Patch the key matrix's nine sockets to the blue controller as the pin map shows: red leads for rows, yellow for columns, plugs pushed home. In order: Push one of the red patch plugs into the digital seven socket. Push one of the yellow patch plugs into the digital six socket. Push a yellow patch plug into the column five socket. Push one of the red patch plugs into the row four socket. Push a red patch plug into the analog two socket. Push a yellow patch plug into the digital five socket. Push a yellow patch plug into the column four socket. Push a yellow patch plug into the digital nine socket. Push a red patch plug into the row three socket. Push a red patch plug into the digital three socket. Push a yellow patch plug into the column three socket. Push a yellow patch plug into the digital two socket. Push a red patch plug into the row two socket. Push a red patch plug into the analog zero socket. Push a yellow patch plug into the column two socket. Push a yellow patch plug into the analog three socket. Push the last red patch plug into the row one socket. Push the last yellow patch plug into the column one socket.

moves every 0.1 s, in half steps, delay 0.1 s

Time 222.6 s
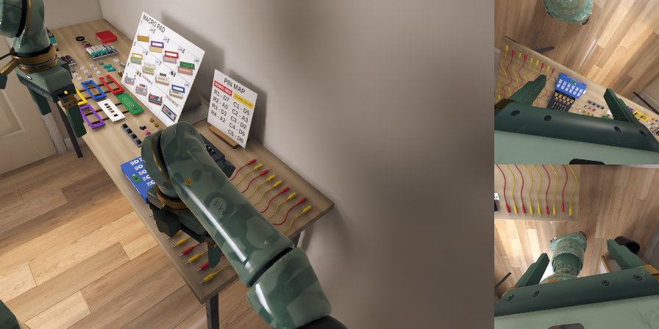C543 R483631333500600500581500441110e522588273 L413610390500600500419500559110e342567400

hold
R500494498 L500494498e497488494
R498480498e495474495 L497480496e493468487
R497464496e490454490 L497464496e492450481
R497452496502500500500e488444490 L497452496502500498500e493440477
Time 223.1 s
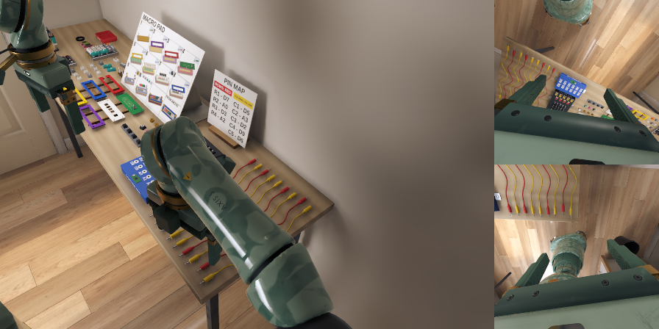C543 R483628333500600500581500441110e521585273 L413607390499600500419500559110e341564399

R498448498e488444490 L498448498e493440477
R500452498e489448494 L500452500e499446482
R500458500e489450494 L500456500e499450486
R500460500e489452494 L500458500e499452486
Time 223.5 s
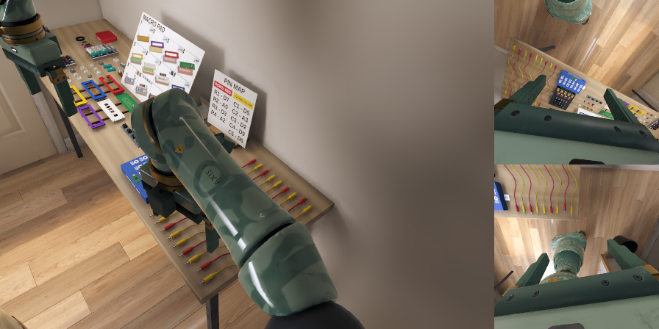C543 R483617332500600501581501441110e519573271 L413596390500600501419500559110e340551394

R500460500e491454496 L500462500e500456488
R500462500e491456496 L500464500e500456490
R500466500e491454498 L500464500e500454490
R500472500e491458498 L500472500500500500500e500458492
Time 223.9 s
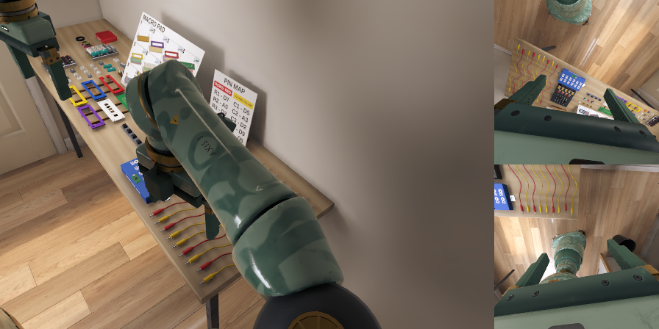C543 R483608333500600501581500441110e517562269 L413587390500600500419500559110e340540391

R500486500498500500500e496476499 L500486500e503476495
L500498502
hold
L500498500500500500500
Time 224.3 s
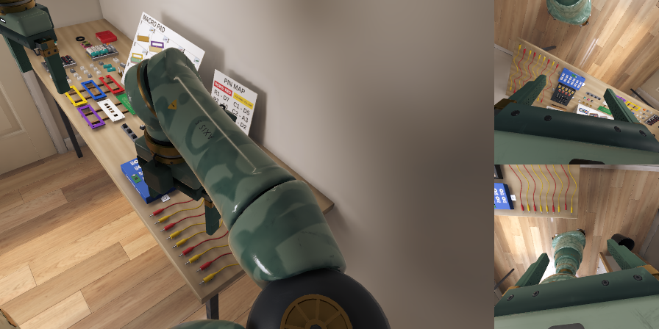C543 R483606333500600500581500441110e516557269 L413585390500600500419500559110e340535390

hold
hold
B501499499
B504498495
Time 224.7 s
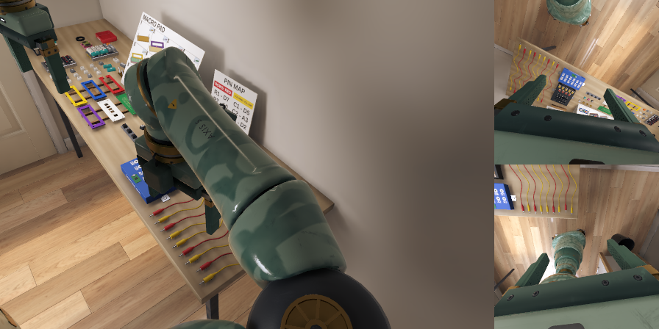C543 R483606333500600500581500441110e516557269 L413585390500600500419500559110e340535390

L500498500 B508496491
B511494487
B514492483
B517491480
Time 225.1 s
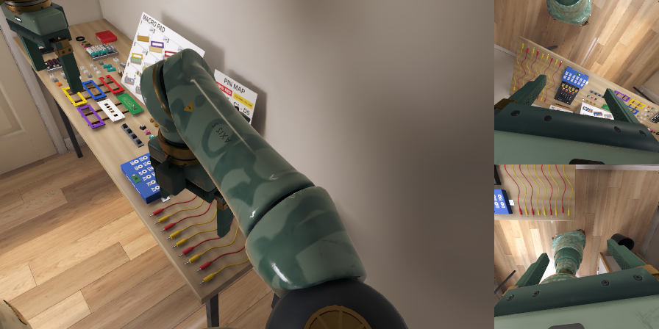C543 R487606332500600500579500439110e519557267 L419585391500600500421500561110e346535393

B519489477
B521488475
B523487473
B525486471
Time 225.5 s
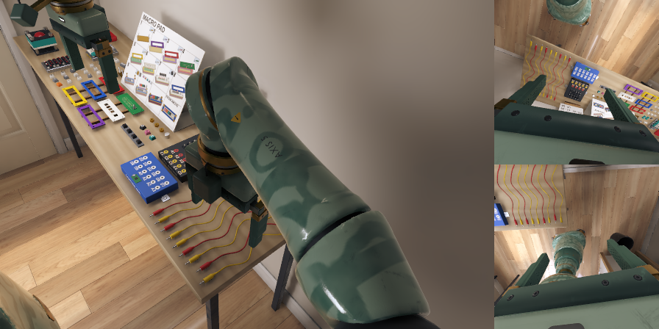C543 R501606328500600500574500433110e526557262 L438585392500600500426500567110e363535399

B525486470
B525486470
B525486470
B524486471
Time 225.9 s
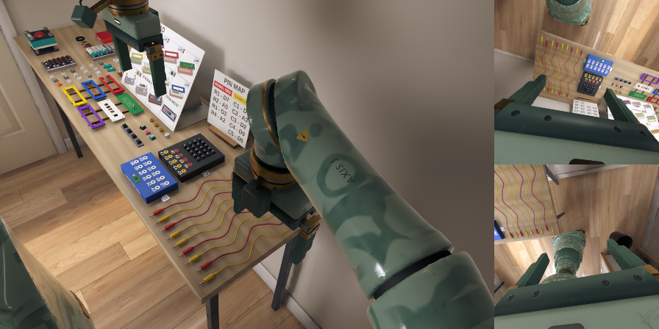C543 R516606323500600500568500427110e536557254 L458585392500600500432500573110e386535405

B523487473
B521488475
B519490478
B516491481
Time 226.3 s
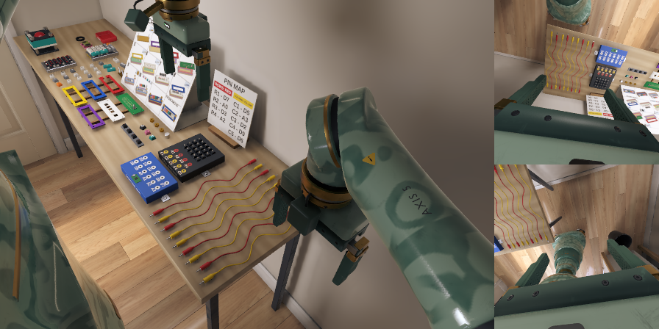C543 R531606315500600500561500421110e544557246 L480585390500600500439500579110e408535410

B513493484
B510494488
B507496492
hold
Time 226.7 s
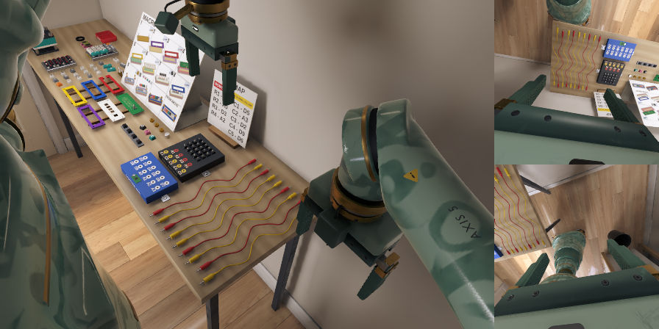C543 R538606311500600500557500418110e549557241 L491585388500600500443500582110e421535411

hold
L496498499500500500500
hold
hold
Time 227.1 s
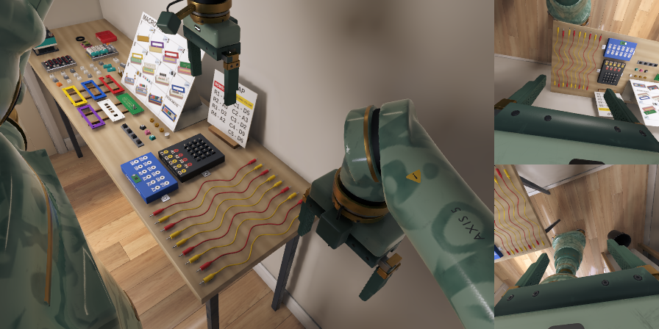C543 R538606311500600500557500418110e549557240 L491585388500600500443500582110e422535411

L500500500
hold
hold
hold
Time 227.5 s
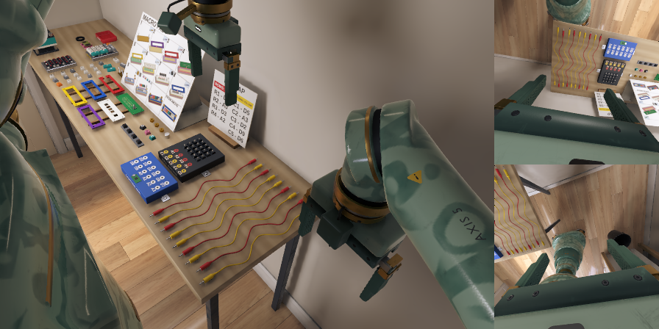C543 R539606311500600500557500418110e549557240 L491585388500600500443500582110e422535411

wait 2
L498508502498500502500
L496526509495500505500
L495548515491500508500e506536521
L490572520490500512500e510554529
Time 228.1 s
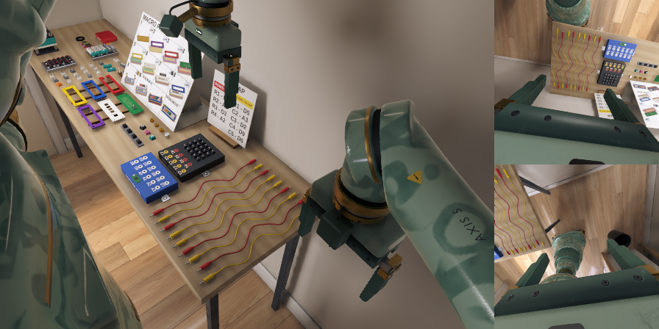C543 R539606311500600500557500418110e549557240 L491587389498600498443500582110e422536412

L482594524487500517500e508568533
L472610524483498520500e503582536
L461622522482498522500e495592536
L447632519482498524500e490594531
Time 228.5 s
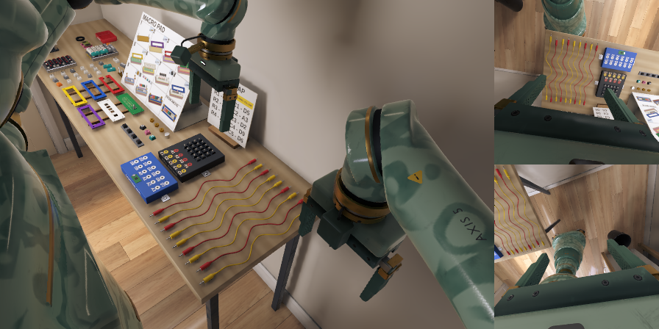C543 R539606311500600500557500418110e549557240 L487608394486598488442502582110e424551419

L435636513482498524500e482594524
L425630504482498524500e473596519
L416620500484498523500e466588513
L413610495486498523500e465578507
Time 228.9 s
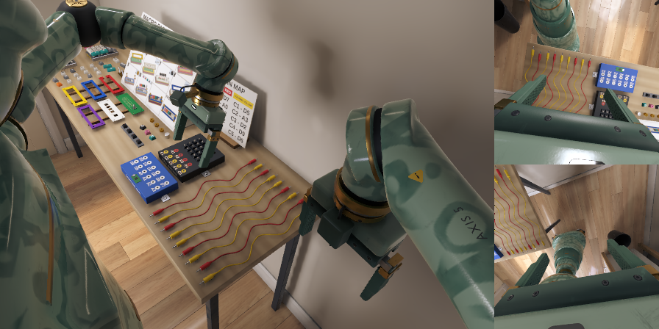C543 R539606311500600500557500418110e549557240 L475634396470592475441503581110e420573425

L419590491488498521500e468562502
L429572491489498518500e471550499
L444552493492498514500e475536499
L462532493496498509500e484522499
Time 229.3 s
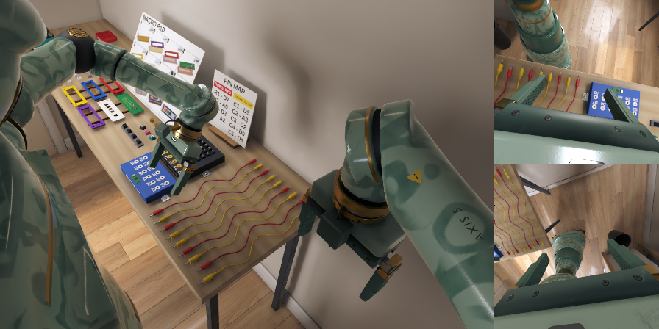C543 R539606311500600500557500418110e549557240 L455658395455581464439501579110e413587426

L481514496499500504500
hold
hold
hold
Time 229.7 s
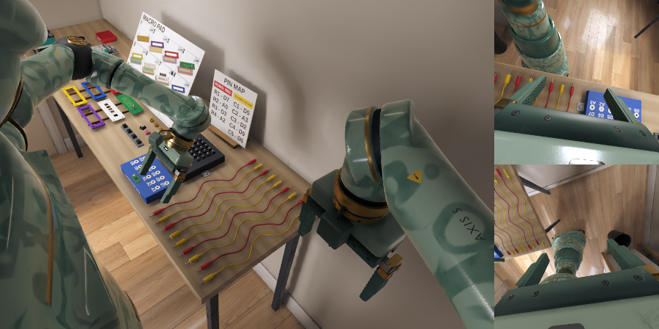C543 R539606311500600500557500418110e549557240 L450663394451579462439500579110e411590426

hold
L500512500497500505460
L500528500490500512460
L502546500485500519460
L502558502482500524460
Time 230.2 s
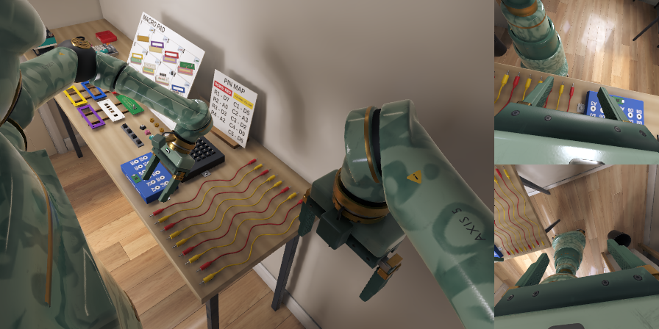C543 R539606311500600500557500418110e549557240 L450666394448575459439500579070e414592425

L500560502482500524460
L500554500484500522484
L500538500490502512500
L500520500
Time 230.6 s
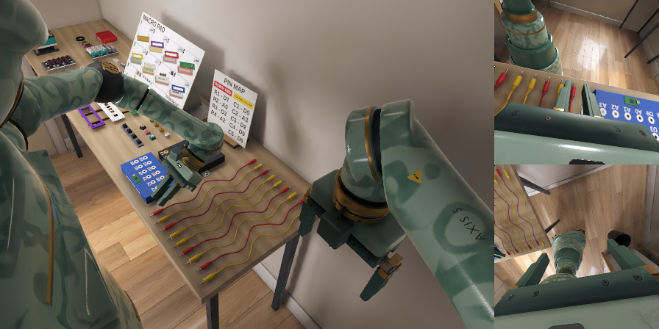C543 R539606311500600500557500418110e549557240 L450677394437560451438500579021e427603419

L498508500500500500500
hold
hold
hold
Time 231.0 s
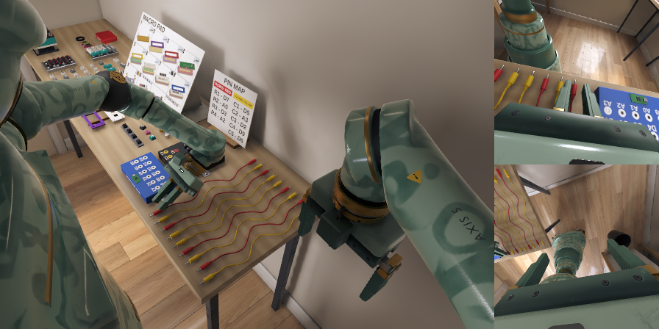C543 R539606311500600500557500418110e549557240 L450681394434556449439500579022e429606418

hold
L498506498502498500500
L497516496
L497520496
L500520498
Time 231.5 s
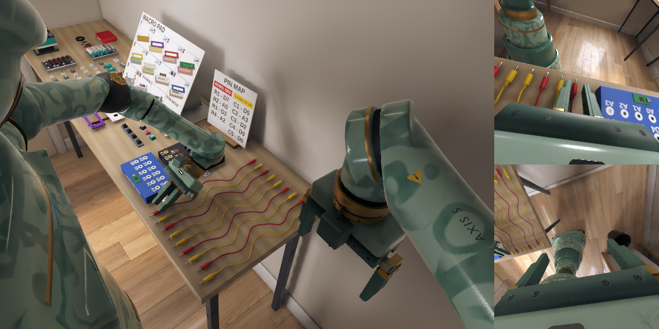C543 R539606311500600500557500418110e549557240 L450684394435556449438500579022e429607417

L500520500
L500516498
L500510498
L500506500502500500479
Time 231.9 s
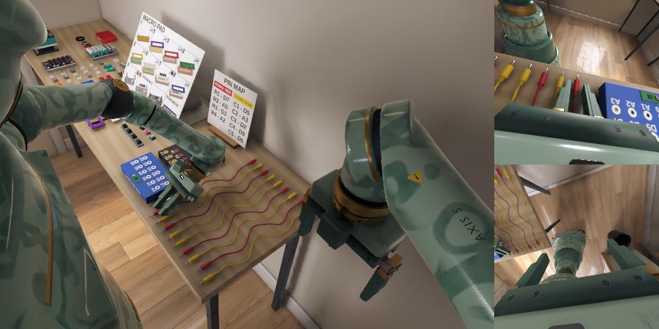C543 R539606311500600500557500418110e549557240 L450687394435556449438500579021e430609416

hold
hold
hold
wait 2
L497492505505506495500
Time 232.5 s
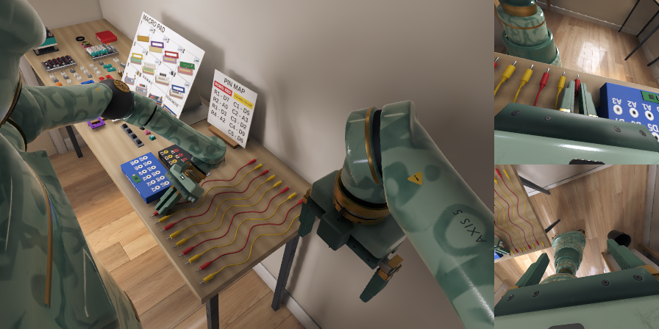C543 R539606311500600500557500418110e549557240 L451687393435556449438500579009e431610415

L496476509509512486500
L497454515513522473500
L496442521517530464500
L498438529520536457500
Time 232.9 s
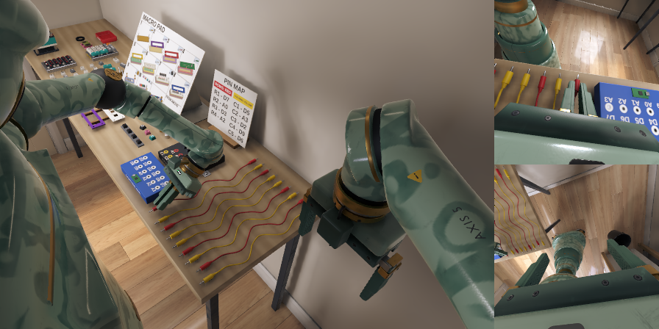C543 R539606311500600500557500418110e549557240 L450682396438567459446501584009e424603420

L498438533519540453500
L499442535517540452500
L498448533513540451500
L500464531506540448500
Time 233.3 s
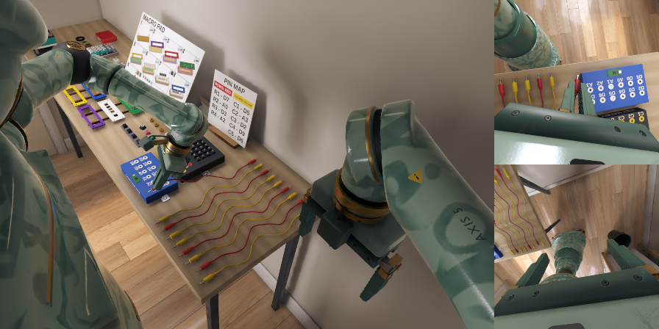C543 R539606311500600500557500418110e549557240 L450669403459590487474502596009e406592426

L502480530500540447500
L502490530496540448500
L501494528494540446500
L501494526492540447500
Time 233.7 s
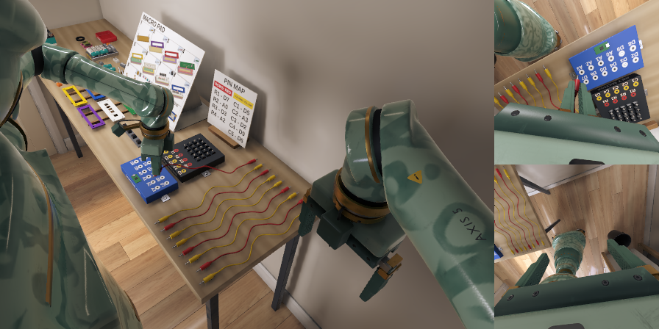C543 R539606311500600500557500418110e549557240 L450663410496600495506505600009e383588423

L501494524492540447500
L501502524490538449500
L502510522486536452500
L507522517486528462500
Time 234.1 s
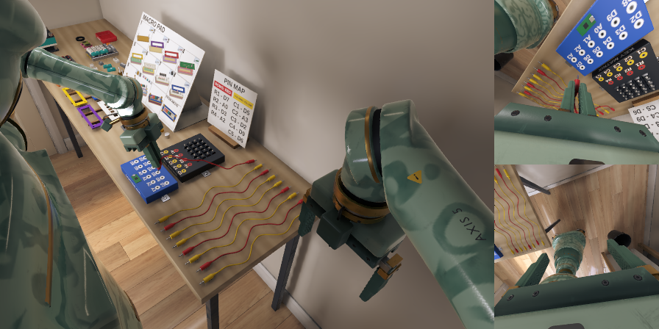C543 R539606311500600500557500418110e549557240 L451662415532593485537503593009e366582417

L512534508489520474500
L512534500493512485500
L506526497
L500516498
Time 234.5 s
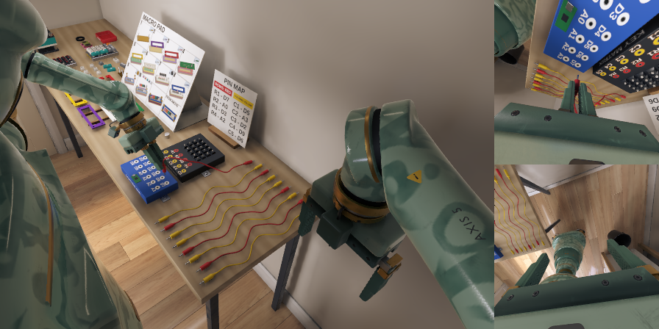C543 R539606311500600500557500418110e549557240 L453668417548583471552500585009e367584417

hold
L500500498
hold
hold
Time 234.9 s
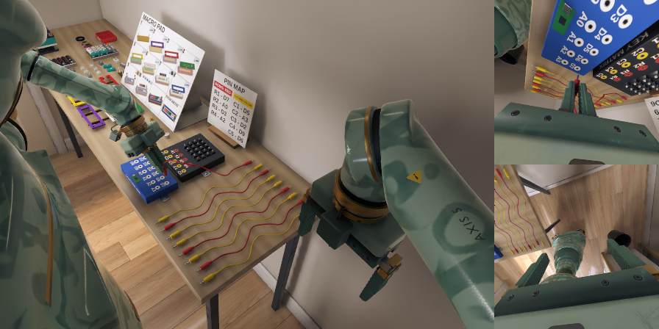C543 R539606311500600500557500418110e549557240 L453671417548583471552500585009e368585417

hold
hold
L501506496
L500512492
L499514494
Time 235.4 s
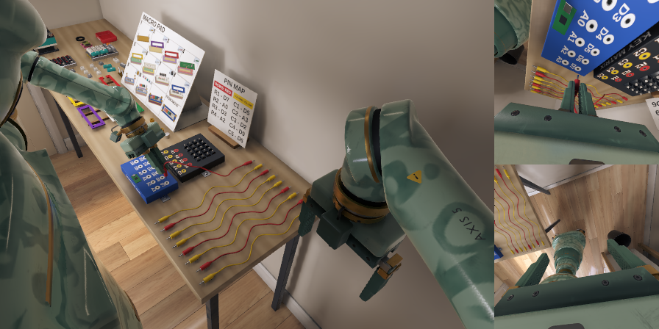C543 R539606311500600500557500418110e549557240 L453672417548583470552500585009e368585417

L500512498
L500512500
L500510500
L498510500
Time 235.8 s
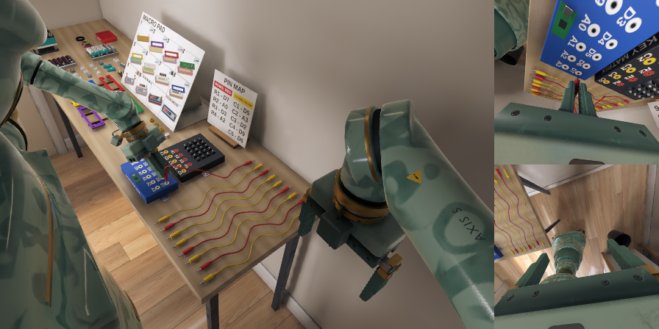C543 R539606311500600500557500418110e549557240 L453675416548583470552500585009e369586418

L498510498
L500506498
hold
hold
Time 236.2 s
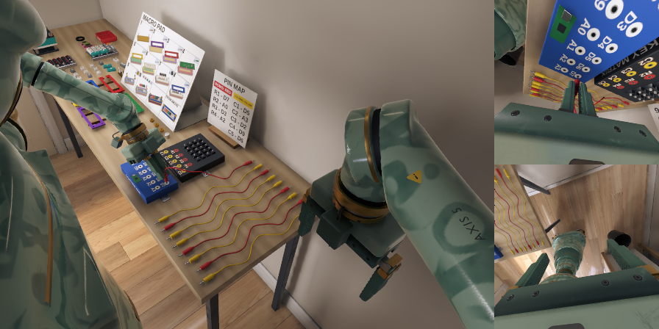C543 R539606311500600500557500418110e549557240 L453676416548583471552500585009e370587418

L500508498
L500516498
L500520500
L498524500
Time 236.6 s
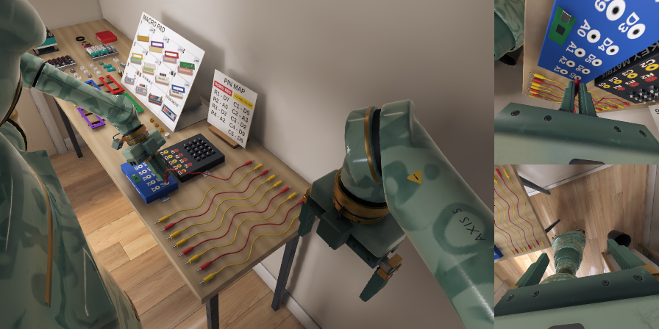C543 R539606311500600500557500418110e549557240 L453677416549582470552500585009e370588418

L498528500
L500530500
hold
hold
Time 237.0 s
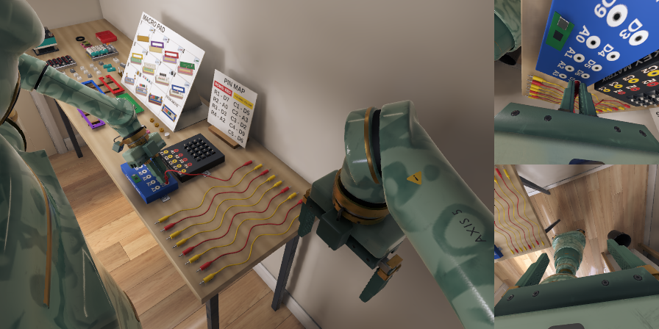C543 R538606311500600500557500418110e549557240 L453680416549582470552500585010e371589418

L498508500
L498502498503500504510
L500500498502500502507
L500500500
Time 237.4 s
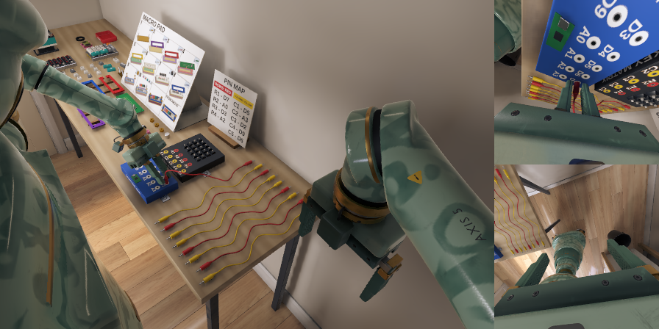C543 R539606311500600500557500418110e549557240 L453680416548583471552500585019e371589418

hold
hold
hold
L494486503
L487468507
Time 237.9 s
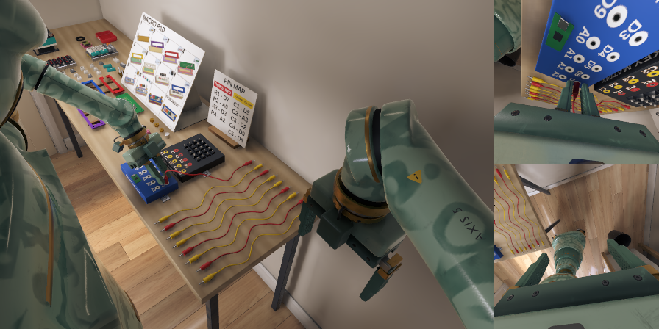C543 R539606311500600500557500418110e549557240 L453680416548583471552500585016e371589418

L480442510501498504500
L478418512503494507500
L476404515507488513500
L480402510508484519500
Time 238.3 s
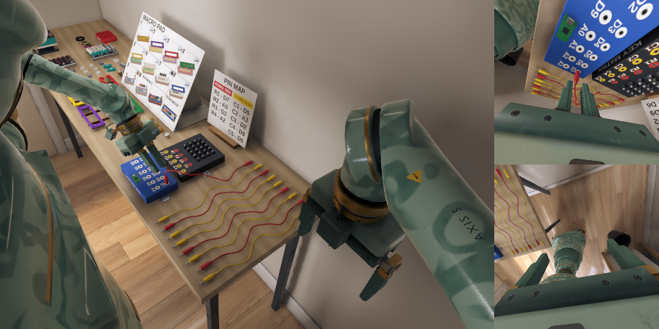C543 R539606311500600500557500418110e549557240 L449668418546584473550500586016e365582416

L488426500510476529500
L497456493512466538506
L504480481511462547500
L510494467508460549500
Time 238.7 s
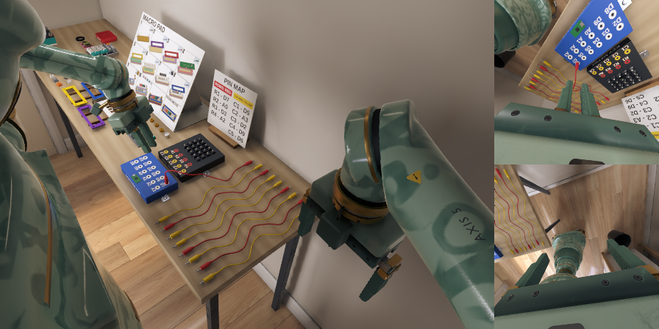C543 R538606311500600500557500418110e549557240 L446652419534593485537501593016e361577413

L515502452504458552500e599544546
L516508444500458553500
L517508440498458553500
L516508438498458553500
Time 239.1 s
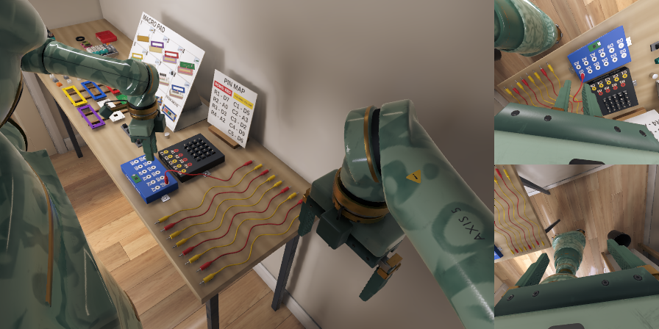C543 R539606311500600500557500418110e549557240 L449651410495600495500505600022e380586422

L517512440496460552500
L515522442494460550500
L513546451487458549500
L510568459481458547500
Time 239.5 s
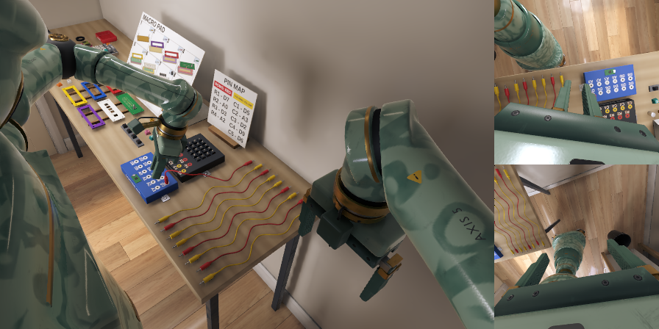C543 R539606311500600500557500418110e549557240 L452655397459590485468502595022e406590426

L507580464478462543500
L506582470479468537500
L504578481481478530500
L502570491484490522500
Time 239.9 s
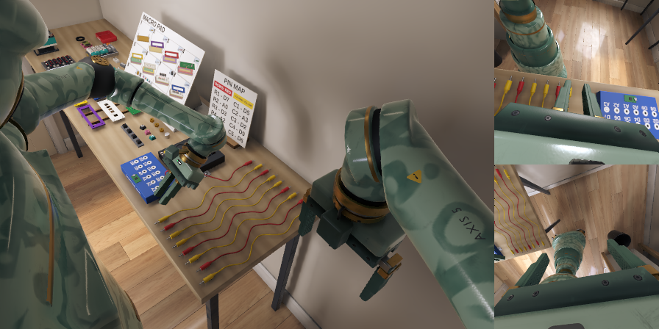C543 R539606311500600500557500418110e549557240 L454671389440567457442500582022e423601421

L500550498490498512500
L498530500
L498514500
hold
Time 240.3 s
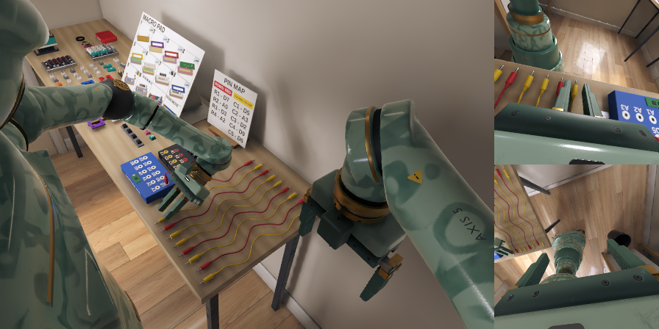C543 R539606311500600500557500418110e549557240 L455682387434556449439499579022e431610415

hold
hold
hold
hold
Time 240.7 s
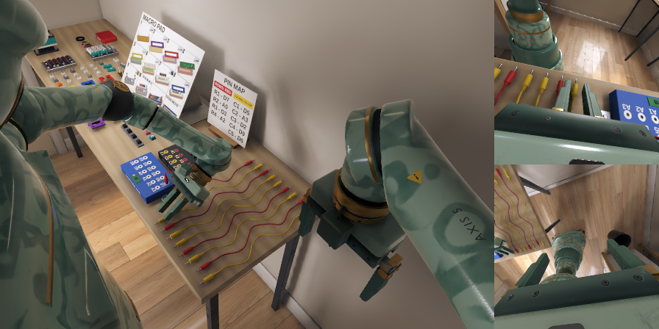C543 R539606311500600500557500418110e549557240 L455683387435556450439500579022e431610415

hold
L500506500
L500514500500498500500
L500518500498498500500
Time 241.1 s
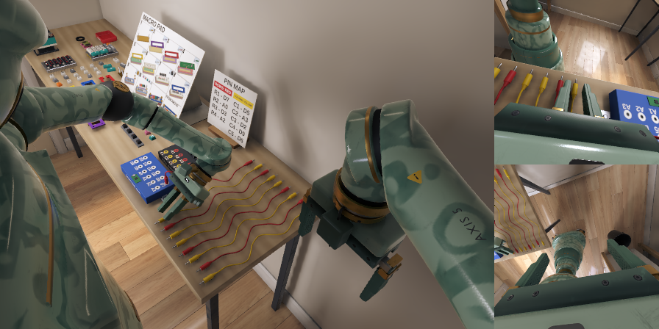C543 R539606311500600500557500418110e549557240 L455684388435557450439499579022e431611415

L500518500
L500510500
hold
L500502500500500500478
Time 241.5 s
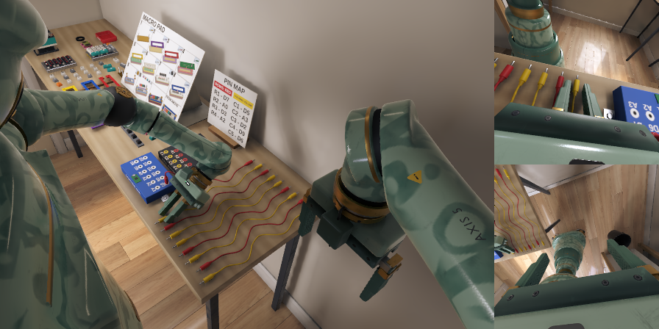C543 R539606311500600500557500418110e549557240 L455687388435556448438500578022e432613413

hold
hold
L498502500
hold
hold
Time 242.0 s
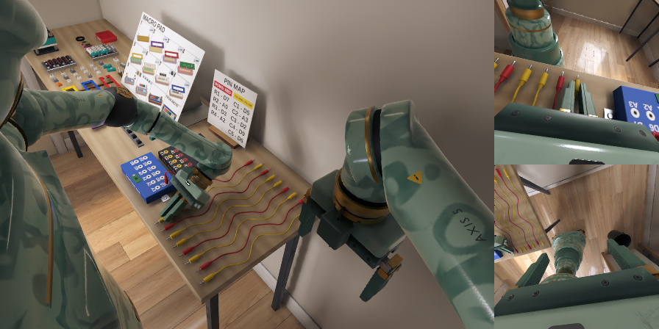C543 R539606311500600500557500418110e549557240 L455687388435555448438500578009e432613413

L498488502505504493500
L497472507509512486500
L495454517515520475500
L491442528517528464500
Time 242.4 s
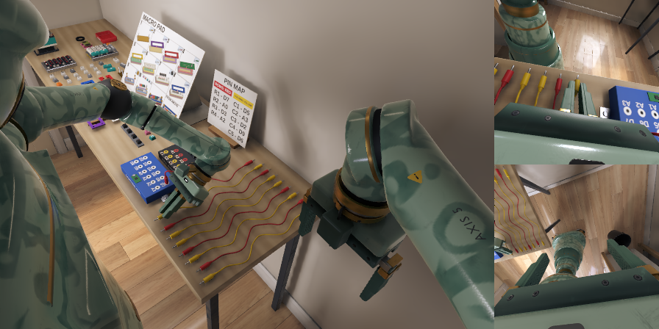C543 R539606311500600500557500418110e549557240 L455683389436563456443501582009e429610416

L487438539520536455500
L486438545519538453500
L488440545517538452500
L488448545515538450500
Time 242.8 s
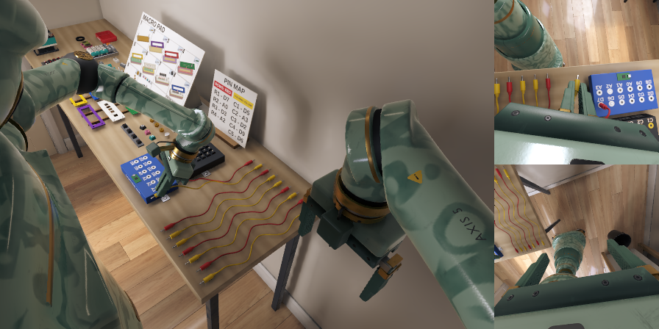C543 R539606311500600500557500418110e549557240 L452670398455588482468503595009e413598424

L488466545510538447500
L488482543502536447500
L490490543498536447500
L490494543496538446500
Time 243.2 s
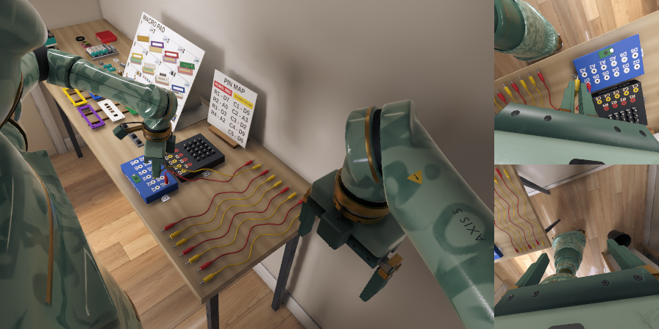C543 R539606311500600500557500418110e549557240 L450663407487599495493504600009e388592424

L492494540495540444500
L492494540495538444500
L491502536492534449500
L490514533489532455500
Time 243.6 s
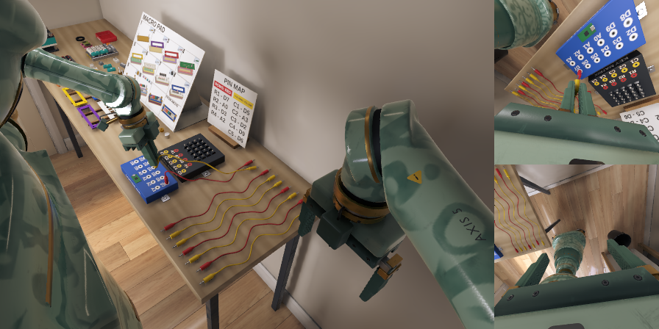C543 R539606311500600500557500418110e549557240 L448662417530595488528503596009e367582417

L497528527491526463500
L507540515493516475500
L509540504497510486500
L506532499
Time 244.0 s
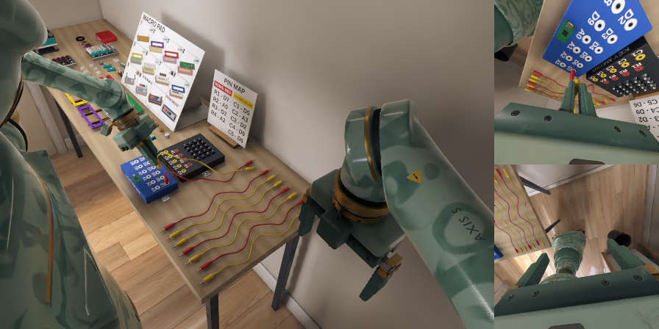C543 R539606311500600500557500418110e549557240 L448669421549584475544501590009e364581415

L502518498500500500500
hold
hold
hold
hold
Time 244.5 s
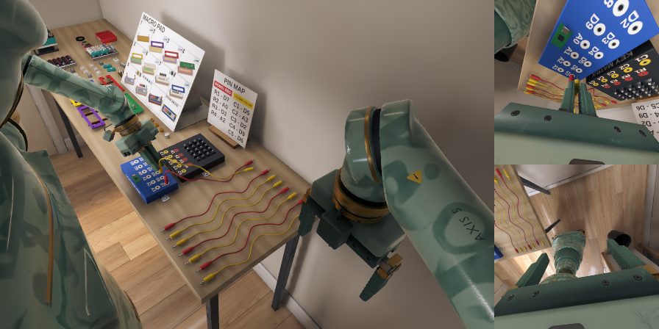C543 R539606311500600500557500418110e549557240 L449672421549583475545500589009e365584416

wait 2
L500506500
L500512500
L500514500
L500512500
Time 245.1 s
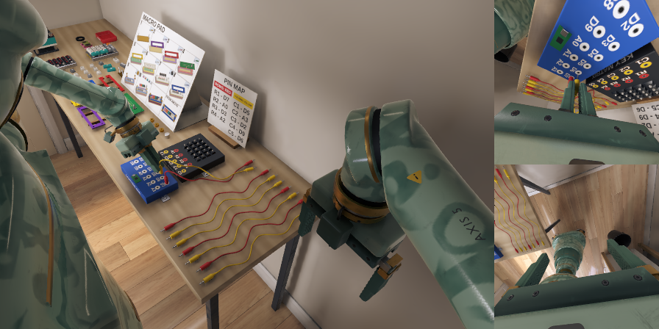C543 R539606311500600500557500418110e549557240 L449674421549583475545500589009e366584416

L500514500
L500518500
L500520500
L500524500
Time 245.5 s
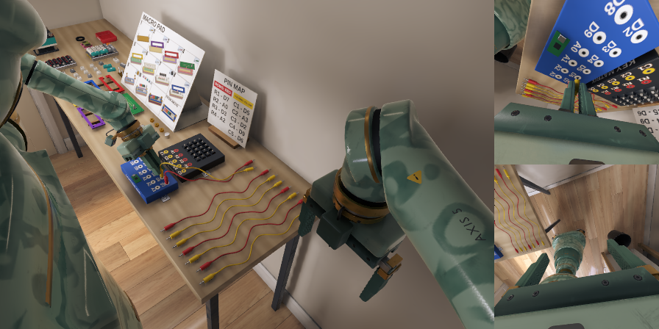C543 R539606311500600500557500418110e549557240 L449677421549583475545500589009e367586417

L498526500
L498528500
hold
hold
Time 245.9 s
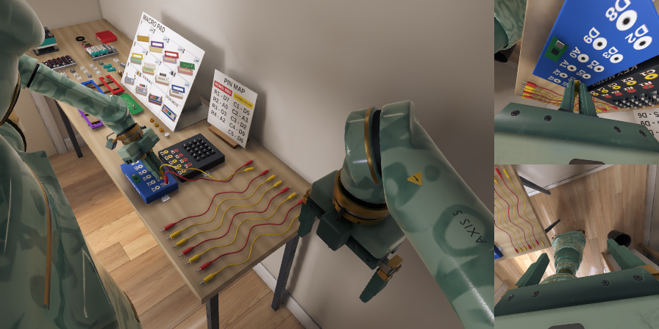C543 R538606311500600500557500418110e549557240 L449679421551582475545500589010e368587417

L498510500
L498504500
L500502500
hold
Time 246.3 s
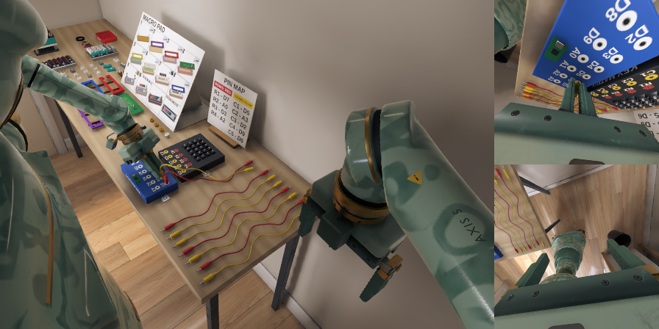C543 R539606311500600500557500418110e549557240 L449680421550583475545500589009e368587417

hold
L500500500500500500500
hold
hold
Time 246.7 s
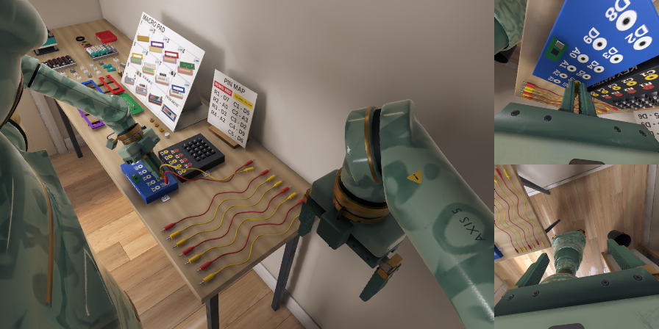C543 R539606311500600500557500418110e549557240 L449680421550583475545500589009e368587417

hold
L500500500500500500510
L500500500500500500507
hold
hold
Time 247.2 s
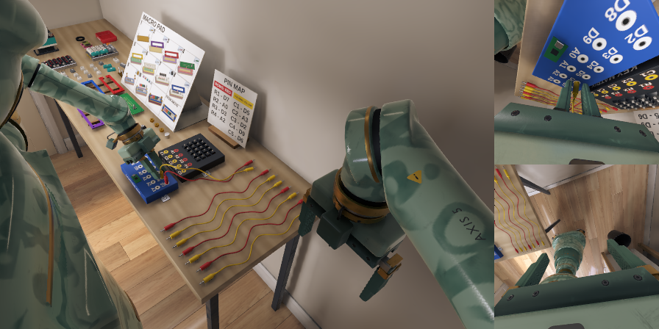C543 R539606311500600500557500418110e549557240 L449680421550583475545501589019e368588417

hold
hold
L492486502
L487470505502502502500
L479444508503506504500
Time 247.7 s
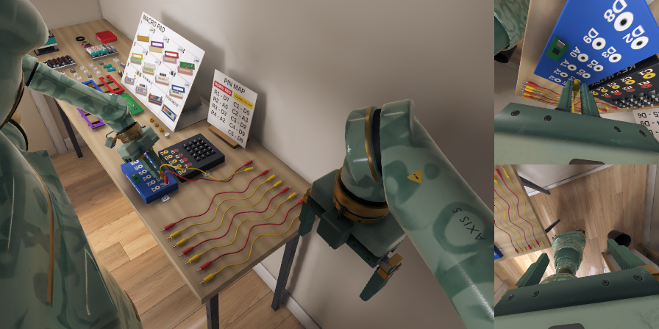C543 R539606311500600500557500418110e549557240 L448678422549583475545500589016e368587417

L476418511503512506500
L476400511506518511500
L479394508509526515500
L491402504514538518500
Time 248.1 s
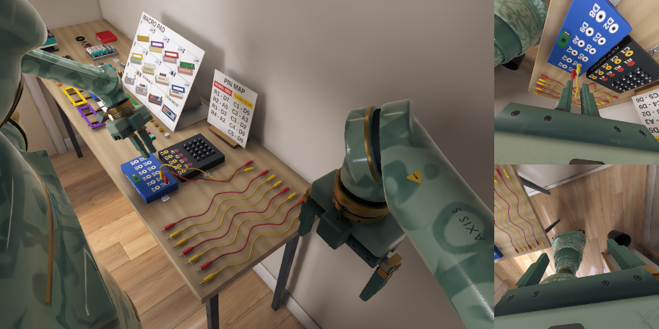C543 R539606311500600500557500418110e549557240 L443659424541587474554500584016e361578414

L504414501520548520500
L519424502525552522500
L530436506529554521506
L551460508532556516500
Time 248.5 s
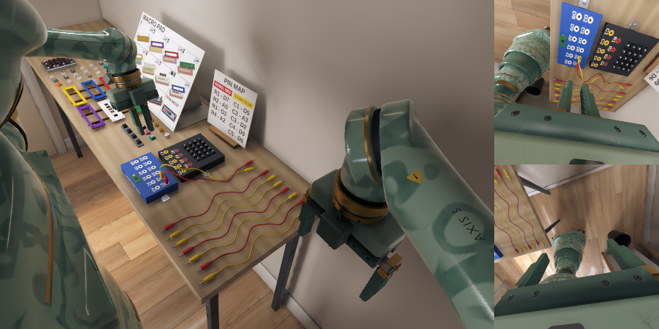C543 R539606311500600500557500418110e549557240 L445640425518596479581498559016e364578415

L572484512536554507500
L586500514537554503500
L593504515537554501500e588532524
L594504514538554499500
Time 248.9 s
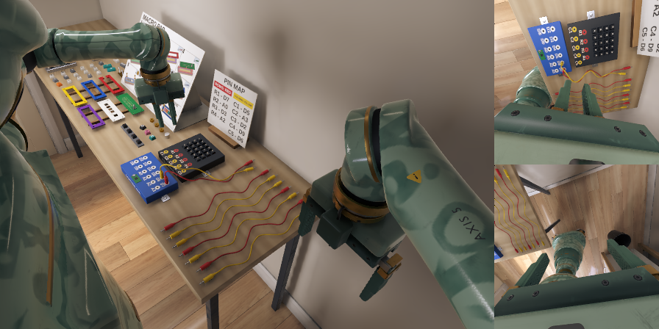C543 R539606311500600500557500418110e549557240 L461638428508600500598492519022e381587423

L594504514538556499500
L594506512538556499500
L594506514538554499500
L594510512538554497500
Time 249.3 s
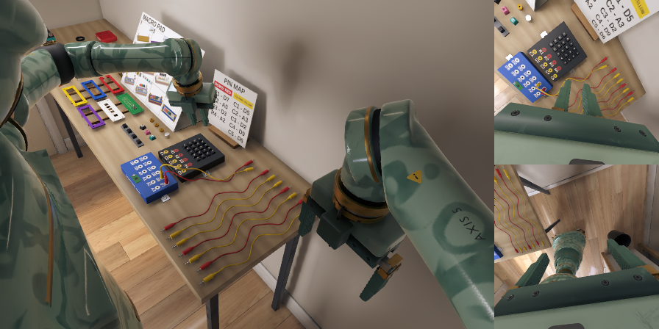C543 R539606311500600500557500418110e549557240 L482638432514596524597492475022e400593425

L592520511535554493500
L582546513532556486500
L570574513528556478500
L563590512527556472500
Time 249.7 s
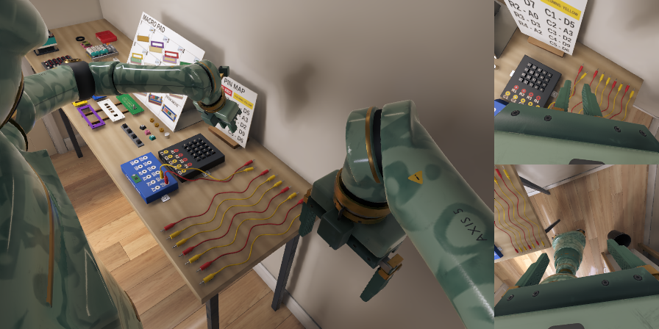C543 R539606311500600500557500418110e549557240 L501646435534586538578497437022e411602423

L559598509525556471500
L552598506523552471500
L544592506523544471500
L527584501519530472500
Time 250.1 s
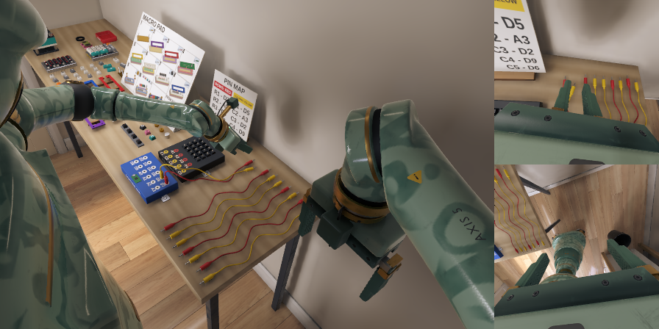C543 R539606311500600500557500418110e549557240 L512664437561572534551498414022e407614418

L510574498513514475500
L500554498507506484500
L497532496503502493500
L498514498
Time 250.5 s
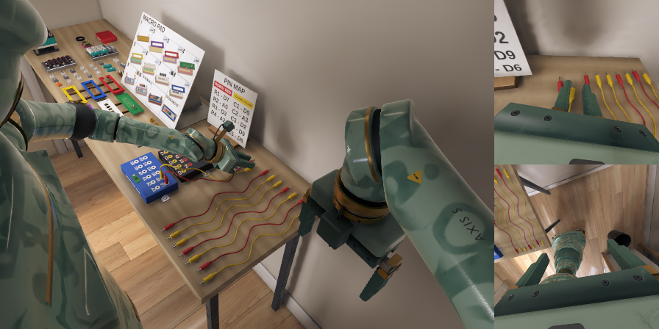C543 R539606311500600500557500418110e549557240 L516680437576557531538500408022e407624412

hold
hold
hold
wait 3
L500506498
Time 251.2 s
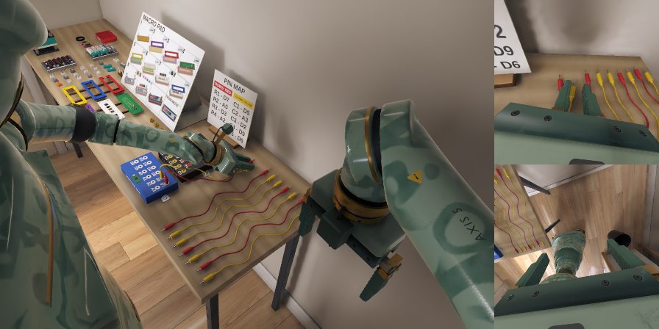C543 R539606311500600500557500418110e549557240 L516682437576556531538500408022e406625411

L498514498
L498518498502502498500
L498520498
L498520498
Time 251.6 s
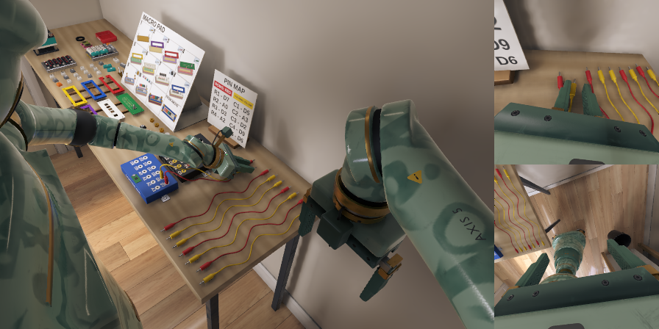C543 R539606311500600500557500418110e549557240 L516685437577555531537500407022e407626410

L498516498
L500508498
hold
hold
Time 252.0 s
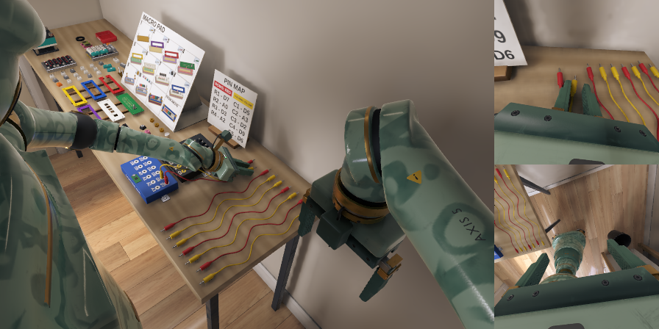C543 R538606311500600500557500418110e549557240 L515687437578555531537500407022e407628409

hold
hold
L500506500500502502478
hold
L497506505
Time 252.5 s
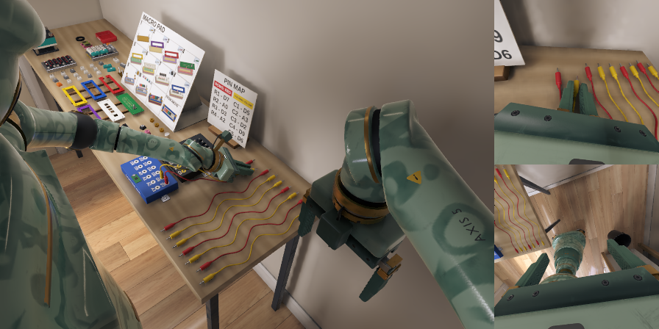C543 R538606311500600500557500418110e549557240 L516687436578555530536500407010e407628409

hold
hold
hold
L495492505497492507500
L491476506492482514500
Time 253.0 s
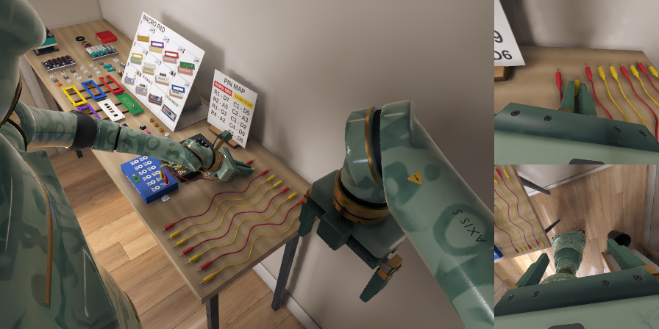C543 R539606311500600500557500418110e549557240 L516687436577556531537500407010e407628409

L480452504486472521500
L464438503477462529500
L451432501472456532500
L445430499468454533500
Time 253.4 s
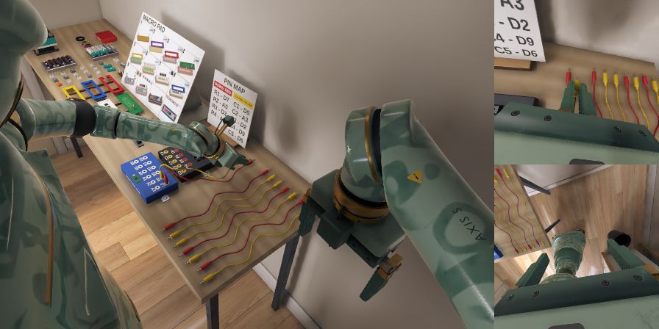C543 R539606311500600500557500418110e549557240 L510676438558572538558496419010e407622413

L440428497466452535500
L438428496466454533500
L440438495465454529500
L440454495462452524500
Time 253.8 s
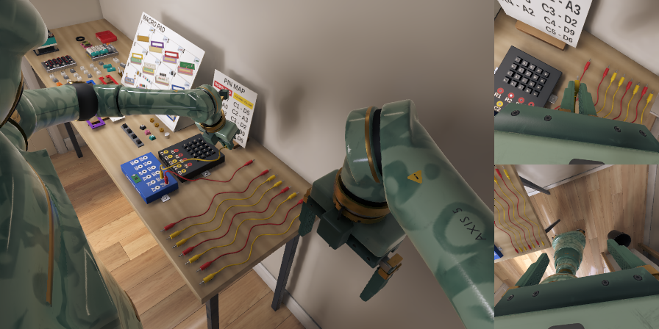C543 R539606311500600500557500418110e549557240 L498663437529590534581496442010e410614418

L442472493456452515500
L443486491453454509500
L443492491452454505500
L443490491452452505500
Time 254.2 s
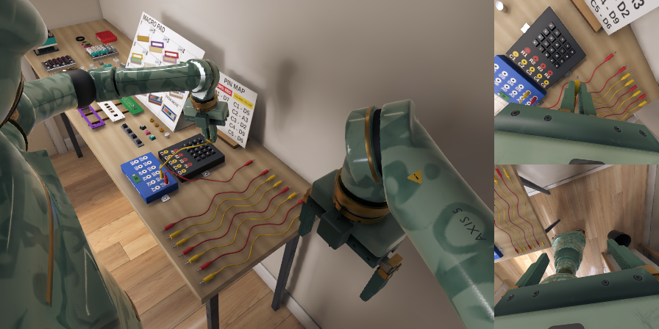C543 R539606311500600500557500418110e549557240 L484656435508600505598493479009e409607421

L445490490452452505500
L447492490452452503500
L447500490453452501500
L447512492455454499500
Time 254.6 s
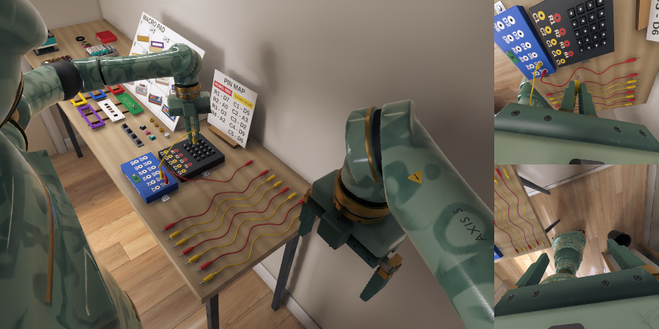C543 R539606311500600500557500418110e549557240 L472655433509596473598496518009e400603423

L455534490460460494500
L467554490469466490500
L484562489484480493500
L497562486495492497500
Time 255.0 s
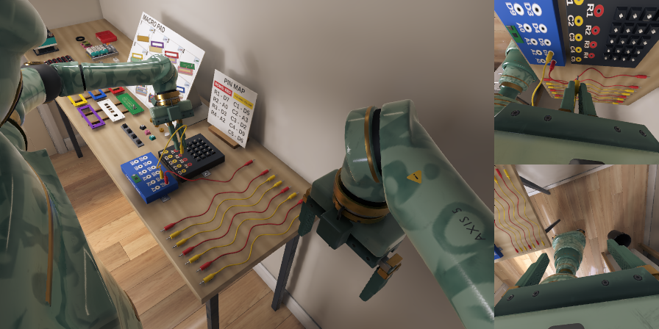C543 R539606311500600500557500418110e549557240 L463664431524585453589500546009e389604421

L504546489
L501528496500500500500
hold
L498502500
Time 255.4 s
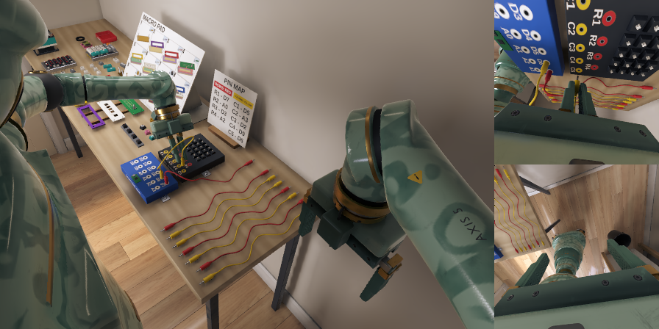C543 R539606311500600500557500418110e549557240 L464673429526584452588500547009e389608419

hold
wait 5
L500506500
L502512500
L502512500
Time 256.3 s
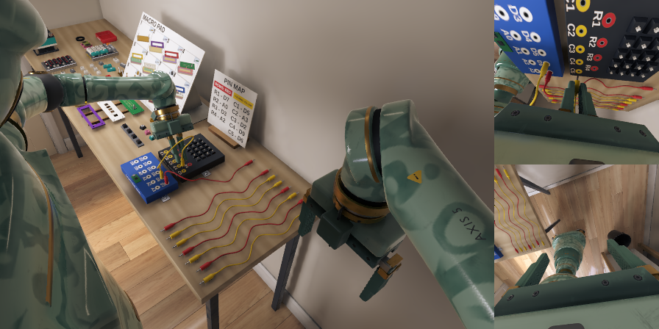C543 R539606311500600500557500418110e549557240 L464673429526584452588500547009e390609419

L500512500
L498516498
L500518498
L500520500
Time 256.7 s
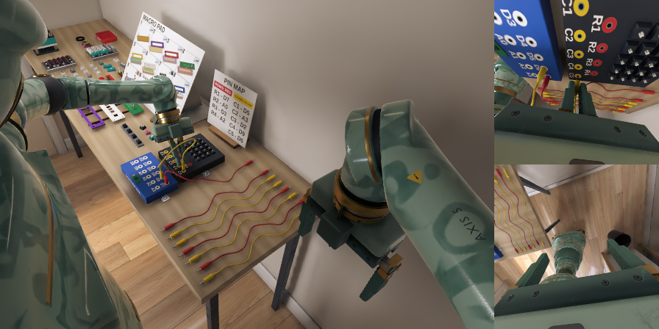C543 R539606311500600500557500418110e549557240 L464677429526584452588500547009e391610418

L500526500
L500528500
L500532500
hold
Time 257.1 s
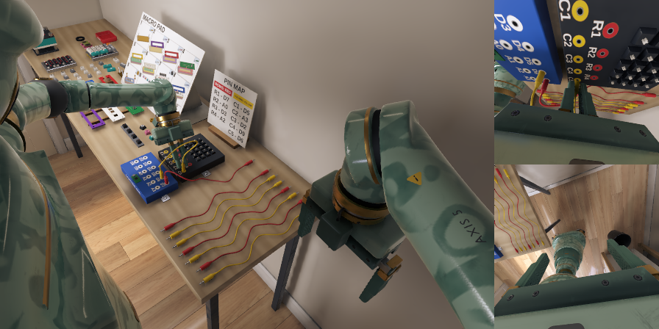C543 R538606311500600500557500418110e549557240 L464679429527583451588499547010e392612418

hold
L500510498
L500502498
hold
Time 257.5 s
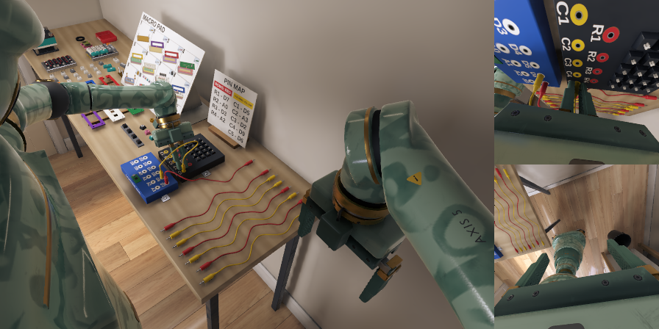C543 R538606311500600500557500418110e549557240 L464680429526583451588500547009e392613418

hold
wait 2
L500500500500500500500
hold
hold
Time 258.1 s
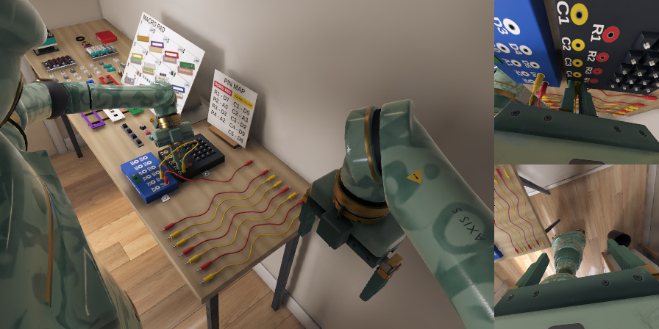C543 R539606311500600500557500418110e549557240 L464680429526584452588500547009e392612418

hold
L500500500500500500510
L500500500500500500507
hold
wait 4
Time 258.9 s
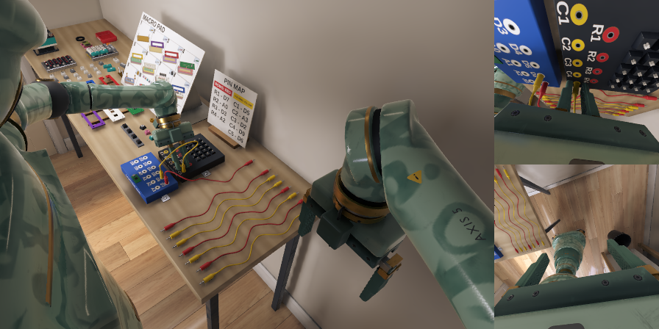C543 R539606311500600500557500418110e549557240 L464680429526583451588500547016e392613418

hold
L497486505
L492470510502500502500
L489444516504504501500
L488418521507508503500
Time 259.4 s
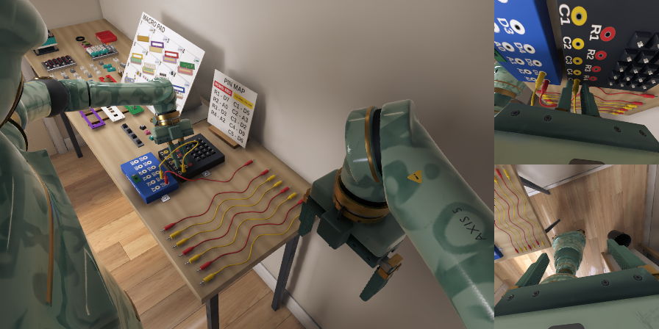C543 R539606311500600500557500418110e549557240 L463677431526584452588500547016e391611418

L486398523511512506500
L490388520518518507500
L500390512526528509500
L513396504535536512500
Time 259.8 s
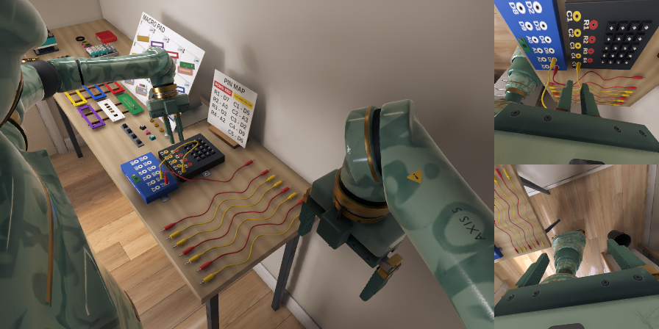C543 R539606311500600500557500418110e549557240 L461656436518589458592499539016e388601422

L535418499542542508500
L556444497546544505506
L581476496547544499500
L601498497548546495500
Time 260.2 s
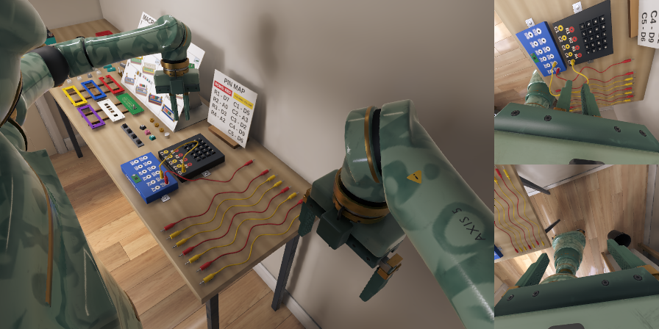C543 R539606311500600500557500418110e549557240 L468638436504599485600498508022e397595425

L607508495547546493500
L609510493547546491500
L607516493545544489500
L603528494544544487500
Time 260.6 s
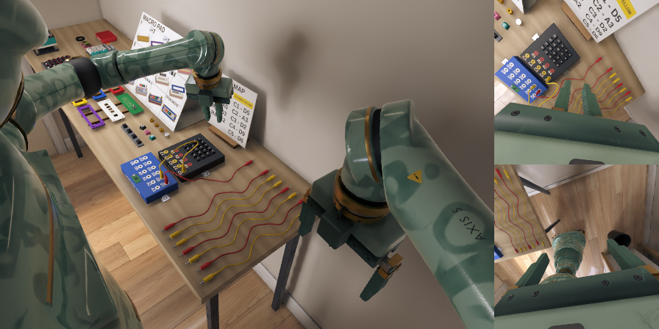C543 R539606311500600500557500418110e549557240 L491638436509598519596496472022e415602423

L591558496541542482500
L579586497536540477500
L573598498531540473500
L569600499531540472500
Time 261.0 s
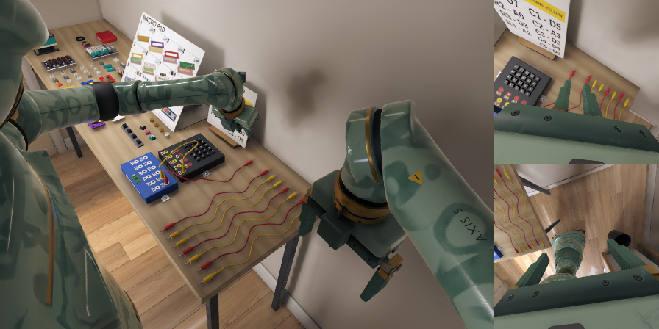C543 R539606311500600500557500418110e549557240 L510647435527588540584498446022e423614416

L563600498531536472500
L552596496530530474500
L532588496524520477500
L511576496518510478500
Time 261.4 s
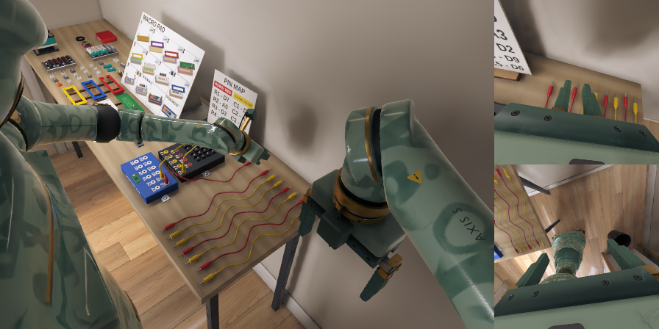C543 R539606311500600500557500418110e549557240 L525668435554569547566499425022e423624409

L499554496511506486500
L495534497
L496518499
L496508501500500498500
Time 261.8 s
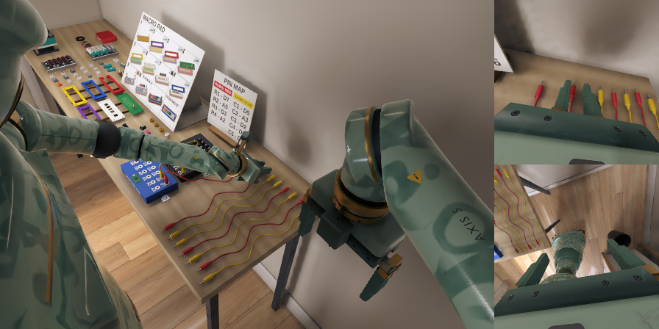C543 R539606311500600500557500418110e549557240 L528683434566556550560500420022e422630404

hold
L498500500
hold
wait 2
L498506500500498500500
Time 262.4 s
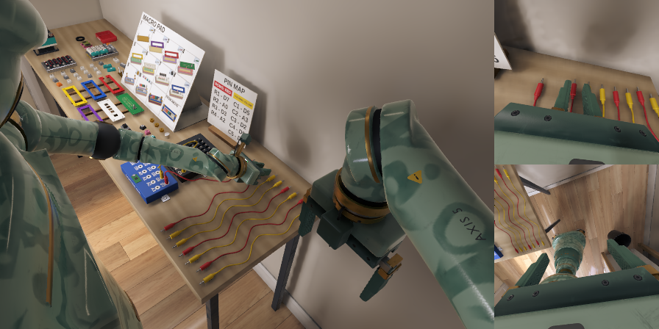C543 R539606311500600500557500418110e549557240 L528684434566555550560500420022e422631404

L498514500500496502500
L498518500500496502500
L496516501500496500500
L498510500
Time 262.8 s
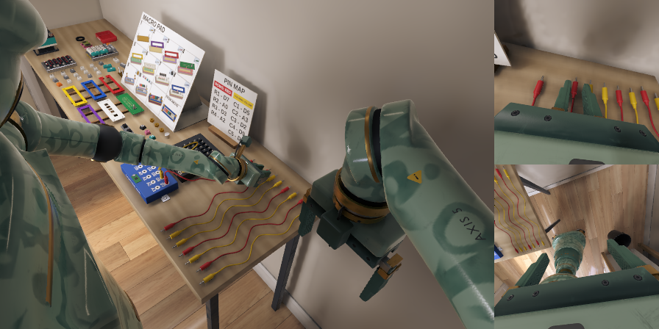C543 R539606311500600500557500418110e549557240 L528686434565556552562500422022e423632402

hold
hold
hold
hold
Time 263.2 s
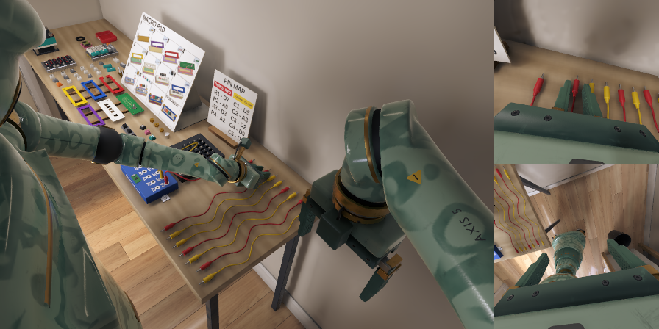C543 R539606311500600500557500418110e549557240 L527687434565556552563500422022e423633402

L498502500500500502478
hold
hold
hold
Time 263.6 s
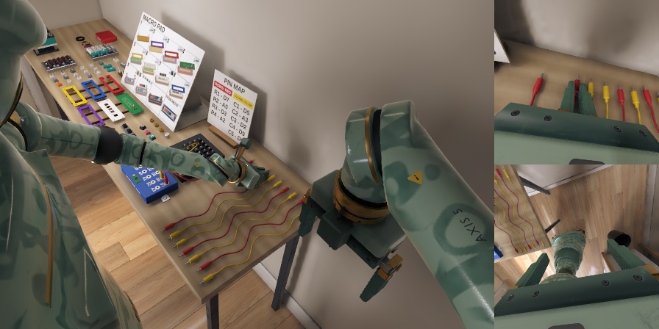C543 R539606311500600500557500418110e549557240 L527687434565556552563500422010e423633402

hold
hold
L496488503495492505500
L491472504488484511500
L474448505479476516500
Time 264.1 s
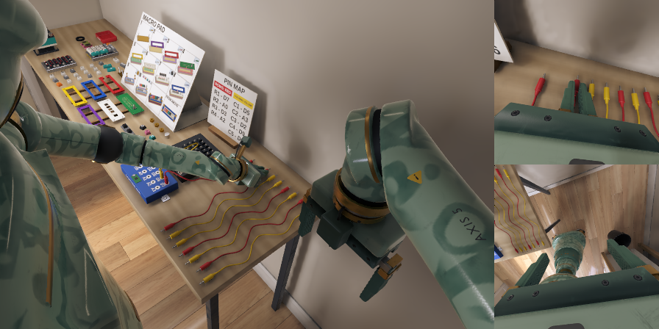C543 R539606311500600500557500418110e549557240 L527685435561559553566500425009e424632402

L454432507468466525500
L438424508461460528500
L428424506457458529500
L426422506454456527500e515466524
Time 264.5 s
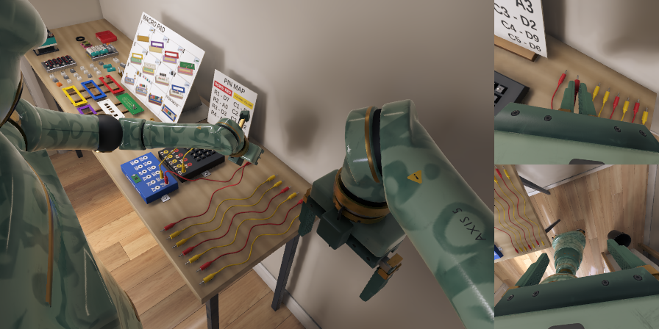C543 R539606311500600500557500418110e549557240 L516671436535580548583496445009e424628406

L425426504454456525500
L425444504453458519500
L425466504449458512500
L423480505448456506500
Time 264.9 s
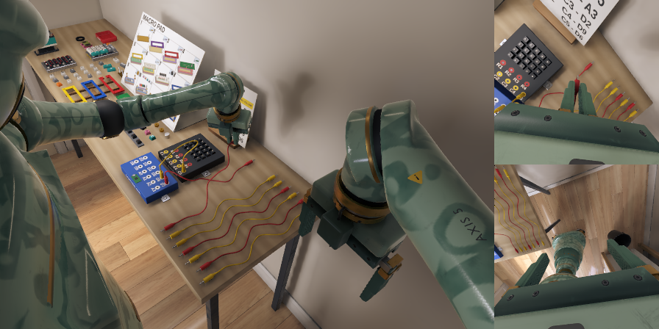C543 R539606311500600500557500418110e549557240 L500657437510597523597496475009e425621411

L425488504447456502500
L427490504447456500500
L429490502445456501500
L429496504447456498500
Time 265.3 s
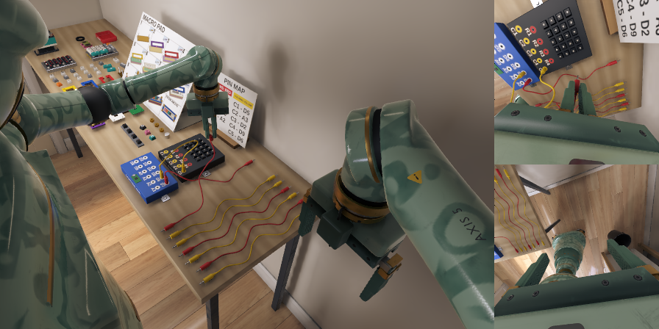C543 R539606311500600500557500418110e549557240 L483655438507599486599494510009e416616417

L430506506448456496500
L438530504454462493500
L451554499463468489500
L474564493478480492500
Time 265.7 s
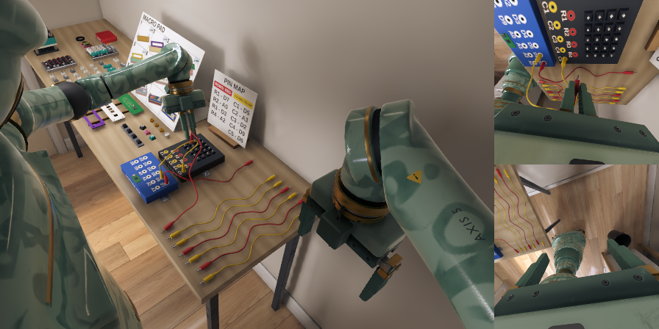C543 R539606311500600500557500418110e549557240 L469659439520587455591500541009e403614418

L494564489493492497500
L502548491500498500500
L501528496
L500512498
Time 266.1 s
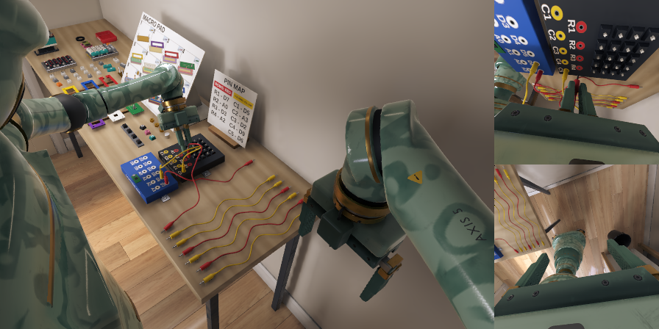C543 R539606311500600500557500418110e549557240 L468671437526583450588500547009e401620415

L498504500
hold
hold
L500498498
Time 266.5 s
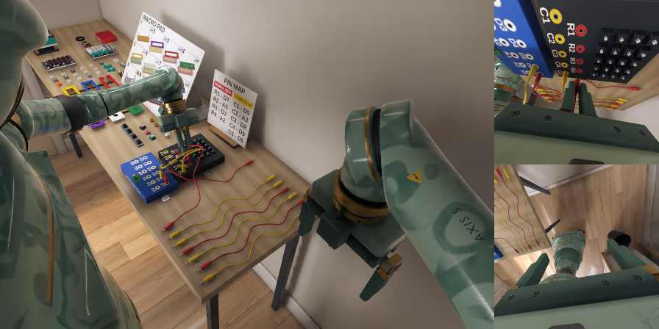C543 R539606311500600500557500418110e549557240 L467673437526583451588500547009e401621414

hold
hold
hold
hold
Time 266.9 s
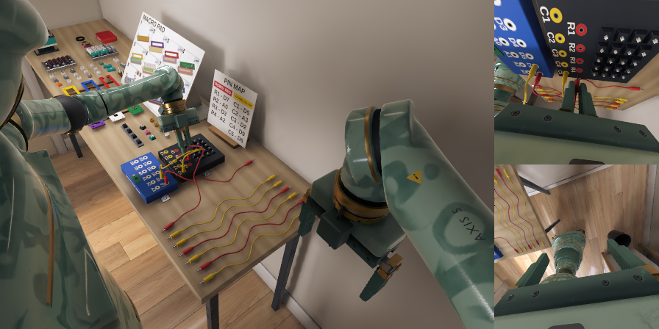C543 R539606311500600500557500418110e549557240 L468672437526583451588500547009e401621414

L500506500
L500510500
L500512500
L500512500
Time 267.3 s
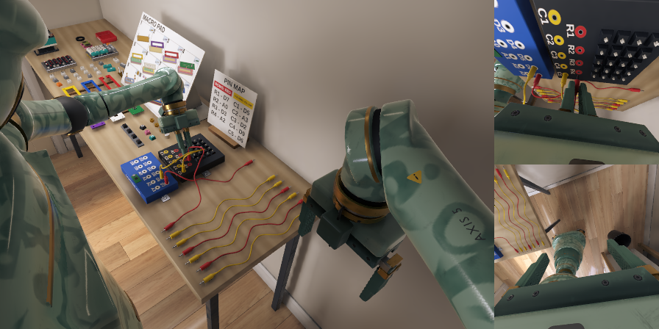C543 R539606311500600500557500418110e549557240 L468674437526583451588500547009e402621414

L500514500
L500518500
L500522498
L500524498
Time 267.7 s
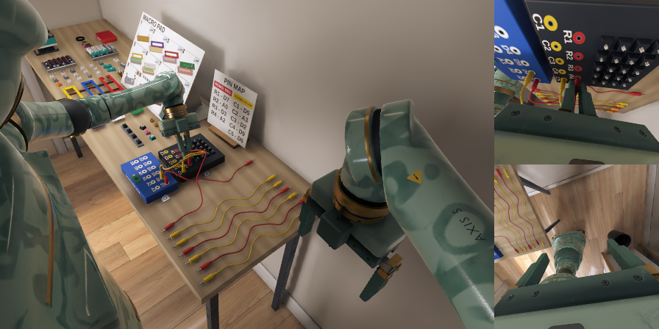C543 R539606311500600500557500418110e549557240 L468678437526583451588500547009e403623413

L500526498
L500526498
L500524498
L500520498
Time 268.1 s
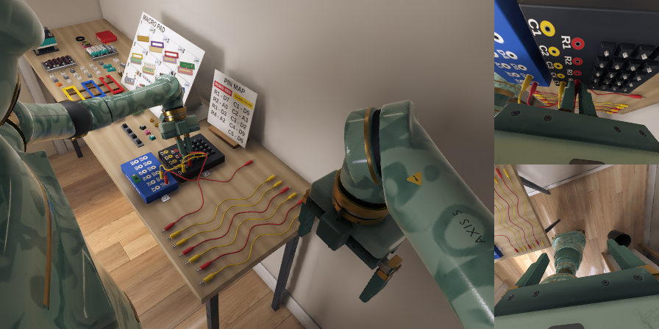C543 R538606311500600500557500418110e549557240 L468679437527582450588500547010e404623413

L500510498
L500502498
hold
hold
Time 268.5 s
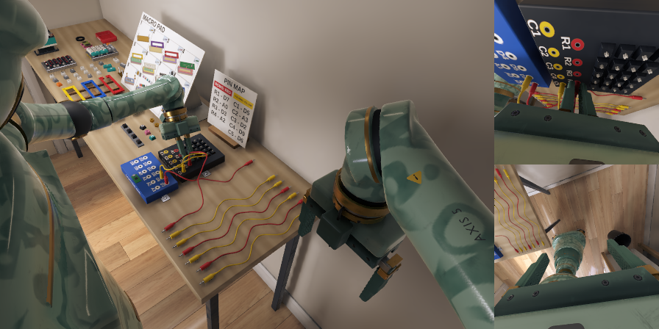C543 R539606311500600500557500418110e549557240 L468680437526583450588500547009e404624413

hold
hold
L500502498500500500510
L500502498500500500507
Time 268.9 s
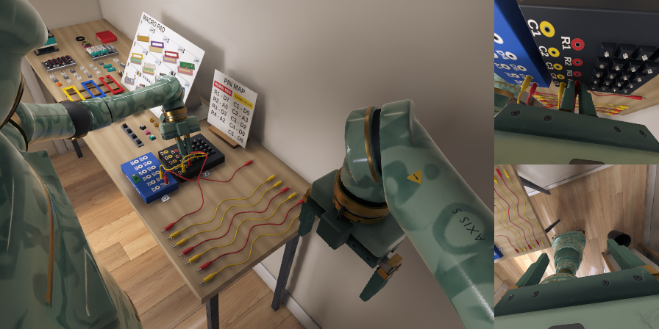C543 R539606311500600500557500418110e549557240 L468680437526583451588500547010e404624413

hold
L500498500
hold
hold
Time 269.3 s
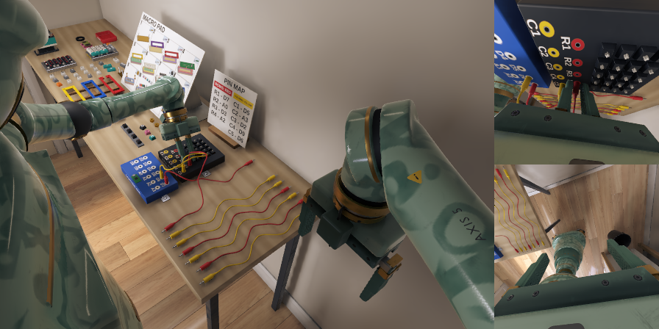C543 R539606311500600500557500418110e549557240 L468680437526583451588500547016e404624412

hold
hold
L497486505
L492468512500498500500
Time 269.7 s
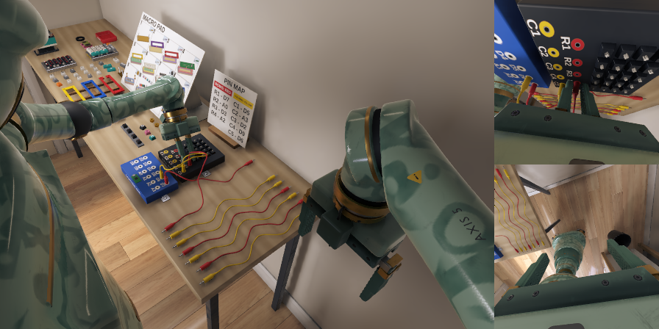C543 R539606311500600500557500418110e549557240 L468680437526583450588500547016e404624412

L489442518504494501500
L487418525507490505500
L487400525510486508500
L490390520514478509500e463450521
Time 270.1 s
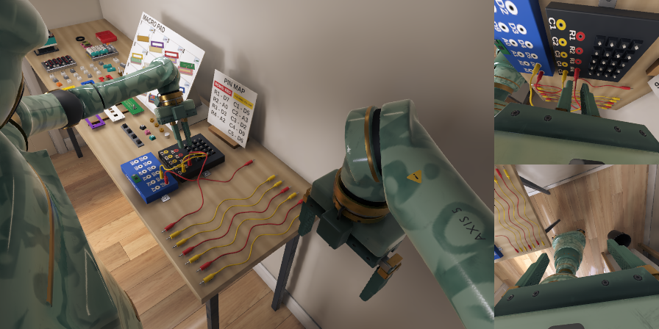C543 R539606311500600500557500418110e549557240 L466668441526585454586500551016e399618416

L493394507520466517500
L495404493523458524500
L495420476524452528500
L497438462520450531506
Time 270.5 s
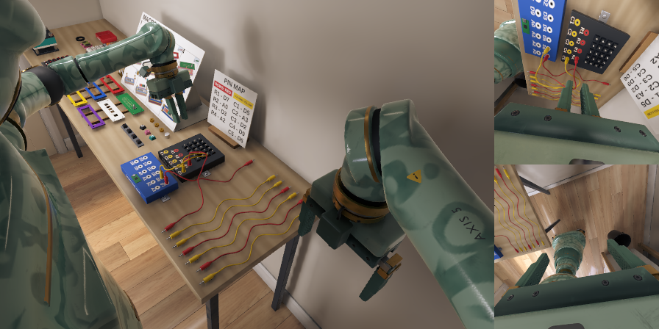C543 R539606311500600500557500418110e549557240 L464643442522595478568502573016e390606420

L495468442515448536500
L495494423510448539500
L496506415506450540500
L495508411504450542500
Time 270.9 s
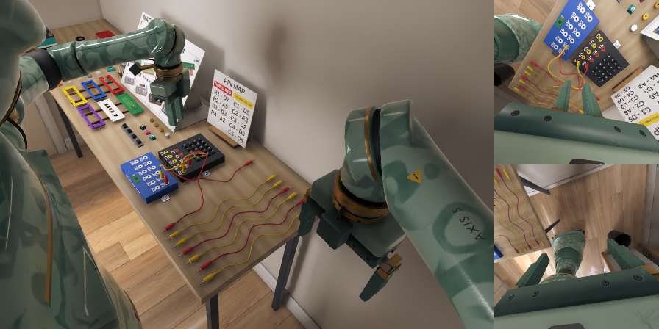C543 R539606311500600500557500418110e549557240 L463637428500600493533506594022e391597423

L495506409504448542500
L494504407504448542500
L494508407504450542500e573460506
L495516411502450542500e573472500
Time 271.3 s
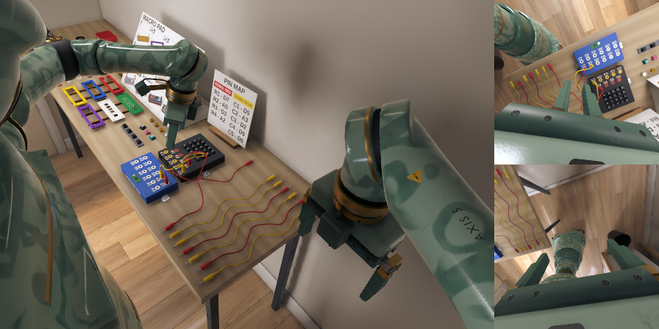C543 R539606311500600500557500418110e549557240 L462639408471595492492506600022e404591426

L495542423496450540500
L495572434489450537500
L494594440482450534500
L498604447480452532500
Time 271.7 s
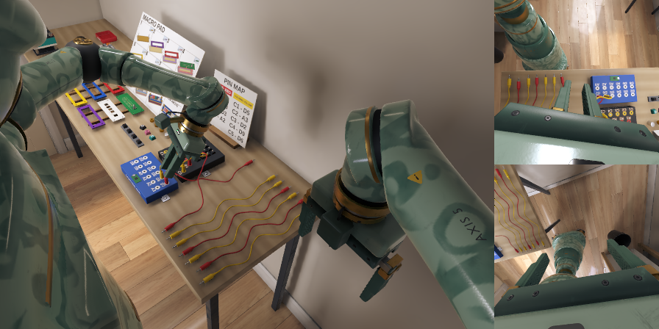C543 R539606311500600500557500418110e549557240 L460648393452584476459502591022e417591425

L499606453481458530500
L498602460481464528500e518586466
L499592474482476522500e521578463
L500576488483488518500
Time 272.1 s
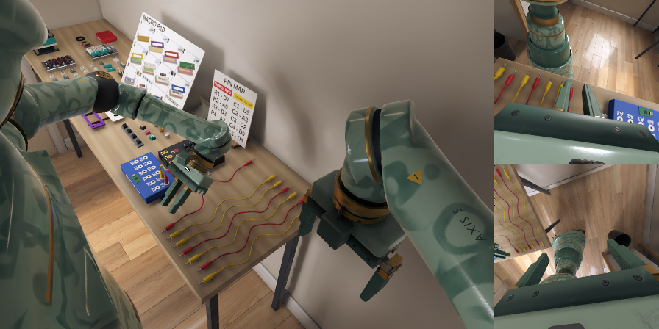C543 R539606311500600500557500418110e549557240 L460673382445563446430500571022e423607419

L501552496490496510500
L500530498496500503500
L498512500
hold
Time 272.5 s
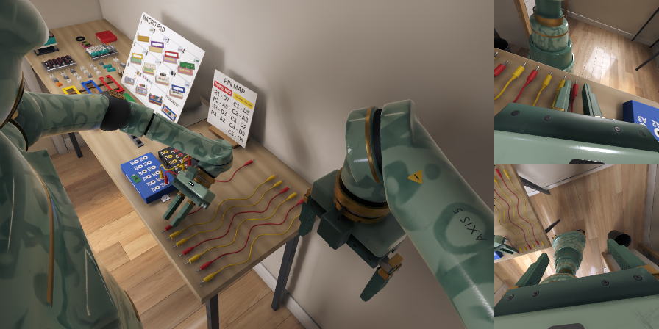C543 R539606311500600500557500418110e549557240 L460683381442555440428500569022e428616413

L500500500
hold
hold
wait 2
L498508498
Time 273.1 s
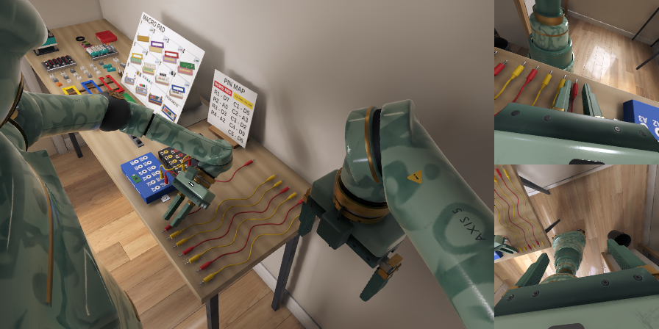C543 R539606311500600500557500418110e549557240 L460683381443556440428500569022e428616413

L498516498
L500518498
L500518498
L500510498
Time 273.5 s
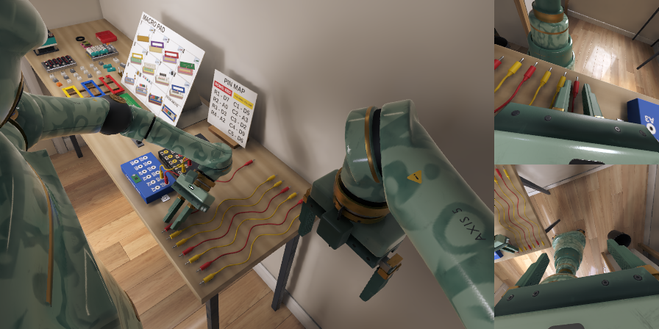C543 R539606311500600500557500418110e549557240 L460687381443556440428500569022e429618412

hold
L500502500500500500478
hold
hold
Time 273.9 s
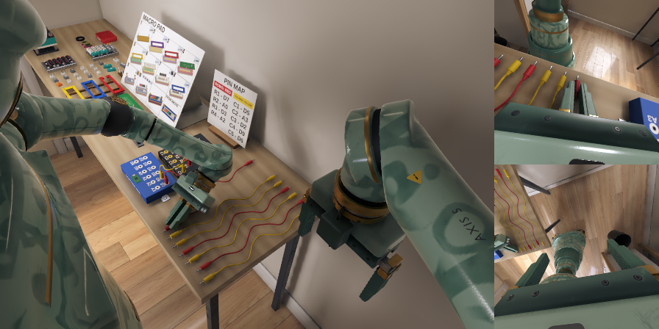C543 R539606311500600500557500418110e549557240 L460687381442555440428500569010e430618411

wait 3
L498490500505506493500
L495472505512514488500
L485452515516526477500
L474440523520536466500
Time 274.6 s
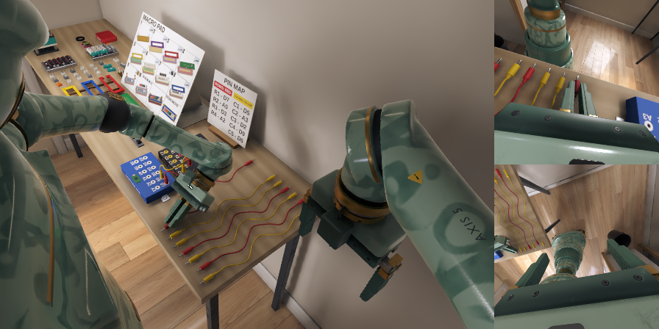C543 R539606311500600500557500418110e549557240 L460684382442561446432500573009e427616413

L467436529521540461500
L461436532521544459500
L460436534520546457500
L462440536518544456500e403462515
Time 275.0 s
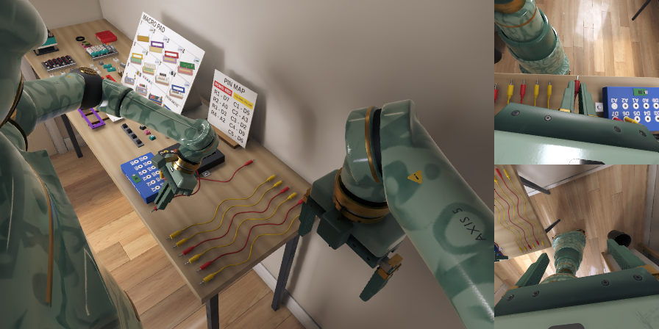C543 R539606311500600500557500418110e549557240 L453671388452584474457504590009e412605422

L466456537512544455500e393472503
L469474539503544453500
L473486540497544452500
L475492540495544452500
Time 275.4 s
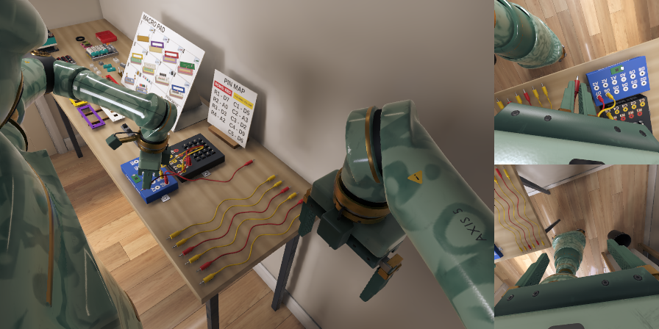C543 R539606311500600500557500418110e549557240 L445661396481598494492505600009e387597422

L475492540492544451500
L477492537492544449500
L481494536492542451500
L485496538491540455500
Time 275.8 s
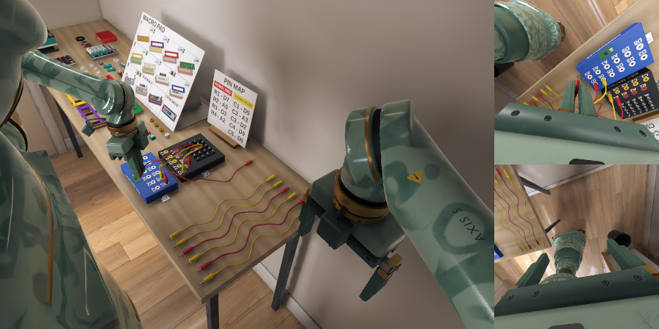C543 R539606311500600500557500418110e549557240 L440659405516598489527506596009e363579415

L495510546488538458500
L506530552484536462500
L518544541486526472500
L528554519493514485500
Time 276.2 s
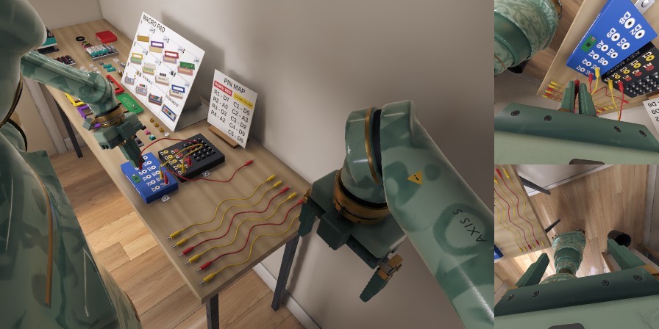C543 R539606311500600500557500418110e549557240 L438662414540587472555502584009e359574412

L521548504
L510532498502502500500
L502516498
hold
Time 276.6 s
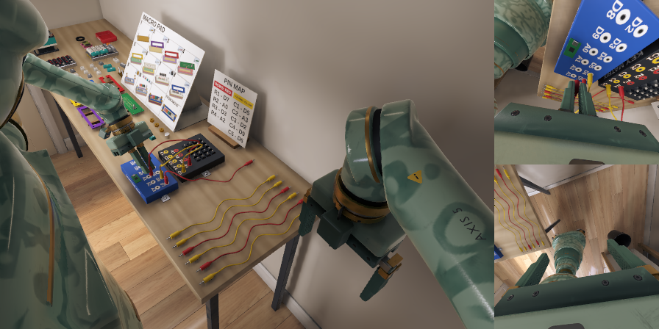C543 R539606311500600500557500418110e549557240 L443672417544583467560500580009e364582415

hold
hold
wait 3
L500504498
L502508498
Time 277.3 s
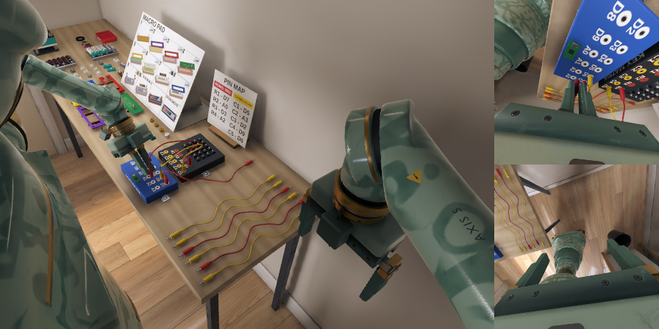C543 R539606311500600500557500418110e549557240 L443673417544583467560500580009e364583415

L502510498
L500512498
L498514500
L500518500
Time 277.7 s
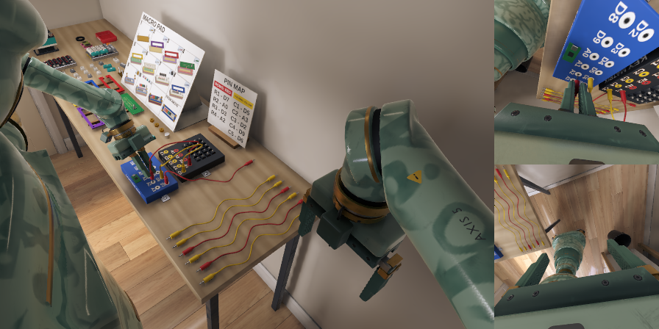C543 R539606311500600500557500418110e549557240 L443675417544583467560500580009e365584416

L500522498
L500522498
L500524498
L500524498
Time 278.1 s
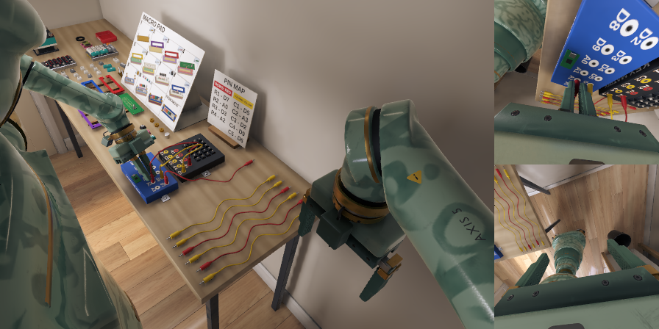C543 R539606311500600500557500418110e549557240 L443678417545583467560500580009e366586416

L498522498
hold
L498512498
L498504498
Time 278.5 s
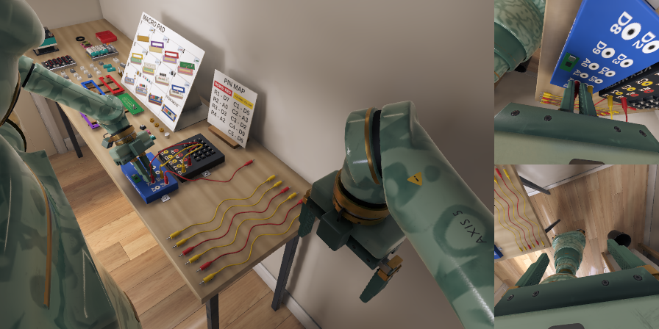C543 R538606311500600500557500418110e549557240 L443680417545582466560500580010e367587416

hold
hold
hold
hold
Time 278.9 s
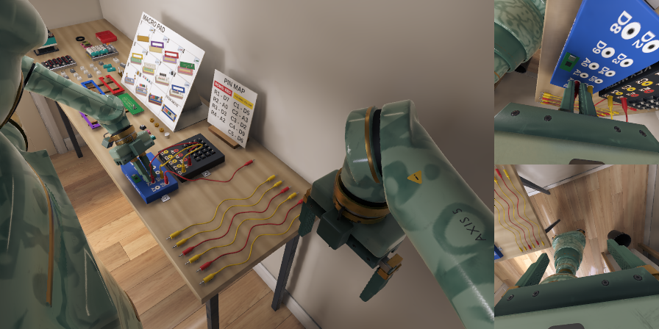C543 R539606311500600500557500418110e549557240 L443680417545583467560500580010e366586416

L500500500500500500500
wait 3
L500500500500500500510
L500500500500500500506
hold
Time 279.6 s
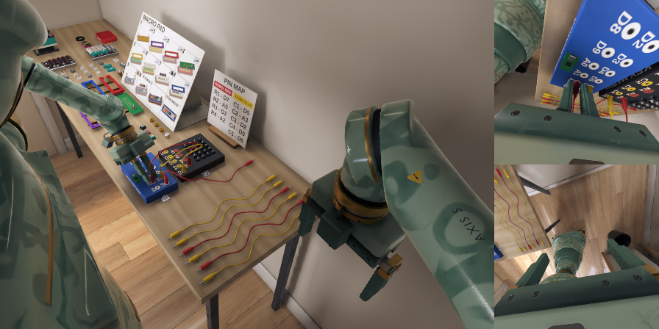C543 R539606311500600500557500418110e549557240 L443680417545583467560500580020e366586416

hold
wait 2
L494488503500500502500
L487472507
L482446512503498504500
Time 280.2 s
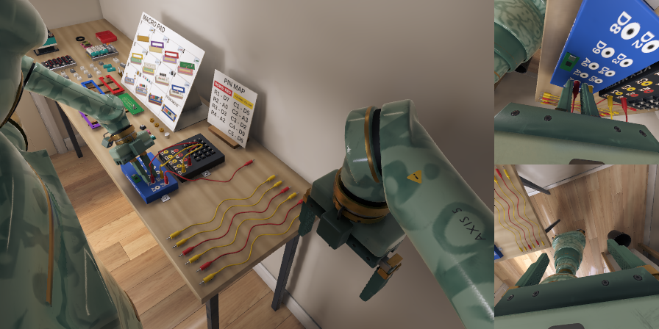C543 R539606311500600500557500418110e549557240 L443679417544583467560500580016e366586416

L478420514505494505500
L478398514506488511500
L482388512509482517500
L492390502513474526500
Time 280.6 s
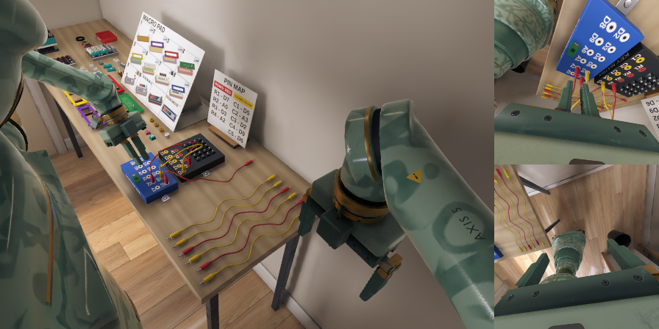C543 R539606311500600500557500418110e549557240 L438662420542587472556500583016e359574412

L502398489513466536506
L515422473512462542500
L525448459509460545500
L532478447505458544500
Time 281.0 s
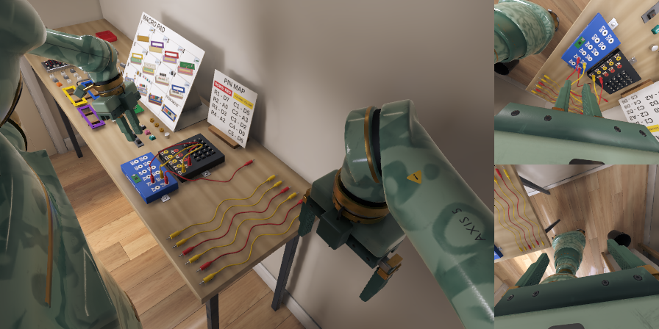C543 R539606311500600500557500418110e549557240 L438640418522597489534503594022e358567410

L537500438502460542500e609640556
L543508430501460545500e642608550
L552506423499460549500e665560541
L553508418499460549500e664518527
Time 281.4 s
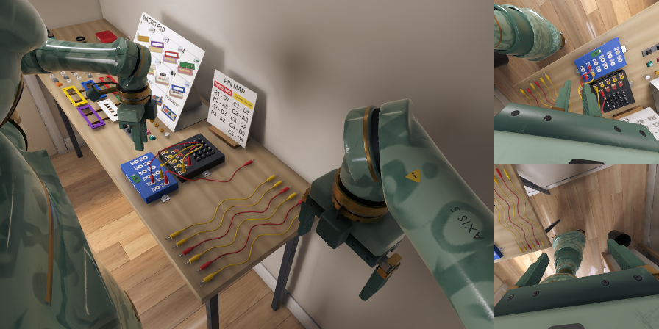C543 R538606311500600500557500418110e549557240 L445638407496600494506507600022e380591422

L549510419499458549500e653482513
L541530429497458545500e626486500
L532560443492462540500
L525588452485464536500
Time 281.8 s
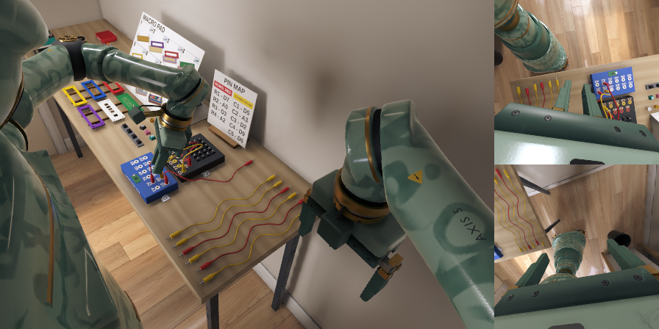C543 R539606311500600500557500418110e549557240 L456641390462591487473503596022e413591425

L524604457482464532500
L521608461481466530500
L518606466483470528500e538580456
L513598475483478526500e536574452
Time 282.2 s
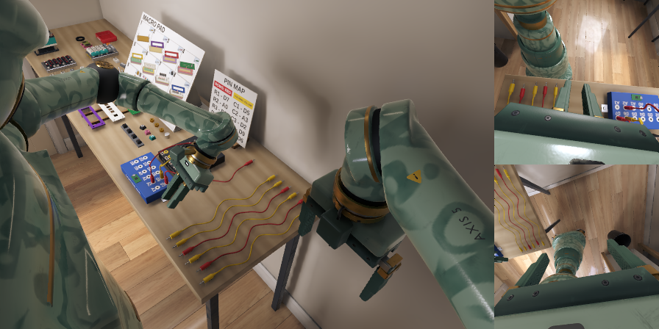C543 R539606311500600500557500418110e549557240 L463663379443572462445501584022e427604419

L506586487484488522500e536560454
L501564496488494512500
L498538498495498505500
L496520499
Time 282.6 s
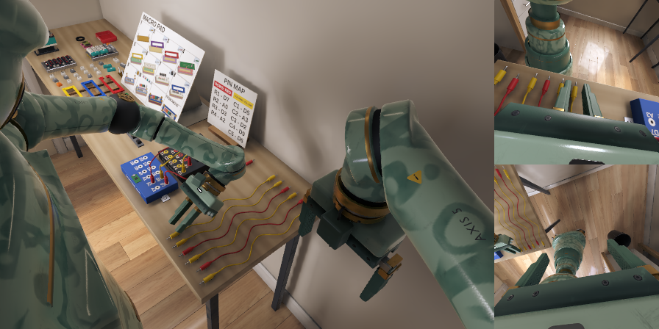C543 R539606311500600500557500418110e549557240 L465681375436557448437500577022e435617410

hold
hold
hold
hold
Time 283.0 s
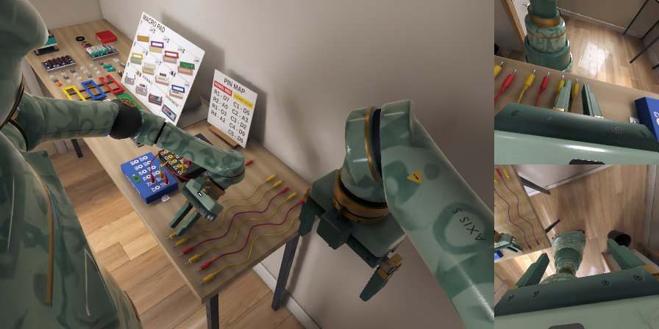C543 R539606311500600500557500418110e549557240 L464683375436556448436500577022e436618409

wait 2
L500508500
L500516500498502500500
L500518500
L498516500500502500500
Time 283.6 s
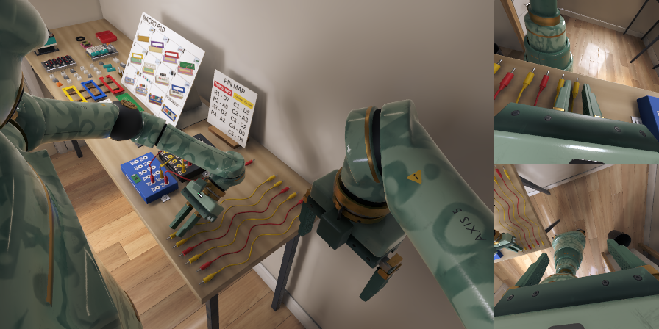C543 R539606311500600500557500418110e549557240 L465685375436556447437500578022e436619407

L498510500
hold
L498504500502502500478
hold
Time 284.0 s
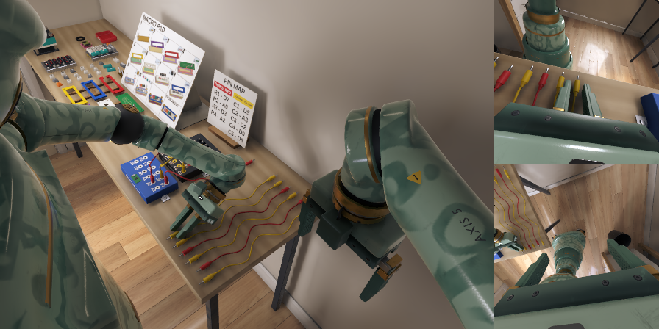C543 R538606311500600500557500418110e549557240 L465687375435555448437500578022e437620406

hold
hold
hold
hold
L497490505505506493500
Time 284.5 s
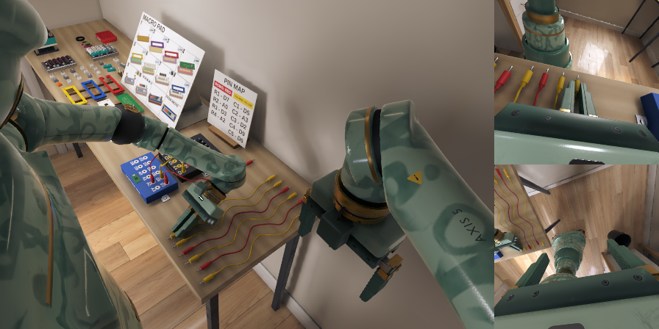C543 R539606311500600500557500418110e549557240 L465687375435555448438500578009e437620406

L493474507509512486500
L483452518513522475500
L469438530515534464500
L459432541516540458500e414456551
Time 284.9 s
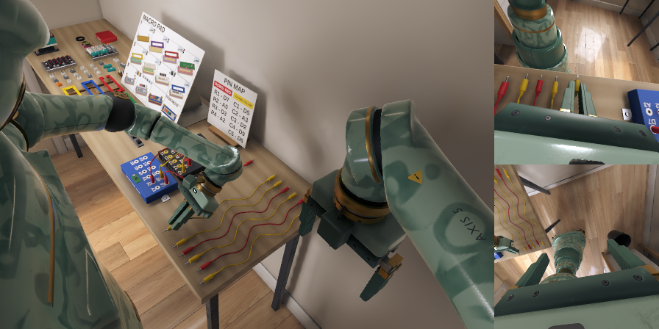C543 R539606311500600500557500418110e549557240 L463682377437566459446501584009e432616412

L450432546517542454500
L448434549517542454500
L452440548513542453500
L457458549505540452500
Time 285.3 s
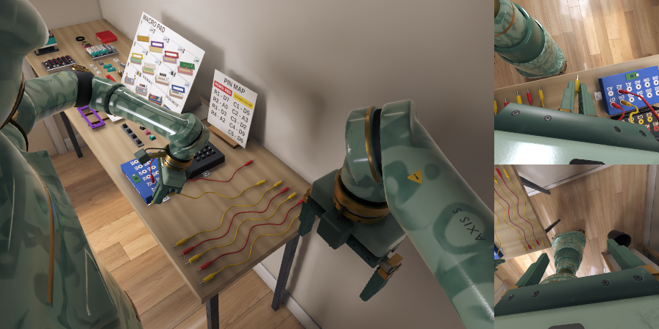C543 R539606311500600500557500418110e549557240 L452665389461592489480503598009e410606422

L457476553499540451500
L460488557494542450500
L462492556492542449500
L465490552490542449500
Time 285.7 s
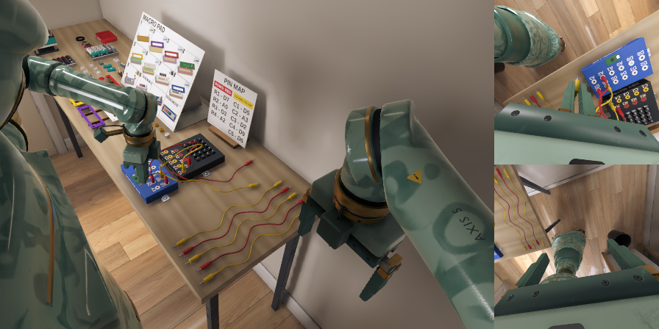C543 R539606311500600500557500418110e549557240 L443660400496600494512506599009e379595421

L469490551490542449500
L478494555490538451500
L486498562487534456500
L504510573486530462500
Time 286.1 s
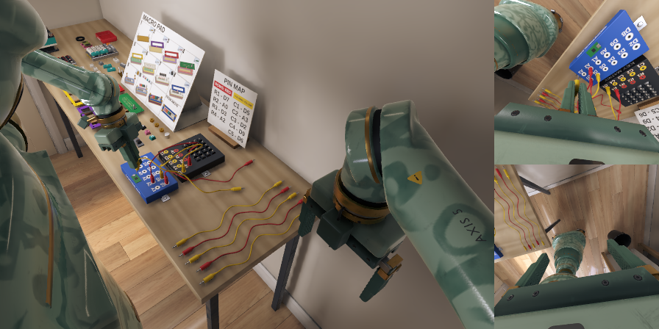C543 R539606311500600500557500418110e549557240 L437659412529594482544503590009e359572412

L526526581488528468500
L536542560490522478500
L536554530493512487500
L526548507
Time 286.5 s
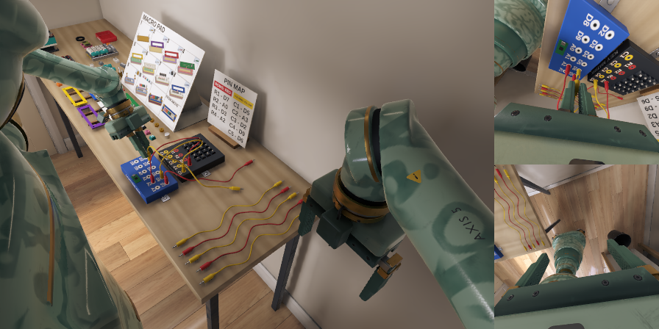C543 R539606311500600500557500418110e549557240 L442666427544584467559501581009e363579415

L512534498
L504518497
hold
L498502498
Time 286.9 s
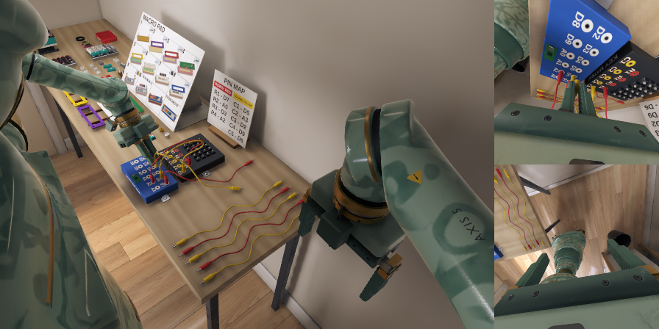C543 R539606311500600500557500418110e549557240 L445673427544583467560500580009e367586417

hold
hold
L500498500
hold
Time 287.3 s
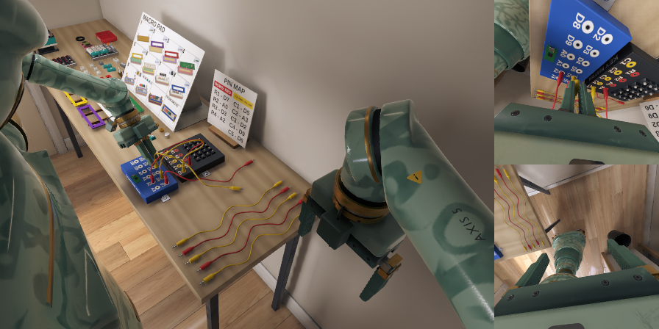C543 R539606311500600500557500418110e549557240 L444673427544583467560500580009e367586417

hold
L500500500
L500504500
L500510500
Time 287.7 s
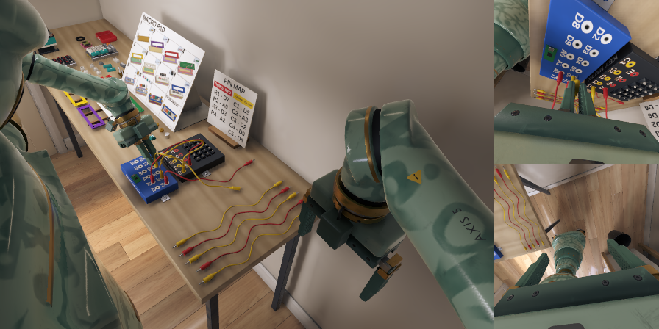C543 R539606311500600500557500418110e549557240 L444673427544583467560500580009e367586417

L500512500
L500512498
L500514498
L500518500
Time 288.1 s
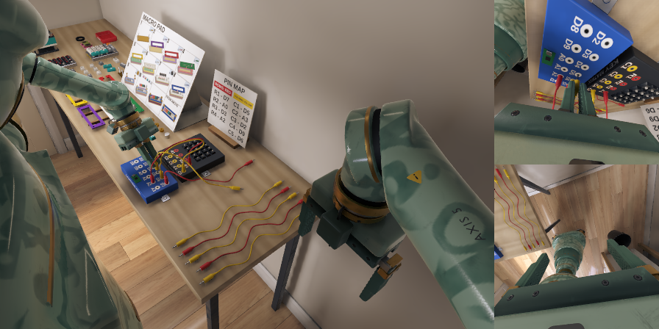C543 R539606311500600500557500418110e549557240 L445675427544583467560500580009e368588417

L500520500
L500526500
L498528500
L498530500
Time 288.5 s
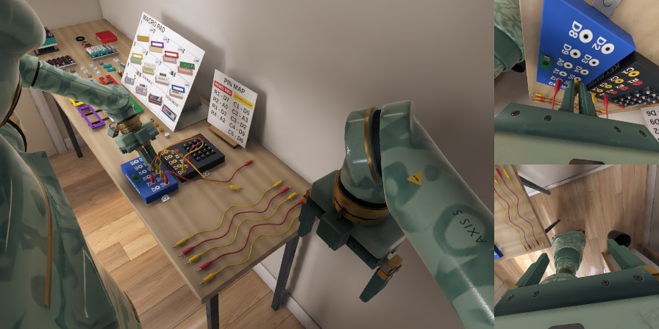C543 R538606311500600500557500418110e549557240 L445678427545583466560500580010e369589417

L498528500
L500520500
L500506500
L500500500
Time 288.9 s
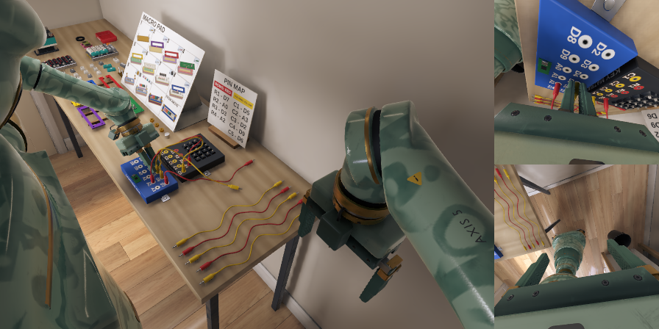C543 R538606311500600500557500418110e549557240 L445680427545583466560500580009e369591417

L500498500
hold
hold
hold
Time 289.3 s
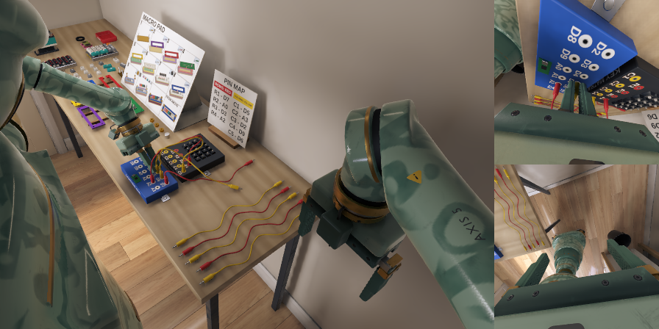C543 R539606311500600500557500418110e549557240 L445680427544583466560500580009e369591417

L500498500502500500510
L500498500502500500507
hold
hold
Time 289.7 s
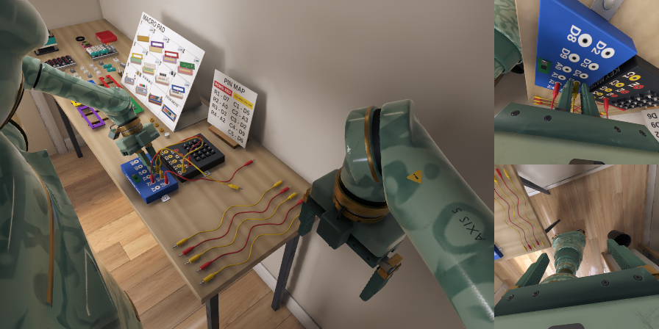C543 R539606311500600500557500418110e549557240 L445680427544583467560500580016e369590417

hold
hold
hold
hold
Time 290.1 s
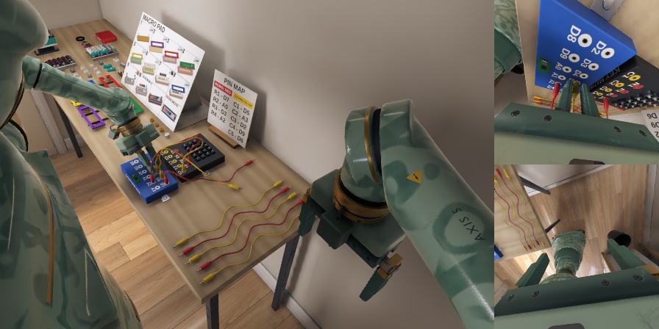C543 R539606311500600500557500418110e549557240 L445680427544583467560500580016e369590417

hold
hold
hold
L498498500
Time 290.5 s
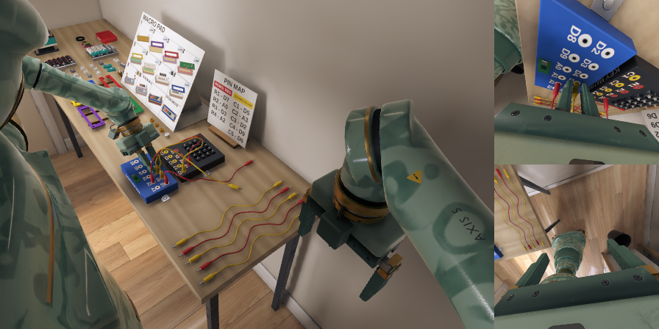C543 R539606311500600500557500418110e549557240 L445680427544583467560500580016e369590417

L494488503
L489472506
L484444511503504504500
L478420512503510506500
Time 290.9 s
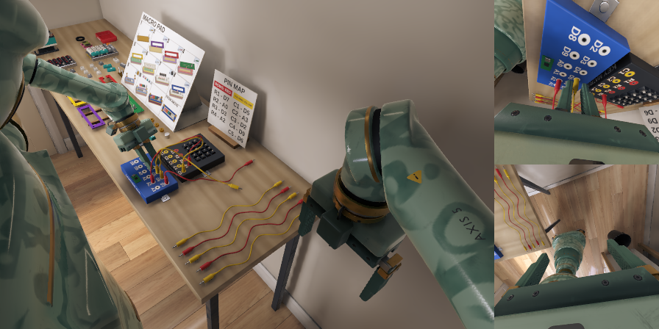C543 R539606311500600500557500418110e549557240 L443676428544584467560500580016e368588417

L478402514508516509500
L482394512511522512500
L495396505518532517500
L512406500525540522500
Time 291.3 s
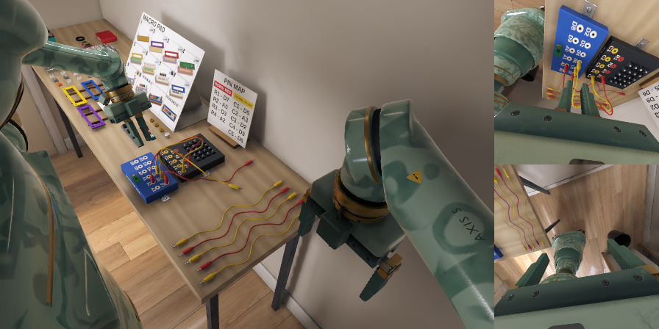C543 R539606311500600500557500418110e549557240 L439654431532589469571499571016e363578415

L530420496529546521500
L546436495532548518506
L574462494535546513500e587554536
L602488492536546509500
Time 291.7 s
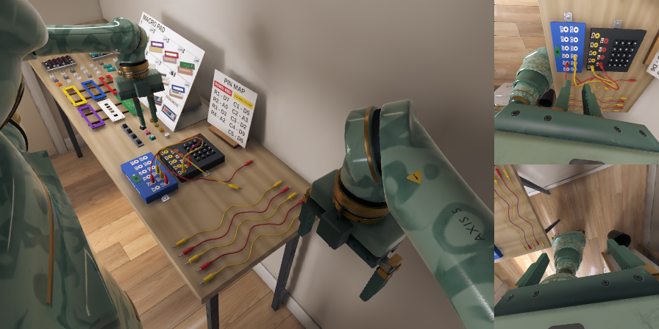C543 R539606311500600500557500418110e549557240 L447638431510598484591497542022e369582418

L616502490538546505500
L620506487537544503500
L620506487537544501500
L620506487537544501500
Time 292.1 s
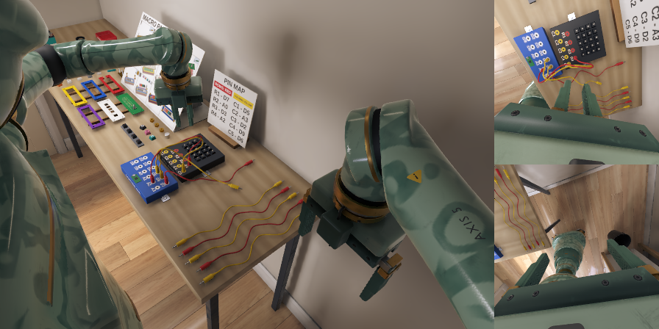C543 R539606311500600500557500418110e549557240 L472638429505599509600494507022e395594424

L622506486537544501500
L622510486537544501500
L611530486534544495500
L604552488533544490500
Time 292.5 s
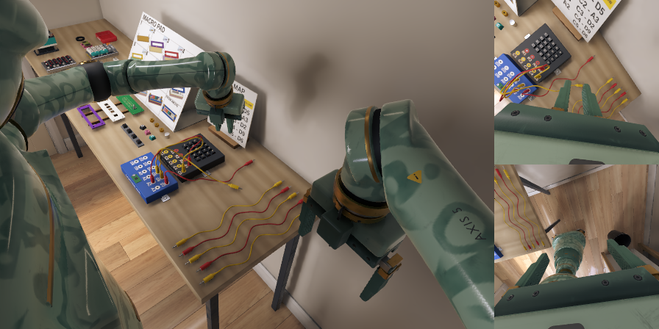C543 R539606311500600500557500418110e549557240 L499640426511594533596498473022e420602422

L596572489531544484500
L590582491531544480500
L588588491530546478500
L588588491528546478500
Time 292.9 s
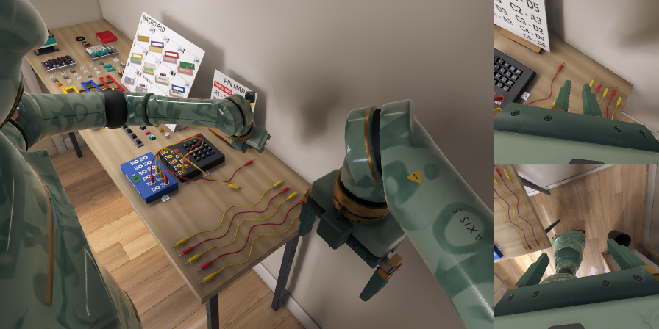C543 R539606311500600500557500418110e549557240 L520656425535581547582498443022e429615414

L579586489528542478500
L565584489526534477500
L539578492522522477500
L515570495517512480500
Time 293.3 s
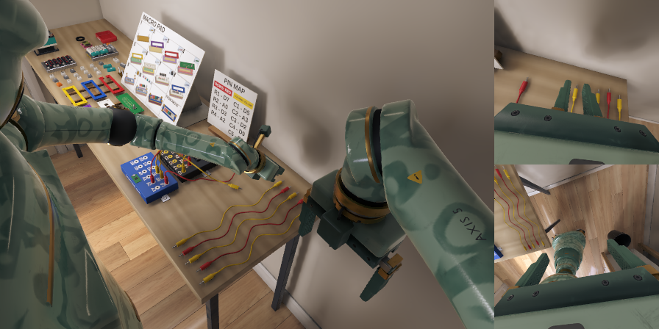C543 R539606311500600500557500418110e549557240 L536674423559564549564500423022e433622407

L501552496510506488500
L497532496505502495500
L496516499
hold
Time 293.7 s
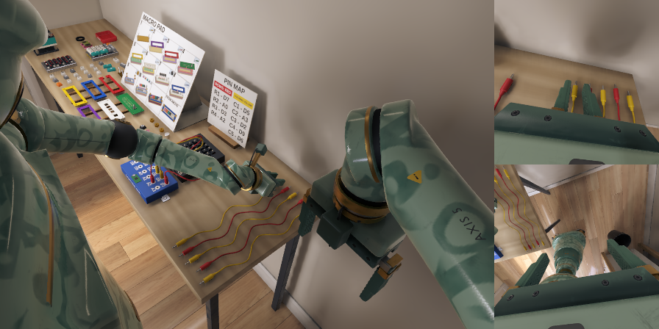C543 R539606311500600500557500418110e549557240 L537683423565556551561501421022e433628402

hold
hold
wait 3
L498508498
L498516498500500498500
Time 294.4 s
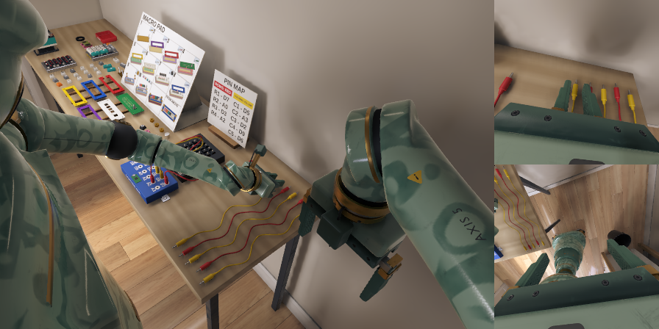C543 R539606311500600500557500418110e549557240 L537684423565556551561501421022e433628402

L500518498
L500516498500498498500
L498510498500498500500
hold
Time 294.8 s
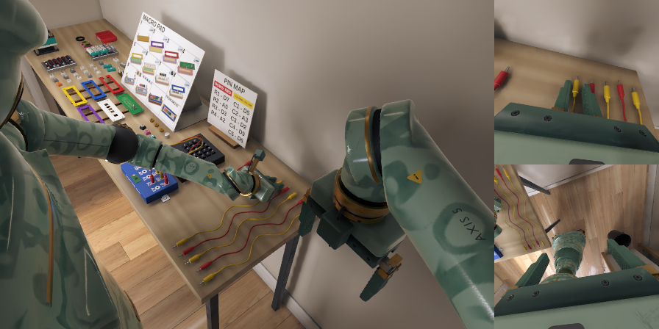C543 R539606311500600500557500418110e549557240 L537687422566555552562500422022e434630400

hold
L498504498500500500478
hold
L498504500498500502500
hold
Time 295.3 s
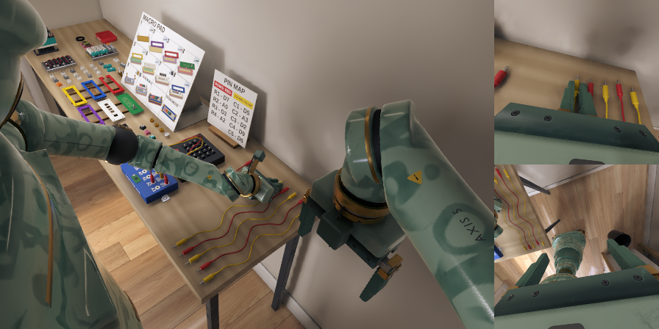C543 R539606311500600500557500418110e549557240 L537687422566555552562499421010e434630400

hold
L496504503
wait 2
L494490503495494507500
L489472506488486512500
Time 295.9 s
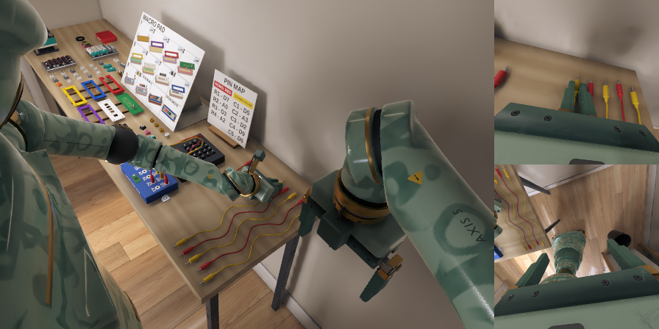C543 R539606311500600500557500418110e549557240 L537687422566555551562499421009e434630400

L475446507479478518500
L455432509469470527500e500466531
L441422512461464530500e504460532
L431418511457460531500
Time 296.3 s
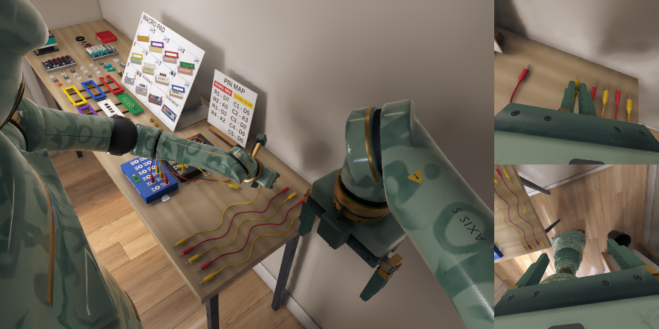C543 R539606311500600500557500418110e549557240 L531677424549571550574497433009e433625404

L425420513453460532500
L421426515453460530500
L411448525451460522500
L399470538448460514500
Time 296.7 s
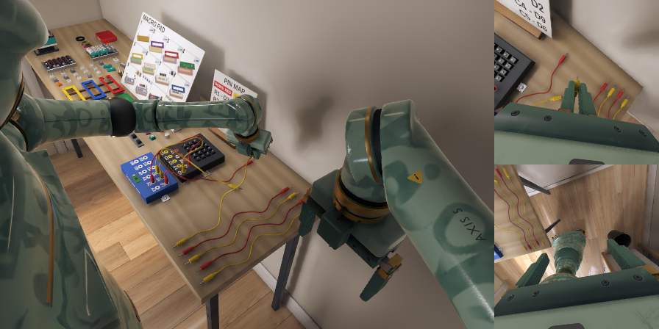C543 R539606311500600500557500418110e549557240 L515660427518593532591497459009e433617410

L394482543445460511500
L393488545445458509500
L393488545444458507500
L392490541446460506500
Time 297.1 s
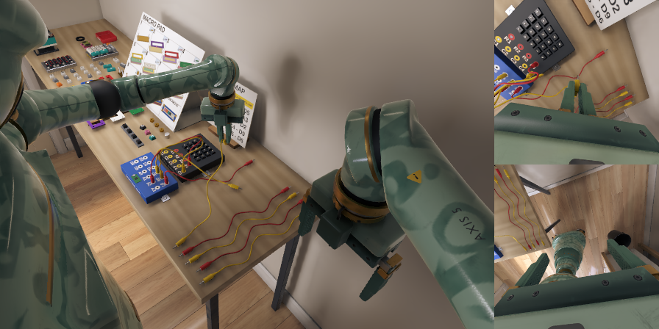C543 R539606311500600500557500418110e549557240 L496656434506600500599494486009e421611418

L393500527448462504500
L398514510453466499500
L410534487462470495500
L427550469471476496500
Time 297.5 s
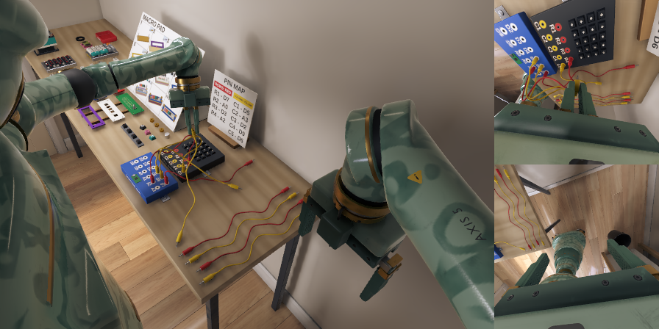C543 R539606311500600500557500418110e549557240 L470656441510591459598498520009e405607421

L457560470481488498500
L488562478494496499500
L500548488
L501528496
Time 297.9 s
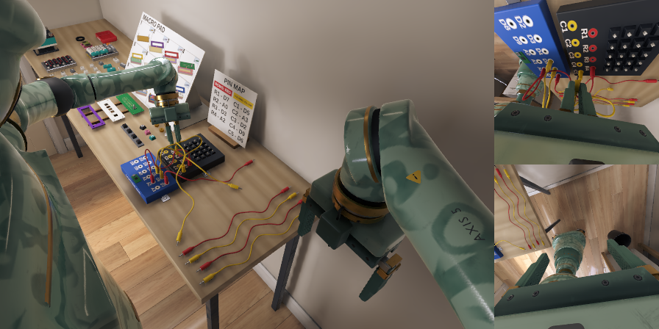C543 R538606311500600500557500418110e549557240 L459667436517583448595500531009e395612418

L500514498500500500500
hold
hold
L500498500
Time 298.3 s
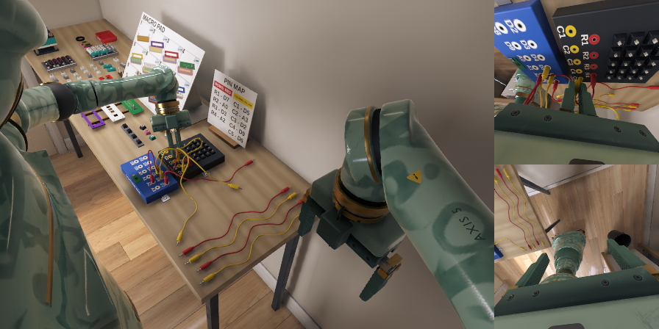C543 R539606311500600500557500418110e549557240 L460673435517583448595500532009e395614418

hold
hold
hold
hold
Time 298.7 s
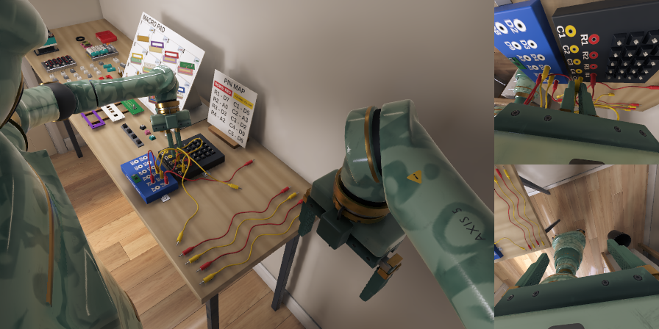C543 R539606311500600500557500418110e549557240 L460673435517584448595500531009e395614418

L500504500
L500510500
L502512498
L500510498
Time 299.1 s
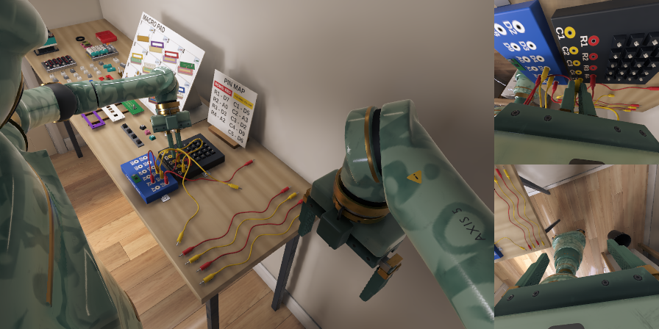C543 R539606311500600500557500418110e549557240 L460674435517584448595500531009e396615417

L500514500
L500518500
L500522500
L500524498
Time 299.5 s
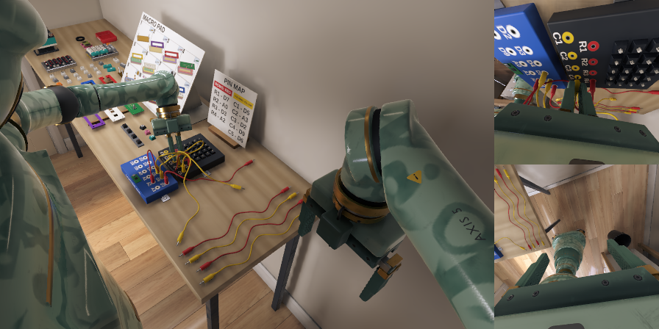C543 R539606311500600500557500418110e549557240 L460677435517583448595500531009e397616417

L500524498
L500526498
L500524500
L500520498
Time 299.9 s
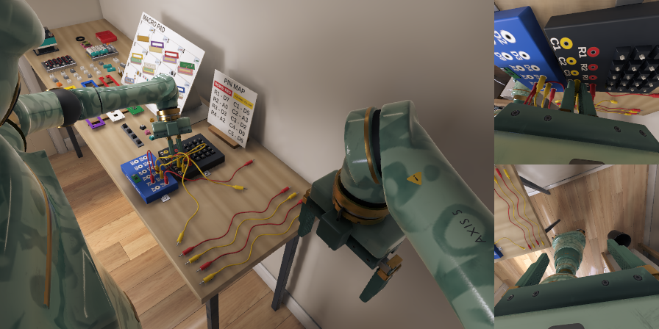C543 R538606311500600500557500418110e549557240 L460679435518583447595500532010e399617416

L500510498
L500502498
L500500498
hold
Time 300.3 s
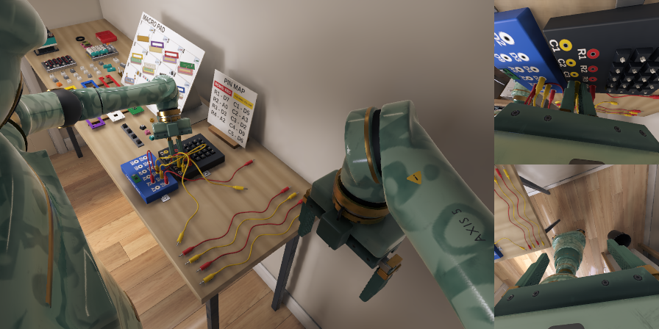C543 R539606311500600500557500418110e549557240 L460680435518583447595500532009e398617416

hold
L500500498500500500510
L500500498500500500507
L500500500
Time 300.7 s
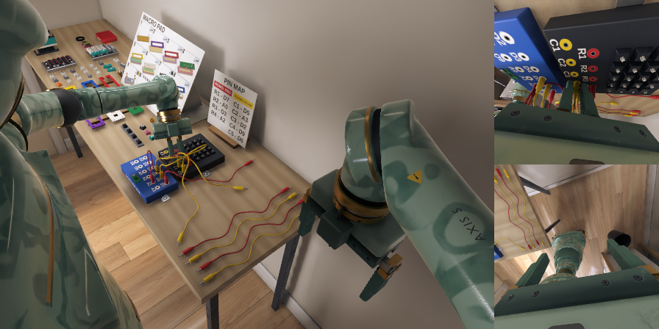C543 R539606311500600500557500418110e549557240 L460680435517583448595500532019e398617416

hold
hold
hold
hold
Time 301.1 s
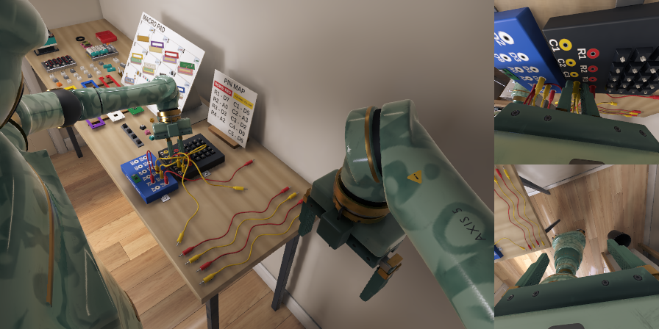C543 R539606311500600500557500418110e549557240 L460680435517583448595500532016e398618416

hold
hold
hold
hold
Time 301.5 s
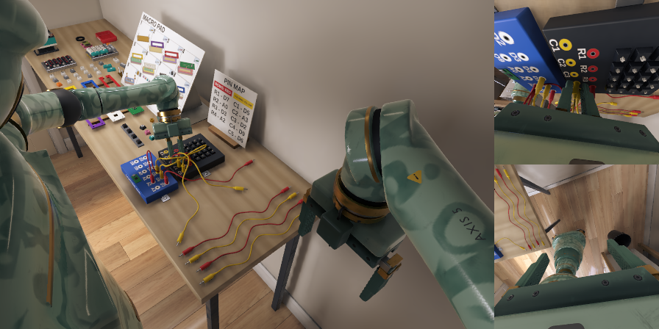C543 R539606311500600500557500418110e549557240 L460680435517583448595500532016e398618416

hold
hold
hold
hold
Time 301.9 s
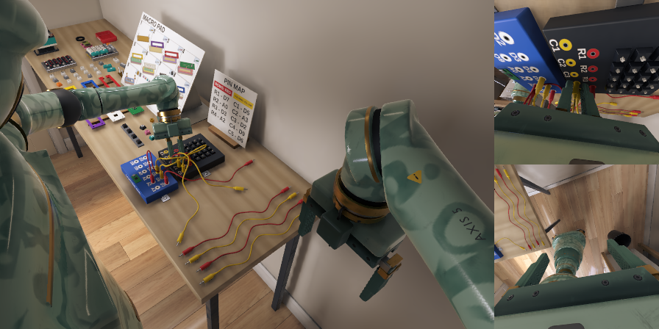C543 R539606311500600500557500418110e549557240 L460680435517583448595500532016e398617416

hold
hold
hold
hold
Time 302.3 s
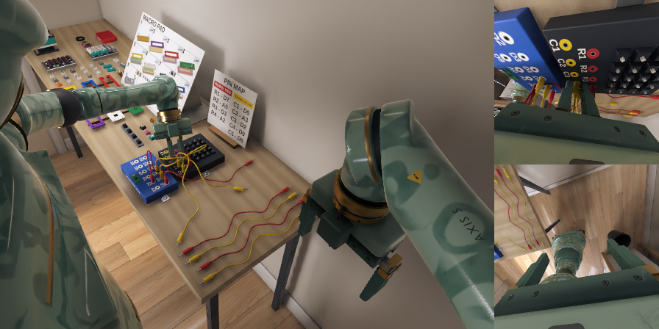C543 R539606311500600500557500418110e549557240 L460680435517583448595500532016e398617416

hold
hold
hold
hold
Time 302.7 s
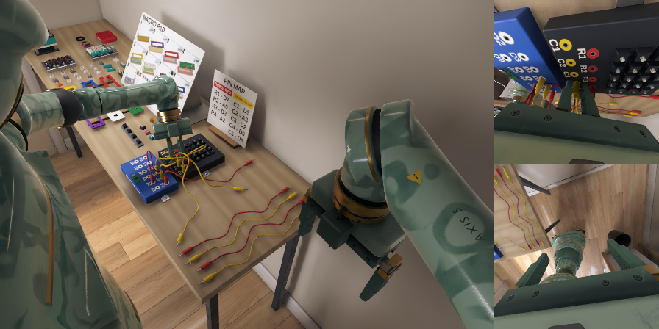C543 R539606311500600500557500418110e549557240 L460680435517583448595500532016e398617416

L497486505
L494470511
L494444520504494501500
L493418526507486503500
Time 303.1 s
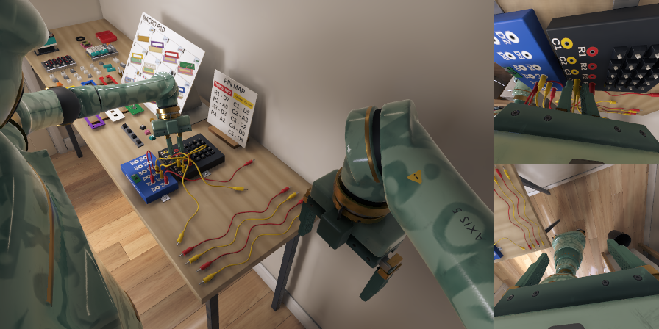C543 R539606311500600500557500418110e549557240 L459677436517584448595500532016e398616417

L493400526511480504500
L494394522514474508500
L498402509517462513500
L499416496522452516500
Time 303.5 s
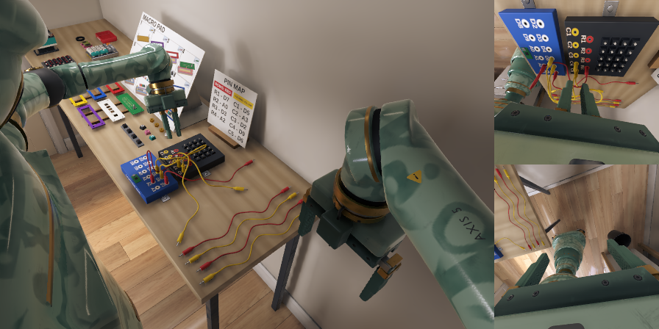C543 R539606311500600500557500418110e549557240 L458656442521588458589500546016e389605421

L500426488522446518500
L502434481520444520522
L505456464515444526500
L508478446508444531500
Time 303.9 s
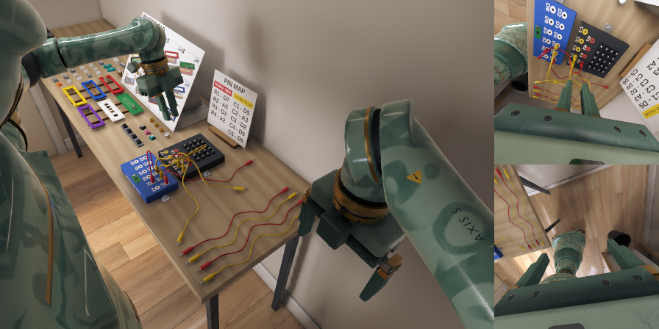C543 R538606311500600500557500418110e549557240 L458640440519597483564501577031e381594422

L509494433502444532500
L510502427499444535500
L511506420499444535500
L511506420499444535500
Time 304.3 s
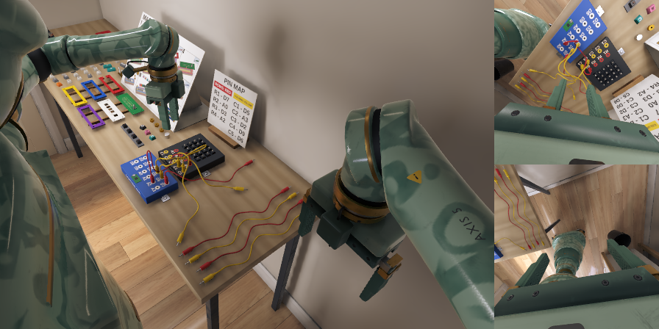C543 R539606311500600500557500418110e549557240 L460637426500600491525509596038e389593424

L511504418499444535500
L513504418499444535500
L513504418499442535500
L513504418498442533500
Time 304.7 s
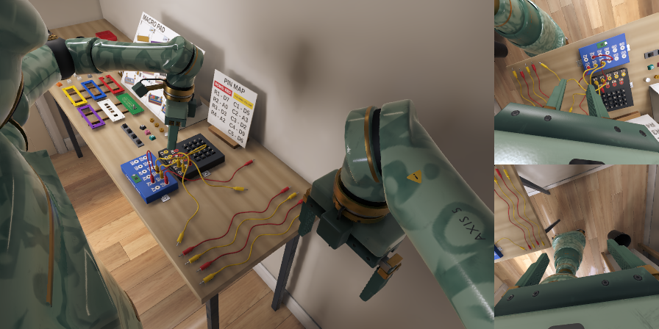C543 R539606311500600500557500418110e549557240 L463638408478597487481509598038e403590426

L511514422496444531500
L510530427490444531500
L508556435483444526500
L505580444476442521500
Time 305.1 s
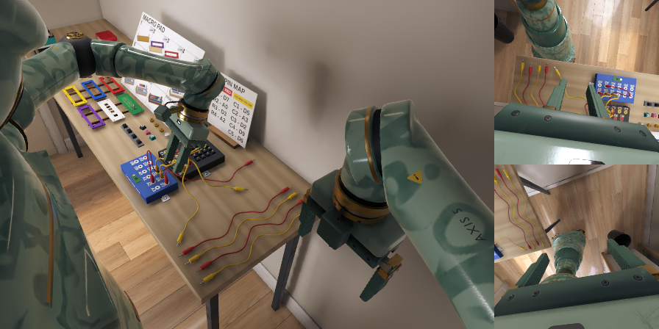C543 R539606311500600500557500418110e549557240 L465641392464590474445502583038e415589425

L506592450473442518500e481574485
L507594452472444516500e476576480
L508594456474448515500
L507592464474454513500
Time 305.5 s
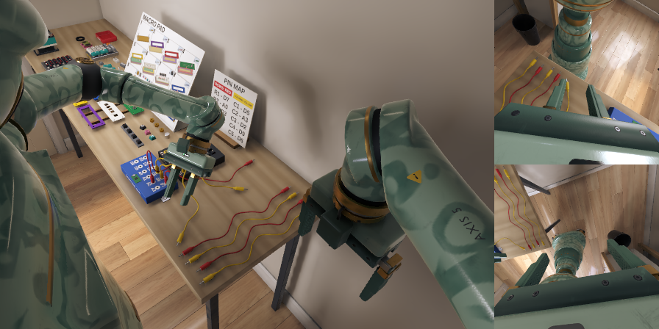C543 R539606311500600500557500418110e549557240 L467661378469574440412502547038e414603422

L504584479476470511500
L500572492479488506500
L500552498486496503500
L500530500494498501500
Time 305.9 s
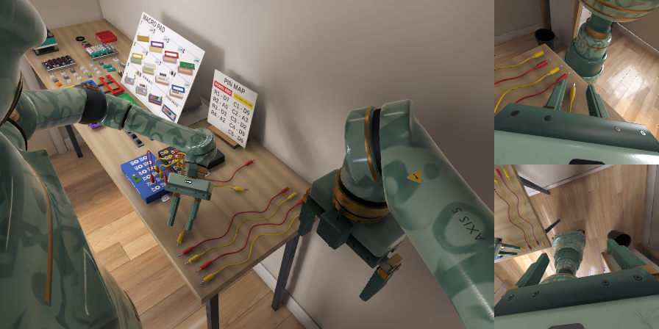C543 R539606311500600500557500418110e549557240 L468679373478558421403499526038e414616416

hold
L498502500
hold
hold
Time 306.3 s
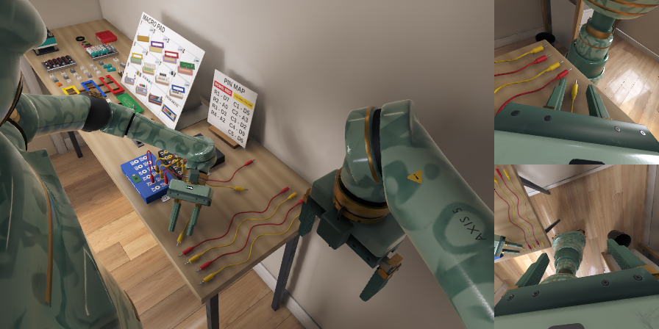C543 R539606311500600500557500418110e549557240 L468683373479555419403499525038e416618415

hold
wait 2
L500508498
L500518498500498498500
L502520498
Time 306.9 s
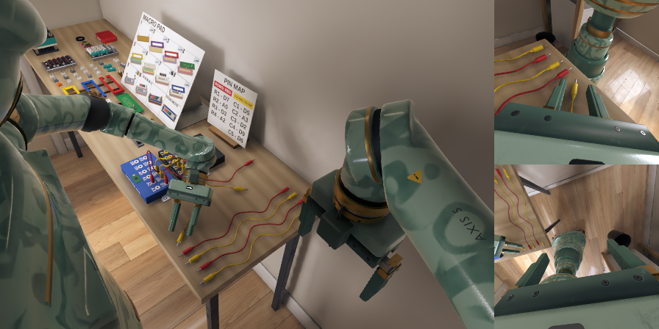C543 R539606311500600500557500418110e549557240 L468683373479556420403499525038e416619415

L502516498
L500510498502498500500
hold
L498504500500500500461
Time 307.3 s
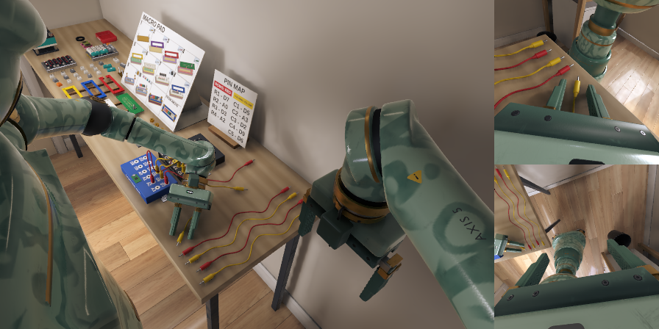C543 R539606311500600500557500418110e549557240 L469687373480556419403500524039e416620413

hold
hold
hold
hold
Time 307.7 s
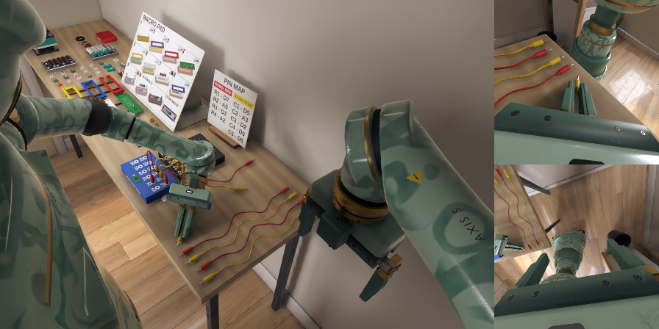C543 R539606311500600500557500418110e549557240 L468687373480555419403500524010e416620413

hold
L498490500507508497500
L493474503515518493500
L477456517524530487500
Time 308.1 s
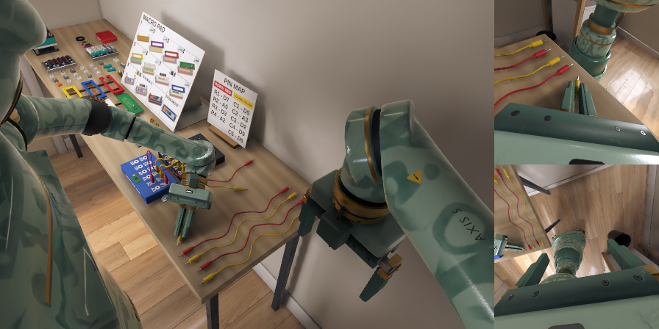C543 R539606311500600500557500418110e549557240 L468687373480556420403500524010e416620414

L461444532531540482500
L450440546534546477500
L443442552534550475500
L439442555534550475500
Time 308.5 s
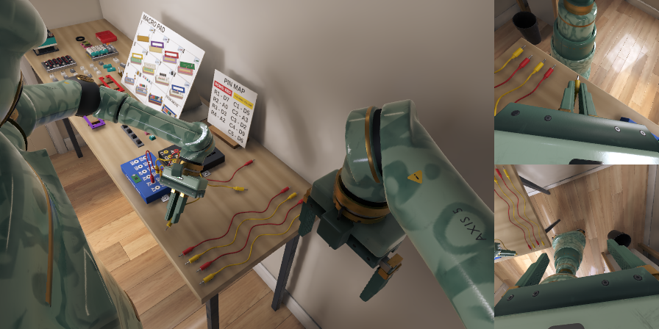C543 R539606311500600500557500418110e549557240 L461675379470577444415505552010e410609420

L442442556533550473500
L446450559531550470500
L449460561526550466500
L453478560517548462500
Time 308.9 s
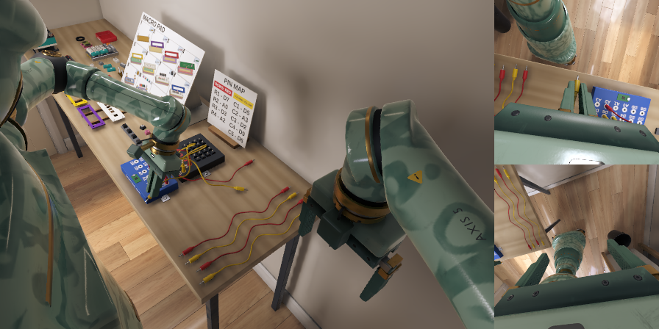C543 R539606311500600500557500418110e549557240 L449663392474594477442504581010e394597424

L455490562510548457500
L457494563508550456500
L459494563508550456500
L461492561508550456500
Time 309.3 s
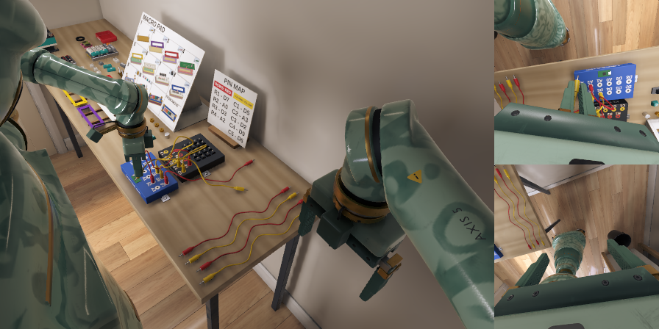C543 R539606311500600500557500418110e549557240 L438660406500600492477508597010e369585418

L462490558505550454500
L466494558504546456500
L471500559503542461500
L479512559499540464500e483514487
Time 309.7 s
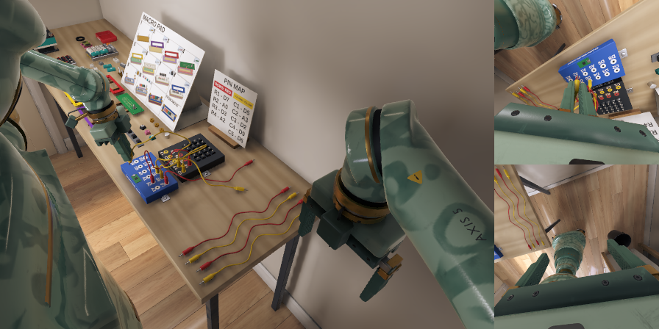C543 R539606311500600500557500418110e549557240 L431659417526596491512506599010e354569407

L488528562495540464500
L504540550495532473500
L519550527497516486500
L522546508499506496500
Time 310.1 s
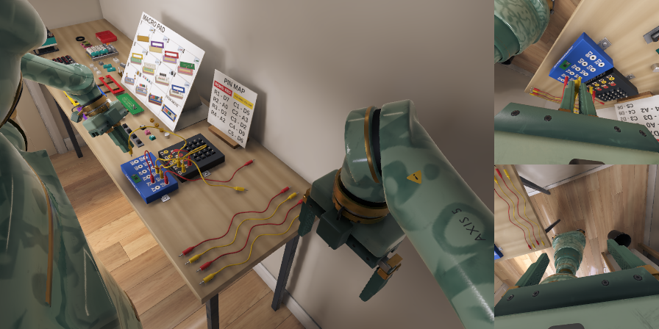C543 R538606311500600500557500418110e549557240 L427665432548584476543501590010e354575408

L512534498
L502518498
L500506498
hold
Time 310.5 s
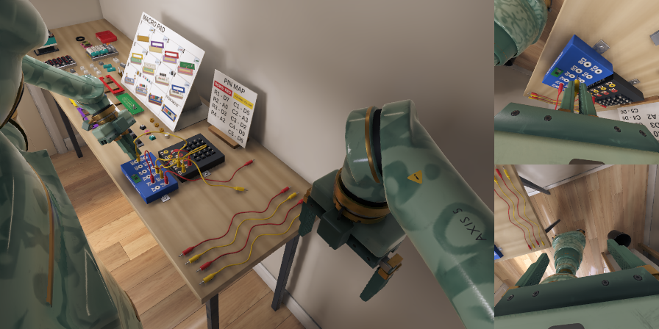C543 R539606311500600500557500418110e549557240 L430673433549583475545500589010e359580412

hold
hold
hold
hold
L500504500
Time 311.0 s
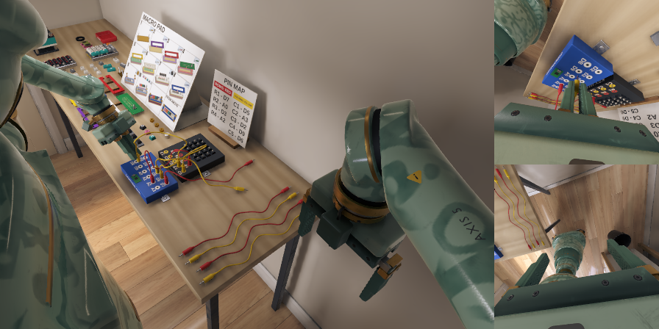C543 R539606311500600500557500418110e549557240 L430673433549583475545500589010e359580412

L502508500
L502510498
L500512498
L498516500
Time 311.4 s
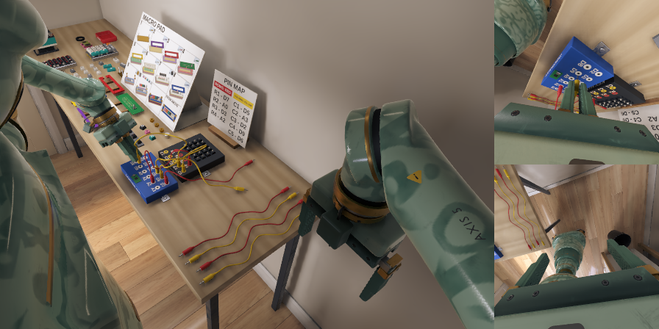C543 R539606311500600500557500418110e549557240 L430675432549583475545500589010e360580413

L500518500
L500520500
L500524500
L500524500
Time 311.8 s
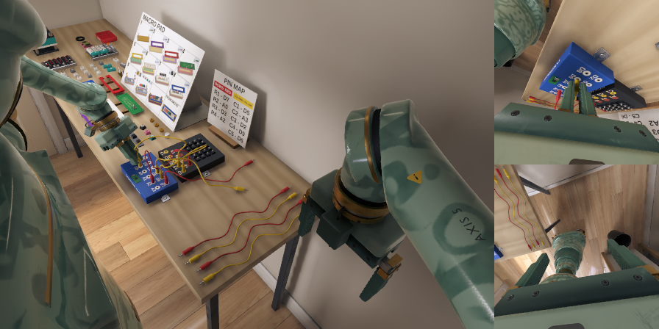C543 R539606311500600500557500418110e549557240 L430678433550583474545500589010e362582414

L500524500
hold
hold
L500512498
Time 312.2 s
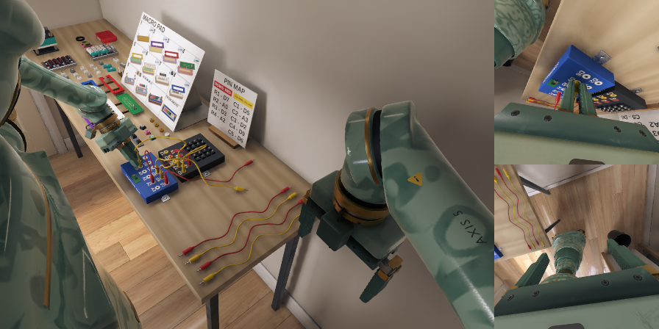C543 R538606311500600500557500418110e549557240 L430680433551582474545500589010e363583415

L500504498
hold
hold
hold
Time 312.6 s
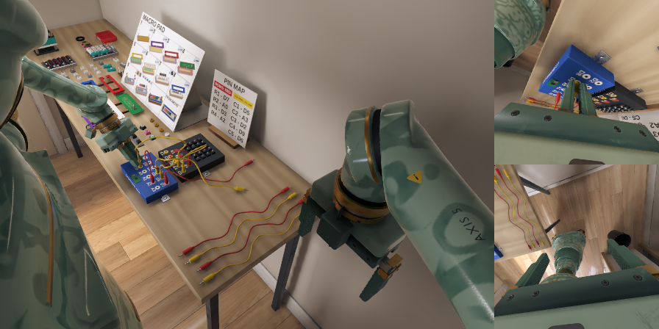C543 R539606311500600500557500418110e549557240 L430680433550583475545500589010e363583414

L500500500500500500500
hold
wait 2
L500500500500500500510
L500500500500500500506
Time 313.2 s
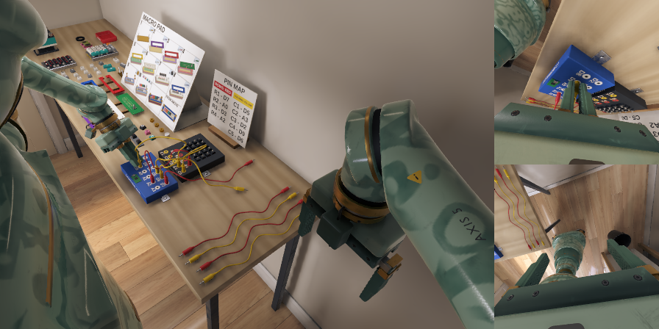C543 R539606311500600500557500418110e549557240 L430680433550583474545500589010e363583414

hold
hold
hold
hold
L494488501
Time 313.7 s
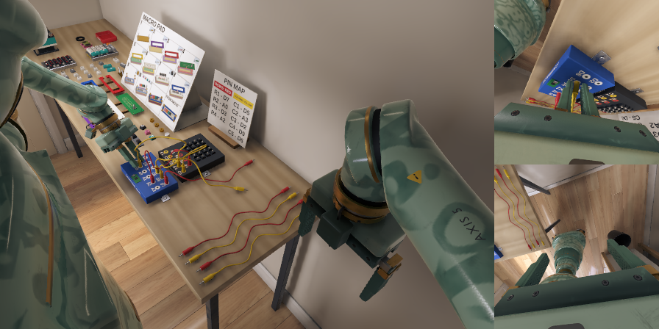C543 R539606311500600500557500418110e549557240 L430680433550583474545500589016e363583415

L487470505502502502500
L479442508503506504500
L473416509503510507500
L475398509506518511500
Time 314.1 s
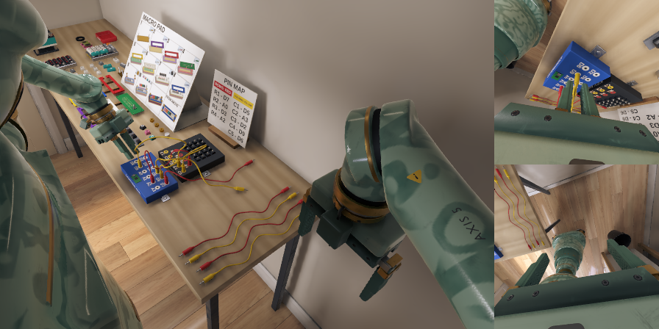C543 R539606311500600500557500418110e549557240 L427670434547584474548500588016e359579412

L483392505511526514500
L500398500516536519500
L518408497521546524500
L538424495525550526500
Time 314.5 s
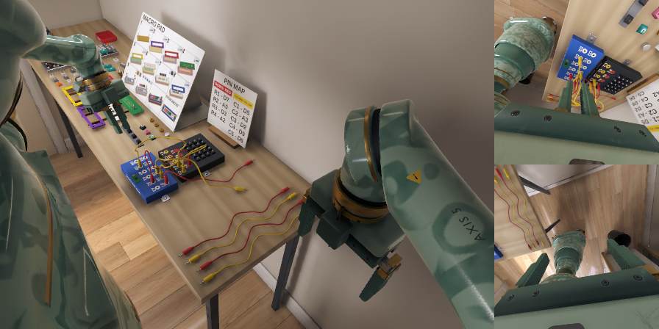C543 R538606311500600500557500418110e549557240 L424650435534591475563498578016e353572407

L555440491529550523506
L581468486530546517500
L606492481530542508500
L618502479529540504500
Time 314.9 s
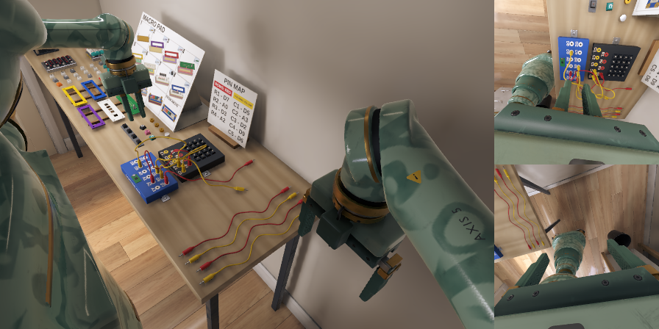C543 R538606311500600500557500418110e549557240 L440637433509599490589496545022e363577415

L620504479529540504500e610544542
L622504476531540504500
L622504478531540504500
L622506478529540504500
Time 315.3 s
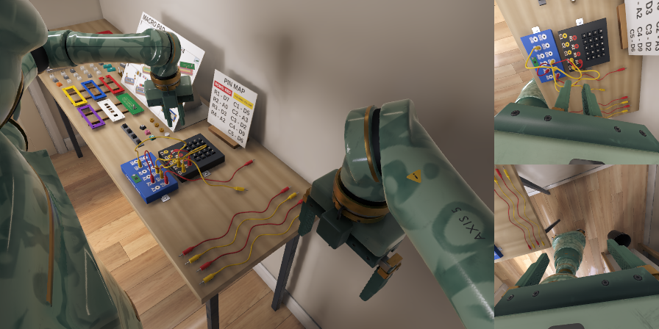C543 R539606311500600500557500418110e549557240 L467638429506599511599493514022e388587424

L622504478529540504500
L622504478531540502500
L622508476531540502500
L616524479530542498500
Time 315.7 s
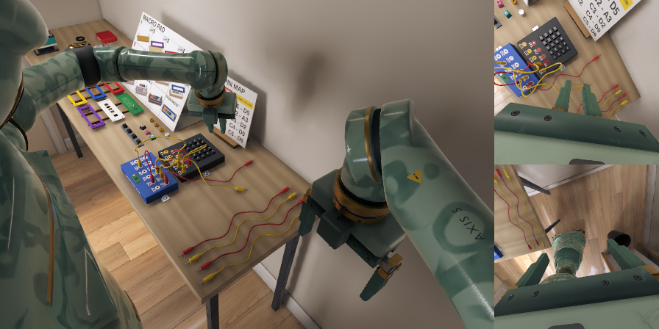C543 R539606311500600500557500418110e549557240 L494639424509595531598496482022e416594425

L607544483529542492500
L599568485528544486500
L593582486527544482500e526556468
L589588485527544481500e521548469
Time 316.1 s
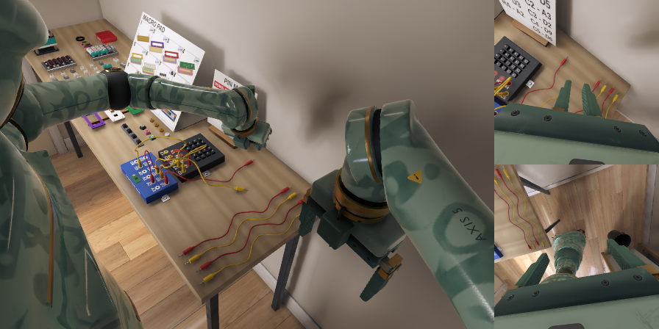C543 R539606311500600500557500418110e549557240 L516648421524586544589498455022e433604417

L589588485529546480500e521544469
L583588486526544479500
L571588486524538479500
L541582492522524479500
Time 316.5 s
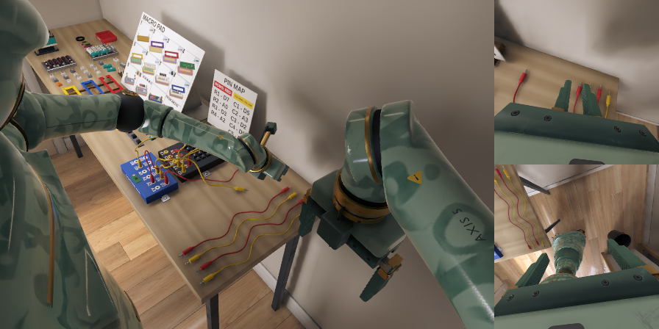C543 R539606311500600500557500418110e549557240 L538669417554569548568499426022e439613410

L516574497519512480500
L500556500511506486500
L494536499
L494518501
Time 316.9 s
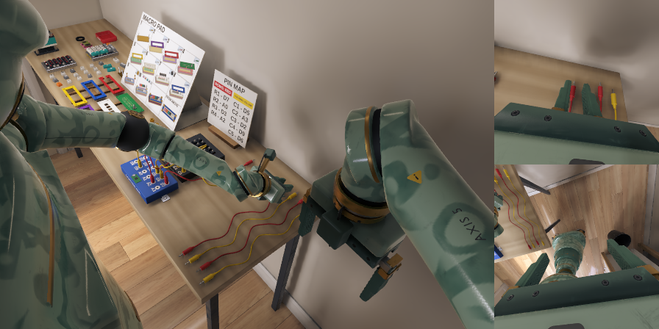C543 R539606311500600500557500418110e549557240 L542682416565556551561500421022e441622402

hold
hold
hold
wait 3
L498506502502498500500
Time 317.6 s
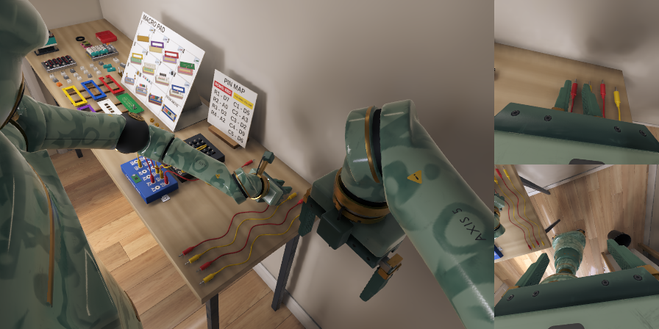C543 R539606311500600500557500418110e549557240 L542684416565556551561500421022e441623402

L498514502
L498518500500498498500
L498516500
L498510498
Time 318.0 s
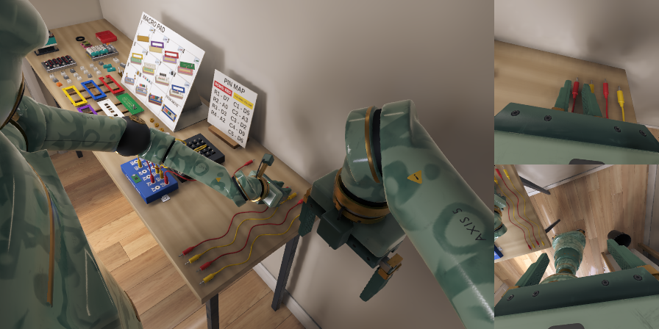C543 R539606311500600500557500418110e549557240 L542686416565556552562501422022e441625400

hold
hold
hold
hold
L498504500500500502478
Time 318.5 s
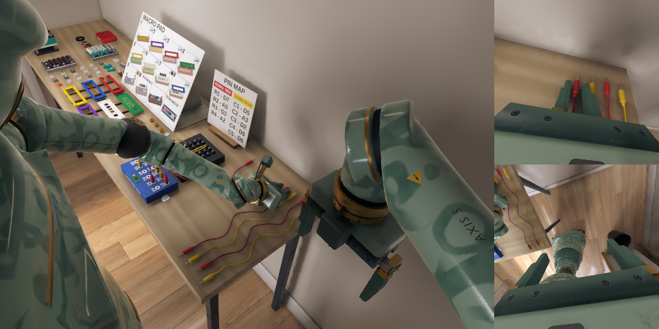C543 R539606311500600500557500418110e549557240 L542687416565555552562500422022e441625400

hold
hold
hold
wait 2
L494488503495492507500
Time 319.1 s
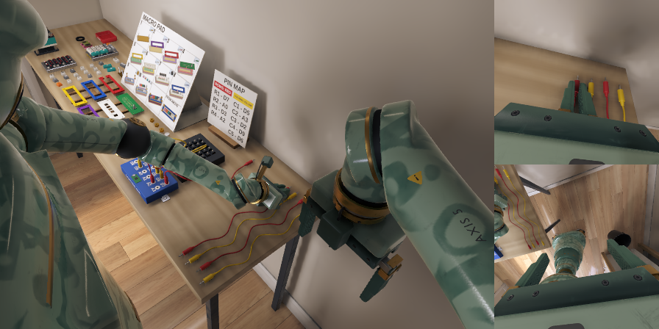C543 R539606311500600500557500418110e549557240 L542687416565555552562500422009e442625400

L489472506488486512500
L474448511477478519500
L452430517469468527500
L439420520461462530500
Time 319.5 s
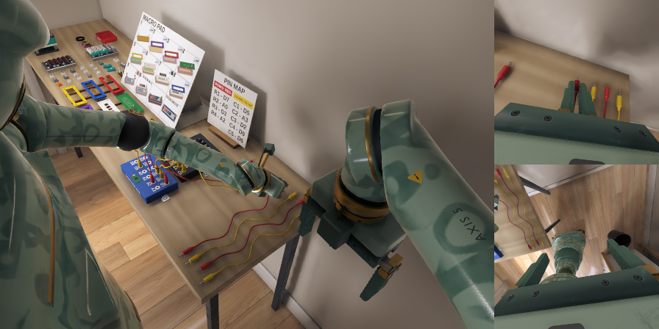C543 R539606311500600500557500418110e549557240 L537679418551568552572498431009e441622403

L430418520455460531500e495448536
L423420523453460532500
L419426526452460528500
L409448534453462521500
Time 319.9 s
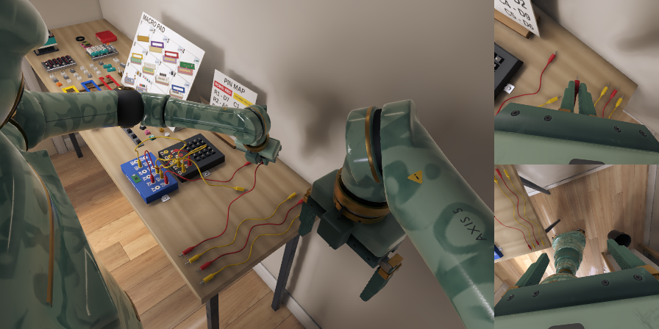C543 R539606311500600500557500418110e549557240 L522662423520591536590497456009e439612411

L397470545452464514500
L390484550451464510500
L388490552451464508500
L390490552450464506500
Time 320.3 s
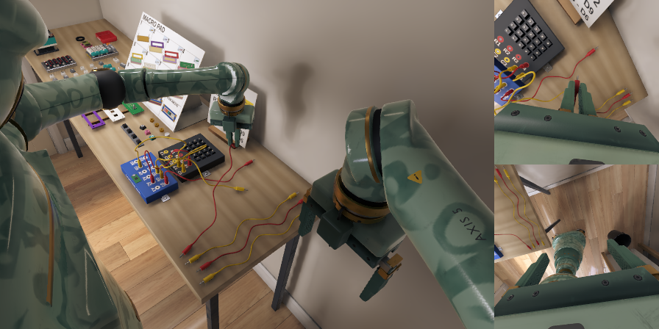C543 R539606311500600500557500418110e549557240 L502656431506599508598496480009e427605419

L390490552450462506500
L391496548450462504500
L396506541451464501500
L412530521455468499500
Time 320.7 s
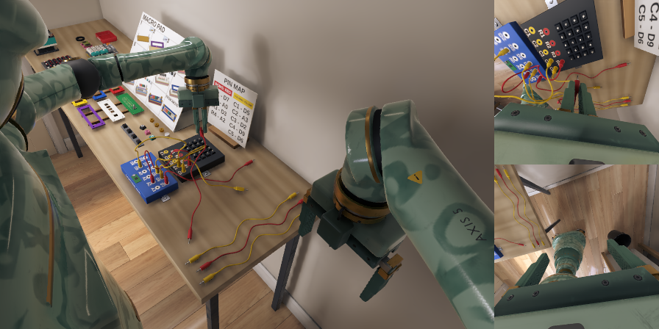C543 R539606311500600500557500418110e549557240 L475655444507594467599497513009e411601423

L433554501462472495500
L463564489477482496500
L487564484492492500500
L500548488
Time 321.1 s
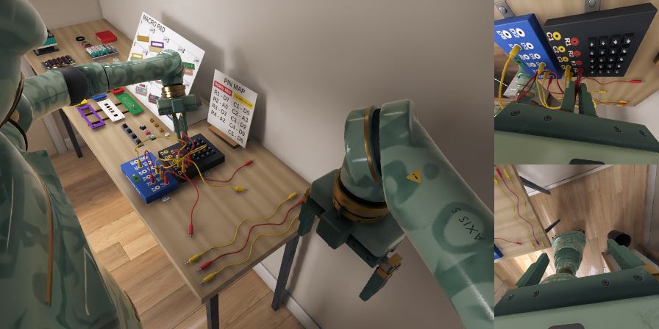C543 R538606311500600500557500418110e549557240 L463667444516584448595500530009e404605422

L501528494
L500514498500500500500
hold
hold
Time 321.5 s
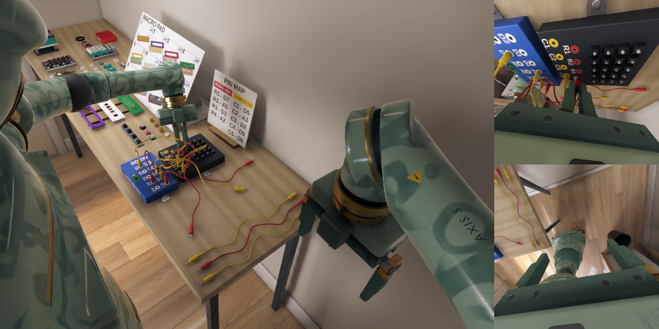C543 R539606311500600500557500418110e549557240 L463673442517584448595501531009e405609421

hold
hold
hold
hold
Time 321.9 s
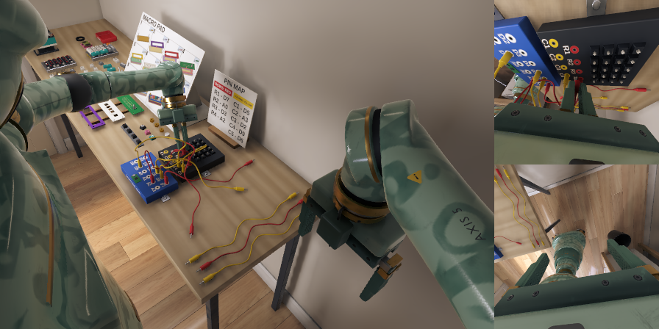C543 R539606311500600500557500418110e549557240 L463673442516584448595501531009e405609421

hold
L502504500
L502510498
L502512498
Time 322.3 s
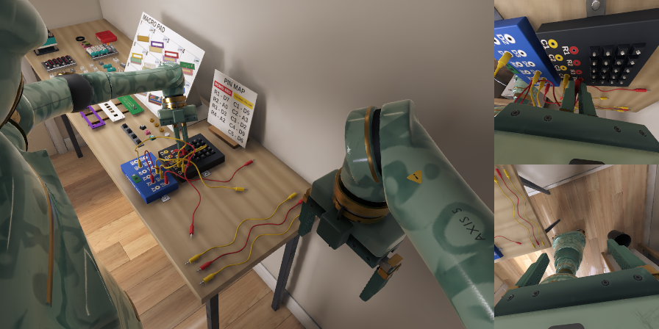C543 R539606311500600500557500418110e549557240 L464674442516584448595501531009e406609421

L500512500
L500514500
L500518500
L500520500
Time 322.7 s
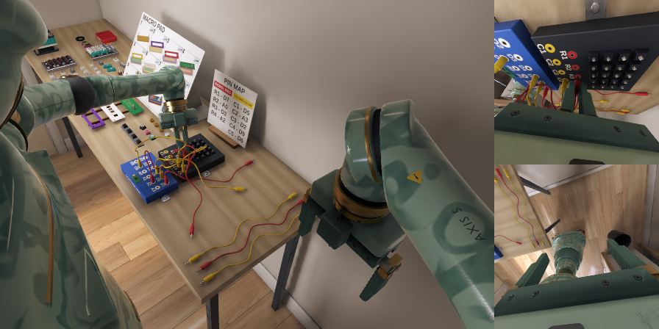C543 R539606311500600500557500418110e549557240 L464677442516584448595501531009e407611420

L500524498
L500526500
L500530500
L500522500
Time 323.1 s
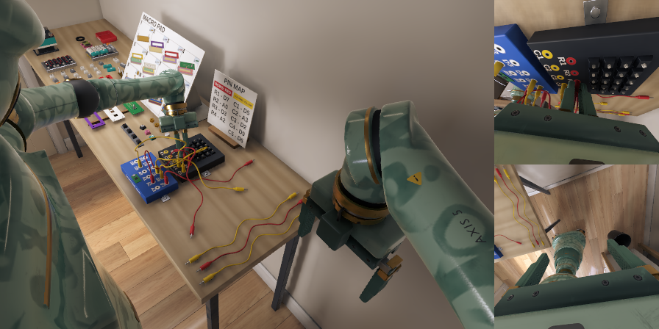C543 R538606311500600500557500418110e549557240 L464680442517583447595500531010e410612419

hold
L500510498
L500502498
hold
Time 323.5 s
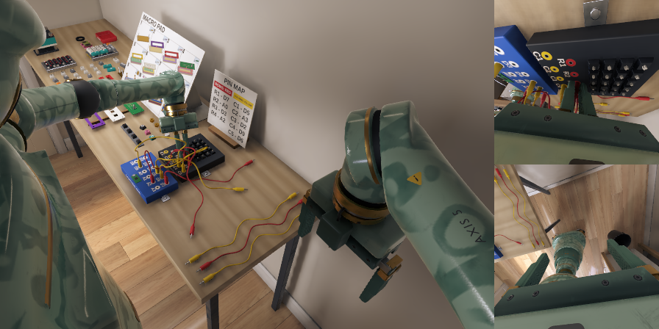C543 R539606311500600500557500418110e549557240 L464680442517583447595500531009e410612419

hold
hold
hold
L500500500
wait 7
L500500500500500500510
L500500500500500500507
hold
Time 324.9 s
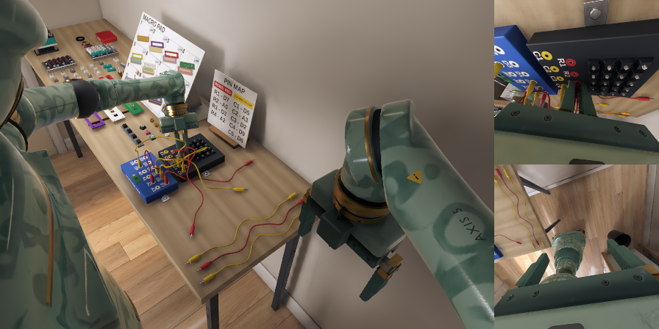C543 R539606311500600500557500418110e549557240 L464680442516583447595501531009e409612419

hold
hold
hold
L497486505
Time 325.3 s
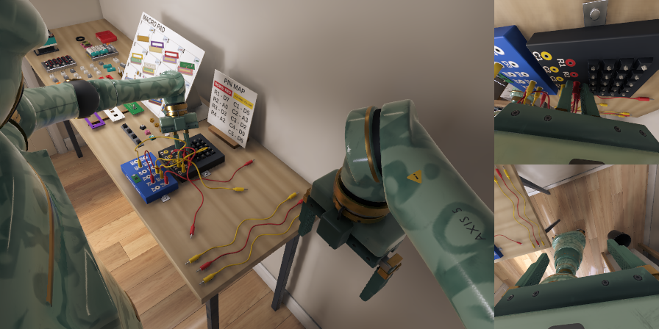C543 R539606311500600500557500418110e549557240 L464680442516583447595501531016e409612419

L496472511502498500500
L494446520504494501500
L492422524507488503500
L493402526509478504500
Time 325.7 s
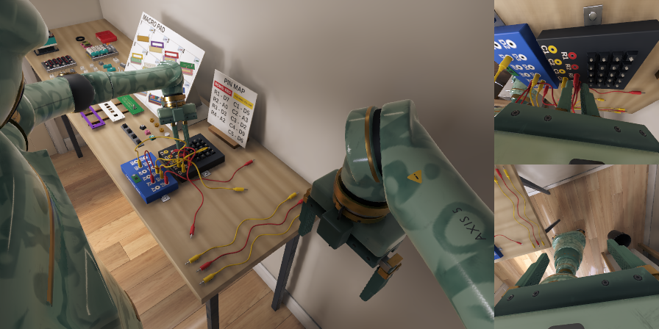C543 R539606311500600500557500418110e549557240 L463671446518585450594501534016e406609420

L494396522513470506500
L496406509516462511500
L500420498518454517500
L502428489518446519500
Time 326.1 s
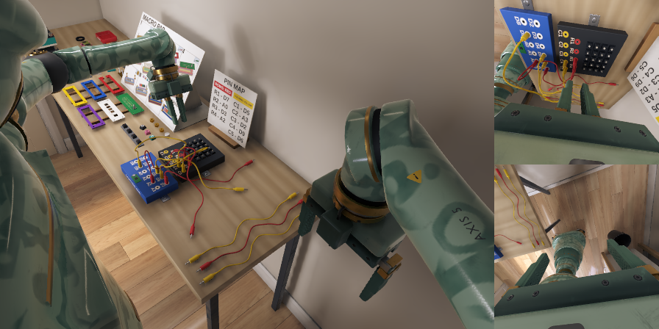C543 R539606311500600500557500418110e549557240 L462650449522591466582502557016e394599423

L501436484518444519522
L503452473515444524500
L508468458509444527500
L511486443502444530500
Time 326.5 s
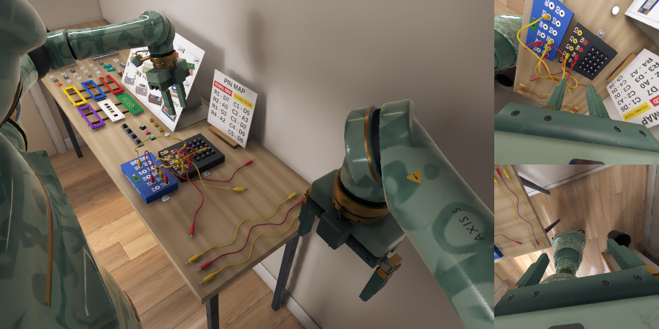C543 R538606311500600500557500418110e549557240 L463638444516598487550503586038e387590424

L511500433498444531500
L512506426496444531500
L514504424494442532500
L514504424494442532500
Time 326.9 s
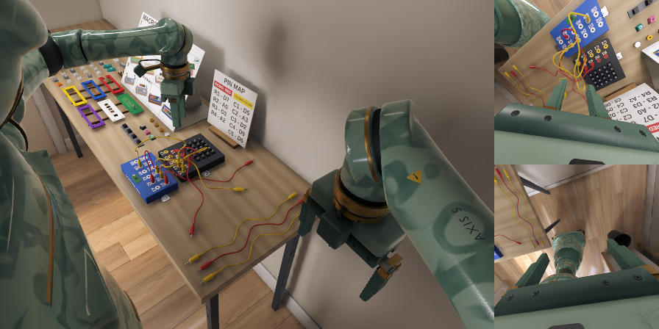C543 R539606311500600500557500418110e549557240 L465637432499599490514510598038e394589425

L514504424496444531500
L514504424496444531500
L514502424494444532500
L516502424494444532500
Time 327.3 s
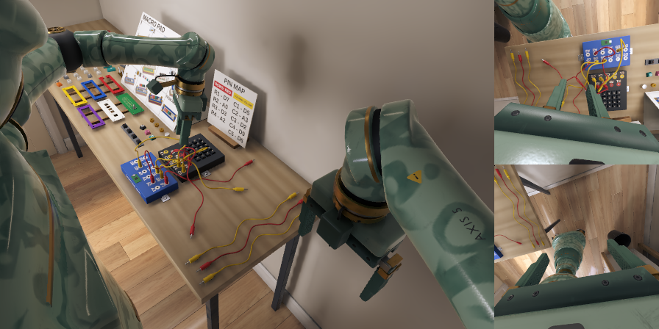C543 R539606311500600500557500418110e549557240 L469639413479596481463510592038e406586426

L516506424494442532500
L512524428489442529500
L510544437484444522500
L509564443477444517500
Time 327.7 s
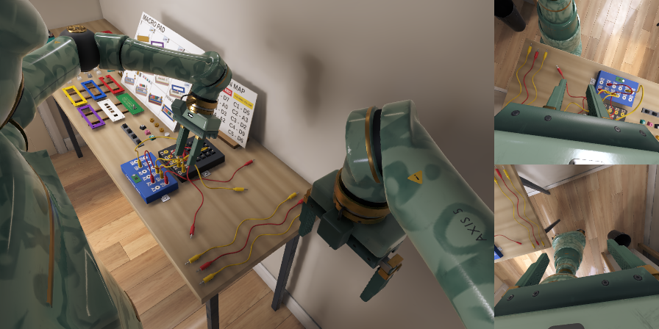C543 R539606311500600500557500418110e549557240 L472642396469588463426503567038e416585426

L508580449474444511500
L507588454473442509500
L508588458473442509500
L509586462471448510500
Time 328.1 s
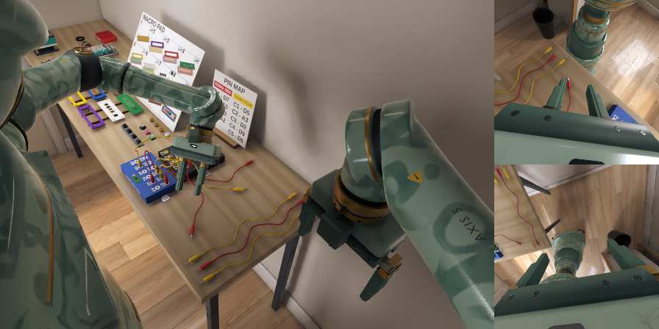C543 R539606311500600500557500418110e549557240 L474660385483575436404503529038e414596424

L508584468473456507500
L504578481474472503500
L501568494478488500500
L500548500487496498500
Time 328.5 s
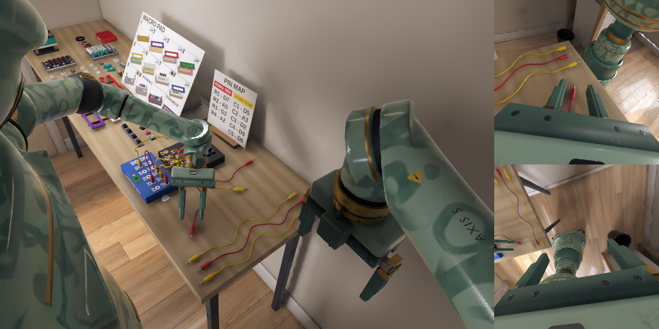C543 R539606311500600500557500418110e549557240 L475676379497561421400500504038e412609420

L498528500496500499500
L498512500
hold
hold
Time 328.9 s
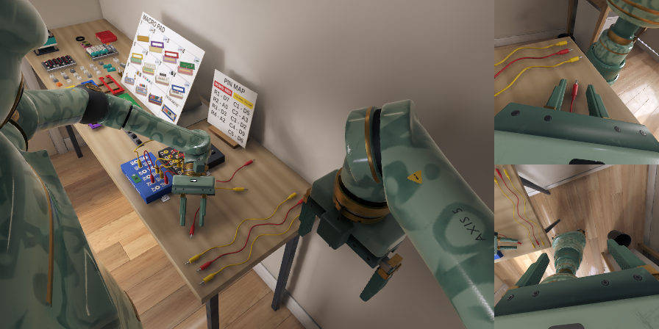C543 R539606311500600500557500418110e549557240 L475683379498555417400500502038e414615417

hold
L500500500
hold
hold
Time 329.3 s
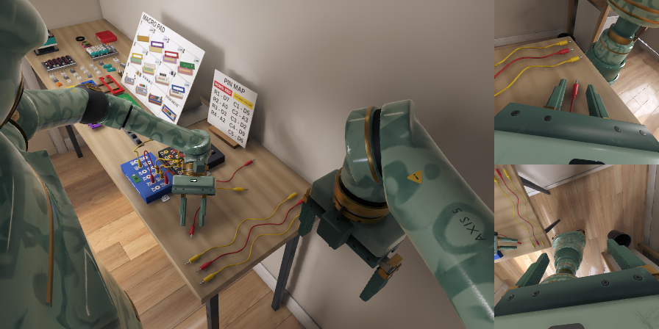C543 R539606311500600500557500418110e549557240 L475683379498556417400500502038e414615417

L498508500
L498516500500502500500
L500518498
L500516498500502500500
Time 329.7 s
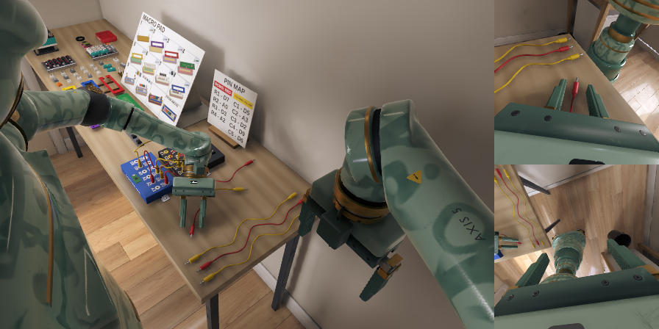C543 R539606311500600500557500418110e549557240 L475686379498556417400500503038e415616417

L500510500
hold
L500502500502500500461
hold
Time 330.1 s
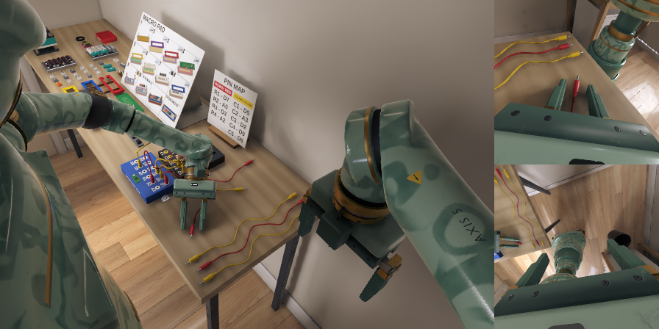C543 R539606311500600500557500418110e549557240 L475687379497555417400500504039e417617416

hold
hold
hold
hold
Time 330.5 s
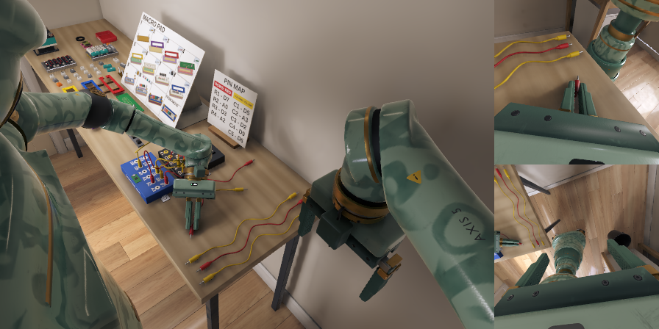C543 R539606311500600500557500418110e549557240 L475687379497556417400500504009e416617416

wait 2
L498490500508510498500
L493474503516522497500
L474456513523534491500
L453446521530544486500
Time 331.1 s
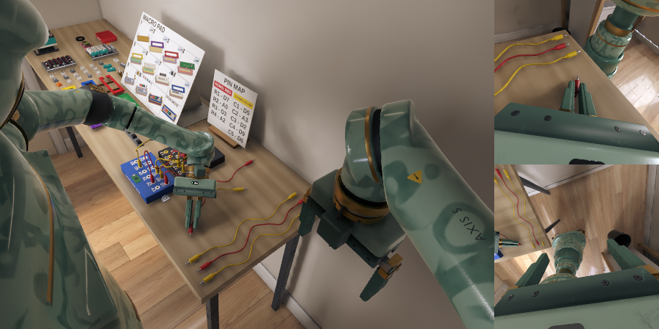C543 R539606311500600500557500418110e549557240 L475685379491561421401501512009e417614417

L438446528533550483500
L431448534533554481500
L428448537533556481500
L428448539533554479500
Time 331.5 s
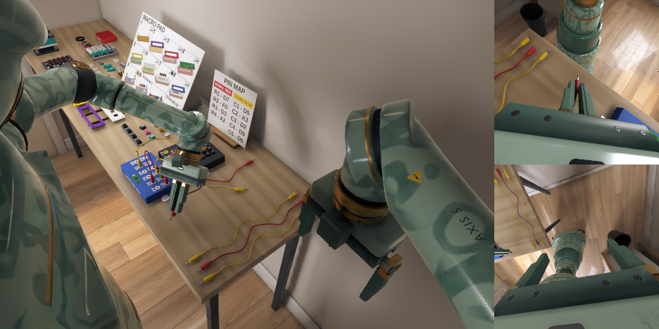C543 R539606311500600500557500418110e549557240 L464675384477578441410506543009e408602423

L432450540532554477500
L437456541530554476500
L446470545521552471500
L455484552512552465500
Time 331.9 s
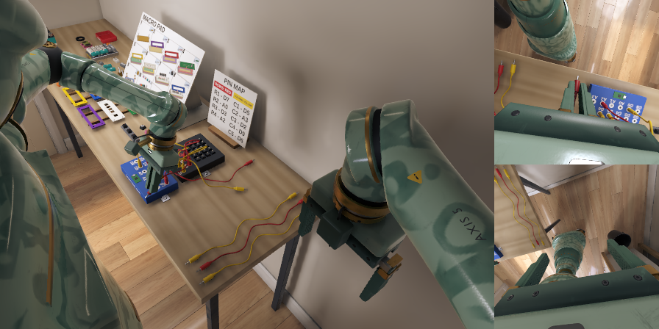C543 R539606311500600500557500418110e549557240 L447663394476595478440504580009e392592425

L460492557509554462500
L462494556506552460500
L464494554504552458500
L465494552504554458500
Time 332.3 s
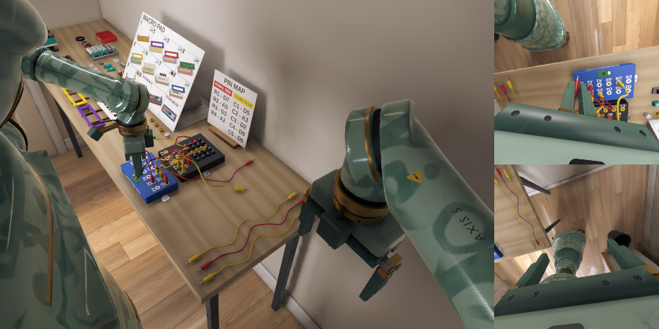C543 R539606311500600500557500418110e549557240 L439660405495599490473509596009e370584418

L463492552506554458500
L466492554504554458500
L475498560500552459500e463490468
L489506571497552462500
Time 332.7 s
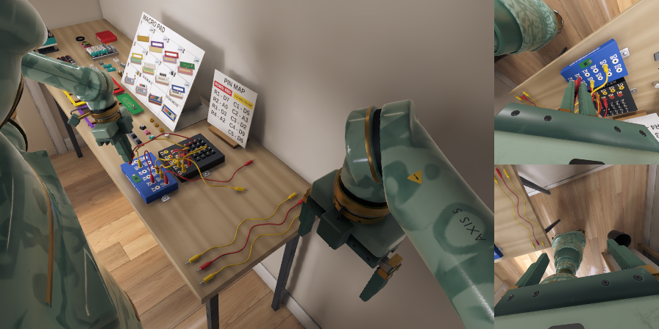C543 R539606311500600500557500418110e549557240 L430659418526596488521506597009e353573408

L509520580493550465500
L526534579490544471500
L535544552494528481500
L532550520498512492500
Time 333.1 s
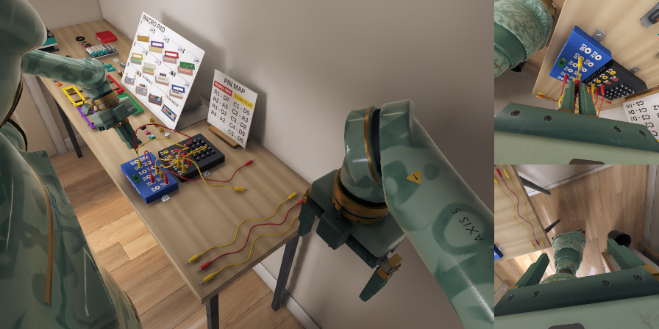C543 R538606311500600500557500418110e549557240 L431663435543585470556502583009e359579412

L519542502
L506528497
L502512498
hold
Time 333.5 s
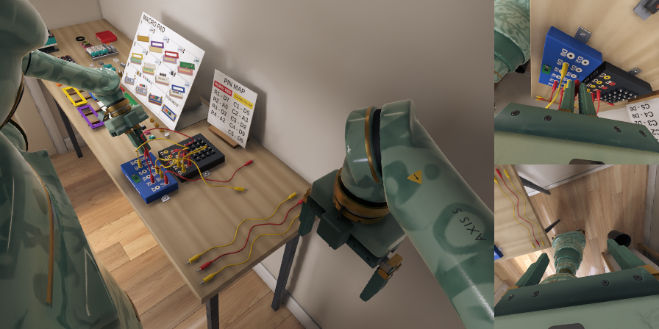C543 R539606311500600500557500418110e549557240 L436672438544583467560500580009e367584417

L500500498
hold
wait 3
L500504498
L502510498
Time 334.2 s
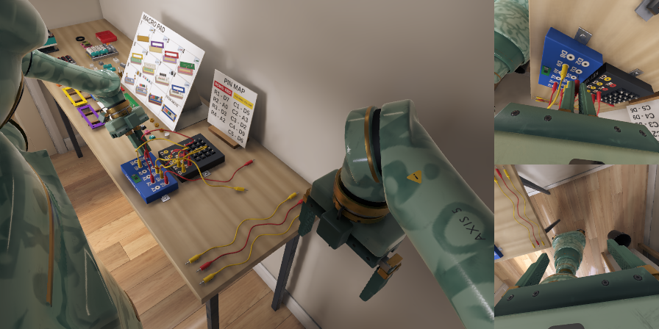C543 R539606311500600500557500418110e549557240 L436673437544583467560500580009e367584417

L502512498
L500512500
L500514500
L500518498
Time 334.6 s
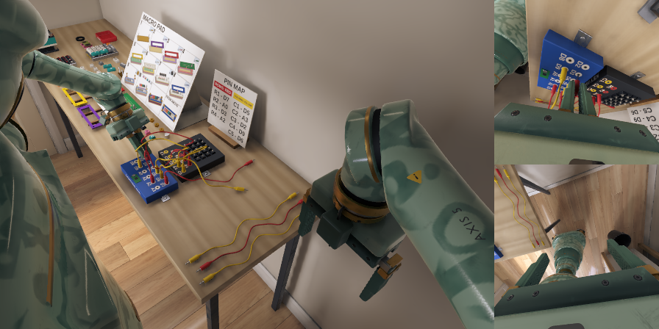C543 R539606311500600500557500418110e549557240 L436675437544583467560500580009e368585418

L498520498
L498524498
L500526498
L500528498
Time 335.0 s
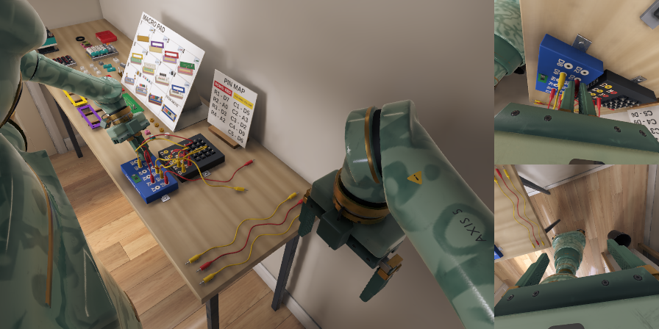C543 R539606311500600500557500418110e549557240 L436678437545583467560500580009e370587418

L500524498
L498518498
L498510498
L498502498
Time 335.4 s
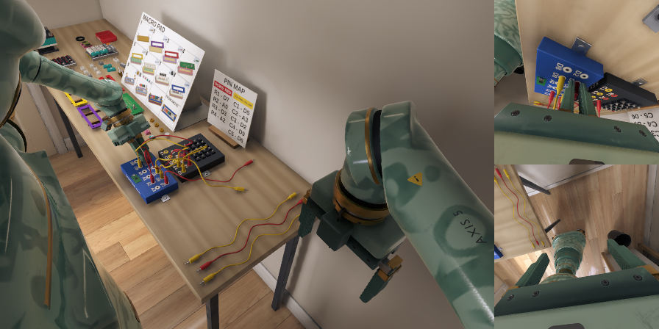C543 R539606311500600500557500418110e549557240 L436680437545582466560500580009e371587419

hold
hold
hold
hold
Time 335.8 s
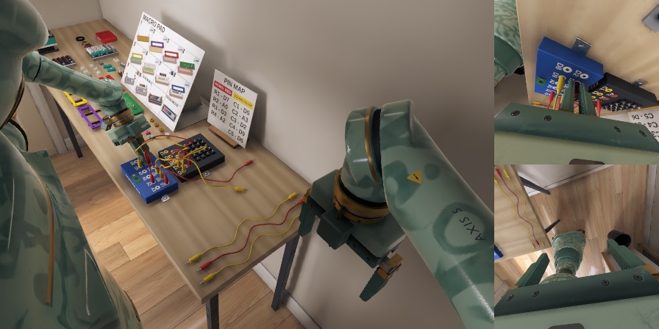C543 R539606311500600500557500418110e549557240 L436680437545583467560500580009e371587418

L498502498500500502510
L498502498500500502507
hold
L500498500
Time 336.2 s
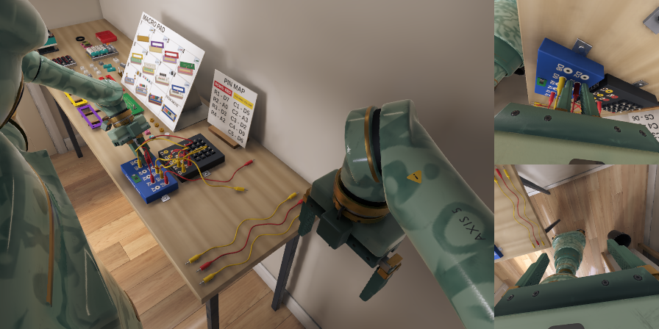C543 R539606311500600500557500418110e549557240 L436681437544583467560501580016e371587418

hold
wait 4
L494486503
L489468506500502500500
L482442512502506502500
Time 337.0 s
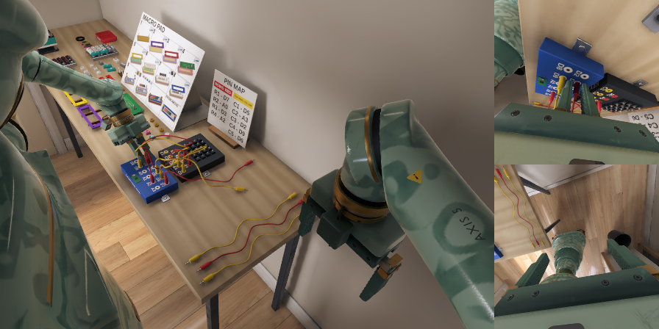C543 R539606311500600500557500418110e549557240 L436679438544583467560500580016e370587418

L476416515505510505500
L478398512508516509500
L483392509513522514500
L500396502520534519500
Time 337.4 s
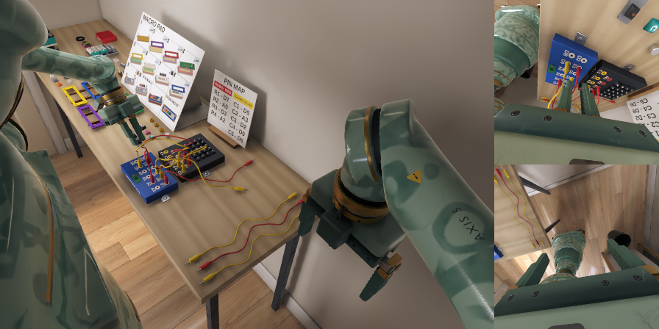C543 R539606311500600500557500418110e549557240 L432665440540586467564500577016e363581415

L519404494525544522500
L539420490531546521500
L558438485532546518506
L585466475531544512500
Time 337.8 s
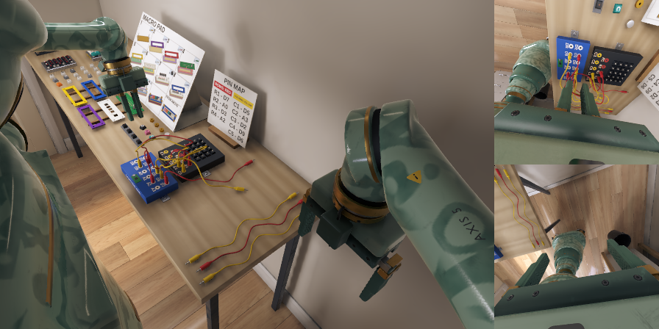C543 R539606311500600500557500418110e549557240 L433643441519595474583498556016e364579415

L604492471530540506500e581508537
L614504468529538504500
L618504467531536502500
L618504467531536500500
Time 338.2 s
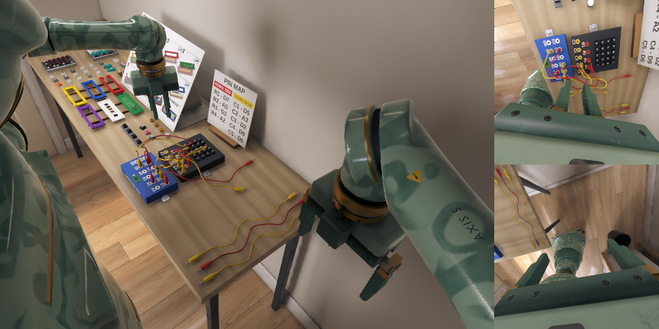C543 R539606311500600500557500418110e549557240 L456637435505600497597496522022e382581423

L618504467531538500500
L618504467531538502500
L618504467531536502500
L618508467531536500500
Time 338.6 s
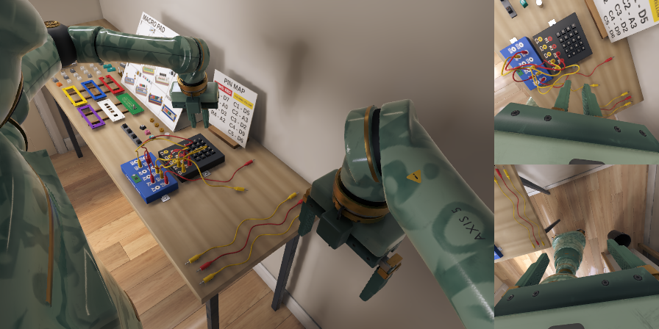C543 R539606311500600500557500418110e549557240 L483638428506598519600495493022e407584427

L616516467530538498500
L608536471529538492500
L602558472528538486500
L597574475525540483500
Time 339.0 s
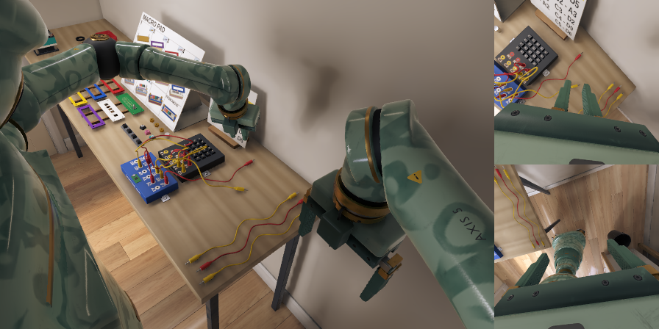C543 R539606311500600500557500418110e549557240 L506641422513592537595499467022e430589422

L595580475525540481500e541558468
L593580474526540479500e538554464
L595580473526542479500
L587580475525538481500
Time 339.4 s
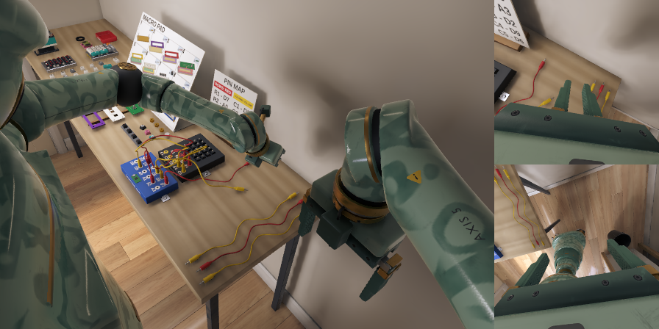C543 R539606311500600500557500418110e549557240 L530658415540579547578497438022e441601414

L571582478524532479500
L544578487522522479500
L515572495517510480500
L500554498509504486500
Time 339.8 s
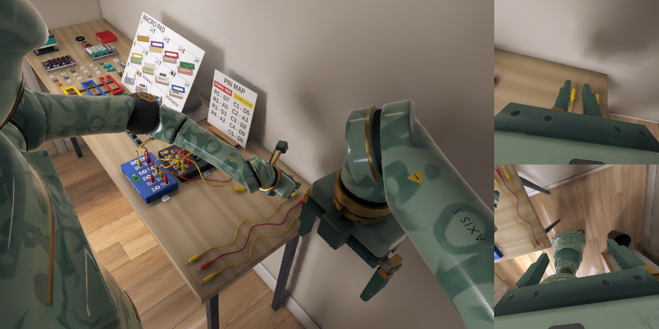C543 R539606311500600500557500418110e549557240 L547675411561562549562500421022e449613404

L494534501
L494518501
L496508501500500500500
hold
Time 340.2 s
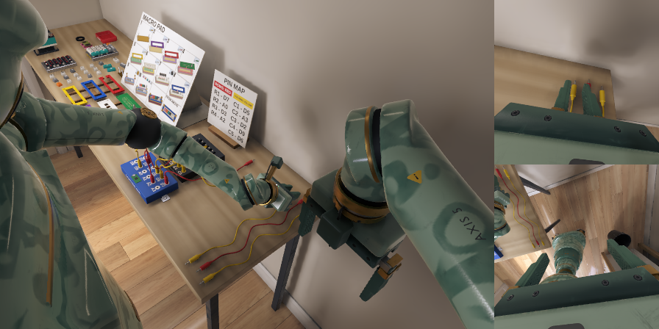C543 R539606311500600500557500418110e549557240 L547683410566556550560500420022e449618400

hold
hold
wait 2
L498506500500498500500
L498516500
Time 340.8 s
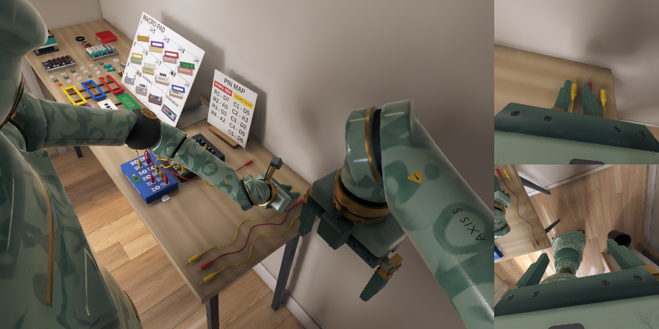C543 R539606311500600500557500418110e549557240 L547684410566556550560500420022e449618400

L498518500
L498516500500498500500
L498510498
hold
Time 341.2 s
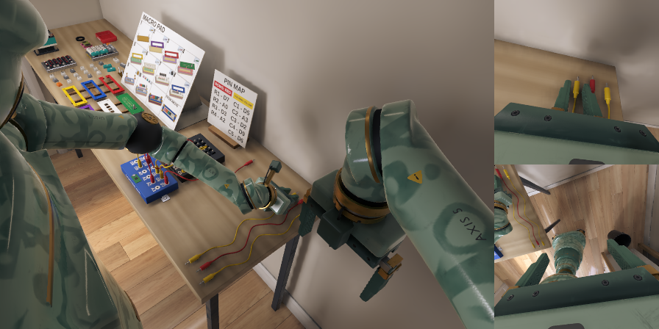C543 R539606311500600500557500418110e549557240 L547687410565556551562500421022e449620397

L498502500500500500478
hold
hold
hold
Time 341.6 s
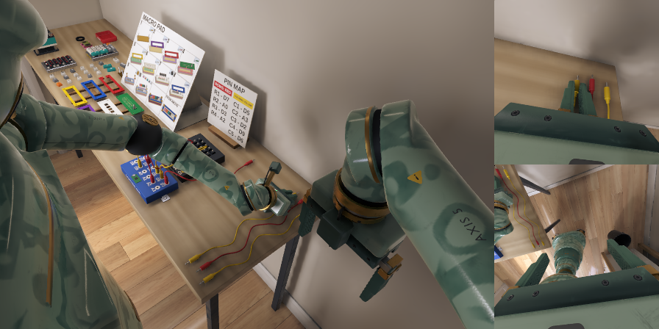C543 R539606311500600500557500418110e549557240 L547687410565556551562500421009e449621397

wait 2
L494488503495494505500
L489472504490486512500
L472448512479476518500
L450432518468466525500e490450545
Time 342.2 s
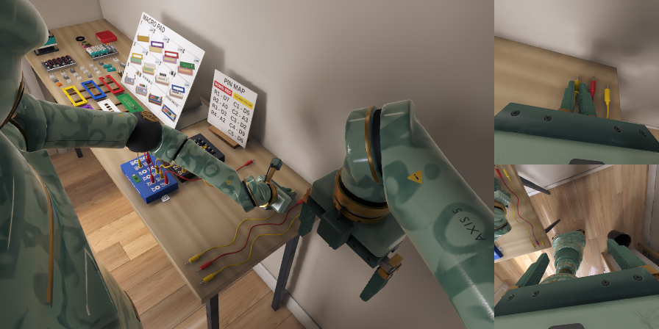C543 R539606311500600500557500418110e549557240 L545685411561560552566499424009e449619399

L431424522461462530500
L421420524457458531500
L418420526455458529500
L414426529454458527500
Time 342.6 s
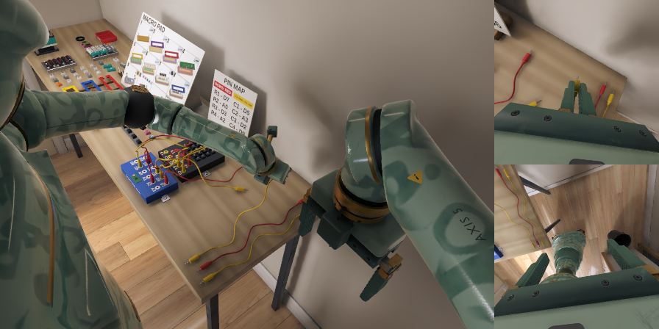C543 R539606311500600500557500418110e549557240 L532669416532583545584496446009e445608409

L407446536455460521500
L399468548454464513500
L395482557454466507500
L391490560456464505500
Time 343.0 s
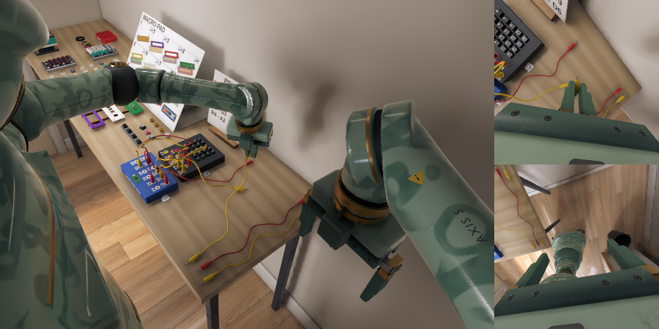C543 R539606311500600500557500418110e549557240 L512657424509598519597496474009e434600418

L391492560456464505500
L393492560456466503500
L396490561456466503500
L397492557456466503500
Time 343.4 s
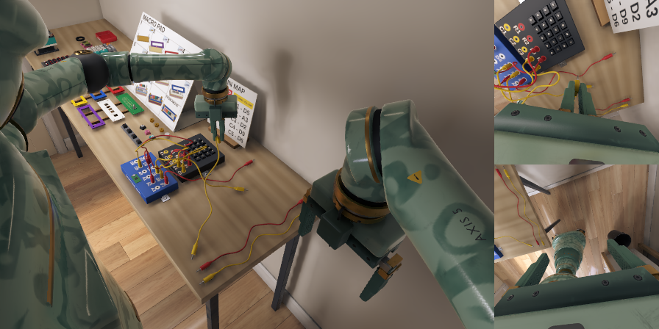C543 R539606311500600500557500418110e549557240 L488655437505599488600495502009e415597424

L398502540457466500500
L400516518461468497500
L409534493468472494500
L424550478474478493500
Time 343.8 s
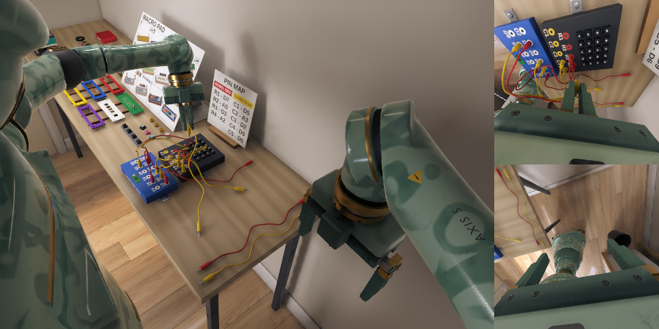C543 R539606311500600500557500418110e549557240 L465656446513590458596500529009e401596425

L457560476485488495500
L488562480493494497500
L502548487e507514497
L501528496
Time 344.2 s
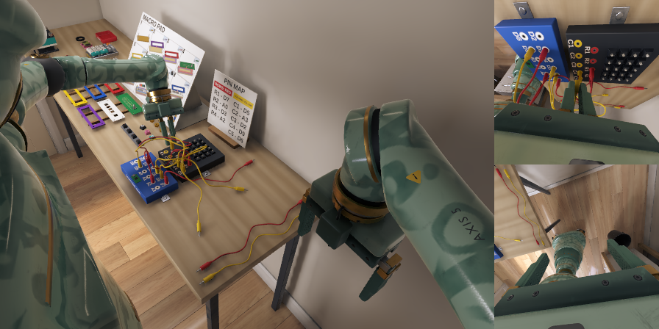C543 R538606311500600500557500418110e549557240 L455667442521583449592500539009e392601423

L500512498
hold
hold
hold
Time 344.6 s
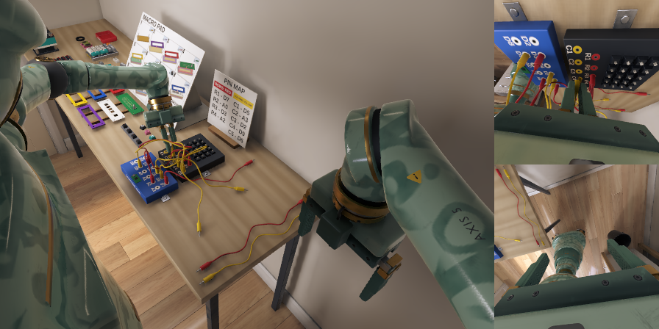C543 R539606311500600500557500418110e549557240 L455673440522583449592500540009e393602422

hold
hold
hold
L500504500
L502510498
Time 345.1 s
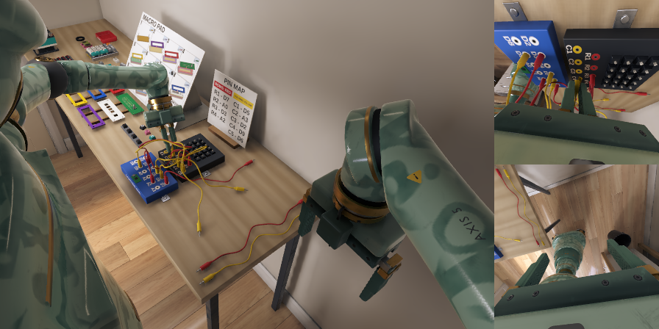C543 R539606311500600500557500418110e549557240 L455673440522583449592500540009e393602422

L502512498
L500512500
L500514500
L500518498
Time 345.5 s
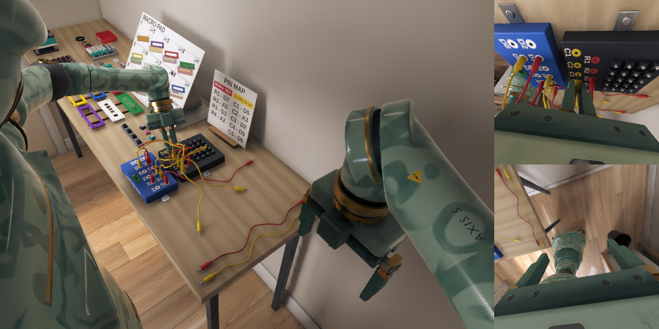C543 R539606311500600500557500418110e549557240 L456675440522583449592500539009e394603422

L500520498
L500526500
L500526500
L500530498
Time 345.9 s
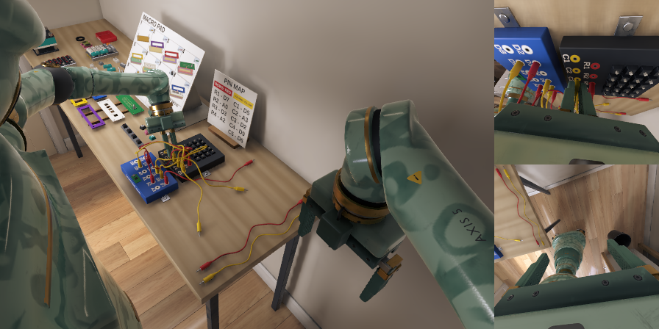C543 R538606311500600500557500418110e549557240 L456678440522583448592500540009e396605422

hold
hold
L498510500
L498504500
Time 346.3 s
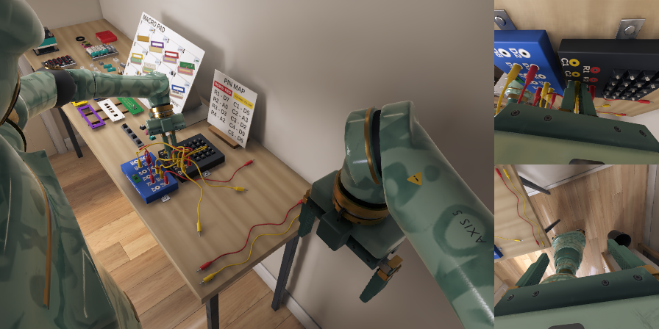C543 R538606311500600500557500418110e549557240 L456680440522582448592500540009e397606421

L500502500
hold
hold
hold
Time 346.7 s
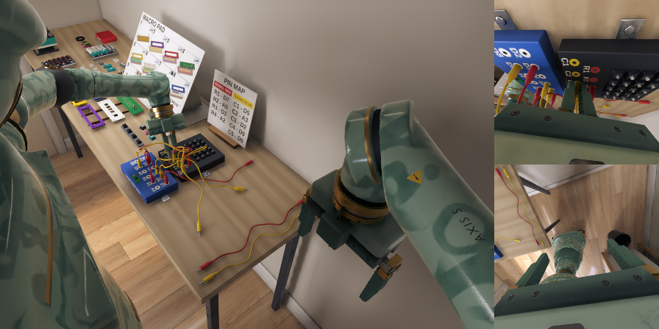C543 R539606311500600500557500418110e549557240 L456680440522583448592500540009e396606421

L500500500500500500500
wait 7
L500500500500500500510
L500500500500500500507
hold
hold
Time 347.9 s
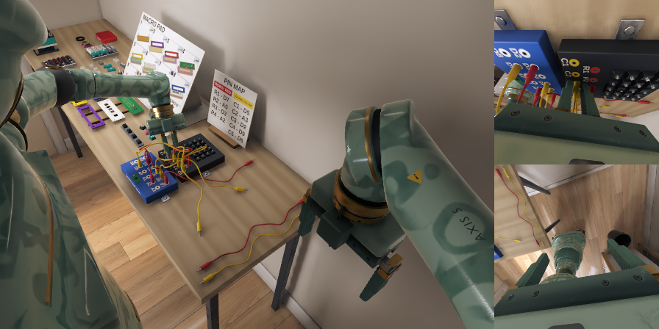C543 R539606311500600500557500418110e549557240 L456680440522583448592501540016e396606421

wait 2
L497488505502500500500
L494472511
L490444520504494501500
L490418524507486505500
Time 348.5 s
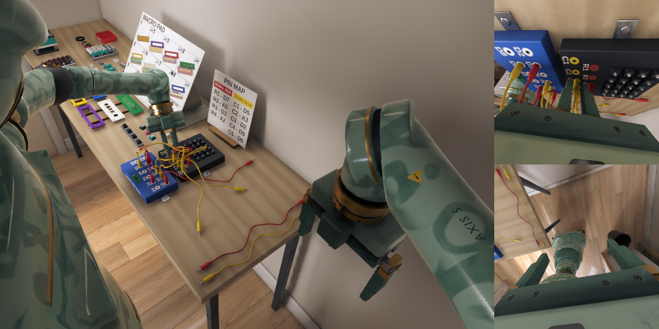C543 R539606311500600500557500418110e549557240 L455677442522583449592500539016e395604422

L490400524509476506500
L492396520512468508500
L496406511515460513500
L502422498516450519500
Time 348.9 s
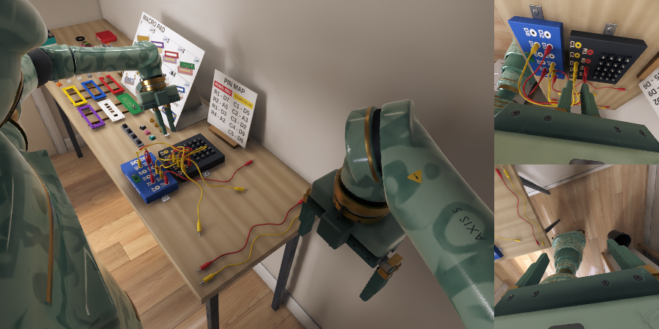C543 R539606311500600500557500418110e549557240 L453660446525587458585501552016e385593423

L504430489516444521500
L505436485516442521522
L509454474511442524500
L515472460505442527500
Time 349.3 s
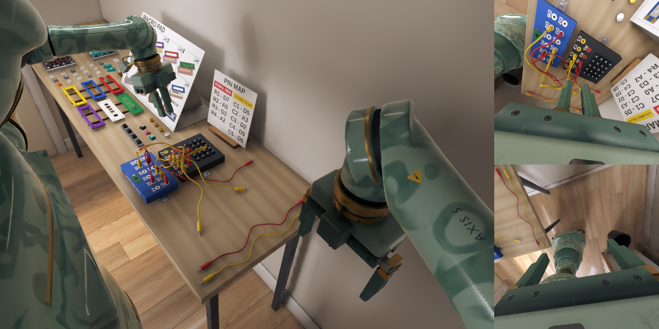C543 R539606311500600500557500418110e549557240 L454640445523596483554502584033e377585421

L520490447498442531500
L526502436492442532500
L527506431492442530500
L527504430492442530500e560498513
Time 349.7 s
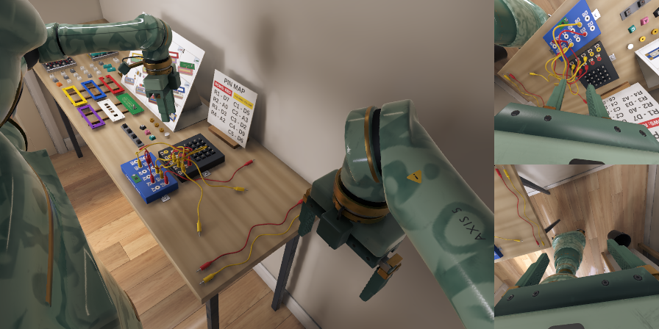C543 R539606311500600500557500418110e549557240 L458637434506599490512509599038e384585424

L525504430490442531500e565492512
L527504430490442531500
L527502430490442533500
L527502430492442532500
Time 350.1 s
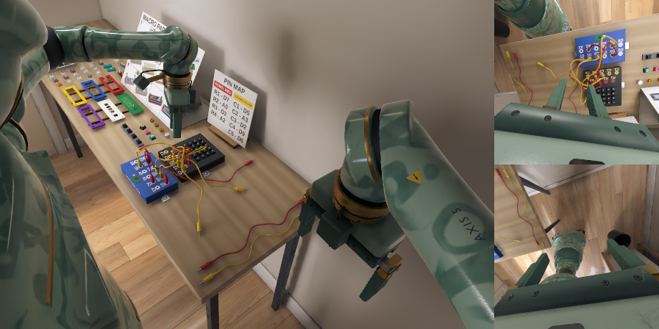C543 R539606311500600500557500418110e549557240 L464638419488598482466513593038e398584426

L529504429492442530500
L529506429489442529500
L526522434487442525500
L521542441481442520500
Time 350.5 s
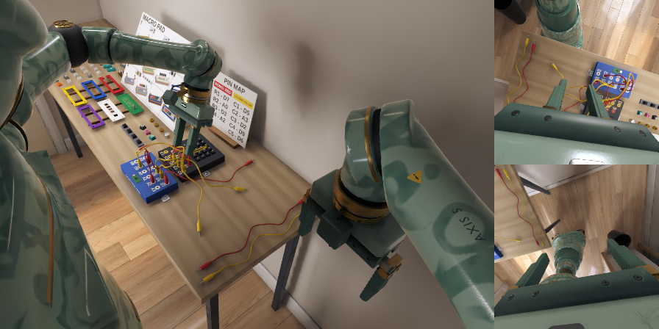C543 R539606311500600500557500418110e549557240 L471639403476592468427505568038e411583426

L516564448474442513500
L515580454471440508500
L516586458470440504500
L517588460470442504500
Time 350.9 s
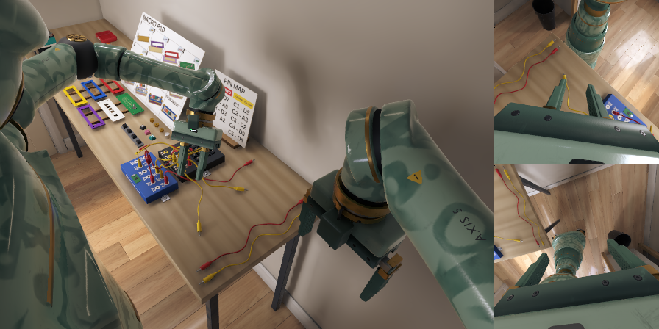C543 R539606311500600500557500418110e549557240 L475650392482582446406503535038e413591425

L515586464472446503500
L515584471472454503500
L507580484473470499500
L503570495479486496500
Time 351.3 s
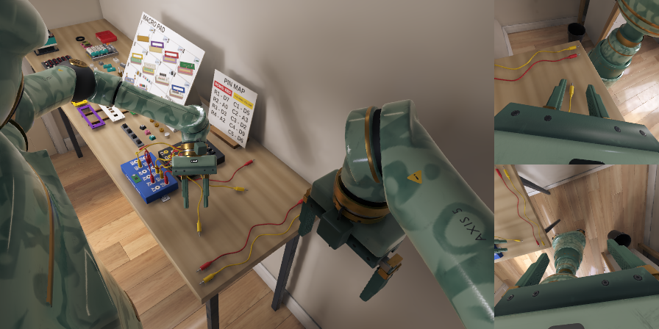C543 R539606311500600500557500418110e549557240 L479672382508565425401500489038e409605422

L500550498487496496500
L498530500
L498512500500500498500
hold
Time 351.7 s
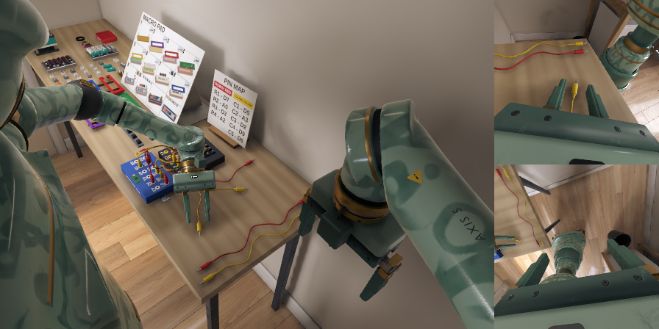C543 R539606311500600500557500418110e549557240 L479682382514556418401500483038e411613418

hold
hold
L500500500
hold
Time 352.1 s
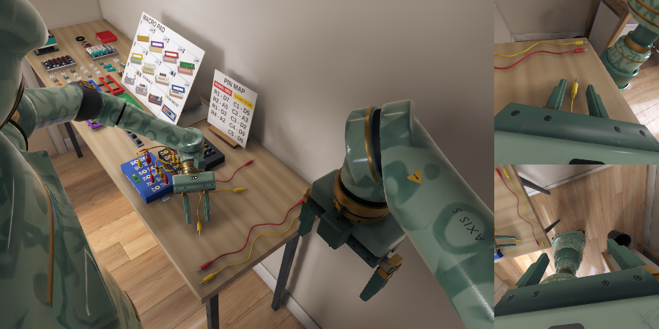C543 R539606311500600500557500418110e549557240 L479683382514556418401500483038e411614418

hold
hold
hold
L500506498500502500500e503512493
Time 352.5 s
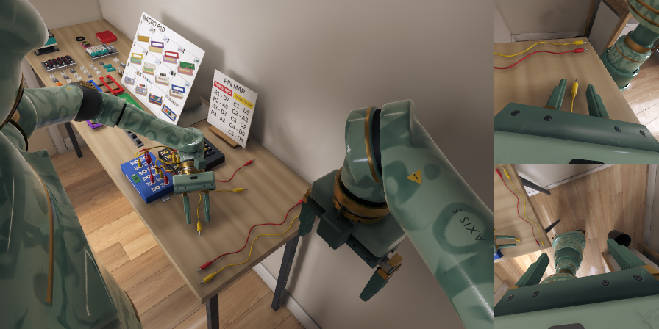C543 R539606311500600500557500418110e549557240 L479683382514556418401500483038e411614418

L502514498500504502500e508520488
L502518498e508518488
L502516498500500500500e504514491
Le501510494
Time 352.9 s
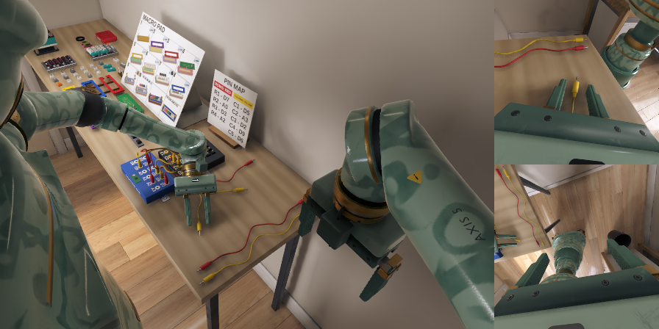C543 R539606311500600500557500418110e549557240 L480686381512556418401500485038e412617416

L498502500
L498502500500500500462
hold
hold
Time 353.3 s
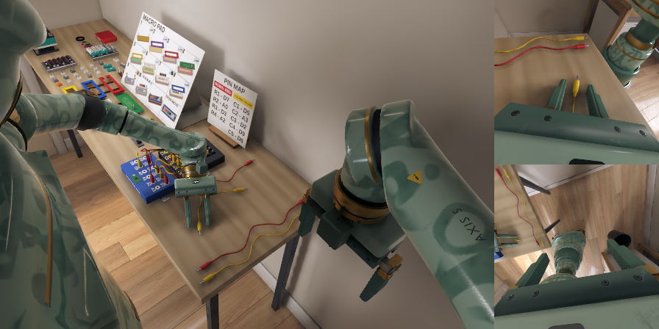C543 R539606311500600500557500418110e549557240 L480687381512556418401500485037e412618416

hold
hold
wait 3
L496488501508508500500
L488472502516520499500
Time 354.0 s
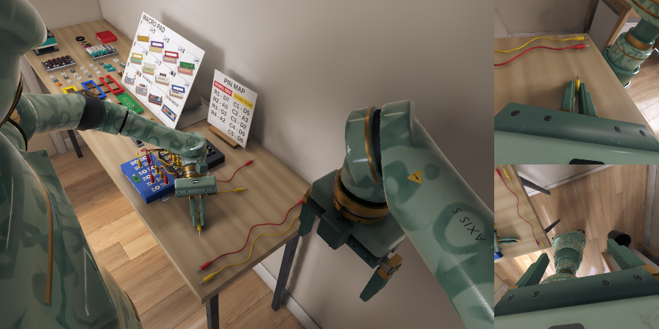C543 R539606311500600500557500418110e549557240 L480687381513556418401500485009e412618416

L469456510524532497500
L449448518531544494500
L430446526535550491500
L418448530537552489500
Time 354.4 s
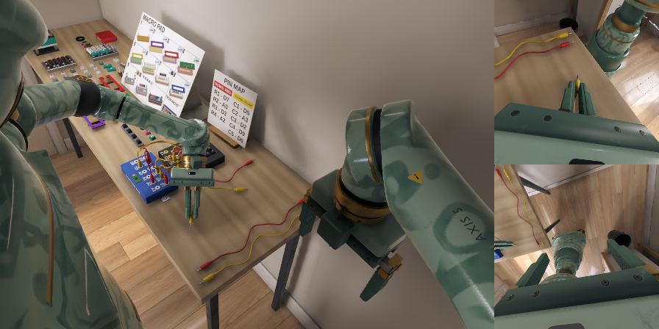C543 R539606311500600500557500418110e549557240 L475680383499567426400503503009e409609420

L413448533538554486500
L415448535538554486500
L419450536536552487500
L425456541533552483500
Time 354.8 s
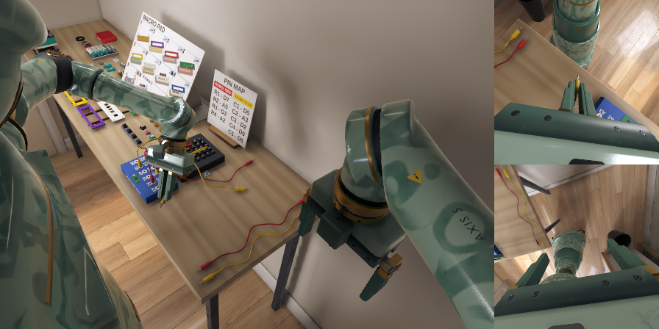C543 R539606311500600500557500418110e549557240 L457669390483587453410506543009e396597424

L436470549528552474500
L448482557520552468500
L453490560517552464500
L457494561515552462500
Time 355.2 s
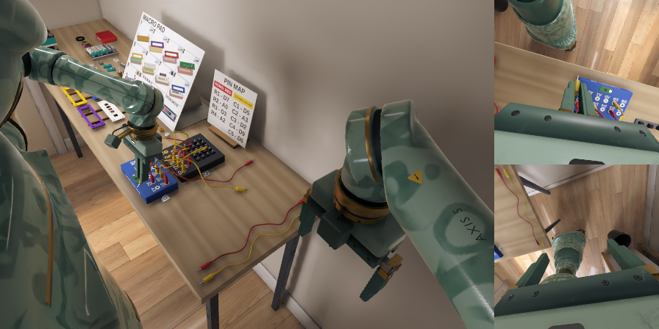C543 R539606311500600500557500418110e549557240 L441660402489598483439507579009e377588421

L459494561515552462500
L459494561515552460500
L461494559515552460500
L463492560515550460500e443468448
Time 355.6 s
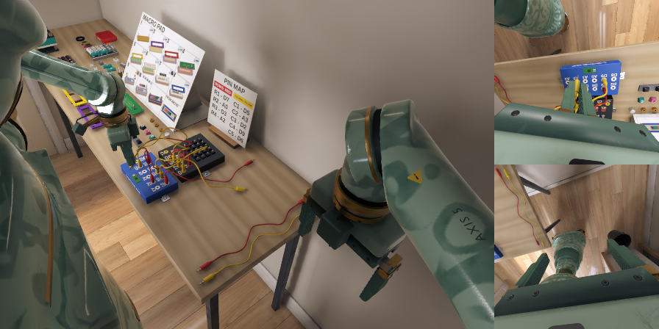C543 R539606311500600500557500418110e549557240 L432659415515599494477509597009e358576411

L474496564511550461500e460490463
L483504569507548464500e483510485
L498518576502544467500e516532517
L518532580496542468500e543544543
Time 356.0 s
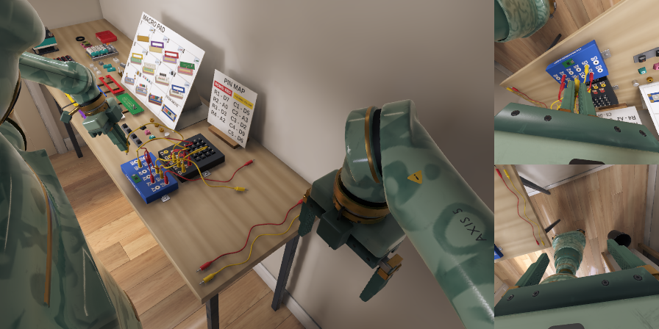C543 R539606311500600500557500418110e549556240 L426659428537592492511504599009e349572403

L530544559498530478500
L532550528500514490500
L520542506502504498500
L506528499
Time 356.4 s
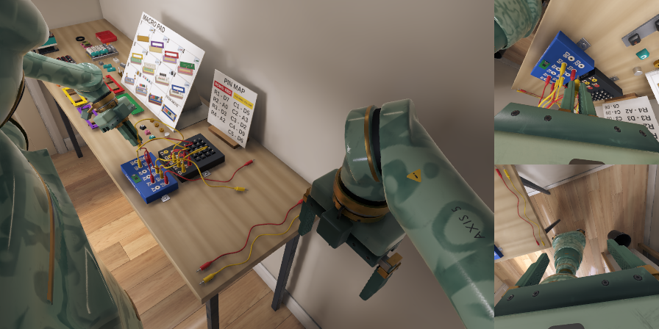C543 R539606311500600500557500418110e549557240 L430667442551583479536501593009e360581413

L502514498
hold
hold
hold
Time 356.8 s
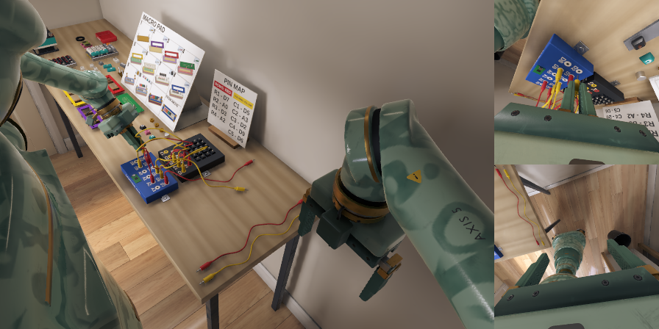C543 R539606311500600500557500418110e549557240 L432673443551583479537500593009e362582414

hold
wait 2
L500504500
L500508502
L500510502
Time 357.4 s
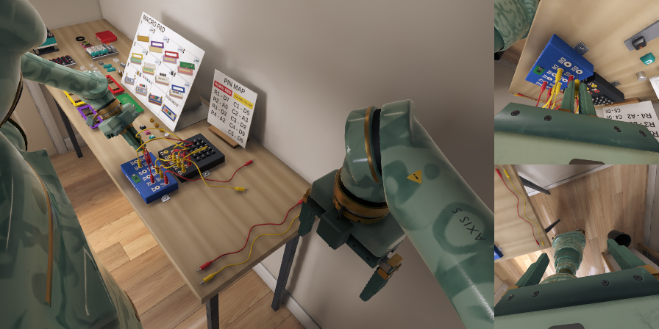C543 R539606311500600500557500418110e549557240 L432673442551583479537500593009e362582414

L500512500
L500514500
L500518500
L500522500
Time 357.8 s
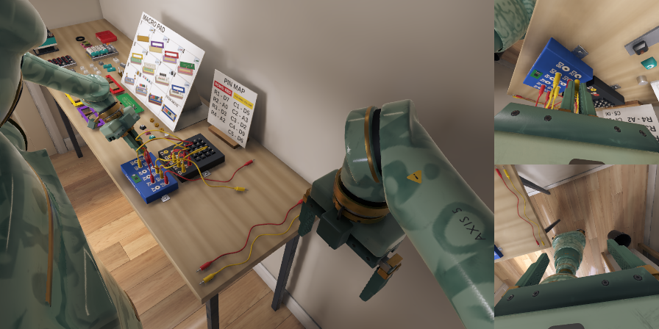C543 R539606311500600500557500418110e549557240 L432676443551583479537501593009e364583415

L500526500
L498526500
L498530500
hold
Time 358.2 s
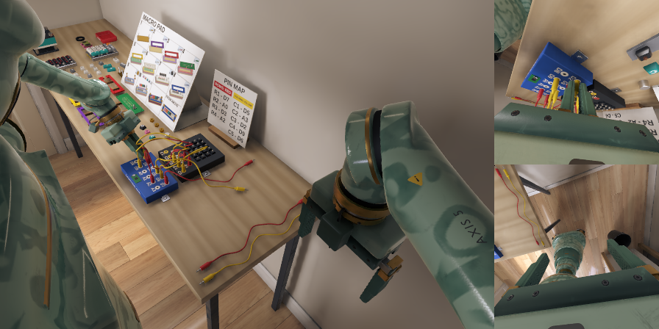C543 R539606311500600500557500418110e549557240 L432679443553582479537500593010e366584416

hold
L498510500
L498502500
hold
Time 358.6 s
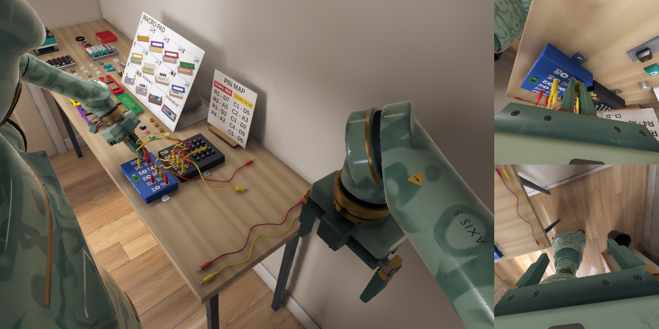C543 R539606311500600500557500418110e549557240 L432680443552583479537500593009e366584417

hold
hold
hold
L498502500500500502510
L498502500500500502507
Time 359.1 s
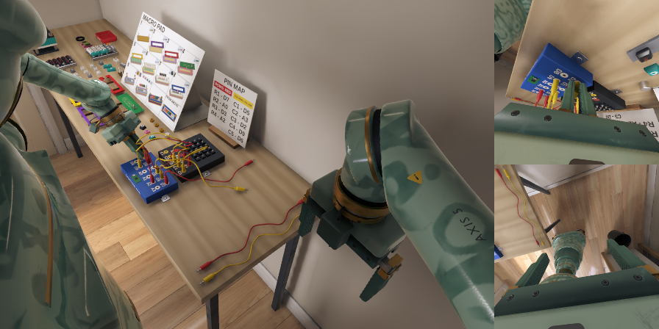C543 R539606311500600500557500418110e549557240 L432680443552583479537501593009e366584416

hold
hold
L500498498
hold
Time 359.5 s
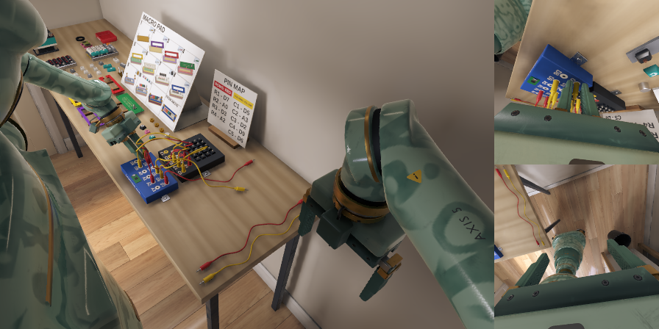C543 R539606311500600500557500418110e549557240 L432680443551583479537501593016e366584417

hold
L494486503
L487468505
L478442504502506502500
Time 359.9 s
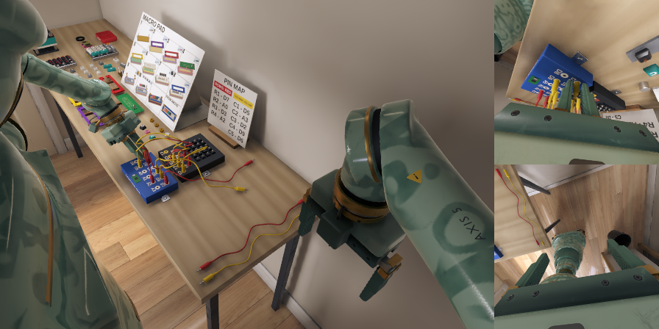C543 R539606311500600500557500418110e549557240 L432680443551583479537501593016e365584416

L475416507503512506500
L475400507504518511500
L480394504509526517500
L498398498514536522500
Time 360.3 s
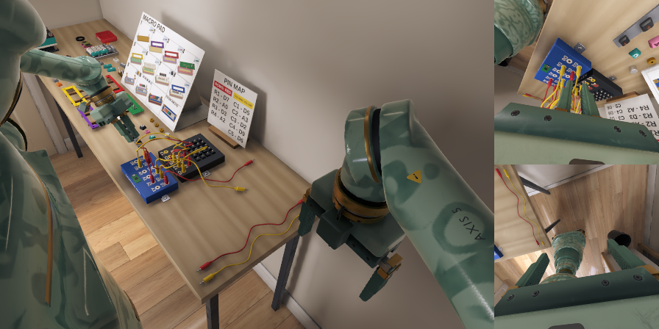C543 R538606311500600500557500418110e549557240 L426662445545586478544500590016e357579411

L517408493519546525500
L535422489523550526500
L550436484525550526506
L577462475526546519500
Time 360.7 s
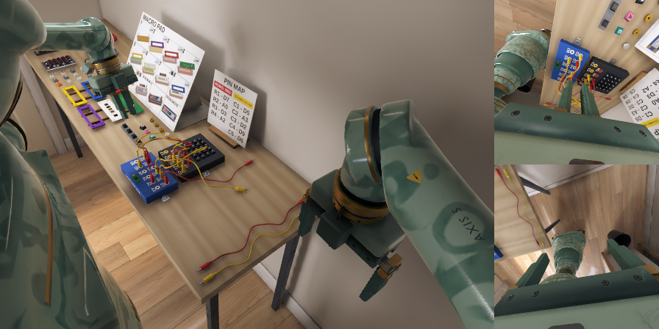C543 R539606311500600500557500418110e549557240 L429642444522595480570498571016e359577412

L598488469525542511500
L610502466526540507500
L614504466528538507500e599512538
L615504463526538507500e606506532
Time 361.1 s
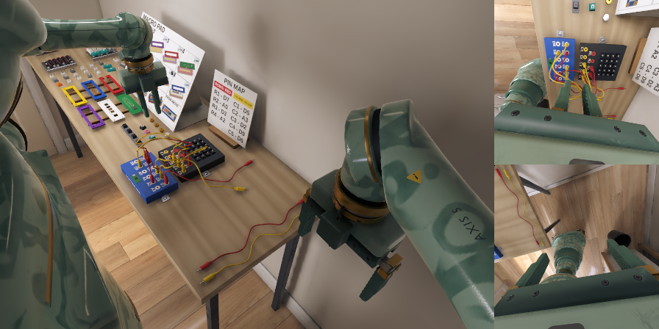C543 R539606311500600500557500418110e549557240 L446637439508599493588496547022e375581421

L615502461526538507500
L615504463528538507500
L615504465527538505500
L613504464527538505500
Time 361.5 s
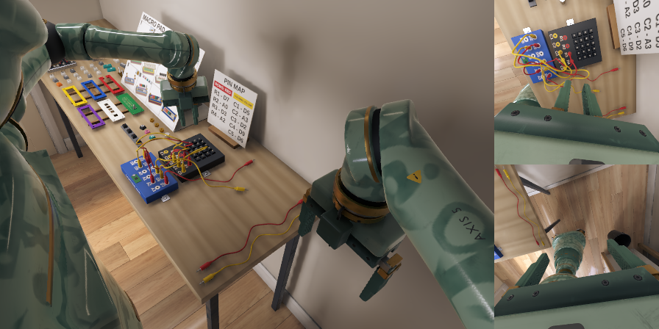C543 R539606311500600500557500418110e549557240 L475638430503599515599495514022e401583427

L615506463527540505500
L614518466527540501500
L608536469527540495500
L604554471526540489500
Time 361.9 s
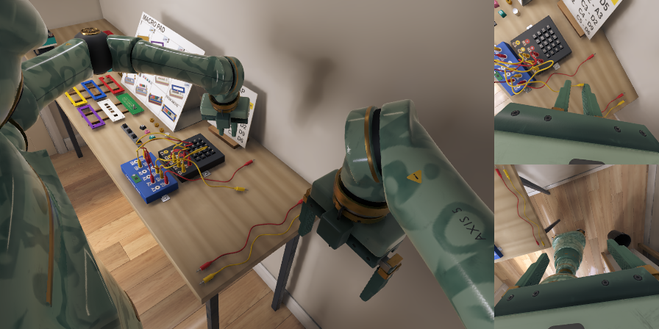C543 R539606311500600500557500418110e549557240 L498640423506595531599499487022e427586423

L602564472526540485500
L600568470525542483500
L600568470525542483500e545548461
L600566470525542483500e546542456
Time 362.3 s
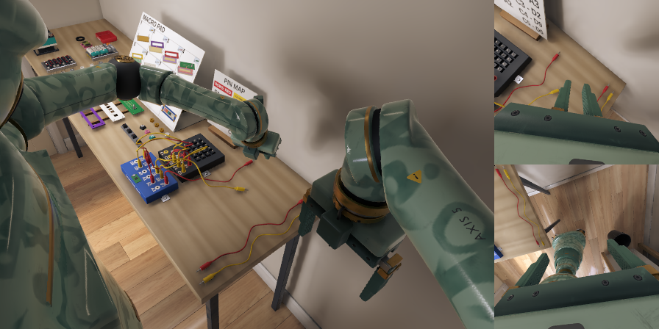C543 R539606311500600500557500418110e549557240 L522652416524586545590497457022e442598415

L600566468525542483500e545542450
L592568470525540481500e541544447
L579570476525534481500
L548570486521522482500
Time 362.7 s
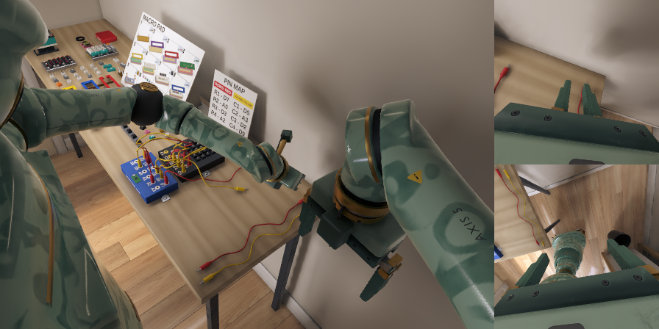C543 R539606311500600500557500418110e549557240 L547668408552570549570498428022e453607404

L518568497517510480500
L500552502509504486500
L494532503
L494514503502500498500
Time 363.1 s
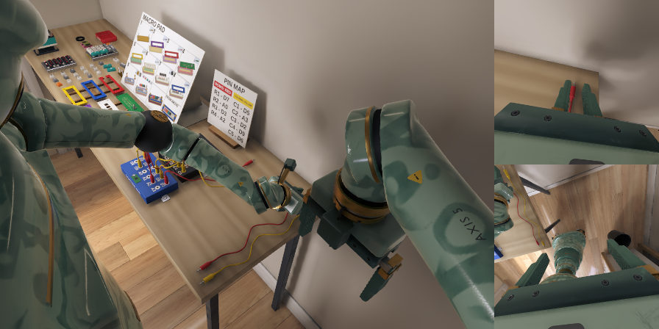C543 R539606311500600500557500418110e549557240 L554682406565557551561500421022e456616394

hold
hold
hold
hold
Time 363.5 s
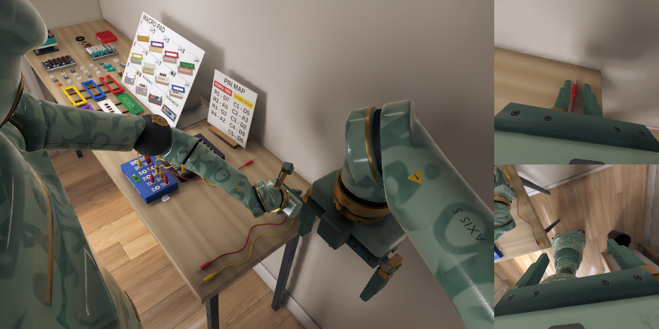C543 R539606311500600500557500418110e549557240 L554683406566556551561500421022e456617393

hold
hold
L498508500
L498518500
L498520498500498500500
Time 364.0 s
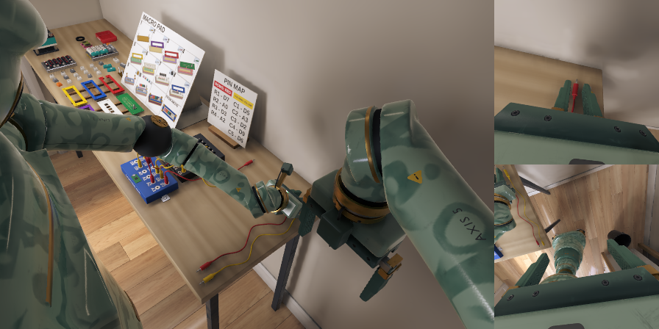C543 R539606311500600500557500418110e549557240 L553685406566556551561500421022e456618393

L498516498
L500510498
hold
hold
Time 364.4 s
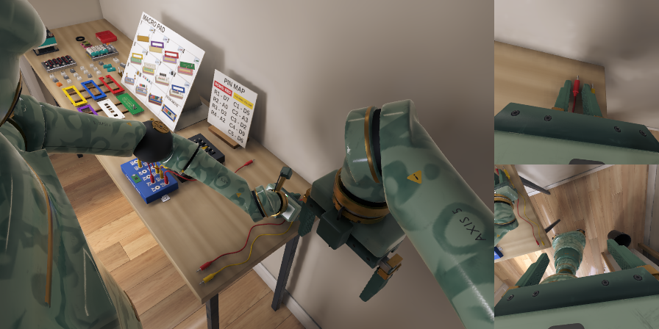C543 R538606311500600500557500418110e549557240 L553687406565555552562500422022e457619390

hold
hold
L498504500500500502478
hold
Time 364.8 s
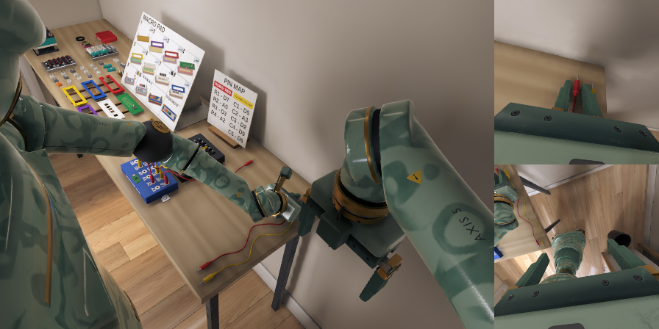C543 R538606311500600500557500418110e549557240 L553687406565555552562500422022e456620390

L498504502
hold
hold
hold
L495492505495494507500
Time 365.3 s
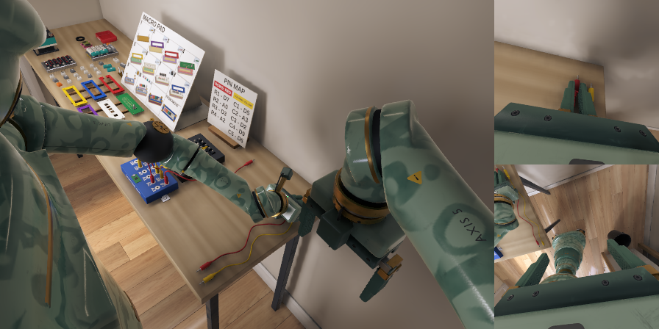C543 R539606311500600500557500418110e549557240 L554687405565555552562500422009e457619390

L489476506490486512500
L476452513481476516500
L455436519470468522500
L436428527462464526500e481450557
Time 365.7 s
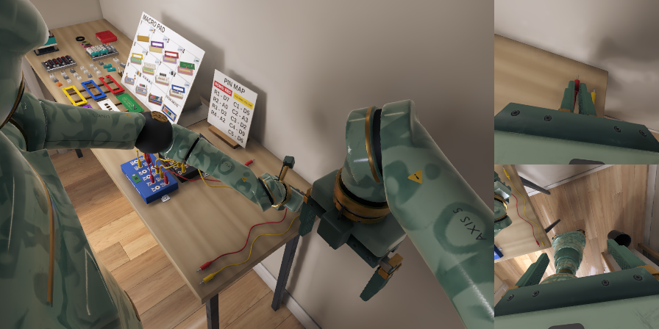C543 R539606311500600500557500418110e549557240 L549680408552567553572498431009e456616394

L425426531460460526500e478446555
L421426532458458526500
L421426532458458526500
L416440537460462522500
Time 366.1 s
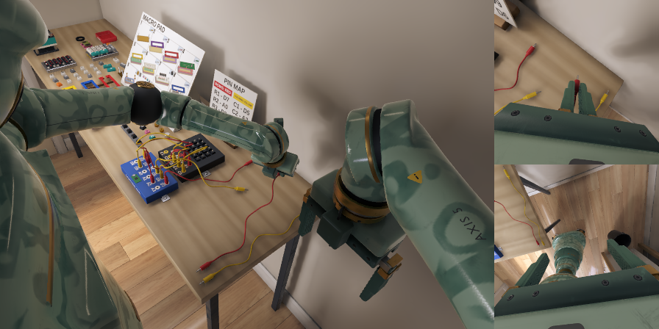C543 R539606311500600500557500418110e549557240 L533664415523589540590496456009e451605406

L408458542460464516500
L402476550461466508500
L399488556462468503500
L395494557462468501500
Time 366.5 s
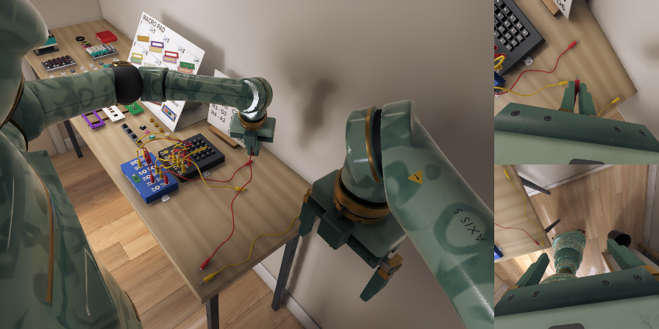C543 R539606311500600500557500418110e549557240 L513657424507599515598496482009e439599416

L397494557464468501500
L399494556464470501500
L399492556463470499500
L399492556463470499500
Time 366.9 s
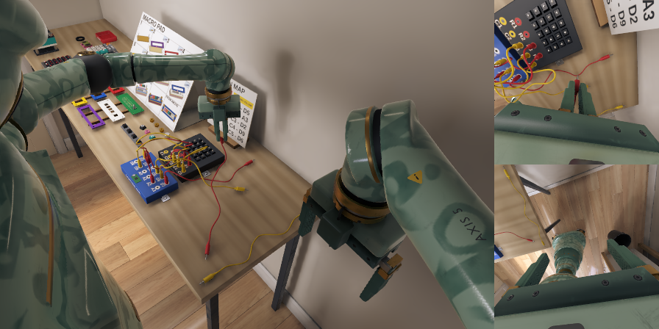C543 R539606311500600500557500418110e549557240 L491655437506599488600494507009e419597423

L401494556464470501500
L403504547463468499500
L409516536462466495500
L422538519466470490500
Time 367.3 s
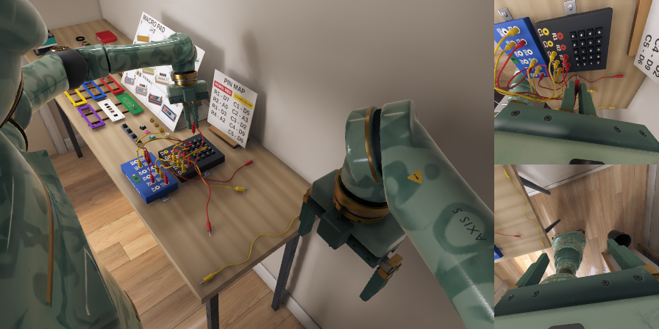C543 R539606311500600500557500418110e549557240 L471655447512593466596498529009e405596425

L444556503473474489500
L472562491484484493500
L493558487
L504544491
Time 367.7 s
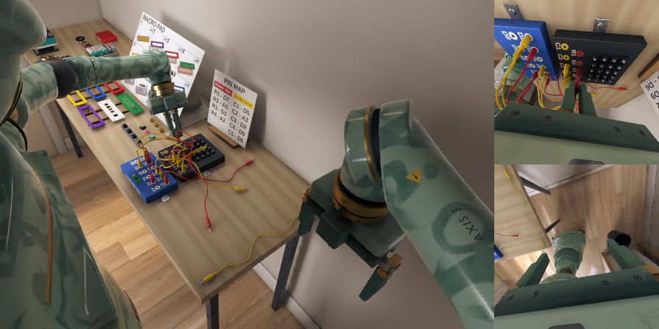C543 R538606311500600500557500418110e549557240 L459668448526583451588500547009e398601423

L502526498
L500512498
hold
L500498498500500500500
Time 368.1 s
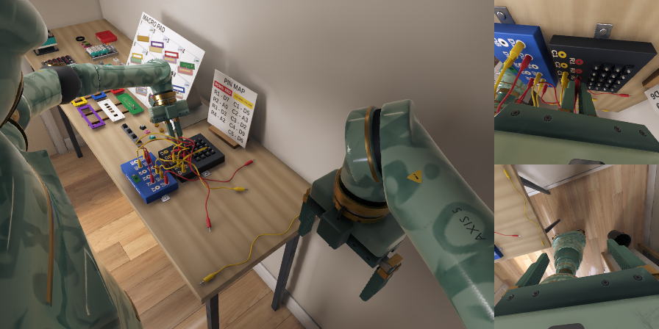C543 R539606311500600500557500418110e549557240 L459673447526583451588500547009e399605422

L500498500
hold
hold
hold
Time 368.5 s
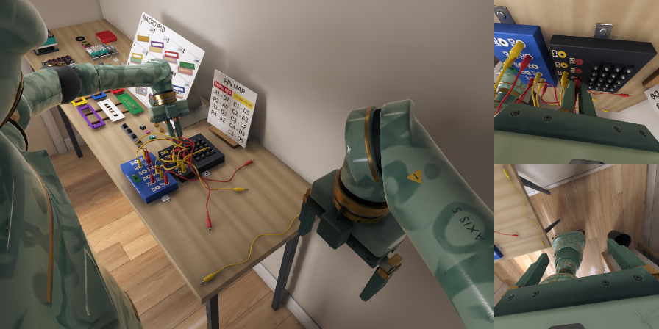C543 R539606311500600500557500418110e549557240 L459673448526583451588500547009e400605422

hold
hold
hold
L500504498
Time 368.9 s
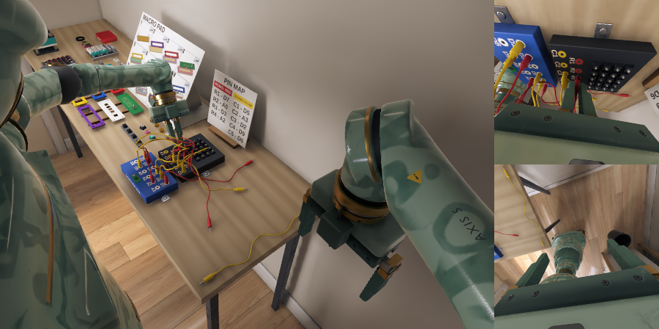C543 R539606311500600500557500418110e549557240 L459673447526583451588500547009e400605422

L500510498
L500512500
L500512500
L500514498e508500500
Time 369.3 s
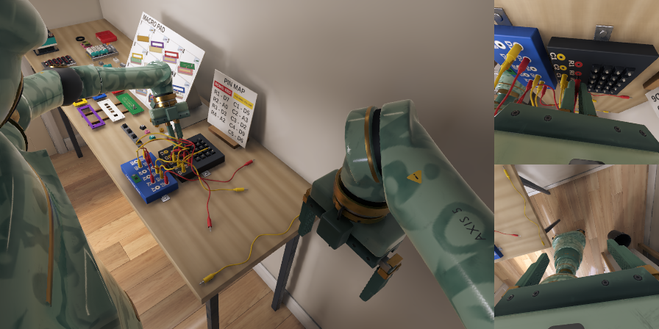C543 R539606311500600500557500418110e549557240 L459675447526583451588500547009e400605422

L500518498
L498520500
L498526500
L500528500
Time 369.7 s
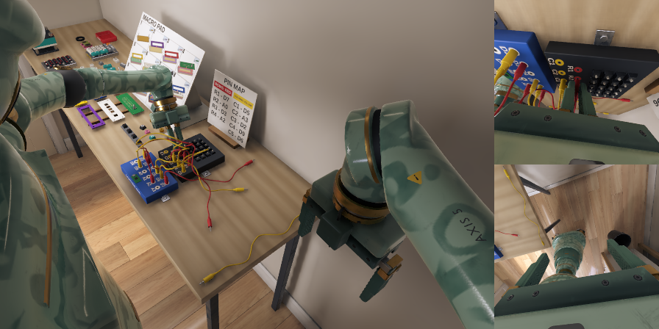C543 R539606311500600500557500418110e549557240 L459678447527583451588499547009e402606421

L500530500
L498524500
L498518498
L500510498
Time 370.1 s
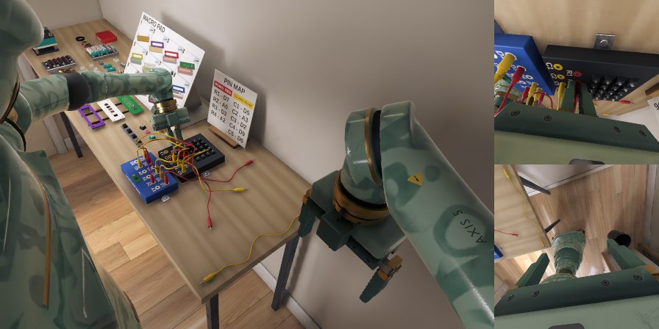C543 R538606311500600500557500418110e549557240 L459680447527582450588499547010e405608421

L500504498
L500502498
hold
hold
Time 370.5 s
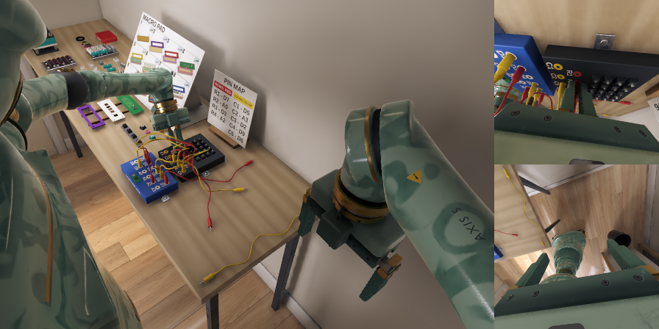C543 R539606311500600500557500418110e549557240 L459680447526583451588500547009e403607421

L500502498500500500510
L500502498500500500507
hold
hold
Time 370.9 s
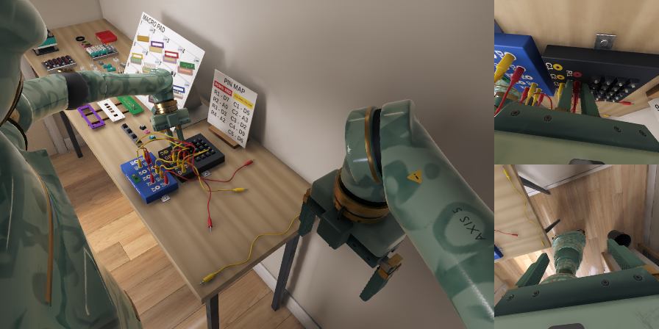C543 R539606311500600500557500418110e549557240 L459680447526583451588500547016e404608421

hold
hold
L497486505
L492470512500498502500
L489444518502494502500
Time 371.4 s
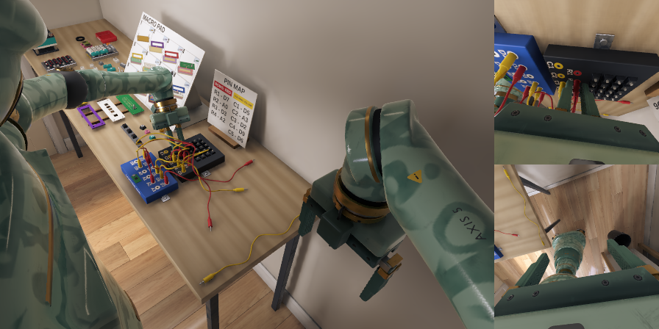C543 R539606311500600500557500418110e549557240 L459679448526583451588500547016e403607421

L490420522507488503500
L489402525509478506500
L490396520512470510500
L496406509513462514500
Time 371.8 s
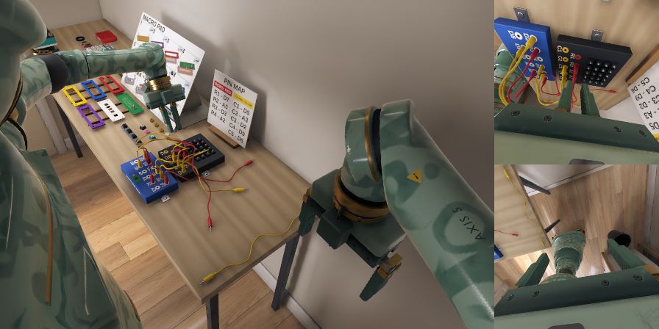C543 R539606311500600500557500418110e549557240 L457660453528587460581500558016e394598423

L502420498514452520500
L504430491516446521500
L505436485515444524522
L511452471509444527500
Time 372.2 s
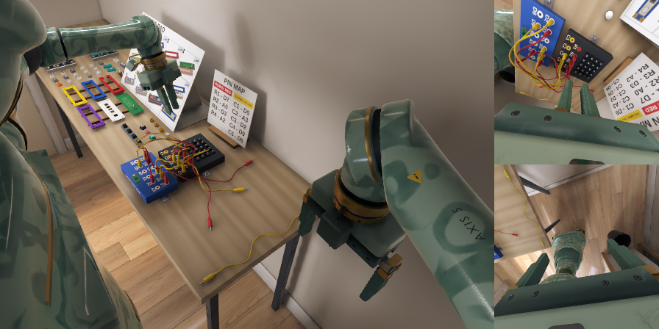C543 R539606311500600500557500418110e549557240 L457642453526595482554501584016e383588423

L518470458503444528500
L523488442498444529500
L527500431492442530500e547496511
L531504429490442531500e555492512
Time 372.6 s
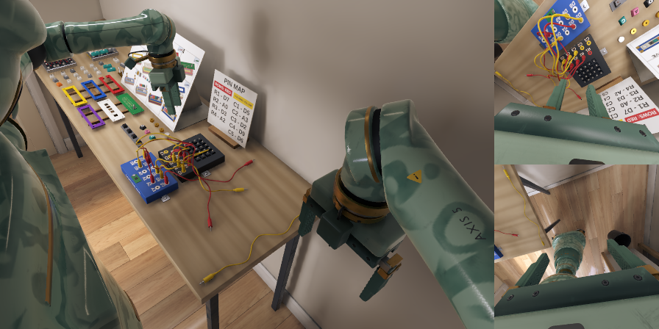C543 R539606311500600500557500418110e549557240 L461637442509599492513507599038e386585424

L531504427490444531500
L531504427490444531500
L532504426490444531500
L532504424490442531500
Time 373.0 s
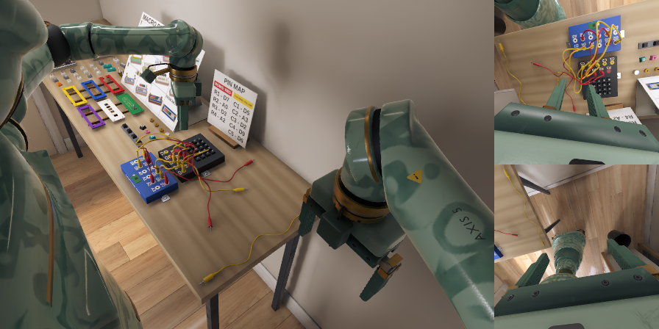C543 R539606311500600500557500418110e549557240 L468638426491598485468512594038e399584426

L532502424490442531500
L532502424490444531500
L532506426487444529500
L529522431484444523500
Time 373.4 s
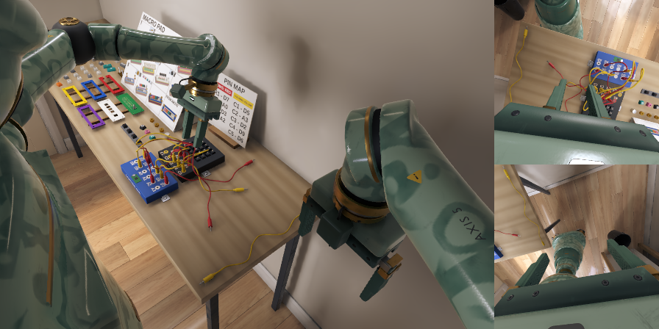C543 R539606311500600500557500418110e549557240 L476639410477593470429505571038e414581426

L527544438479444518500
L522566445474442513500
L519582451471442508500
L518588456470442504500
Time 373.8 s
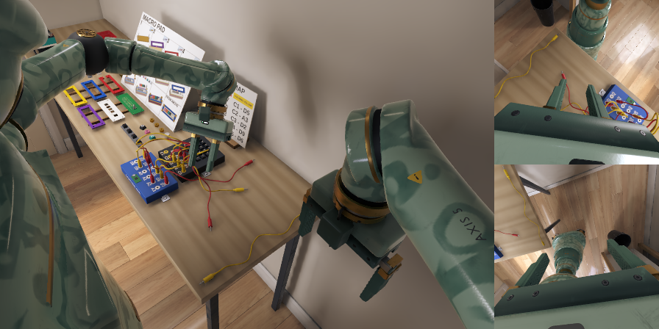C543 R539606311500600500557500418110e549557240 L481650396483582446406502533038e420586425

L518588458470442504500
L519586462472448503500
L517584470472456501500
L509578482473472499500
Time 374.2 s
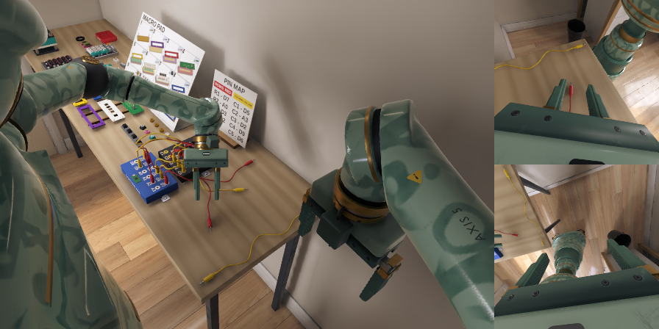C543 R539606311500600500557500418110e549557240 L486669387506567426400501493038e417600423

L503570493479488496500e506566470
L500550500487496496500e507554474
L498530500e503532483
L498512500
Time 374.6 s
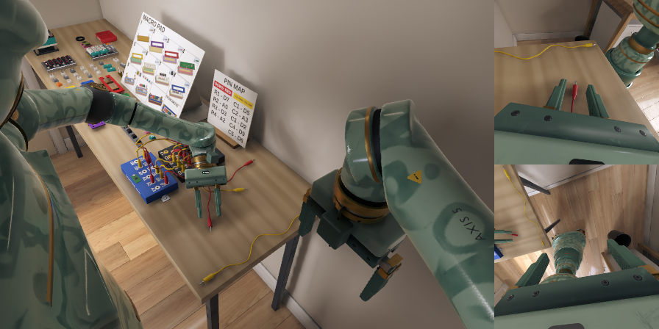C543 R539606311500600500557500418110e549557240 L487682385513556418401500484038e418614417

L498502500500500500500
hold
hold
hold
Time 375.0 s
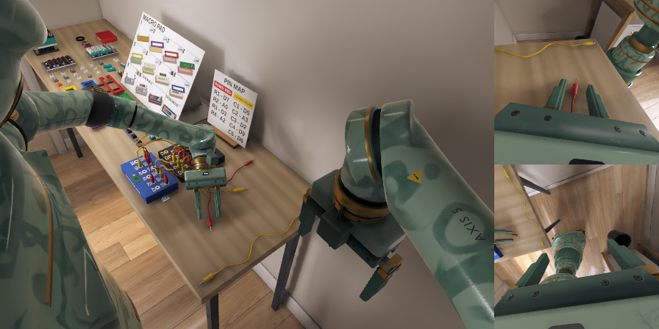C543 R539606311500600500557500418110e549557240 L487683385513556418401500484038e418616416

hold
hold
L500508498500498498500
L500516498
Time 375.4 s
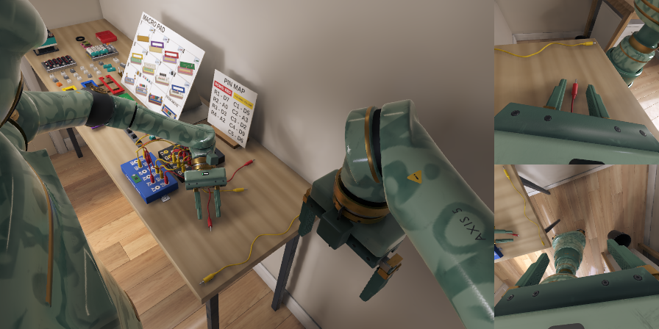C543 R539606311500600500557500418110e549557240 L486683385513556418401500484038e418616416

L500520498500498500500e498518490
L500518498e498520488
L500510498500498500500
hold
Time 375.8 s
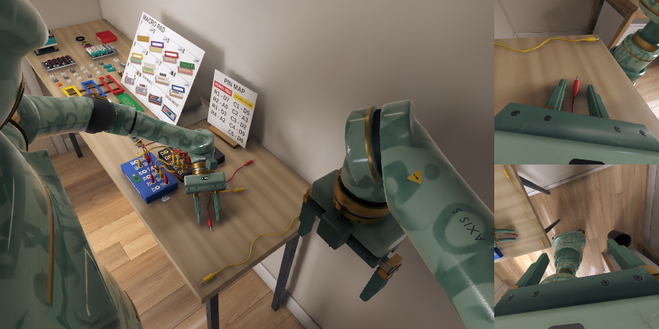C543 R539606311500600500557500418110e549557240 L486687385515556418402500482039e418619414

L500502500502500500461
hold
hold
hold
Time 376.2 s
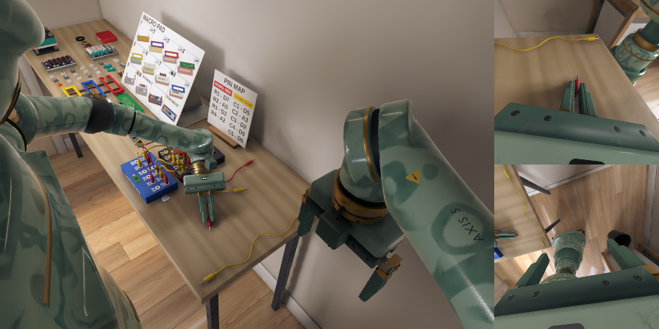C543 R538606311500600500557500418110e549557240 L486687385515556419402500482010e417619414

L502502498
hold
hold
hold
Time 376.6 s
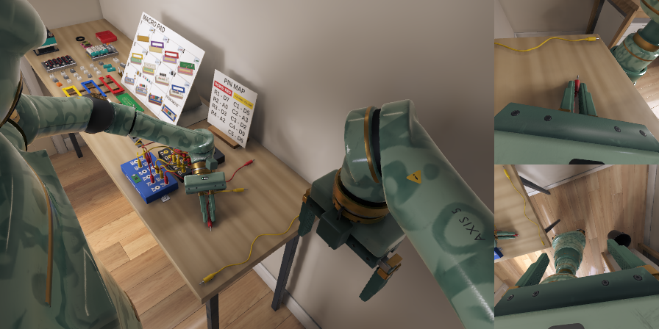C543 R538606311500600500557500418110e549557240 L487687385515556419402500482010e418619414

L498490498506504501500
L492474502515510501500
L468456514524518499500
L442446526535526499500
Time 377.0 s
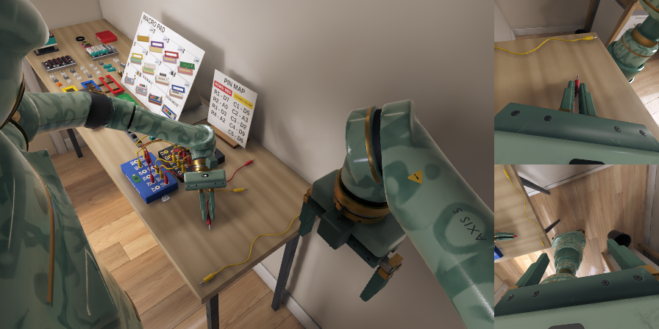C543 R539606311500600500557500418110e549557240 L486685385512561421401501485010e417616416

L419442534541530500500
L404442541544534497500
L399444544546536497500
L401448546546534497500
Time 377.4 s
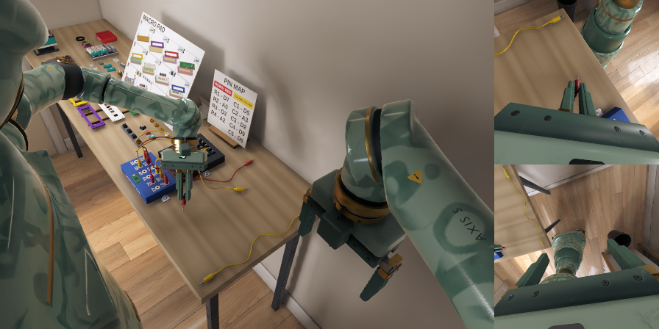C543 R539606311500600500557500418110e549557240 L467671394497584446401504512010e402602423

L408464549546536493500
L414482551546538487500
L419496555548538483500
L425504555547536481500
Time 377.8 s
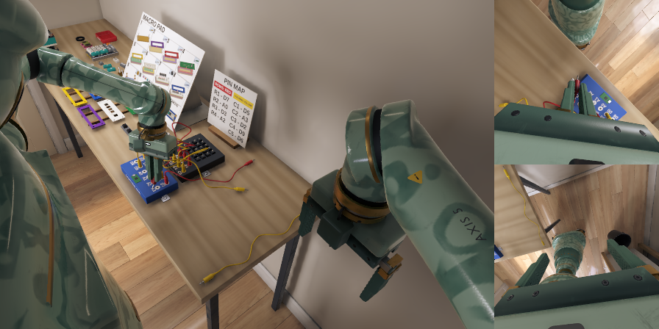C543 R539606311500600500557500418110e549557240 L447665405495598481408503539010e383591423

L438510557544536477500
L448516559544538473500
L461520559543538469500
L472520556540536466500
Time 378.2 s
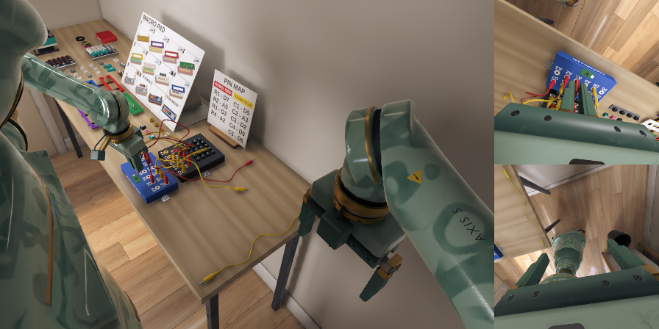C543 R539606311500600500557500418110e549557240 L434668417514598514424502564010e364581415

L492518542536536464500
L507516527530534466500
L511514516520522476500
L510510510510512488500
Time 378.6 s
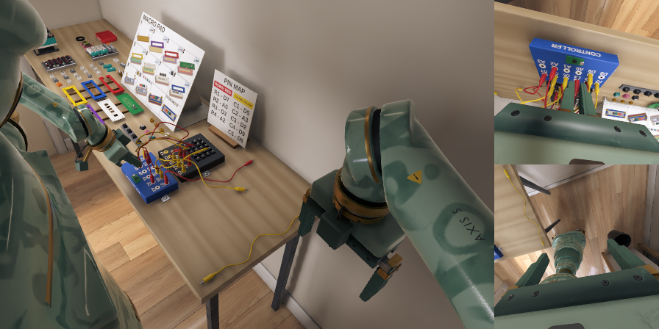C543 R539606311500600500557500418110e549557240 L433672425543585530443500582010e356576410

L507504507
hold
hold
hold
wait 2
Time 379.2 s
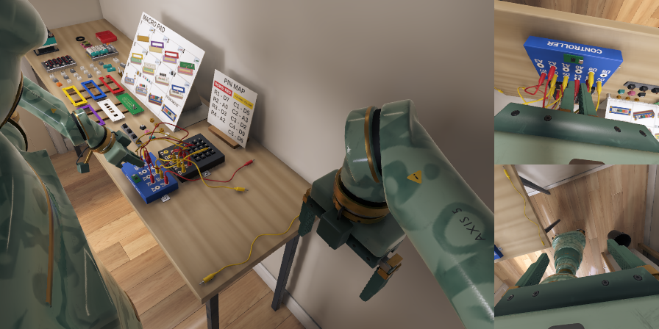C543 R539606311500600500557500418110e549557240 L434673426547583530446500584010e356576410

hold
L502504500
L502510502
L500512502
L500512500
L500514498
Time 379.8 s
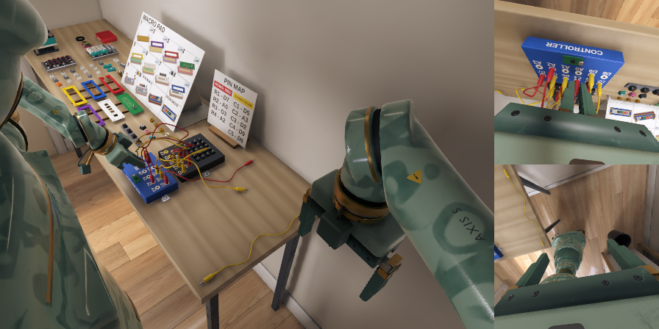C543 R539606311500600500557500418110e549557240 L435674427547583530446500584010e357578411

L500518500
L500522498
L500526498
L498528498498500500500
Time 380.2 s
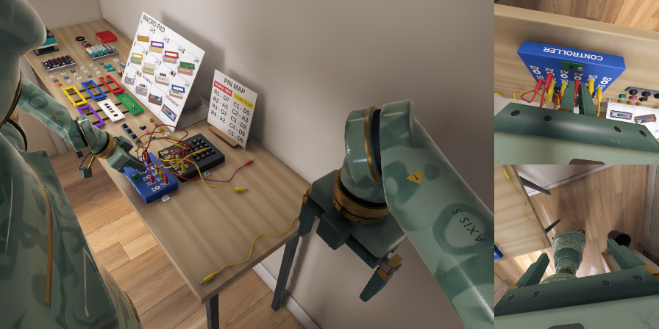C543 R539606311500600500557500418110e549557240 L435677427548582531446500584010e359580412

L498530500
L498528500
L498520498
L498508498
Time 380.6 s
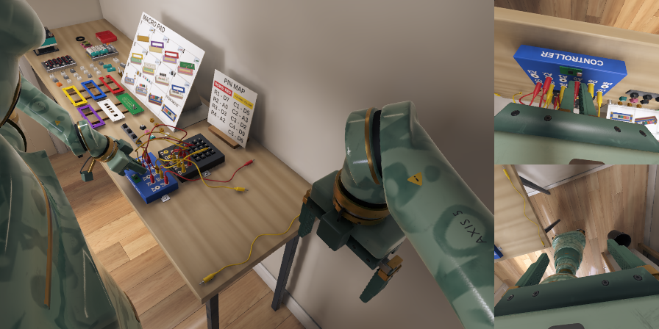C543 R539606311500600500557500418110e549557240 L435680427549582531446500584010e360581413

L500502498
L500500498
hold
hold
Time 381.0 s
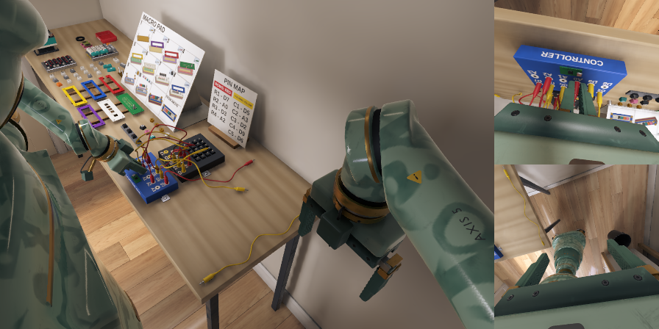C543 R539606311500600500557500418110e549557240 L435680427548582531446500584010e360581412

L500500498498500500510
L500500498498500500506
hold
hold
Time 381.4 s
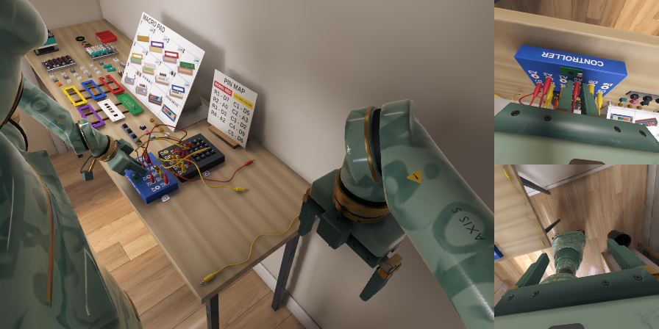C543 R539606311500600500557500418110e549557240 L435680426548583530446501584016e360581412

hold
hold
L493488497
L489472494500502502500
L489450496496506511500
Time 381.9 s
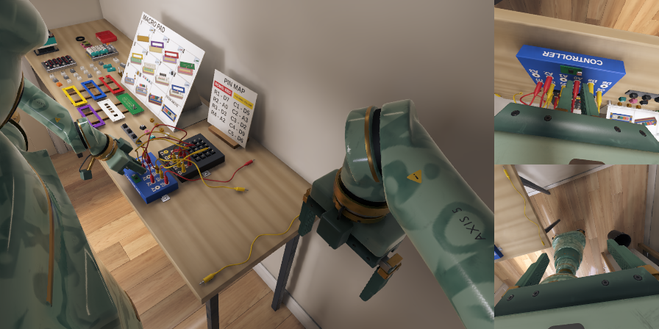C543 R539606311500600500557500418110e549557240 L434678426547583530446501584016e359580412

L493434497490510522500
L500428498485514527500e499452494
L506432501483518530500e511460504
L511434502484522532500e512484508
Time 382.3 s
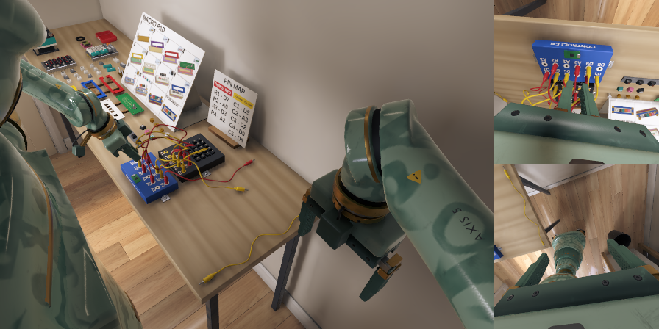C543 R539606311500600500557500418110e549557240 L433664426535592520453499588016e356571409

L520430506486528531500
L537428511490542531500
L552428516493556528500
L559430519495562525500
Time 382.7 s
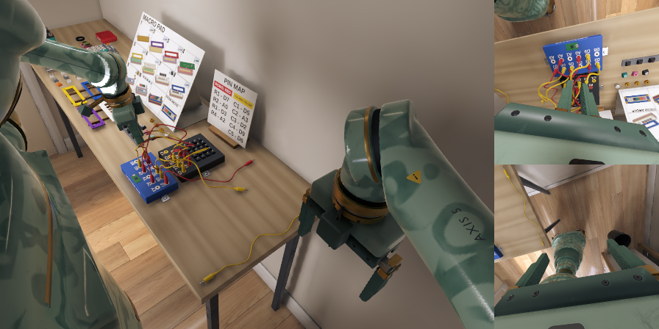C543 R538606311500600500557500418110e549557240 L439649428515599505480499598016e360572413

L566440516499562525506
L579458507505560524500
L593478494512562522500
L607494483518562519500
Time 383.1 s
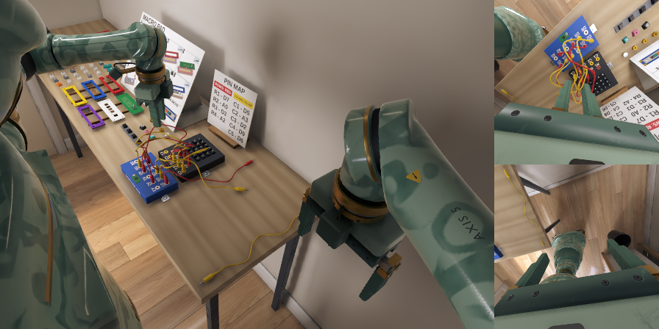C543 R538606311500600500557500418110e549557240 L454637431499600501527499596022e380591422

L615502475520562519500
L619504471520562519500e642510497
L619504471520562519500e634490488
L617504473520560517500e626484479
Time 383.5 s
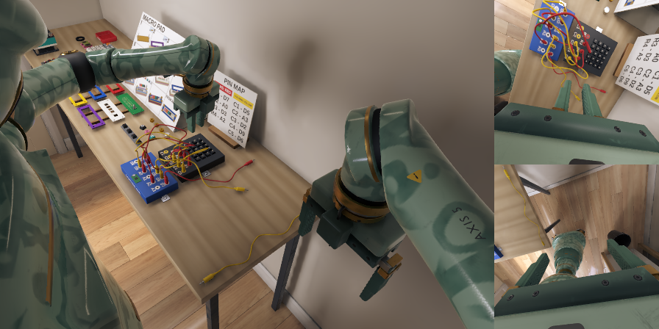C543 R539606311500600500557500418110e549557240 L479638425489598517569495572022e411598424

L617506473520560517500e620488468
L617506475521562514500e614492457
L613514474522562510500
L604532469523562504500
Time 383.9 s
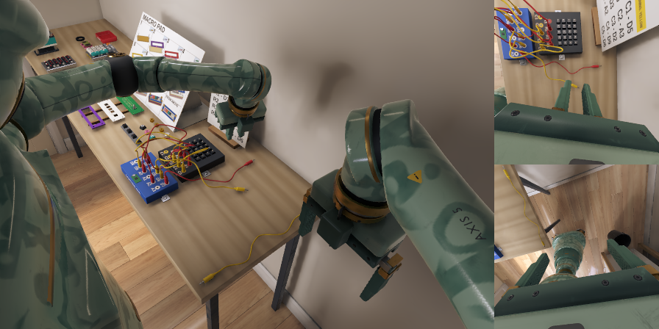C543 R539606311500600500557500418110e549557240 L505639420489593536595499532022e438595418

L595548467524562497500
L591558466527564493500
L588562462526564489500
L588564460526564487500
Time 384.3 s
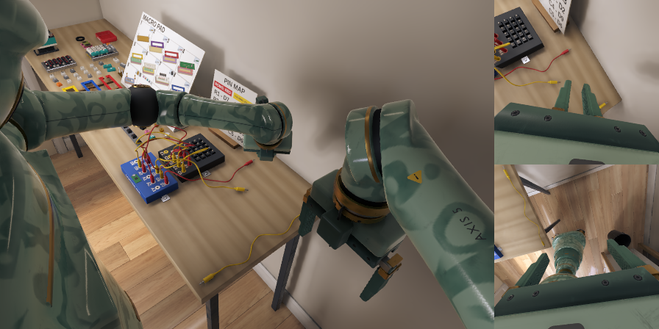C543 R539606311500600500557500418110e549557240 L523649413507586550600497491022e450607406

L588562460526562487500
L588560460524564489500
L586562459524562489500
L578564460524556487500
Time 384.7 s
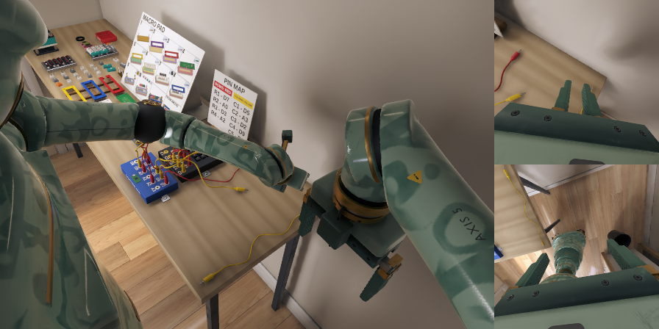C543 R539606311500600500557500418110e549557240 L543663405538575554584496446022e454613399

L559564470524544485500
L533566483521526482500
L513558491515512483500
L503540495508506488500
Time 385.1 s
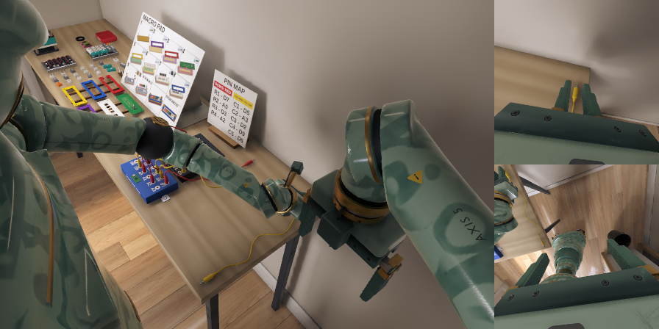C543 R539606311500600500557500418110e549557240 L556680398562560550562501422022e457618391

L499522496
L499508496502502498500
hold
L500498500
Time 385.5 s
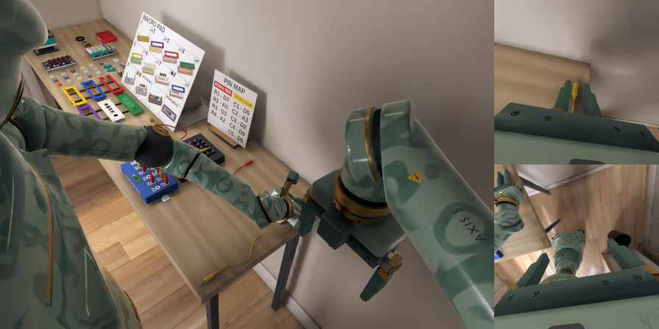C543 R539606311500600500557500418110e549557240 L556684398565556551561501421022e457621388

hold
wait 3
L500506500500498500500
L500514500500498498500
L500518498500498498500
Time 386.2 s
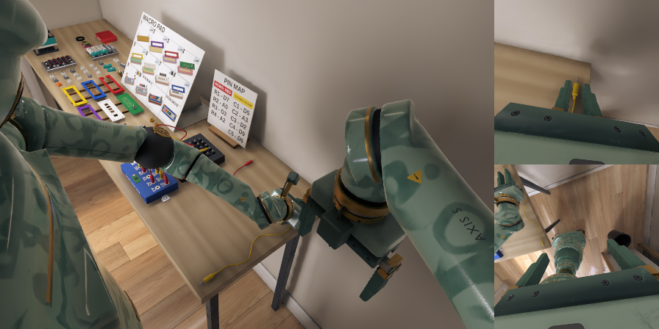C543 R539606311500600500557500418110e549557240 L556685398565556551561501421022e457621387

L500516500
hold
hold
hold
L500502500498500500478
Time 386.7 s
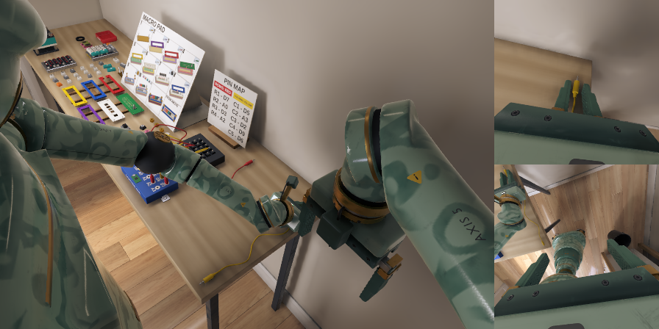C543 R539606311500600500557500418110e549557240 L556687398565555552562500422022e458623385

hold
hold
hold
hold
hold
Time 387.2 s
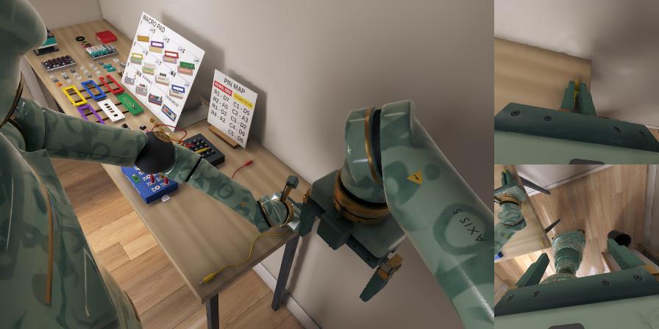C543 R539606311500600500557500418110e549557240 L556687398565556551562499421009e458623385

L494490503497494505500
L489474504492486510500
L474454511481476516500
L453438521472468522500e489468547
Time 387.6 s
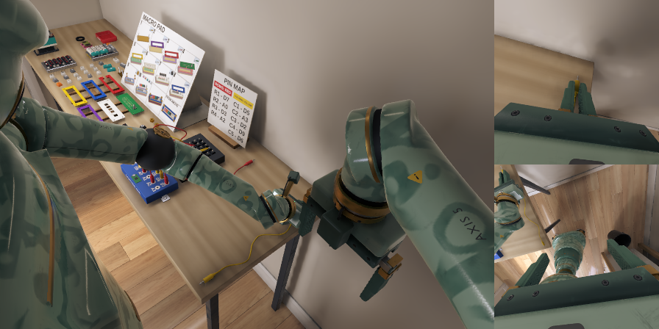C543 R539606311500600500557500418110e549557240 L555685398561560552566499425009e458622386

L430430530464464525500
L419428534461460528500
L414428537459458528500
L412428538458458526500
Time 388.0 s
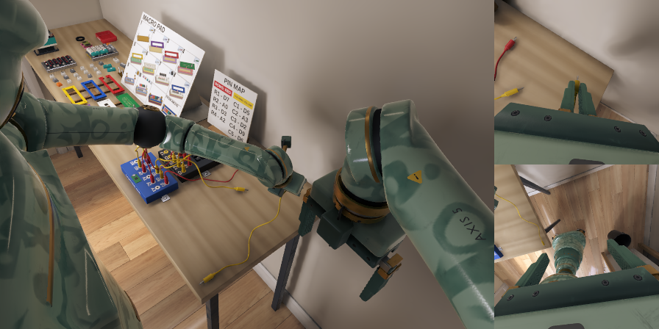C543 R539606311500600500557500418110e549557240 L539668405531584545586496449009e453615398

L410442542459462520500
L410458548462466516500
L405476557463468509500
L404488564464470503500
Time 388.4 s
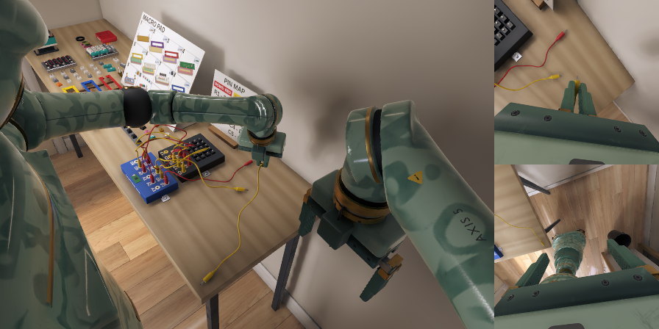C543 R539606311500600500557500418110e549557240 L522658414511596526596497472009e444610409

L405494565465472501500
L405494565468472502500
L404494564468470502500
L404494564465472501500
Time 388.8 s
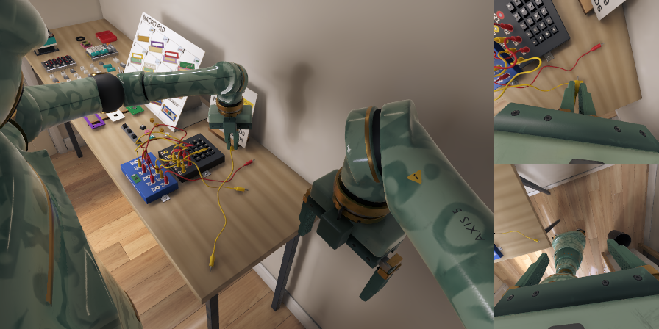C543 R539606311500600500557500418110e549557240 L498656430506600499600494498009e426607418

L406494563465472501500
L407492565467472500500
L406494561467472500500
L407498555467472498500
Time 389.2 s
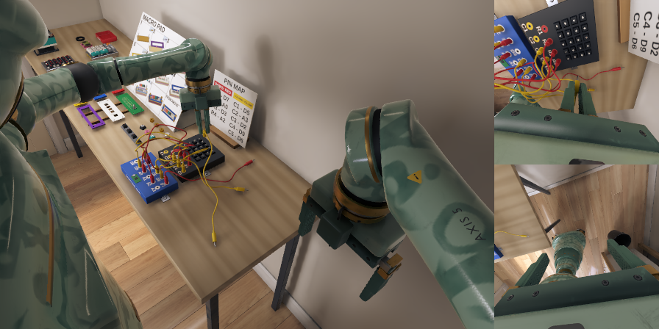C543 R539606311500600500557500418110e549557240 L477655444509596475598497521009e410604422

L407510533469474496500
L406524510470474492500
L419538491476476490500
L437550482480480492500
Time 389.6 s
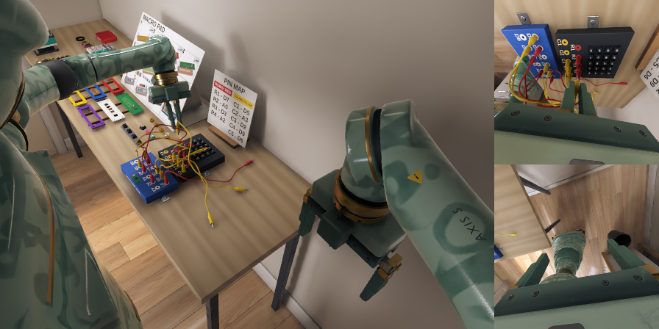C543 R539606311500600500557500418110e549557240 L457659449521587456591499541009e397602423

L468556482489490496500
L493556485
L502544489500500500500
L503526495
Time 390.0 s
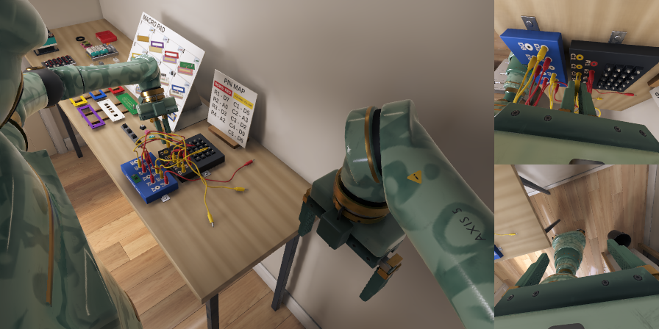C543 R539606311500600500557500418110e549557240 L451671446526583451588500547009e390606420

L500510500
hold
L500500498
hold
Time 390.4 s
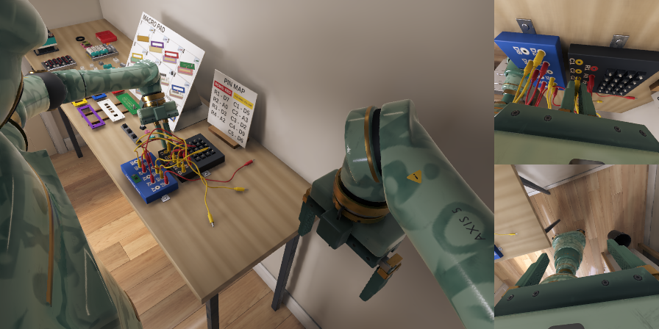C543 R539606311500600500557500418110e549557240 L451673445527583451588500547009e391608420

hold
hold
hold
L500506500
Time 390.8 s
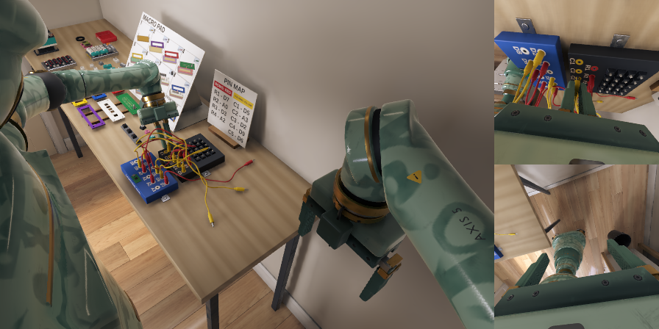C543 R539606311500600500557500418110e549557240 L451673445526583451588500547009e391608420

L500512500
L500512498
L500510498
L500514500
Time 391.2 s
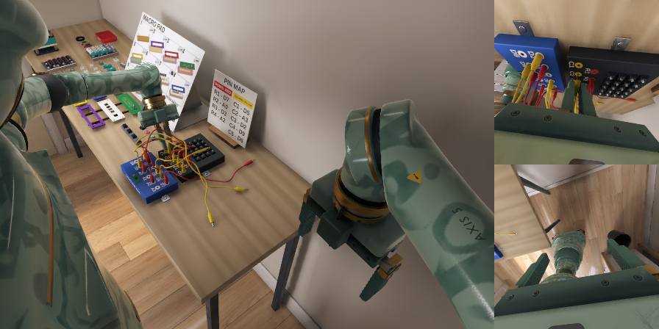C543 R539606311500600500557500418110e549557240 L451675445526583451588500547009e391609419

L500518500
L498522500
L498526500500500502500
L500526500
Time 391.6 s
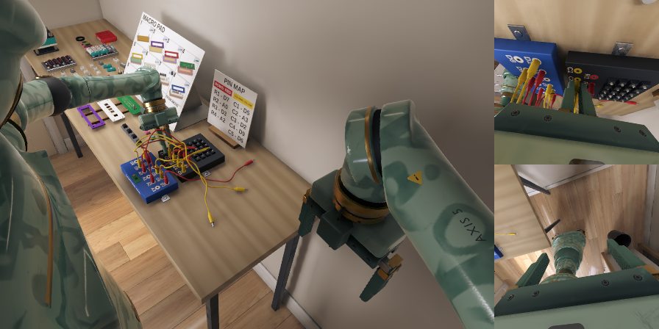C543 R539606311500600500557500418110e549557240 L451679445527583450588500547009e393611419

L500528500
L500524498
hold
L500510498
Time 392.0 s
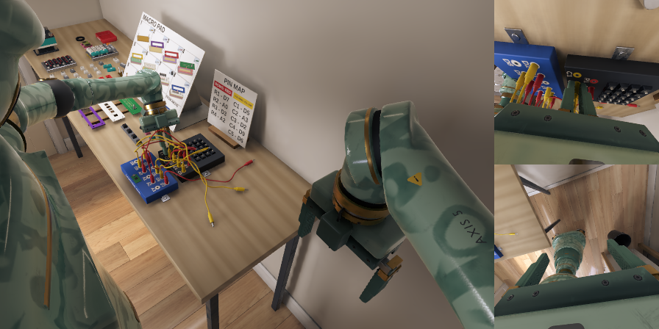C543 R538606311500600500557500418110e549557240 L451680445527582450588500547009e395612418

L500504498
L500502498
hold
hold
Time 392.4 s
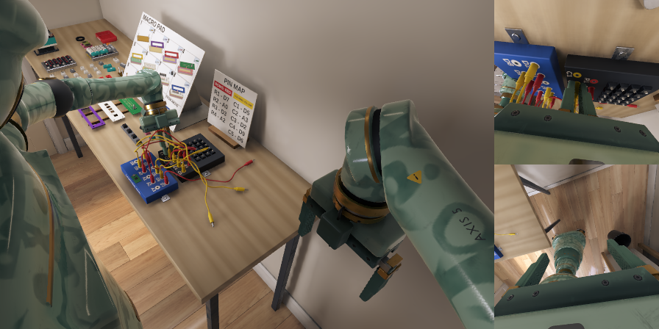C543 R539606311500600500557500418110e549557240 L451680445526583451588500547009e394612419

L500502498500500500510
L500502498500500500507
hold
hold
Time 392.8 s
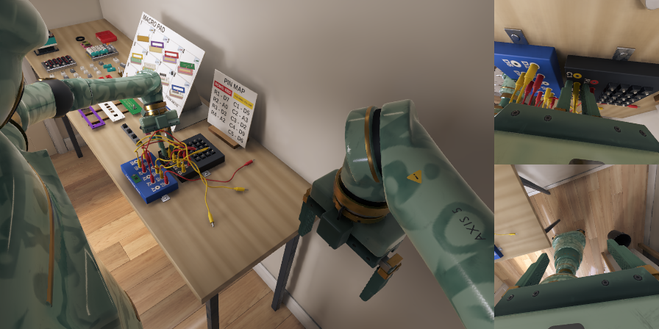C543 R539606311500600500557500418110e549557240 L451681445526583451588500547018e394612418

hold
hold
L497486507
L492468512502498500500
L489440518504492501500e472464512
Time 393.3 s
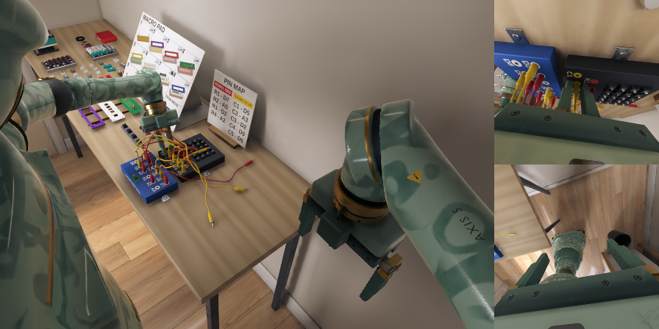C543 R539606311500600500557500418110e549557240 L451680446526583451588500547016e394612419

L487416525505486505500e462446512
L489400525510476508500
L492394520512466510500
L496404509513458516500
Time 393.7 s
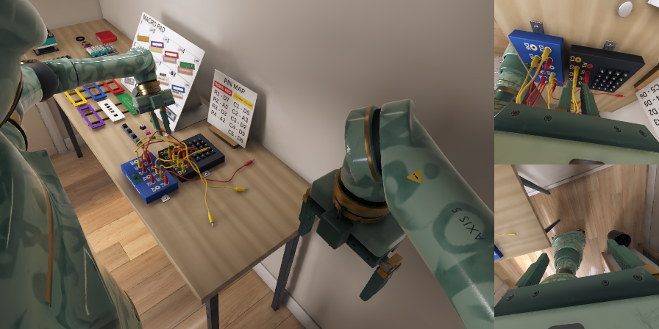C543 R539606311500600500557500418110e549557240 L449663451528587459582501557016e385601421

L502420498514450520500
L506430491516442521500
L508436486515440524522
L515452473507442525500
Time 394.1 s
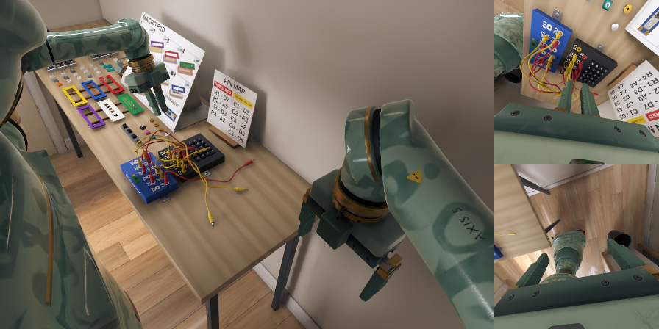C543 R539606311500600500557500418110e549557240 L449644451527594481554502584016e375588420

L523472461501442526500
L531490449494440530500
L537502440490440531500
L538506435487442529500
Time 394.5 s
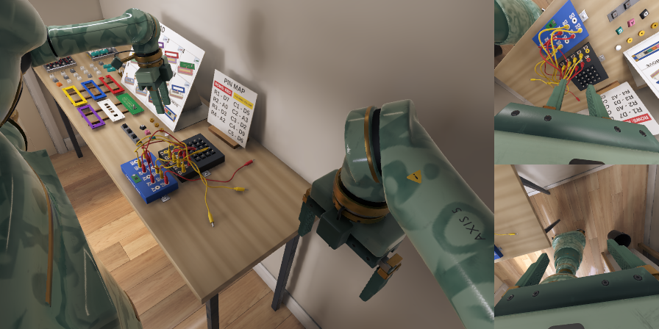C543 R539606311500600500557500418110e549557240 L454637443512599492511507599038e380588422

L538504433487442529500
L538504433488440531500
L540504433488440531500
L540504433487440529500
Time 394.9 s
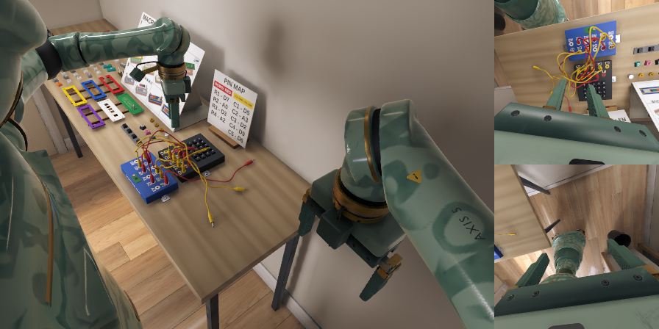C543 R539606311500600500557500418110e549557240 L462638429494599484465512593038e395591425

L540502431487440529500
L540502431487442529500
L542506433487442527500
L539522437482440522500
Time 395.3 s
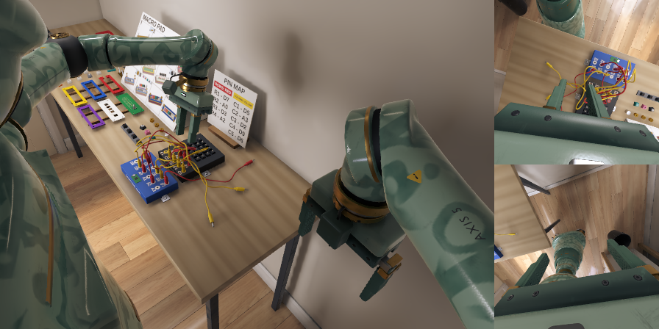C543 R539606311500600500557500418110e549557240 L471638416483594472430508571038e409589426

L532542443477440517500
L527564452473442509500
L524580457472440503500
L525586459472438501500
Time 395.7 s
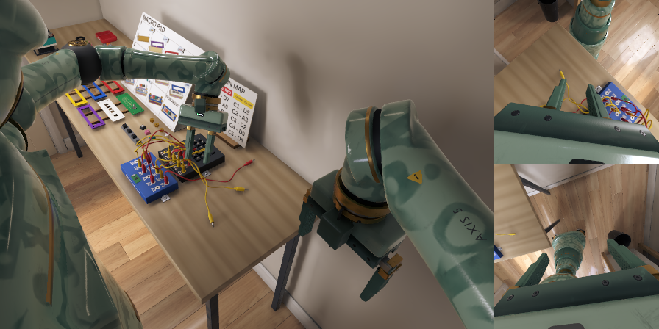C543 R539606311500600500557500418110e549557240 L480648401487584448404502527038e414594425

L523586463471440499500
L522586465469444498500
L519584472471452498500
L513580483475470495500
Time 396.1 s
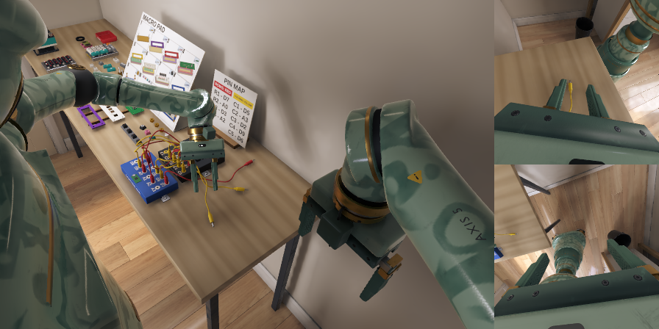C543 R539606311500600500557500418110e549557240 L485666392514570429402501482038e408607421

L505572495478486494500
L500552500487494494500
L498530498493498497500
L498514500
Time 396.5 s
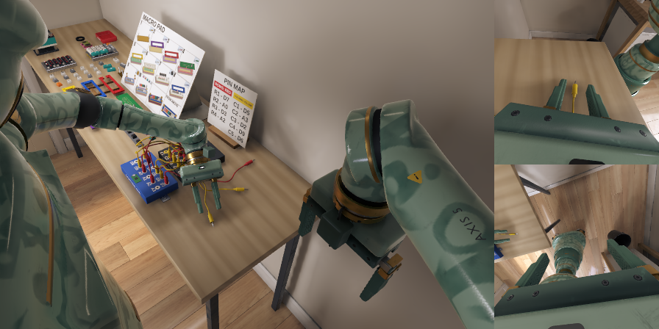C543 R539606311500600500557500418110e549557240 L487681390526557422405499468038e409618416

hold
hold
hold
hold
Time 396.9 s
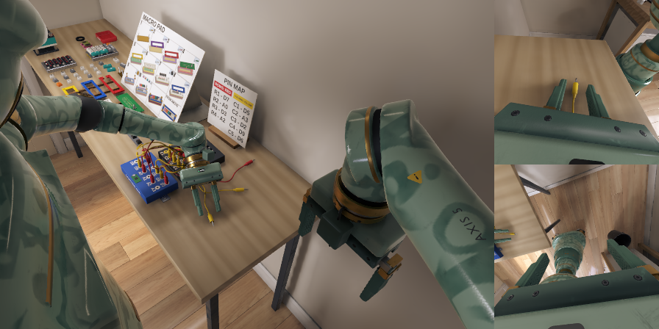C543 R539606311500600500557500418110e549557240 L487683390526556421405499468038e410619415

hold
hold
hold
L501506496502496498500
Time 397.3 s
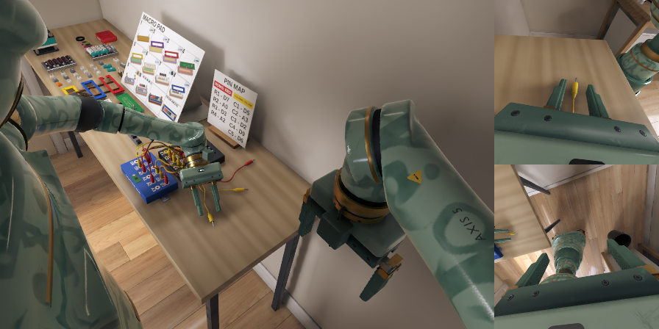C543 R539606311500600500557500418110e549557240 L487683390526556421405499468038e410619415

L501512494502492498500
L499516496
L500518498
L500510498
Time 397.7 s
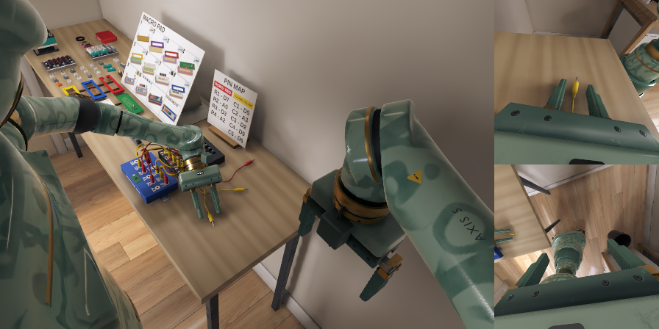C543 R539606311500600500557500418110e549557240 L487685389530556423407500464038e409620414

hold
L498500500500500500462
hold
hold
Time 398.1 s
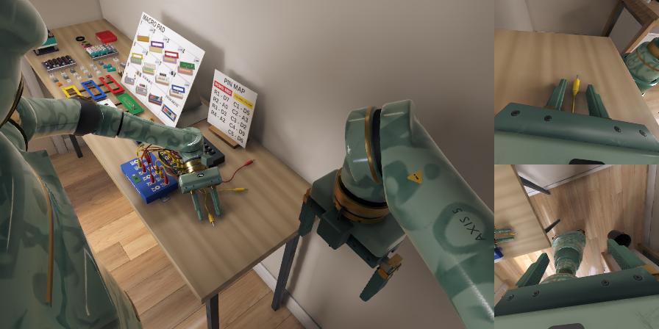C543 R539606311500600500557500418110e549557240 L487687389530556423407500465032e409621414

hold
hold
hold
L498488498506506501500
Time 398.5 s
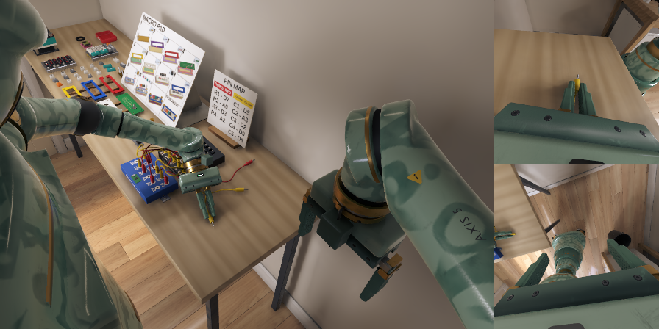C543 R539606311500600500557500418110e549557240 L487687389530556423407500464009e409621414

L492474500515514503500
L474458505525524503500
L453446507533534504500
L431442511539542503500
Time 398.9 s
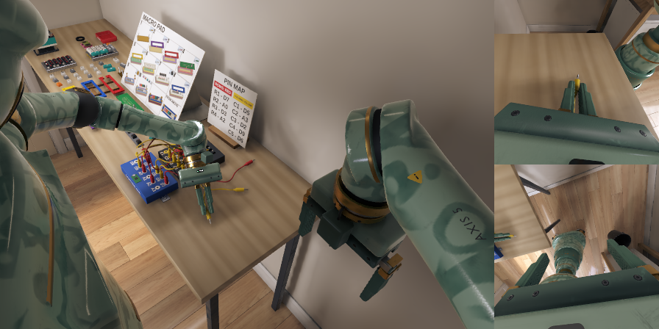C543 R539606311500600500557500418110e549557240 L484682389521565427403502474009e408616417

L419444514541544502500
L416444516543546502500
L418446518543546502500
L428460518542544498500
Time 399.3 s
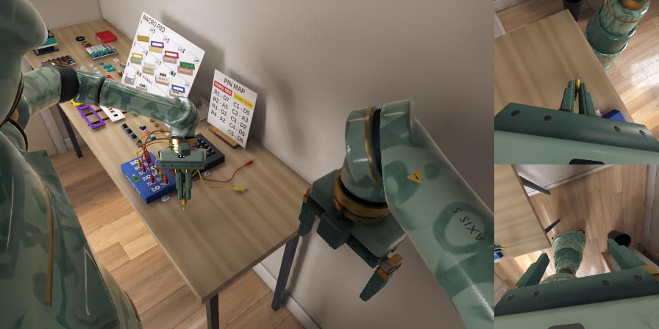C543 R539606311500600500557500418110e549557240 L468669392500586448400505508009e398602423

L437478521543544490500
L447492521542546486500
L453500521539546482500
L460504522537544481500
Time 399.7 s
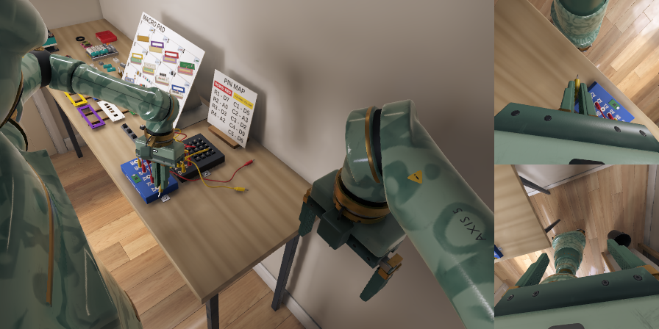C543 R539606311500600500557500418110e549557240 L454664397494598481409503542009e388595423

L464508523537544479500
L471514528535544473500
L478518531533544469500
L486518531528544466500
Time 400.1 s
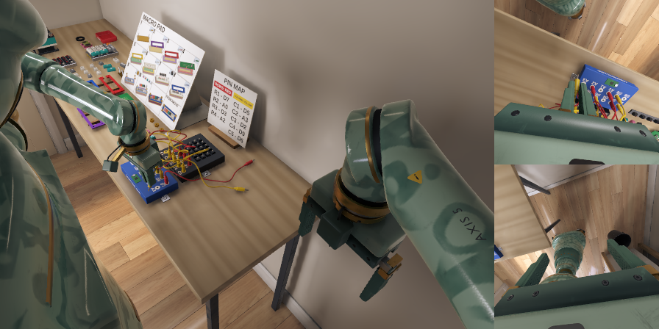C543 R539606311500600500557500418110e549557240 L446666402511599508429502571009e374590420

L494516530526544464500
L503516526524542465500
L510516520518538466500
L511512514510526476500
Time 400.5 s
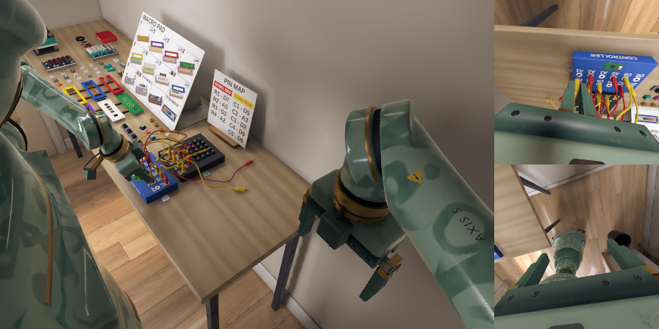C543 R539606311500600500557500418110e549557240 L445670408540589519457500590009e363582415

L510508510504514489500
L505504507503506495500
hold
L500498500
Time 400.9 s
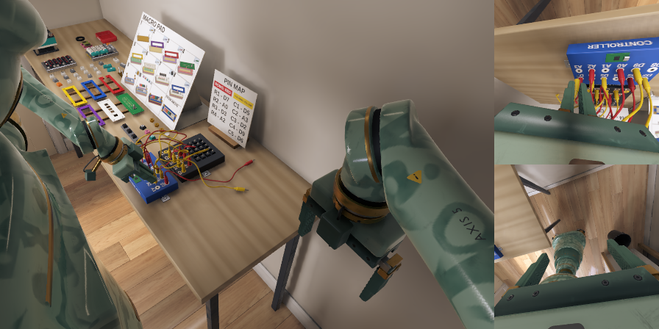C543 R539606311500600500557500418110e549557240 L447672411553583517470500595009e362581414

hold
hold
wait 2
L500506500
L502510502
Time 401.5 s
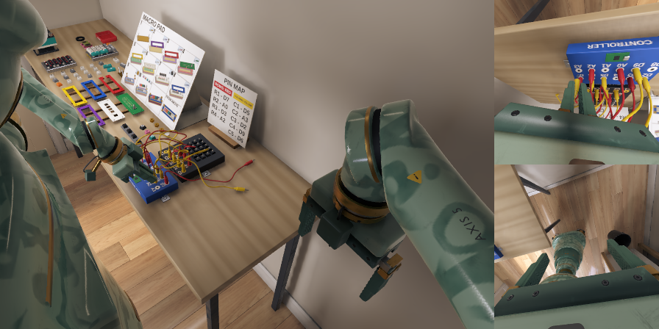C543 R539606311500600500557500418110e549557240 L447672411553583517470500595009e362581414

L502512502
L500512500
L498514498
L498518498
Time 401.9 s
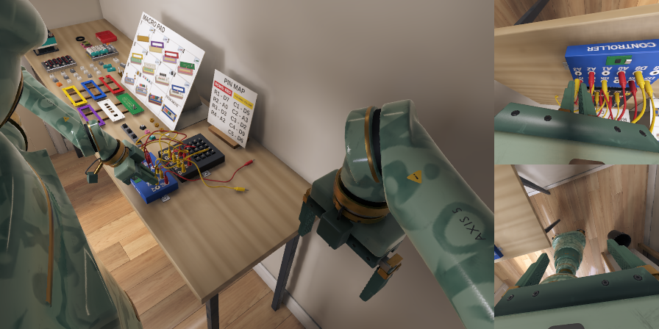C543 R539606311500600500557500418110e549557240 L447674411553583517470500595009e363583415

L500520500
L500524500
L498524500
L498522500
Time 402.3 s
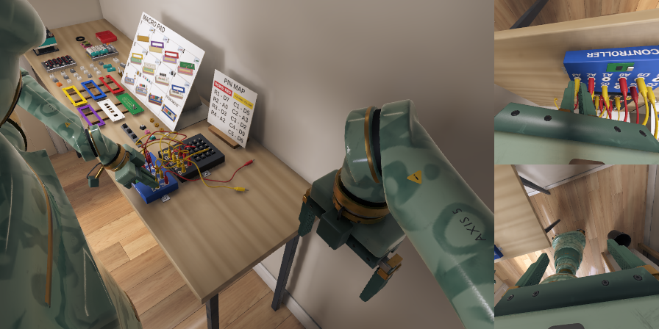C543 R539606311500600500557500418110e549557240 L447678411554582517470500595009e364585415

L498522500
hold
L498510500
L500502500
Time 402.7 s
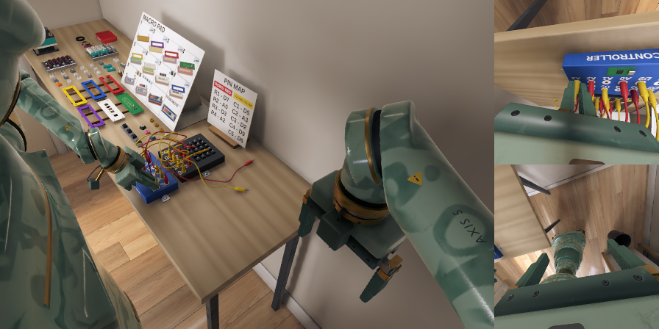C543 R539606311500600500557500418110e549557240 L447679411555582518470500595009e364586415

L500500500
hold
hold
L500500500500500500510
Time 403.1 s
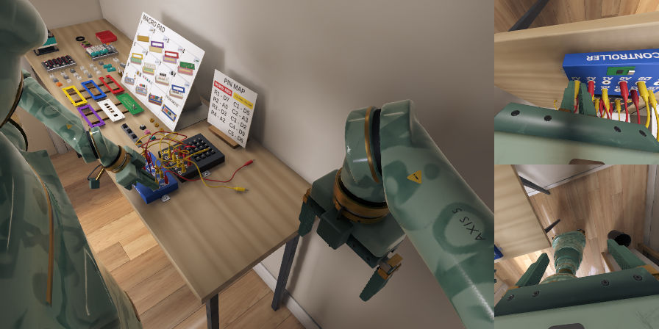C543 R539606311500600500557500418110e549557240 L447679411553583517470500595009e364586415

L500500500500500500507
hold
hold
hold
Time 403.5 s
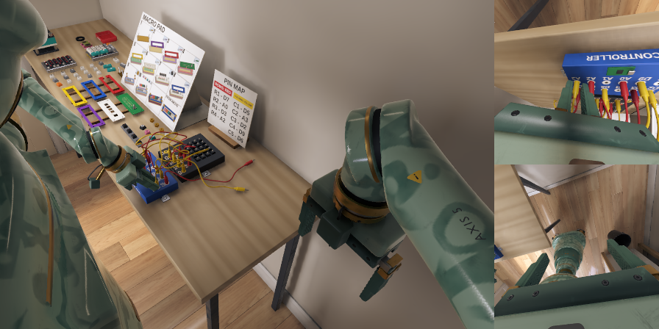C543 R539606311500600500557500418110e549557240 L447679411553583517470500595016e365586415

hold
L493488497
L487470494
L478444492499506504500
L473422489498512509500
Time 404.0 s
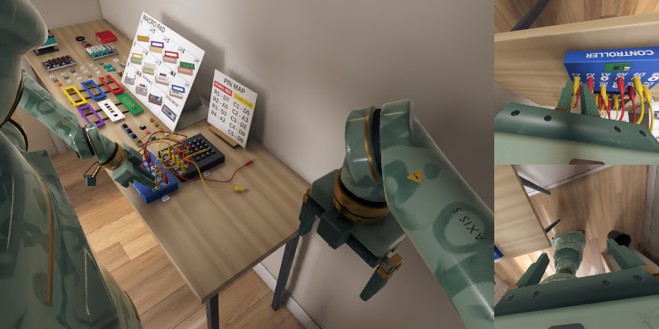C543 R539606311500600500557500418110e549557240 L446676410553583517470500595016e363583414

L475406489498520511500
L480398490497528515500e466416464
L491408494498538521500e487432476
L504422499501546524500e507460495
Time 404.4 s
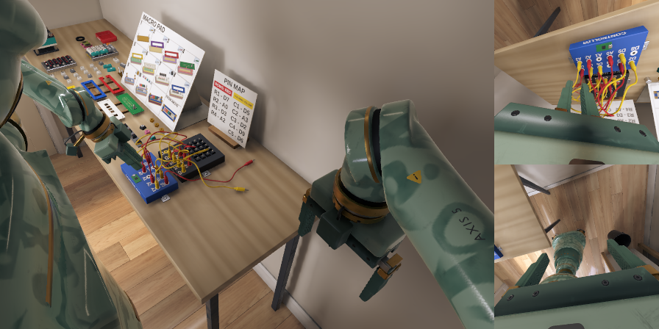C543 R539606311500600500557500418110e549557240 L440657408547588509484499599016e355566408

L511432504501552528500e516492511
L517436505501558528522e521526524
L529450511507558527500
L542468518513558526500
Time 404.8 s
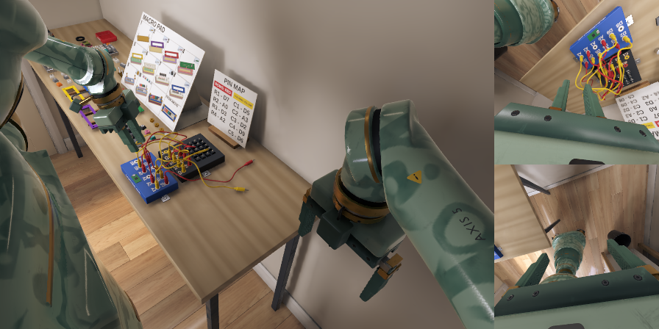C543 R539606311500600500557500418110e549557240 L443639409527596494528498596038e358563409

L557486530520556520500
L570500537526554517500e612644541
L577506540530556517500
L581504539532556516500
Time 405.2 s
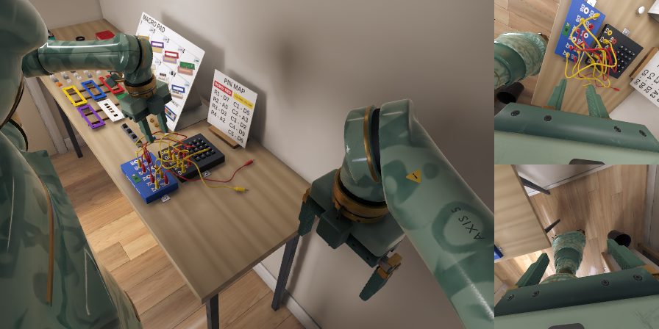C543 R538606311500600500557500418110e549557240 L456637416510599502567492574038e375591420

L583504539532556516500
L583504541532556516500
L581504541529556515500
L581504539529556515500e586524489
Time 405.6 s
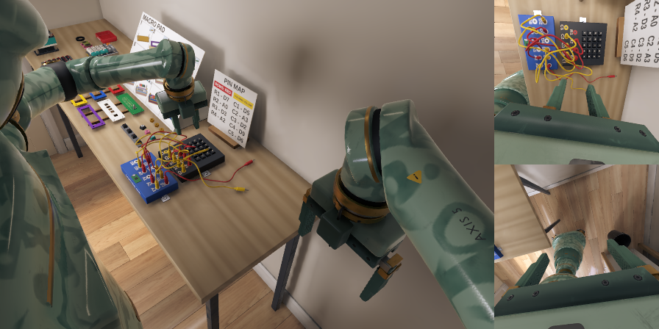C543 R539606311500600500557500418110e549557240 L471638424503598519590489542038e400603423

L581502539531554514500e580524482
L581504539531556514500
L576522536530556508500
L570544533531556500500
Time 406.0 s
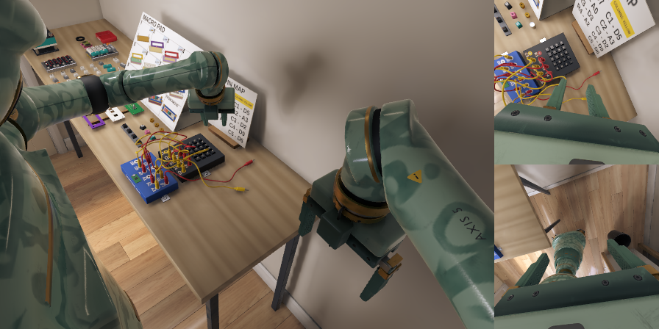C543 R539606311500600500557500418110e549557240 L491640434505592540600497493038e418609419

L559566531531556492500
L552580528529556484500
L550586527529558482500
L550586525529558482500
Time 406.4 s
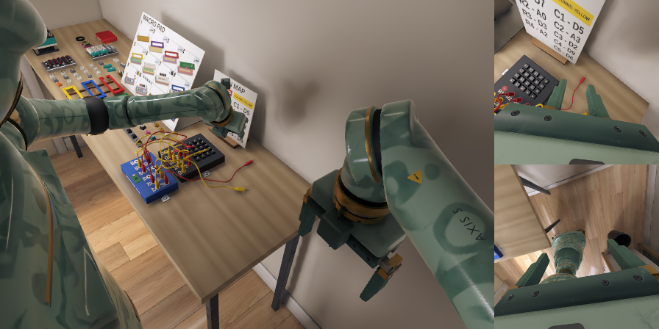C543 R539606311500600500557500418110e549557240 L504655441530581551588497452038e417620413

L547586521529554482500
L540584517527546481500
L522578510523530481500
L509570502519514482500
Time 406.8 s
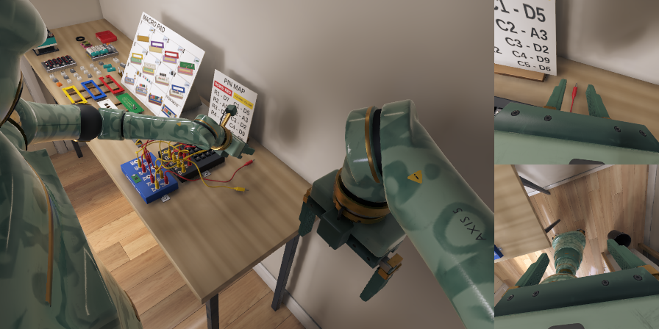C543 R539606311500600500557500418110e549557240 L513674445558565550565500424038e411624412

L502550498511506486500
L499532496
L499516496502502498500
hold
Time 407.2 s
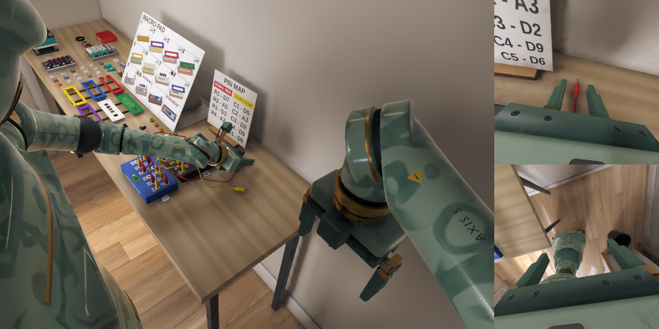C543 R539606311500600500557500418110e549557240 L514683445565557551562501421038e410630407

hold
hold
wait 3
L504506501500498498500
L509512502500496498500
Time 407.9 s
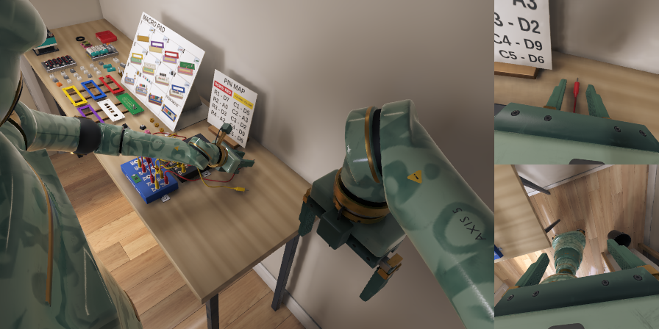C543 R539606311500600500557500418110e549557240 L514684445565556551562500421038e410630407

L506516501
L504516499
hold
L498502498
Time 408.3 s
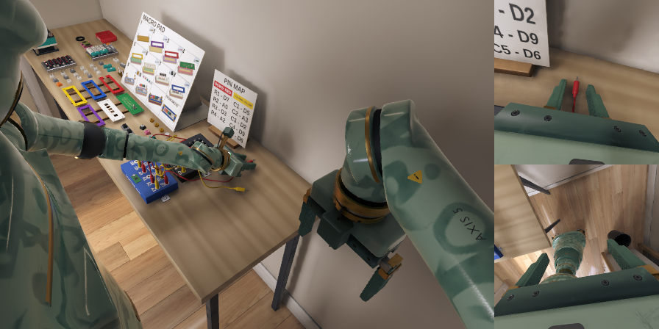C543 R539606311500600500557500418110e549557240 L515687445565556552563500422038e412632405

L498502500500500500462
hold
hold
hold
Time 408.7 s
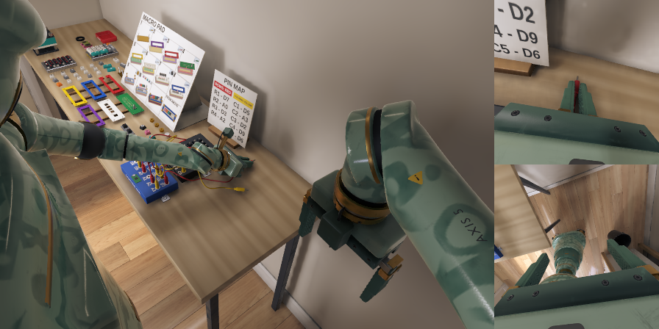C543 R539606311500600500557500418110e549557240 L515687445565555552563499422010e412632405

hold
hold
L496486503497492507500
L493470503490484512500
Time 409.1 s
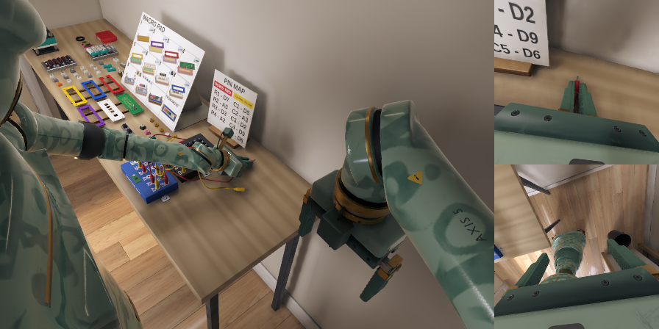C543 R539606311500600500557500418110e549557240 L515687445565555552563499422010e412632405

L481448506477474517500
L465434507468466523500
L452428505461462528500e516474521
L444424507457458529500
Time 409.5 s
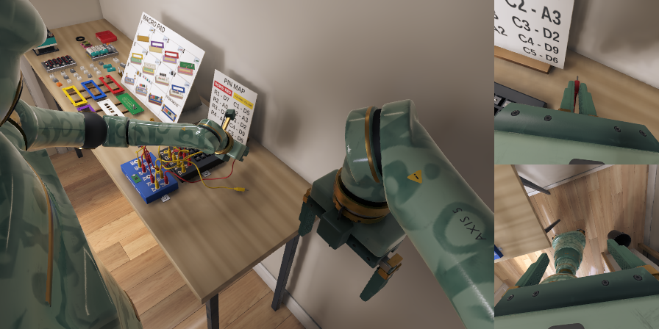C543 R539606311500600500557500418110e549557240 L509675447543574552579497438010e413628409

L442424505454456527500
L440426506454456525500
L431446511453458519500
L422466517449458512500
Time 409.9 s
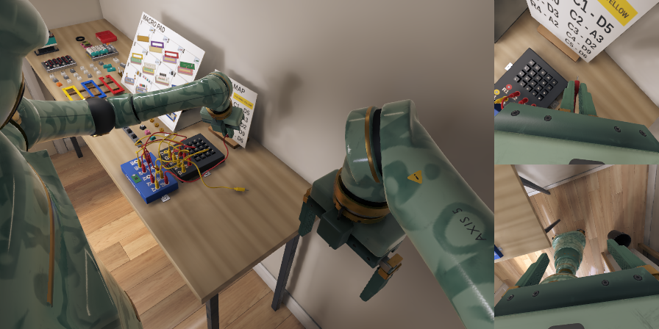C543 R539606311500600500557500418110e549557240 L496660448514594531595497468010e419621413

L417482522448456506500
L413488525447456502500
L413488525447456500500
L415488523449456498500
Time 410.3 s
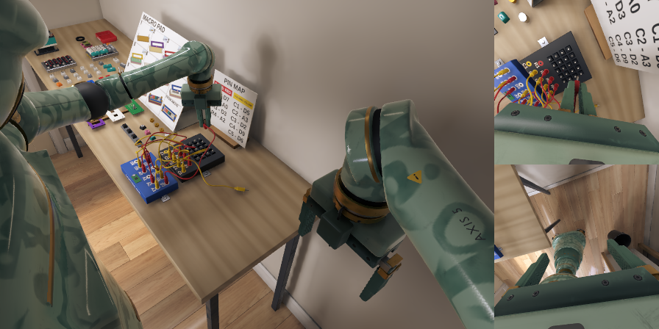C543 R539606311500600500557500418110e549557240 L478656453506600495600495502010e415614418

L418496518449458498500
L421506513450458495500
L433530499456462492500
L448554486463468489500
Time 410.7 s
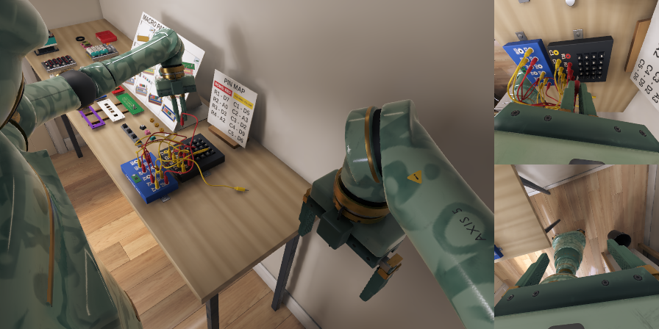C543 R539606311500600500557500418110e549557240 L462656457514592464595498532010e408608421

L474564481480482492500
L495564483493492497500
L502548487
L501528494500500500500
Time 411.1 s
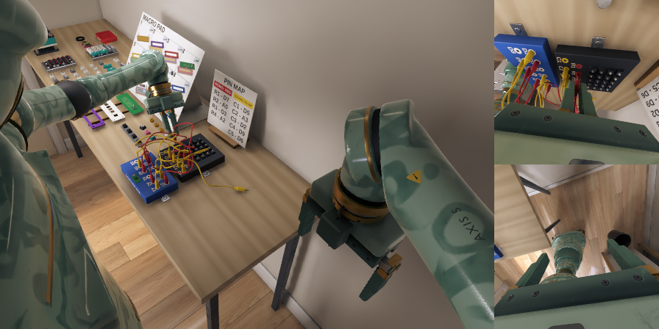C543 R539606311500600500557500418110e549557240 L455671453526583451588501547010e404613419

L500512498
L500504500
hold
hold
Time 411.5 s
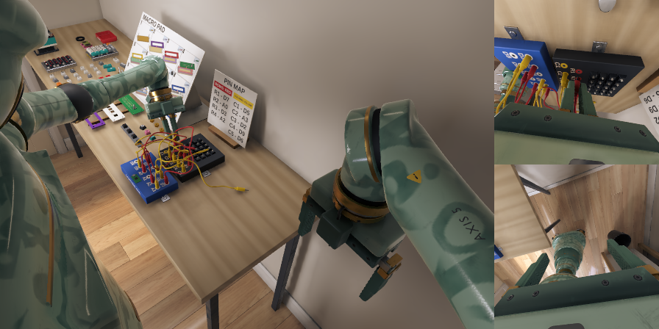C543 R539606311500600500557500418110e549557240 L455673453526583451588501547010e405615418

hold
hold
hold
L500504500
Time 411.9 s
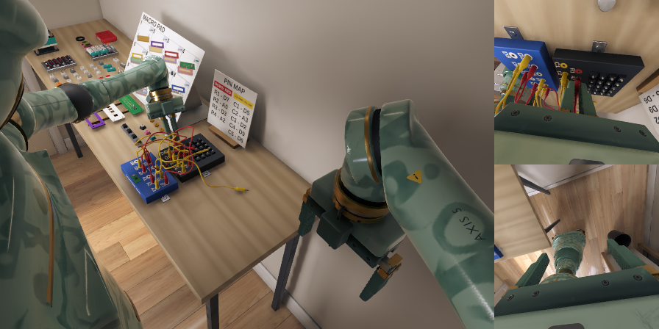C543 R539606311500600500557500418110e549557240 L455673453526583451588500547010e405615418

L500508500
L500510500
L498512500
L498516500
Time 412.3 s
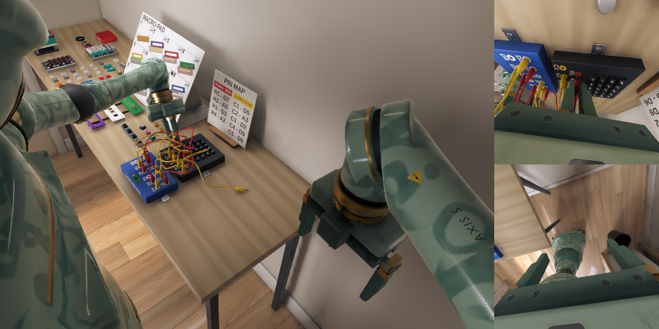C543 R539606311500600500557500418110e549557240 L455675453526583451588501547010e407615418

L500518500
L500520498
L500524498
L500524498
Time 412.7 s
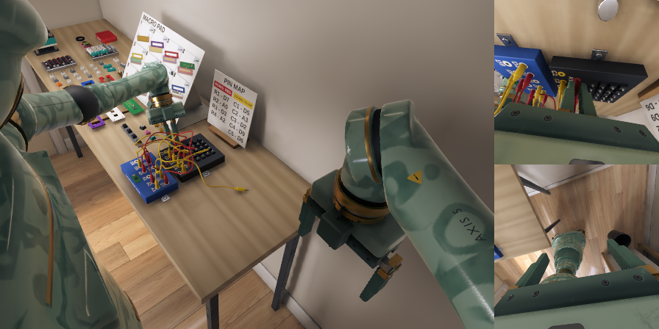C543 R539606311500600500557500418110e549557240 L455679453526583451588500547010e409616417

L500524498
L500522498
hold
L500512500
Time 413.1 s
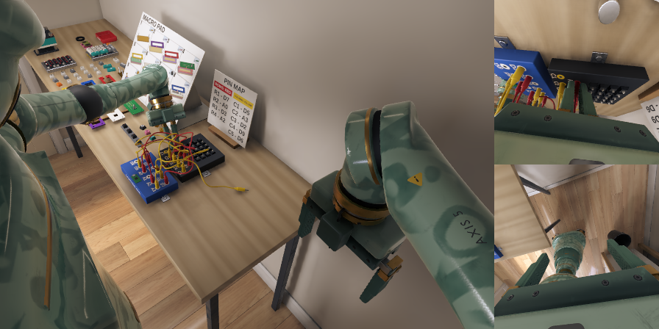C543 R538606311500600500557500418110e549557240 L455680453527583450588500547010e412615417

L500506500
L500504500
hold
hold
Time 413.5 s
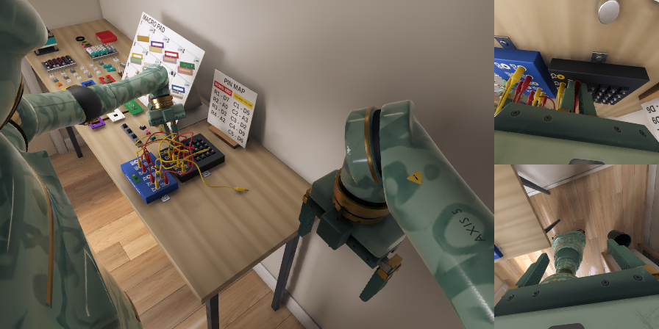C543 R539606311500600500557500418110e549557240 L455680453526583450588501547010e411616417

L500500500500500500500
hold
hold
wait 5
L500500500500500500510
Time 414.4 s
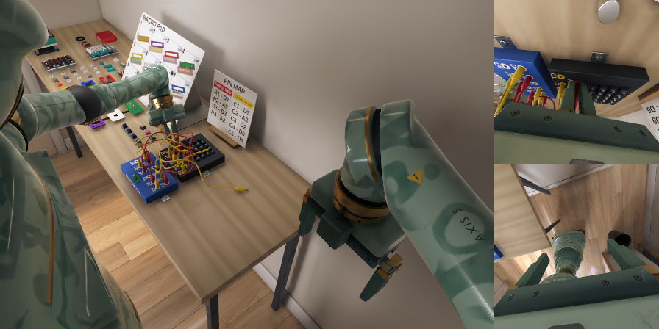C543 R539606311500600500557500418110e549557240 L455680453526583450588501547010e411616417

L500500500500500500506
hold
hold
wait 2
L497490505502500500500
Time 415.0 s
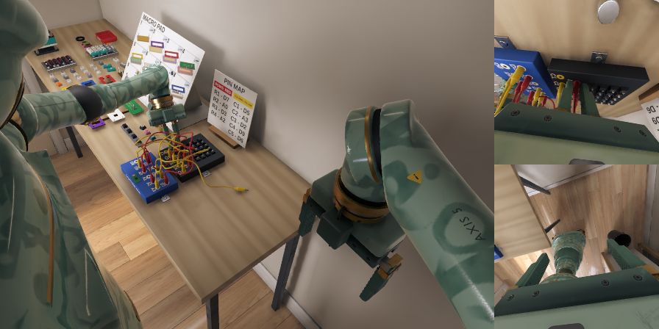C543 R539606311500600500557500418110e549557240 L455680453526583450588501547016e411616417

L494476509
L489450516504504501500
L486424521507508503500
L486404521509514504500
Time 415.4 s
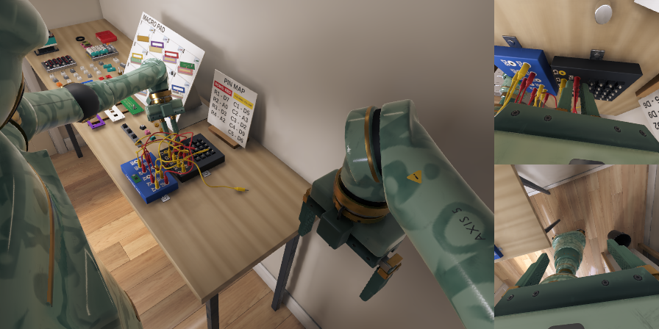C543 R539606311500600500557500418110e549557240 L454676455526583451588500547016e408614418

L487396519513520506500
L494400509522530506500
L502408500528540507500
L511418492532546506500
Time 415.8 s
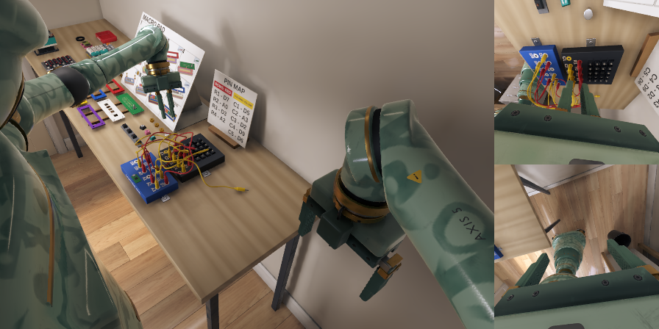C543 R539606311500600500557500418110e549557240 L452652459514590459595499531016e403606422

L519430484535550503522e482466510
L537458468536550497500
L552482455533550490500
L565498447532550486500
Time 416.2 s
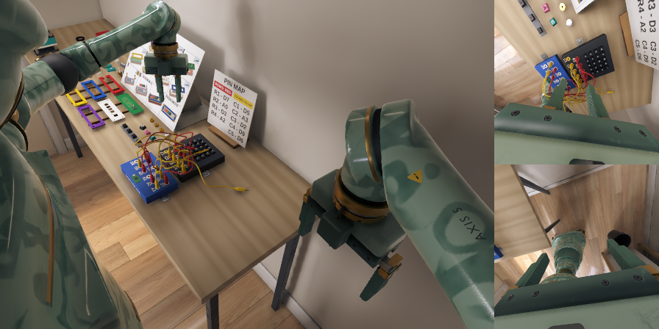C543 R539606311500600500557500418110e549557240 L455638457502598479600498499038e399600423

L570504443533550481500
L572506443533550481500
L572506441533550481500e524560475
L572504441533548481500e529564470
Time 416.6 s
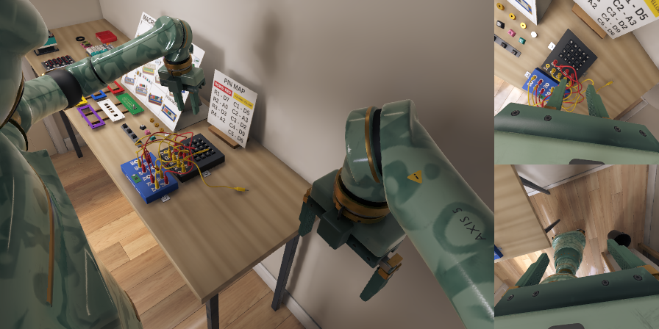C543 R539606311500600500557500418110e549557240 L472638444512599506589492455038e401609420

L572506441533548481500
L572514441531550480500
L567528444528548478500
L558556452521548473500
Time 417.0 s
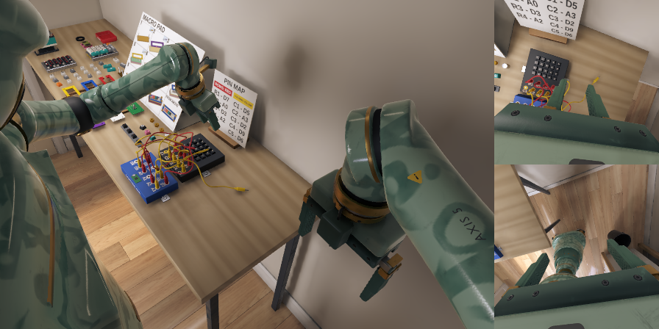C543 R539606311500600500557500418110e549557240 L486639432529593521568496427038e407623413

L550582462514548469500
L544598467512548467500
L541600468512546467500e452548440
L533590471510538467500e459530457
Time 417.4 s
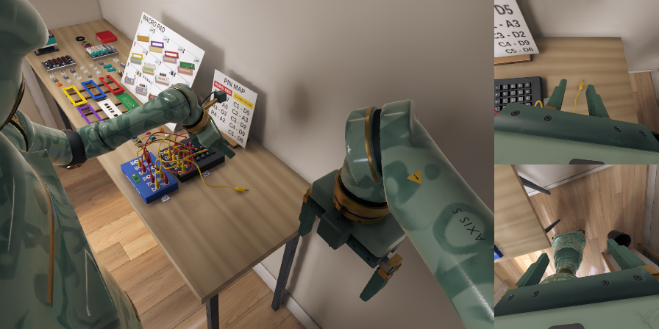C543 R539606311500600500557500418110e549557240 L500656421559579517532497405038e401638399

L526578477509530472500e461498497
L517572484507522474500e462456546
L506570497503510475500e471440563
L495560505500502482500e486454545
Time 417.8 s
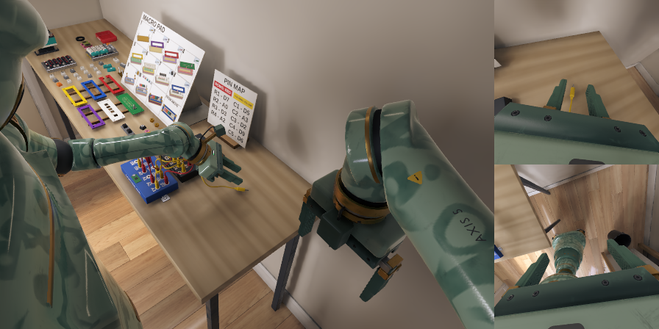C543 R539606311500600500557500418110e549557240 L507674415577563506507500400038e394638398

L491542506500500490500e496478523
L493522505499500496500e500492508
Le501496504
hold
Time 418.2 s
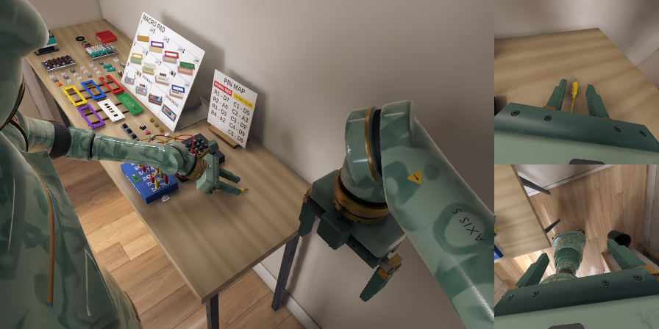C543 R539606311500600500557500418110e549557240 L507684415583555505506500400038e392632404

hold
L500500500
hold
hold
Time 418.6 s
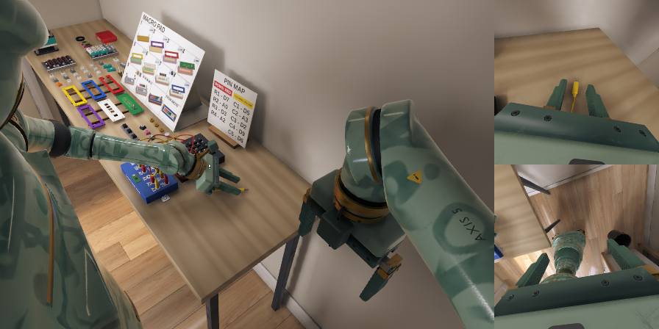C543 R539606311500600500557500418110e549557240 L506684416583556505506500400038e392632405

hold
hold
hold
L504504499
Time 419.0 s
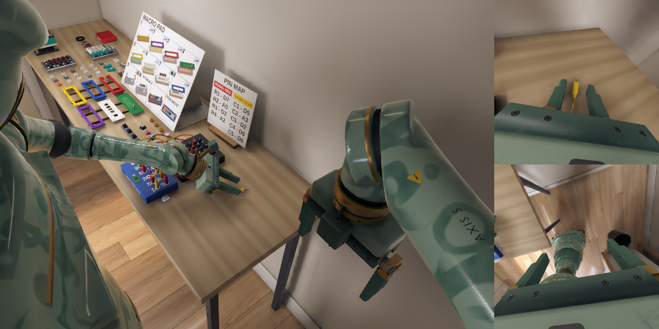C543 R539606311500600500557500418110e549557240 L506684416583556505506500400038e392632405

L506512499
L504516499e511498504
L502514500e507494507
L498508500
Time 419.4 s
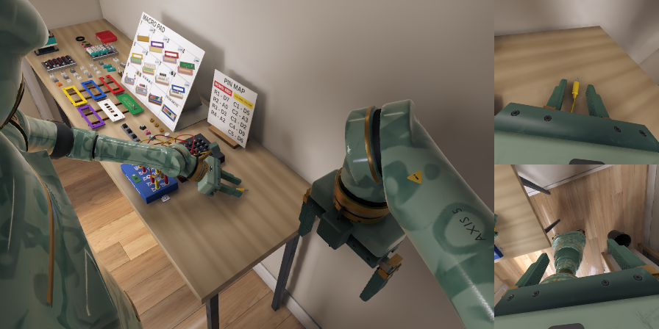C543 R539606311500600500557500418110e549557240 L508686415583556505506500400038e394632405

hold
hold
L498504500500500502462
hold
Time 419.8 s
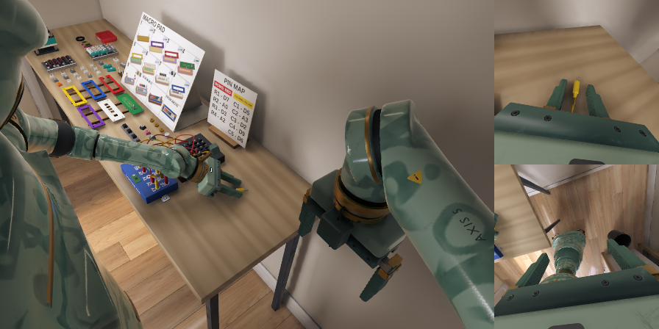C543 R539606311500600500557500418110e549557240 L508687416583555505506500400038e394631405

hold
hold
hold
hold
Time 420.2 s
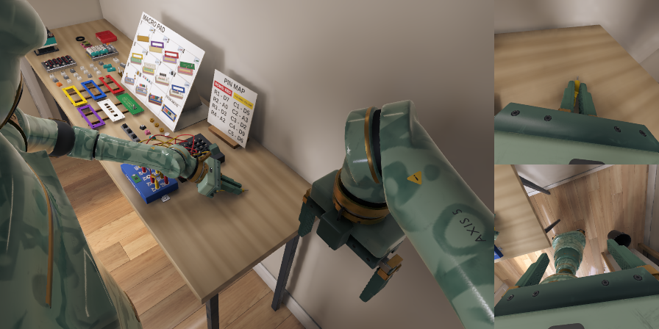C543 R539606311500600500557500418110e549557240 L507687415583555505506500400010e394631405

L498490502500492508500e499506494
L497474507497482515500e498510490
L491456518492468522500e505508495
L485442529488458531500e517500503
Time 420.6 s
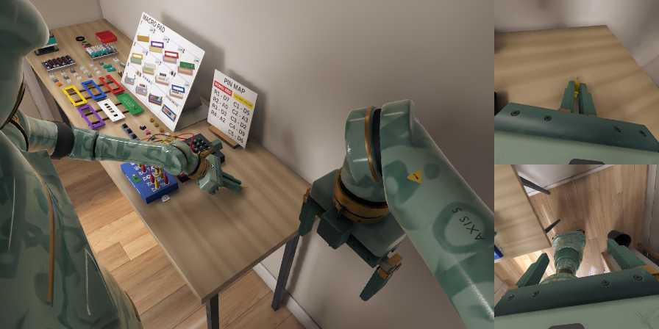C543 R539606311500600500557500418110e549557240 L507683417577562511515498401009e394632404

L479438539485452536500
L476436543481450536500
L474438546479448537500
L474436544479448537500
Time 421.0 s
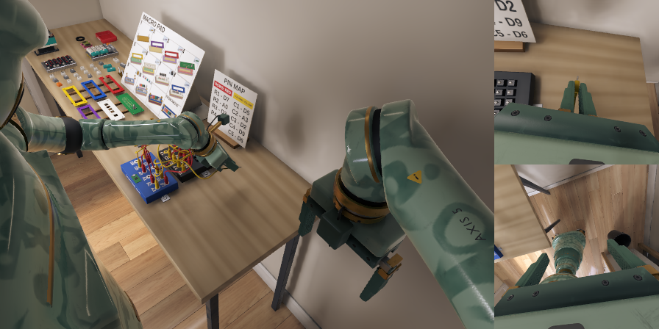C543 R539606311500600500557500418110e549557240 L502670426552582526551495414009e400631407

L470440543476450535500
L462446544474450532500
L448464547466450525500
L434480548460450516500
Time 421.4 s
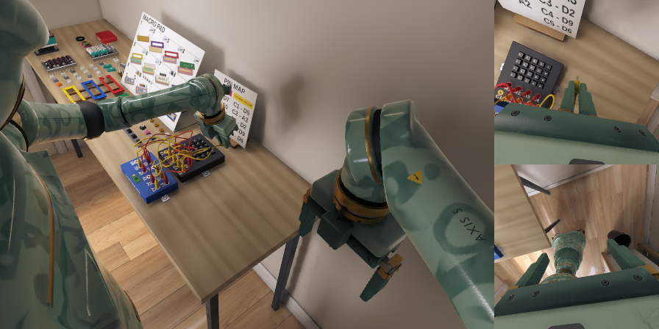C543 R539606311500600500557500418110e549557240 L495658436520595522580497441009e413623412

L426488549459450510500
L426492549459450510500
L426492549457450510500
L428490549459450508500
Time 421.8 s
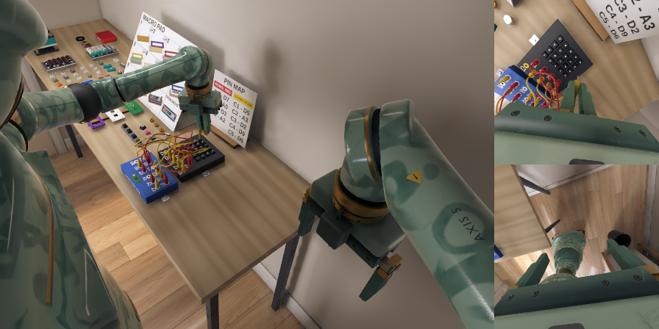C543 R539606311500600500557500418110e549557240 L478656447508600495597492478009e410615418

L430490548459450508500
L427492545459452508500
L423504525462452503500
L420520506465454499500
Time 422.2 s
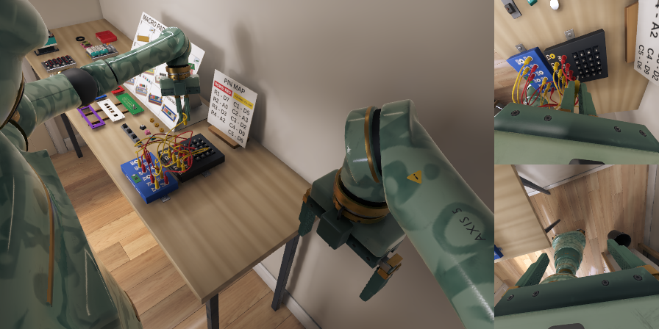C543 R539606311500600500557500418110e549557240 L464655456508595469599496513009e409607421

L422536485468460494500e433520491
L435550472474468493500e431534481
L464560472485480495500e457534480
L492560479
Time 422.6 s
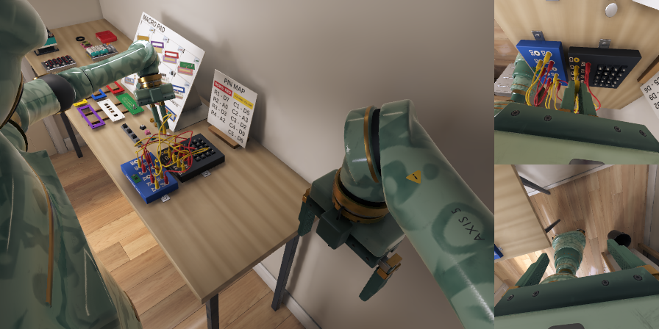C543 R538606311500600500557500418110e549557240 L448662454524585452590500544009e395610420

L502546489
L503528495500500500500
L500512498
hold
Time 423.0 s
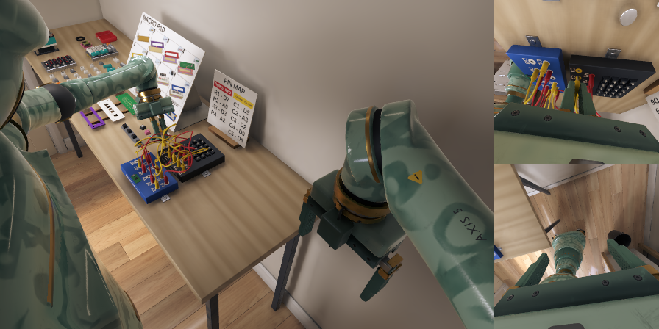C543 R539606311500600500557500418110e549557240 L447673451526583451588500547009e395615417

hold
hold
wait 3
L500506500
L500510502
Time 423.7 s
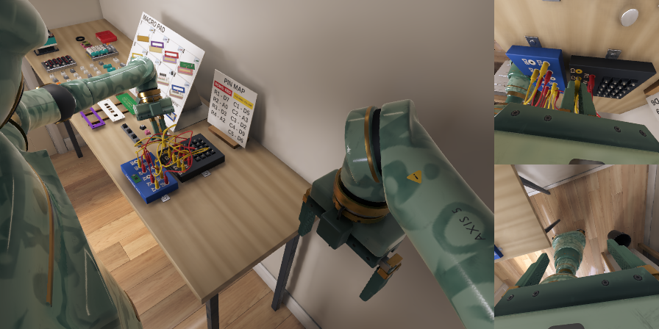C543 R539606311500600500557500418110e549557240 L447673451526583451588500547009e395615417

L500512500
L498512500
L498514500
L500518500
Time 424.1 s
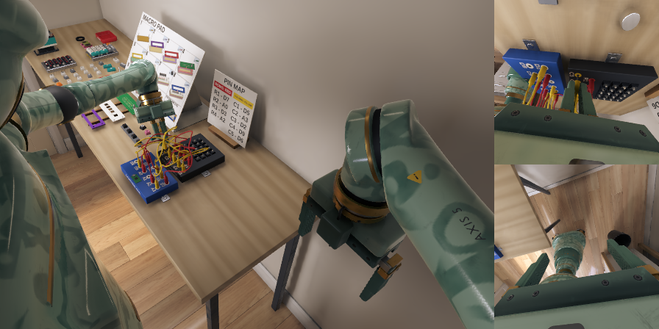C543 R539606311500600500557500418110e549557240 L447676451526583451588500547009e397616417

L500522498
L500526498
L500528498
L500532498
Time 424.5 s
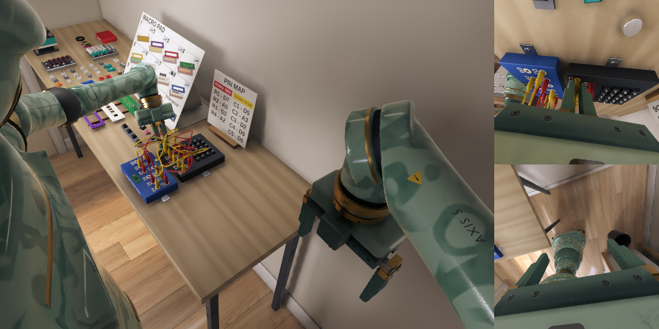C543 R539606311500600500557500418110e549557240 L447678451527583451588499547009e399617416

hold
hold
L500512500
L500506500
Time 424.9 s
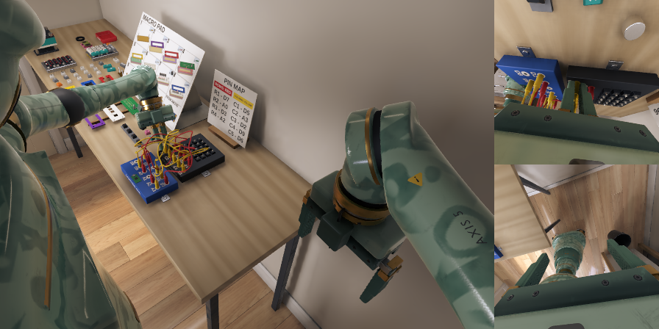C543 R539606311500600500557500418110e549557240 L447680451527582450588500547010e401617416

L500504500
hold
hold
L500500500500500500500
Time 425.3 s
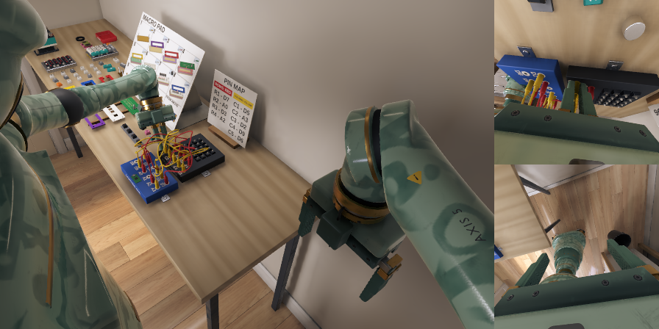C543 R539606311500600500557500418110e549557240 L447680451526583450588500547010e400618416

hold
hold
hold
L500500500500500500510
L500500500500500500506
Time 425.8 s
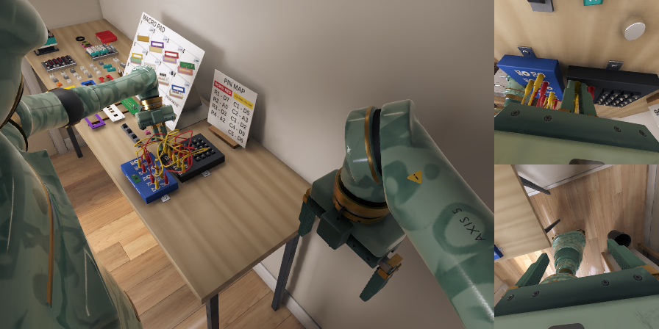C543 R539606311500600500557500418110e549557240 L447680451526583450588500547010e400618416

hold
hold
hold
hold
L497488505502500500500
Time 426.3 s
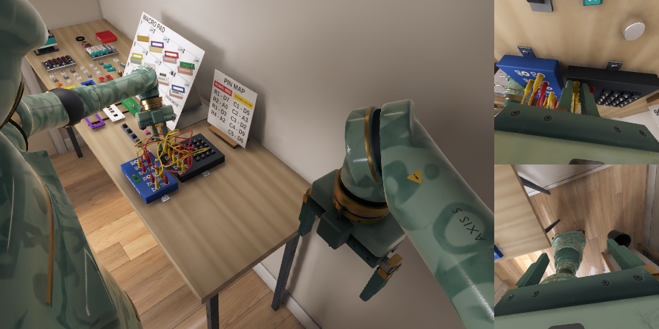C543 R539606311500600500557500418110e549557240 L447680451526583450588500547016e400618416

L494472511
L489446516
L486420521
L486398523
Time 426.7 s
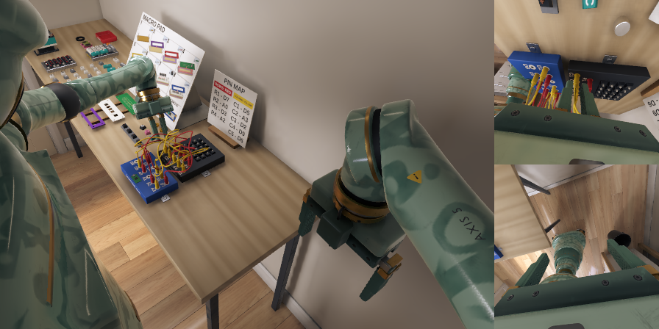C543 R539606311500600500557500418110e549557240 L445671454526583451588500547016e398615418

L486386523500500500540
L485384527500500500540
L483388528498500500530
L484410523
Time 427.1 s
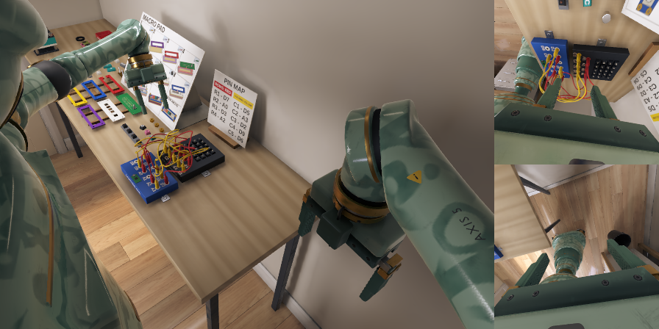C543 R539606311500600500557500418110e549557240 L443650459526583452588500547056e394603422

L489436518500500500500
L494468509
hold
L500500498
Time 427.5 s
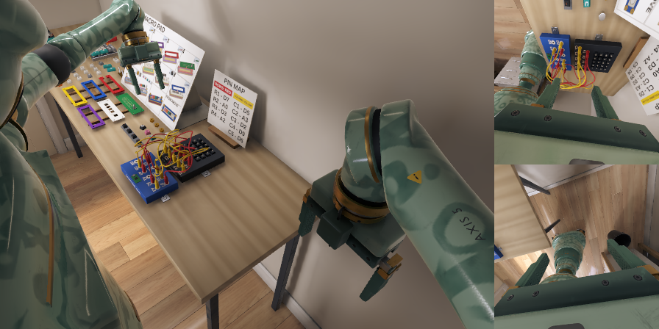C543 R539606311500600500557500418110e549557240 L440635464526583451588500547060e396595425

hold
hold
hold
hold
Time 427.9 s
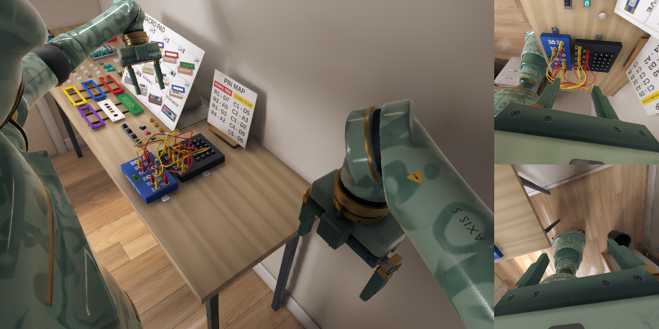C543 R539606311500600500557500418110e549557240 L440635463526583451588500547060e396595425

hold
hold
hold
hold
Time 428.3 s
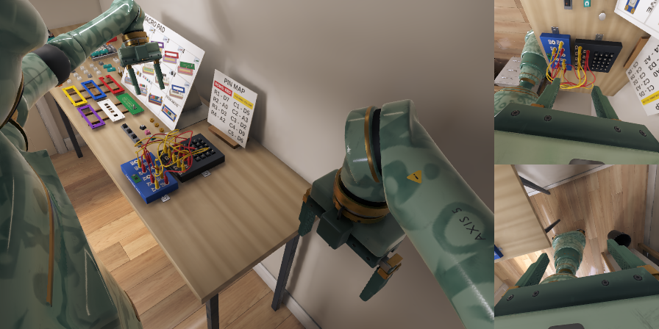C543 R539606311500600500557500418110e549557240 L440635463526583451588500547060e396595425

done
